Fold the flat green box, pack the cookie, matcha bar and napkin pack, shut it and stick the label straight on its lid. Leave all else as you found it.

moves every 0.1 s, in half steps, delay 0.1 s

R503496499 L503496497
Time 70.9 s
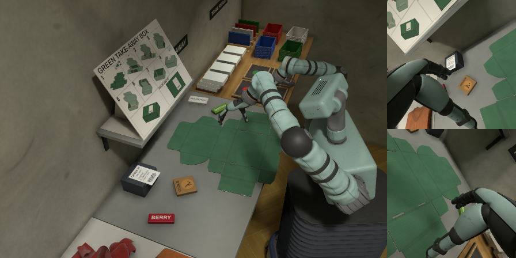C541 R579757595501600500400501501081t513490603i518589604m503590605e668739614 L531720513500600500600500499080t513510603i518411604m503410605e570682439

R503492497 L503492497
R505482497e506476500 L505480497e509482503
R505468497501500503500e511454499 L507468498501500503500e518464504
R505456497e509442503 L510456497e520454505
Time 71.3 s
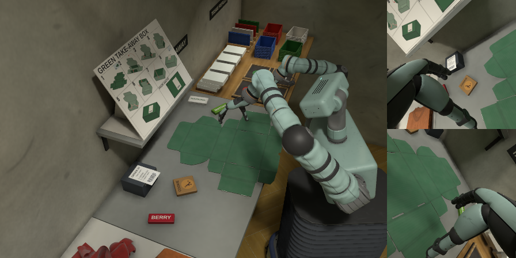C541 R579754595500600500400500501081t513490603i518589604m503590605e669737614 L531717513500600500600500499080t513510603i518411604m503410605e571680439

R505450497e502440507 L508450496e519454506
R503448499e499444508 L503448499e518454508
R501452498e499448508 L499452497e516456510
R501460498e502452507 L499460497e513460506
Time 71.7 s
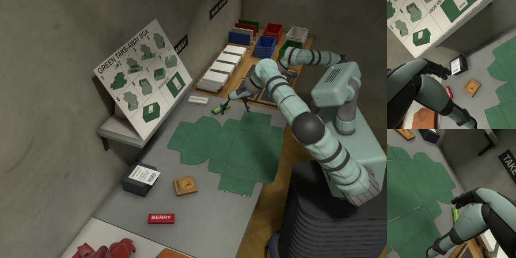C541 R580745595500600500400500501081t513490603i518589604m503590605e670724615 L533708513499600500600501499080t513510603i518411604m503410605e576669440

R501460496e500456506 L501462498e511462506
R501458496e499456508 L501460496e511462506
R503460499e500458506 L501462496e511462506
R503460499e500460506 L503462497e510462508
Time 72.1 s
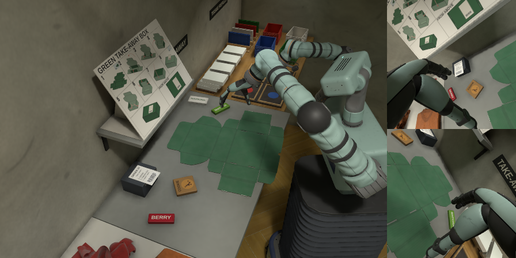C541 R579735595500600500400500501081t513490603i518589604m503590605e670713616 L532698513499600500600501499080t513510603i518411604m503410605e579660441

R501458498e497458508 L503460499e510464508
R501462498e498460506 L501462498e508464507
R501462496e498462506 L499462496e508464507
R501462496e498462506 L499464496500500500500e506464506
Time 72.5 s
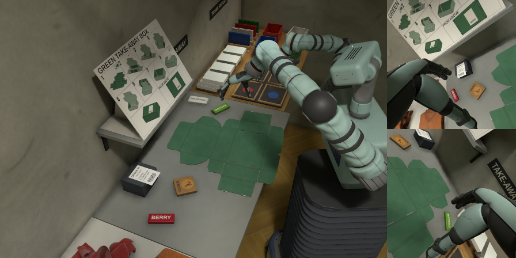C541 R579727595500600500400500501081t513490603i518589604m503590605e670704618 L532690513499600500600501499080t513510603i518411604m503410605e582652442

R501458496e496462507 L501462498e506464506
R501456498500500500500e496460507 L501460498e508462509
R501464498e496464505 L501466498e506464506
R501476498e498470506 L501476498e503468505
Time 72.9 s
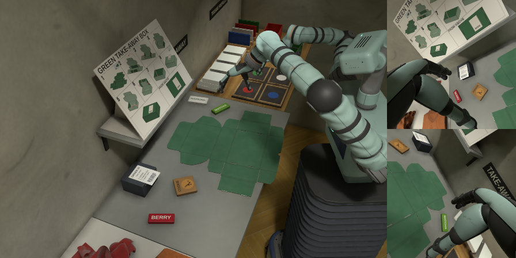C541 R579718595500600500400500501081t513490603i518589604m503590605e669695619 L532682513500600500600500499080t513510603i518411604m503410605e584643443

Re497488503 L499490496500500500500e501482504
R501496498500500500500 L499498496
hold
hold
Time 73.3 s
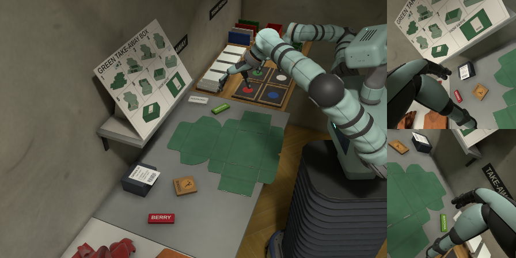C541 R579717595500600500400500501081t513490603i518589604m503590605e669691620 L531681513500600500600500499080t513510603i518411604m503410605e584639443

hold
hold
B498498493
B495493479
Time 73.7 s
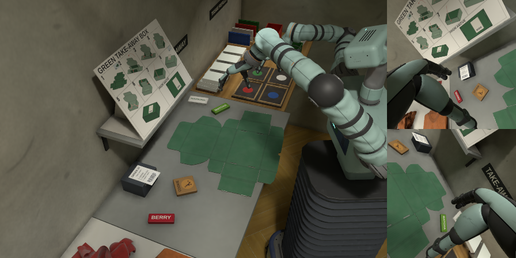C541 R578717595500600500400500501081t513490603i518589604m503590605e669692620 L531680513500600500600500499080t513510603i518411604m503410605e584639443

L506494500500500500500 B491488463
B487485449
B484482440
R508496501 B483480436
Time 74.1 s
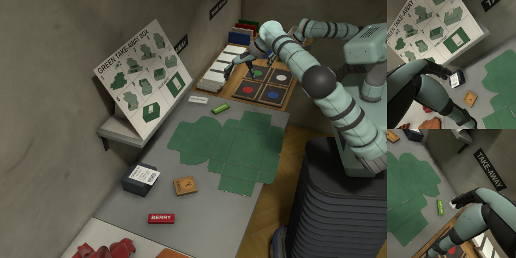C541 R597717608500600500401500514081t513490603i518589604m503590605e687692621 L539680533500600500599500486080t513510603i518411604m503410605e584639455

B483481437
B485483443
B488486454
B492491468
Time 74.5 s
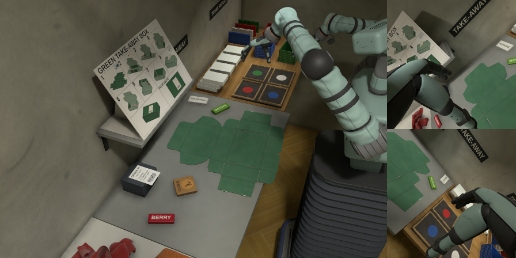C541 R629717623500600500405500531081t513490603i518589604m503590605e718692619 L558680560500600500595500468080t513510603i518411604m503410605e586639475

B496496485
hold
hold
hold
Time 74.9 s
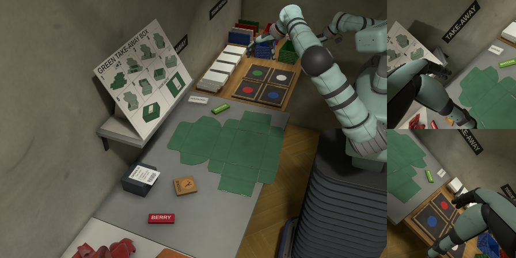C541 R635716625500600500406500535081t513490603i518589604m503590605e728691617 L562680565500600500593500465080t513510603i518411604m503410605e587639481

L504498501
hold
hold
hold
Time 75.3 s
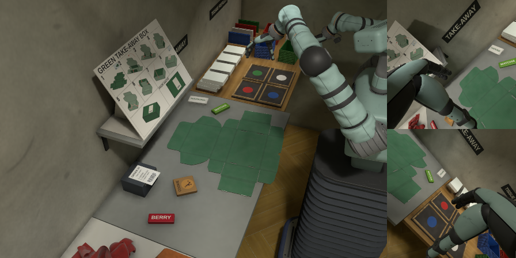C541 R635716625500600500406500535081t513490603i518589604m503590605e728692617 L562680565500600500594500465080t513510603i518411604m503410605e587639481

hold
hold
hold
L504500499501500498500
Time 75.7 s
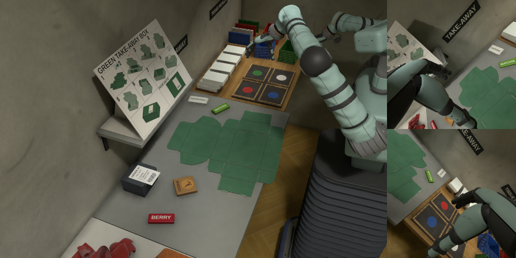C541 R635716625500600500406500535081t513490603i518589604m503590605e728692617 L561680565500600500594500465080t513510603i518411604m503410605e587639481

L511512506508500490500
L518530517515500475500e477520501
L527546526524498462500e466530499
L540556532531494447500e453544497
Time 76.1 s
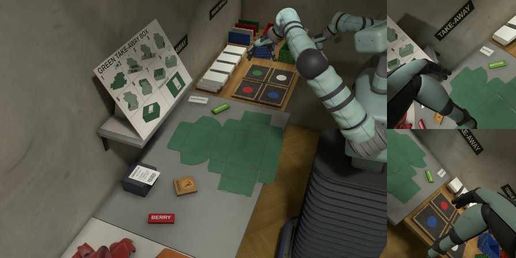C541 R635716625500600500406500535081t513490603i518589604m503590605e728692617 L565686569513599508593491464080t513510603i518411604m503410605e584641481

L550556538539490429500e439560492
L560546541545482412500e433574486
L562526542548470396500e430590483
L553498537548458377500e429604472
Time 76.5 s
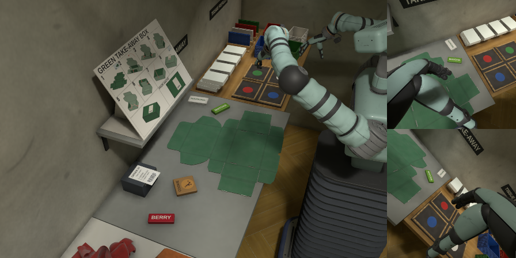C541 R635716625500600500406500535081t513490603i518589604m503590605e728692617 L578696579561569539579450465080t513510603i518411604m503410605e572654479

L526472528544450359500e434618465
L483452513540442345500e441632455
L432448494533436334500e452644443
L382462468526436323500e467648436
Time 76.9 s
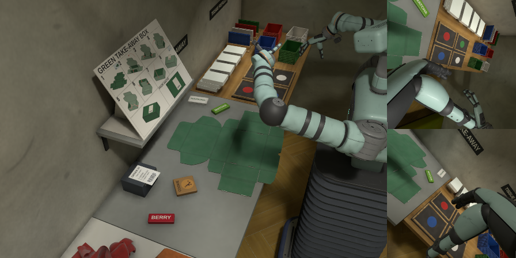C541 R635716625500600500406500535081t513490603i518589604m503590605e728692617 L579687586559474576510408461080t513510603i518411604m503410605e558678471

L342496442524436316500
L317540417522436315500
L315590391522440317500
L333634370526440323500e535634417
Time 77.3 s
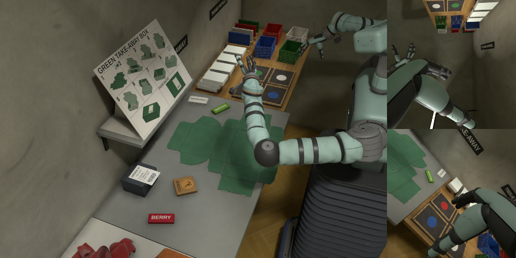C541 R635716625500600500406500535081t513490603i518589604m503590605e728692617 L540689572450451571436466431080t513510603i518411604m503410605e554709455

L364664353527440334500e548620415
L406678346526440348500e557604418
L446680349523440364500e562588424
L481668356519444382500e564572431
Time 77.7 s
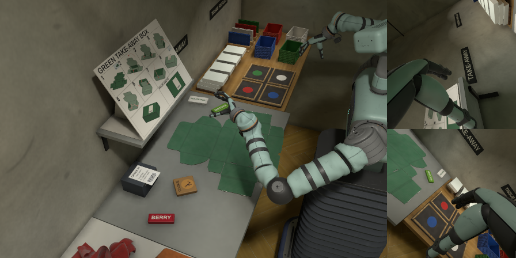C541 R635716625500600500406500535081t513490603i518589604m503590605e728692617 L512729539413536534483543412080t513510603i518411604m503410605e564734436

L507648367516448398500e563558439
L524624386512452415500e558542448
L532598405508458433500
L531570426504468451500
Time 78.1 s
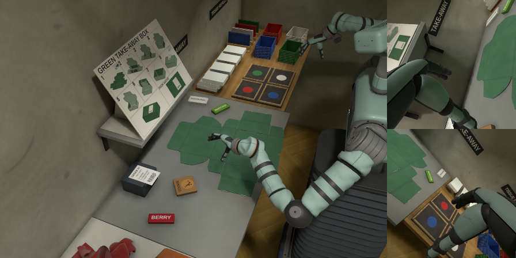C541 R635716625500600500406500535081t513490603i518589604m503590605e728692617 L516762512450585515549542424080t513510603i518411604m503410605e577747422

L524546449503478467500
L513522473502488482500
L506506489
L503500497499498497500
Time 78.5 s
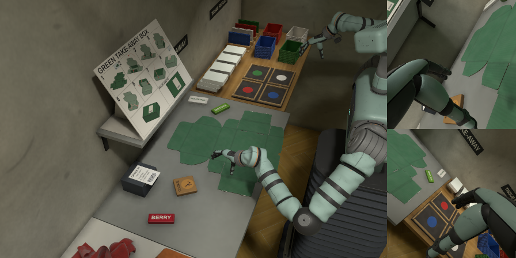C541 R635716625500600500406500535081t513490603i518589604m503590605e728692617 L521771502467594512567532433080t513510603i518411604m503410605e583750417

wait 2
L501496498
hold
L501494496
hold
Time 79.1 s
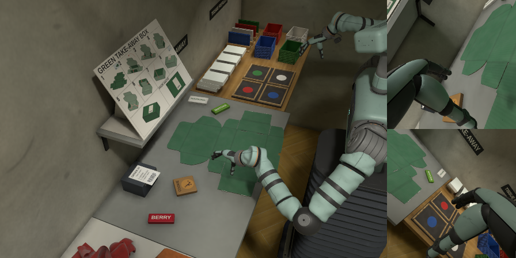C541 R635716625500600500406500535081t513490603i518589604m503590605e728692617 L521771502468594511567531433080t513510603i518411604m503410605e583750417

hold
L501496498
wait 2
Re496514505
Re490532511
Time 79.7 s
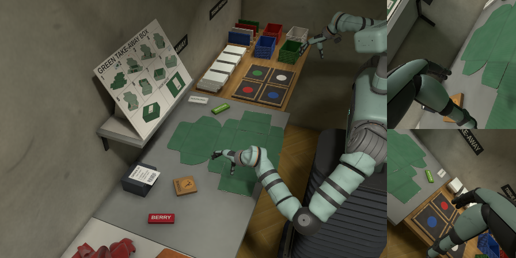C541 R635716625500600500406500535081t513490603i518589604m503590605e728692617 L521771502468594511567531433080t513510603i518411604m503410605e583750417

Re484544516
Re479550518
Re477548518
Re475548517 Le501500498
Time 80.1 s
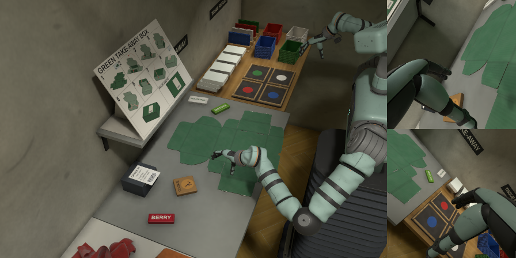C541 R635716625500600500406500535081t513490603i518589604m503590605e725701620 L521771502468594511567531433080t513510603i518411604m503410605e583750417

R498500499t500502501i500498501m500497500e471544516 Lt500498501i500502501m500503500
R480508504499498502500t500505501i500495501m500495500e469530517 L498498499t500495501i500505501m500505500
R458516511500498506500m500495500 L494500500m500505500
R437528517501498509500t500505500i500495500m500495500 L491500501t500495500i500505500m500505500
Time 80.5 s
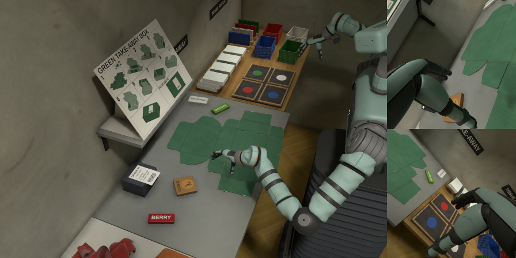C541 R634717625500600500406500535081t513491604i518588605m503588605e719710624 L521771502468594511567531433080t513509604i518412605m503412605e583750417

R423536521501496509500t500506500i500495500m500495500 L491500501t500494500i500505500m500505500
R418542519501496511500t500506500i500495500m500495500 L491504501t500494500i500505500m500505500
R418546512500496513500t500506500i500495500m500495500e452520522 L491508501499500502500t500494500i500505500m500505500
R422552499501496515500t500506500i500495500m500495500e450534517 L491510501t500494500i500505500m500505500
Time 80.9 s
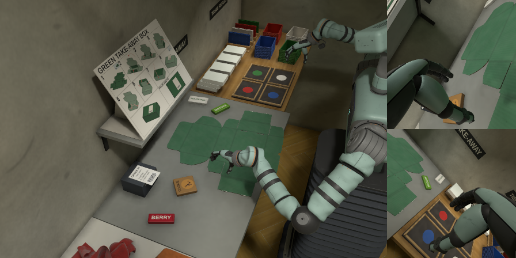C541 R616726630494600499406494533069t513499604i518580605m503581605e710710629 L518772503468594511567531433069t513501604i518420605m504419605e582749418

R426556488501496515500t500506500i500495500m500495500e458534513 L492512499t500494500i500505500m500505500
R432562477501496515500t500506500i500495500m500495500e455540508 L492514499t500494500i500505500m500505500
R436566470499496515500t500506500i500495500m500495500e455562502 L492518499t500494500i500505500m500505500
R436566470499496515500t500505500i500495500m500495500e451578494 L493518502t500495500i500505500m500505500
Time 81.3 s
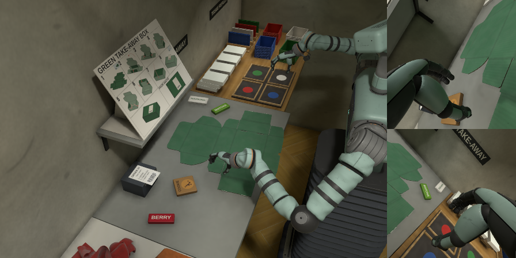C541 R599739628484599499406485530056t513506604i518574605m504575605e699717632 L516775503467594510567531433056t513494604i518426605m504425605e582750419

R434566476502496513500t500505500i500495500m500495500e448582486 L493520502t500495500i500505500m500505500
R432566481502494513500t500505500i500495500m500495500e446586478 L494520500t500495500i500505500m500505500
R431566485500494513500i500495500m500495500 L494520498i500505500m500505500
R430566489500496513500t500504500i500495500m500495500 L496518501t500496500i500505500m500505500
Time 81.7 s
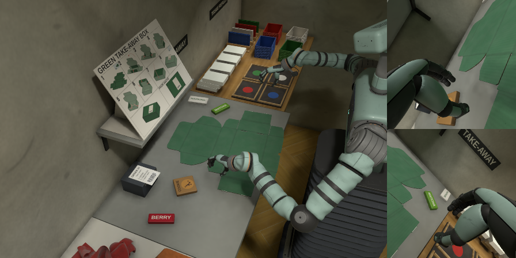C541 R584755623475597499406477527044t513512604i518568605m504569605e688734629 L514780504467594511567531433044t513488604i518432605m504431605e583752421

R431566491500496513500t500504500i500495500m500495500 L496516501t500496500i500505500m500505500
R433568492500496513500i500495500m500495500 L496514499i500505500m500505500
R433570492502496513500t500504500i500495500m500495500 L496512499t500496500i500505500m500505500
R434570495502498513500t500504500i500495500m500495500 L498510499t500496500i500505500m500505500
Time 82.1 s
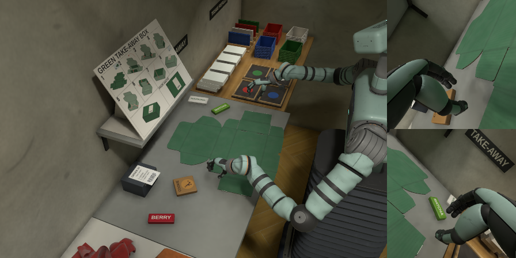C541 R568770621467595497408469523034t513516604i518562605m504563605e676748622 L513785504467594511567531433034t513484604i518438605m504437605e583753422

R438566496500498513500t500504500i500495500m500495500 L498510499i500505500m500505500
R447556495499498510500t500504500i500495500m500495500 L500508500t500496500i500505500m500505500
R461544497499498508500t500504500i500495500m500495500 L500506500t500496500i500505500m500505500
R481524500t500504500i500495500m500495500 Lt500496500i500505500m500505500
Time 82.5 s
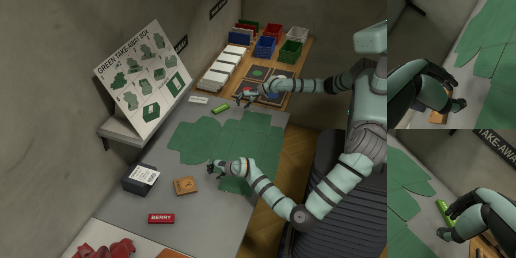C541 R553785620460592496410462521024t513520604i518556605m504557605e665755615 L512787504467594511567531433024t513480604i517444605m504443605e583754423

Rt500504500i500495500m500495500 Lt500496500i500505500m500505500
Rt500504500i500495500m500495500 Lt499496500i500505500m500505500
Rt500504500i500494500m500495500 Lt499496500i500505500m500505500
Rt500505500i500494500m500495500 Lt500495500i500506500m500505500
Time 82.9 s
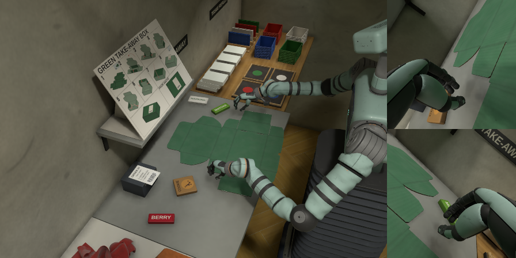C541 R551788620458591496411460521013t513525604i518550606m504551605e663756614 L512788504467594511567531433013t513476604i517450606m504449605e583754423

Rt500505500i500494500m500495500 Lt500495500i500506500m500505500
R503496499t500505500i500495500m500495500 Lt500495500i500505500m500505500
R503494499t500505500m500495500 L502498501t500495500m500505500
Rt499505500 Lt500495500
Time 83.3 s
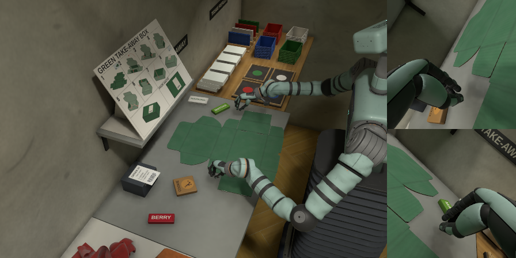C541 R551788620458591496411460521002t513530605i518544606m504545606e663756614 L512788504467594511567531433002t513470605i518456606m504455606e583754423

Rt499505500 Lt500495500
Rt500503499i500497499m500498499 Lt500497499i500503499m500501499
Rt501513495i499491496m500496497 Lt501488495i499509496m500504497
R503506499t502515493i499489495m500495497 L500508500t502486494i499511495m500505497
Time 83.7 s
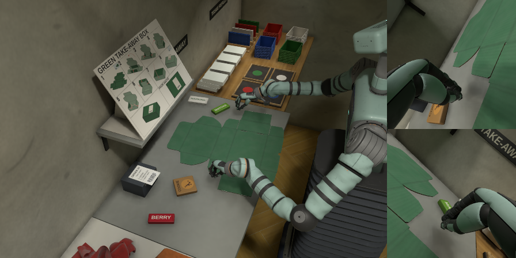C541 R551788620458591496411460521000t512534605i518543606m504542606e663756614 L512788505467594511567531433000t513466605i518457606m504458605e583754423

R500526500t501507497i499495498m500498499 L498526499t501494498i500505498m500502499
R500536500t501502499i500498499m500500501 L498536499500502500500t501498499i500502499m500500501
R501534498 L498534499
R510522495i500498499m500499500 L508522496
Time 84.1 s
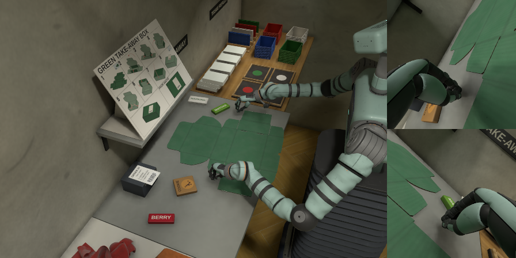C541 R551793620458591496411460521000t512535604i518542605m503541605e663757613 L511794505468594511567531432000t512465604i518458605m503459605e584755424

R527508490502502501500m500499499 L527508490
R538500488 L541504486t502490496i499510496m500505497
R541498484500500500500t501506498i499494498m500498499 L541504484t504481491i498518492m501509495
R527486488t502517492i498487494m501494497 L529492489t505476486i497521489m501510493
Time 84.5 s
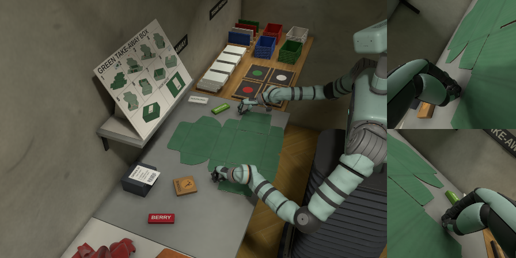C541 R555796619458591497411459521000t512536603i518543605m503541605e667760611 L516796503467594511566531432000t511462602i518457605m503458606e588758422

R506464496t501511495i499491496m501496498 L510474497t505476487m501509494
R504456482497496503500t501509496i499494497m500498498 L504462514498506499500
R520460454492492510500t501501499i499500500m500502500 L516466539495518496500
R536470432489488515500t500493501i500507501m499508501 L533478558492530491500i498516491
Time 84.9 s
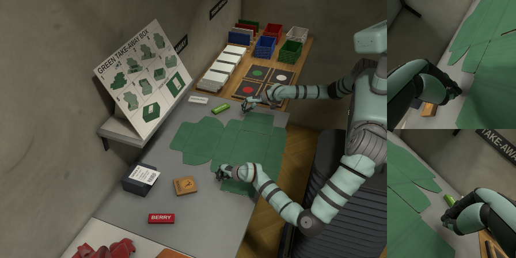C541 R559791616457590495411459521000t512537603i519541605m504540605e671760611 L519792504468594511565531431000t511459602i518462604m502460604e588757420

R545482418486486516500t500490501i501510501m500509501 L545488568491536490500
R548488413486484516500i501509501m500508501 L552494572489540490500
R548490413485484518500t500493501i500507500m500506500 L554498571489542488500t505482490i498514492m502507496
R550494415485486518500t500495501i499505500m500505500 L557498570489542488500t503489494i499509496m502505498
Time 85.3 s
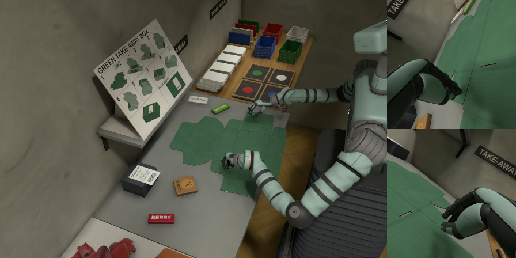C541 R567786599448584482415450516008t512529604i519550606m503549605e683762608 L528789518477597511547521414000t511458602i517462604m502460604e579751426

R552496416486486516500t500496501m500504500 L559496569489544488500t502497498i501503499m502502499
R554498417484484516500t500495500i499504500m500505500 L562494565487546487500t501505501i502498501m501500501
R554500417483484518500 L565492562486548487500t501504500
R557504418485484518500t501497500i500503500m500504500 L564496555488548485500
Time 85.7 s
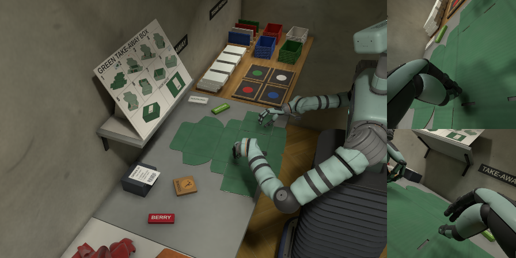C541 R578785580441574468420441514018t512524605i518555606m503554605e695763602 L541790534489599508517509402000t511461602i519460605m503459605e570745438

R559506421485484518500t501497500i500503499m500503500 L559504550490544486500
R559508421486484516500t501496500i500504499m500504500 L543514536491532490500
R560510423486484516500t500495500i500505500m500505500 L520526515495514496500
R555510432489486515500 L506532500
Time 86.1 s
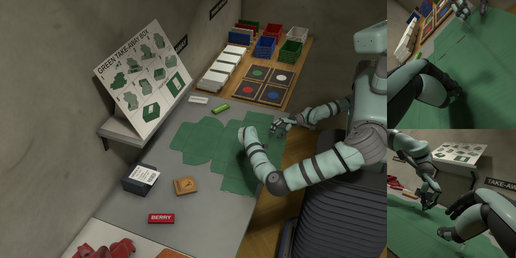C541 R591786562436561453427433512026t513520604i518559605m503559605e704761600 L553791544499600500486500401000t511463601i519459605m503460605e566741451

R545508443490488511500m500502500 L501528496
R530506462493492508500 L499518496m500499500
R512502483 L499518496
Lt500501500i501499500
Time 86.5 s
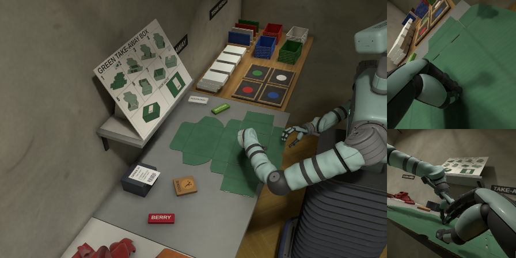C541 R600787550435552444432427512033t512516604i518562606m503562605e706760601 L554795545500600501485501401000t511463602i519460605m503461604e567743453

hold
Li501497501
R498498499 Lm499497502
L499516491t501490496i500503499m500501500
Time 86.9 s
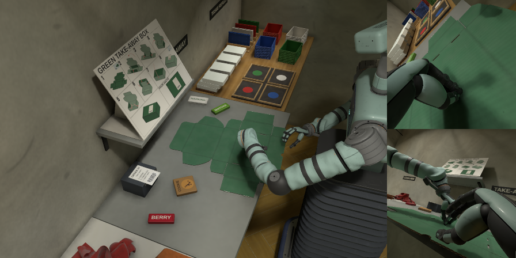C541 R601788549435551444433427512034t512516604i518562606m503562605e706760601 L554796546500600501485501401000t511464602i519462604m503461604e567743453

R496498499 Lt503480491i499511495m500504498
R494498498 Lt504475487i498514492m501506496
R497498497 Li498514492
Lt506478488i501514492
hold
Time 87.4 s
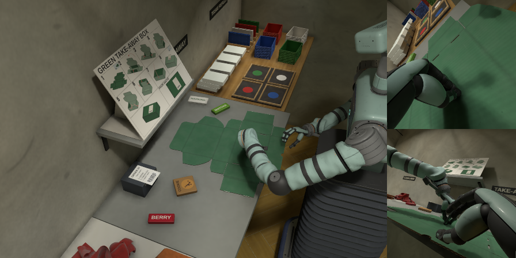C541 R601788549435550444433427512034t512516604i518562606m503562605e706760601 L554796545500600501485501401000t509460601i516463603m502461603e567744453

R498502499 Li500514492m502507497
R495518496 L499514491t504485492i501509495m501505498
R491534495 L498512493t503493497i502504498m501502500
R486538497500502500500 Lt502500500i503499501m501500501
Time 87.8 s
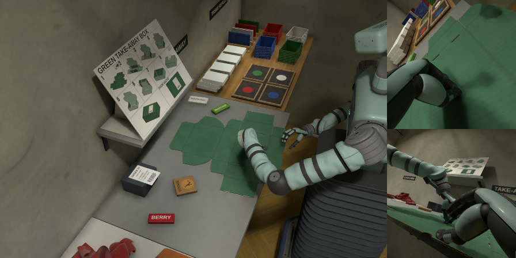C541 R600790549435551444433427512034t512516604i518562606m503562605e705761600 L554796545500600501485501401000t510460601i516463603m502460603e567743453

R478534501t500503500i500496500m500497500 Lt501504501i503496502m501499502
R473520506t500505500i500494500m500495500 Li501495502m500498502
R470506509t500505500i500494500m500495500 Lt499503500
R479498506t500505500i500494500m500495500 Lt499503500i502496502
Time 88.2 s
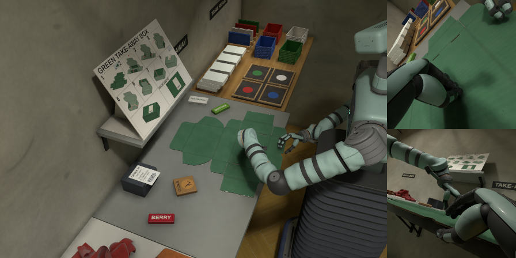C541 R596797549434550444433427513029t512518604i518559606m503560605e699764599 L554796545499600501485501401000t511462601i519463604m503460604e567743453

R493498502501500498500t500504500i500494500m500495500
R500498500496504494500t500504500i500494500m500495500 Li502495502m499498502
R500498500492508493500t500504500i500493500m500495500 Li502495502
R501498498490508492500t500499500i500493500m500495500
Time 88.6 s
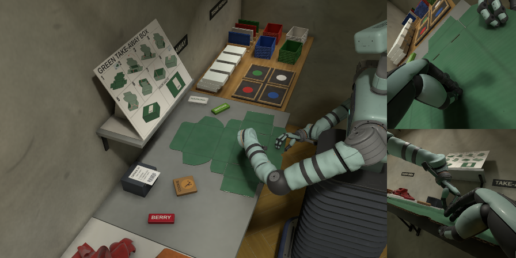C541 R594798550434551444432428515017t513523604i518552606m503554605e698764599 L554796546500600501485501401000t511462601i519463603m503460603e567743453

R501498498490506492500t500498500i500493500m500499500 Lt498503500i503494502
R499500497496504494500t501501500i500494500m500498499 Lm499497502
Rt502514496i499493496m500494497
Rt503525492i498487493m500490496
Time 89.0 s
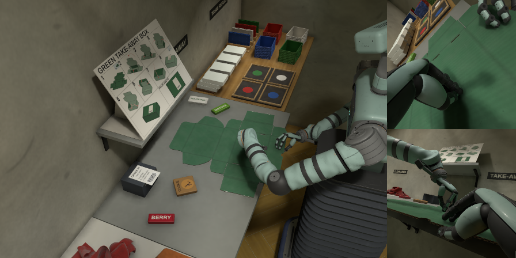C541 R594798550434550444430433522015t512522605i518545606m504554606e700765596 L554796545500600501485501401000t510463600i519463604m502460603e567743453

Rt504531486i498484489m500486494
R498500499t504528488i499486492
R497498501499500497500t506525489i500485491 Lm499497503
R493480502499502496500m500485494 Li503494502
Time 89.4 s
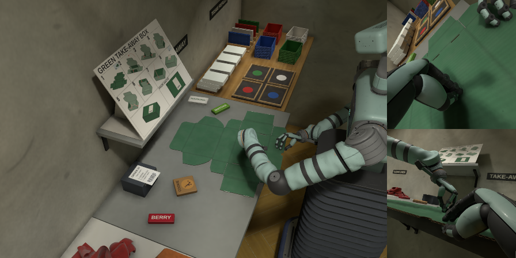C541 R594797550434550444430432522006t511530603i517541604m503554606e700765596 L554796545499600501485501401000t510463600i519463604m502460603e567743453

R486460504498506493500
R474448508492510480500 Lm499496503
R463446511484512467500i499487493m501493497
R460454512479510457500t505524489m501498499 Lt498503500
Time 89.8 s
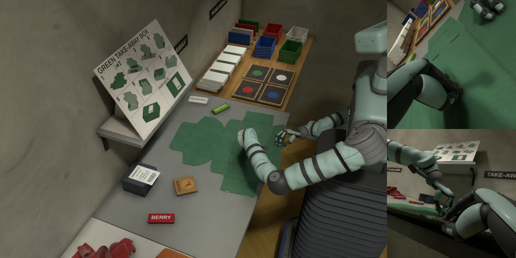C541 R592792551434551446428435526000t512530603i517539602m503547604e704767590 L554796546499600501484501401000t510463600i520463604m502461603e567743453

R462468512477506450500m501501500
R464478513476504446500t504523489i499486492
R464482513475502443500i499485491
R462488512477502442500m500499500
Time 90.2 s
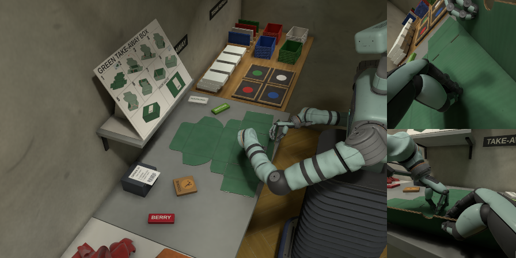C541 R584784554454564438412474539000t512531603i517540603m504545603e697774573 L554796545499600501485501401000t510464600i520463604m502460604e567743453

R461492514479500442500
R461496514479500442500
R459502514481500443500 Li502495502
R459506514481500443500
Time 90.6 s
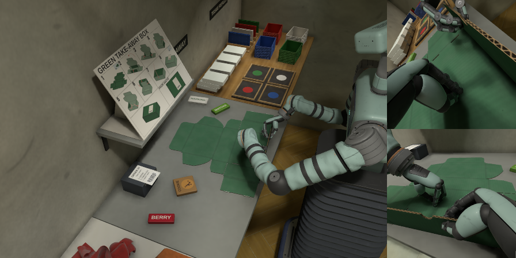C541 R578783556483566427411521540000t512532602i518540603m504545603e675776579 L554796545499600501485501401000t510465600i520463604m502460604e567743453

R461512514481500443500
R466514512483500450500
R473514510488500460500 Lm499497502
R483508507493500477500 Lt498501501i501496501
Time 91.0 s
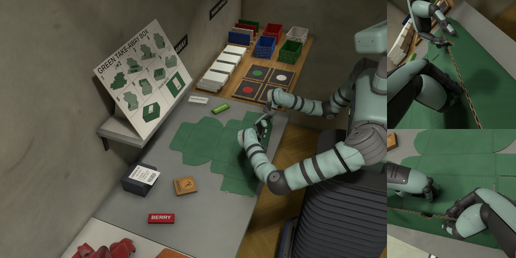C541 R571785558509556418428560534000t512532602i518540603m504545603e654770589 L554795545499600501485501401000t510465600i520462604m502460604e567743453

hold
Ri498484490m500501500 L500514494
R500496500503502505500
R510492497507502517500 Li500498501
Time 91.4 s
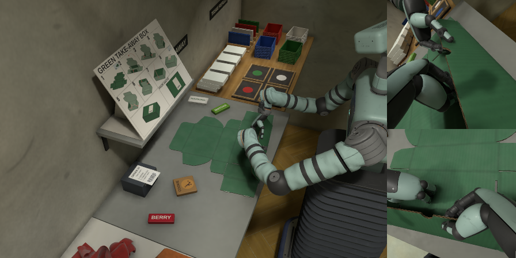C541 R569786559515552416434569531000t512532602i518541603m504545603e650768591 L554795545500600501485501401000t510465600i520461604m502460604e567743453

R519486494512500534500t504521490i499484491m500496498e552526471
R529482489519500551500e581534454 Li499499501
R539482486523500563500e604536442
R541486484524498567500t504523489i499480489m500494498e617528434
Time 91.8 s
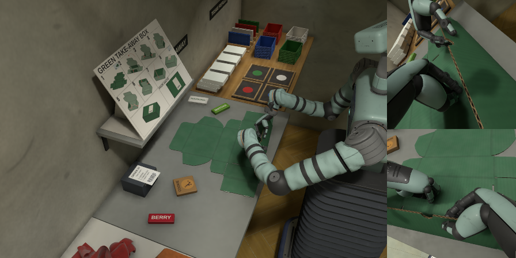C541 R573784557500562421420548537000t512532602i517541603m504545603e661773586 L554795545500600501485501401000t509465600i519461604m502460604e567743453

R541492484523500569500e622516434 Lt499500500
R541498484526500568500
R539504486527500564500 L497510495i500499500
R532506487526502555500 L496490494
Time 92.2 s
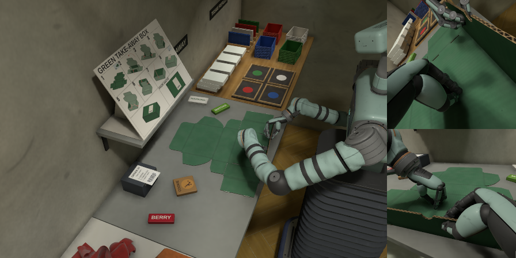C541 R581783555467567433409496541000t512531603i517540604m504544603e687776573 L554795545500600501485501401000t509465600i519462604m502460604e567743453

R525504489519502542500 L485470493500498500500m500498502
R515502492509500524500 L453468490503494497500
Rt503518493i499485492m500497498 L420482486506490496500t500490497i499507498m501504498
Rt503516494i499487493 L406490483506488496500t500506502i500498501m501500500
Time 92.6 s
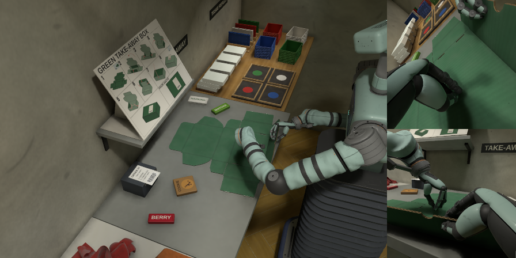C541 R586784553446562443416462539000t512531603i517540604m504543603e701773571 L549791544501600501487501401000t509465600i519461604m502457606e565741452

L403494482506486496500t500506502
L405496482506486496500t500506502i499496501
R503498499502500501500 L412496485505488497500t501503502
L434508488504490499500t502501502
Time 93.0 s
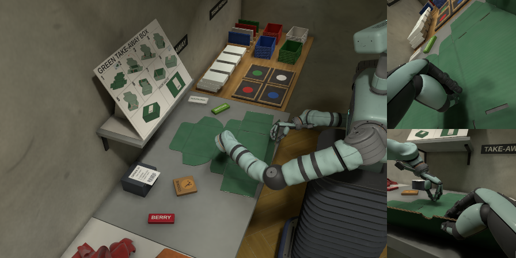C541 R586784553446561443416462539000t512531603i517540604m503543603e702773571 L527791540505600506496506400000t508469602i519459605m503457606e564738456

L458520492503494499500
L482528496t502498501m500501500
L499530497t502497500
L503518499t501497500
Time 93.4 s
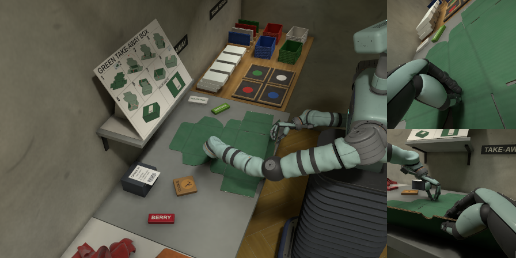C541 R586784553445561443416461539000t512531603i517540604m503543603e702773571 L517795538507599509501508400000t510469604i518459605m503457606e564737464

R500498500 Lt501497500
Lm501500500
Lt502496501
hold
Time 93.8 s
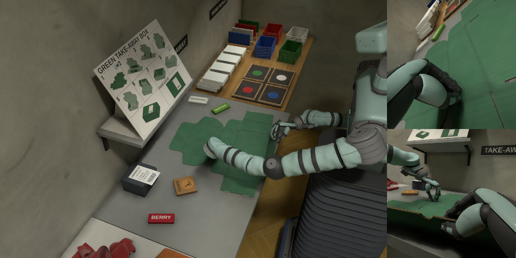C541 R586784553445561443416461538000t512531603i517540604m503544603e702773571 L517795538505599509501509400000t510468604i518459605m503458606e565737466

L503518499500500500500t502496500
Lt503487495i499509497m500505498
R497498503 L504518501t504478489i498516493m500508495
Lt505471484i497520490m501511494
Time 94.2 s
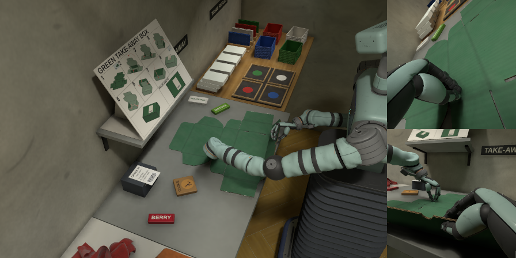C541 R586784553445561443416461538000t512531603i517540604m503544603e702773571 L517795538505599509501509400000t511465605i518458605m504458606e565737465

Lt504477489i498514493m501507496
Lt506477488i498515492
Lt505480490i498513493
R495492503497500495500 Lt505480489
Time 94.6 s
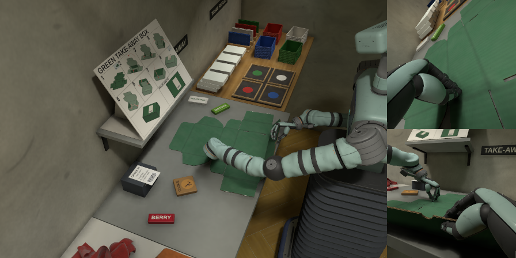C541 R586784553445561443416461538000t512531603i517540604m503544603e701773572 L517795538505599509501509400000t511461603i517462604m503461604e565737465

R488478504496500488500 Lt504484493i499510495m501504498
R481460506493500478500 Lt504487494i498508496
R476448509487500468500t503518493i499486492m501496497e435516512 Lt506476486i498515491m501507496
R461436514484500459500t503520492i498484491m501495497e397512548 Li498516491
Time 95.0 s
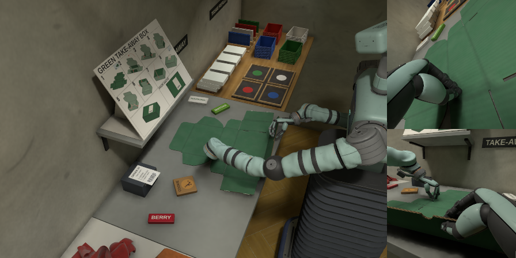C541 R584778554453565440412474540000t512531603i517540604m503544603e697775569 L517795538505599509501509400000t511460603i519463604m503460604e565737465

R446422522481500449500t503523490i498482490m500494497e350502568 Lt504480489i497510494m500506497
R432418528480500440500t504525489m500494497e313478585 Lt504477487i497514492m499508496
R416422531478500433500t504525488i498480489m500493496e298440598
R406428536483500446500e323416586
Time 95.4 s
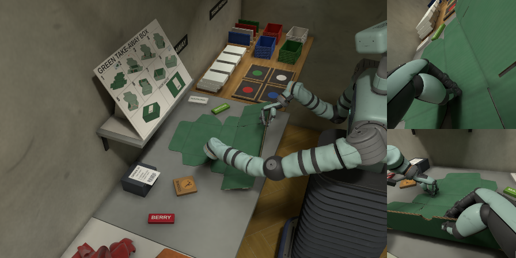C541 R571762558481568429410517540000t511531603i518540604m504543603e665774583 L517795538505599509501509400000t510459602i517464603m502461603e565737465

R405438538490500467500e370420553
R416456531496500486500e410438522
R429472522e439458505
R444482517e457472496
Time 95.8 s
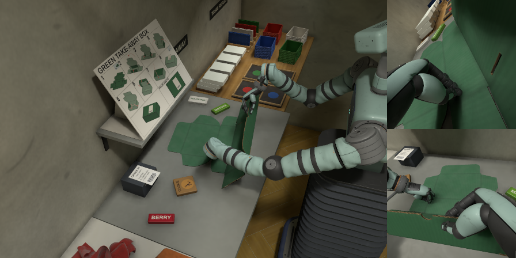C541 R552751565497566425416539538000t512531603i517540605m504542602e635758595 L517795538505599509501509400000t511458602i517464603m502461603e565737465

R458490513i498479487m500494497
R474494508
R489498502500502500500
hold
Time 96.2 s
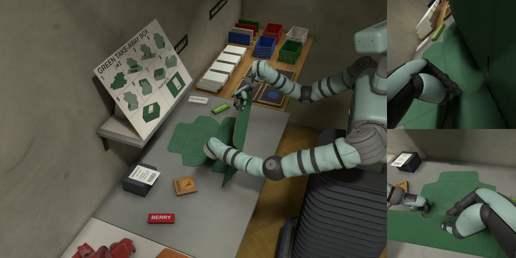C541 R545749568497566425416539538000t512531603i517541605m504542602e627752595 L517796539505599509501509400000t511458602i517464603m502461603e565737465

hold
R513502492
R537508485
R556516477501500503500
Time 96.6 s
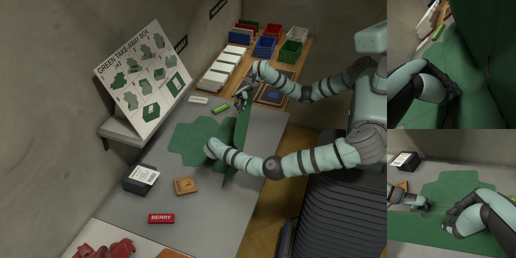C541 R547749567496566425417540539000t512532603i518541605m504542603e628753595 L517796539505599509501509400000t511458602i517464603m502461603e565737465

R571522471503500505500e562548491
R578528469504500512500e575556479 L505498497
R576536469506498519500e590562465 L503474497
R576546469509498529500 L500446494502490494500
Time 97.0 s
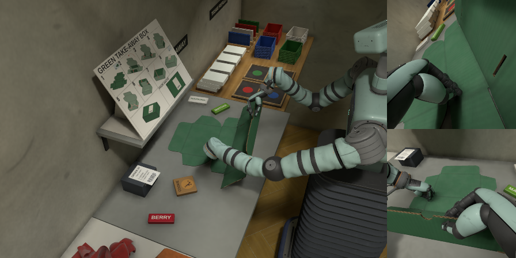C541 R562755562491567427414532540000t511531603i518540604m504543603e641762594 L517795538505599508501508400000t511458602i518464603m502461604e565737464

R575552471512498538500 L496428482506476487500t505481489i498512493
R570554473516498546500 L491436470510462478500t505483491i498510494m502506497
R563558477517500548500e652526437 L486458461513448468500t504495497i499501498m502500499
R551562481516500546500 L482476458515440463500t502507502i500492502m501495501
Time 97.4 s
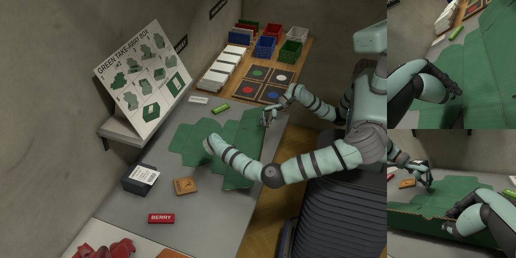C541 R576767556471569434409501541000t511531603i517540604m504543603e669775580 L515782534515598516525512404000t511457601i518464603m502460604e562735454

R539560486514498541500 L481482458513438460500t502516503i501486502m500490501
R529556489513500536500 L479482457515438461500t502512503i501489502m500493501
R525552489512500534500t504522491i498482490 L481482458515438461500t501518503i501486502m500490501
R520538492508500526500t504516494i498485492m500495497 L485482457515440461500t502513503i501490503m500495501
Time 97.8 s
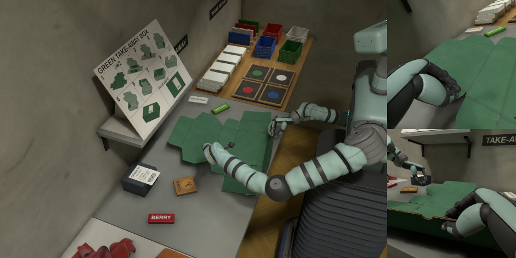C541 R584781554450564441413469540000t511531603i517540604m504543603e696775572 L511778525530587538569507428000t511465603i518454604m503452605e563735440

R511516498 L485480457515440461500t500511501i500491501m500492501
Rt504518493 L486484461513438460500t500505500i500496500m500496500
L486490468513438460500t501506500i499495499m500494500
L487500481515438461500
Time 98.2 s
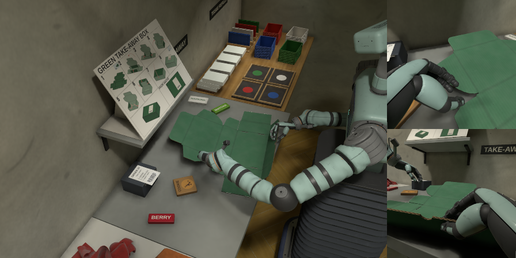C541 R585784553445561443416461539000t511530604i518539604m504543603e701773574 L507774517531572562594488468020t512477604i518445605m503445605e565732428

L491512497515438461500
L491520508513438462500t500504500i500496500m500496500
L492526516513438462500
L492528518515438461500
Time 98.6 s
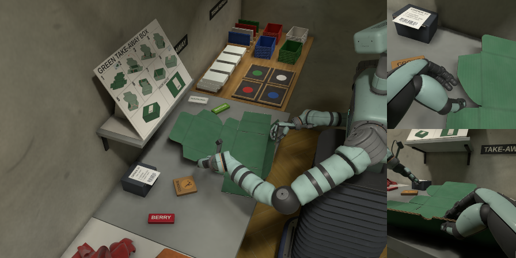C541 R585784553445561443416461539000t511530604i518539604m504543603e701773574 L504777517515557581592461510028t513481604i518441605m503440605e566733426

L492528518515438463500
L494524517512444466500
L497518514510454472500
L499510510506470483500
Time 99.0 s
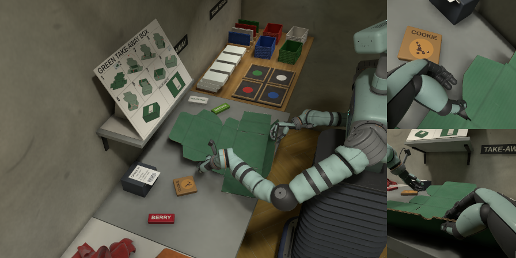C541 R585784553445561443416461539000t511530604i518539604m504543603e701773574 L501782521495548588570439538031t512483604i518439605m503438605e567740434

L501502504503488492500
L500498500
hold
hold
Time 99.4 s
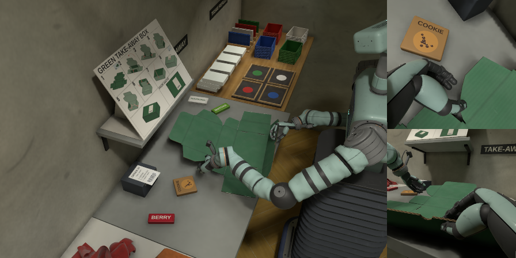C541 R585784553445561443416461539000t511530604i518539604m504543603e701773574 L501784522487546588559432544031t512483604i518439605m503438605e567741437

hold
hold
R504496499
hold
R504498499
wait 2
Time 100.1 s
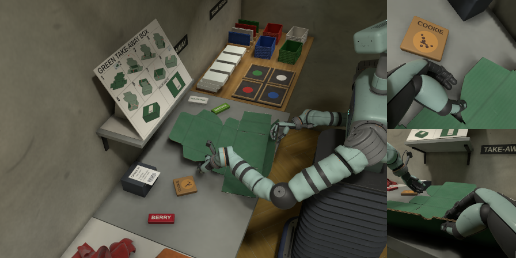C541 R586784553445561443416461539000t511530604i518539604m504543603e702772574 L501784522487546588559432544031t512483604i518439605m503438605e567741437

L502514507500496500500
L501530517500492500500
L497524528500492500500
Rt505518493i498486493 L494510536t500497500i500502500m500503500
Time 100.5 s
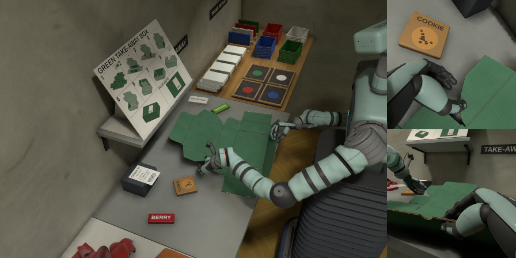C541 R586784553445561443416461539000t511530604i518539604m504543603e702772574 L500788524485546588557432546031t512483604i518439605m503438605e568743440

L495502539t500495500i500504500m500505500e490492541
L497498535
L497496520t500496500i500504500m500505500
L502496507t500496500i500504500m500505500
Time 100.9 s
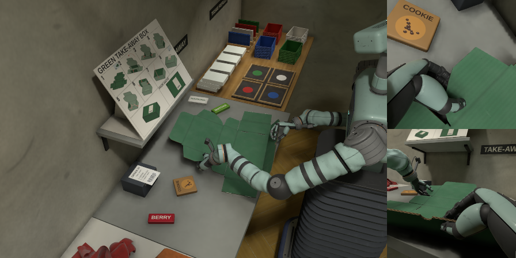C541 R586784553445561443416461539000t512530604i517539604m504543603e702772574 L499790532483546587556432547024t513479604i518442605m503442605e567742449

L503494499i500504500m500505500
Lt500497500i500504500m500505500
L503494499t500497500i500504500m500505500
Lt500496500i500504500m500505500
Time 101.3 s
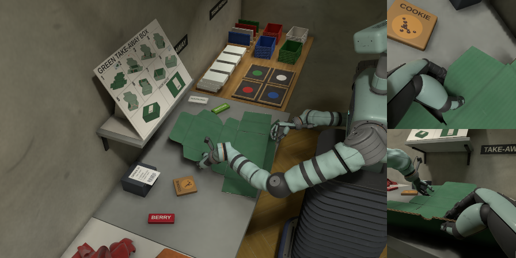C541 R586784553445561443416461539000t512530604i517539604m504543603e702772574 L498789532483546587556432547015t513475604i518447605m503448605e566742449

L503494499t500496500i500504500m500505500
Lt500501500i500499500m500506500
Lm500506500
Lt501489497i499507498m501503498
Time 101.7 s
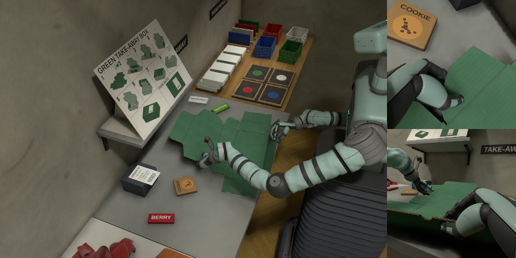C541 R586784553445561443416461539000t512530604i517539604m504543603e702772574 L499789532483546587556432547009t513473605i518450605m503453606e566742449

R500498500 L504488499499502502500t502477492i499515495m501505496
R497498501 L510478497500506506500t504470486i499520492m501506495
L512470496500508513500m500507496
L515464494499510516500t502477488i500516492m500509495
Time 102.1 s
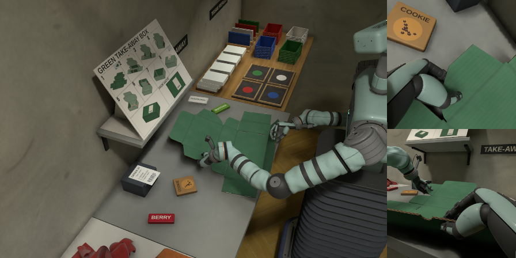C541 R585784553445561443416461539000t512530604i517539604m504543603e701773574 L499787532484546588559433546000t514466603i517454604m504457604e566742447

L523460493499514521500t502478489
R501496498 L529456491500518525500i502516492m502510495
R498488499499500496500 L535452491498528531500
R496478501497500490500t505520492i498485491m500495496 L540456488497538535500
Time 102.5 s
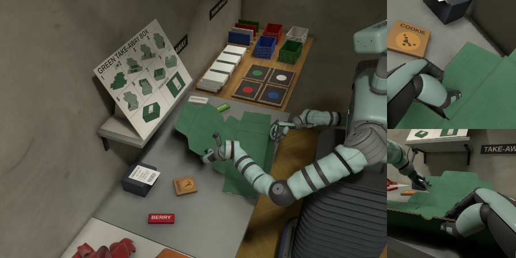C541 R585784553445561443416462539000t512530604i517539604m504543603e701773574 L504779531486544589573444539000t513465603i515454604m502457604e568742439

R489466502493500483500t505523490i498483490m500494496 L543460485498548537500
R482456504491500476500t505525488i498481489m500494496 L545466486500554536500t500478489i501515493m498511493e493454441
R477450507491500471500t505527487i498480488 L542476489506558525500
R471446509489500469500 L541484493510560514500
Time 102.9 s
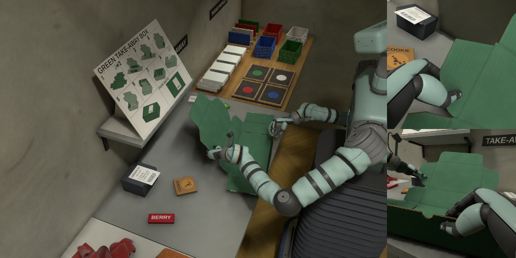C541 R583778554454565440412475540000t513530604i517540605m503541602e695775572 L513770528504544590594468511000t515465603i516455604m506457605e568737426

R471448511491500471500t504526488i498479487 L533488496513548506500
R473456510493500477500 L518488491510530501500i498514494m497512492
R476460509494500481500 L511488487506520500500
R475460511494500481500 L518490489504522499500
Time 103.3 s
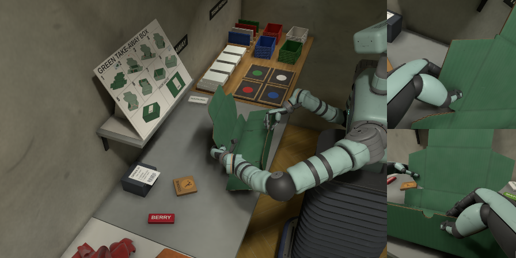C541 R577768556469569435409497541000t513530604i517540605m503541601e676776577 L520768527533537587594476475000t515466603i518456604m507457605e558710427

R467456510493500478500e408482534 L530496493504526501500
R458450511493498477500e395470541 L530498493503528505500
R456454512495496477500t503526488m501495497e403462543 L525498494501526504500
R458460513496498482500 L522498497501522503500
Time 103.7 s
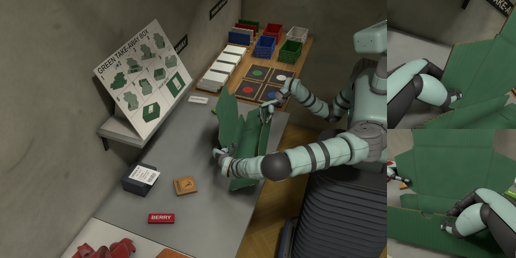C541 R570759558481569431409515539000t513530604i517540605m503541601e657772585 L525766524547534582588479458000t514467603i517457604m505457604e556700433

R467468510498498489500 L519498500499516502500
R476474509500498494500 L517498499497514501500t500475487i500511495
R481478506499498496500 L515498499497512501500
R484482503499498496500 L513496500497508501500
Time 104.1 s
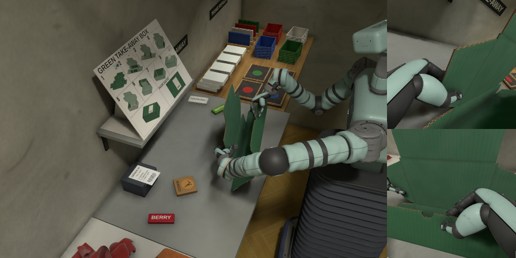C541 R562753560490570429411526537000t513531604i517540605m502541602e644765592 L528767523556535575582480447000t514467604i517457603m505457604e555697436

R490488503 L508498501498506499500i498508496
Rt502525488i498478486
hold
Li499510495
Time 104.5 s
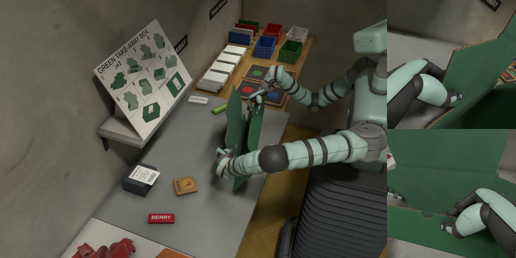C541 R560751561493569428411528536000t513531604i517540605m502541602e640762594 L529767523560536572580480443000t514467604i517457603m505457604e555697438

R503498499
hold
R508502496501500503500 L499496502500496500500
R515508494501502503500 L497496503500494500500
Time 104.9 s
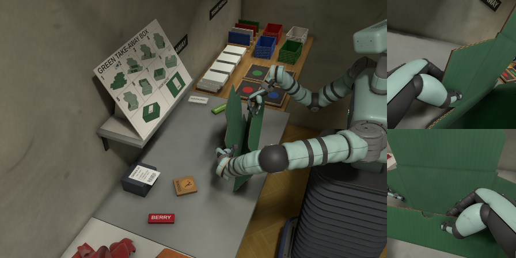C541 R560751561493570428411528536000t513531604i517540605m502541602e640762593 L530767523560536572580480443000t513467604i515457603m505457604e555697438

R521512494501504504500 L495496503501490498500
R526518492500504506500 L490496503501488496500
R533526490500504506500e544532469 L486498504499484496500
R538534488499506508500 L483498507495478496500
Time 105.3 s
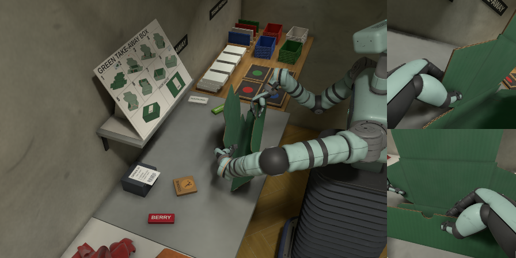C541 R564754560489570429411525538000t512531604i517540604m502541602e645766591 L527767524555534576584479449000t513467604i515457603m505457604e555698436

R541542486499504510500 L480498508493474496500
R540548488499502510500 L478498509493470496500
R532544492499500508500 L480500508494472498500t500475487i502511495m499512492
R523534495500500506500t503523490i498481489m502495498 L492504512493478502500e519580456
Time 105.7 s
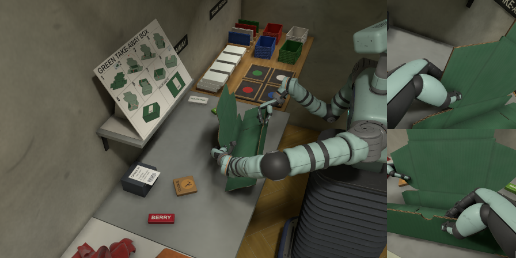C541 R572763557482568429411519541000t511531604i517539604m502542602e660773583 L522767526540536584591475467000t513467604i515457603m505457604e556701433

R516530495501500504500t502517494i499485492m502497499e539506498 L496502511493482502500i500509496e538624445
R515530494501500504500t502518493e541500510 L492500504495480503500i496501500e555646457
R516536495500500506500m500498499e544502496 L486502497493466502500
R516544495501500509500 L480506497492454499500t501476487i498506497m500514491
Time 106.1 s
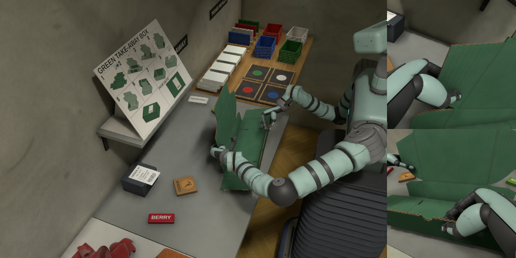C541 R576771556479568429410515541000t510529604i517538604m504542602e670775582 L519768528527540588595474482000t512467603i520457604m505457604e563724423

R511540498502500507500 L481506500496456499500t501478488i498511494
R507530498501500504500 L486504504501466498500
R504524499501500504500 L490504503501476496500
R503518499t505519493i499487493 L495504503502482494500t501484493i500510496m502511494
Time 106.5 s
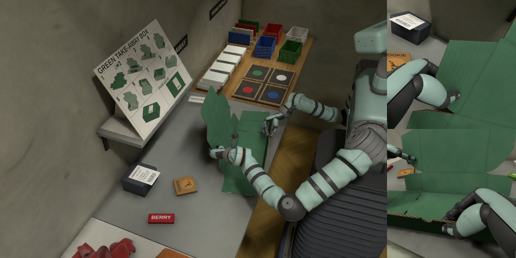C541 R578780556476567430409511541000t509530604i517538604m504543603e678776578 L514769528501543590596473511000t512465602i517455604m503456605e573744426

R501510498499500497500 L497504503501488496500t501494498i500503499m501504498
R498502499497500495500 L497504503501492496500t500501500i501499500m500499500
R497500501497500495500t506522491i499486492m500496498 L497504503501496496500t500501500i500499500m501498500
R497500501497500495500t506525489i498484491m500495498 L497502503499496496500t500499500i500501500m501500500
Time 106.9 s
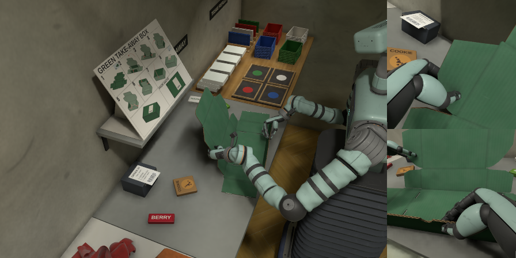C541 R578783556477567429409511541000t509529604i517537603m504543602e679776578 L513770528494542591593469520000t512466603i517454605m502455605e574747429

R498500499499500496500t507528487i498483489m501494497 L497502503499496496500t499500500i500500499m501500500
R500500500 L497502503501496496500t499502500i500498500m500497500
L497502503501496496500t500510500i500490500m500491500
Rm500495498 L496502501499496496500t500506500i500493500m500494500
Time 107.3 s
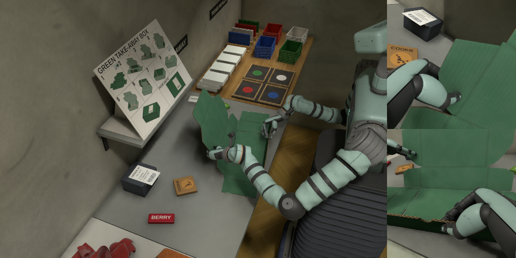C541 R578783556479567429410514541000t510529604i517537603m504542602e678776578 L512771528494542591592466522001t512467603i517453604m503454605e574748431

L492500491499496496500t500511500i500489500m500491500
L490500480499496497500t501508501i500491500m500492500
L485500463i500496501
L483500450500502500500t501500501i500501501m501500501
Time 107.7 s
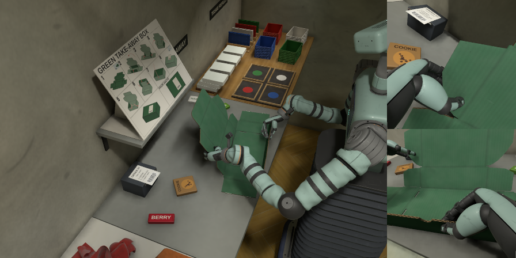C541 R578783556479567429410514541000t510529604i517537603m505542602e678776578 L509772527492542590590463525023t512478603i517440605m503444605e574747430

L486514447499514508500
Rt508528486i498484490 L489528450497526516500t500494500i500505500m500505500
L494532462495530520500i500506500m500506500
L499530477495532520500t500495500m500506500
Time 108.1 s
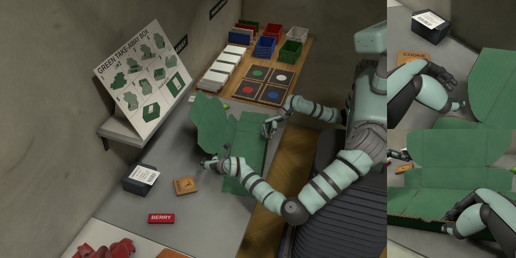C541 R578783556479567429410514541000t510529604i517537603m505542603e678776578 L507776516499543590594469516023t513478604i517442605m504444606e574742421

L504530487496532518500t500496500i500505500m500505500
L503530486496530518500t500497500i500506500m500506500
L499528478495528520500t500496500i500506500m500506500e443404538
L496524475494526519500t500496500i500506500m500506500e463438540
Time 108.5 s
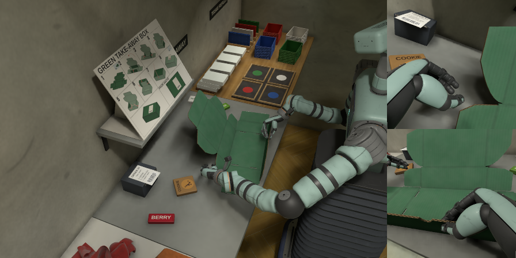C541 R578783556479567429410514541000t510530604i517537603m505542603e678776578 L507784512514546588598483493011t513473604i517448606m504450606e565727422

L504514489495518509500t500496500i500506500m500506500e482474528
L507504498t500496500i500506500e494492511
Lt500496500e497498503
L504498501500500500500t500496500i500503499
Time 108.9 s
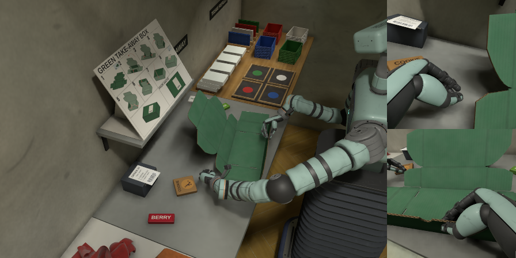C541 R577783556479567429410514541000t510530604i517537603m505542603e678776578 L507788508521550584598491481000t513469604i517455606m504457606e560719427

Rt509528486m499494496 Lt500496500i500502499
R500500500499500497500 L501498503t500492497i500507497m500503498
R492500504493500483500 L502508513499498502500t501489496i499509497m500504498
R484504505489500471500 L504516527501498504500t500497499i500504499m500501499
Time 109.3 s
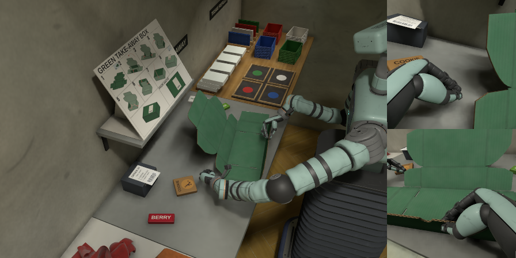C541 R577783556479567429410515541000t510530604i517537603m504543603e677776579 L507788508521550584598491481000t513465605i518457605m503459605e560719427

R485514506492500474500 L507522541501498503500
R492522504496500482500 L516522546
R500522500498500489500t505529486i498486492m501494498 L535504527496496501500
L551480505493494502500
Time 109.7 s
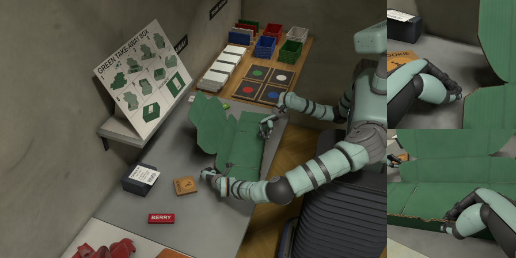C541 R575784557490564424414533539000t512528604i517536603m503543602e668775583 L508792516519550584598493482000t512466605i518458605m503459605e562727431

L555466493493494502500
L553464495492492504500
L552466509489488507500
L549468523487482508500
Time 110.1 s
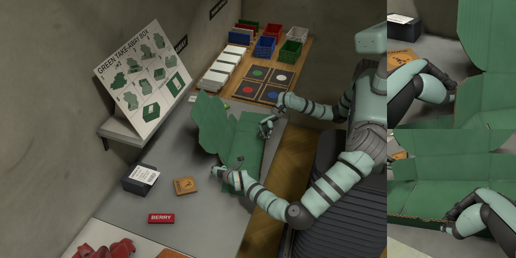C541 R575784557492564424414535539000t512528604i517536603m504543603e668774584 L520788517514556582599493488000t512465605i518458605m503459605e579747420

L545472536482476509500
L539478547480470508500
L529486558484458505500
L520494566487448502500e553554632
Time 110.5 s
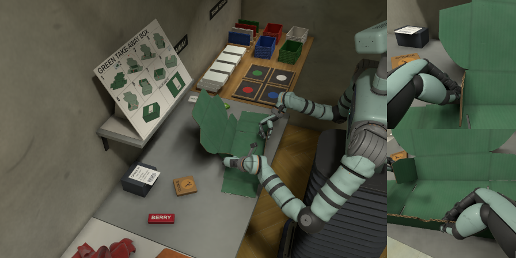C541 R575784557492564424414535539000t512528604i517536603m504543603e668774584 L529783523496567574600499506000t512465604i518458605m503459605e592763428

L509504566488444498500e535528634
L499512565489446496500t502488495i498508496m500504498e505502622
L489518558491452497500t503479490i498514493m501507496e488486604
L483518545494462498500t504475487i498517491m501508496e492482586
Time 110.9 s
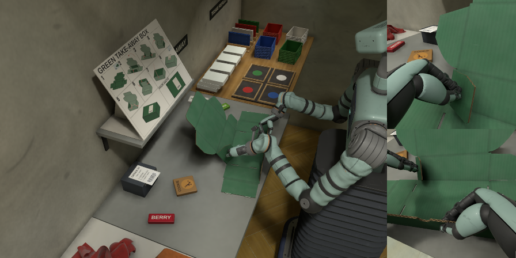C541 R575784557492564424414535539000t512528604i517536603m504543603e668774583 L530784535469574560589500546000t512465604i518459605m503459605e599770456

L489510526496480499500t505474485i499518490m501508495
Lt505474485i498519490
hold
L501496498500504500500t505479489i498515492m502507496
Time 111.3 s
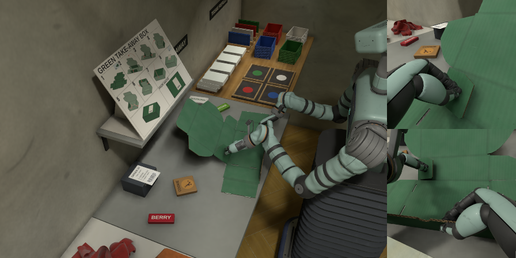C541 R575784557492564424414535538000t512528604i517536603m504543603e668774583 L528787540460576552579500561000t510461602i517461604m502460604e598768467

L504488482504518501500t503491496i500506497m502503499
L508482463508536503500t502499499i501500500m501500500
L506480445509552503500t500504501i500497502m500499501
L498482432511560504500t499503500i499497501
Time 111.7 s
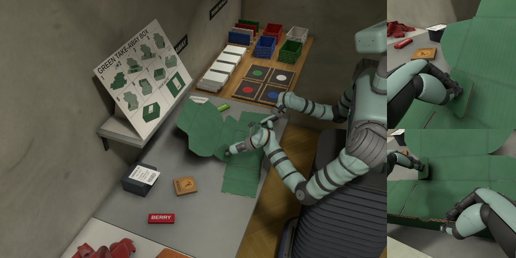C541 R575784557492564424414535538000t512528604i517536603m504543603e668774583 L529784536467574559587500549000t512460602i520462604m504460605e597769457

L497482421510562508500
L504480415506560515500
L524470415496548524500m499500500
L550464420488536534500
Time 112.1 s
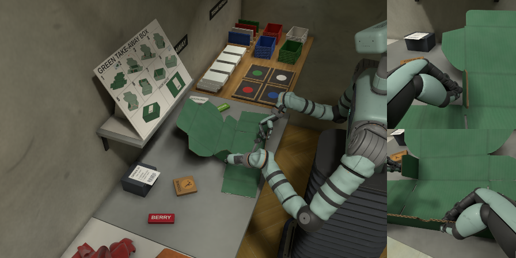C541 R575784557492564424414535539000t512528604i517536603m504543603e668774584 L531780520492569572600505506000t511463602i519460605m503459605e590759424

L572466438483534543500
L581472454482536547500
L586478466481536549500e544466433
L589486475483536549500e546472444
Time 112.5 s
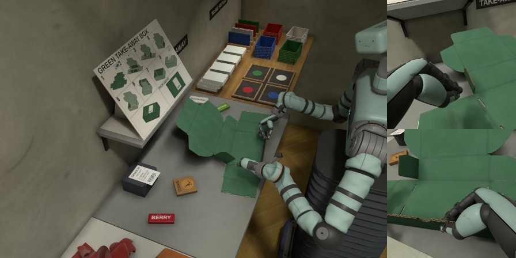C541 R575784557492564424414535539000t512528604i517536603m504543603e668774584 L545774505488574566591534478000t511463602i519460605m502459605e598750402

L591508482484536547500
L587532487483532545500
L563550500486524535500t500501500
L533558513490518522500m501500500
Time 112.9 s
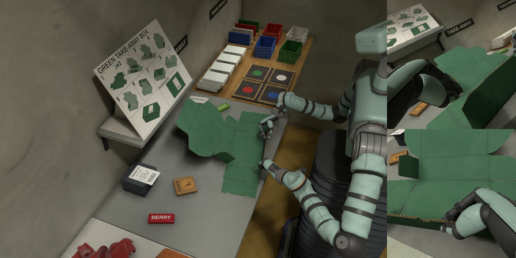C541 R575784556492564424414535539000t512528604i517536603m504543603e668774584 L565775500476577560565558451000t511463602i519460605m502459605e611747393

L489542521493516508500
L452520524492518497500
L435506529489522494500
L439498532487524494500
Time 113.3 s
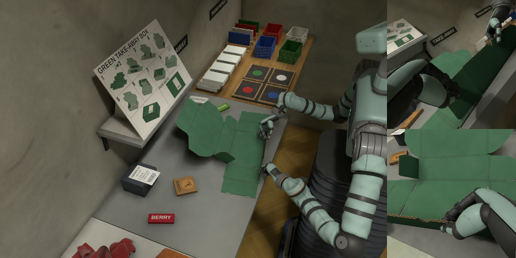C541 R575784556491564424414534539000t512528604i517536603m504543603e668774584 L565785504477578558551560439000t511464602i519460605m503459605e607750396

L461496521
L485496508496504499500i501498501
hold
hold
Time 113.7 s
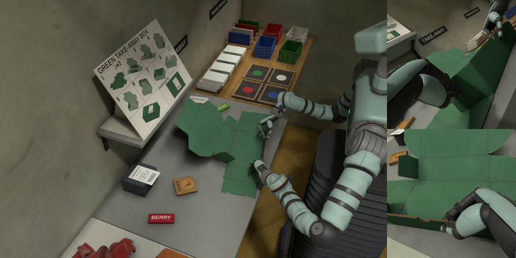C541 R575784557492564424415535539000t512528604i517536603m504543603e668774584 L556785508486582556546555430000t511464602i519460605m503459605e591742400

L500498500
hold
L497500503i500501500
Li499501500
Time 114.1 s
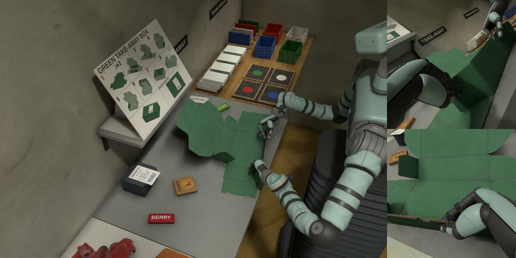C541 R575784556492564424415535539000t512528604i517536603m504543603e668774584 L557785508486582555546555430000t511464602i520458605m503459605e591741400

hold
hold
L483500530492522497500i500501500
L472498558485542495500
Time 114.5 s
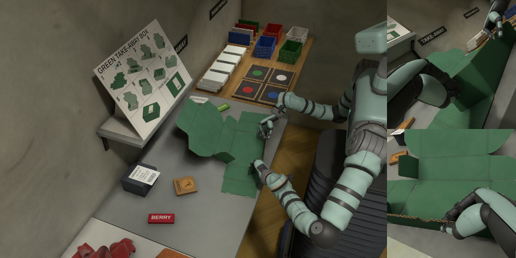C541 R575784556492564424415535539000t512528604i517536603m504543603e668774584 L557785508485582555546555430000t511464602i520458605m503459605e591741400

L477494568476544496500
L495494570469538498500i499501500
L517494563468530500500
L535494554472524503500
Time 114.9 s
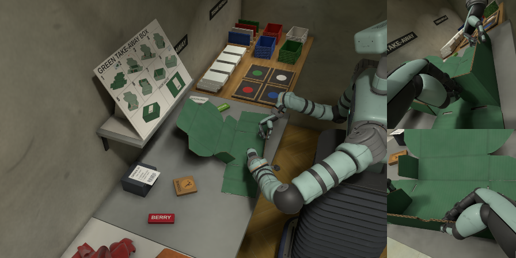C541 R575784557492564424415535539000t512528604i517536603m504542603e668774584 L554785523504591541520539410000t511465602i519460605m503459605e564721419

L546496539478520503500
R503514499 L547496524484514503500i500501500
L530496512491508501500
L508498503498502499500
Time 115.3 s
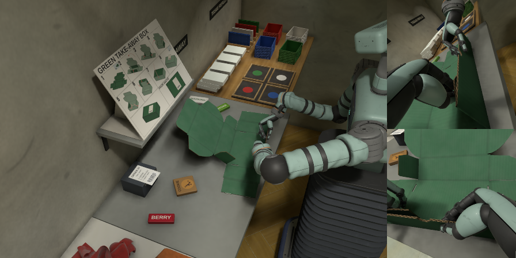C541 R575784556492564424415535538000t512528604i517536603m504543603e668774584 L563785530506596527508526404000t511465602i519459605m503459605e555707436

L480498489505494497500
L458498475511488498500m500501500
L453498459520482496500
L458500444527476496500m500501499
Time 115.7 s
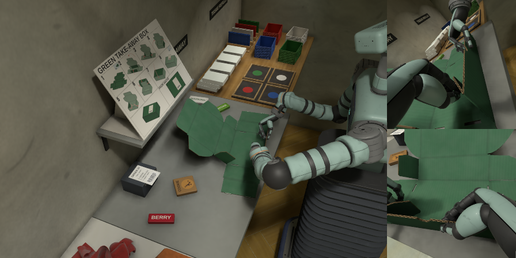C541 R575784557492564424415535538000t512528604i517536603m504543603e668774584 L558784527506595532513531406000t511465602i519460605m503459605e557709432

L471502437530472500500
L483500437528470499500
L501498448523470489500
R502510501 L517496463518470479500
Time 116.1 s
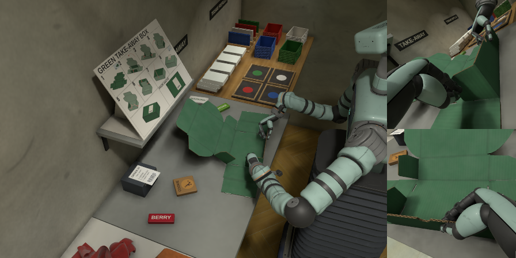C541 R575784556492564424415535539000t512528604i517536603m504543603e668774584 L553784514500586551533548419000t511465602i519460605m503459605e572727410

R500492500500500494500 L526492467517466468500t499499500
R496468501496500488500 L532490462520462460500e584542450
R484448505493500483500 L536492457520460458500t499501500i500499500m500499500e592540453
R476442509494500481500t506522491i499490495m500495498 L536492455522460459500t499504500i501496501m500496500e598540459
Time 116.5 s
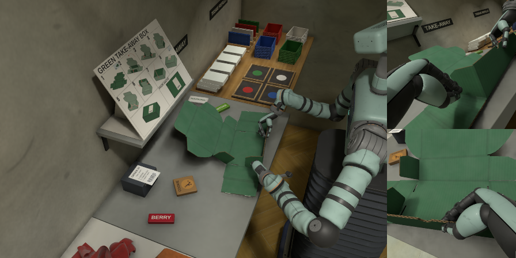C541 R574781556495563423416539538000t510529604i517536603m504544604e665773586 L558783507505579562561546435000t511465602i519460605m503459605e589737398

R471446509496500488500 L529498453522460459500t499506501i500494501m500494500e602538467
R471452509497500495500t506520492i499490495m500496498 L519506449520460458500i500494501
R483472507i499489494 L507516443520460458500t501503501i500492501
L497524440520460458500t501502501i500491502m500497501
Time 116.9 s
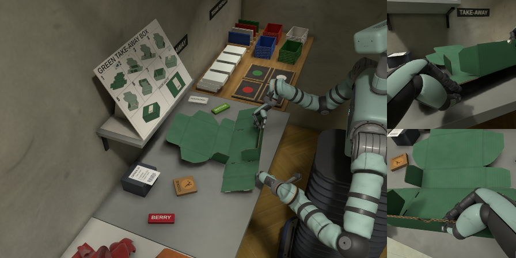C541 R568769558501561421421549537000t510529604i517538604m504544604e651767593 L564783495507563577591527469001t510470603i519458605m503454605e610744391

L493528441520460458500i500490501m500497500
R503498499 L490528444520460458500t501501500i500492500
L476526454519464464500i500494500
L462522468513472473500t501501500i500498498m500499500
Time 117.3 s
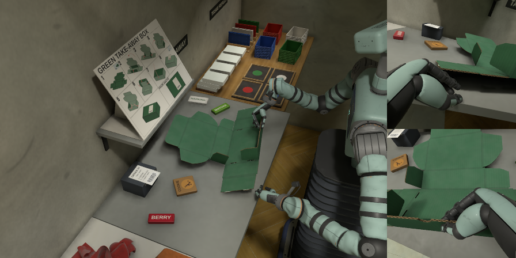C541 R567769558501561421421549537000t511529604i518537604m504544604e650767594 L561789482501549587600498500007t511471604i518451607m503451605e626747388

L451516490508484484500t501505501i500495499m500495501
L444508509m500495500
L446504516
R504502501 L452502516
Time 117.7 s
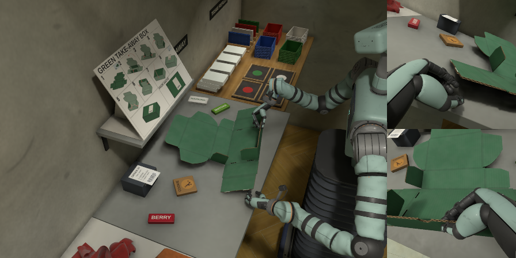C541 R567769558501561421421549537000t511529604i518537604m504544604e650767594 L550792481497544590599487510016t512475605i518446606m503446605e622749391

R513516498e513512486 L473500510
R523534495e529520476 L493498502
R530544493501500503500t507522491i498489494m500494497e541522474
R530546491503500505500t507524489i498488493m500493496
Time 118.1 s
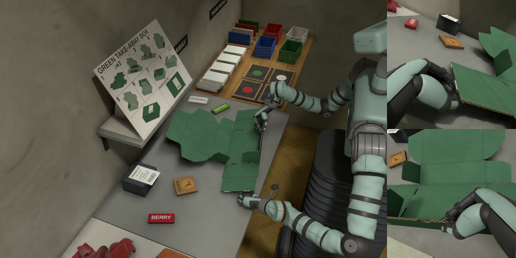C541 R570774558500561421421548537000t510529604i518537603m504545604e654769591 L544793482496544590599488510018t512476605i518445606m503446605e616750393

R523542493503500505500t508527487i498486491m500491495
R516536497503500505500t508528486i498485491 Lt501500500
R509532499
R504524499
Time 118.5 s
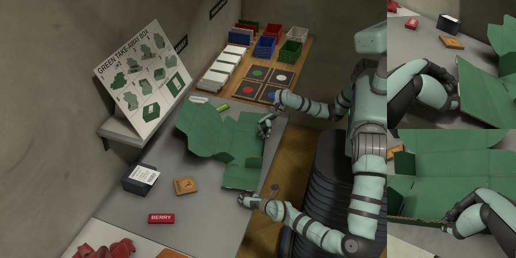C541 R574784556498563422419544538000t510529604i517536603m505545604e663773586 L544793482496544590599488510018t512476605i518445606m503446605e616750393

R504518501
Rt505530486i499488493m499494497
R502514501
hold
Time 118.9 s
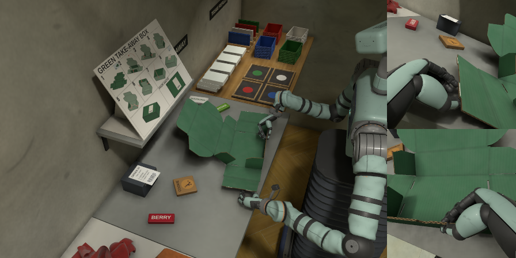C541 R575784556497562422418544538000t510528604i517535602m504544603e664773585 L545793482496544590599488510018t512476605i518445606m503446605e615750393

hold
R502514501501498498500
L501496504t501500499
hold
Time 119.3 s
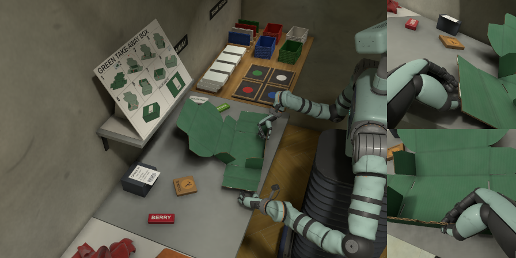C541 R574785556497562422418543537000t510528604i517534602m504544603e664773585 L545793482496544590599488510018t512476605i518445606m503446605e616750393

L501496504
hold
Lt501501501
hold
L498498506500498500500t501505501i500497500m500497500
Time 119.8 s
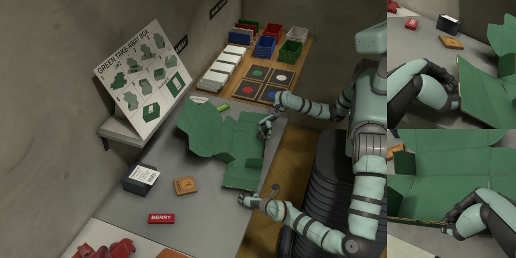C541 R574785556497562422418543537000t510528604i517534602m504544603e664773585 L545793482496544590599488510017t513475604i518445606m503446605e616750393

L496498511501496498500
L491494514502496494500t501508500i500495500m500495500
L487486514501498492500t501507500
L484480516502498488500t501507500i500496500m500496500
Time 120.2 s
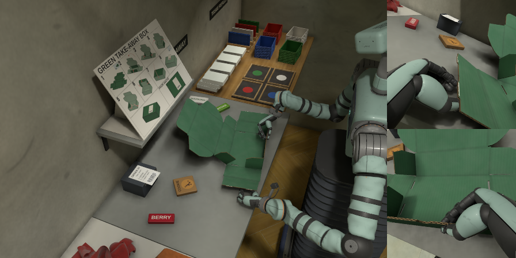C541 R574784556497562422418543538000t510528604i517534602m504544603e664773585 L544792484495543590598486512025t513480605i518442606m503442605e615751394

L481478519504498487500t501506500i500496500m500496501e460480499
L478478520504498489500t500506500i499495500m500495501
L477478524504498489500t500506500i499495500m500495500
L476480528504500487500t501505500i500496500m500495500
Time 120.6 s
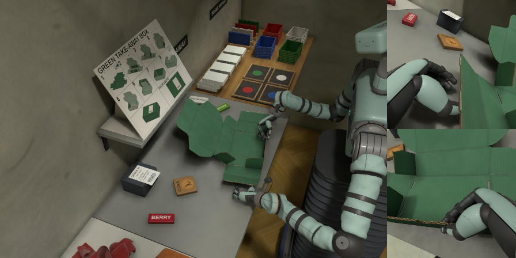C541 R574785556497562422418543538000t510528604i517534602m504544603e664773585 L540788487498541591597477513038t513488605i518437606m503437606e607748395

L475480530504500487500t501505499i500495499m500495499
L473480531504498487500t501505500i500495500m500495500
L474482533504500487500t502506499i500495500m500495500
L474486533504500487500t502506500i500495500m501495500
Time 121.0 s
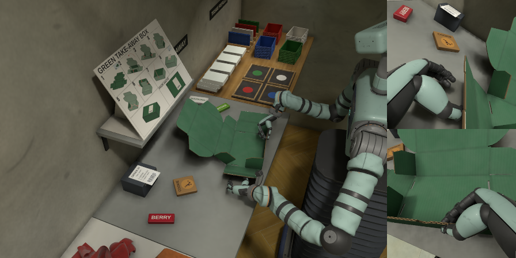C541 R574785556497562422418543538000t510528604i517534602m504544603e664773585 L534784493501537593594467512050t512494604i518431605m503431605e598745398

L474490533504502487500t502506500i500496500m501495500
L475492536504502487500t502507500i500494500m500494500
L475494538505502485500
L477498543506506483500t503505500i500495500m500495500
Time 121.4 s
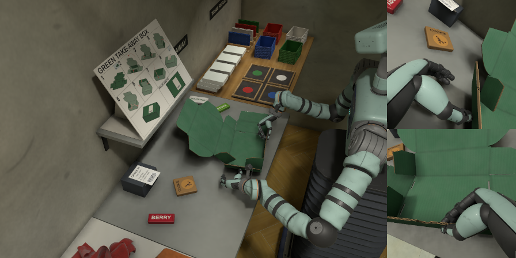C541 R574785556497562422418543538000t509528604i517534602m504544603e664773585 L529782500506533594590457509063t512501604i518425605m504425605e588742403

L478502545506508481500t503504500i500496500m500496500
L480504546506510481500t502505500i500494500m500494500
L482506540504510482500
L480506535503508484500
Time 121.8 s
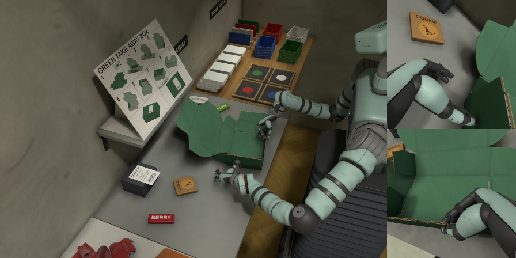C541 R574785556497562422418543538000t509528604i517534602m504544603e664773585 L524783510516526595583445501075t514508604i518419606m503419605e575733411

L478506539505510485500t501502500i500497500m500496500
L480508542507516485500
L487508544511524487500t501501499i500497499m500496500
R504512501 L493504546515530486500
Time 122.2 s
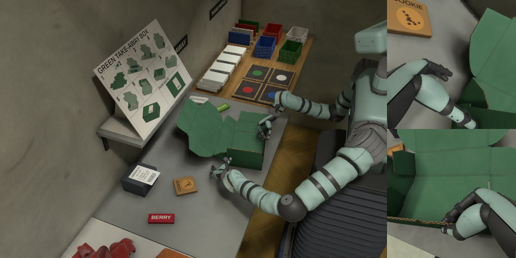C541 R574785556497562422418543538000t509528604i517534602m504543603e664773585 L520784518528519594576436491080t513512603i518414605m503414606e570736421

L501500547517538487500t501498501
L509496543518542489500t501497502i500497499
L514492534518534491500t501496502e493512589
L518492523513524492500t501494502i500499500m500502500e499508565
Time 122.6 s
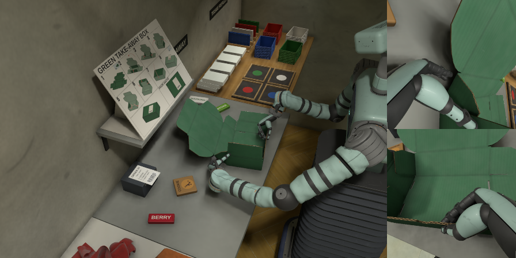C541 R574785556497562422418543538000t509528604i517534602m504543603e664773585 L520784527554502584563432461080t513513602i518416606m503412606e569745441

R502512501 L519488513508512494500t500495502i500502500m500504500e504508525
L520482505i500499500e511512487
L522478497500494500500t500494501i500501500m500501500e519518458
L525474496500490500500t500483503i500508502m500503500e521518444
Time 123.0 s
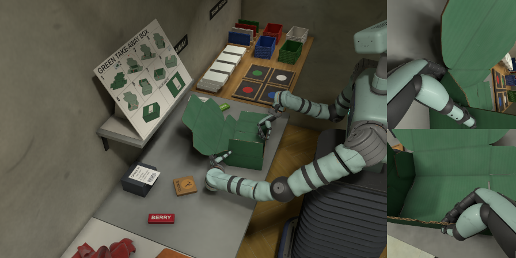C541 R574785556497562422418544537000t509528604i517534602m504543603e664773585 L524782530563494577555433450080t512507604i518415605m503415605e570747448

L522476497498488499500t501471502i499517503m500508501e517512449
L516484501497488501500t502468500i499520503m500511501
R501512503 L515488505497486503500
L514490509494482504500t502488498i500507500m500507500
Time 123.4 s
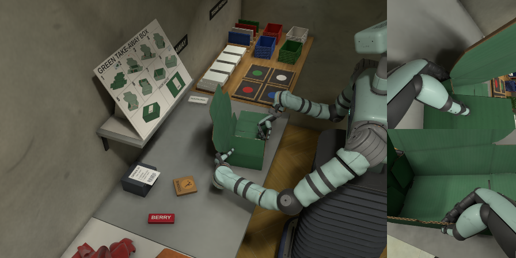C541 R574785556497562422418544538000t509528604i517534602m504543603e664773585 L528777529557495582560433455051t512487607i517427608m503420606e574750437

L515498518490474509500t502490496i500510497m500516498
L516506527485468514500t502492496i500511497m500514498
L514514526478468520500t500497500i500502500m500502500
L516518522475474525500t498499502i500495502m500498501e486476487
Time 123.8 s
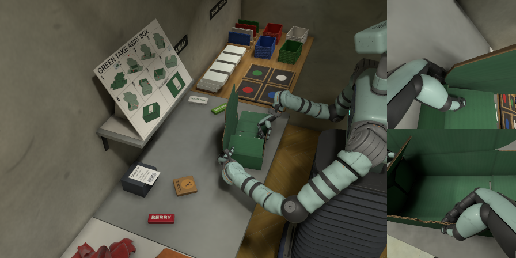C541 R574785556498562422418544537000t509528604i517534602m504543603e664773585 L530777531540505591571435472030t514478605i517440606m504431605e576749429

L512514515477486530500t497498502i500496501m500495501e504506501
L505510510479496531500t497499501i500498500m500497500e513518506
L501506504484500522500t497499500i500499500m500496500e508514507
L499504502t497503499i500493500m500494500
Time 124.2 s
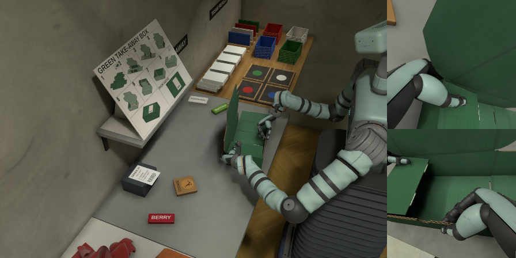C541 R574785556497562422418544537000t509527604i517534602m504543603e664773585 L532781534526527593586449491033t514477607i517436608m504428606e575747427

Lt497506499i500493500m500494500
Li500495500m500497500
Lt496506499i500500501m500501500
Rt506528489i499490494m500495498 Li500503500m500503500
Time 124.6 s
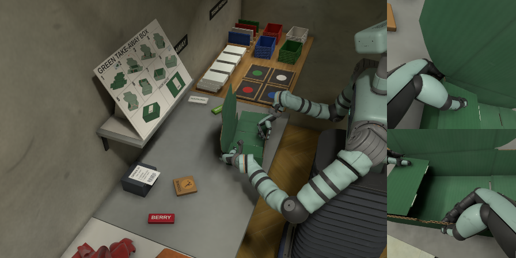C541 R574785556497562422418544537000t509527604i517534602m504543603e664773585 L531781534525531592588452493043t514481606i517429608m504422606e575748428

R504510501t503513496i500496498m500498499 Lt495503500i500504500m500505500
R504508501t500500499i500501500m500501500 Li500504499m500505500
R502504501t500499500 L499500502t498507498i501479496m500502499
R502500501t500501500 Lt499505498m500505499
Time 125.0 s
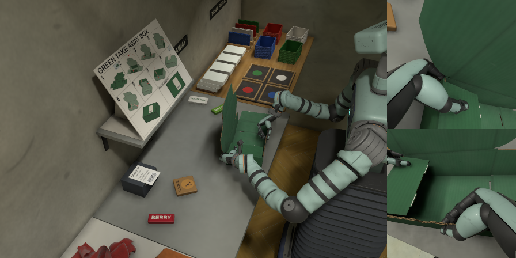C541 R574785557498562422418544537000t509525604i516534602m503542603e664773585 L531781534524531592588452493041t513485606i517435609m504426606e575748428

R503494499t500501500i500501500m500501500 Lt500488498i501510500m500502500
R503492499t500501499i500502500m500502500 Lt500488498i500538497m500504500
R502490501t501495499i500512501m500509501 Lt500479495i499526495m500506499
R501486503t503496500i501518502m500509502 L500500500t501468489i499525492m500508498
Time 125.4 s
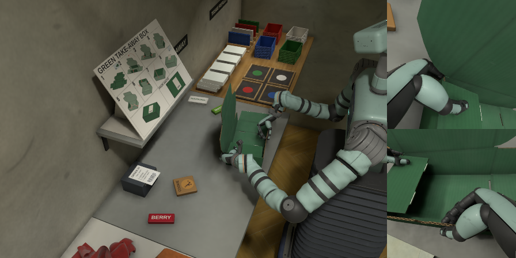C541 R574785557498562422419544537003t509524604i517536602m504544603e664773585 L531781535525531592587452493042t515485605i518429608m504429605e575748428

R501478511t504495500i501517502m500509501 Lt500479494i498524492m500503499
R501466522t503500500i501510502m500505501e488492517 Lt498493499i499518497m500498500
R497460514508486503500t502495500i500509501m500508501 L503498499t498503502i499512498m500495501
R489462496516464508500t502491500i500511501m500511501 Lt498504501i498506498m500495501
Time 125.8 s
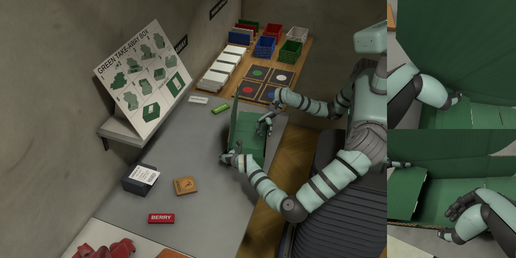C541 R574780559498563422418544537023t511519604i517554604m503554604e663772588 L531782535524531592588452493009t516468602i519456606m504435604e575748428

R481470477524450510500t501492501 Lt498505501i500502499m500495501
R477480463529442514500t500501500i500502500m500502500e430472512 Lt499503501
R477486454531438515500t500499500i500504500m500504500e429474499 Lt499502501
R479486451531438515500i500504500e427470497 Lt499501501i500498501
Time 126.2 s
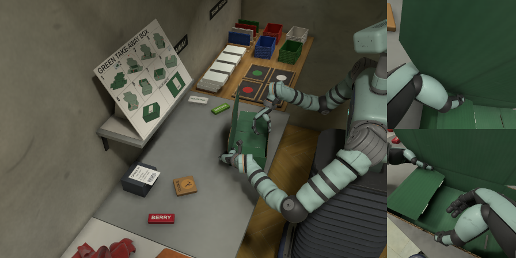C541 R571775556518576437406533513039t513512605i517563605m503564605e650767593 L531782535524531592588452493017t515475604i518460605m504429605e575748428

R479486451529438514500e427468492 Lt499501500m500499500
R478486452530438512500t500499500i500501500m500501500e429466485 Lt498501500
R481486451531438515500t500497500i500503500m500503500e431466479
R481486451531438515500e437466474 Lt498499500i500502499m500501500
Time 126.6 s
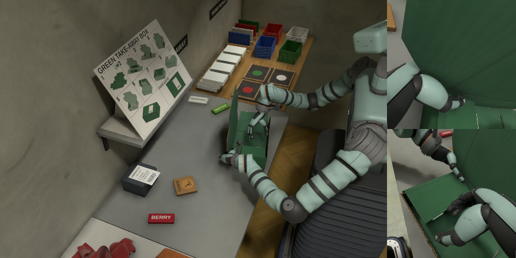C541 R566773546533589469407524473042t513512604i518567605m503567605e634760591 L531782535524531592588452493021t515477604i518458605m504428605e575748428

R483488452529438514500
R483488452529438514500e441454480
R484488452531438515500t500495500i500504500m500504500e441444486
R484488452529438514500e440436490
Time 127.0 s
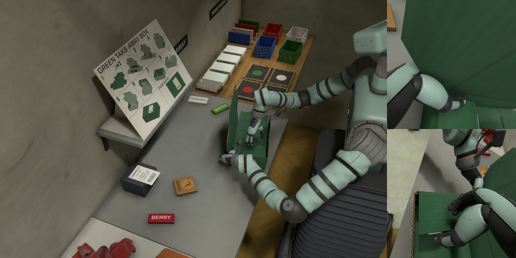C541 R561771536528596507427526437047t513510604i518569605m503569605e620751586 L531782535524531592588452493021t515478605i518461605m504429605e575748428

R485488451529438514500e442428489
R486490453529440514500e448432480
R489502463525448513500e468460470
R493522472518460510500t500502500i500499500m500499500
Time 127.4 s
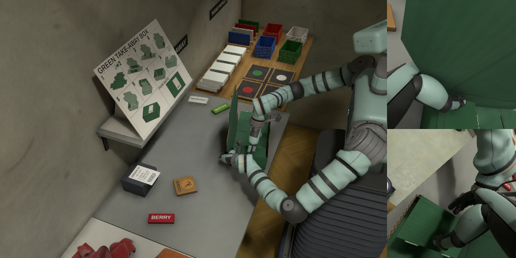C541 R557769526506592538460537416055t513505604i518573605m503573605e608736583 L531782535524531592588452493020t515478605i518461604m504429605e575748428

R497530484506476506500 Lt498498500
R503534499494490504500
R504528508484498505500t500502500i500499500
R503516510479502506500t500509500i500494500m500497500
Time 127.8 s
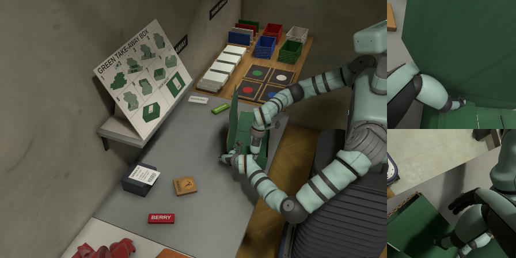C541 R555776522493590544475541412053t513507604i518572605m503572605e608737579 L531782534524531592588452493021t515478605i518461604m504429605e576748428

R504510508482502504500t500504500i500496500
R506512508487500502500t500505500i500495500m500495500
R504518506488500504500t500504500i500495500m500495500 L497492484t499499500
R504526501486500504500i500495500m500495500 L490486461t500501500
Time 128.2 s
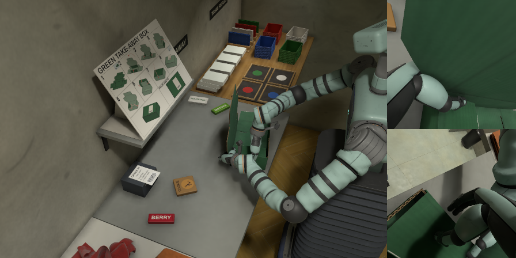C541 R555780524490594532474528408044t513512604i518568605m503569605e613743583 L531782534524531592588452493020t515478605i518461604m504429605e576748428

R502532501482500504500t500499500i500495500m500495500 L486482442m500499500
R502534501479500506500i500495500m500495500 L483480433499502502500t501503500i500497501m500498500
R500526500482500504500i500495500m500495500 L490478437496512513500t500503500i500496502m500496500
R501512496484500503500t501500500i500495500m500495500 L503478448490528528500t500504500i500492502m500495500
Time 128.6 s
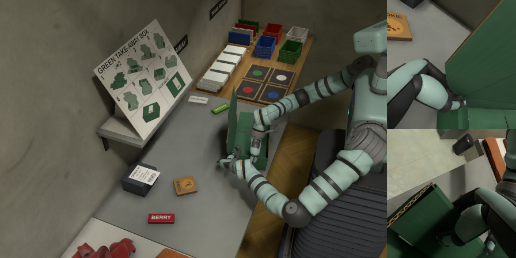C541 R555786523487597519473515405038t512512604i518561605m503563605e619750584 L527779523525532592588453493021t514479605i517462604m504428605e575741419

R501502496488500504500i500495500m500495500 L519480464484540541500t499508500i500483502m500491500
R501496496490500503500t501503500i500499500m500499500 L530484479481546549500t499503500i500481501m500498500
R502494494489500502500t501509500i500497499m500499499 L536486487481548551500t499503500i500479501m500497500
R502492494489500502500i500498499 L537486489481550551500t499503499i500485499m500497499
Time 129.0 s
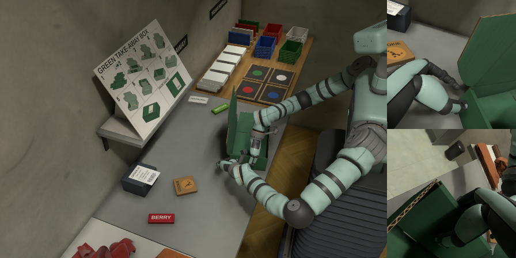C541 R554787522485598510473506404034t512510604i517556605m503558605e622752585 L531776514536550579593477472038t514485605i517448606m504421606e572729411

R501494496t501509499i500496499m500498499 L534486493481550551500m500498500
R501496498497500501500t501508499i500494499m500497500 L530486500480550552500t499500500i500499499m500501500
Rt501509499i500493499m500497500 L521484511480550552500m500508500
Rt500509499i500493499m500497500 L512482521480548552500m500512500
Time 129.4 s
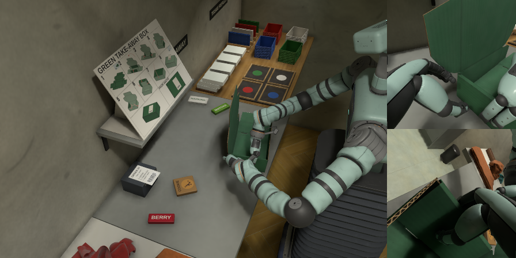C541 R554787521483598505473500404029t513515604i518556605m503557605e623753585 L537774511536575555580505440048t513488604i517434605m504419605e572725409

Rt500511498i500493498m500497499 L509482529481548551500m500512500
Rt499512498i500494498m500496499 L509484530479548550500t500498500i500502500m500499500
Rt499513497i500494498m500496499 L507484530479548550500t501489498i500508499m501499500
Rt498514497 L509484530480550552500t502478495i500515497m501503499
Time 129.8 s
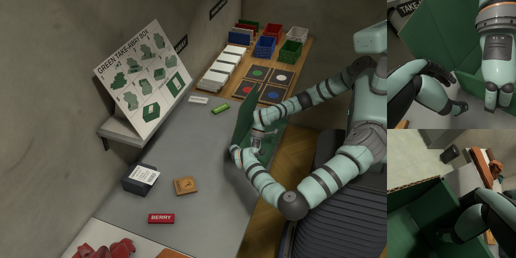C541 R554787521483598505472500404022t515517604i518550604m503553604e623753585 L538772515519593531547519414040t513486605i517436605m503431605e567723415

R502502501500500500500t496515497i500493498m500498500 L506490532480550552500t502472491i500518495m501508498
R502506501t492516497i500492498 L505496535481548551500t501481494i500512497m501507499
Rt490518496m500499500 L505506535481546549500t499515504i500491503m501506501
Rt490517495i500487495m500497499 L504518533482544547500i500487504m501503502
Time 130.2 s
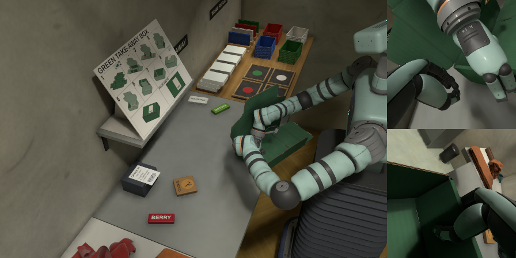C541 R554787521484598505472500404019t519519604i517552605m504550604e623753585 L538771521489598514505515401004t514461599i517452602m503436604e562721423

Rt497517495i499484495m500495498 L502536524488532534500m500502501
Rt504518495m500492497 L502556511494516517500
Rt507520495m500491497 L503564503497506508500
Rt508520494 L500584500t503500501i500502500m500502500
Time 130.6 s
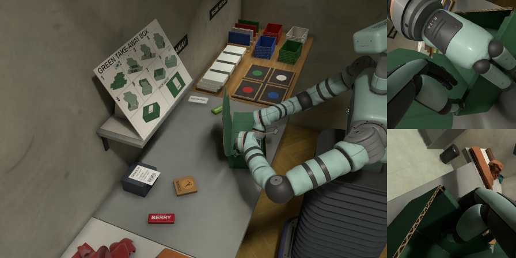C541 R554787521483598505472500404016t506521603i518548605m503551604e623753585 L537777527467594511479504402028t510481604i517440606m503439605e561724430

R495502503t509520495m501491497 L492500504501500498500t508502502i500500499m500500499
Lt509502502m500499500
Rm501493497 Lt507502501i500499500m500499500
Lt506501501
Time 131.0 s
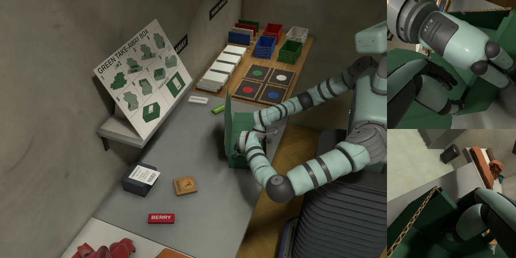C541 R554788521483598505472500404014t508522604i518548605m503550605e623753585 L538777527465593509478501402028t510481604i517441605m503440605e561724431

Lt505499500
R504496499t507517495i499490496 Li500499500
R499496502500504500500t507510498i500494498m500496498 Lt501498500
R497496503500508500500t507507499i500496499m500497499 L499496502t500498500
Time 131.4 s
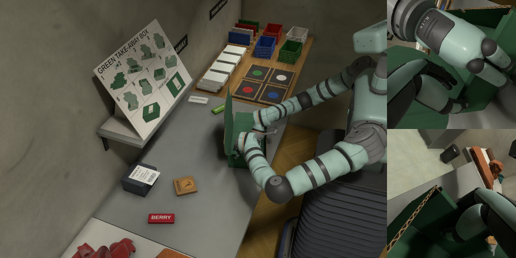C541 R554787521483598505472500404014t509522604i517548605m504550605e623753585 L537778527466594510478503402031t516484605i517440605m503439605e561724430

R495498503500508500500t507506499i500497499 L497496501500502500500t498499500
R495498503500510500500t505505499i500498499m500498499 L498494499t497500500
R497496503499510502500t504504499 L498494499t497500500
R497496501499508502500t504504500 L500494500501500498500
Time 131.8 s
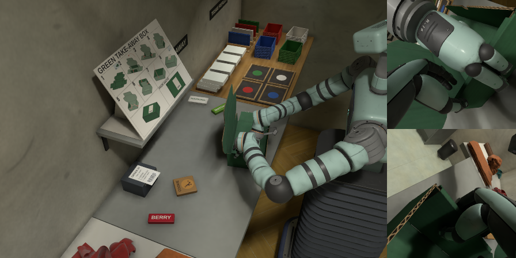C541 R552787522484598507466501406016t511521604i518549605m504550605e623753584 L536778527466594511477503403030t515482605i518439605m503439605e561724430

R497498501500510500500t504505499i499497499m500496498 L499496502
R497498503500510500500t504508499i499495499m500495499e495492503 L497496501500502500500
Re496490507
R499498502t504509498m500495498
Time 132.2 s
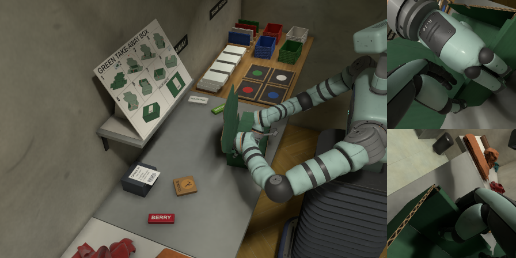C541 R551787522484598508460501408016t512520604i518549605m504550605e622753585 L536777527467594511477503403030t513482605i518439605m503439605e561723431

R502498501t504507499i500497499m500497498
Rt503506499i500498499m500498499
Rt503504499i500499499
Rm500498500
Rm500498499 L504496499
Rt503506499i500497499m500496498 L505496497
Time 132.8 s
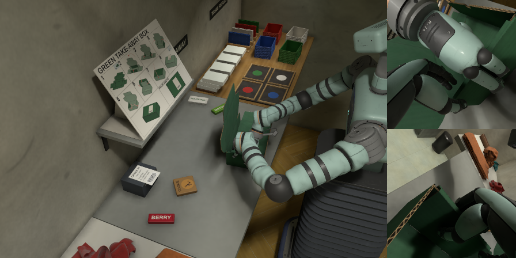C541 R551787522484598508460501409017t512520604i518549605m504550605e622752585 L536777527467594511476503403030t513482605i518439605m503439605e561723431

Rt503509499i500495499
Rt503510498m500495498
hold
Rt503509499i499496499m500496499
R502498501499502502500t503506499i499498499m500497499 L504504501
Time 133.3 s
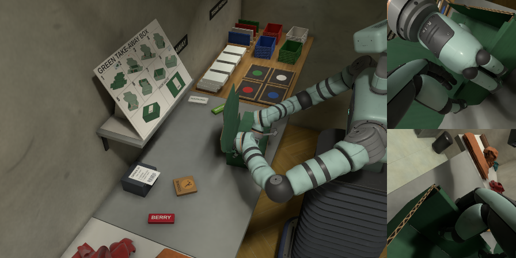C541 R551787522484598508460501408016t512521604i518548605m504550605e622752585 L536777527467594511476503403030t513482605i518439605m503439605e561723430

R502498501501502504500t503505499m500498499 L504524499
R504498501502500507500t503504499i500499499 L504542499
R504498499503500510500t502504500i500499500 L506548502
Ri500498500 L504548501t500495500i500504500m500504500
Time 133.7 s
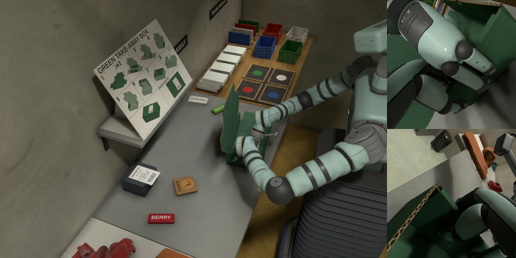C541 R551787522480598509459500409017t512520604i518549605m504550605e623753585 L536784526467594511476503403030t513482605i518439605m503439605e562726431

R502498501501500504500t502507499i500496499m500496498 L504540501t500494500i500505500m500505500
Rt502506499i500497499m500497499 L503528499t500494500i501500500m500501500
Rt502504499i500498499m500497499 L503514497t500495500i500499500m500499500
R504498501500498500500t501502500i500499500m500498500 L501504498498500499500t499495500
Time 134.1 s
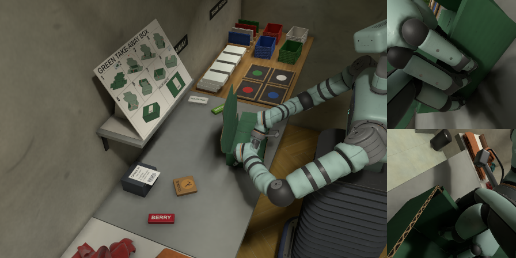C541 R551787522477597509459499409016t512521605i518549606m504551605e624754585 L537792527467594511476503403024t513477605i518439606m503440606e563732433

R509498499501494498500t501500500m500499500 L501500498t499495500
R516496497501488498500t500499500i500501500m500501500 Lt500492498i500506499m500504499
R518496496499486497500t501498500i500502500m500502499 Lt502482493i500514496m501508497
R514496496499488497500t500497500i500502500m500503499 L502500501t503473487i499521494m501512496
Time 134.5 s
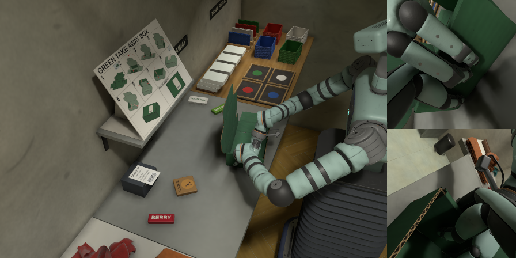C541 R553787522478597508466500406019t511520605i518550606m504552606e624754586 L537793527468594511476503403022t513474605i518439605m503439605e563732433

R508496496t500497500i500503500m500503500 L502508501t503473487i499520494
R504496499500498500500t500499500i500506500m500505500 L502514501
Rt501502500 L503518499
Rt501503500 L502520501m500508498
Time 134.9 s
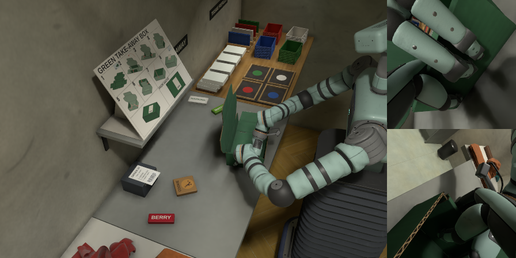C541 R555787521478597507470500405026t512517605i518555606m504556605e624753587 L537793527467594511476504403015t512471603i517443604m504443604e564732433

Rt501503500
L500516500
hold
L501516498
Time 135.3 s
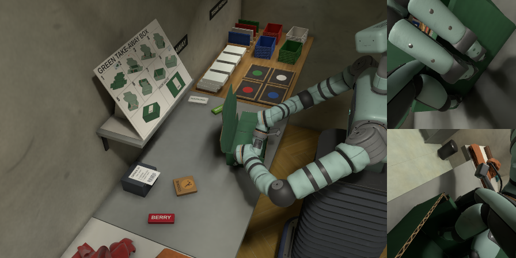C541 R555787521478597507469500405025t512520605i518557606m504558605e624753587 L537794527467594512476504403015t512471603i517443604m503443604e564733433

hold
hold
R500498500
hold
R498498499
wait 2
Rt500501499 L503508497
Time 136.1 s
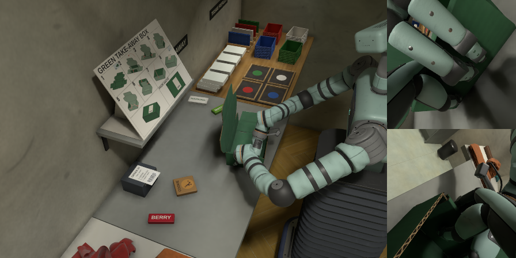C541 R554787521478597507469500405025t513520605i518557606m504558605e623753587 L537794527467594512476504403014t512471603i517444604m503443604e564733433

Rt500502499 L503502497498498499500
L505496497
L505490497498498499500
L507486498
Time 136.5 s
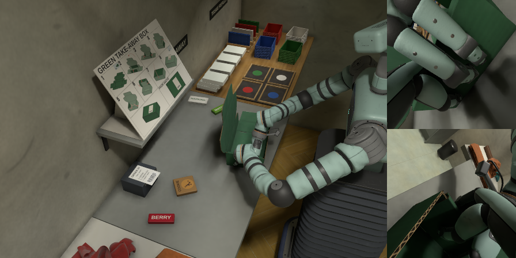C541 R554787521478597507469500405024t513521604i518557606m504558605e623753587 L537793526468594511477503403012t512469603i517445604m503444604e564732432

L507482498499498502500t503476489i500514495m500507498
Rt500500501 L506486500
R502498501 L504492501
Li500513495m500508497
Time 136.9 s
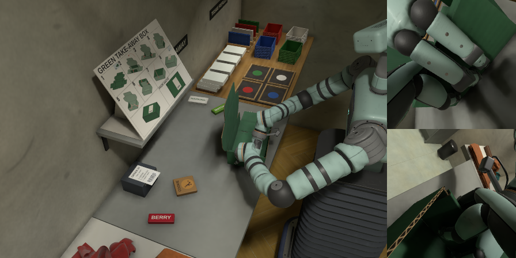C541 R554787521478597507469500405023t513522604i518557606m504558605e624753587 L537791526467594510479502402006t512466602i517448604m503446604e564731431

hold
hold
hold
L504508499
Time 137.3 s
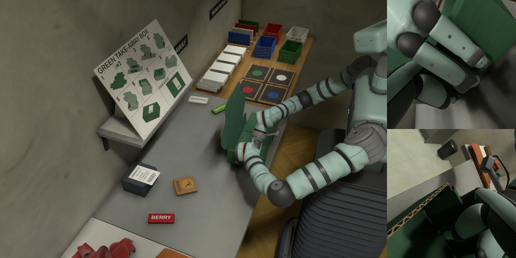C541 R554787521478597507469500405024t513521605i518557606m504558605e623753587 L537791526467594510479502402004t511465602i518450603m503447604e564731432

L504520499t505478489i499512496m501509497
L502524501
L502520501t504481491i499510497m501507498
Lt503487495i499505498m500504499
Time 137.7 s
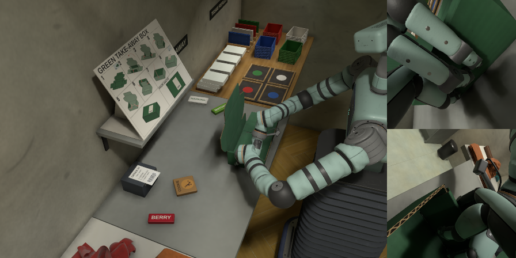C541 R554787521478597507469500405024t513521605i518557606m504558605e623753587 L538794526467594510479503402004t511465602i518450604m504447604e564733432

L500516500t503492497i499503499m500502500
L500514500500500500500t503495499i500501500m500501500
Lt503497500i500499501m500500501
Lt502498500i500499501
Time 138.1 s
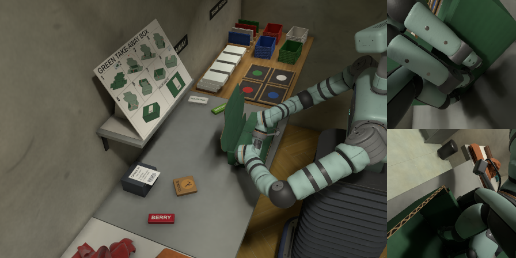C541 R554787521478597507469500405024t513521605i518557606m504558605e623753586 L538794526468594510479503402006t511467603i517449604m504447604e564733432

Lt502499500i500498501
Lt502499500i500498500m500499500
Lt502500500i500498500
Lt501501500i500498500
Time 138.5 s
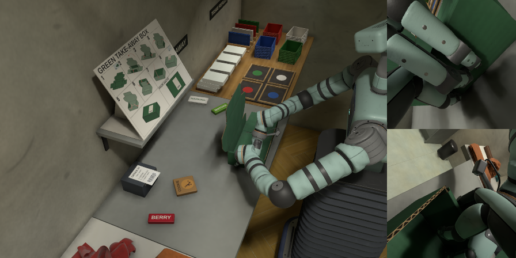C541 R554787521478597507469500405024t513521605i518557606m504558605e623753586 L538794526468594510479503402009t512468604i517447605m504446605e564733433

hold
Rt500498499i500501499m500501500 Lt501500500
R502494501 Lt501498500i500501500
R502492501 Lt501496499i500502500m500501500
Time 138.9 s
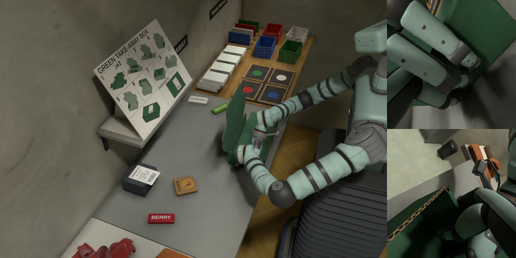C541 R554787521478597507469500405024t513521605i518557606m504558605e623753586 L538794526468594510479503402011t512469604i517446605m504445605e564733433

R500488500t500499500i500501500 Lt501495499
R503480499 Lt501496499
R510460497 L499508497t501499500
R516442501498502499500 L501504498t501504500i500499500m499500500
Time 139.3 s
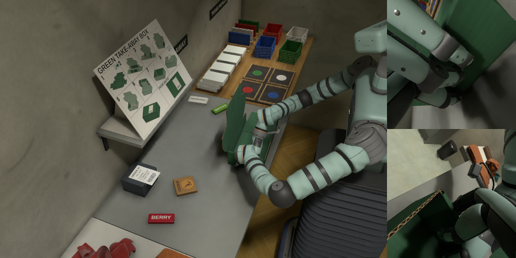C541 R555783521478597507469500405027t513519604i518558605m504559605e623752587 L538794526468594510479503402009t512468604i517448605m504446605e564733433

R523436525491510495500 L501498498t500511500i500494500m500495500
R527438551484520492500t500502500i500498500m500497500 L503488497t500512500m500495500
R531454578477528488500t500503500i500499500m500499500e549506561 L515464494t500509500
R533470596471534486500t501511498i499494499m500497499 L525438494t500504500
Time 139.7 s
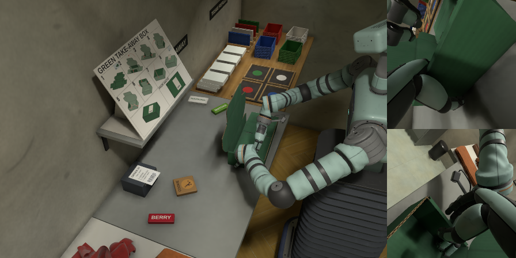C541 R559770528482598500459493409025t513520604i518558605m504558605e624749595 L538793526468594510479503402023t513478604i517443605m504442605e564733432

R534476605469538485500t500503500i500497500m500496500 L532422494
R534478606468538483500t500503500i500497500m500496500 L534418493501498498500
R532482606468540483500t499500501i500498501m500496501e584502552 L538426494508482484500
R529488607466542482500t500502500i500497500m500496500e588504540 L542444495513466468500
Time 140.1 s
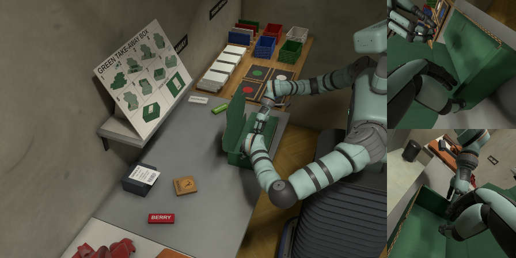C541 R567765550492598480434480428016t513525604i518554605m504554605e641751610 L545776524469594510482505402026t513480604i517442605m504441605e563726426

R523498607462546481500t500501500i500499500m500499500e587504529 L540466499519454458500
R518510609458550480500t501509498i500494499m500497499e584506520 L538482500522448453500
R513520610456552479500t500500501i500498500m500498500e576508511 L538490500523446451500
R512524608456554479500t500502500i500496500m500495500e566510503 L538492500523444451500
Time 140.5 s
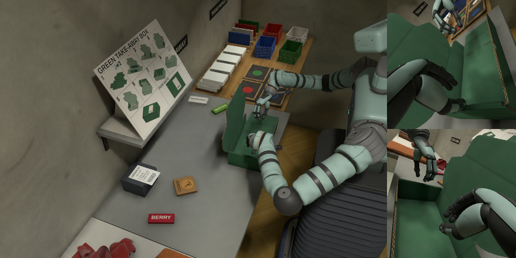C541 R571766574494589454410475464008t513530603i518550605m504551605e660752617 L554770524496598519522519404026t513480604i517442605m504441605e566728421

R510526607456554479500t499501501i500497500e556508498 L540492501523444451500
R509528604457554477500t500504500i500496500m500495500e546506496 L541494503523444451500
R500530599457554477500i500496500m500495500 L544502513523444451500
R482532591456554479500t500504500i500496500m500495500 L547512522523446451500t500498500i500501500m500502500
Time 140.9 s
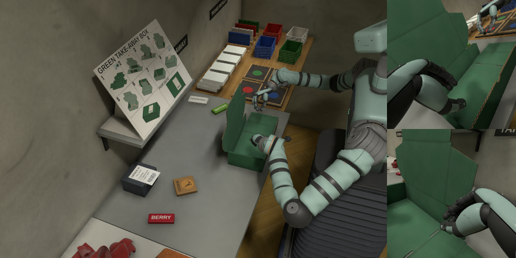C541 R572771597484570431401488511002t513531604i518546605m504546605e673753618 L564768526519590539566517427026t513480604i517442605m504441605e575740418

R452536568464548481500t500504500i500496500 L553520531523446451500t500497500m500501500
R426538545472538484500t500504500 L552526534520446452500t501489498i500506499m500503499
R425532527479530489500t500506498i499496498m500497499 L542530527517456463500t500499500i500499500m500501500
R440524514484522492500t502516493i499489495m500495497 L530536518513470475500t501493498i500504499m500503499
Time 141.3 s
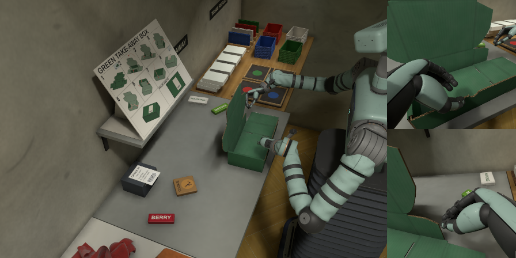C541 R560779611468554422410508543000t513534605i518544606m504542605e668754616 L575773534529572563592497462018t513475603i517445604m504443605e591761425

R467512504493512496500t501509496i499493497m500497498 L516542510506486487500t500503501i500499501m500501501
Rt501503499i500497499m500500499 L506542502t500499501i500502501m500504501
L503524499i500502501
Ri500497499 Lt500498501i500504500m500499500
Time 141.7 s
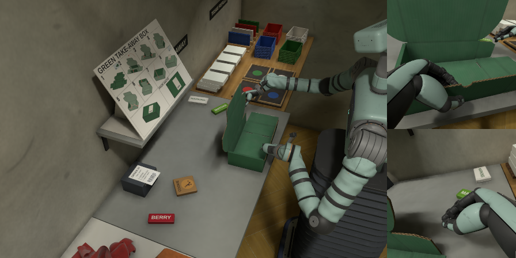C541 R554781613463550422414513549000t512536604i518543605m503541604e660755614 L577782536528567569595491470017t513475604i517445605m504445606e603768428

R501498498500500500500m500499500 Lt500496500i500505500m500498499
Rt500503499i500498499 L501498498t500496500i500505500
Lt499495500i500505500
Lt499496500i500506500
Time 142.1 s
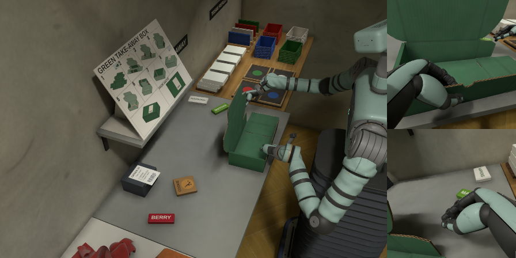C541 R554781613463550422414513549000t513535604i518543605m503541605e660755614 L577782536528567569595491470011t513471604i517450606m504444605e603768428

R501496496 Lt500496500i501500500
Lt500495500i500499500
Ri499497499
L501500498t501494498i499506498m500501500
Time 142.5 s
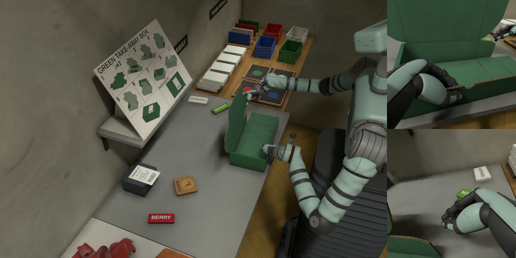C541 R554781613463550422414513549000t512535604i518543605m503541605e660755614 L577782536528567569595491470006t513467605i518452606m504444605e603768428

L498512499t502485493i499514495m500505499
L496524501t503475486i499520491m500509497
Rt501503499 L496520499t503474485i499519491m500508497
Lt502474485i499520490m500506497
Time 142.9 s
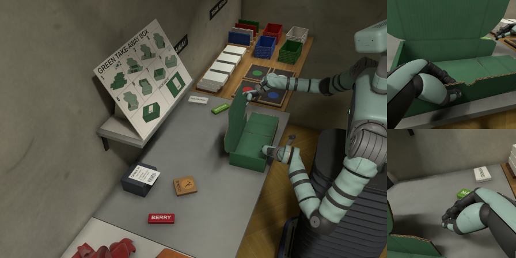C541 R554781612463550422414513549000t512535604i518543605m503541605e660755614 L577784536528567569595491470000t515463603i517454605m504450603e603768428

hold
hold
Lm500503499
hold
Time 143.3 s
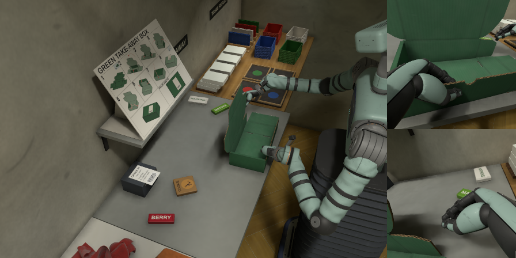C541 R554781612463550422414513549000t513535604i518543605m503541605e660755614 L577784536528566569595491470000t516463603i518454605m504451603e603768428

R498496499t500503499
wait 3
R487508481
R478520465500498500500
R482526454
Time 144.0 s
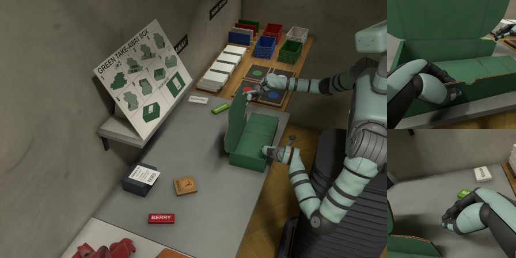C541 R553782611463550422414513549000t512535604i518543605m503541605e659755613 L577784536528566569595492470000t516463603i518454605m503450603e603768428

R494524449504502501500
R525512458508504501500
R551498469510504501500
R556494464512506502500e568516491
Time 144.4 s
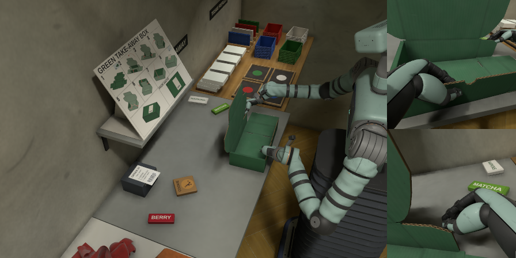C541 R553787601462553424414511550000t512535604i518543605m503541605e662759610 L577784536528566569595491470000t516463603i518454605m503451603e603768428

R552494452515508501500e563522477
R538492439520514498500e550536453
R523492432523524495500e528552419
R503492429522540493500
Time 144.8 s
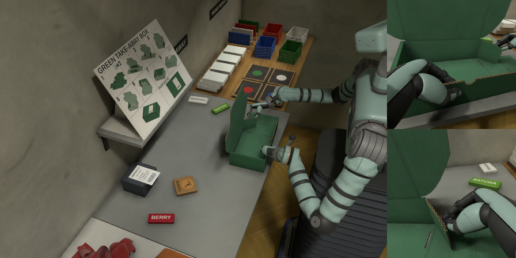C541 R564787592457561434418505557000t512536604i518543605m503541605e675765604 L577784536528567569595492470000t516463603i517454605m503450603e603768428

R485492432516552491500t501502499
R467494440510560489500e448538356
R454496449508562490500e429514392
R447496463505554491500i500498500e421500429
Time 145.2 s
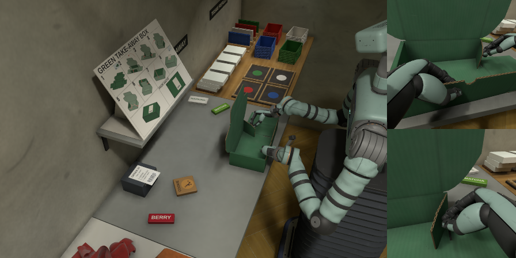C541 R563786580444571457440501580000t512535604i518543605m503541605e671776575 L577784536528566569595492470000t516462603i518453605m503450603e603768428

R449500476504542493500e424490457
R467500487504524495500e450490479
Ri500498499e481496494
hold
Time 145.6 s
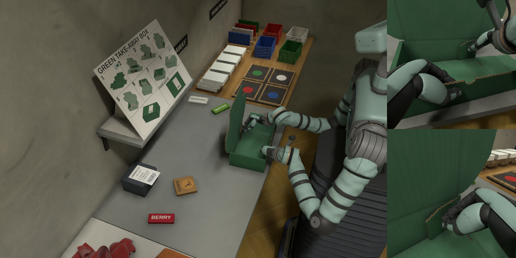C541 R553786574437575483474500596000t512535604i518542605m503541605e657775564 L577785536528566569595492470000t516462603i518453605m503450603e603768428

R499500502500496500500
R518498510499482504500e527502558
R537496523496464505500e557498606
R546498539494448506500e573480639
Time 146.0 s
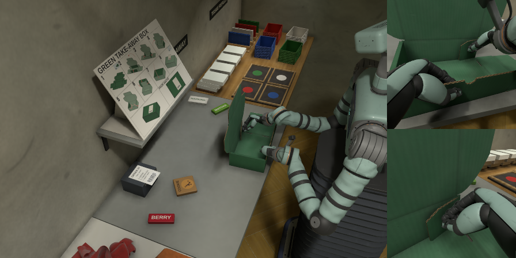C541 R553786574437575481471500596000t512535604i518542605m503541605e660776569 L577785536528566569595492470000t516462603i518453606m503450603e603768428

R547496554494438511500e578452664
R546488564498434512500
R548476569506438513500
R559454562523450518500
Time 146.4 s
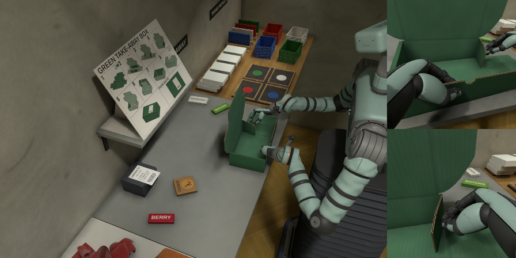C541 R564785584447570452432498573000t512535604i518543605m503541605e675766602 L577785536528567569595492470000t516462603i518453605m503450603e603768428

R570442543536460525500
R578450512544464527500
R583466486546464526500 L503512499
R584478469546464526500
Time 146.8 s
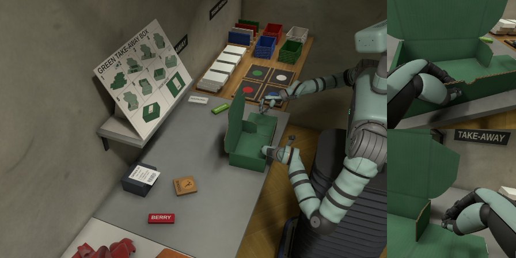C541 R579774593451573453415470543000t512535604i518543605m503541605e691745622 L577785536528567569595492470000t516462603i518453605m503450603e603768428

R585490461544464527500
R582516458542466527500
R574542457538470524500
R540554463528478516500
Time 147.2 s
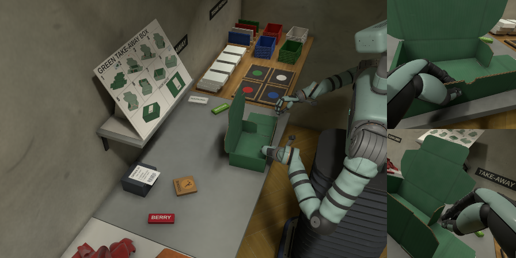C541 R598774586446577465417445506000t512535604i518543605m503541605e708737620 L577785536528567569595492470000t516462603i518453606m503450603e603768428

R503556472516484508500
R468536494509484499500
R445510513504482493500
R434498516504478489500
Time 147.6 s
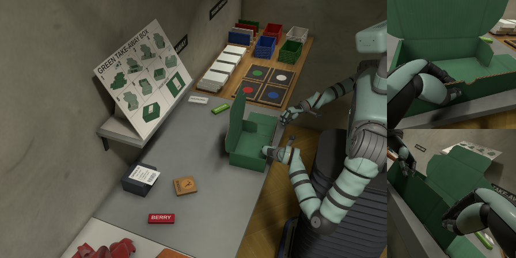C541 R600784581445577469422439485000t512535604i518543605m503541605e707741619 L577784536527567569595492470000t516462603i518453606m503450603e603768428

R430494506507470485500t501504499i499497499
R431492491510462484500
R436492476511458485500
R448490459518458483500
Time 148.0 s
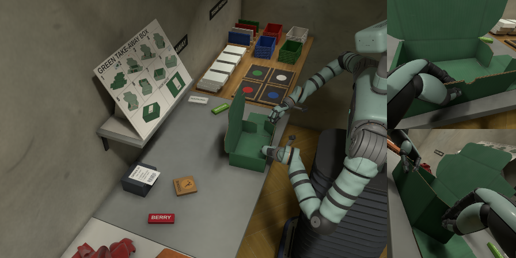C541 R586784582460583462423447465000t512535604i518543605m503540604e678727633 L577785536527567569595492470000t516462603i518453606m503450603e603768428

R464490445524462479500t500503499i500498499
R481492437525470481500
R499494434524476485500i500499500
R517496438518482489500
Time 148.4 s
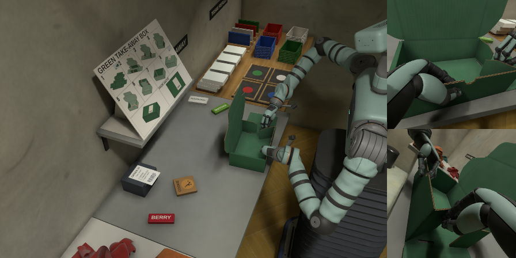C541 R578784571481593468430464438000t512535604i518542605m503541605e649708634 L577785536528567569595492470000t516462603i517453605m503450603e603768428

R526498450513488492500
R518498470508492496500i500498499
R507498492501498498500t502507498i500495498m500498499
R494496519493504502500t503517493i499489495m501495498
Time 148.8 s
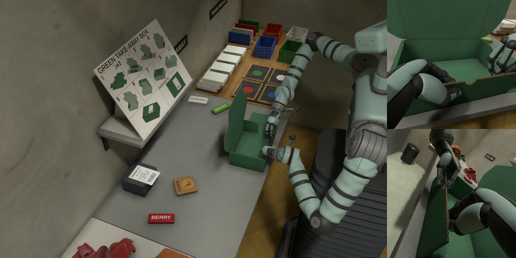C541 R582784562489597476435475428000t511535604i518542605m503541605e638701630 L577785536528566569595492470000t516463603i517454605m503450603e603768428

R484496541487510506500t505527486i498482490m501491495
R490496560482520511500t505527485i497481490
R503496571478526514500
R517498569477528518500t505523487i498484491
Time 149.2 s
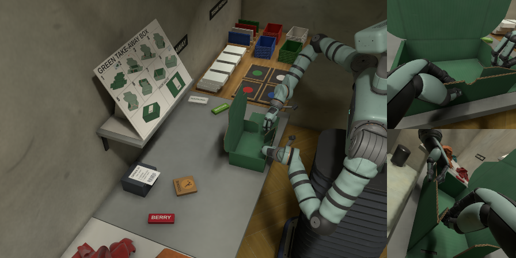C541 R580783570484594469431467436000t511540602i518539604m503540605e647706634 L577785536528566569595491470000t516463603i517454605m503450603e603768428

R526498561477530518500i498485491
R529488550476532509500
R531476540470534500500
R537464540461544495500t505517491i499489494m501494496
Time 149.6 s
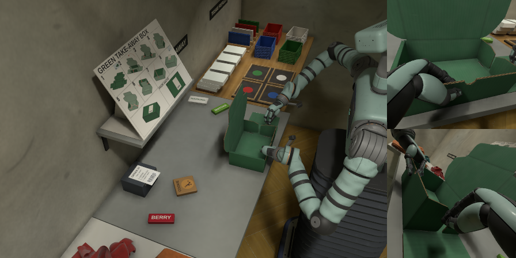C541 R584782583467585459423451460000t511541602i517538604m503540605e671718636 L577785536528567569595492470000t516463603i517454605m503450603e603768428

R545458543454552493500t503509496i500495498m501497498
R548470533449556493500t502500499i501500500m501499500
R547486522449558493500t501497500i501502501m501500501 L500508500
R549502512449558493500t500497500i500501501 L497490501496500494500
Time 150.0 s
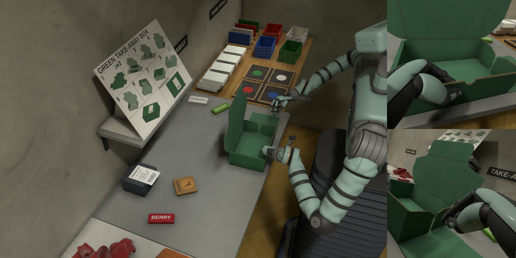C541 R593774591454571447414450507000t511540602i519540605m503541605e696726631 L577785536528567569595492470000t516463603i517454605m503450603e603768428

R547514503449558493500 L493470502495500490500
R547518499450560492500e593604337 L484454505492500480500
R546520495450558492500e571588321 L476448509487500468500
R537532496454554493500e539572323 L469448511485500463500
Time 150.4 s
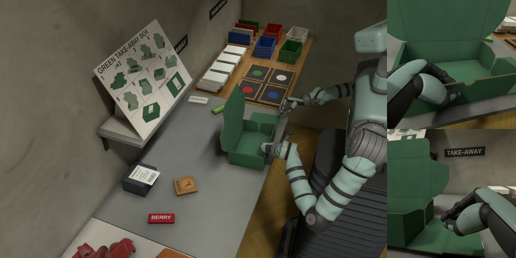C541 R603776592435555448426468559000t511537602i519541605m503541605e720748603 L575779537533567567594482471000t514462603i517453605m503450603e598767431

R525546496460546493500 L466452512484500465500
R505556497476528496500 L466456512484500467500
R489554501492510499500 L468462513487500470500
R489532501 L480476510493500483500
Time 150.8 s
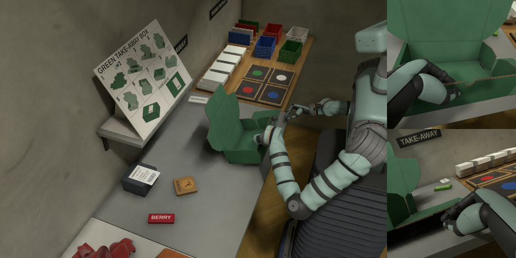C541 R608786592421544457449492586000t511537602i519541605m503541605e724760573 L569769539551562559585454475000t514462603i517453605m503450603e581757439

Lt504476486m500504498
R503498499
L504498495500500500500
L503498497
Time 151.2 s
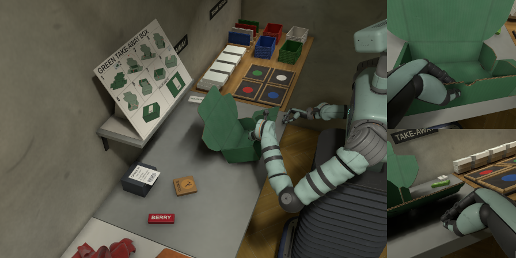C541 R606790592421544458450493586000t511537602i519541605m503541605e722761572 L566766541556560557582447476000t514462603i517453605m503450603e577754442

hold
hold
Ri501501500 L500498500
hold
L501498498
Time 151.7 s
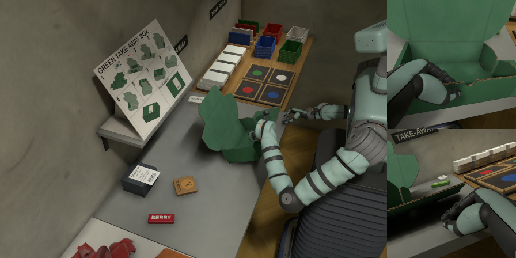C541 R606790592421544458450493586000t511537602i519541605m503541605e722761572 L566766541556560557581447476000t514462603i517453605m503450603e577754442

hold
Lt505475486
Rm500501500 L501498498
R487496494500502500500
R466494488500506500500
R451494483500508500500
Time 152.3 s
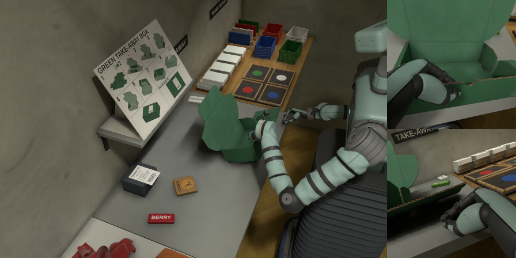C541 R605790592421544458450493587000t511537603i519540605m503541605e721763571 L566766541556560557581447476000t514462603i517453605m503450603e577754441

R448494480501508498500
R459494484t500500499 L508504494503500505500
R482496492502502501500 L525516487507500517500
R497496497502500501500 L539528484512500527500
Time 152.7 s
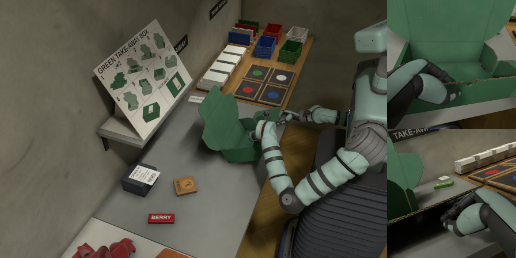C541 R594790588419545462455493589000t511537602i519540605m503541605e710770560 L566767540555561558582449476000t514462603i517453605m503450603e578754441

R501496496502498501500m500499500 L542534482514500532500
R501496496502498501500 L537540483514500532500
R499498497504498501500 L533546484514500532500
R497498497 L525544487513502530500
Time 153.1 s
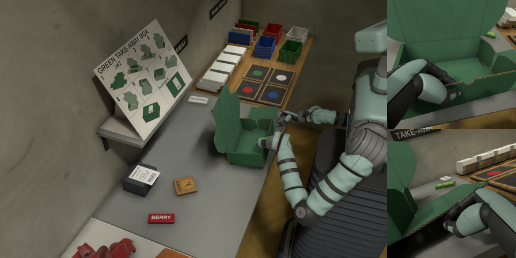C541 R594790588419545462454492589000t511536602i519540605m503541605e709770560 L574775537540566564592471472000t515462603i517453606m503450603e592764433

R497498497503498499500 L518538491509502522500
R497498497503498499500 L512532496504500514500
R498496499502498501500 L505530497
R496490499510494501500 L501524498500500500500
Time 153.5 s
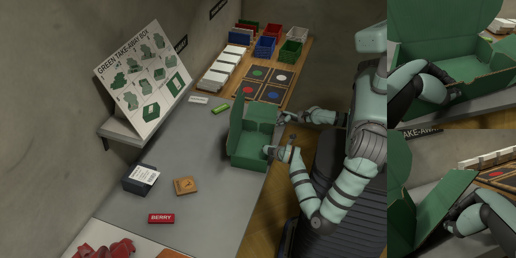C541 R593790587419546462453490588000t511536602i519539605m503541605e709770561 L578783535528567569595491470000t516463603i517453606m503451603e604768427

R491482495523486501500m501499499
R487472496535476501500 Lt500475486
R482464496544470502500
R481462500547468503500t500501500
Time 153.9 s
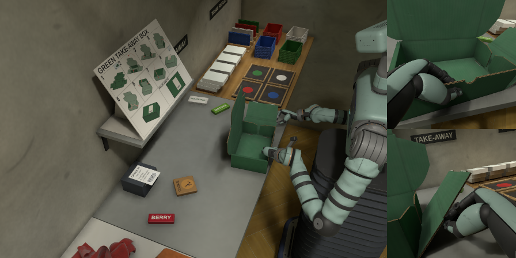C541 R592788586422549462446479582000t511536602i519539605m503541605e709769569 L578785535528566570595492470000t517463603i517453606m503451602e605769427

R479460499549466504500i501503501
R477458499551466505500
R475460498549466504500
R474462495550466502500
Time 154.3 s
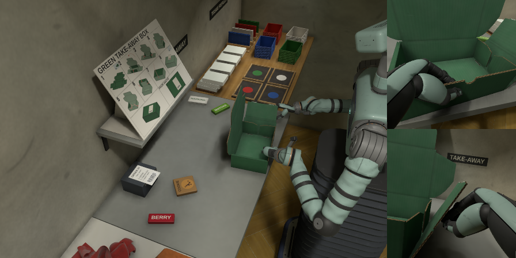C541 R588779586431563465429448548000t511536602i519540605m504541605e707764592 L578785535528566570595492470000t516463603i517453606m503451602e605769426

R475462494550466502500
R473464491550466502500
R471468486550466502500
R470470483547468503500
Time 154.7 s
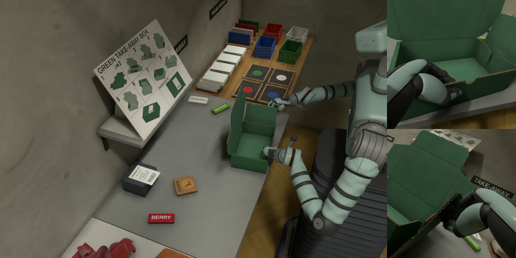C541 R582771585437574474423436505000t511536602i519540605m504541605e698752614 L578785535528566570595492470000t516463603i517453606m503451602e605769426

R470472483546468503500
R474478483542468501500t500499500i500503501m499500500 L498512499
R479488482534470501500t499496500i501506501m500503500 L496512501
R480494483527472501500t499492501i501509502m500508501
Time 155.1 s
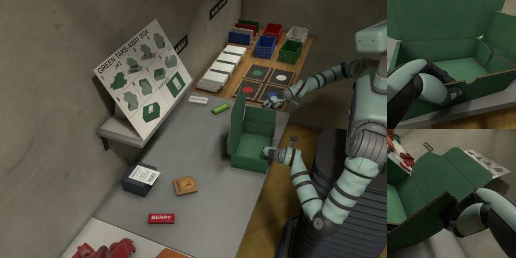C541 R576766582440579487429440464000t511536602i520540605m503541605e683737629 L578785535528566570595492470000t516463603i517453605m503451602e605769426

R481496481525474500500t499490501i501510501m500508500 L495512503
R485498482523476499500t500493501i501512501m500507500 L493512502
R487502487518480498500t501494501i499515499m500507500 L493512502
R491504490512482496500t501497501i498512497m500504500 L493512502
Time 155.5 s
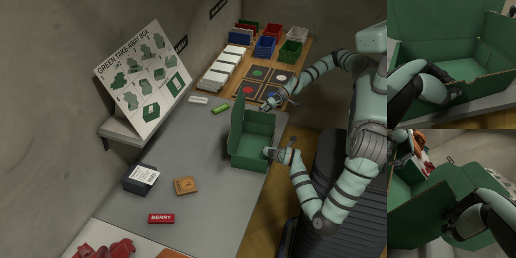C541 R573766579442581491439449439008t510527603i520546607m503549605e671724634 L577785535528566570595492470000t516463603i517454605m503451602e605768427

R492506493510486495500t501495501i498515497m500506500
R491508495508488494500i498514498m500505500
R492510493508488494500t501495500i498514499m500506500
R492510493508488494500t501494500i498513499m500506500
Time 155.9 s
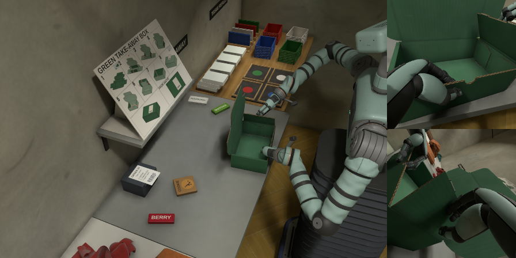C541 R572768577445583492445456429022t511522604i517558602m503556605e663715636 L577785535528566569595492470000t516463603i517454605m503452602e605768427

R492510493508488494500t501496500i498510500
R491510495508488494500t501495501i498509501m500506500
R491510495510488495500i500507502
R491512497510486495500t501494500i499506501m500506500
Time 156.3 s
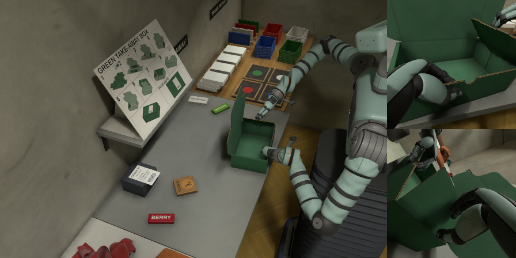C541 R571770577448585492451463421036t512517604i515568602m503562605e656708636 L577785535528566569595492470000t516463603i517454605m503452602e605768427

R490514499511486493500i500505502
R490514499513488494500t500495500i500505501m500505500
R492514499512488496500t500494500i501505501m501505500
R492514499515488494500i502503501
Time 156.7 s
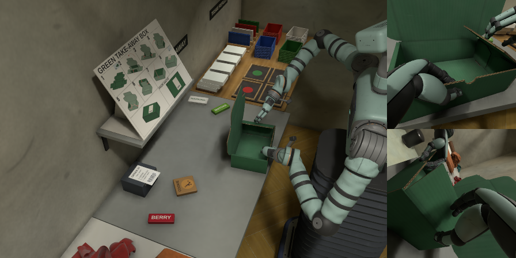C541 R569773577452587494458471414048t513511604i514575604m503568605e647699634 L577785535528566569595492470000t516463603i517454605m503452602e605768427

R492516499516490495500t500497500i502501501 L495512503
R492516497516498495500t500503500i503494501m500497500
R491518495517506493500
R493524496515508494500
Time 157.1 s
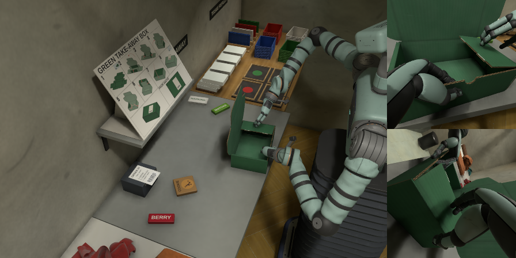C541 R568776576455589501463482409055t513507605i516578605m504571605e640695631 L577785535528566570595492470000t516463603i517454605m503452602e605768427

R497532497508508496500i501494501
R498528499505506497500i500494500
Ri500495500
Rt500502500i500499500m500499500
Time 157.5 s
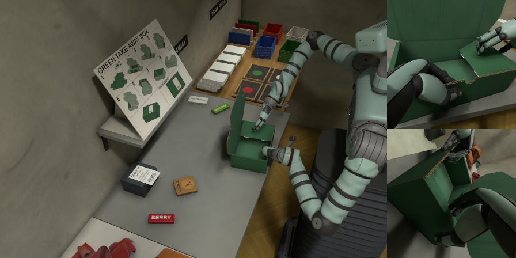C541 R568782576458590510458490410047t513511605i518572605m503568605e638700630 L577785535528566569595492470000t516463603i517454605m503452602e604768427

R497502501t500506499i500497500m500497499
hold
R497510497500494500500t500498500i500497500m500501500
R491522490503482499500i501496500
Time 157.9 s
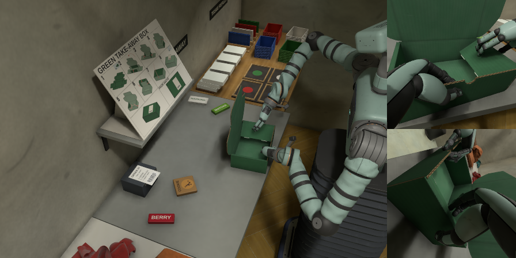C541 R567782576458590511458491410041t513515604i517570605m503567605e638700630 L577785535528566570595492470000t516463603i517454605m503452602e604768427

R491534490503480499500t500501500i501498500m500500501
R494540498500490500500t500508499i501496500m500497500
R501532509503500499500i500496500
R506516519509510499500
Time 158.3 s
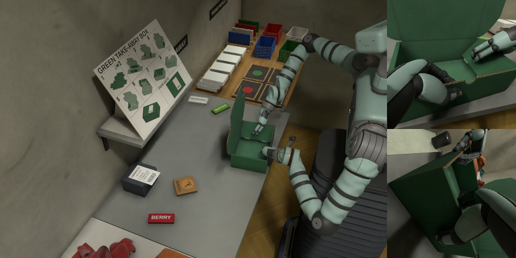C541 R566789574457590506468491406041t513514604i518569605m503567605e633702627 L577785535528566570595492470000t516463603i517454605m503452602e604768427

R506506519511512499500t501506500i500494500m500497500
Rt500505500
R499498504t500506499i500494499m500496499
R499496502t500507499i500493499m500495499
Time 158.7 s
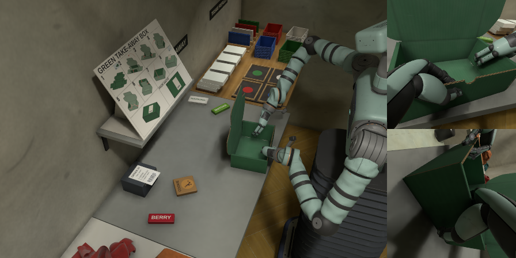C541 R567791577458590514462496407030t513522604i518565605m503565605e635705628 L577785535528566570595492470000t516463603i517454605m503452602e604768427

Rt501507499i500492499m500494499
Rt501506499i500491499m500494499
R500498500t501507498i499490499m500493499 L500498500500500500500
Rt501508497i499490498
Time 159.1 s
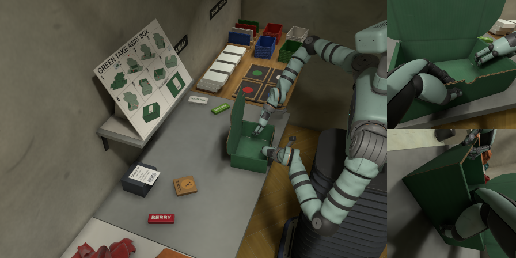C541 R567791577458590514462497407023t513527603i518563605m503562605e635704628 L577785535528566570595492470000t516463603i517454605m503452602e604768427

Rt501510497i499490498m500493499
Rt501511497i500489498
R502498501t501513496m500493498
R501498503t501514495i500488497m500492498 L497504501
R501498504t501515495i499487497 L493514502496500499500
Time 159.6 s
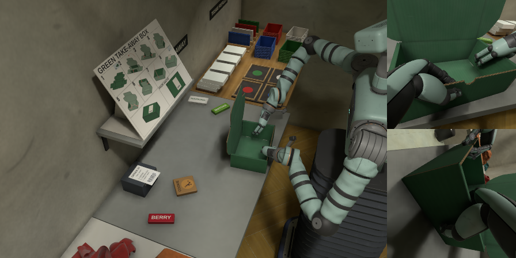C541 R567791577458590514462496407021t513527603i518561605m503560605e635704629 L577784536528566570595492470000t515463603i517454605m503451602e605769427

R498496506501500498500t501516494 L489520502494500498500
R499494504t501517493i499486496m501492497
Rt502519493i500484496m501490497
R497490501
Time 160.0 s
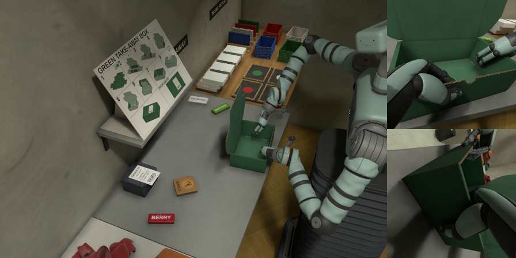C541 R567791578458590514462497407020t513528603i517561605m503560605e634703628 L576785536528566569595492469000t517463604i517454605m503452602e604768427

Rt502520492i500483496
R500490500t501522491i499482495m500489497 L496516501
R500492500t501523490
Rt501524489i499483495m500490497
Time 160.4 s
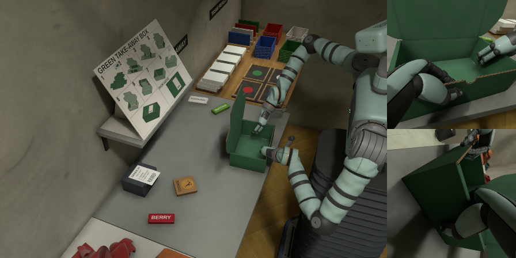C541 R567790578459590514462497407016t514529603i518557605m504557605e634703628 L576785536528566569595492469000t517464604i517455605m503452602e604768427

Rt502525488i499484494m500490496
hold
R499498496
R500508494t503523489i500490497
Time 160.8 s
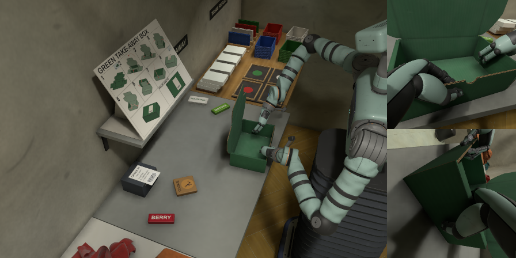C541 R567790579458590514462497407005t513533602i517550603m503551604e634702628 L576785536528567569595492469000t517464604i517455605m503452602e604768427

R500516494m501494499
R501522492
R500526494t503518492i500493497m501496499
Rt504511496i500495498m500497499 Lt500476486
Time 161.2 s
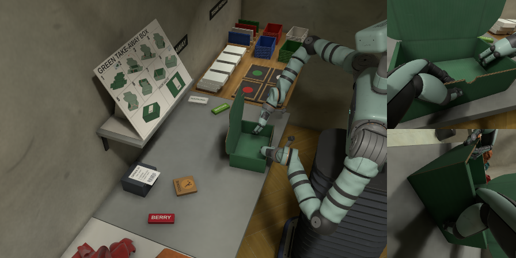C541 R567793579458590514462497408004t510534602i517549604m504551604e635705628 L576785536528567569595492470000t517463603i517454605m503452602e603768428

R497518495t504506498i500498499m500498499
Rt504503500i501500501m499500500
Rt504502500i501502501
Rt504501500i500503501m500501501
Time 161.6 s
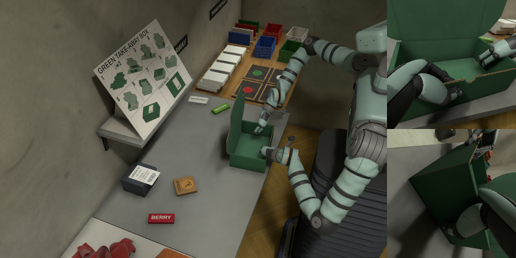C541 R567793578459590514462497408006t509531603i517549603m504550604e634705628 L576785536528567569595492470000t518463603i517454605m503451602e603768428

Rt503501500i500503501m500502501
Rt503500501i500503501
Rt502497501i500500501
Rt502494501i500503501m500503501 Lt499484493i499513495m500501500
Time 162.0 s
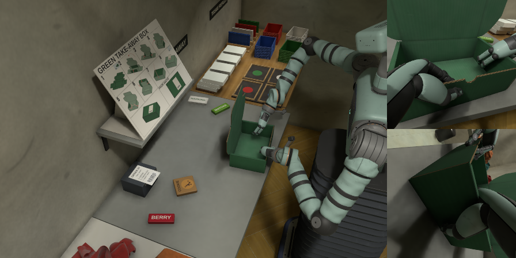C541 R567794578459590513462497407012t511528604i518553605m503552605e633705628 L576785536528567569595492470000t518463603i517454605m503451602e604768428

R497508501t502494500i500502500m500503500 L498510499t500496499i500503499
R499506502i500503500m500503500 L498506499t500501500i500499500m500499500
R499504502t500496500i500504500m500505500 L499502502t499501500i500499500m500499500
R502498501i500504500 L502496501t499499500i500501500m500500499
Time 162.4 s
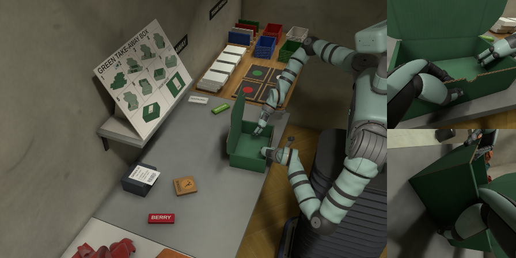C541 R567794578459590513462497407021t513522605i518555605m503555605e633705628 L576786536528567569595491470001t519465604i517452606m503451602e604768428

R511480498 L503492499t499499500i500500499m500499500
R523458493 L503490499t500502499i500497499m500496500
R534436488 L503486499t498512500i500489499m500490502
R537424491499504502500 L505482497t497509500i500494500m500495502
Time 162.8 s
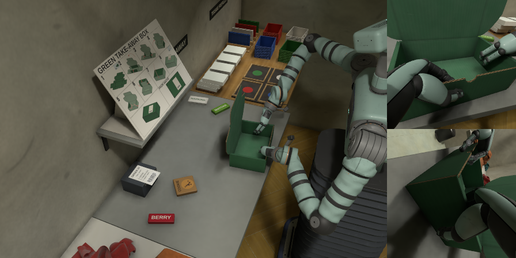C541 R570787577459590514462497407026t513520605i518559605m503559605e636702629 L576785536528567568595491470004t518466603i517450605m503448602e604768428

R535424508494514500500 L503474497t497511501i500492500m500491502
R527434532488528498500t500497500i500503500m500502500 L501464496t497506500i500497500
R514456566482546496500t500495500i500505500m500505500 L500450494499502502500t498508500i500494500m500491501
R501474591476560496500t500497500i500502500m500502500 L491446482496506505500t498505500i500497500m500495500
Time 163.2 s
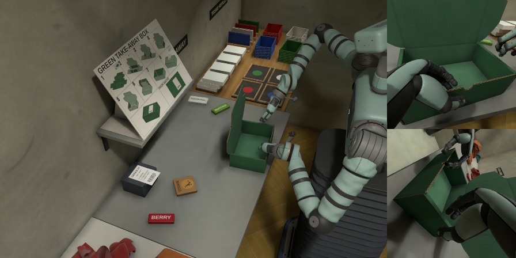C541 R577772582462591515448492415029t513519605i518560605m503560605e648692634 L576778535528567568595491470025t514478604i517442605m503438605e602768428

R493482601474566495500t500493500i500506500m500506500 L471456450487514514500t499509500i500493500m500492500
R486484599474566495500t500498500i500502500m500502500 L451468420479522525500t499505500i500496500m500496500e433424423
R473488592475566498500t500493500i500507500m500507500 L438474407477528530500t500509500i500492500m500492500
R460490588477566499500t500498500i500502500m500502500 L430480407477530530500t500504500i500496500m500497500
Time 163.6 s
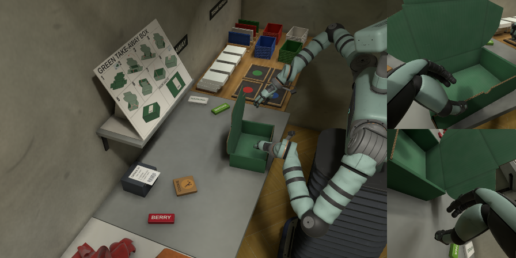C541 R575769601471595513417482448039t513514605i518565606m503565605e662694637 L570770525527576559592498461039t513485604i517436605m503431605e592758419

R448494586476566496500t500493500i500506500m500506500 L419488414475530530500t500508500i500492500m500493500
R440498583476566496500t500498500i500502500m500502500 L409494425475530532500t500504500i500497500m500497500
R435498579475566498500t500493500i500507500m500507500e452518492 L404498436475528532500t500508500i500492500m500492500
R430498569475566498500t500493500i500507500m500507500 L399502449475528532500t500503500i500498500m500497500
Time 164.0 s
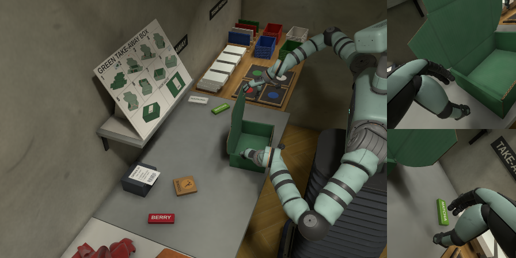C541 R563769623481598506402480506049t513509605i518570606m503570605e660699637 L549768504516592535578510438053t513493604i517429605m503425605e583736404

R420498549476566496500 L394506470474530533500t500508500i500493500m500493500
R409498526478566497500 L389508490474530533500t500503500i500497500m501497500
R401498511478566497500 L386506506474530533500t500508500i500492500m501492500e452500560
R403498501478562497500 L385504514474528533500t500511499i500490499m500492500
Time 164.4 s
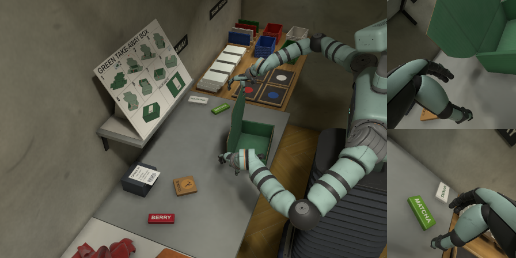C541 R544768632484599495418489556062t512502605i518577606m503576605e644704633 L524770498498599514559512420066t513499604i518422605m503418605e575726407

R417498495482552498500 L386502512474528533500t500511499i500490499m500493500
R441496493488538498500 L387496508476530534500
R473496493496518499500 L394494506476528532500
L404492503477524530500
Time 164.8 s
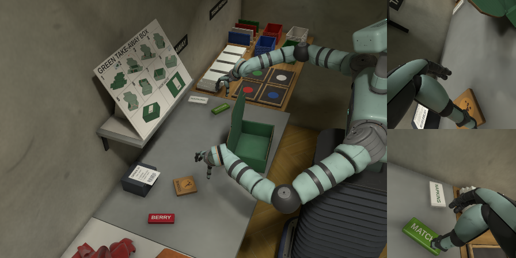C541 R528769632484598487442501581062t513502605i518577606m503577605e624708621 L497771499476597498537507407080t513510603i518411604m504411605e565725422

L423494503481520525500
R503498499 L448496504485516518500
R501498498500500500500 L476498502
hold
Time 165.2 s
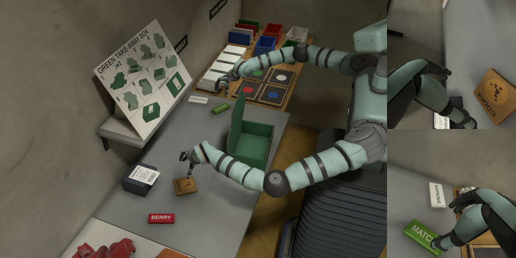C541 R528769632483598488442500582062t513502605i518577606m503577605e622709619 L481770499461592491523500403080t513511603i518411604m504411605e560724435

hold
hold
hold
hold
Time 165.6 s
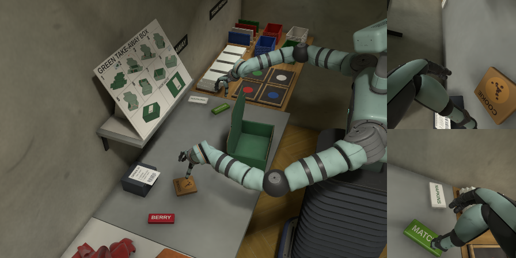C541 R528769632484598488442500582062t513502605i518577606m503577605e622709619 L480770499460591491523500403080t513511603i518411604m504411605e559724436

R506498500 L504498501
hold
R505496497 L504496499
hold
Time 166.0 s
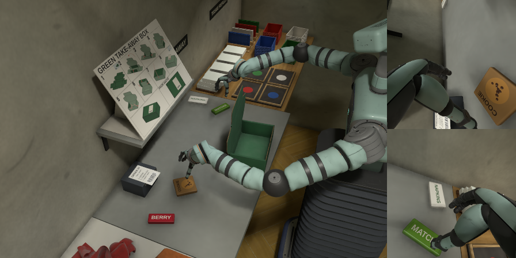C541 R528769632484598488442500582062t513502605i518577606m503577605e623709619 L480770499460591490523500403080t513511603i518411604m504411605e559724436

L504496499
hold
Lt500501500i500498499m500499500
Lt500506497i500492496m500495498
Lt499513493i500488493m500488493
Lt500516489i500482488m500486490
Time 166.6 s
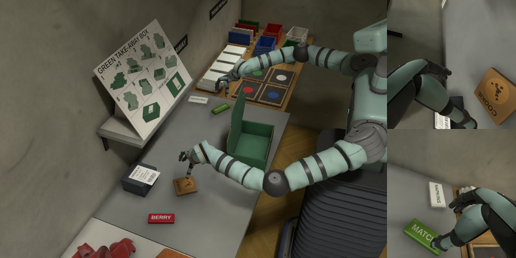C541 R528769632484598488442500582062t513502605i518577606m503577605e623708620 L481770499460591490523500403080t513513602i518411604m504409605e559724436

Lt499514489i500484488m500487490
Lt499509492i500489491m500489492
Li500494494
Lt501502498m500496497
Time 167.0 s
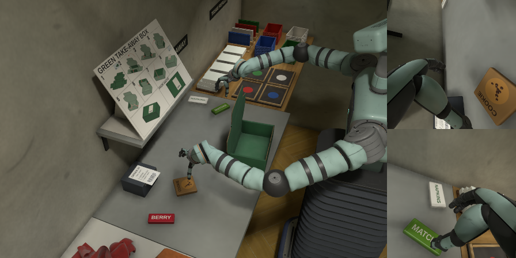C541 R528769632484598488442500582062t513502605i518577606m503577605e623708620 L481770499460591490523500403080t512529591i518393592m503393594e559724436

hold
R503504499e496516499 L503504499e500514506
R503522499e500552500 L503520499e499538508
R503538499e504586501 L502538501e499558508
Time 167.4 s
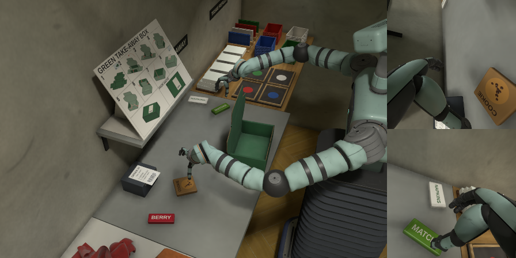C541 R528770632484598488442500582062t513502605i518577606m503577605e623710620 L481770499460591491523500403080t513531589i518390590m503390591e560725436

R502544501e504596499 L502544501e498562506
R502542501e501592496 L500542500e497558503
R503530499e501582496 L503530499e496552501
Re499570496 L504510499e494538498
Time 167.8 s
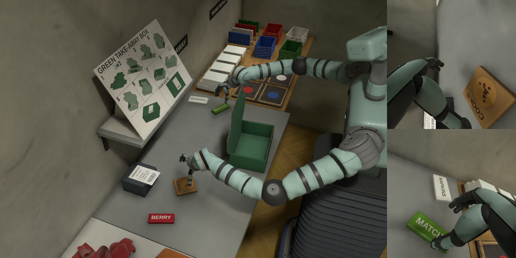C541 R529779632484598488442501582062t513502605i518577606m503577605e624729620 L481780499461591490523500403080t513531589i518390590m503390591e560738437

Re498544493 L503494497e496516501
L503492497
R503494499
hold
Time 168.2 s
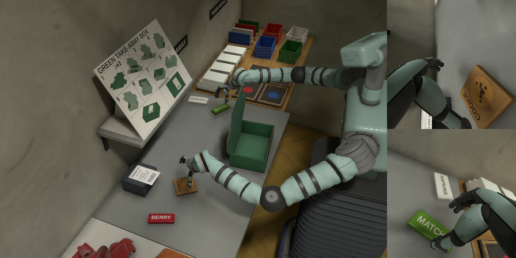C541 R528781632484598488442500582062t513502605i518577606m503577605e625739620 L481782499460591490523500403080t513531589i518390590m503390591e559743435

hold
L502518494t500496504i500505504m500505504
L503536491
L505540491500502500500t500496504i500504504m500505504
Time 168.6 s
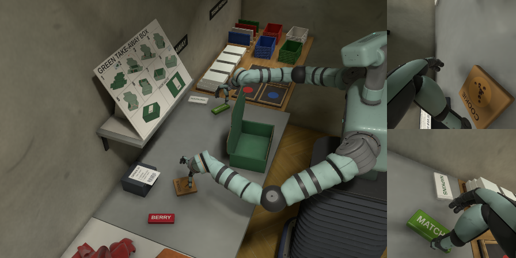C541 R529781632484598488442500582062t513502605i518577606m503577605e625739620 L481784499460591491523500403080t513530590i518391590m503390592e559744435

L504536495i500504504m500505504
L503534499t500498501i500504503
L503530499t500498501
L504516499t500498502
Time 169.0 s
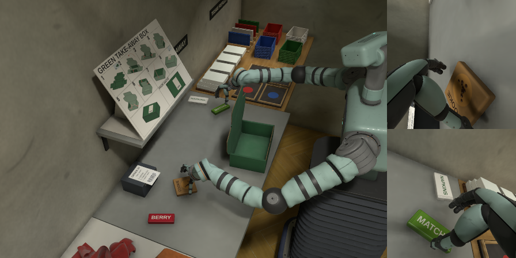C541 R529781632484598488442500582062t513502605i518577606m503577605e625739620 L481793498460591491522500402080t513526594i517397596m503397597e561747437

Lt500499501i500501501
L502498501t500498501i500503502m500502501
Lt500497501m500503502
Lt500492505i500508505m500508505
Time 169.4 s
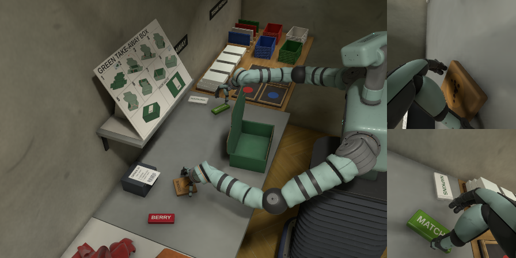C541 R529781632484598488442500582062t513502605i518577606m503577605e625739620 L481796498460591491522500402080t513524595i517399597m503398598e561748437

Lt500488507i500511507m500511507
Li500511506m500512505
Lt500492504i500513504m500512503
Lt500500501i500502501m500499500
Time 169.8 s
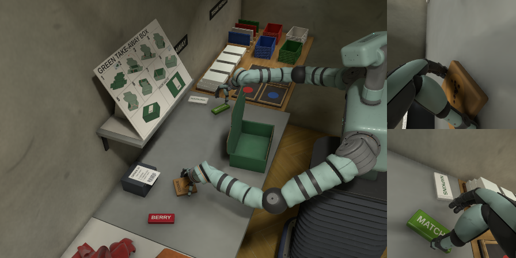C541 R529781632484598488442500582062t513502605i518577606m503577605e625739620 L481796498460591491522500402080t513515601i517407602m503407603e561748437

Lt500501499i500502501m500497500
Lt501496500i500503501m500498500
Lt501497500i500504501
Lt501496502i500509503m500508501
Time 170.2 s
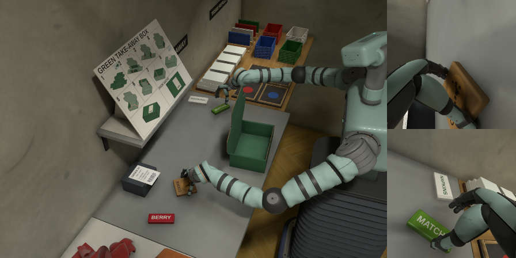C541 R529781632484598488442500582062t513502605i518577606m503577605e625739620 L481795498460591491522500402080t512516600i517410604m503410605e561748437

L503498499t501489504
Li500508502
hold
L503496497
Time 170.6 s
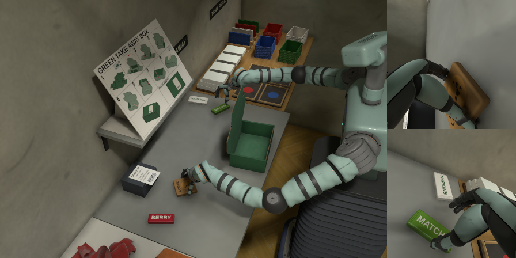C541 R529781632484598488442500582062t513502605i518577606m503577605e625739619 L481795498460591491522500402080t512515600i517413605m504415605e561748437

L503474499t502489504i500505501
L504450499
L518434498501504498500t500493504i500508501m500505500
L536428493501508496500t500496502i500507501m500504500
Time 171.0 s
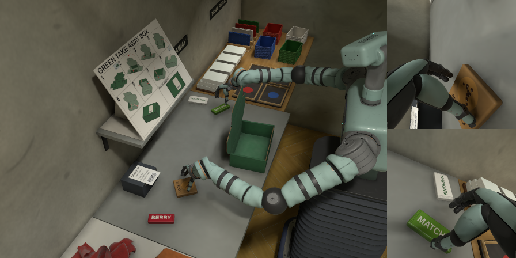C541 R528781632484598488442500582062t513502605i518577606m503577605e625739620 L482788498460591491522500402074t514505605i517418606m504417606e561746436

L570442488500518494500t499501499i501500499m500501499
L580466487499520491500t499500500i501497500
L545486492500512494500t500495501i500501500m500501500
Lt500498500i500499500m500500501
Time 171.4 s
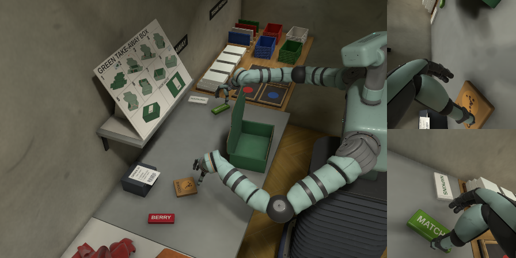C541 R529781632484598488442500582062t513502605i518577606m503577605e625739620 L495778496463593495511499401072t513504605i518420606m504419605e563743425

L502500501i500501500m500501500
Lt500496500i500503500m500502500
Lt500490501i500507501m500504500
Lt500503499i500496499m500497500
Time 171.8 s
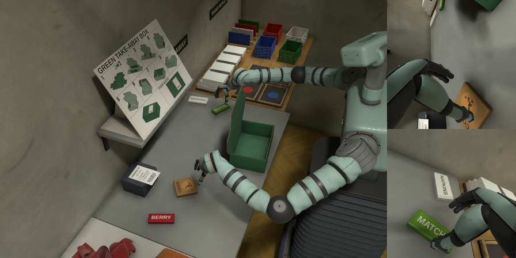C541 R528782632484598488442500582062t513502605i518577606m503577605e625739619 L495779496464593495510499400065t513499605i518423606m504421605e563742424

L498500499t500507499i500493499m500495500
L487504500503498499500t500507499i500494499m500496500
L484506499503496497500t500508499i500494500m500494500
L482508498503494497500t500503500i500497500m500498500
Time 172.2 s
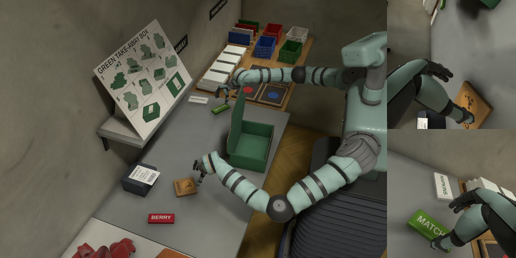C541 R529781632484598488442500582062t513502605i518577606m503577605e625739620 L493780496465594496511500401072t513503605i518418605m504418605e562743425

L483506501503496497500t500506499i500494499m500494500
L485506501503496497500t500502500i500499500m500498500
L484506499503496497500t500506497i500493497m500493498
L484506499503496497500t500503499i500497499m500499500
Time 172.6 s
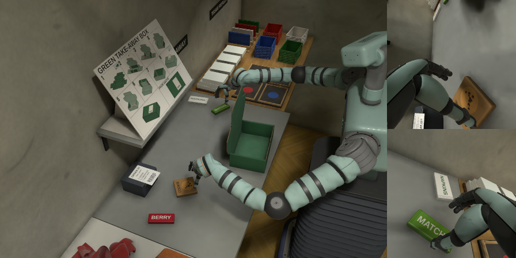C541 R528781632484598488442500582062t513502605i518577606m503577605e625739620 L489782496468595497514501401080t513508604i518414605m503413606e561743429

L482506498503496497500t500506498i500494497m500495498
L482506498503496497500t500504499i500497499m500499500
L484508499501496496500t500505497i500495497m500494497
L484508499501496496500t500503498i500496497m500497499
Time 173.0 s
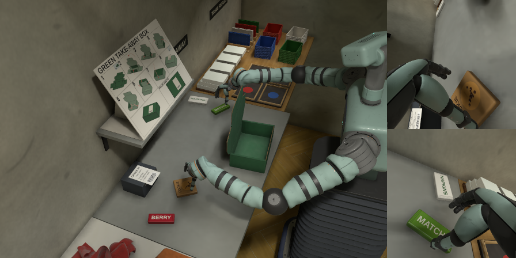C541 R528781632484598488442500582062t513502605i518577606m503577605e625739620 L484784496471596499517504402080t513514602i518409603m503409604e560743433

L485510501503496499500t500503498i500495497m500495497
L487516500503496499500t498506497i500490494m500493496
L492522499t498505497i500490494m500494496
L498526499
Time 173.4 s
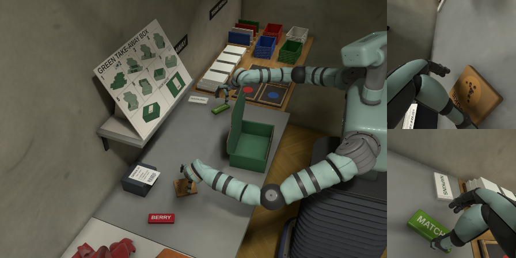C541 R529781632484598488442500582062t513502605i518577606m503577605e625739620 L481788496474596499520505402080t512519599i518404601m503402600e559744438

L503528499t499501498i500495496
L503528499500500500500t502500499
L503518499
L503506499
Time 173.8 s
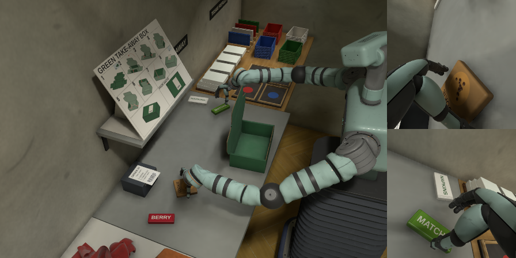C541 R529781632484598488442500582062t513502605i518577606m503577605e625739620 L480795496474596500520505402080t512521597i517401599m503399599e559746441

hold
Lt500500501i500500499m500501501
Lt500494504i500514506m500507504
Lt500489507i500514506m500512507
Lm500512506
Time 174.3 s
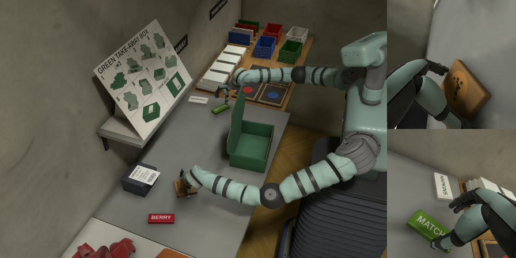C541 R529781632484598488442500582062t513502605i518577606m503577605e625739620 L480796496474596500520505402080t513520598i517405602m503401600e559746441

Lt500497502i501500500m500512503
Li500502500m500499499
Lt501489504i500505502m500498499
Lt501484505i500508503m500498500
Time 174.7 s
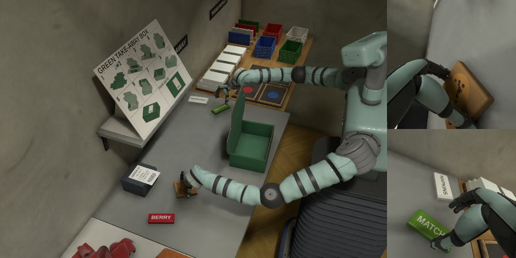C541 R529781632484598488442500582062t513502605i518577606m503577605e625739620 L480795496474596499520505402080t512517601i518412605m503414605e559746441

Lt501482505i500509502m500502500
hold
Lt501485504
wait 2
L504480499
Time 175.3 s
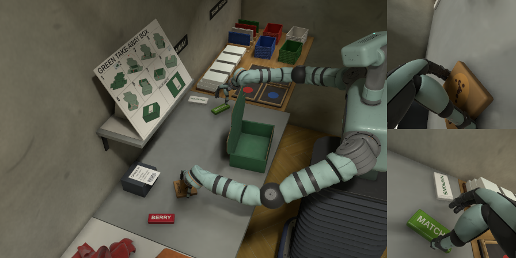C541 R529781632484598488442500582062t513502605i518577606m503577605e625739619 L480795496474596500520505402080t512513602i518413605m503413604e559746441

L504460499
L511438499500502500500
L525426496501506498500t500487503i500506500m500505502
L561438493499514496500i500503499m500505501
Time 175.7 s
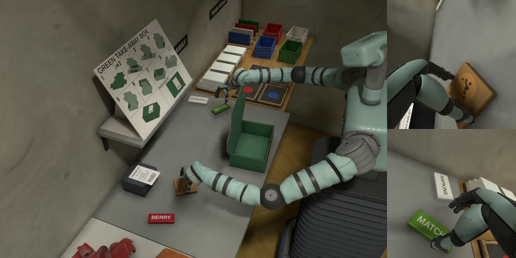C541 R528781632484598488442500582062t513502605i518577606m503577605e625739620 L481788496474596500519505402070t513502605i517424608m503413604e559744438

L594456490498522493500t500504498i500489497m500503500
L568476491499518496500t500506498i501489497m500503500
L525492496i501490497m500502500
Li500495498
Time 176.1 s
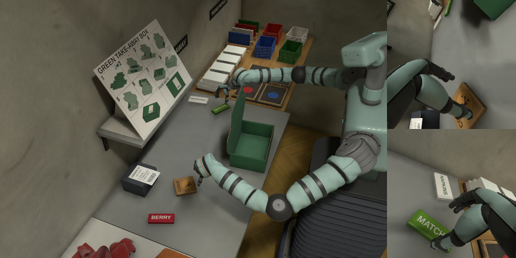C541 R529781632484598488442500582062t513502605i518577606m503577605e625739620 L495778494476597502508504400066t513499606i517422607m503417605e562742426

hold
hold
Lt500498501i500494499m500501500
L500498500t500497501i500495499
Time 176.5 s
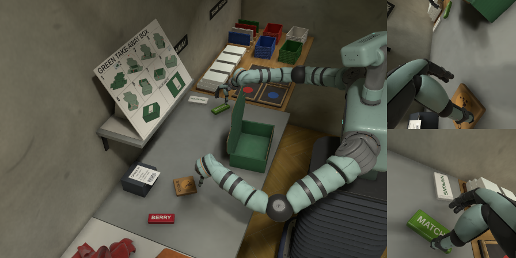C541 R528782632484598488442500582062t513502605i518577606m503577605e625739619 L495778494477597502507504400069t513502605i517421607m504419605e562743426

L489504502498496499500t500499500m500499500
L477510507498494499500t500506499i500497499m500495500
L474514508498492499500t500510498i500496499m500492500
L474514508496492499500t500508499m500494500
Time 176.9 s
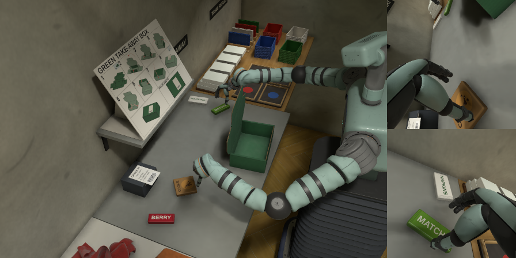C541 R529781632484598488442500582062t513502605i518577606m503577605e625739619 L492780495477597501509503400071t513501605i517416606m503418606e561743429

L475512506496492499500t500508497i501493497m500492498
L475510506498492499500t500503499i500497499m500497499
L475512506498492499500t500507496i500493496m500493496
L477514507497494501500t500502499i500497499m500497499
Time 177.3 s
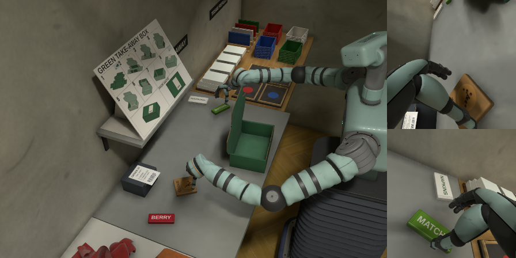C541 R528781632484598488442500582062t513502605i518577606m503577605e625739620 L486784496479598497515501401080t513512603i518410604m503409604e558742436

L481518506497494501500t500507496i500493496m500493496
L484520505498496499500t499507496i500492495m500493496
L491526501498498499500i500493495
L499528502i500495496
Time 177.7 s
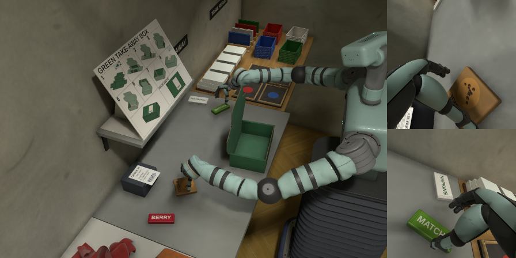C541 R528781632484598488442500582062t513502605i518577606m503577605e625739620 L481788498480598495519499402080t512518600i517405602m503403601e557741444

L503530499t501501499i500496497
L503526499i500496497
L503512499i501497497
Li501497497
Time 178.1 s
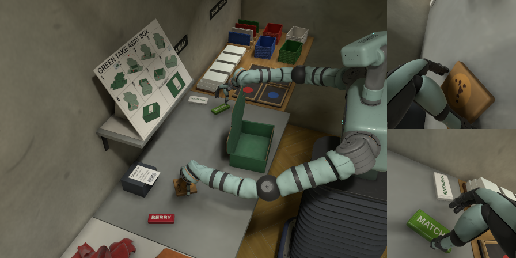C541 R529781632484598488442500582062t513502605i518577606m503577605e625739620 L480795498480598495520499402080t513521598i517403601m503400599e557743447

Li500497497
Lt500497502i500509504m500504503
Lt500491505i500512505m500509506
Lt500489506i500511504m500512506
Li500501501m500513504
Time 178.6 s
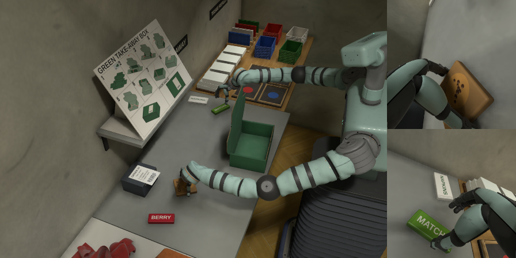C541 R529781632484598488442500582062t513502605i518577606m503577605e625739620 L480796498480598495520499402080t513518599i518410604m503403601e557743448

Lt500504498m500512502
Lt500492503i500503501m500498500
Lt501488504i500508502m500496499
Lt501482505i500508502m500498499
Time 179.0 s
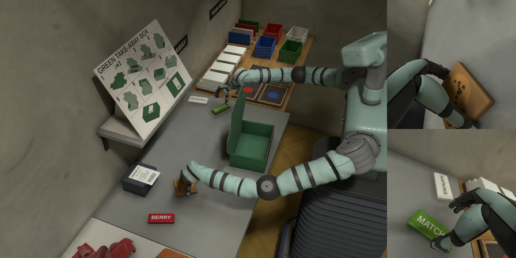C541 R529781632484598488442500582062t513502605i518577606m503577605e625739620 L480796498480598494520498402080t512518600i518411604m503415606e557743448

Lm500501500
Lt501490503i500503501m500499500
hold
Li500504501
hold
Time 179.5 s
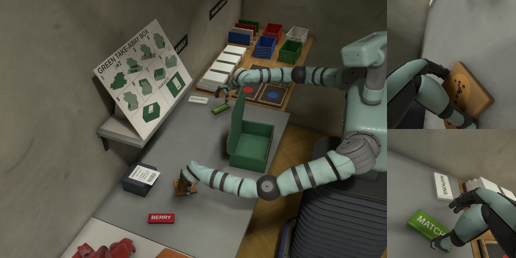C541 R529781632484598488442500582062t513502605i518577606m503577605e625739619 L480795498480598495520499402080t513514602i518411604m503411605e557743447

L503496499
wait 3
L503496499
hold
Lt500493502i500505502
hold
Lt500494502i500504501
Lt500498501i500502501
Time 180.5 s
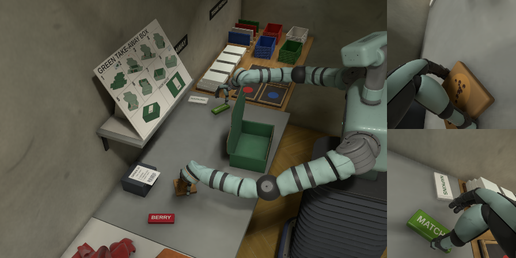C541 R529781632484598488442500582062t513502605i518577606m503577605e625739620 L480795498480598495520499402080t513513602i518412605m503411605e557743447

L504496499t500501500i500499500
Lt500502499m500499500
Lt500503498i500499499m500497499
Li500498499m500496499
Lt500503498i500494497m500494498
Lt500503498i500491495m500495497
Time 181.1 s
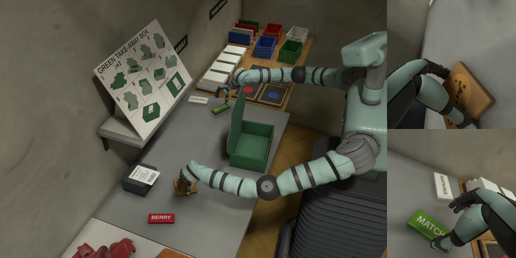C541 R529781632484598488442500582062t513502605i518577606m503577605e625739620 L480795498480598495520499402080t513518600i518411604m503408604e557743447

Lt500502499i500490494m500497498
Lt500499500i500494496
Li500498498
L504498499502492501500t500498501
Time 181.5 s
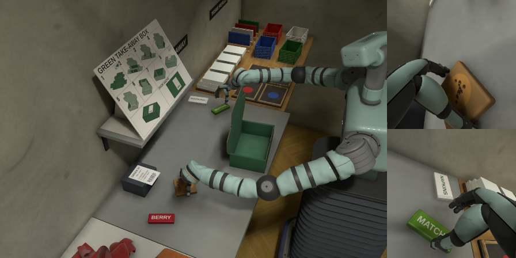C541 R528781632484598488442500582062t513502605i518577606m503577605e625739620 L480795498480598495520499402080t513519599i518405601m503404602e557743447

L504498499504482501500
L503496499504480501500i500498498
L501496496502480501500i500497498
L503496499502486501500
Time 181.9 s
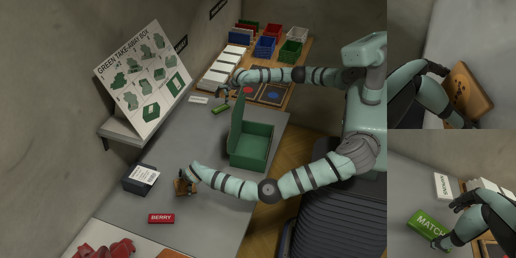C541 R529781632484598488442500582062t513502605i518577606m503577605e625739620 L480796498480598494530500405080t513517600i517407603m503404602e558745444

hold
hold
Lt500497502i501500500m500502501
Lt500491504i500508503m500507504
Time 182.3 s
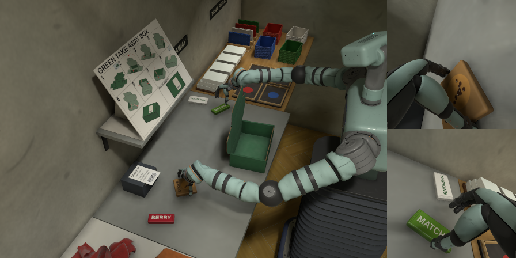C541 R529781632484598488442500582062t513502605i518577606m503577605e625739620 L480795498480598494536501407080t513517600i517407603m503404602e559745443

Lt500486504m500512503
Lt500496501i500502500m500512502
Lt501494502i500502501m500499499
Lt500490504i500506502m500498500
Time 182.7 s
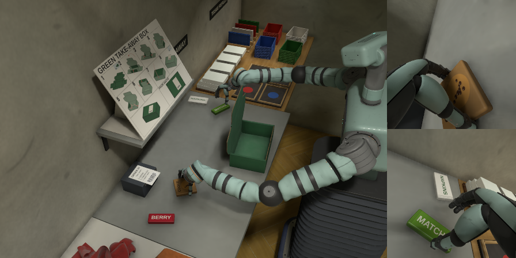C541 R529781632484598488442500582062t513502605i518577606m503577605e625739620 L480795498480598494536501407080t513515601i518411604m503412605e559745443

Lt500484505i500508502m500499500
Lt500484504m500502500
hold
Lm500503501
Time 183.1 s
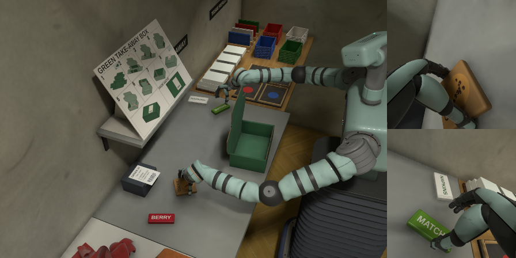C541 R529781632484598488442500582062t513502605i518577606m503577605e625739620 L480795498480598493536501407080t512512603i518412604m503410604e559745443

Li500509502
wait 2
L503490499
L503482499
L503472499
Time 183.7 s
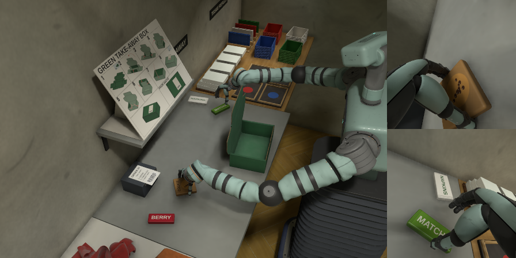C541 R529781632484598488442500582062t513502605i518577606m503577605e625739620 L480795498480598493536501407080t512511603i518413604m503410605e558745443

L504462499
L513444498500502500500
L529430495500508500500
L565440490501518496500
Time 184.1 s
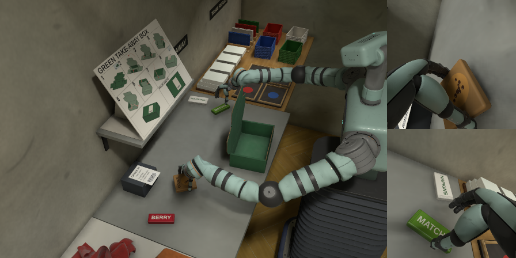C541 R528781632484598488442500582062t513502605i518577606m503577605e625739620 L481787498480598493535501406080t512511603i518412604m503410605e558742439

L600458485500528494500t501489503i499508503m500504501
L616466482500532494500
L618468481499534491500
L618468481499534491500
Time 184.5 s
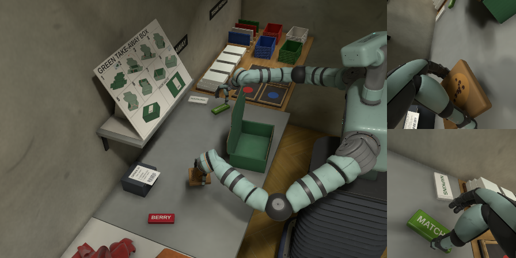C541 R529781632484598488442500582062t513502605i518577606m503577605e625739620 L500777495481598497517500402080t513512603i518411604m503410605e563741423

L617470485499534491500
L619472492499534491500
L616472501501530492500
L602476535502520494500
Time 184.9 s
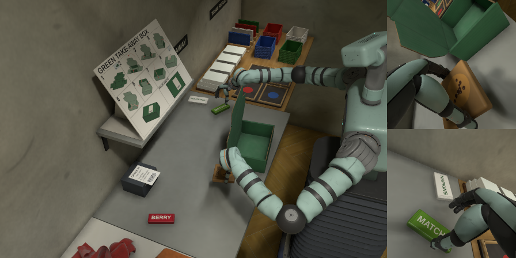C541 R529781632484598488442500582062t513502605i518577606m503577605e625739619 L526771492485599500492498400080t513512603i518412604m503411605e569738410

L588484572501512498500
L573490596502504501500
L563494606503500503500t499488503m500502500
L556494610504498506500
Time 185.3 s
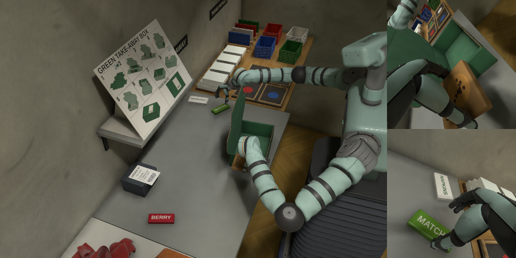C541 R529781632484598488442500582062t513502605i518577606m503577605e624739619 L545768506486599502482499402080t513512603i517412605m503411605e566738415

L549496612504498508500e472528602
L541506609504498508500
L534518600504498506500
L518544565
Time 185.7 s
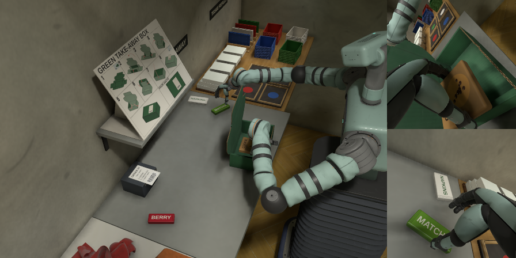C541 R528781632484598488442500582062t513502605i518577606m503577605e625739619 L555768530481598503484500401080t512512603i518412604m503411605e559743436

L505570529503500503500
L497578508
L496574499502500501500
L499558497
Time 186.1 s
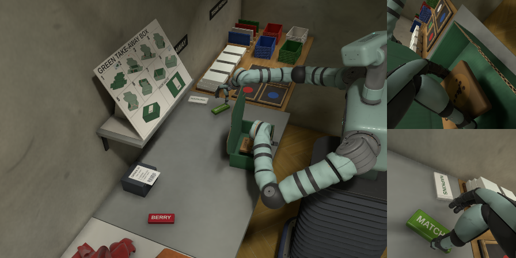C541 R529782632484598488442500582062t513502605i518577606m503577605e625739619 L556782540479598504484501401080t512512603i518412604m503411605e562752444

L500538500
L500528500
L501522498t500491502i500507502e512520502
L501512498t500497501i500502501m500501500
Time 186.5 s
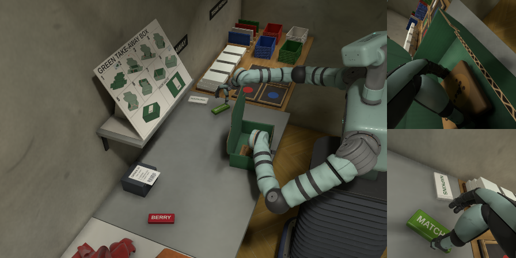C541 R529781632484598488442500582062t513502605i518577606m503577605e625739619 L556793540480598504484501401080t512512603i518412604m503411605e566758443

Lt500501500i500499500m500499500
Li500499500m500498500
Lt500501499i500498499m500498499
Lt500502499i500498499m500497499
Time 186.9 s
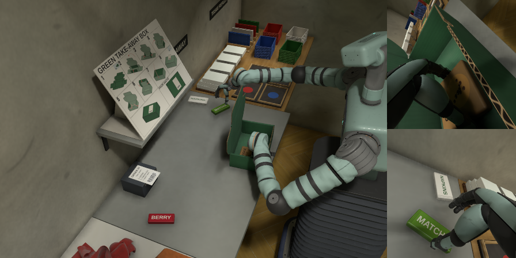C541 R529781632484598488442500582062t513502605i518577606m503577605e625739620 L556794540479598504484501401080t512515602i518410604m503409605e567760444

Lt500505497i500494496m500494496
Lt499505497i500493496m500494497
Lt500503498i500495497
Lt499500500m500498499
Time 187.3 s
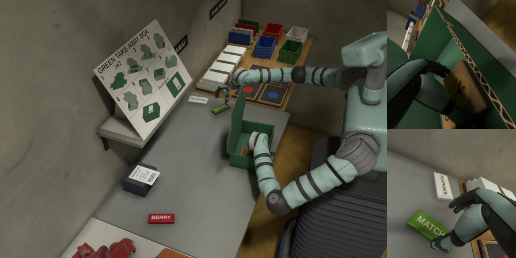C541 R529781632484598488442500582062t513502605i518577606m503577605e625739620 L556794540479598504484501401080t512519599i518405601m503404602e567760444

Lt500499500
Lt501499500
hold
hold
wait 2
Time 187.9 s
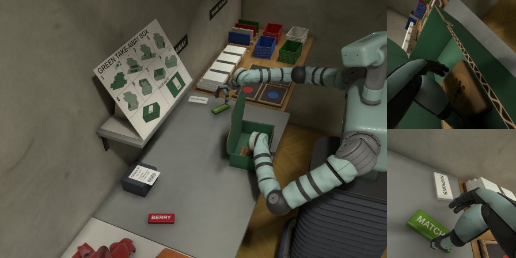C541 R529781632484598488442500582062t513502605i518577606m503577605e625739620 L556794540479598504484501401080t513518599i518403600m503402601e567760444

hold
hold
L501496496
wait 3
R500516494 L503472499
R497536490499498502500 L505444497
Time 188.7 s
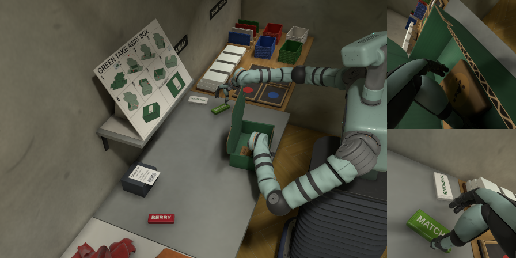C541 R529781632484598488442500582062t513502605i518577606m503577605e625739620 L556794540479598505484501401080t513518599i518403600m503402601e567760443

R496540492 L506424496
R501536496 L506412494t500499500i500501500m500501500
R503532497 L503408484504494495500t500496501i500503501m500502500
R501528498t500501500i500498500m500497500 L499416466508486490500t500498501m500502502
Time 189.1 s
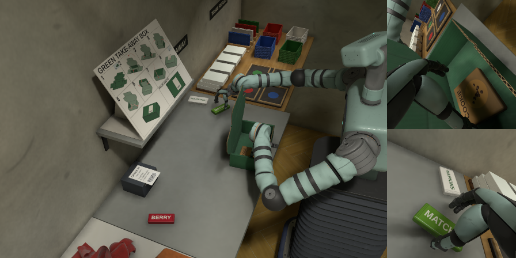C541 R528790631483598487442500581062t513502605i518577606m503577605e624743617 L557779539479598505484501401080t513518599i518403600m503402601e562751443

R501516498t500506500i500493500m500492500 L488446428515472480500t500497502i500503502m500504503
R503502497t500510500i500489500m500488500 L479478394523460470500t500495503i500505503m500506504e544510377
Rt500510500i500489500m500488500 L478494377526452467500t500491504i500509505m500511503e570516361
Rt500509500i500489500m500488500 L483498374527450465500t500489503i500510503m500513501e585506362
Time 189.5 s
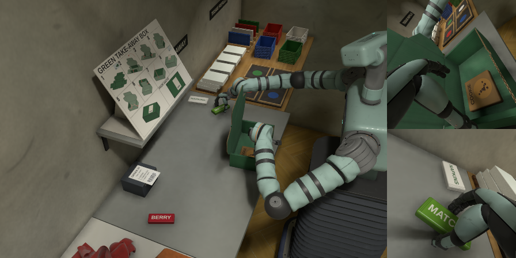C541 R528795631483598487442500581051t513507605i518571606m503570606e624744616 L555767525492599513506514401080t512514601i518407602m503406604e564747426

Rt500510500i500489500m500494500 L489500376527450465500t500489502i500510502m500512501e597492368
Rt500503500i500494500m500499500 L493500377527450465500i500509500m500506500e609480378
Rt500501499i500498499m501498499 L495500378527452465500t500497500m500505500e619472392
Rt501507498i500496498m501496498 L497500377527452465500i500507500m500507500e625468411
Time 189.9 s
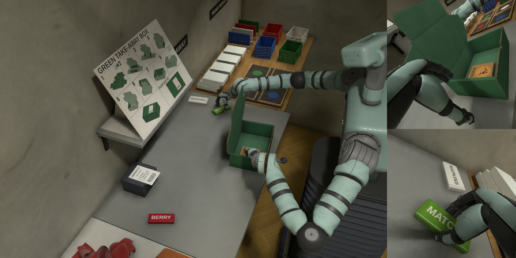C541 R528795630483598488442500581037t512512605i518561606m503562606e624744616 L552766498509593534547527416069t512502605i518420605m503420605e586745397

Rt501512498i500493498m500495498 L498500375525450464500t500496500i500506500e627470429
Rt501513498 L498502375524450466500t500490500i500509500m500507500e629484449
Rt501513498i500492499m500495499 L498502375526450467500t500488500i500506500m500505500e627496467
L498502375527450465500t500489500i500507500m500507500e618502483
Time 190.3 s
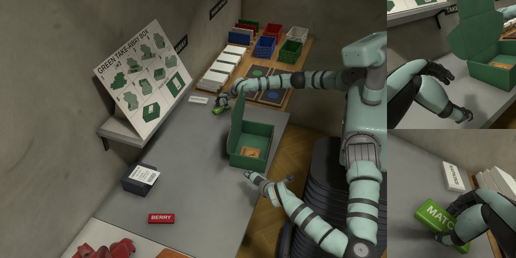C541 R528795630483598488442500581036t513512604i518561605m503561605e624744616 L552766472515580557580524445057t513498605i518428605m503427605e614740381

L501502378524450466500t500489500i500505500m500510500
L501502386523454470500t500490500i500505500m500507500
L500502405519462475500t500497500i500505500m500505500
L503502429515472480500t500497500i500504500m500504500
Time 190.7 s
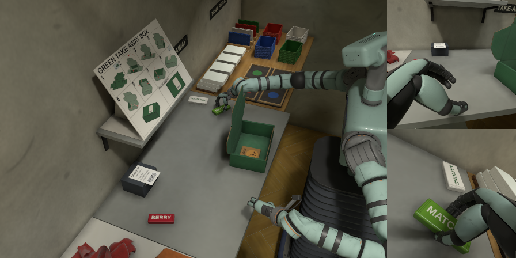C541 R528795630483598488442500581035t513513604i518561605m504561605e623744616 L552765446509564577598508481035t513484605i518435605m503437605e638739379

L503500461508484488500t500498500i500504500
Li500501500m500501500
Lt501493498i500504499m500502499
Lt500499500i500499500m500501500
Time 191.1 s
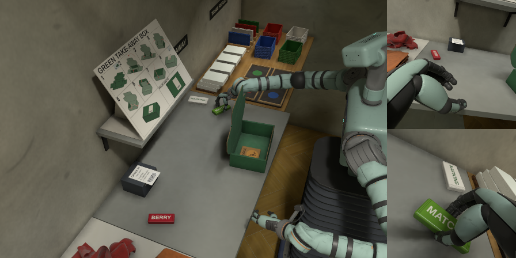C541 R528795630483598488442500581035t513513604i518561605m504561605e623744616 L552765437504557582600500495029t513482605i518439605m503440605e644738379

Lt500496499i500502500m500502500
Lt500502501i500500501m500500501
hold
L504498501
Lt500501500
hold
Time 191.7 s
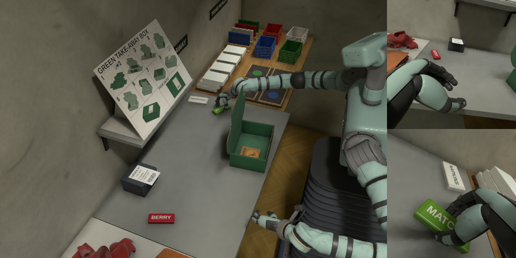C541 R528795630483598488442500581035t513513604i518561605m504561605e623744616 L552766437504557582600500495026t513480605i518441606m503441606e644738379

hold
R502478501
R504456501
R509438499500496500500
R521426501500490500500
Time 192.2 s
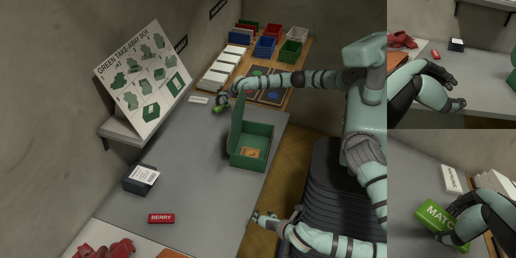C541 R528790630483598488442500581035t513513604i518561605m504561605e624743617 L552766437504557582600500495026t513480605i518441606m503441606e644738379

R554428503500472500500e560472554
R588438502500454500500
R608446500500442500500
R610452493498438499500
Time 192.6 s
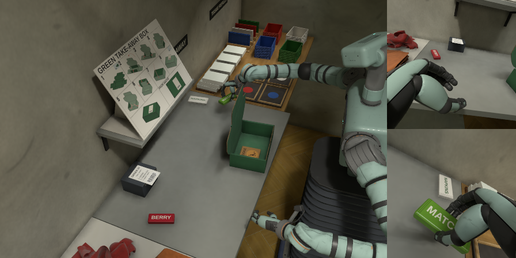C541 R539776631486598485426499568035t513513604i518561605m504561605e637737628 L552766437504557582600500495026t513480605i518441606m503441606e644738379

R601464463499436497500
R590478433499436497500
R579490415498438499500
R569494403498438499500
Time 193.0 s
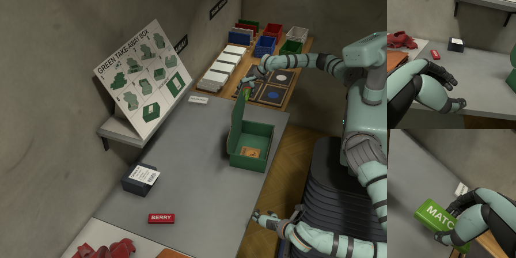C541 R561768623494598481404499526035t513513604i518561606m504561605e659730637 L552766437504557582600500495026t513480605i518441606m503441606e644738379

R555496394499438497500
R540496389499438497500
R516494383498438499500
R496492380498438499500
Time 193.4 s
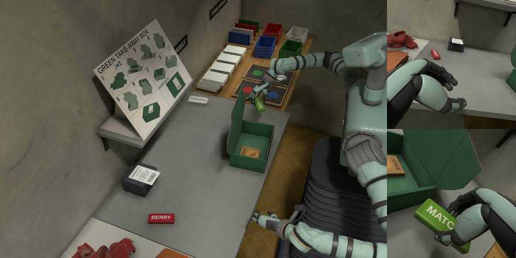C541 R573768600504598481402500480035t513513604i518561606m504561605e663730637 L552766437504557582600500495026t513480605i518441606m503441606e644738379

R482494380498442499500
R475498382498446499500
R471504387498452499500e402534454
R471514397498460499500e412536447
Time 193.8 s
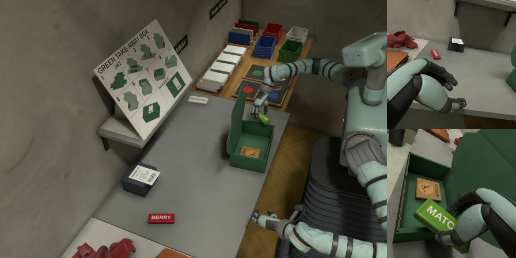C541 R570768574512598484420500440035t513513604i518561606m504561605e645736632 L552766437504557582600500495026t513480605i518441606m503441606e643738379

R480542434500476500500
R490568473499490502500
R495576496
R499570504
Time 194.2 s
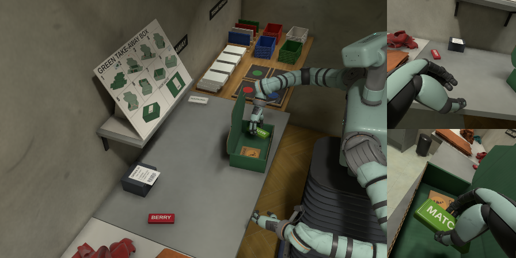C541 R566777559516598486434500425035t513513604i518561606m504561605e633745622 L552766437504557582600500495026t513480605i518441606m503441606e644738379

R499554504500500500500
R499538502
R502528501
R502522501t501510499i499494499m500496499
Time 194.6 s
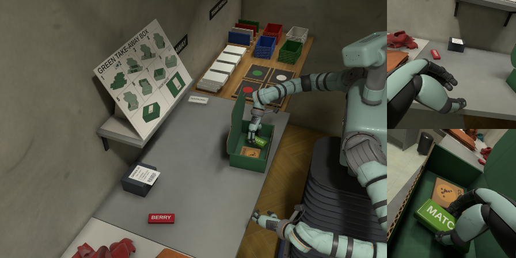C541 R565790559516598486435500424035t513513604i518561606m504561605e635752619 L552766437504557582600500495026t513480605i518441606m503441606e644738379

Rt500503500i500498500m500499500
R504502501t500499500i500501500m500501500
Rt500499500i500501500m500501500
Rt500498500i500502500m500502500
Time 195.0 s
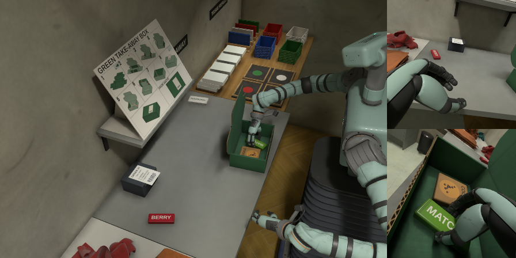C541 R565794559516598486434500424037t513512604i518561606m503561606e635753618 L552766437504557582600500495026t513480605i518441606m503441606e644738379

Rt500498500i500502500m500503500
Rt500495500i500507500m500507500
Rt500494500i500509500m500509500
Rt500497500
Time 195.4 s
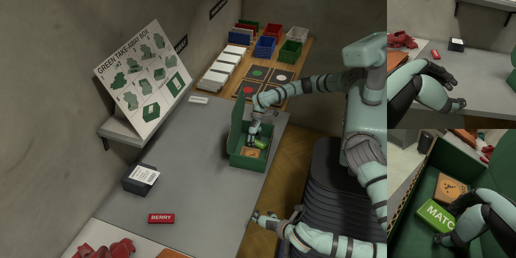C541 R565794559516598486434500425046t513508604i518566606m503567606e635754618 L552766437504557582600500495026t513480605i518441606m503441606e644738379

hold
Rt500501500
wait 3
R501496503
hold
hold
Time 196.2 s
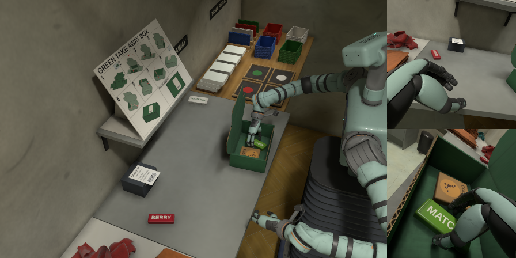C541 R565794559516598486434500424053t513507604i518572606m503572606e635753618 L552766437504557582600500495026t513480605i518441606m503441606e644738379

hold
R504472501
R504444499
R507422498
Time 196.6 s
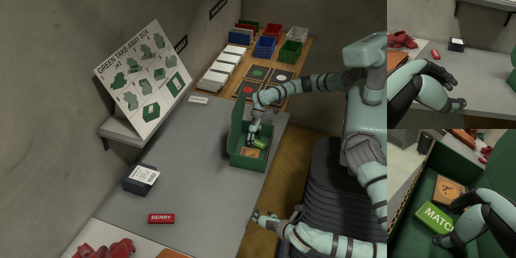C541 R565790559516598486434500425053t513507604i518572606m503572606e635752619 L552766437504557582600500495026t513480605i518441606m503441606e644738379

R510410501500502500500
R513410517500510500500
R517420537497522501500t500497500i500503500m500503500e528460535
R524450572495542503500
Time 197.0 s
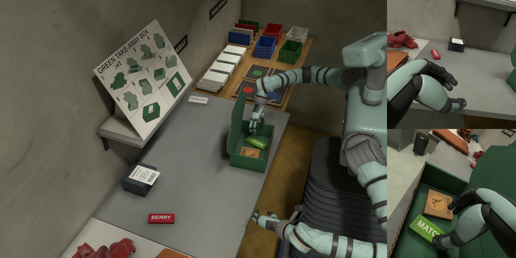C541 R567771562514598486430500429053t513506604i518572606m503572606e634742625 L552766437504557582600500495026t513480605i518441606m503441606e644738379

R532482604495560503500
R534496617495568503500t500497500i500503500m500503500
R532500617495568503500t500497500m500503500
R531500614497568503500t500496500i500504500m500504500e599470519
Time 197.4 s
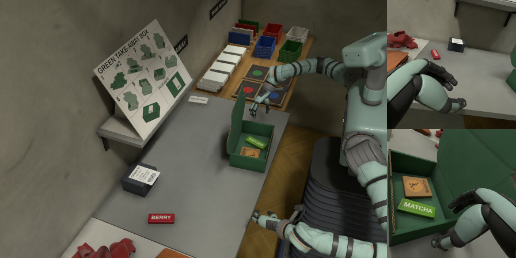C541 R573767584504597477406496467060t513503605i518576606m503576606e654735635 L552766437504557582600500495026t513480605i518441606m503441606e644738379

R527502615497570501500e587472511
R522502615497570501500t500496500i500504500m500503500
R515502613497570503500m500503500
R482506602497574503500t500496500i499504500m500504500
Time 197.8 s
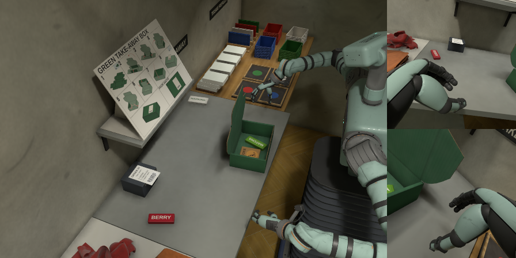C541 R577768610490597476402494520068t513499605i518580606m503579606e674728638 L552766437504557582600500495026t513480605i518441606m503441606e644738379

R449508588497576503500t500497500
R427506579497576503500t500497500i500503500m500504500
R422504575497576503500t500497500i500502500
R452496585499576504500t500497500i500503500m500504500
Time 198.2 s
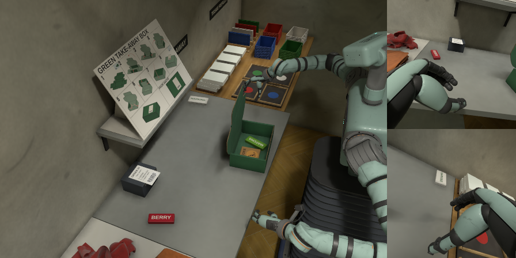C541 R565769629476595483429495570077t513495604i518585606m503584606e668733637 L552766437504557582600500495026t513480605i518441606m503441606e644738379

R492484599499576502500
R519478606499574502500
R529478607497570503500
R531478608497570503500
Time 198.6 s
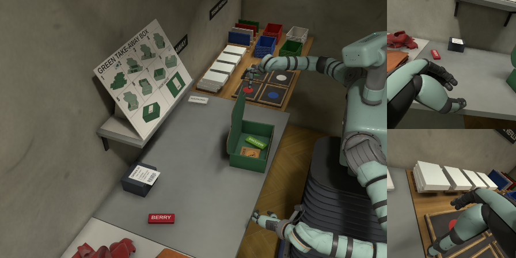C541 R563766652468595497478496598081t512493604i518585606m503587606e657735635 L552766437504557582600500495026t513480605i518441606m503441606e644738379

R529478609497570501500
R528478604497568501500
R526478598497564501500
R524480580500552500500
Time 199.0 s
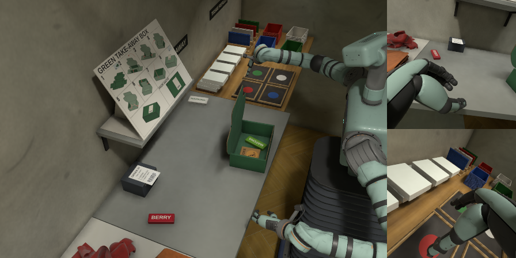C541 R570762677467594511530499595081t512493604i518585606m503587606e651733634 L552766437504557582600500495026t513480605i518441606m503441606e644738379

R519486557500538500500
R509492529500522500500
hold
hold
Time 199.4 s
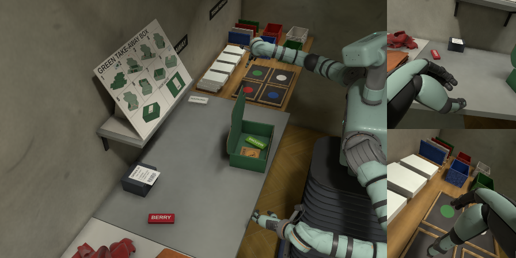C541 R573760688470594518553500585081t512493604i518585606m503587606e642730632 L552766437504557582600500495026t513480605i518441606m503441606e644738379

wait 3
R501498498
hold
hold
B500500501
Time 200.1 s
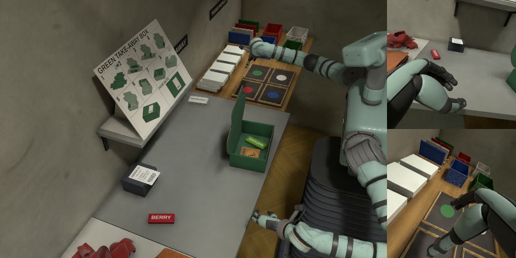C541 R573760688471594518552500585081t512493604i518585606m503587606e642731632 L552766437504557582600500495026t513480605i518441606m503441606e644738379

B502498509
B505495523
B507492539
B510490552
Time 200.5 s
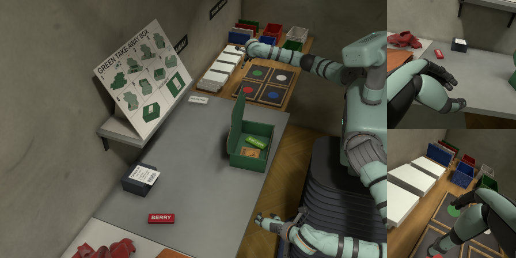C541 R566759685470594517549500587081t512493604i518585606m503587606e637731633 L554766435501557582600500498026t513480605i518441606m503441606e647738380

B512489561
R500498500 B514488566
B514487567
B512488562
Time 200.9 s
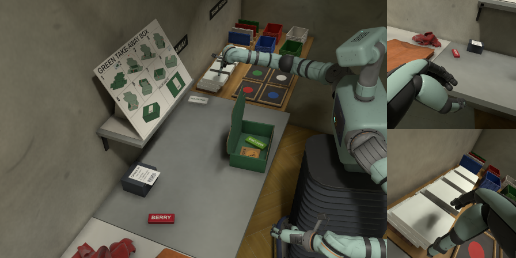C541 R526760669467594511530500595081t512493604i518585606m503587606e610731632 L566766422485557580598500519026t513480605i518441606m503441606e666738385

B510490554
B508492542
B505495527
B502498511
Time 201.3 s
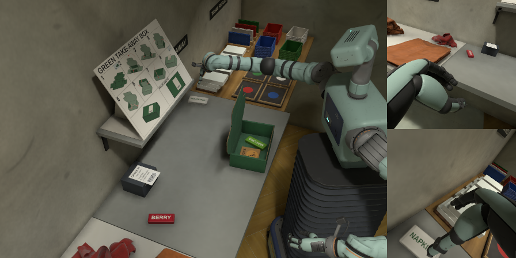C541 R500760653466594505516500599081t512493604i518585606m503587606e587731628 L577766414473557577594500534026t513480605i518441606m503441606e683738394

hold
hold
hold
hold
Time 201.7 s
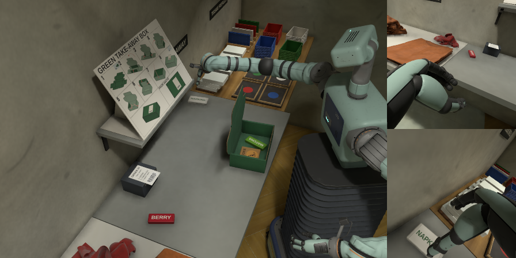C541 R499760651466594505515500599081t512493604i518585606m503587606e584731627 L578766413472557577594500535026t513480605i518441606m503441606e685738395

hold
R501524503500502500500
R501552503t500502501i500499500m500498500
R501574504500504500500t500504501i500501500m501500500
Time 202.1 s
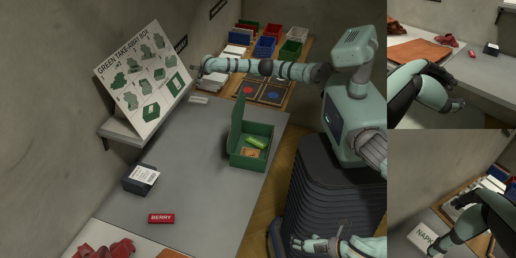C541 R498764651466594505516500599081t512493604i518585606m503587606e584731627 L578766413472557577594500534026t513480605i518441606m503441606e685738395

R500586506500506500500t500509502i500498501m500499500
R498586506500506500500t501500500i500503499m500501500
R499578504500504500500t500503501i500501500m500499500
R501562503t500506501i500497501m500496500
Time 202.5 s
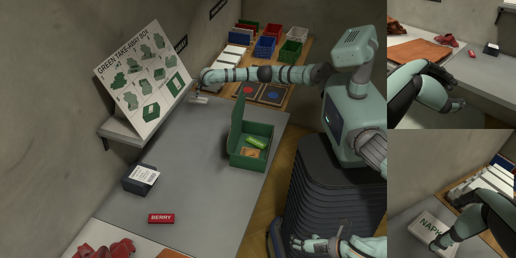C541 R498781653467594507519500598074t513498606i517583606m503586606e583738623 L578766413472557577594500534026t513480605i518441606m503441606e685738395

R502546501t500498499i500499500m500499500
R502534501t500498500
R502528501t500502500i500498500m500499500
R503516499t500497500i500505499m500501500
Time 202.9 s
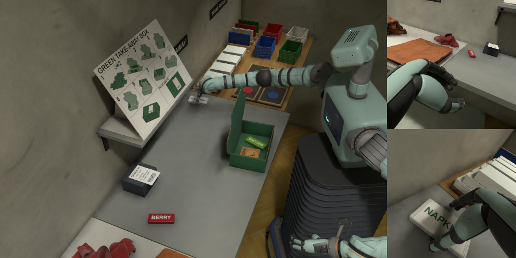C541 R498794653467594507520500598073t513497605i517580607m504585606e581742619 L578766413472557577594500534026t513480605i518441606m503441606e685738395

Rt500502500i500504499m500499500
Rt500506501i500501500m500497500
Rt500506501i500499500m500497500
Rt500508501i500497501m500497500
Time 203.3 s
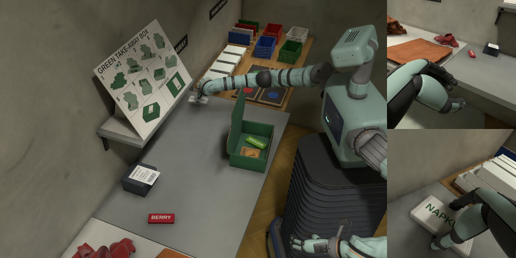C541 R498795653467594507520500598068t513501606i517581607m504583606e581743618 L578766413472557577594500534026t513480605i518441606m503441606e685738395

Rt500494498i500505498
Rt500498498i501501498m500494500
Rt500503498i501495498m500489499
Rt500508499i500491499m500489499
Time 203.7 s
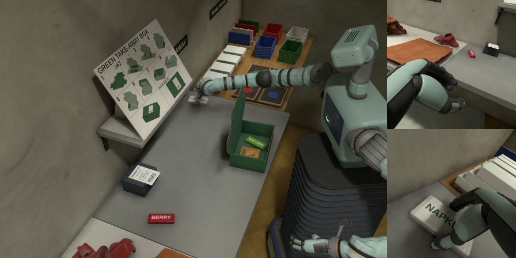C541 R498795653467594507520500598065t513502605i518580606m504578606e581743618 L578766413472557577594500534026t513480605i518441606m503441606e685738395

Rt500510500i500489500m500488500
Rt500505500i500488500m500498500
Ri500499500
R502498501t500510499i500498500m500499499
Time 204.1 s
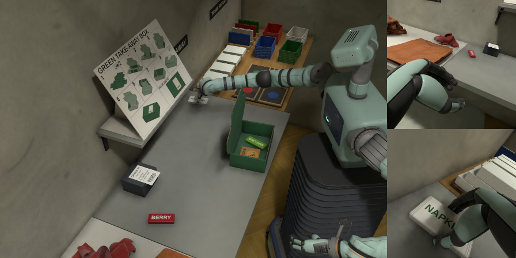C541 R498795653467594507520500598051t513506605i518570605m504570605e581743618 L578766413472557577594500534026t513480605i518441606m503441606e685738395

Rt501514499i499497500m500497499
R502494501t501512499i500494500
R502486501t501513499i500491499m500493499
R502468501
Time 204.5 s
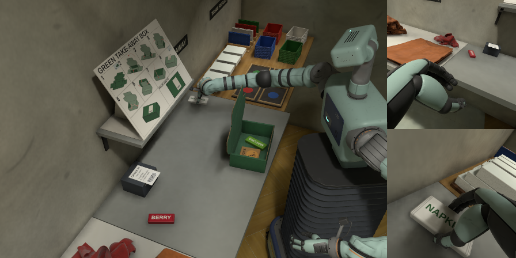C541 R498795653467594507520500598050t513509604i518572605m504571605e581742618 L578766413472557577594500534026t513480605i518441606m503441606e685738395

R504452501
R509440499500498500500e514480526
R516432495500492500500e525478538
R529428491500480500500
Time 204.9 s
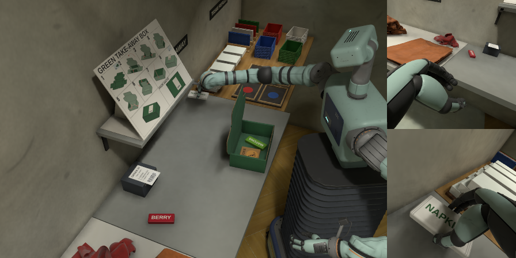C541 R499784653466594506518500598050t513508604i518571605m504570605e583740622 L578766413472557577594500534026t513480605i518441606m503441606e685738395

R539428490500472500500
R541438491498474499500
R532450492498478499500
R516472495
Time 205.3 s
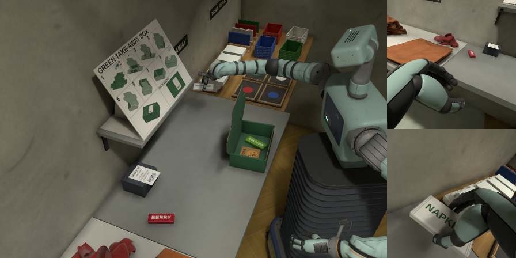C541 R506770650466594500500500600050t513508604i518571605m504570605e594735634 L578766413472557577594500534026t513480605i518441606m503441606e685738395

R505490497498496499500
hold
hold
hold
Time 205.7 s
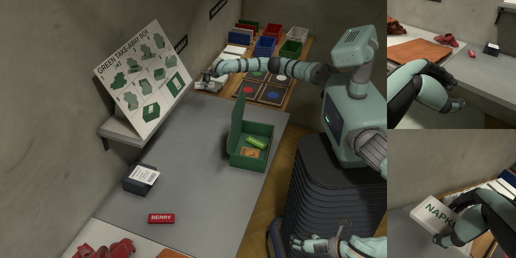C541 R507768650466594498496500600050t513508604i518571605m504570605e597734636 L578766413472557577594500534026t513480605i518441606m503441606e685738395

hold
R504496501
R504496501
hold
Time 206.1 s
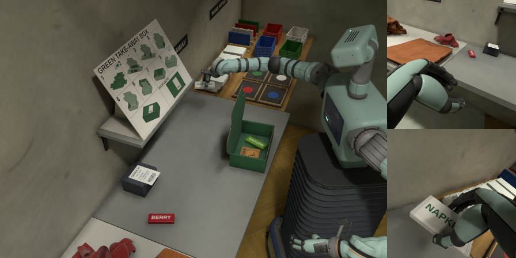C541 R507768650466594498496501600050t513508604i518571605m504570605e597734637 L578766413472557577594500534026t513480605i518441606m503441606e685738395

hold
R502490501 L502492501
R504474501e499504489 L504476501e501490503
R504458499e499506477 L504460499e501480503
R504454499502500501500e496502469 L503454499499500502500e500468500
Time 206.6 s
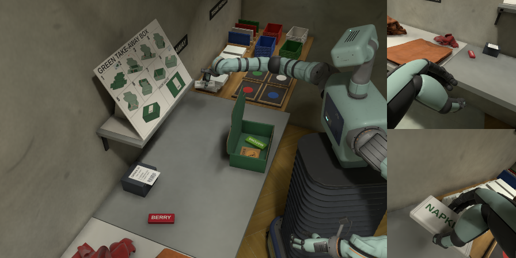C541 R507765650466594498496501600050t513508604i518571605m504570605e597734636 L578764413472557577594500534026t513480605i518441606m503441606e685737395

R503462499e492508461 L503462499e499466497
R500474500e488520456 L502474501e497474497
R500494500e488534456 L500490500501500498500e496488499
Re493528472
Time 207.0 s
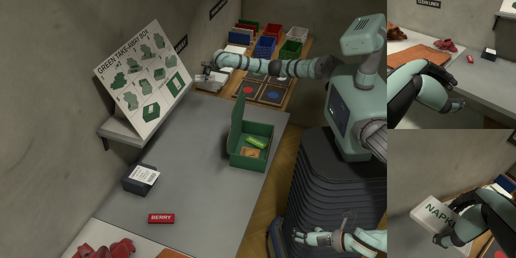C541 R508757650466594498496500600050t513508604i518571605m504570605e595736628 L578755413471557577594501534026t513480605i518441606m503441606e685730395

hold
hold
hold
B500500499
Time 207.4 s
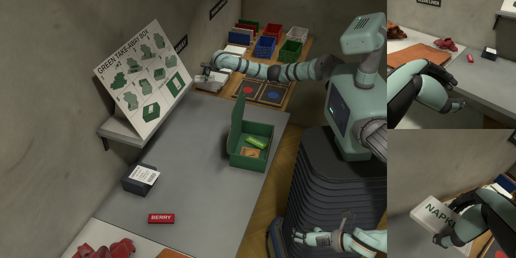C541 R507758650466594499496500600050t513508604i518571605m504570605e595739624 L578756413472557577594499534026t513480605i518441606m503441606e685730395

B497502490
B493506474
B489509458
B486511446
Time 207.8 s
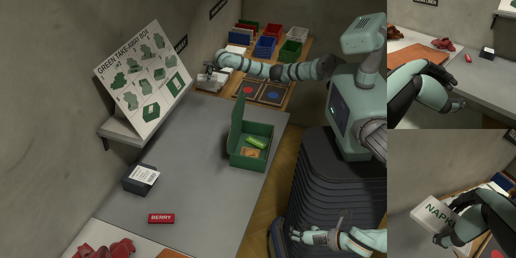C541 R514758655466594500500500600050t513508604i518571605m504570605e600739625 L575755415475557578595499531026t513480605i518441606m503441606e682730393

B484513438
B484514434
B484514437
B486512444
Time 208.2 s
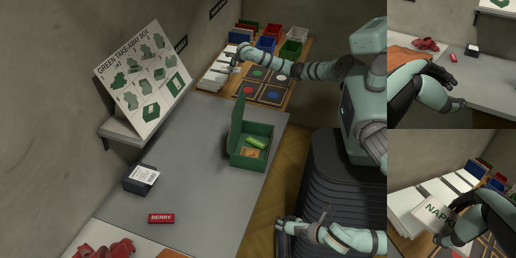C541 R549757672466594506518500598050t513508604i518571605m504570605e628739628 L565755425490557581599500513026t513480605i518441606m503441606e666730384

B489509455
B493506470
B496503487
hold
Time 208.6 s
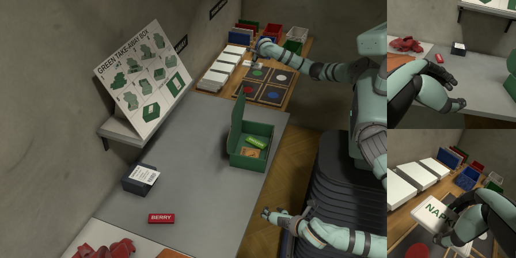C541 R577757680467594511532500595050t513508604i518571605m504570605e649739626 L558755434501557582600500499026t513480605i518441606m503441606e652730379

hold
hold
hold
hold
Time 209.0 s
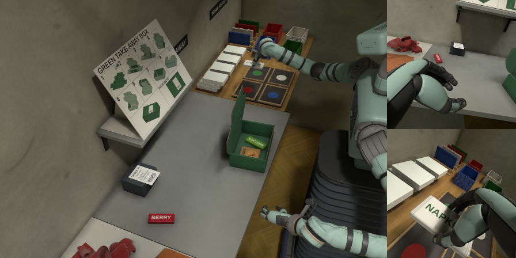C541 R577758681468594511532500595050t513508604i518571605m504570605e650739625 L558755434502557582600500498026t513480605i518441606m503441606e652730379

R507498473500492500500
R508502446500482500500
R510504421500472500500
R512506401500466500500e549540487
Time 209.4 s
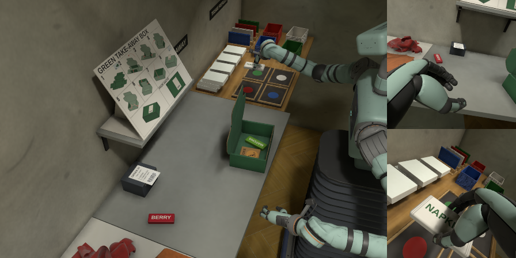C541 R578758675467594509526500597050t513508604i518571605m504570605e653743624 L558755434502557582600500498026t513480605i518441606m503441606e652730379

R513508388500462500500e549536485
R514508384498460499500e546534484
R514508384498458499500
R512510384498458499500
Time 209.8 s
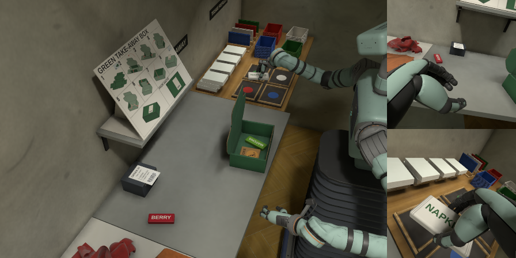C541 R580760651466594500498499600050t513508604i518571605m504570605e663751621 L558755434502557582600500498026t513480605i518441606m503441606e652730379

R513508382498458499500
R513508382498458499500
R506508382498458499500e515514486
R500510382498460499500e504512487
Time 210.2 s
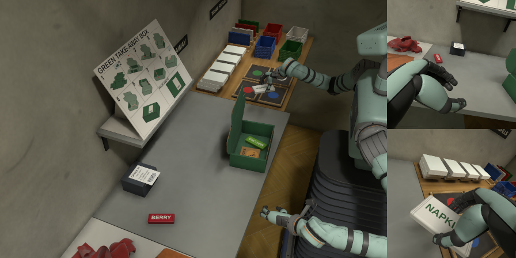C541 R583762628467594491471499596050t513508604i518571605m504570605e670757617 L558755434502557582600500498026t513480605i518441606m503441606e652730379

R491508383498460499500
R480508385498458499500
R469506386498460499500
R460506387498462499500
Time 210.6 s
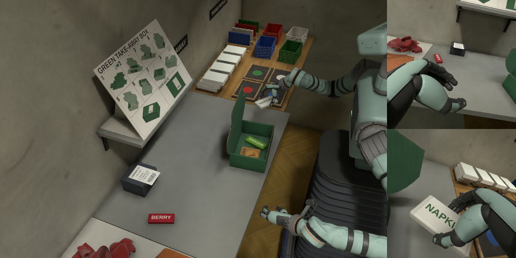C541 R582764602472594482443499582050t513508604i518571605m504570605e668760613 L558755434501557582600500498026t513480605i518441606m503441606e652730379

R454506392498462499500
R450504392497462501500
R450504392497462501500
R450504392498462499500
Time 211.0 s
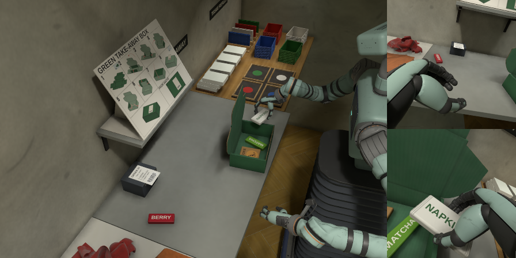C541 R572767574480594473420500560050t513508604i518571605m504570605e654762607 L558756434501557582600500498026t513480605i518441606m503441606e652730379

R450504392498462499500
R451508395499464502500
R459524410499470502500
R469542430497476501500
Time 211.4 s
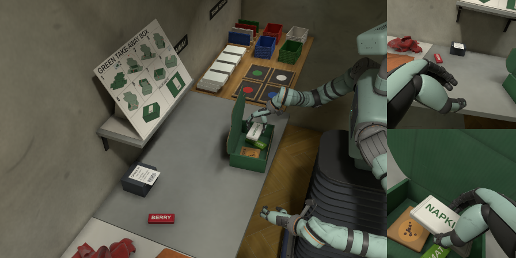C541 R562768553487594469408500539050t513508604i518571605m504570605e639761598 L558756434501557582600500498026t513480605i518441606m503441606e652730379

R484558461497486501500e497504490
R496566488499494502500
R500554500
R501536503
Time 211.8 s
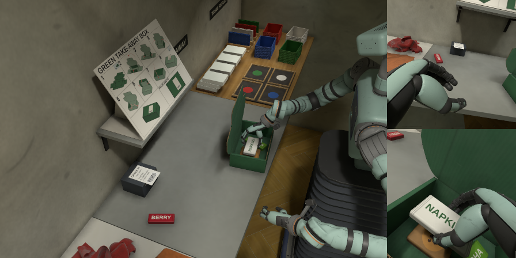C541 R556781540492594467403500525050t513508604i518571605m504570605e638762594 L558756434502557582600500498026t513480605i518441606m503441606e652730379

R502528501
R502522501t500510499i499495500m500496499
R502512501t500503500i500498500m500499500
Rt500499500i500501500m500501500
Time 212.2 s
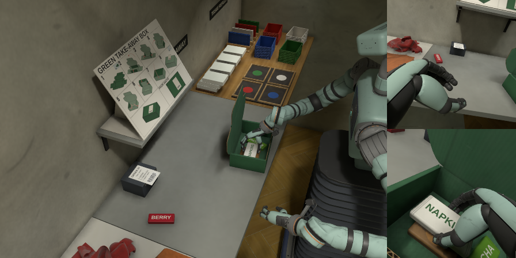C541 R556788540492594467403500524050t513508604i518571605m504570605e640763594 L558755434502557582600500498026t513480605i518441606m503441606e652730379

Rt500499500i500501500m500501500
R503496503t500499500i500502500m500502500
Rt500498500i500502500m500503500
Rt500494500i500505500m500506500
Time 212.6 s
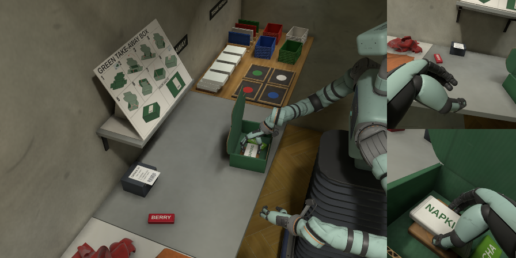C541 R556789540492594467403500524054t513506604i518573605m503572605e640764594 L558755434501557582600500498026t513480605i518441606m503441606e652730379

Rt500493500i500507500m500507500
Ri500505500
hold
hold
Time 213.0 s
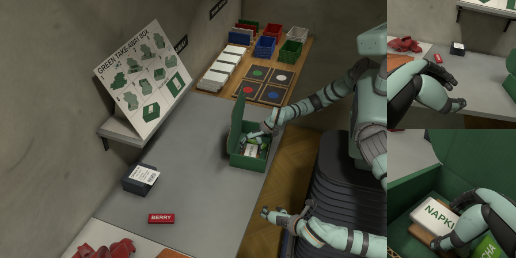C541 R556789540492594467403500524067t513500604i518579605m503579605e640764594 L558756434502557582600500498026t513480605i518441606m503441606e652730379

hold
hold
hold
R501498503
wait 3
R502480501 L499500527498502499500
R502462501t500503500i500498500m500498500 L494506555498504499500t500498500i500503500m500502500
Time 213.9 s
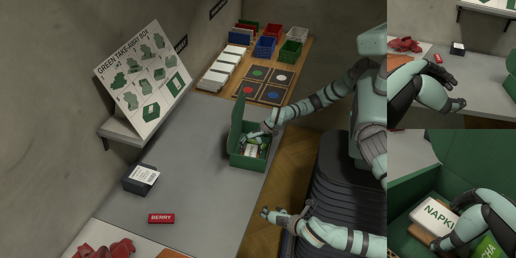C541 R556789540492594467403500524068t513499604i518580605m503580605e640764594 L558756435502557582600499498026t513480605i518441606m503441606e652730379

R504456501t500505501i500496501 L488510578498504499500t500495499i500504499m500503499
R506454502t500502500i500497500m500498500 L486512599496506499500t500493499i500505499
R506452500t500502500i500498500 L486514611496506499500t500496499i500502499e409494501
R506452500t500509500i500494500m500497500 L484514615496506499500t500502500i500499500e407528519
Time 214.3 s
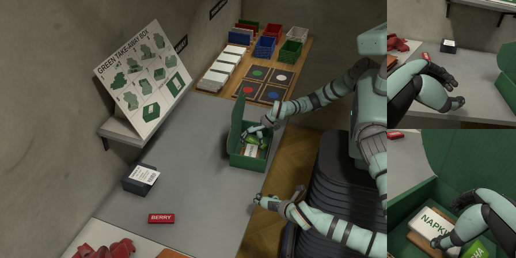C541 R557779540491594467403500524062t513502605i518576605m503578605e638762594 L555759454506559580600498494018t513475604i517445605m504444605e640728377

R510452508498502499500t500501500i500498500 L484514615496508499500t500503501i500498501e413562540
R514454515496502501500t500504500i500495500m500495500 L484514617494508498500e418580557
R519464530491502501500t500503500i500495500m500495501 L486514618494506498500m500499500e419582572
R524476546489504502500t500506500m500493500 L490512617496506499500e426578581
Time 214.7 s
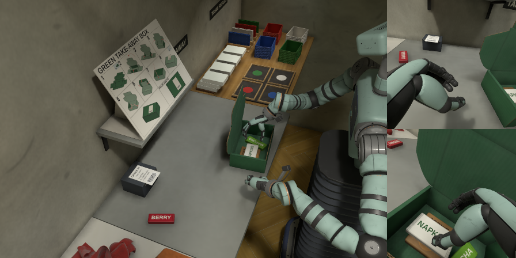C541 R558770542491593465403500526054t513506605i518572605m503574605e636760596 L551763479511561578599496488021t513478605i518443606m504444605e620739385

R526486555487506502500t500503500i500495500m500495500 L509510617496508499500
R525492557487506502500t500505500i500495500m500495500 L529508615494508498500
R527494558487506502500i500495500m500495500 L549504605494508498500
R527494558485506501500t500506500i500495500m500495500 L564504598496508499500
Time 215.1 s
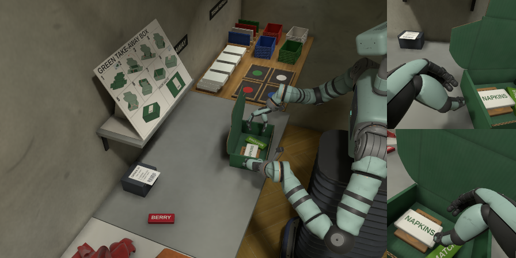C541 R563767554488589456405502530042t513511605i518565605m504567605e645761603 L554766504517564575598494483022t513478605i518443606m503443605e606755403

R526494555487506502500t500503500i500495500m500495500 L570510593496508499500
R526496555487506502500t500504500i500495500m500495500 L567516588496506499500
R525496557487506502500t500504500i500495500m500495500 L562522584496506499500
R525496557487506502500t500505500i500495500m500495500 L557528576496506499500
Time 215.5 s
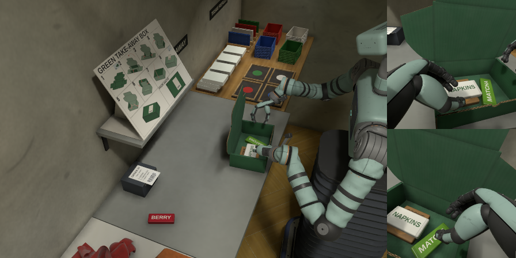C541 R568766565485584448406504533033t513515605i518560605m504562605e657760610 L566769523521566573597493479022t513478605i518443606m503443605e605766420

R523496556485506501500t500505500i500496500m500495500 L542532556499506497500
R521494556485506501500t500505500i500495500m500495500 L527536532498504499500t500496500i500504500m500502501
R517494554487506502500t500506500m500495500 L513540513t500494500i500506500m500504501
R515494556487506502500t500506500i500495500m500495500 L504540501i500506500m500505500
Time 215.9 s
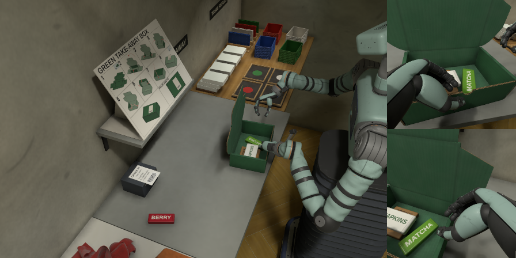C541 R573765580481577439408507537020t513522605i518554606m504555605e669758616 L576778536524567570596491475019t513476605i517445606m503444605e609772432

R512494557487506502500t500506500i500497500m500496500 L499524496t500495500i500506500m500506500
R510494558487508502500t500507498i500495499m500498499e528494505 Lt500495500i500506500m500506500
R510494558487508502500t499503500i500497500m500498500e523496501 Lt500495500i500507500m500506500
R505494559486506504500t500505499i500497499m500499500 Lt500495500i500507500m500506500
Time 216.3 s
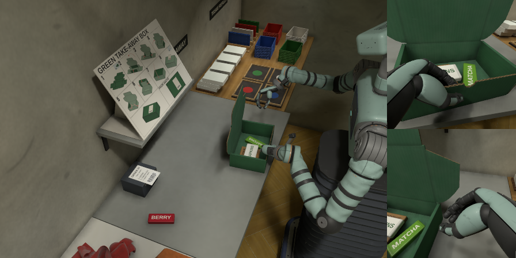C541 R575764593476569432410510542008t513529604i518549605m504551605e676756618 L576783536524567570596491475006t513470605i518452606m503450606e611772431

R495492559482508502500t501512496i500492497m500496499 Lt500495500i500501499m500501499
R479486556480510502500t500503500i500496500m500496500 Lt500495498i500506498m500502499
R448480542478510503500t499501501m500496500 Lt501484493i499512495m500506497
R421476522475510504500t499499502i500498502m500496501 Lt503474486i498519490m500510495
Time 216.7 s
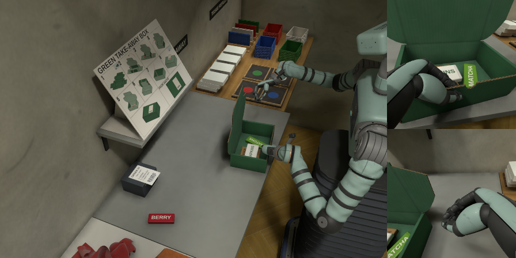C541 R572762606471558424412515545000t513534603i518545605m504547605e677754620 L576783536524567570596491475000t513468605i518457606m503453605e611772431

R408476505475512504500t500503500i500497500m500496500e413504488 Lt504470483i498519490m501509495
R408480492480512504500t501508497i499494498m500497499e414506479 L501500496t505468483i498520490m501509496
R428496469487508502500t502519492i498486494m500494497e432510475 L501512498t505469484
R456512449t503521490i498485493m500494496 L498524499t504470484i498521489
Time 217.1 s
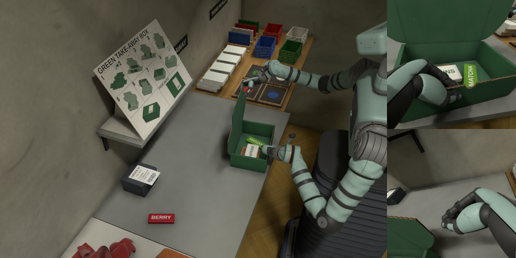C541 R552758606464543418415521548000t512536604i518543605m504543605e660754618 L576783536524567570596491475000t513466604i518458606m504456605e611772431

R496514450501504503500t502512495i498491496m500497498 L498524499m500509495
R530508462506506506500t501501500i497500500m500499500 L500522500
R549504468510508508500t501498501i499502501m500499501
R554500465513510506500t501498501
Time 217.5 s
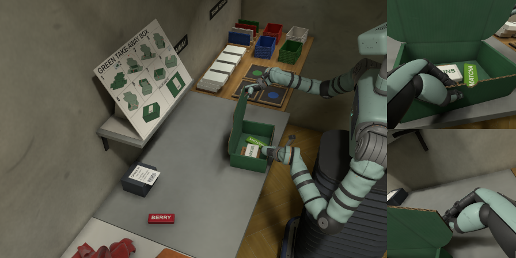C541 R554761597459544420416517552000t511541602i518540604m503543605e659758613 L576784536524566571596492474000t515467605i518458605m502456604e611772431

R548498453515516505500m500499500e554536465
R539498441519522506500t501498500i500499500e539548441
R523496432522530503500e516554417
R506496426522538499500
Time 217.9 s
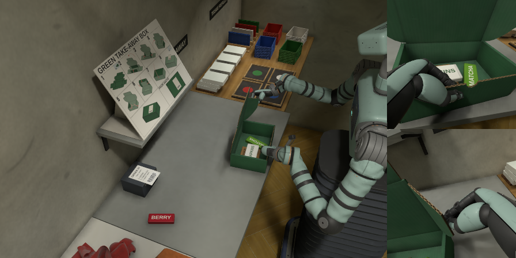C541 R563761588448550431423507563000t511540602i519541605m503543606e671766606 L576784536524566571596492474000t515467605i518458605m502457604e611772431

R488494428516550495500t501501499i500497499m501498499
R472494433510560491500e434534372
R456494443503562492500t502503500i499496499e418508411
R443496455502556494500t502504499i499496498m500497498e412492443
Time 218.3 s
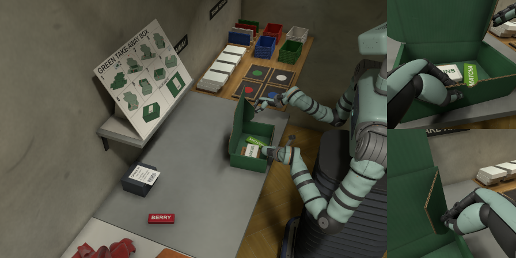C541 R561761575430560460451500587000t511540602i519540605m503543605e664777580 L576784536524566571596492474000t515467605i518458605m502456604e611772431

R442498472501548496500t502506498i498496498e414482460
R446498486501540498500t503507498i498495498e426478464
R466498495502524501500t503508498i498495498m501496498
R486498497t502500500i500500501m501499499
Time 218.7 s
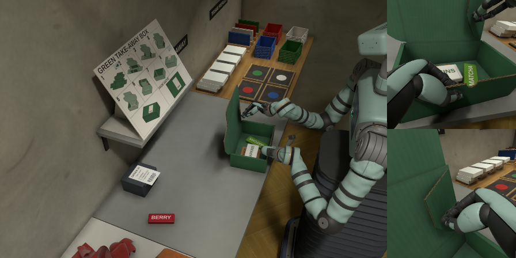C541 R549761569422561491489500599000t510541602i518539604m503543605e647774569 L576784536524566571596492474000t515467605i518458605m502456604e611772431

Rt502498500i501501500m500499500
Rt501498500
hold
Ri501502501
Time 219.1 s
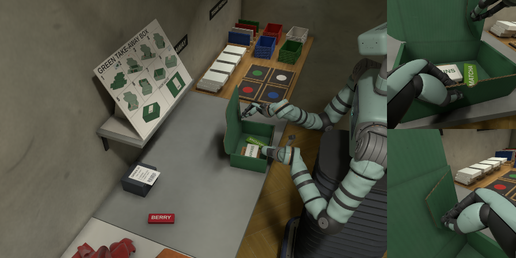C541 R548761569421561492490500599000t510539603i518538604m503543606e645773568 L576784536524566571596492474000t515467605i518458605m502456604e611772431

hold
R501500503
R518500508500486500500e521504539
R539500517500470500500t500499500e545506581
R551500524498460499500e565504589
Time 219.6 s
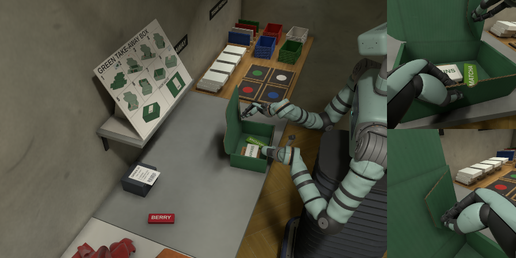C541 R550761569422561489486499599000t510539602i519540605m503543606e647773572 L576784536524566571596492474000t515467605i518458605m502456604e611772431

R551500530498454499500e577496591
R542502544497448503500t500499500i501501501m500499500e584474619
R532502555494444506500e585446643
R522500554493450508500
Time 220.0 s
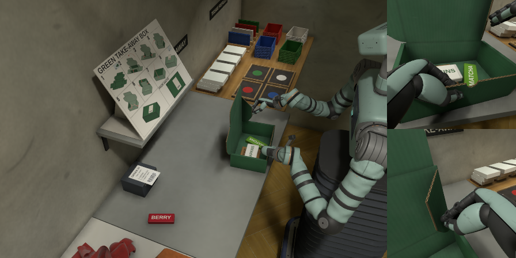C541 R561761576429560463454500589000t510539602i519540605m503543606e663772594 L576784536524566571596492474000t515467605i518458605m502456604e611772431

R514498545494462506500t500499500
R506496525497478503500
R501498509
hold
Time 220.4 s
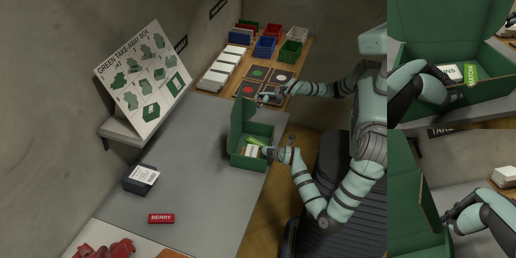C541 R565761584440555441430501572000t510538602i520539605m502543606e674760614 L576784536524566571596492475000t515467605i518458605m502456604e611772431

hold
hold
hold
R496498501
R494500500
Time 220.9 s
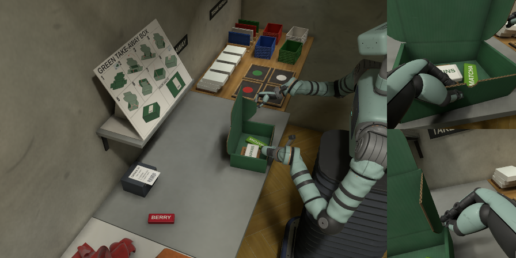C541 R565761584441555441430501572000t510538602i520539605m502543606e675759615 L576784536524566571596492474000t515467605i518458605m502456604e611772431

hold
R496500499
hold
hold
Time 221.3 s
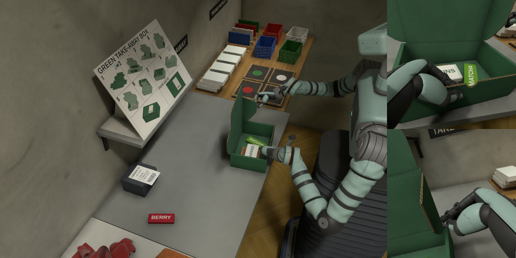C541 R565761584441555441430501572000t510538602i520539605m502543606e674759615 L576784536524566571596492474000t515467605i518458605m502456604e611772431

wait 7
R501500503 Lt501476489i498516492m501506497
R520504515501496498500 L502516501t500492497i499505498m501502499
R543510529501490496500i501502501 L502512501t500501500i500499500m500499500
R568516538502484494500t499496500i501504501m500502499 L504508501t499501500m500499500
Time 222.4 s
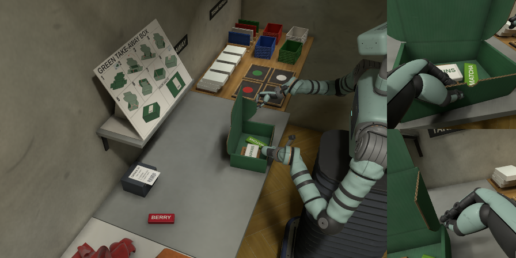C541 R568762586442556440429501570000t510538602i520539605m502543606e677758616 L576784536524567571596492475000t516468605i518457606m502456604e611772431

R581520528505478491500t499494501i502506502m500502500 L506498500
R557514469505476491500t499487501i501512502m500508500 L507492498t499500500i500499500m500499500
R522508404505476491500t499492501i500509501m500505500 L506490496t500502500i500497500m500497500
R501510380505478491500t500490501i499509500m501509500 L504488495t499508499i500487500m500491500
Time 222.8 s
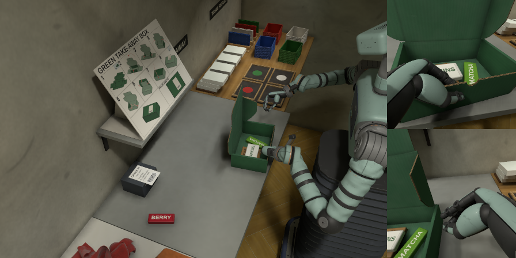C541 R581766585456561434418504558004t510530603i521547607m502547605e690746624 L576784536524567570596491475002t515470605i518456606m502454605e612773431

R493516377505478491500t501492501i499511500m501509500 L502484494t499502499i500493499m501497500
R491522383504480493500t502493501i499510500m501507500 L503472497t498505499i500492499m501494500
R494528394503482492500t502496501i499504499 L503458497t498508500i500492500m501491501
R497532421502486494500t501499500i499500498 L498448487503500499500i500492500
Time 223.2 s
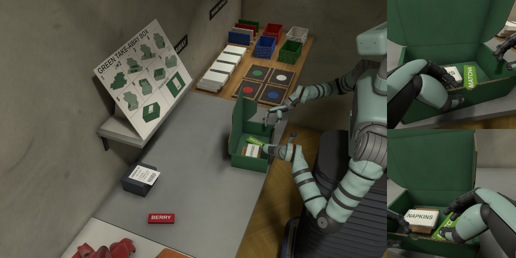C541 R580771558470565430411507545023t511522604i520558607m503556605e678757617 L577780536524567570596491475015t514475604i518446605m503447605e611773432

R498538449501490496500t501504500i499490498m500497500 L489446471503498497500t499502500i500498500m500498500
R500542475t501505500m500495500 L466458438506496496500t500499500
R501540492i499494500m500495500e507508492 L446472410510494495500t500495500m500503500e485458408
R501524498t501503501i499494500m500495500 L435478400511494493500t500495500i500504500m501505500e488446397
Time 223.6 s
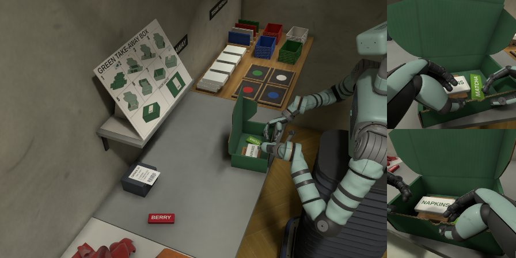C541 R580780549476566429409509539015t512525604i519550605m504553605e673763610 L571770526524564573597490477023t513479604i518442605m503443605e608770426

R503506499502500501500t501503501i499495500m500495500 L428480400511494493500
Rt501504500i500494500m500495500 L417482409511494493500t500496500i500504500m500505500
R502498501t500506500i500495500m500495500 L409484421511492493500t500497500i500504500m500505500
Rt500506500m500495500 L400482433511492493500t500497500i500504500m500505500
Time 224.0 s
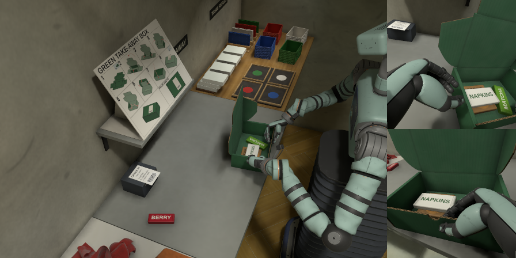C541 R580783549476567430409509539005t513528605i518545606m504548605e674763610 L554766504524556579597486480014t513474604i518446605m504448605e605756405

Rt500504500m500495500 L398480451511492493500t500496500i500504500m500505500e466464488
Rt501508497i499494498m500498499 L402476490511492493500i500504500m500505500e452486524
Rt502520491i498487494m500496496 L408474530511492493500t500496500i500504500m500505500e438498553
Rt504529484i498481489m501492494 L416474554509494492500t500496500i500504500m500505500e435502569
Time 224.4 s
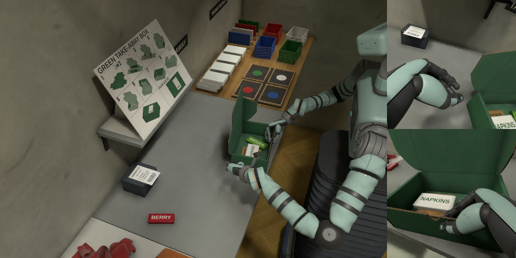C541 R580783549476567430409509539000t513530605i518541605m503544605e674763610 L531761498523548585597482484005t513470604i518451605m504454605e597748403

R502500501i497481490 L430480565506494494500t500496500i500505500
R500512500t504529485i496479489m500490496 L460496569505496497500t500496500i500505500
R499524502 L494512568502496501500t500496500i500504500
R500524500m500491496 L527516545499496504500t500494498i499504498m500503499
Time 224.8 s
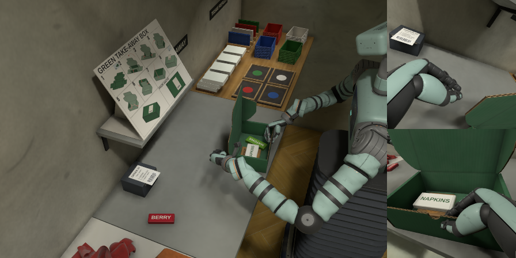C541 R580783549476566429408508539000t513532604i518540605m503543604e674764610 L518759511522542588597479486000t513466604i518456606m504458605e585749417

L547512518498496506500t501483493i499511495m500506497
L559506501497494509500t502480491i499513494m500507496
R501520498 L565500496496490513500t501490496i499507497m500503498
L568496504493484515500t501500500i498501499m501499500
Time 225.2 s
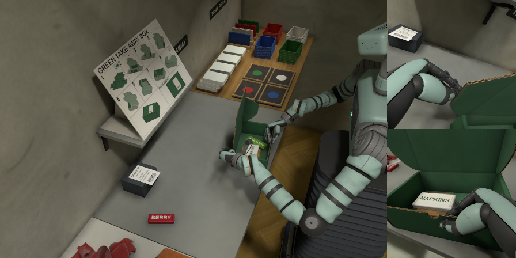C541 R580784549476566429408508539000t515532604i518540605m503543604e674763610 L529761514515545588598485491000t512458602i521460604m503461604e589754419

L569494519488478517500i497498501
L563494538484470516500t500505501e564572572
L552494551483460513500t500506501i500501500
L538496563483448507500t500502500i500504499m500503500
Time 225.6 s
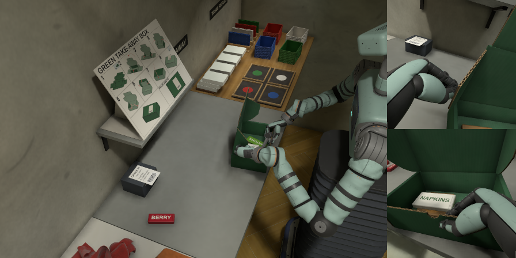C541 R580784549476566429408508539000t515532604i518540605m503543604e674763610 L542761519492554584599497512000t512458601i519456606m504460604e602767425

L522496573485440499500i499505498e533532653
L504496575491440497500t500500501m500501500e499500635
L487496570494444498500t501498500i498505497e495486627
L473500556496450499500t501497500i498505498m500500499e496480613
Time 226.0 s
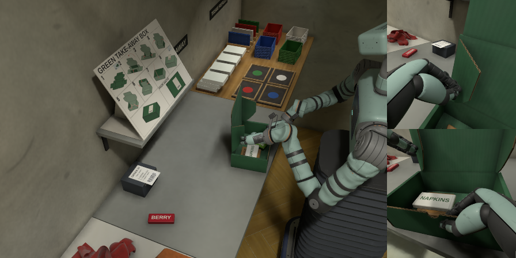C541 R580784549476566429408508539000t515532604i518540605m503543604e674763610 L543761533458561567585500553000t512459602i519458605m503461605e609774455

L468500544498460499500t502496499i499506497e484472585
L478498526500478500500t502496498i499507497m500502498e485480545
L490498509500492500500t501504500i500502499m500499500e493492515
Lt500505501i500500501
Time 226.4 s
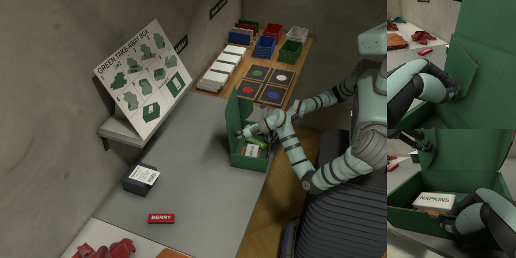C541 R580784549476566429408508539000t516532604i518540605m503543604e674763610 L538761540443561555569500572000t512457601i518458605m503460604e607769473

L498500499t500505501
Lm500499501
Lt500504501i501500500
hold
L499498496500502500500t499504500
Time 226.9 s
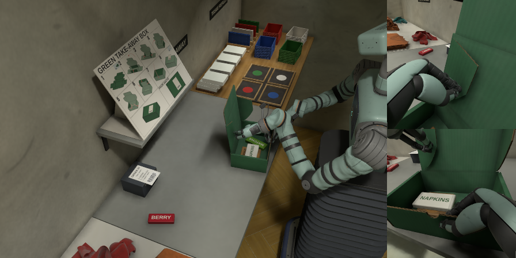C541 R580784549476566429408508539000t516532604i518540605m503543604e674763610 L538761540443562554569500572000t512460601i519458606m503461604e607769474

L508498482500516500500i500499500
L519498464500530500500t499504500
L526498450502538501500t498504501i501498501
L524498443502544501500t498504501i501497501
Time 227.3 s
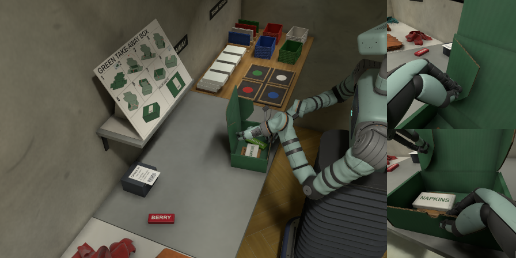C541 R580784549476566429408508539000t516532604i518540605m503543604e674763610 L541761536449562560577500564000t512461601i519459605m503462604e607771466

L504500438506552500500
L488500437510556501500
L481498443510550501500
L486496453508540501500
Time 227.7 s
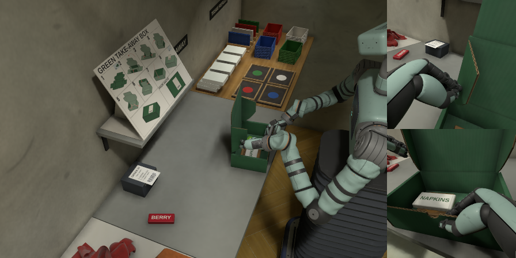C541 R580784549476566429408508539000t516532604i518540605m503543604e674763610 L544761524475558577595500531000t512462600i520457606m503462604e603770436

L510488463504524501500
L534478475497514503500i501499500
L543458491489514507500t498506501i501497501m499495502
L541434510486518510500t497509501i501495501m499492502e457470496
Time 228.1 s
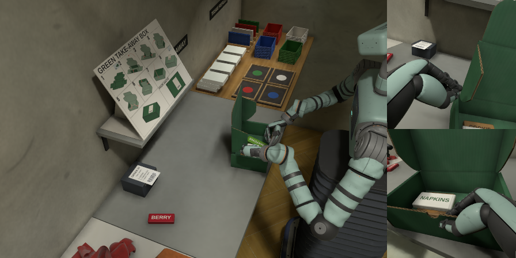C541 R580784549476566429408508539000t516532604i518540605m503543604e674763610 L547758516491556582599501511000t512462600i520456606m503462604e601762419

L526420528484520511500t497513502i500490502m499491502e430458521
L509414541483520513500t499507502i499494501m500493501e414448541
L499410548484520511500t501508501i499492500m500491500
L492410550486520510500t501502501i500495499m501495500
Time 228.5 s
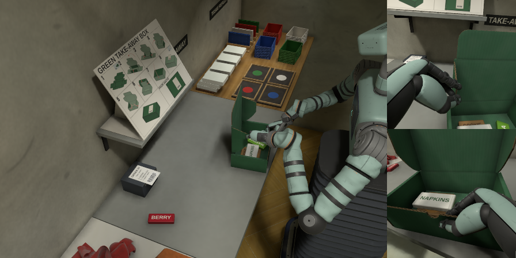C541 R580784549476566429408508539000t516532604i518540605m503543604e674763610 L553742521496565576599510496007t510472602i520452607m502453606e587754423

L489410551486518510500t501506501i499492499m501492500
L486414552486518510500t501506501i499492499m501493500
L479430563488516511500t501505501m500495500
L471448574490514509500
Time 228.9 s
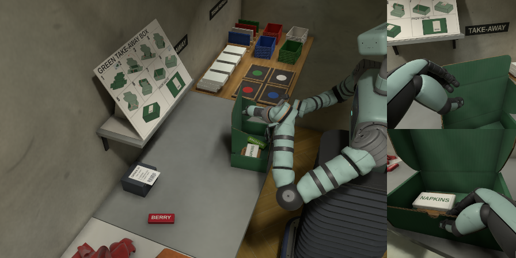C541 R580784549476566429408508539000t516532604i518540605m503543604e674763610 L552725530501573569597516483018t511477603i519446606m503446606e570738436

L464470583494510506500
L459490583494508504500t501499501i499500500
L464498570496506505500
L472500552499504504500t501499500
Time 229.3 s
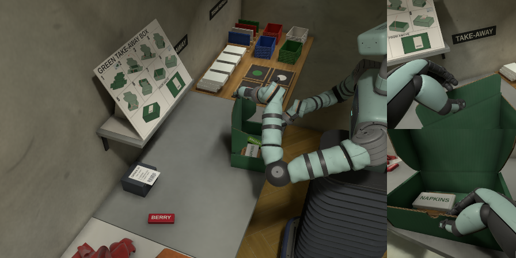C541 R580784549476566429408508539000t516532604i518540605m503543604e674763610 L545716547503578563594519472026t512481604i518441606m503442606e563728453

L484502528499502502500
hold
hold
hold
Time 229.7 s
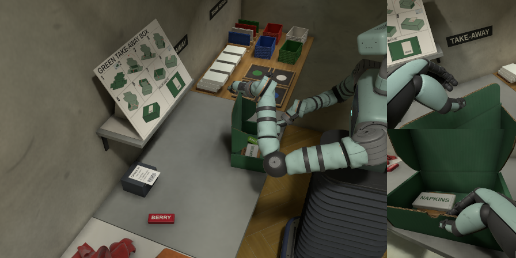C541 R580784549476566429408508539000t516532604i518540605m503543604e674763610 L540716557503579561593521468025t513479604i518441606m503442606e563726459

hold
hold
L496498499
L494500498
L496500499
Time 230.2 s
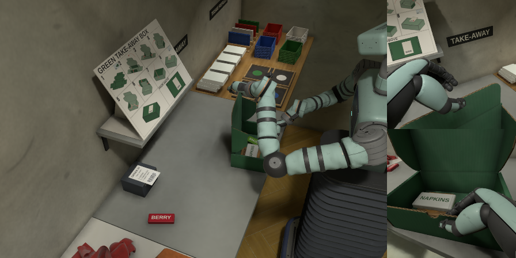C541 R580784549476566429408508539000t516532604i518540605m503543604e674763610 L540716556503579561593521468025t513479604i518441606m503442606e563726459

hold
hold
L499518497501496503500
L499540497503494505500t500498500i500505499m500504499
L499548497501496504500t500496500i500507499m500506499
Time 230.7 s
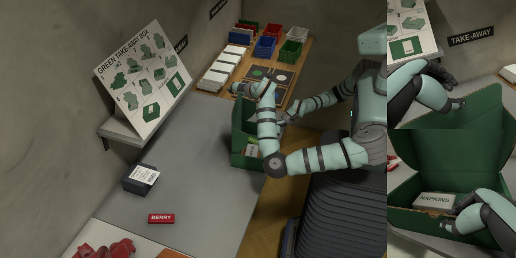C541 R580784549476566429408508539000t516532604i518540605m503543604e674763610 L539718556502579561593522470025t513479604i518441606m503442606e564728458

L498542499
L498524499t500496500i500505500m500505500
Lt500497500i500504500m500504500
Lt500497500i500504500m500504500
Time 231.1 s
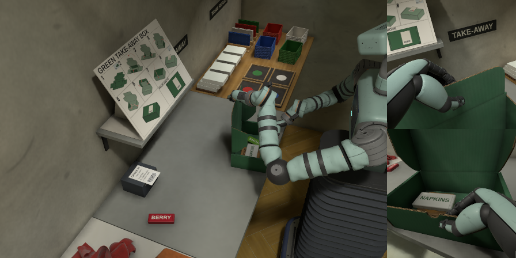C541 R580784549476566429408508539000t516532604i518540605m503543604e674763610 L539727556499579562593524471014t513476604i518448605m503448605e566734457

Lt500496500i500504500m500505500
Lt500496500i500504500m500505500
Lt500496500i500504500m500505500
Lt500496500i500505500m500505500
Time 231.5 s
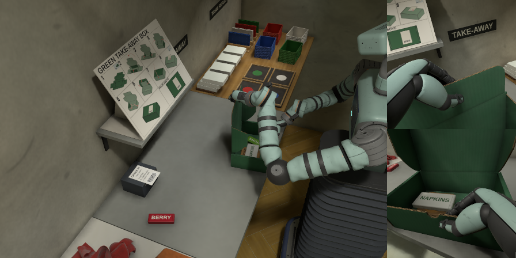C541 R580784549476566429408508539000t516532604i518540605m503543604e674763610 L539727556499579562593524471005t513472604i518453605m503454605e566734457

L501498498501500503500t500496500
L510500495506500515500t500499500i500501500m501500500
L522504493509500529500t501488496i499507497m501503498
L529506491512500538500t502478490i499515493m501506496
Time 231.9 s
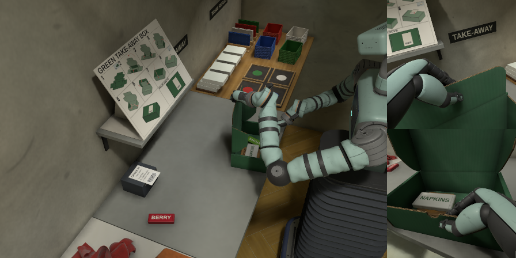C541 R580784549476566429408508539000t516532604i518540605m503543604e674763610 L540727556495578563592529472001t513470605i518455606m503457605e567735456

L530508491513500542500t503472485i498520489m500509495
L529510491514500545500i500520489m500509495e526544473
L527514490514500545500i501521489m501510495e529542470
L526518492515500543500t501475487e532542473
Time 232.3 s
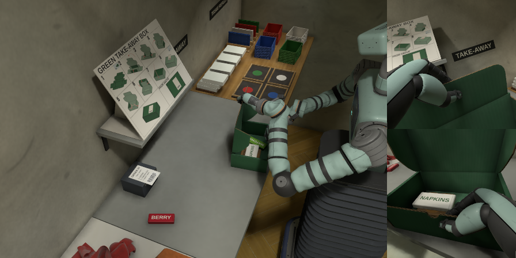C541 R580784549476566429408508539000t516532604i518540605m503543604e674763610 L546728554472566570578558476000t514466603i517456605m502458604e572745450

L523522493515500543500e536542474
L519530494514500545500e538544475
L516540495514498545500e541544478
L512550496512498544500t501475486i498521489m503509495e544542481
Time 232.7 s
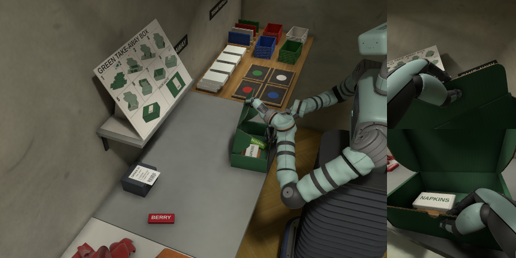C541 R580784549475566429408508539000t516532604i518541605m503543604e674763610 L551730552453545576554583484000t515465603i518455606m501458605e579754445

L507558498512500544500e544538488
L500560500512500540500e534528494
L497556503508500532500t501481491i498516493m502510495
L495538503503502516500t501492497i499505498m500505498
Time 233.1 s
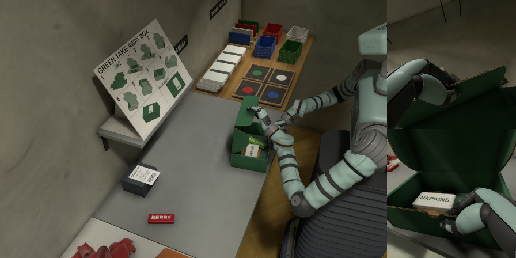C541 R580784549475566429408508539000t516532604i518541605m503543604e674763610 L554739551441519579523597494000t514465603i518456605m502454606e588761442

L495522503t502499499i500498500m500502499
L494516504497502495500t502499499i500497500m500502499
L492514504498500493500t502498499i500499500m500504499
L492512504498500493500t502499499i500499500m500505498
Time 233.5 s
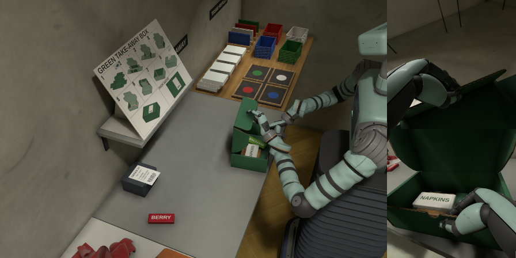C541 R580784549475566429408508539000t516532604i518541605m503543604e674763610 L554744551441513579515599495003t513467604i518453606m502449608e588762442

L490510503498500493500t501502500i500497500m500503498
L488512504496500492500t500511500i500490499m501496496
L488512504496500492500t500507501i499495499m501503495
L486512504498500493500t499510501i499494499m502500495
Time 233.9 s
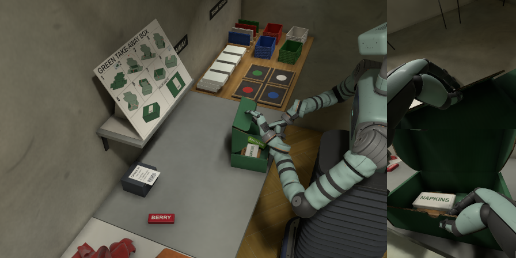C541 R580784549475566429408508539000t516532604i518541605m503543604e674763610 L553745552441515579518598495008t514468603i518451606m501444609e589762442

L486512504498500493500t499508501i500494500m502500496
Lt499506500
Lt499503500m502504497
Li500498500m501506498
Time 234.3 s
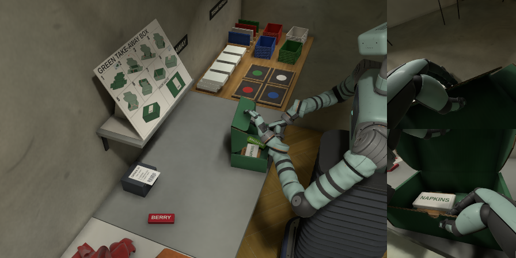C541 R580784549475566429408508539000t516532604i518541605m503543604e674763610 L551748552442519579522597493029t513480604i518441605m503436604e589762443

Lm501507499
Li499500500m500508499
L497500501499500496500m500509499
L503496499494498481500i500501500m499510499
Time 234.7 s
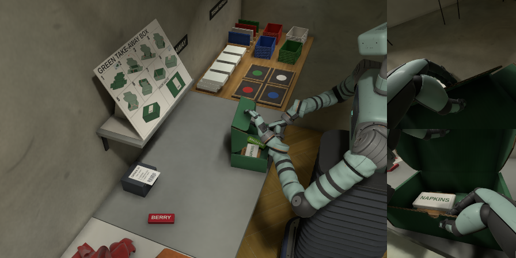C541 R580784549476566429408508539000t516532604i518541605m503543604e674763610 L551747552442519579522597493031t513481604i518439605m505436604e589762443

L511488498488496462500t500504500i500497500m499505500
L519480494483496446500e506504502
L523476493478496435500t500504500e489492515
L523474495474496432500t500504500i500496500m499501499e483490537
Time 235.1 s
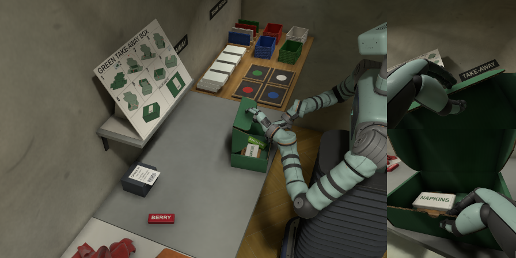C541 R580784549475566429408508539000t516532604i518541605m503543604e674763610 L555744551449544574552584486034t513484604i518437605m504437605e591764443

L520470496473496430500i500498500e488494561
L517468499471498429500t500505500i500495500m499496500e492492586
L511468499471498431500t500502500i500498500e475470593
L501466503468498432500t500505500i500495500m500493501e443434580
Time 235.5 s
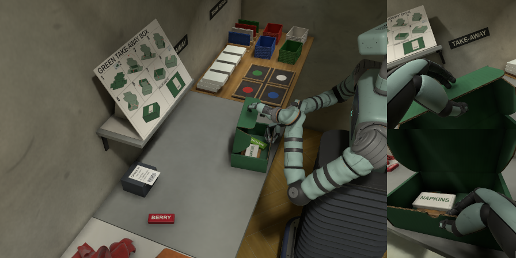C541 R580784549476566429408508539000t516532604i518541605m503543604e674763610 L560739550481577561587542474041t512488604i518433605m503435604e588762455

L490460505467500436500i500497500e419398559
L481456506469500443500e423386541
L477456507471500450500i500499500m500498500e441392537
L470456513470502458500t500504500i500496500m500496500e456398538
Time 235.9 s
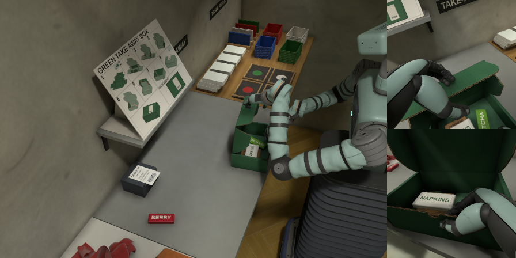C541 R580784549476566429408508539000t516532604i518541605m503543604e674763610 L559730551520589541595492471049t512492604i518430605m503430605e573742469

L465460522471504467500e471404543
L464480538476506477500e488422547
L463504553480506485500e502436551
L464518555483506488500e507440549
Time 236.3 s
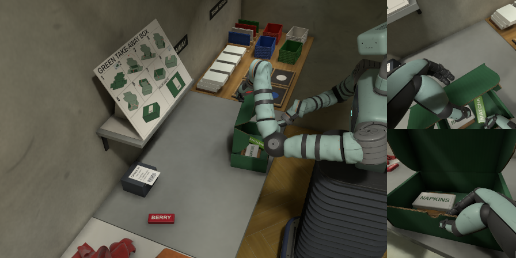C541 R580784549476566429408508539000t516532604i518541605m503543604e674763610 L552724557541588522590465473056t512495604i518426605m503426605e566721479

L469518549486504491500e511442544
L480510527492502497500e508466526
hold
hold
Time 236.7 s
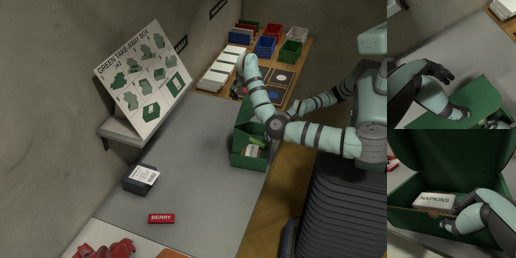C541 R580784549476566429408508539000t516532604i518541605m503543604e674763610 L547727565547587512587457474057t512495604i518426605m503426605e568709488

hold
hold
hold
L501520498500502500500
L503540497500504500500
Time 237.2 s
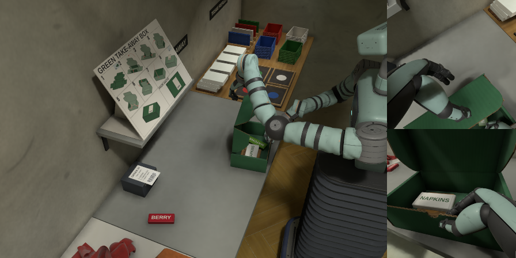C541 R580784549476566429408508539000t516532604i518541605m503543604e674764610 L547727565546588513587458474057t512495604i518426605m503426605e568710488

L520538492e493524477
L539530486t500502500i500498500m500498500e488520466
L547528480
L549526481t500502500i500498500
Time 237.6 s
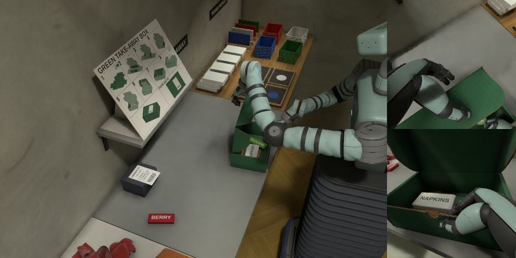C541 R580784549476566429408508539000t516532604i518541605m503543604e674763610 L551736563546588512587458472057t512496604i518426605m503426605e567715483

L546524484502500501500t500505500i500497500m500497500
L541524486501500503500i500497500m500497500
L536524487502500507500t500502500
Rt500523490i498484492m501493497 L531522489503502510500m500499500
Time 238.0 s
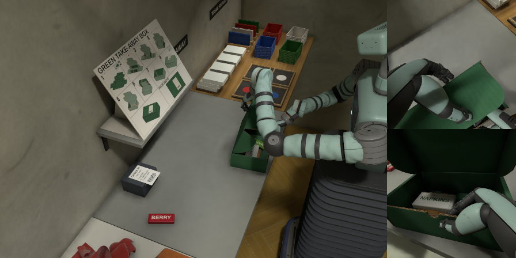C541 R580784549476566429408508539000t516532604i518541605m503543604e674763610 L562742560545588513587460472066t512500604i518422605m503421605e566721478

R501512498t500508498i499494498m500498499 L529520489503502510500
R503508499t500499500i500501500m500501500 L527518490503500510500
R503502497t500499500i500501500 L516512495502500507500m500502501
R504492495t499501500i500499500
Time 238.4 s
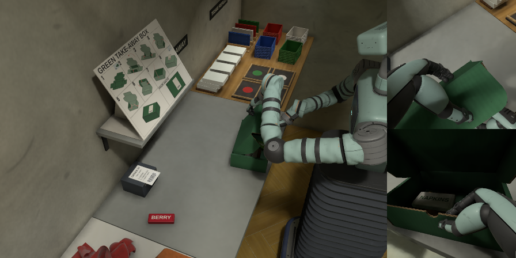C541 R580784549476566429408509539000t516531605i518541605m504543605e674764610 L567746558538591515590467471067t512501604i518422605m504419605e566726474

R506482496t499501499i500501500 Lm500503501
R507474498t500498499i500505501m500504500
R515458505502498501500t499492499i500511499m500509500
R524448517504492501500t499497499i500511499m500504500 Lt500498500m500503500
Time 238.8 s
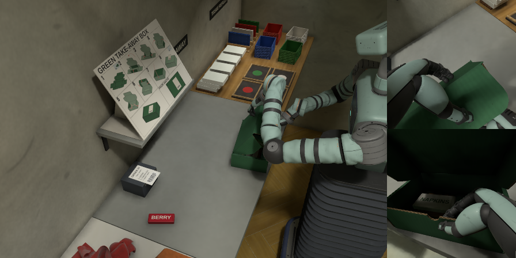C541 R580782549476567430409509539003t515529604i518543606m504545605e674763610 L568747558536592515591470471067t512501604i518421605m504420606e566726474

R540460543509482505500t499501500i500505499
R554478571515472507500t498503501i500498501
R546490589518468508500t498504501i500497501m500498501
R527496596518466510500t499504500i500496500m500496500 L503498497t500498501
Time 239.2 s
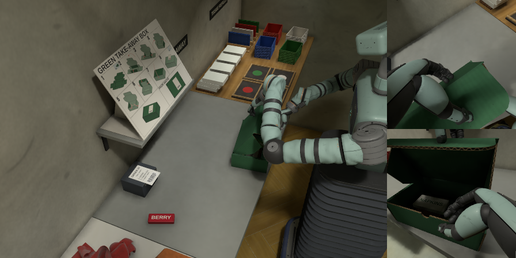C541 R589774559483571432404503528011t514526604i518551605m504549605e680749624 L568747558536592515591469471066t513501604i518421605m504421606e566726474

R504498594520462511500t499506500i500494500
R488500593524460510500t500505500i500494500m500495500e469386540 Lt501498501
R459500583529454514500t500505500i500494499m500496500e460468512
R432500564534442518500t500505500i500496499m500496500e435534493 Lm499503499
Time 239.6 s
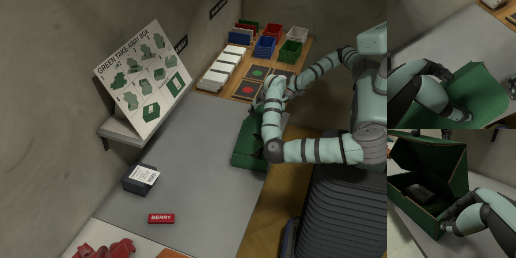C541 R592774578493579439400494503003t513531605i518547606m504546605e680720637 L568747558536592515591469471066t512500605i518421605m504421606e566726474

R419502546535434520500t500506498i500495498m500499499 Lt500499500i500502500m499502499
R409504537535432520500t502516494i499489496m500496498 Lt500495501i500504501m500502500
R399504525538432519500t502515494 Lt500494500i500505500
R391506510540434520500t501505499i499496499m500499500
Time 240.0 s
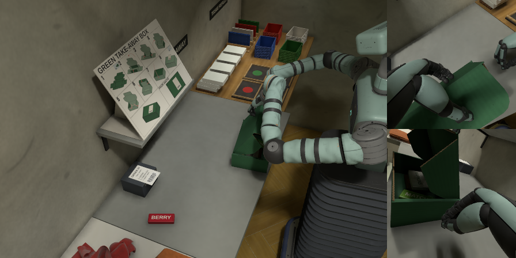C541 R573776594505593463414485451000t512536604i518542605m503542604e661729633 L568747558536592515591469471064t513500605i518423605m503422605e566726474

R393508493538440519500t501501499i499498499 L503500497503500505500t500496500i500502500
R399508481536444519500t501502500 L506504496504500512500t500495500i500503500m500504500
R425510460527458513500t501503499i499499500 L506506494507500517500i500503500m500504500e508522496
R459512440516478508500m500499500 L508506496507500517500i500503500
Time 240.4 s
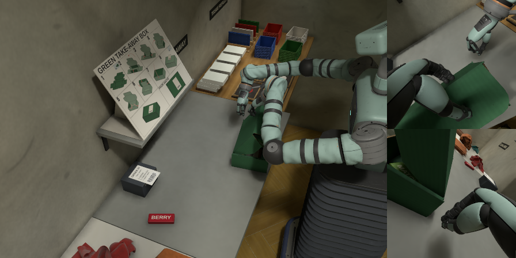C541 R549778595502600491449493414000t512535604i518541605m503542605e630730620 L568747558532593517592474470059t513496605i518426606m504423605e566727474

R479512430511488506500t501504499 L508506496507498517500m500503500
R486512428507492504500t501504499i500499500 L508506496506498519500t499498500
R487512432503496503500t501503499 L508506496504500518500t499499500i500501500
R488510437503496503500 L505508497505500516500
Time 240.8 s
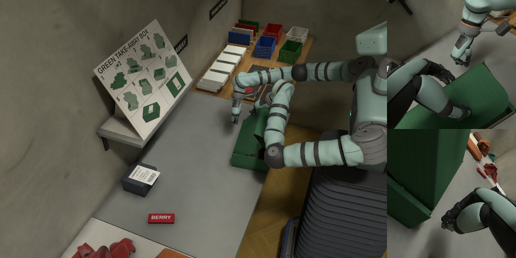C541 R543781583499600499460498408000t512535605i518542605m503541605e621731611 L569749558521596521594486470055t513495605i518428605m504425605e567730472

R493506458 L503504497504500512500t499500500i500499500
R499500483t501503499 Lt500501500i500496500m500498500
R501498496500500500500t501504499
hold
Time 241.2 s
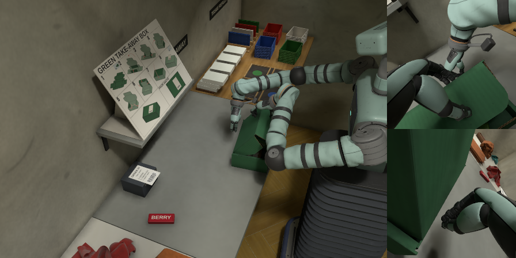C541 R540783572497600501463500407000t512535604i518542606m503541605e619733607 L569750557511597524595497469055t513495605i518428606m504426605e568732472

R503496499 Lt499503500i500498500
Lt499503499
hold
Rt500503499 Lt499502499
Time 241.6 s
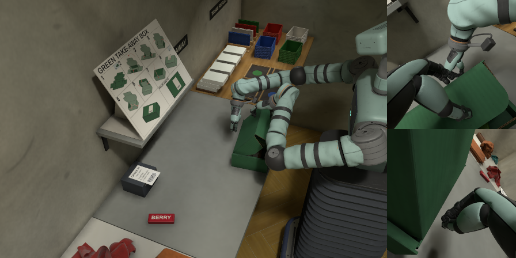C541 R540783572497600501463500407000t512535604i518543606m503541605e619733607 L569750557511597524595497469059t513496605i518424606m504424605e568732472

hold
hold
Rt501503499
Lt499500500
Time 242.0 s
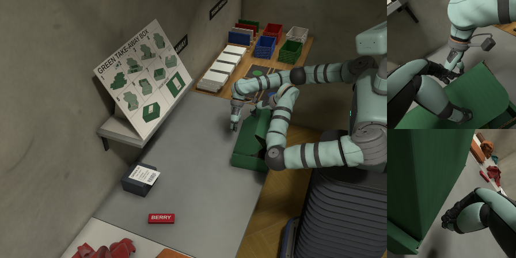C541 R541783572497600501463500407000t512535604i518543606m503541605e619733607 L569750557511597524595497469061t513498604i518424606m504424605e568732472

hold
hold
Lt498500501
hold
Lt499499501
Lt499499500
hold
Ri500497499 Lt499499500
hold
Lt499498500
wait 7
Lt499498499
hold
hold
Lt499499500
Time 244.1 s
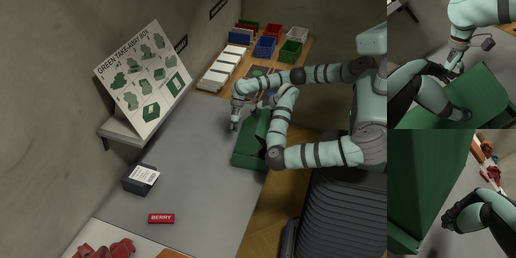C541 R541783572497600501463500407000t512535604i519542606m503541605e619733607 L569750557511597524595497469060t513497604i518424606m504424605e568732472

hold
Rt501504499i499497499
hold
Lt499500501
Rt501503499i500498499
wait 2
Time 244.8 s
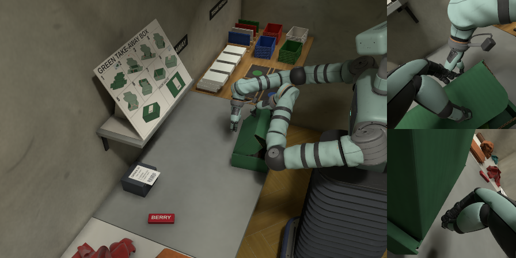C541 R541783572497600501463500407000t512535605i518541605m503541605e619733607 L569750557511597524595497469060t513497605i518424606m504424605e568732472

Rt501503499
Ri500501500
Rt501503499
hold
hold
hold
Lt499500499
Rt500503499
hold
hold
Lt499500500
hold
hold
hold
hold
Lt499500501
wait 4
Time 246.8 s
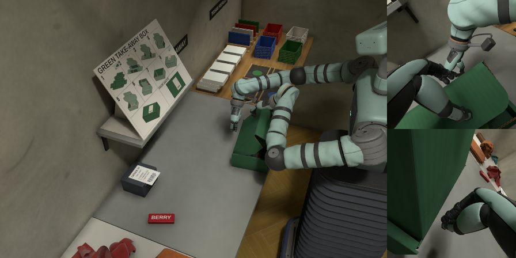C541 R541783572497600501463500407000t511534605i518541605m503541605e619733607 L569750557511597524595497469061t513498605i518424606m504424605e568732472

hold
hold
hold
Lt499499499
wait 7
Lt499500501
hold
hold
hold
Rt501503499
hold
hold
Rt500504499
Lt500499499
hold
Rt501503499
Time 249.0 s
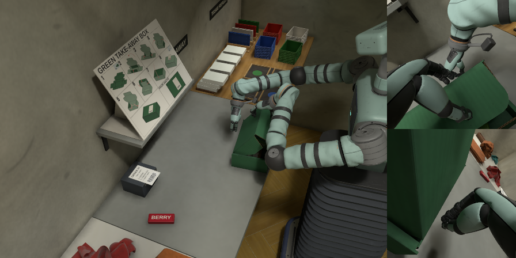C541 R541783572497600501463500407000t511535604i518541605m503541605e619733607 L569750557511597524595497469060t513498605i518424606m504424605e568732472

hold
Lt499500500
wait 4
Ri500499500 Lt499500501
hold
Rt500504499
Lt499499500
R507498498 L508504496504500508500
R514498496499500497500 L515510494510502520500
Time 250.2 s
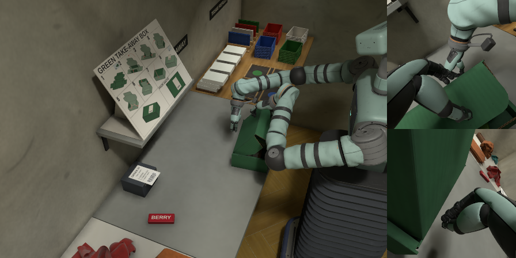C541 R541783572497600501463500407000t512535604i519542606m503541605e619733607 L569750557510597524595498469061t513498605i518424606m504424605e568732472

R512496496t501503499 L515508494509502518500
L508502496
R503498499
R501498498i499498499
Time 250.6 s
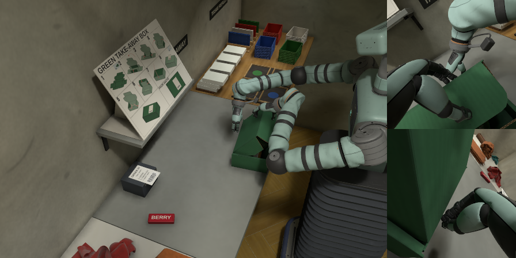C541 R542783572499600500463499407000t512535604i519542606m503541605e620733608 L571752557501596528595508469060t512497605i518424606m504424605e569735470

R501496498t501504499
Ri499497499 Lt500499500m500501500
R511496498 L507500498503500505500t500497500i500501500
R522498497501502498500i500497499 L512504496508502515500t501490500i500506500m500503500
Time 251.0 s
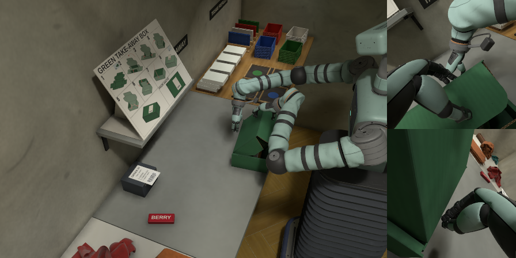C541 R542783572499600500463499407000t512536604i518543606m503542605e620733608 L571752557501596528595508469060t512497605i518424606m504425605e569735470

R520498496 L515510494511502525500t501481499i499512500m500506499
Rt501503499i500498499 L515516494515502530500t502473497i499517499m500510499
Ri500498499 L515520494518502534500t501484498i500510499m500507499
L513522492520502534500t500491499i500508499m500507500e503514480
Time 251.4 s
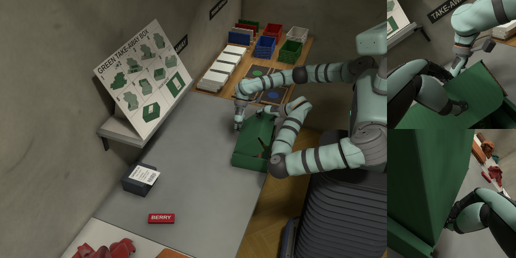C541 R545784572500600500462500408000t512535604i518542605m503542605e622733610 L573755557483591537591529469037t514482604i517433606m504431605e570739468

L513522492522504535500t499501500i500501500m500501500e500508481
L513522492522504535500t499505500i500497500m500497500e501508484
L515524492520506534500e502506488
L513526492519506532500t499500500i500501500m500501500e503508491
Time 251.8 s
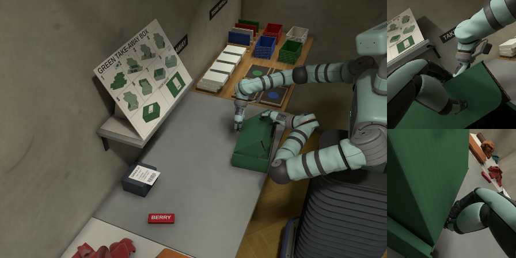C541 R545783572500600500462500408000t512535604i519542605m503541605e622734610 L575759556462577551578556474039t514484604i517433605m504431605e571742464

L513530492518506529500t499501501i500501500e506510494
L515534492515506524500i501500500m500504501e510512497
L515534492511504518500t499496500i500502500m500500501e511516499
L515534492504502512500t500492499i500504500m499500500e512518502
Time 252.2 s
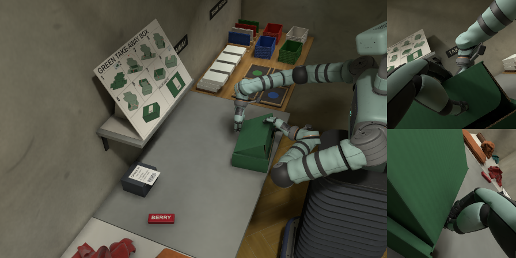C541 R545783572500600500462500408000t512535604i519542605m503541605e622733610 L578766555450562561564573478041t514486605i518433605m504432605e573744462

L510524495503500505500
L505508497i500505499m500503499
L504502499494498492500t499494499
L507504498484494478500t499495499
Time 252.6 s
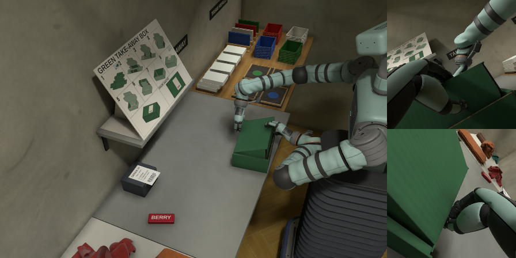C541 R545784572500600500462500408000t512535604i519542605m503541605e622733610 L580770554448559562562576479038t514484605i518434605m503431605e575747462

L512506496479492470500t500498500i500501500m500501500e510510501
L514508496477492467500t500501500i500498500m500499500e511512506
L516512497475492466500t501504500i500497500m500498500e516518508
L514514496475492468500t500504500i500497500m500498500e521522511
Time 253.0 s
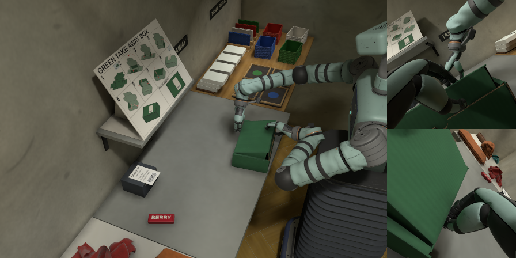C541 R545784572500600500462500408000t512535604i519542605m503542605e622733610 L582772553462579548579555473038t513482604i518434605m504430605e577750463

L511520498476492471500e521520513
L509526499477494475500i500500501
L507520498484496484500m499503500
hold
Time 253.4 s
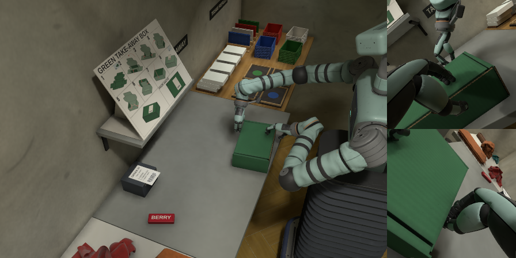C541 R545784572500600500462500408000t512536604i519542605m503542605e622734610 L585778553477592531590532470043t514485604i518432605m504427605e582755466

L501500496498500499500
L501498498m499503500
L501498498m500503500
Lm500503500
Lm500503500
R506496496
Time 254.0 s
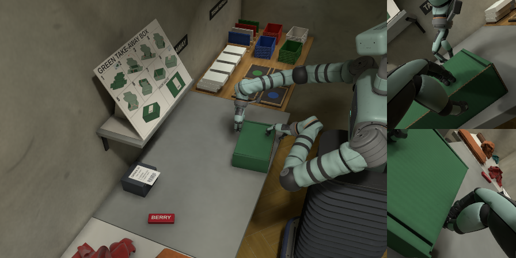C541 R545784572500600500462500408000t512536604i519542605m503542605e622734610 L585779553478593529590531469042t514486604i518432606m503428605e583755466

R506494496
hold
hold
hold
R484488505500502500500t500504498 L499472497
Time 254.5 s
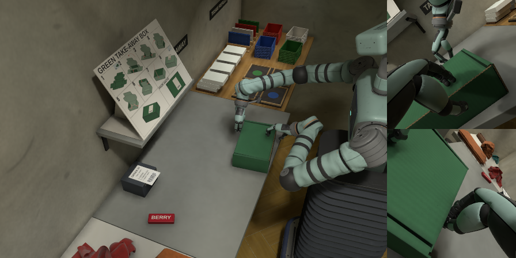C541 R546783571500600500462500408000t512536604i519542605m503542605e622734611 L585779553478593529590531469042t514486604i518432606m503430605e583755466

R466474512 L492446491501498503500e496494501
R473442504499502502500t501504499i499497499 L465444465501498509500t500503500e477482473
R488416485498504506500 L434454440501496515500t499501500i500503499m500503500e457468439
R484426452494514517500 L420464424502494520500t499498500i500502499m500501500e452458418
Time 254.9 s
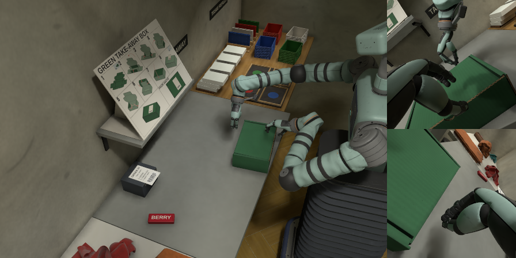C541 R541777573499600500461499408000t512536604i519542605m503542605e619730609 L581770549475592529589534470041t514486604i518432606m503431605e581754464

R477450425491522527500 L414468418503494522500t500492499i500505499m500502500e453446408
R478468423490520528500 L412472417503494522500t500499500i500501500m501500500e459438404
R482480435492516525500 L409474419501494522500t500495500i500504500m500503500e469432405
R489490463495510515500 L409478421501494522500t500501500i500501500m500502500e479430406
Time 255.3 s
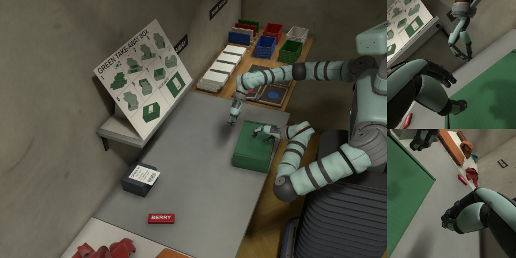C541 R536765560483598496450487414000t512536604i518542605m503542605e620729610 L562763532460587530584548474035t513482604i518436605m503433605e571742444

R499496489 L411482421501494522500t500498500i500501500m500501500e490432412
L411494421501494523500t500491498i500506499m500503499e502442418
L409506419501494523500t500501500i500500501m500501500e510452427
L409514419503494522500m500503500e514462439
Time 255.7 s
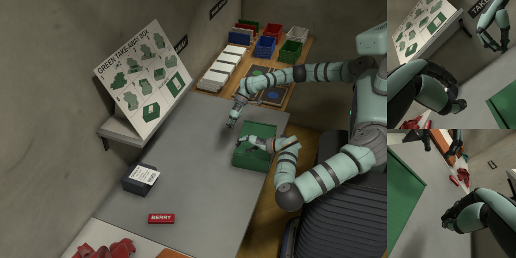C541 R534764555476597494447482417000t512536604i518542605m503542605e620731609 L541760514445578529576561478030t513480604i518439605m503435605e569728424

L411520421503494522500t500502501i500501501e516474453
L411520421501494522500t500500501m500504501e516482465
L411520421501494522500t500499500i500503499m500500501e513492475
Ri500498499 L411522421501494522500i500500499m500502500e510500484
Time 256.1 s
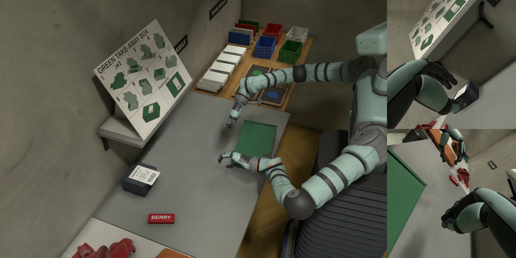C541 R534764555476597494448482417000t512536604i518542605m503542605e620731609 L519764496431567527565574482029t513481604i518440606m503438605e573721412

R502496501 L411520421503494522500i500500499e506508494
Rt500503498 L414518424503494522500m500503499e503514503
L418518430502494520500m500502500e503528510
Rt500503499 L433514443501496515500e508540509
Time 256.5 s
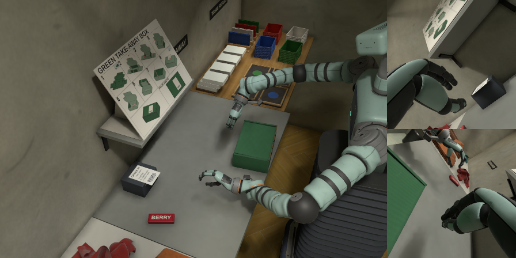C541 R534764555476597494448482417000t512536604i519543605m503542605e620730609 L499769478420555525553584486027t513480604i518441605m503440605e574722410

L453510457502496513500e509540510
L478504478i500500501e506526508
hold
Ri499497499 L503496503
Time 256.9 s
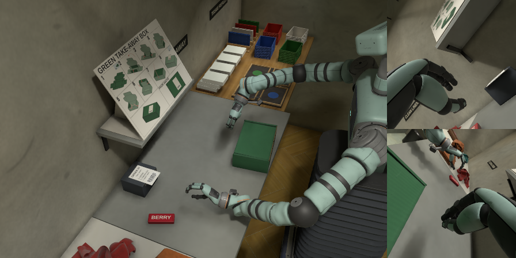C541 R534764555476597494448482417000t512536604i519543605m503542605e620731610 L487772467415547524545588487026t513480604i518441605m503441605e576728411

Rt501503499
hold
L502496501
R504498501 L504494501
R503498503
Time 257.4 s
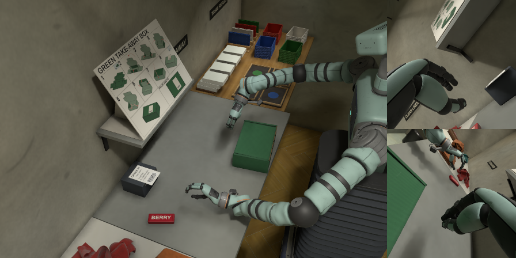C541 R534764555476597494448482417000t512536604i518542605m503542605e620731610 L487772468415547523545588488026t513480604i518441606m503441605e576729411

L504494501
hold
hold
hold
B503503496
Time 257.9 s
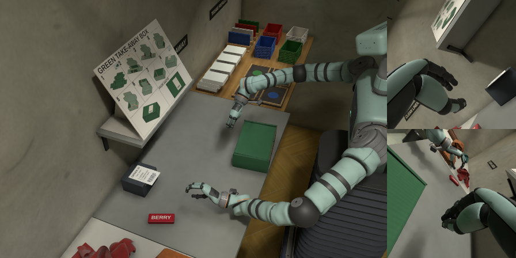C541 R534764555476597494448482417000t512536604i518542605m503542605e620731610 L487772468415547523545588488026t513480604i518441606m503441605e576728411

B512511483
B524521468
B532528457
B535530454
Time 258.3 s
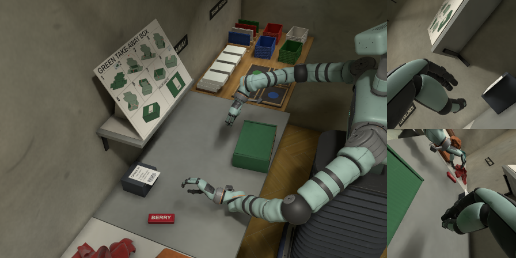C541 R532763560475597495443481420000t512536604i518542605m503542605e619731609 L481770475416546528544589485026t513480604i518441606m503441605e565729413

Ri500498499 B531526459
B522519471
B509508487
hold
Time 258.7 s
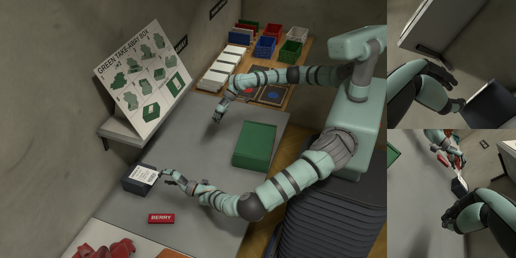C541 R519765568476597499434483427000t512536604i519542605m503542605e616731608 L458774490421548538543588480026t513480604i518441606m503441605e538728419

hold
hold
hold
hold
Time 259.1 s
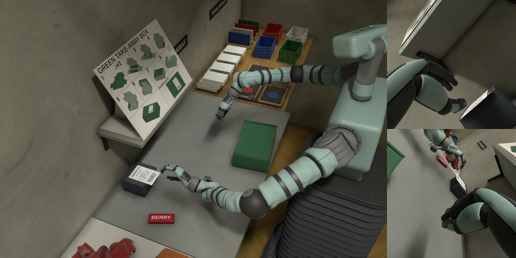C541 R524763570475597499434482427000t512536604i519543605m503542605e616731608 L462770492420546538542589480026t513480604i518441606m503441605e538728419

hold
hold
hold
hold
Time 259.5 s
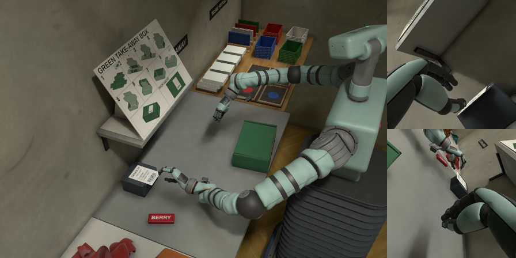C541 R521764569476597499434482427000t512536604i519543605m503542605e616731608 L460772491420547538543588480026t513480604i518441606m503441605e538728420

L496520501
L485544501
L470534509e504540539
L460514518t500498501i500504500m500503500e497528546
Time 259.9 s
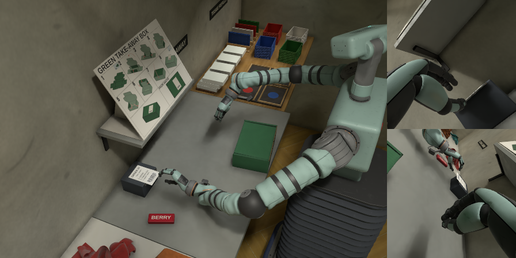C541 R522764569475597499434482427000t512536604i519543605m503542605e616731608 L459777491420547538542588480026t513480604i518441606m503441605e538732423

L464502519t500496501i500506500m500505500
Ri499497499 L469496517t500496500i500506500m500505500
L484494509t500494500i500506500m500505500
L497494503500498500500t500495500i500506500m500505500
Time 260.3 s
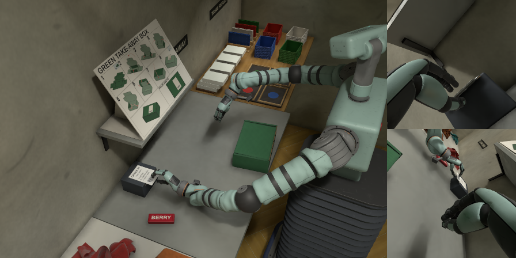C541 R521764569475597499434482427000t512536604i519543605m503542605e616731608 L450779495420547538542588480019t513478605i518446606m503445605e537736432

Lt500495500i500506500m500505500
Lt499495500i500507500m500505500
Lt499495500i500507500m500505500
Lt500495500m500505500
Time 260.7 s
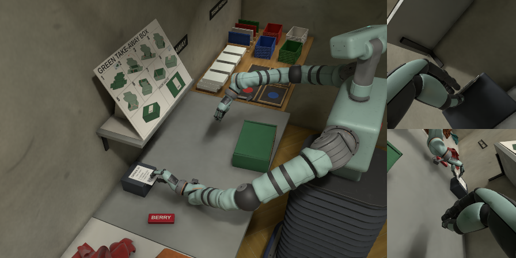C541 R522764569475597499434482427000t512536604i518543605m503542605e616731608 L449779496420547538543588480007t513472605i518453606m503451605e537736433

Lt500494500m500506500
Lt500497499i500504499m500501500
Lt501492497i499507498m500501499
Lt502486494i499511495m500503497
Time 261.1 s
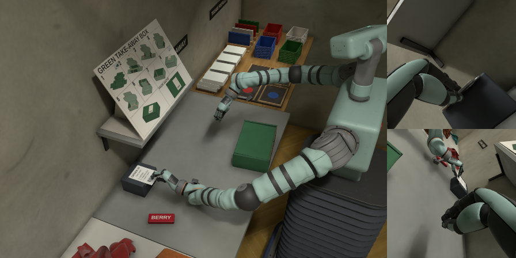C541 R522764569475597499434482427000t512536604i518543605m503542605e616731608 L449779496420547538543588480000t512469605i518457606m503456606e537736433

Lt502483493i498513494m500505497
hold
L504496501t501485494i496513494
L506482500
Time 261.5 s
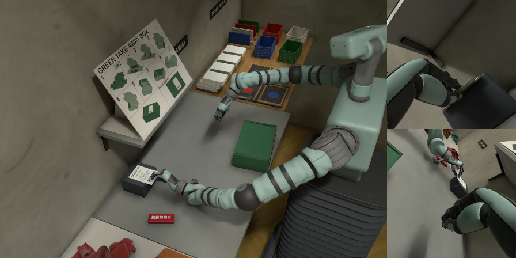C541 R521764569475597499434482427000t512536604i518543605m503542605e616731608 L449779495420547538542588480000t514467604i521458605m503456605e537736433

L509466499m501503498
L513454498
L514446496
L515442494m500506497
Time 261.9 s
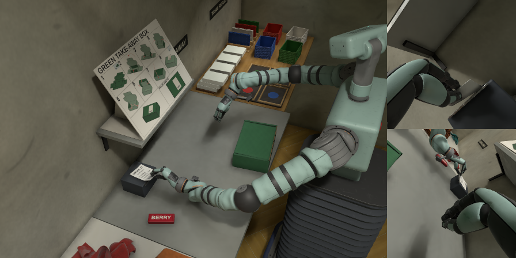C541 R521764570476597499434482427000t512536604i518543605m503542605e616731608 L450773495420547537543588480000t513466604i521460605m504455605e536733428

L519438494e496460469
Ri500498500 L527436494e500458464
Rt500503499 L538436500e504464463
L562454523501502503500e503480478
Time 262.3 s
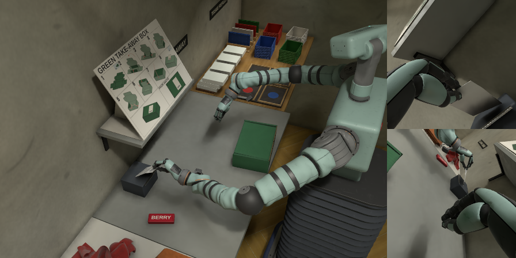C541 R521764569475597499434482427000t512536604i518543605m503542605e616731608 L454760494420547537543588480000t512466604i521460605m503455605e536724420

L583474547
L593486561501502503500t503486494i495511495
L596494566501504504500e501530522
L595496568e500536530
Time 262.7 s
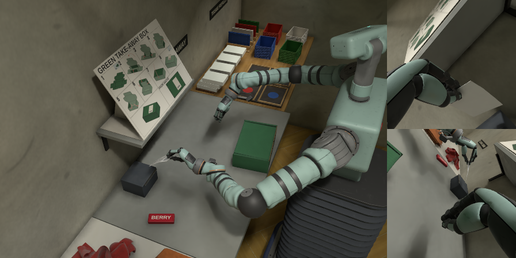C541 R522764569475597499434482427000t512536604i519542606m503542605e616731608 L470754503420546538542589480000t512466604i521460605m503455605e537724417

L595496568501502503500e500542536
Rt501503499 L598496567503502503500e502548543
L598496567e507550549
L596496566501504503500e510552556
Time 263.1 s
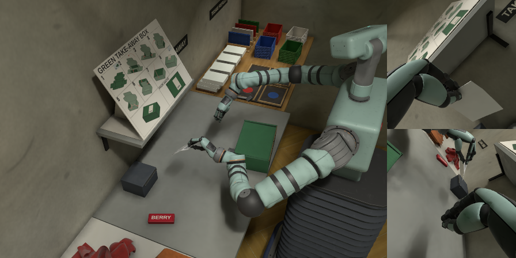C541 R521764569476597499434482427000t512536604i519542606m503542605e616731608 L491753518420544540539590481000t512467604i519460605m503456605e538733424

L598496567e513552561
Ri499497499 L596496566501502503500e517552567
L596496566501502503500e524550573
L596496566501504503500e529548577
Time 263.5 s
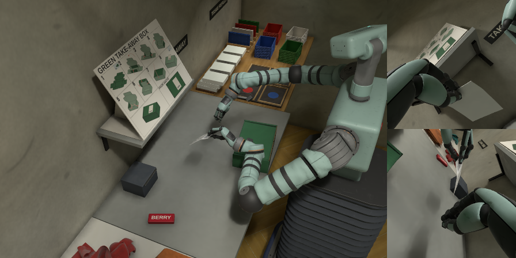C541 R522764570475597499434482427000t512536604i519542606m503542605e616731608 L512753533419542541538591481000t512467604i519460605m503456605e541745438

Ri500498499 L596496566503504505500e533544579
L595496564e538540580
L591496562501502503500t504485494e543532578
Rt501503499 L576496551e540522564
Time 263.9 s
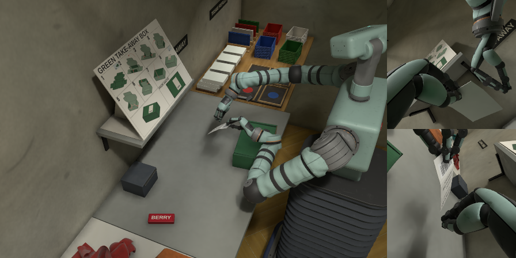C541 R522764570475597499434482427000t512535604i518541605m503542605e616731608 L533753548419540543535592481000t512467604i519460605m503456605e548755455

Ri500501500 L557496536e529514546
L532498517502502501500
Rt501503499 L509498503
L501496498500502500500
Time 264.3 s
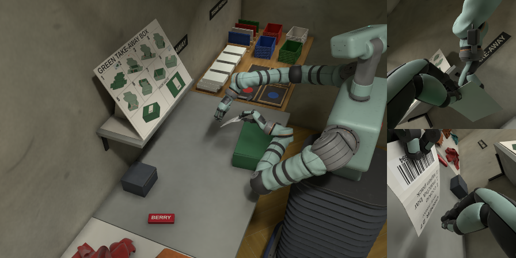C541 R522764570475597498434482427000t511534604i518540605m503541605e616731608 L546753557419539544534592481000t512467604i519460605m503456605e555759466

hold
hold
hold
Rt500503499
hold
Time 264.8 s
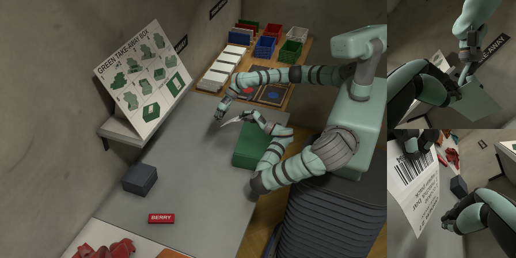C541 R522764570475597498434482427000t511534604i518540605m503541605e616731608 L546752557419539545534592481000t512467604i519460605m503456605e555759466

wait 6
Ri501501500
hold
Lt505485494m501506497
hold
hold
hold
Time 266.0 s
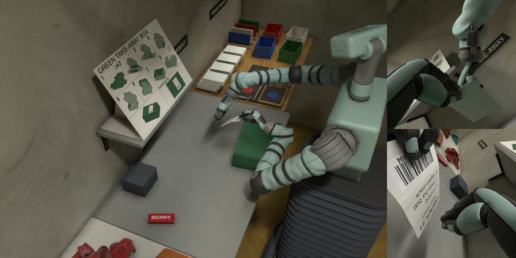C541 R522764570475597498434482427000t511534604i519540605m503541605e616731608 L546752557419539545534592481000t513467604i519460605m504456605e555759466

hold
B498498502
B490492510
B479482522
B469472533
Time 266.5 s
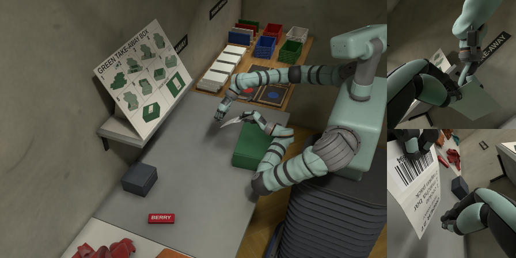C541 R522765567476597498435483426000t511534604i519540605m503541605e617731608 L547753556419539543535592482000t513467604i519460605m504456605e558759466

B463467538
Ri500501500 B462467538
B467471534
B476478526
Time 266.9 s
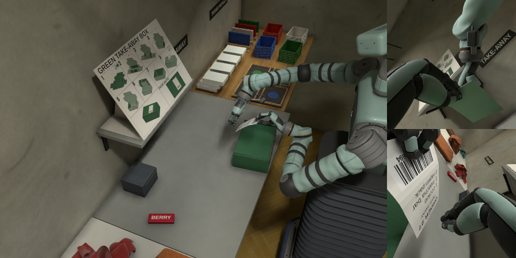C541 R539763559475597495444482419000t511534604i519540605m503541605e625731610 L565752550414538533535592486000t513467604i519460605m504456605e581759462

B488489513
hold
L487502494
hold
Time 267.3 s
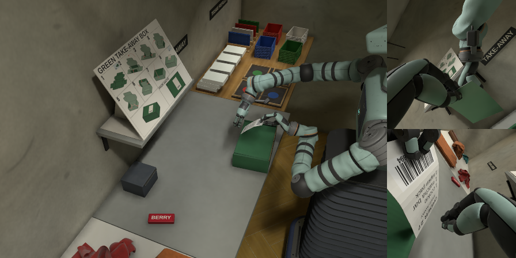C541 R541764557476597494447482417000t511534604i519540605m503541605e627731610 L567752549413539530537592487000t513467604i519460605m504456605e591759460

hold
hold
hold
hold
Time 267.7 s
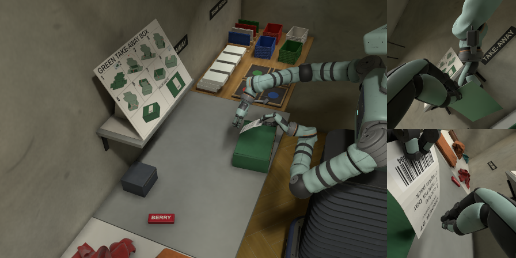C541 R541764557476597494447482417000t511534604i519540605m503541605e627731611 L567752549413539530536592487000t513467604i519460605m504456605e591759461

hold
hold
hold
hold
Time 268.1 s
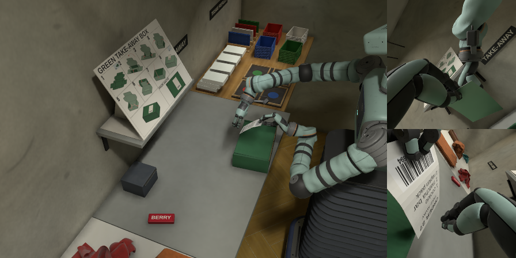C541 R541764557476597494447482417000t511534604i519540605m503541605e627731610 L567753549413539530537592487000t513467604i519460605m504456605e591759461

hold
hold
hold
hold
hold
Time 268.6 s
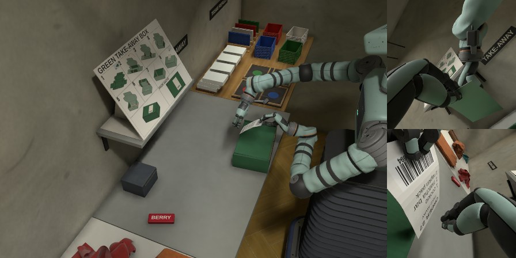C541 R541764557476597494447482417000t511534604i519540605m503541605e627731610 L567752549413539530537592487000t513467604i519460605m504456605e591759461

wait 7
Lt506484494
hold
hold
hold
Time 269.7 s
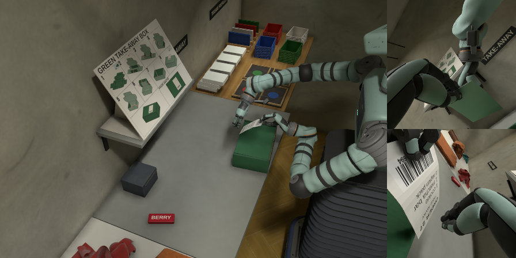C541 R541764557476597494447482417000t511534604i519540605m503541605e627731610 L567752549413539530537592487000t513467604i519460605m504456605e591759461

hold
hold
hold
hold
hold
hold
hold
hold
hold
hold
hold
hold
hold
hold
hold
hold
hold
hold
hold
hold
hold
hold
hold
hold
hold
hold
hold
hold
hold
hold
hold
hold
hold
hold
hold
Lt504484493
hold
hold
hold
hold
hold
hold
hold
hold
hold
hold
hold
hold
hold
hold
hold
hold
hold
hold
hold
hold
hold
hold
hold
hold
hold
hold
hold
hold
hold
hold
hold
hold
hold
hold
Ri500502500
hold
hold
hold
hold
hold
hold
hold
hold
hold
hold
hold
hold
hold
hold
hold
hold
hold
hold
hold
hold
hold
hold
hold
hold
hold
hold
hold
hold
hold
Ri501502500
hold
hold
hold
hold
hold
hold
hold
hold
hold
hold
hold
hold
hold
Ri500501500
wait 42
L501500498503500499500
L499512496512494496500
L499526491522490493500
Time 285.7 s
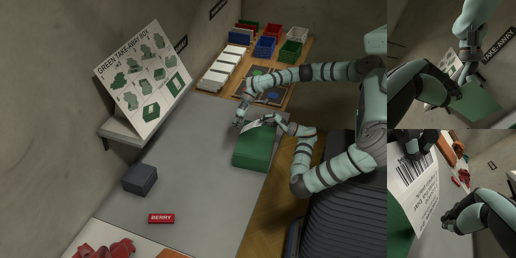C541 R541764557476597494447482417000t511534604i519540605m503541605e627731610 L567753549413539531537592488000t513467604i519460605m504456605e592759461

L503536491524490491500
R505498497 L510540491520492492500
R522508491 L514540490510496497500
R539520484 L518538491e516512495
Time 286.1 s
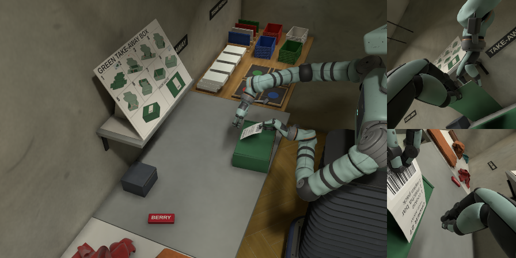C541 R541764557476597494447482417000t511534604i519540605m503541605e627731611 L567761547413539531543590505000t513467604i519460605m504456605e600765462

R545522479 L520534492e513508498
R542520481 L515530492e513508498
R527512488 L513526494501500498500e513508498
R510504495 L510522495
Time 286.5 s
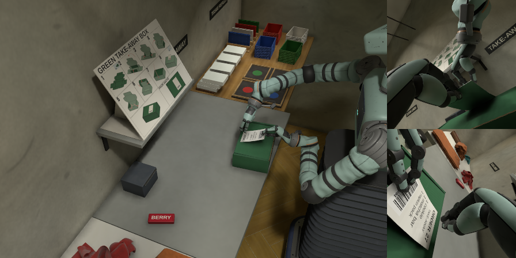C541 R550769553476597495447482417000t511534604i519540605m503541605e633735614 L571769546413539531542590506000t513467604i519460605m504456605e604768461

L505512497
hold
R501496498500498500500
hold
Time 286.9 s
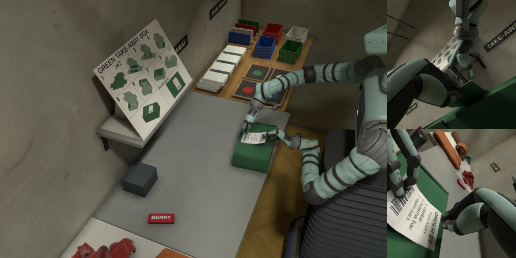C541 R551770553476597494447482417000t511534604i519540605m503541605e633735614 L572772545413539531543590507000t513467604i519460605m504456605e606769460

hold
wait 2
L501498496
R501496496
hold
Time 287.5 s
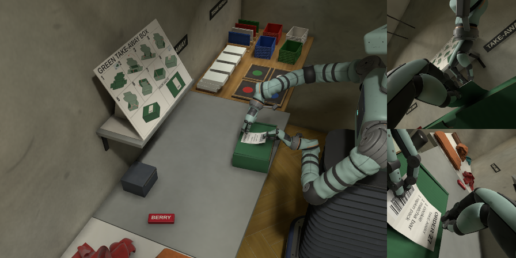C541 R551770553476597494448482417000t511534604i519540605m503541605e633735614 L572772545413539531543590506000t513467604i519460605m504456605e606769460

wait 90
Lt504483493
hold
hold
hold
hold
hold
hold
hold
hold
hold
hold
hold
R503500497
R510512495
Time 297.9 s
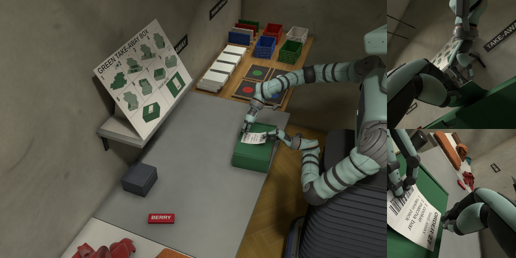C541 R551770553476597494448482417000t511534604i519540605m503541605e633735614 L572772545413539531543590506000t513467604i519460605m504456605e606769460

R518524491500502500500
R515532494
R506530496 Lt503487495i498509496m500504498
R501516496 Lt501496498i499503499m500501499
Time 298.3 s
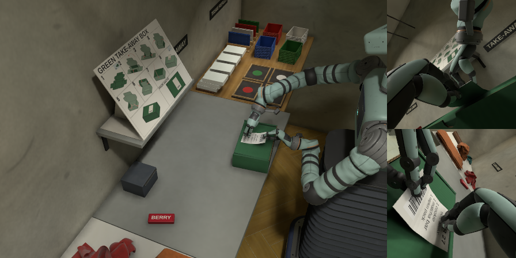C541 R553776552476597494447482417000t511535604i519540605m503541605e635738613 L572772545413539531543590506000t513467604i519460605m504456605e606769460

R501512498t502512495i499495497m501496498 Lt500501500i500499500m500499500
Rt504522489i498488494m501492496 Lt500501500m500499500
Rt505527484i498485491m501490494 Lt500502500i500498501m500498500
Lt501502500i500497501m500497500
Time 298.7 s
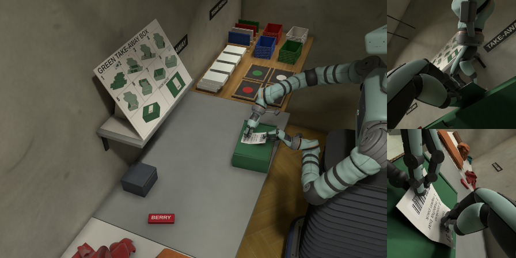C541 R554777552476597494447482417000t510538602i517537604m504542606e636739613 L572772545413539531543590506000t512469604i520460605m503455605e605769460

Rt506524486 Lt501505500i500492501m500494500
Ri500488493 Lt500510500i500485501m500492501
Ri500488493 Lt500510500i500487500
Rt507524487 Lt500509500i499490500
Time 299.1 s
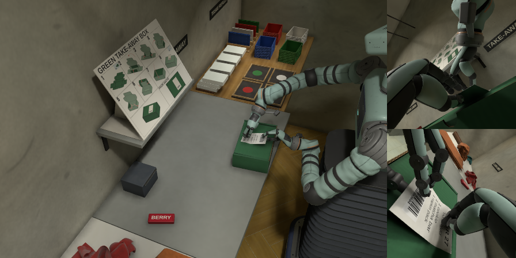C541 R553777551476597494447482417000t509540601i516536602m501542605e636739613 L572772545413539531543590507009t513474604i519454607m503450605e605769460

Li499496499
Ri499487493
Rt505517492i500492496m503492496
Rt504509496i501496499m502495498 Lt502500500
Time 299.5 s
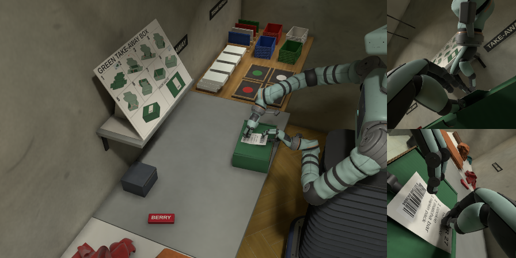C541 R553777551476597494447482417000t509541602i517536603m501542605e636739613 L572772545413539531543590507023t512482604i518446605m503446605e605769460

Rt503502499i502502501m501497499 Lt502499500
Rt502498500i502504502m500498499
Rt501497501i501505502m500499500 L503496497t501498500
Rt502504499i500501501m501497499 L515496492t501498500
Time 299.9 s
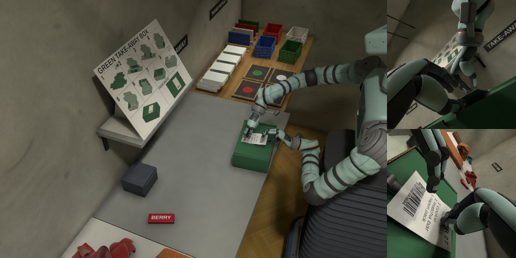C541 R553776552476597494447482417000t510538602i519537604m502543606e636739613 L572772545413539531543590506023t513481604i518446605m503446605e605769460

Rt504516493i498493496m501493496 L529494489t501498500
Rt505523488i498488494m501490495 L536492487t500498500
Rt504519490i499490494m501491495 L532494487t500497500
Rt506523487i499486492m503490494 L517498493t499496500
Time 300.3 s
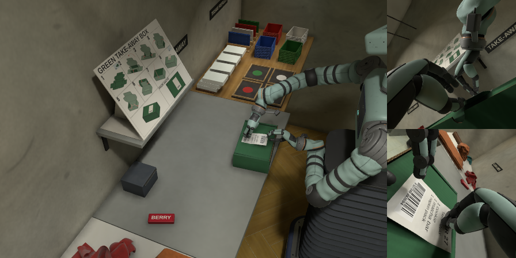C541 R554777551476597494447482417000t509541602i517536603m501542606e636739613 L578772543413539531543590506020t513479604i518446605m503446605e608770459

hold
Rt508524487 L500498500
Rt507523487i499487492m502489494
R501504503t505520489i500489494m502490495 L499494496500502500500t500503500i499497500m500497500
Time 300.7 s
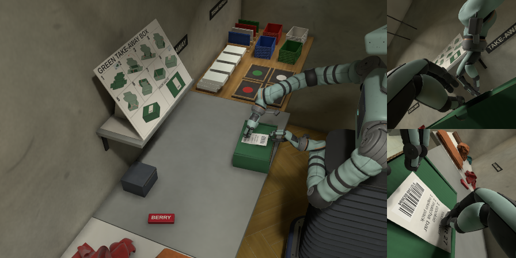C541 R553777551476597494447482417000t510542602i517535603m503543606e635739613 L579772543413539531543590507017t513476604i518446605m503446605e609771458

R503494503t504513493i500494497m500492496 L492482480491514497500e455480464
R506482500t503505497i502499500m498495498 L481468462479530493500m500497500
R518478491t503496501i504504502m497497499 L468462439470544488500t500505500i500495500m500494500
R535482482t504497500 L461462423463554485500t500502500i500498500m500497500e380370367
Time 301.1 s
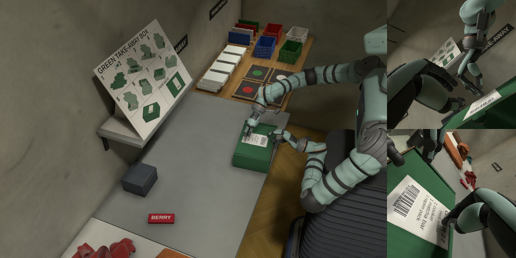C541 R554775552476597494447482417000t508542602i516536603m502545607e636738614 L577768539419545537546589494022t513478604i517443605m503443606e600766450

R542492481t502497500 L454468419461558485500t500506500i500494500m500494500e387320365
R539502486 L446476423461558485500t500502500i500498500m500499500e420290376
R525514494t501499500 L438478426459558484500t500507500i500494500m500494500
R511522499 L433478429459558484500t500502500i500499500m500499500
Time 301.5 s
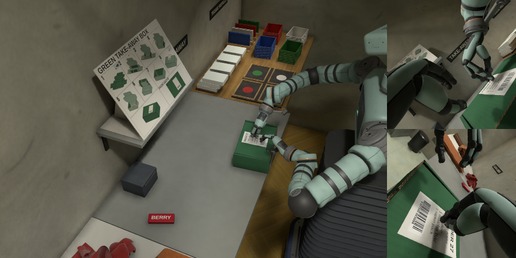C541 R562774549476597495447482417000t510539601i519538604m502544607e640739616 L566762520449569552541572444032t512483604i517438605m503438606e578730421

R504516501 L433478429460560482500t500507500i500494500m500493500
R503502499m501498499 L435480431461558483500t500506500i500494500
R504488499 L445486439465548486500i500495500
R507476498 L455490451470536490500
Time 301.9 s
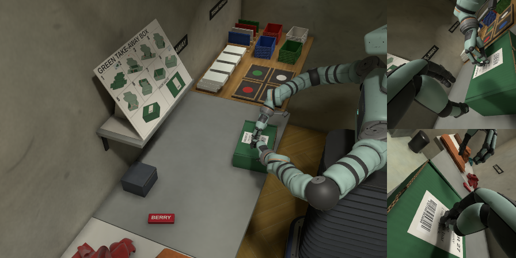C541 R563776548476597494447482417000t510539601i519538604m503544606e641741616 L553759505480587544517547414045t512490604i517432605m503432606e582698404

R523478493i501502501 L475492475484520492500
R540486488 L494496494
R544496488m500497499
R538506488
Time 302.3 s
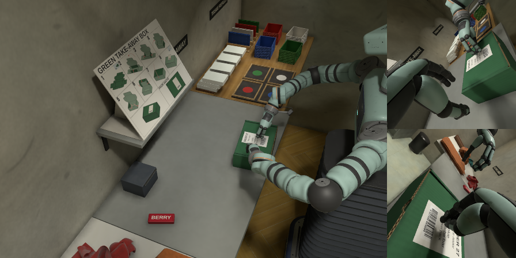C541 R568773546476597495447482417000t510539601i520538604m503544607e642739618 L549758499489592537507538408048t512491604i517431605m503431606e584697402

R522518493t501499500
R507524498
R502516501
hold
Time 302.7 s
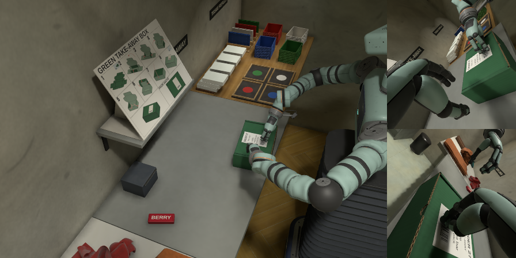C541 R572777545476597494447482417000t510539601i520538604m503543606e645742618 L549758499489592537507538408048t512491604i517431605m503431606e584697402

hold
Rm501498499
Rt500499500i502503501
L503496503
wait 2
Ri501503501
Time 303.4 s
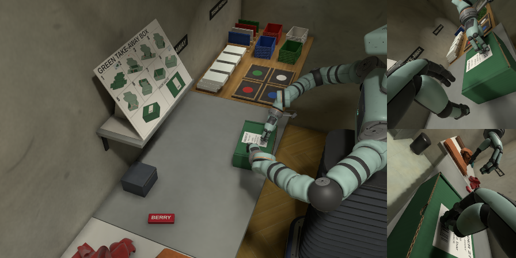C541 R572777545476597494447482417000t510538601i520537604m503543606e646742618 L549758500489592537507538408048t512491604i517431605m503431606e583697403

hold
R504498501
R504476501t500497501i502505502m500500499
R502450507t500494501i502508502m500502499
R507440530496502501500t500486502i502514503m500507499
R516444558493504502500t500492502i501510503m500504500
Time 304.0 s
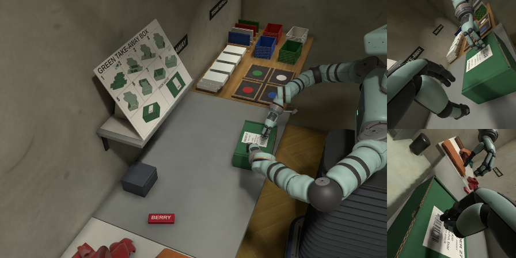C541 R572770547476597494447482417000t511535602i521542605m503544605e644739620 L549758500489592537507538408048t512491604i517431605m503431606e583697403

R522458585490506503500t500491501i500511501m500508500e562470546
R523470601486508504500t501498501i500507501m500503500
R524474605486510504500t501494501i499507499m500508500
R524476605488510504500t501498501i498502499m500503500
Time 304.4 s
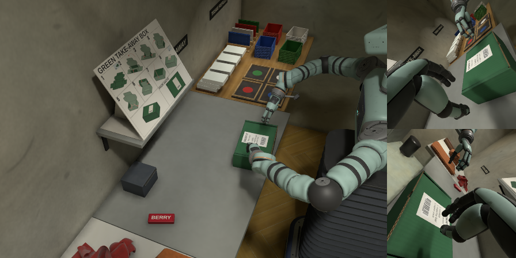C541 R576762566473595487443473422013t511526603i521553607m503551605e657732630 L549758500489592537507538408048t512491604i517431605m503431606e584697403

R522478603488508504500t501493500i498506498m500507500
R522478598489508502500t501498500i498502499m500501500
R520480583489508502500t501494500i499507499m500506500
R516484565491506501500t501490500i499510500m500510500
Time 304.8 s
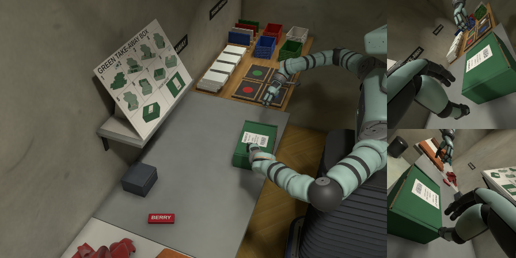C541 R581757588469593480439465429023t512521604i519557606m503557605e674725636 L549758500489592537507538408048t512491604i517431605m503431606e583697403

R509492535t501488501i499512500m500513500
hold
R501498498
Rt500498500
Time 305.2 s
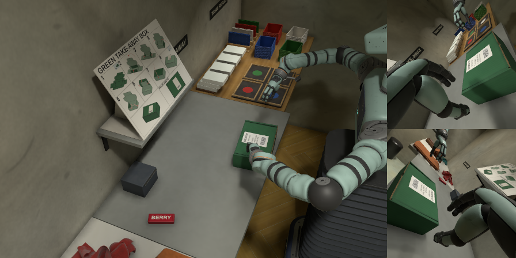C541 R582756595469592478438463431046t513510605i518569606m503569605e679724637 L549758500489592537507538408048t512491604i517431605m503431606e583697403

hold
hold
hold
hold
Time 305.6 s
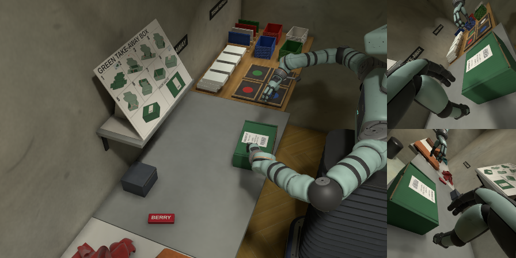C541 R582756594469593478438463431048t513509605i518569606m503570605e679724637 L549758500489592537507538408048t512491604i517431605m503431606e583697403

hold
hold
hold
hold
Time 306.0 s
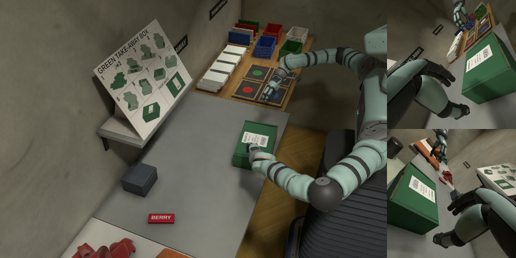C541 R582756594469593478437463431048t513509605i518569606m503570605e679724637 L549758500489592537507538408048t512491604i517431605m503431606e583697403

done
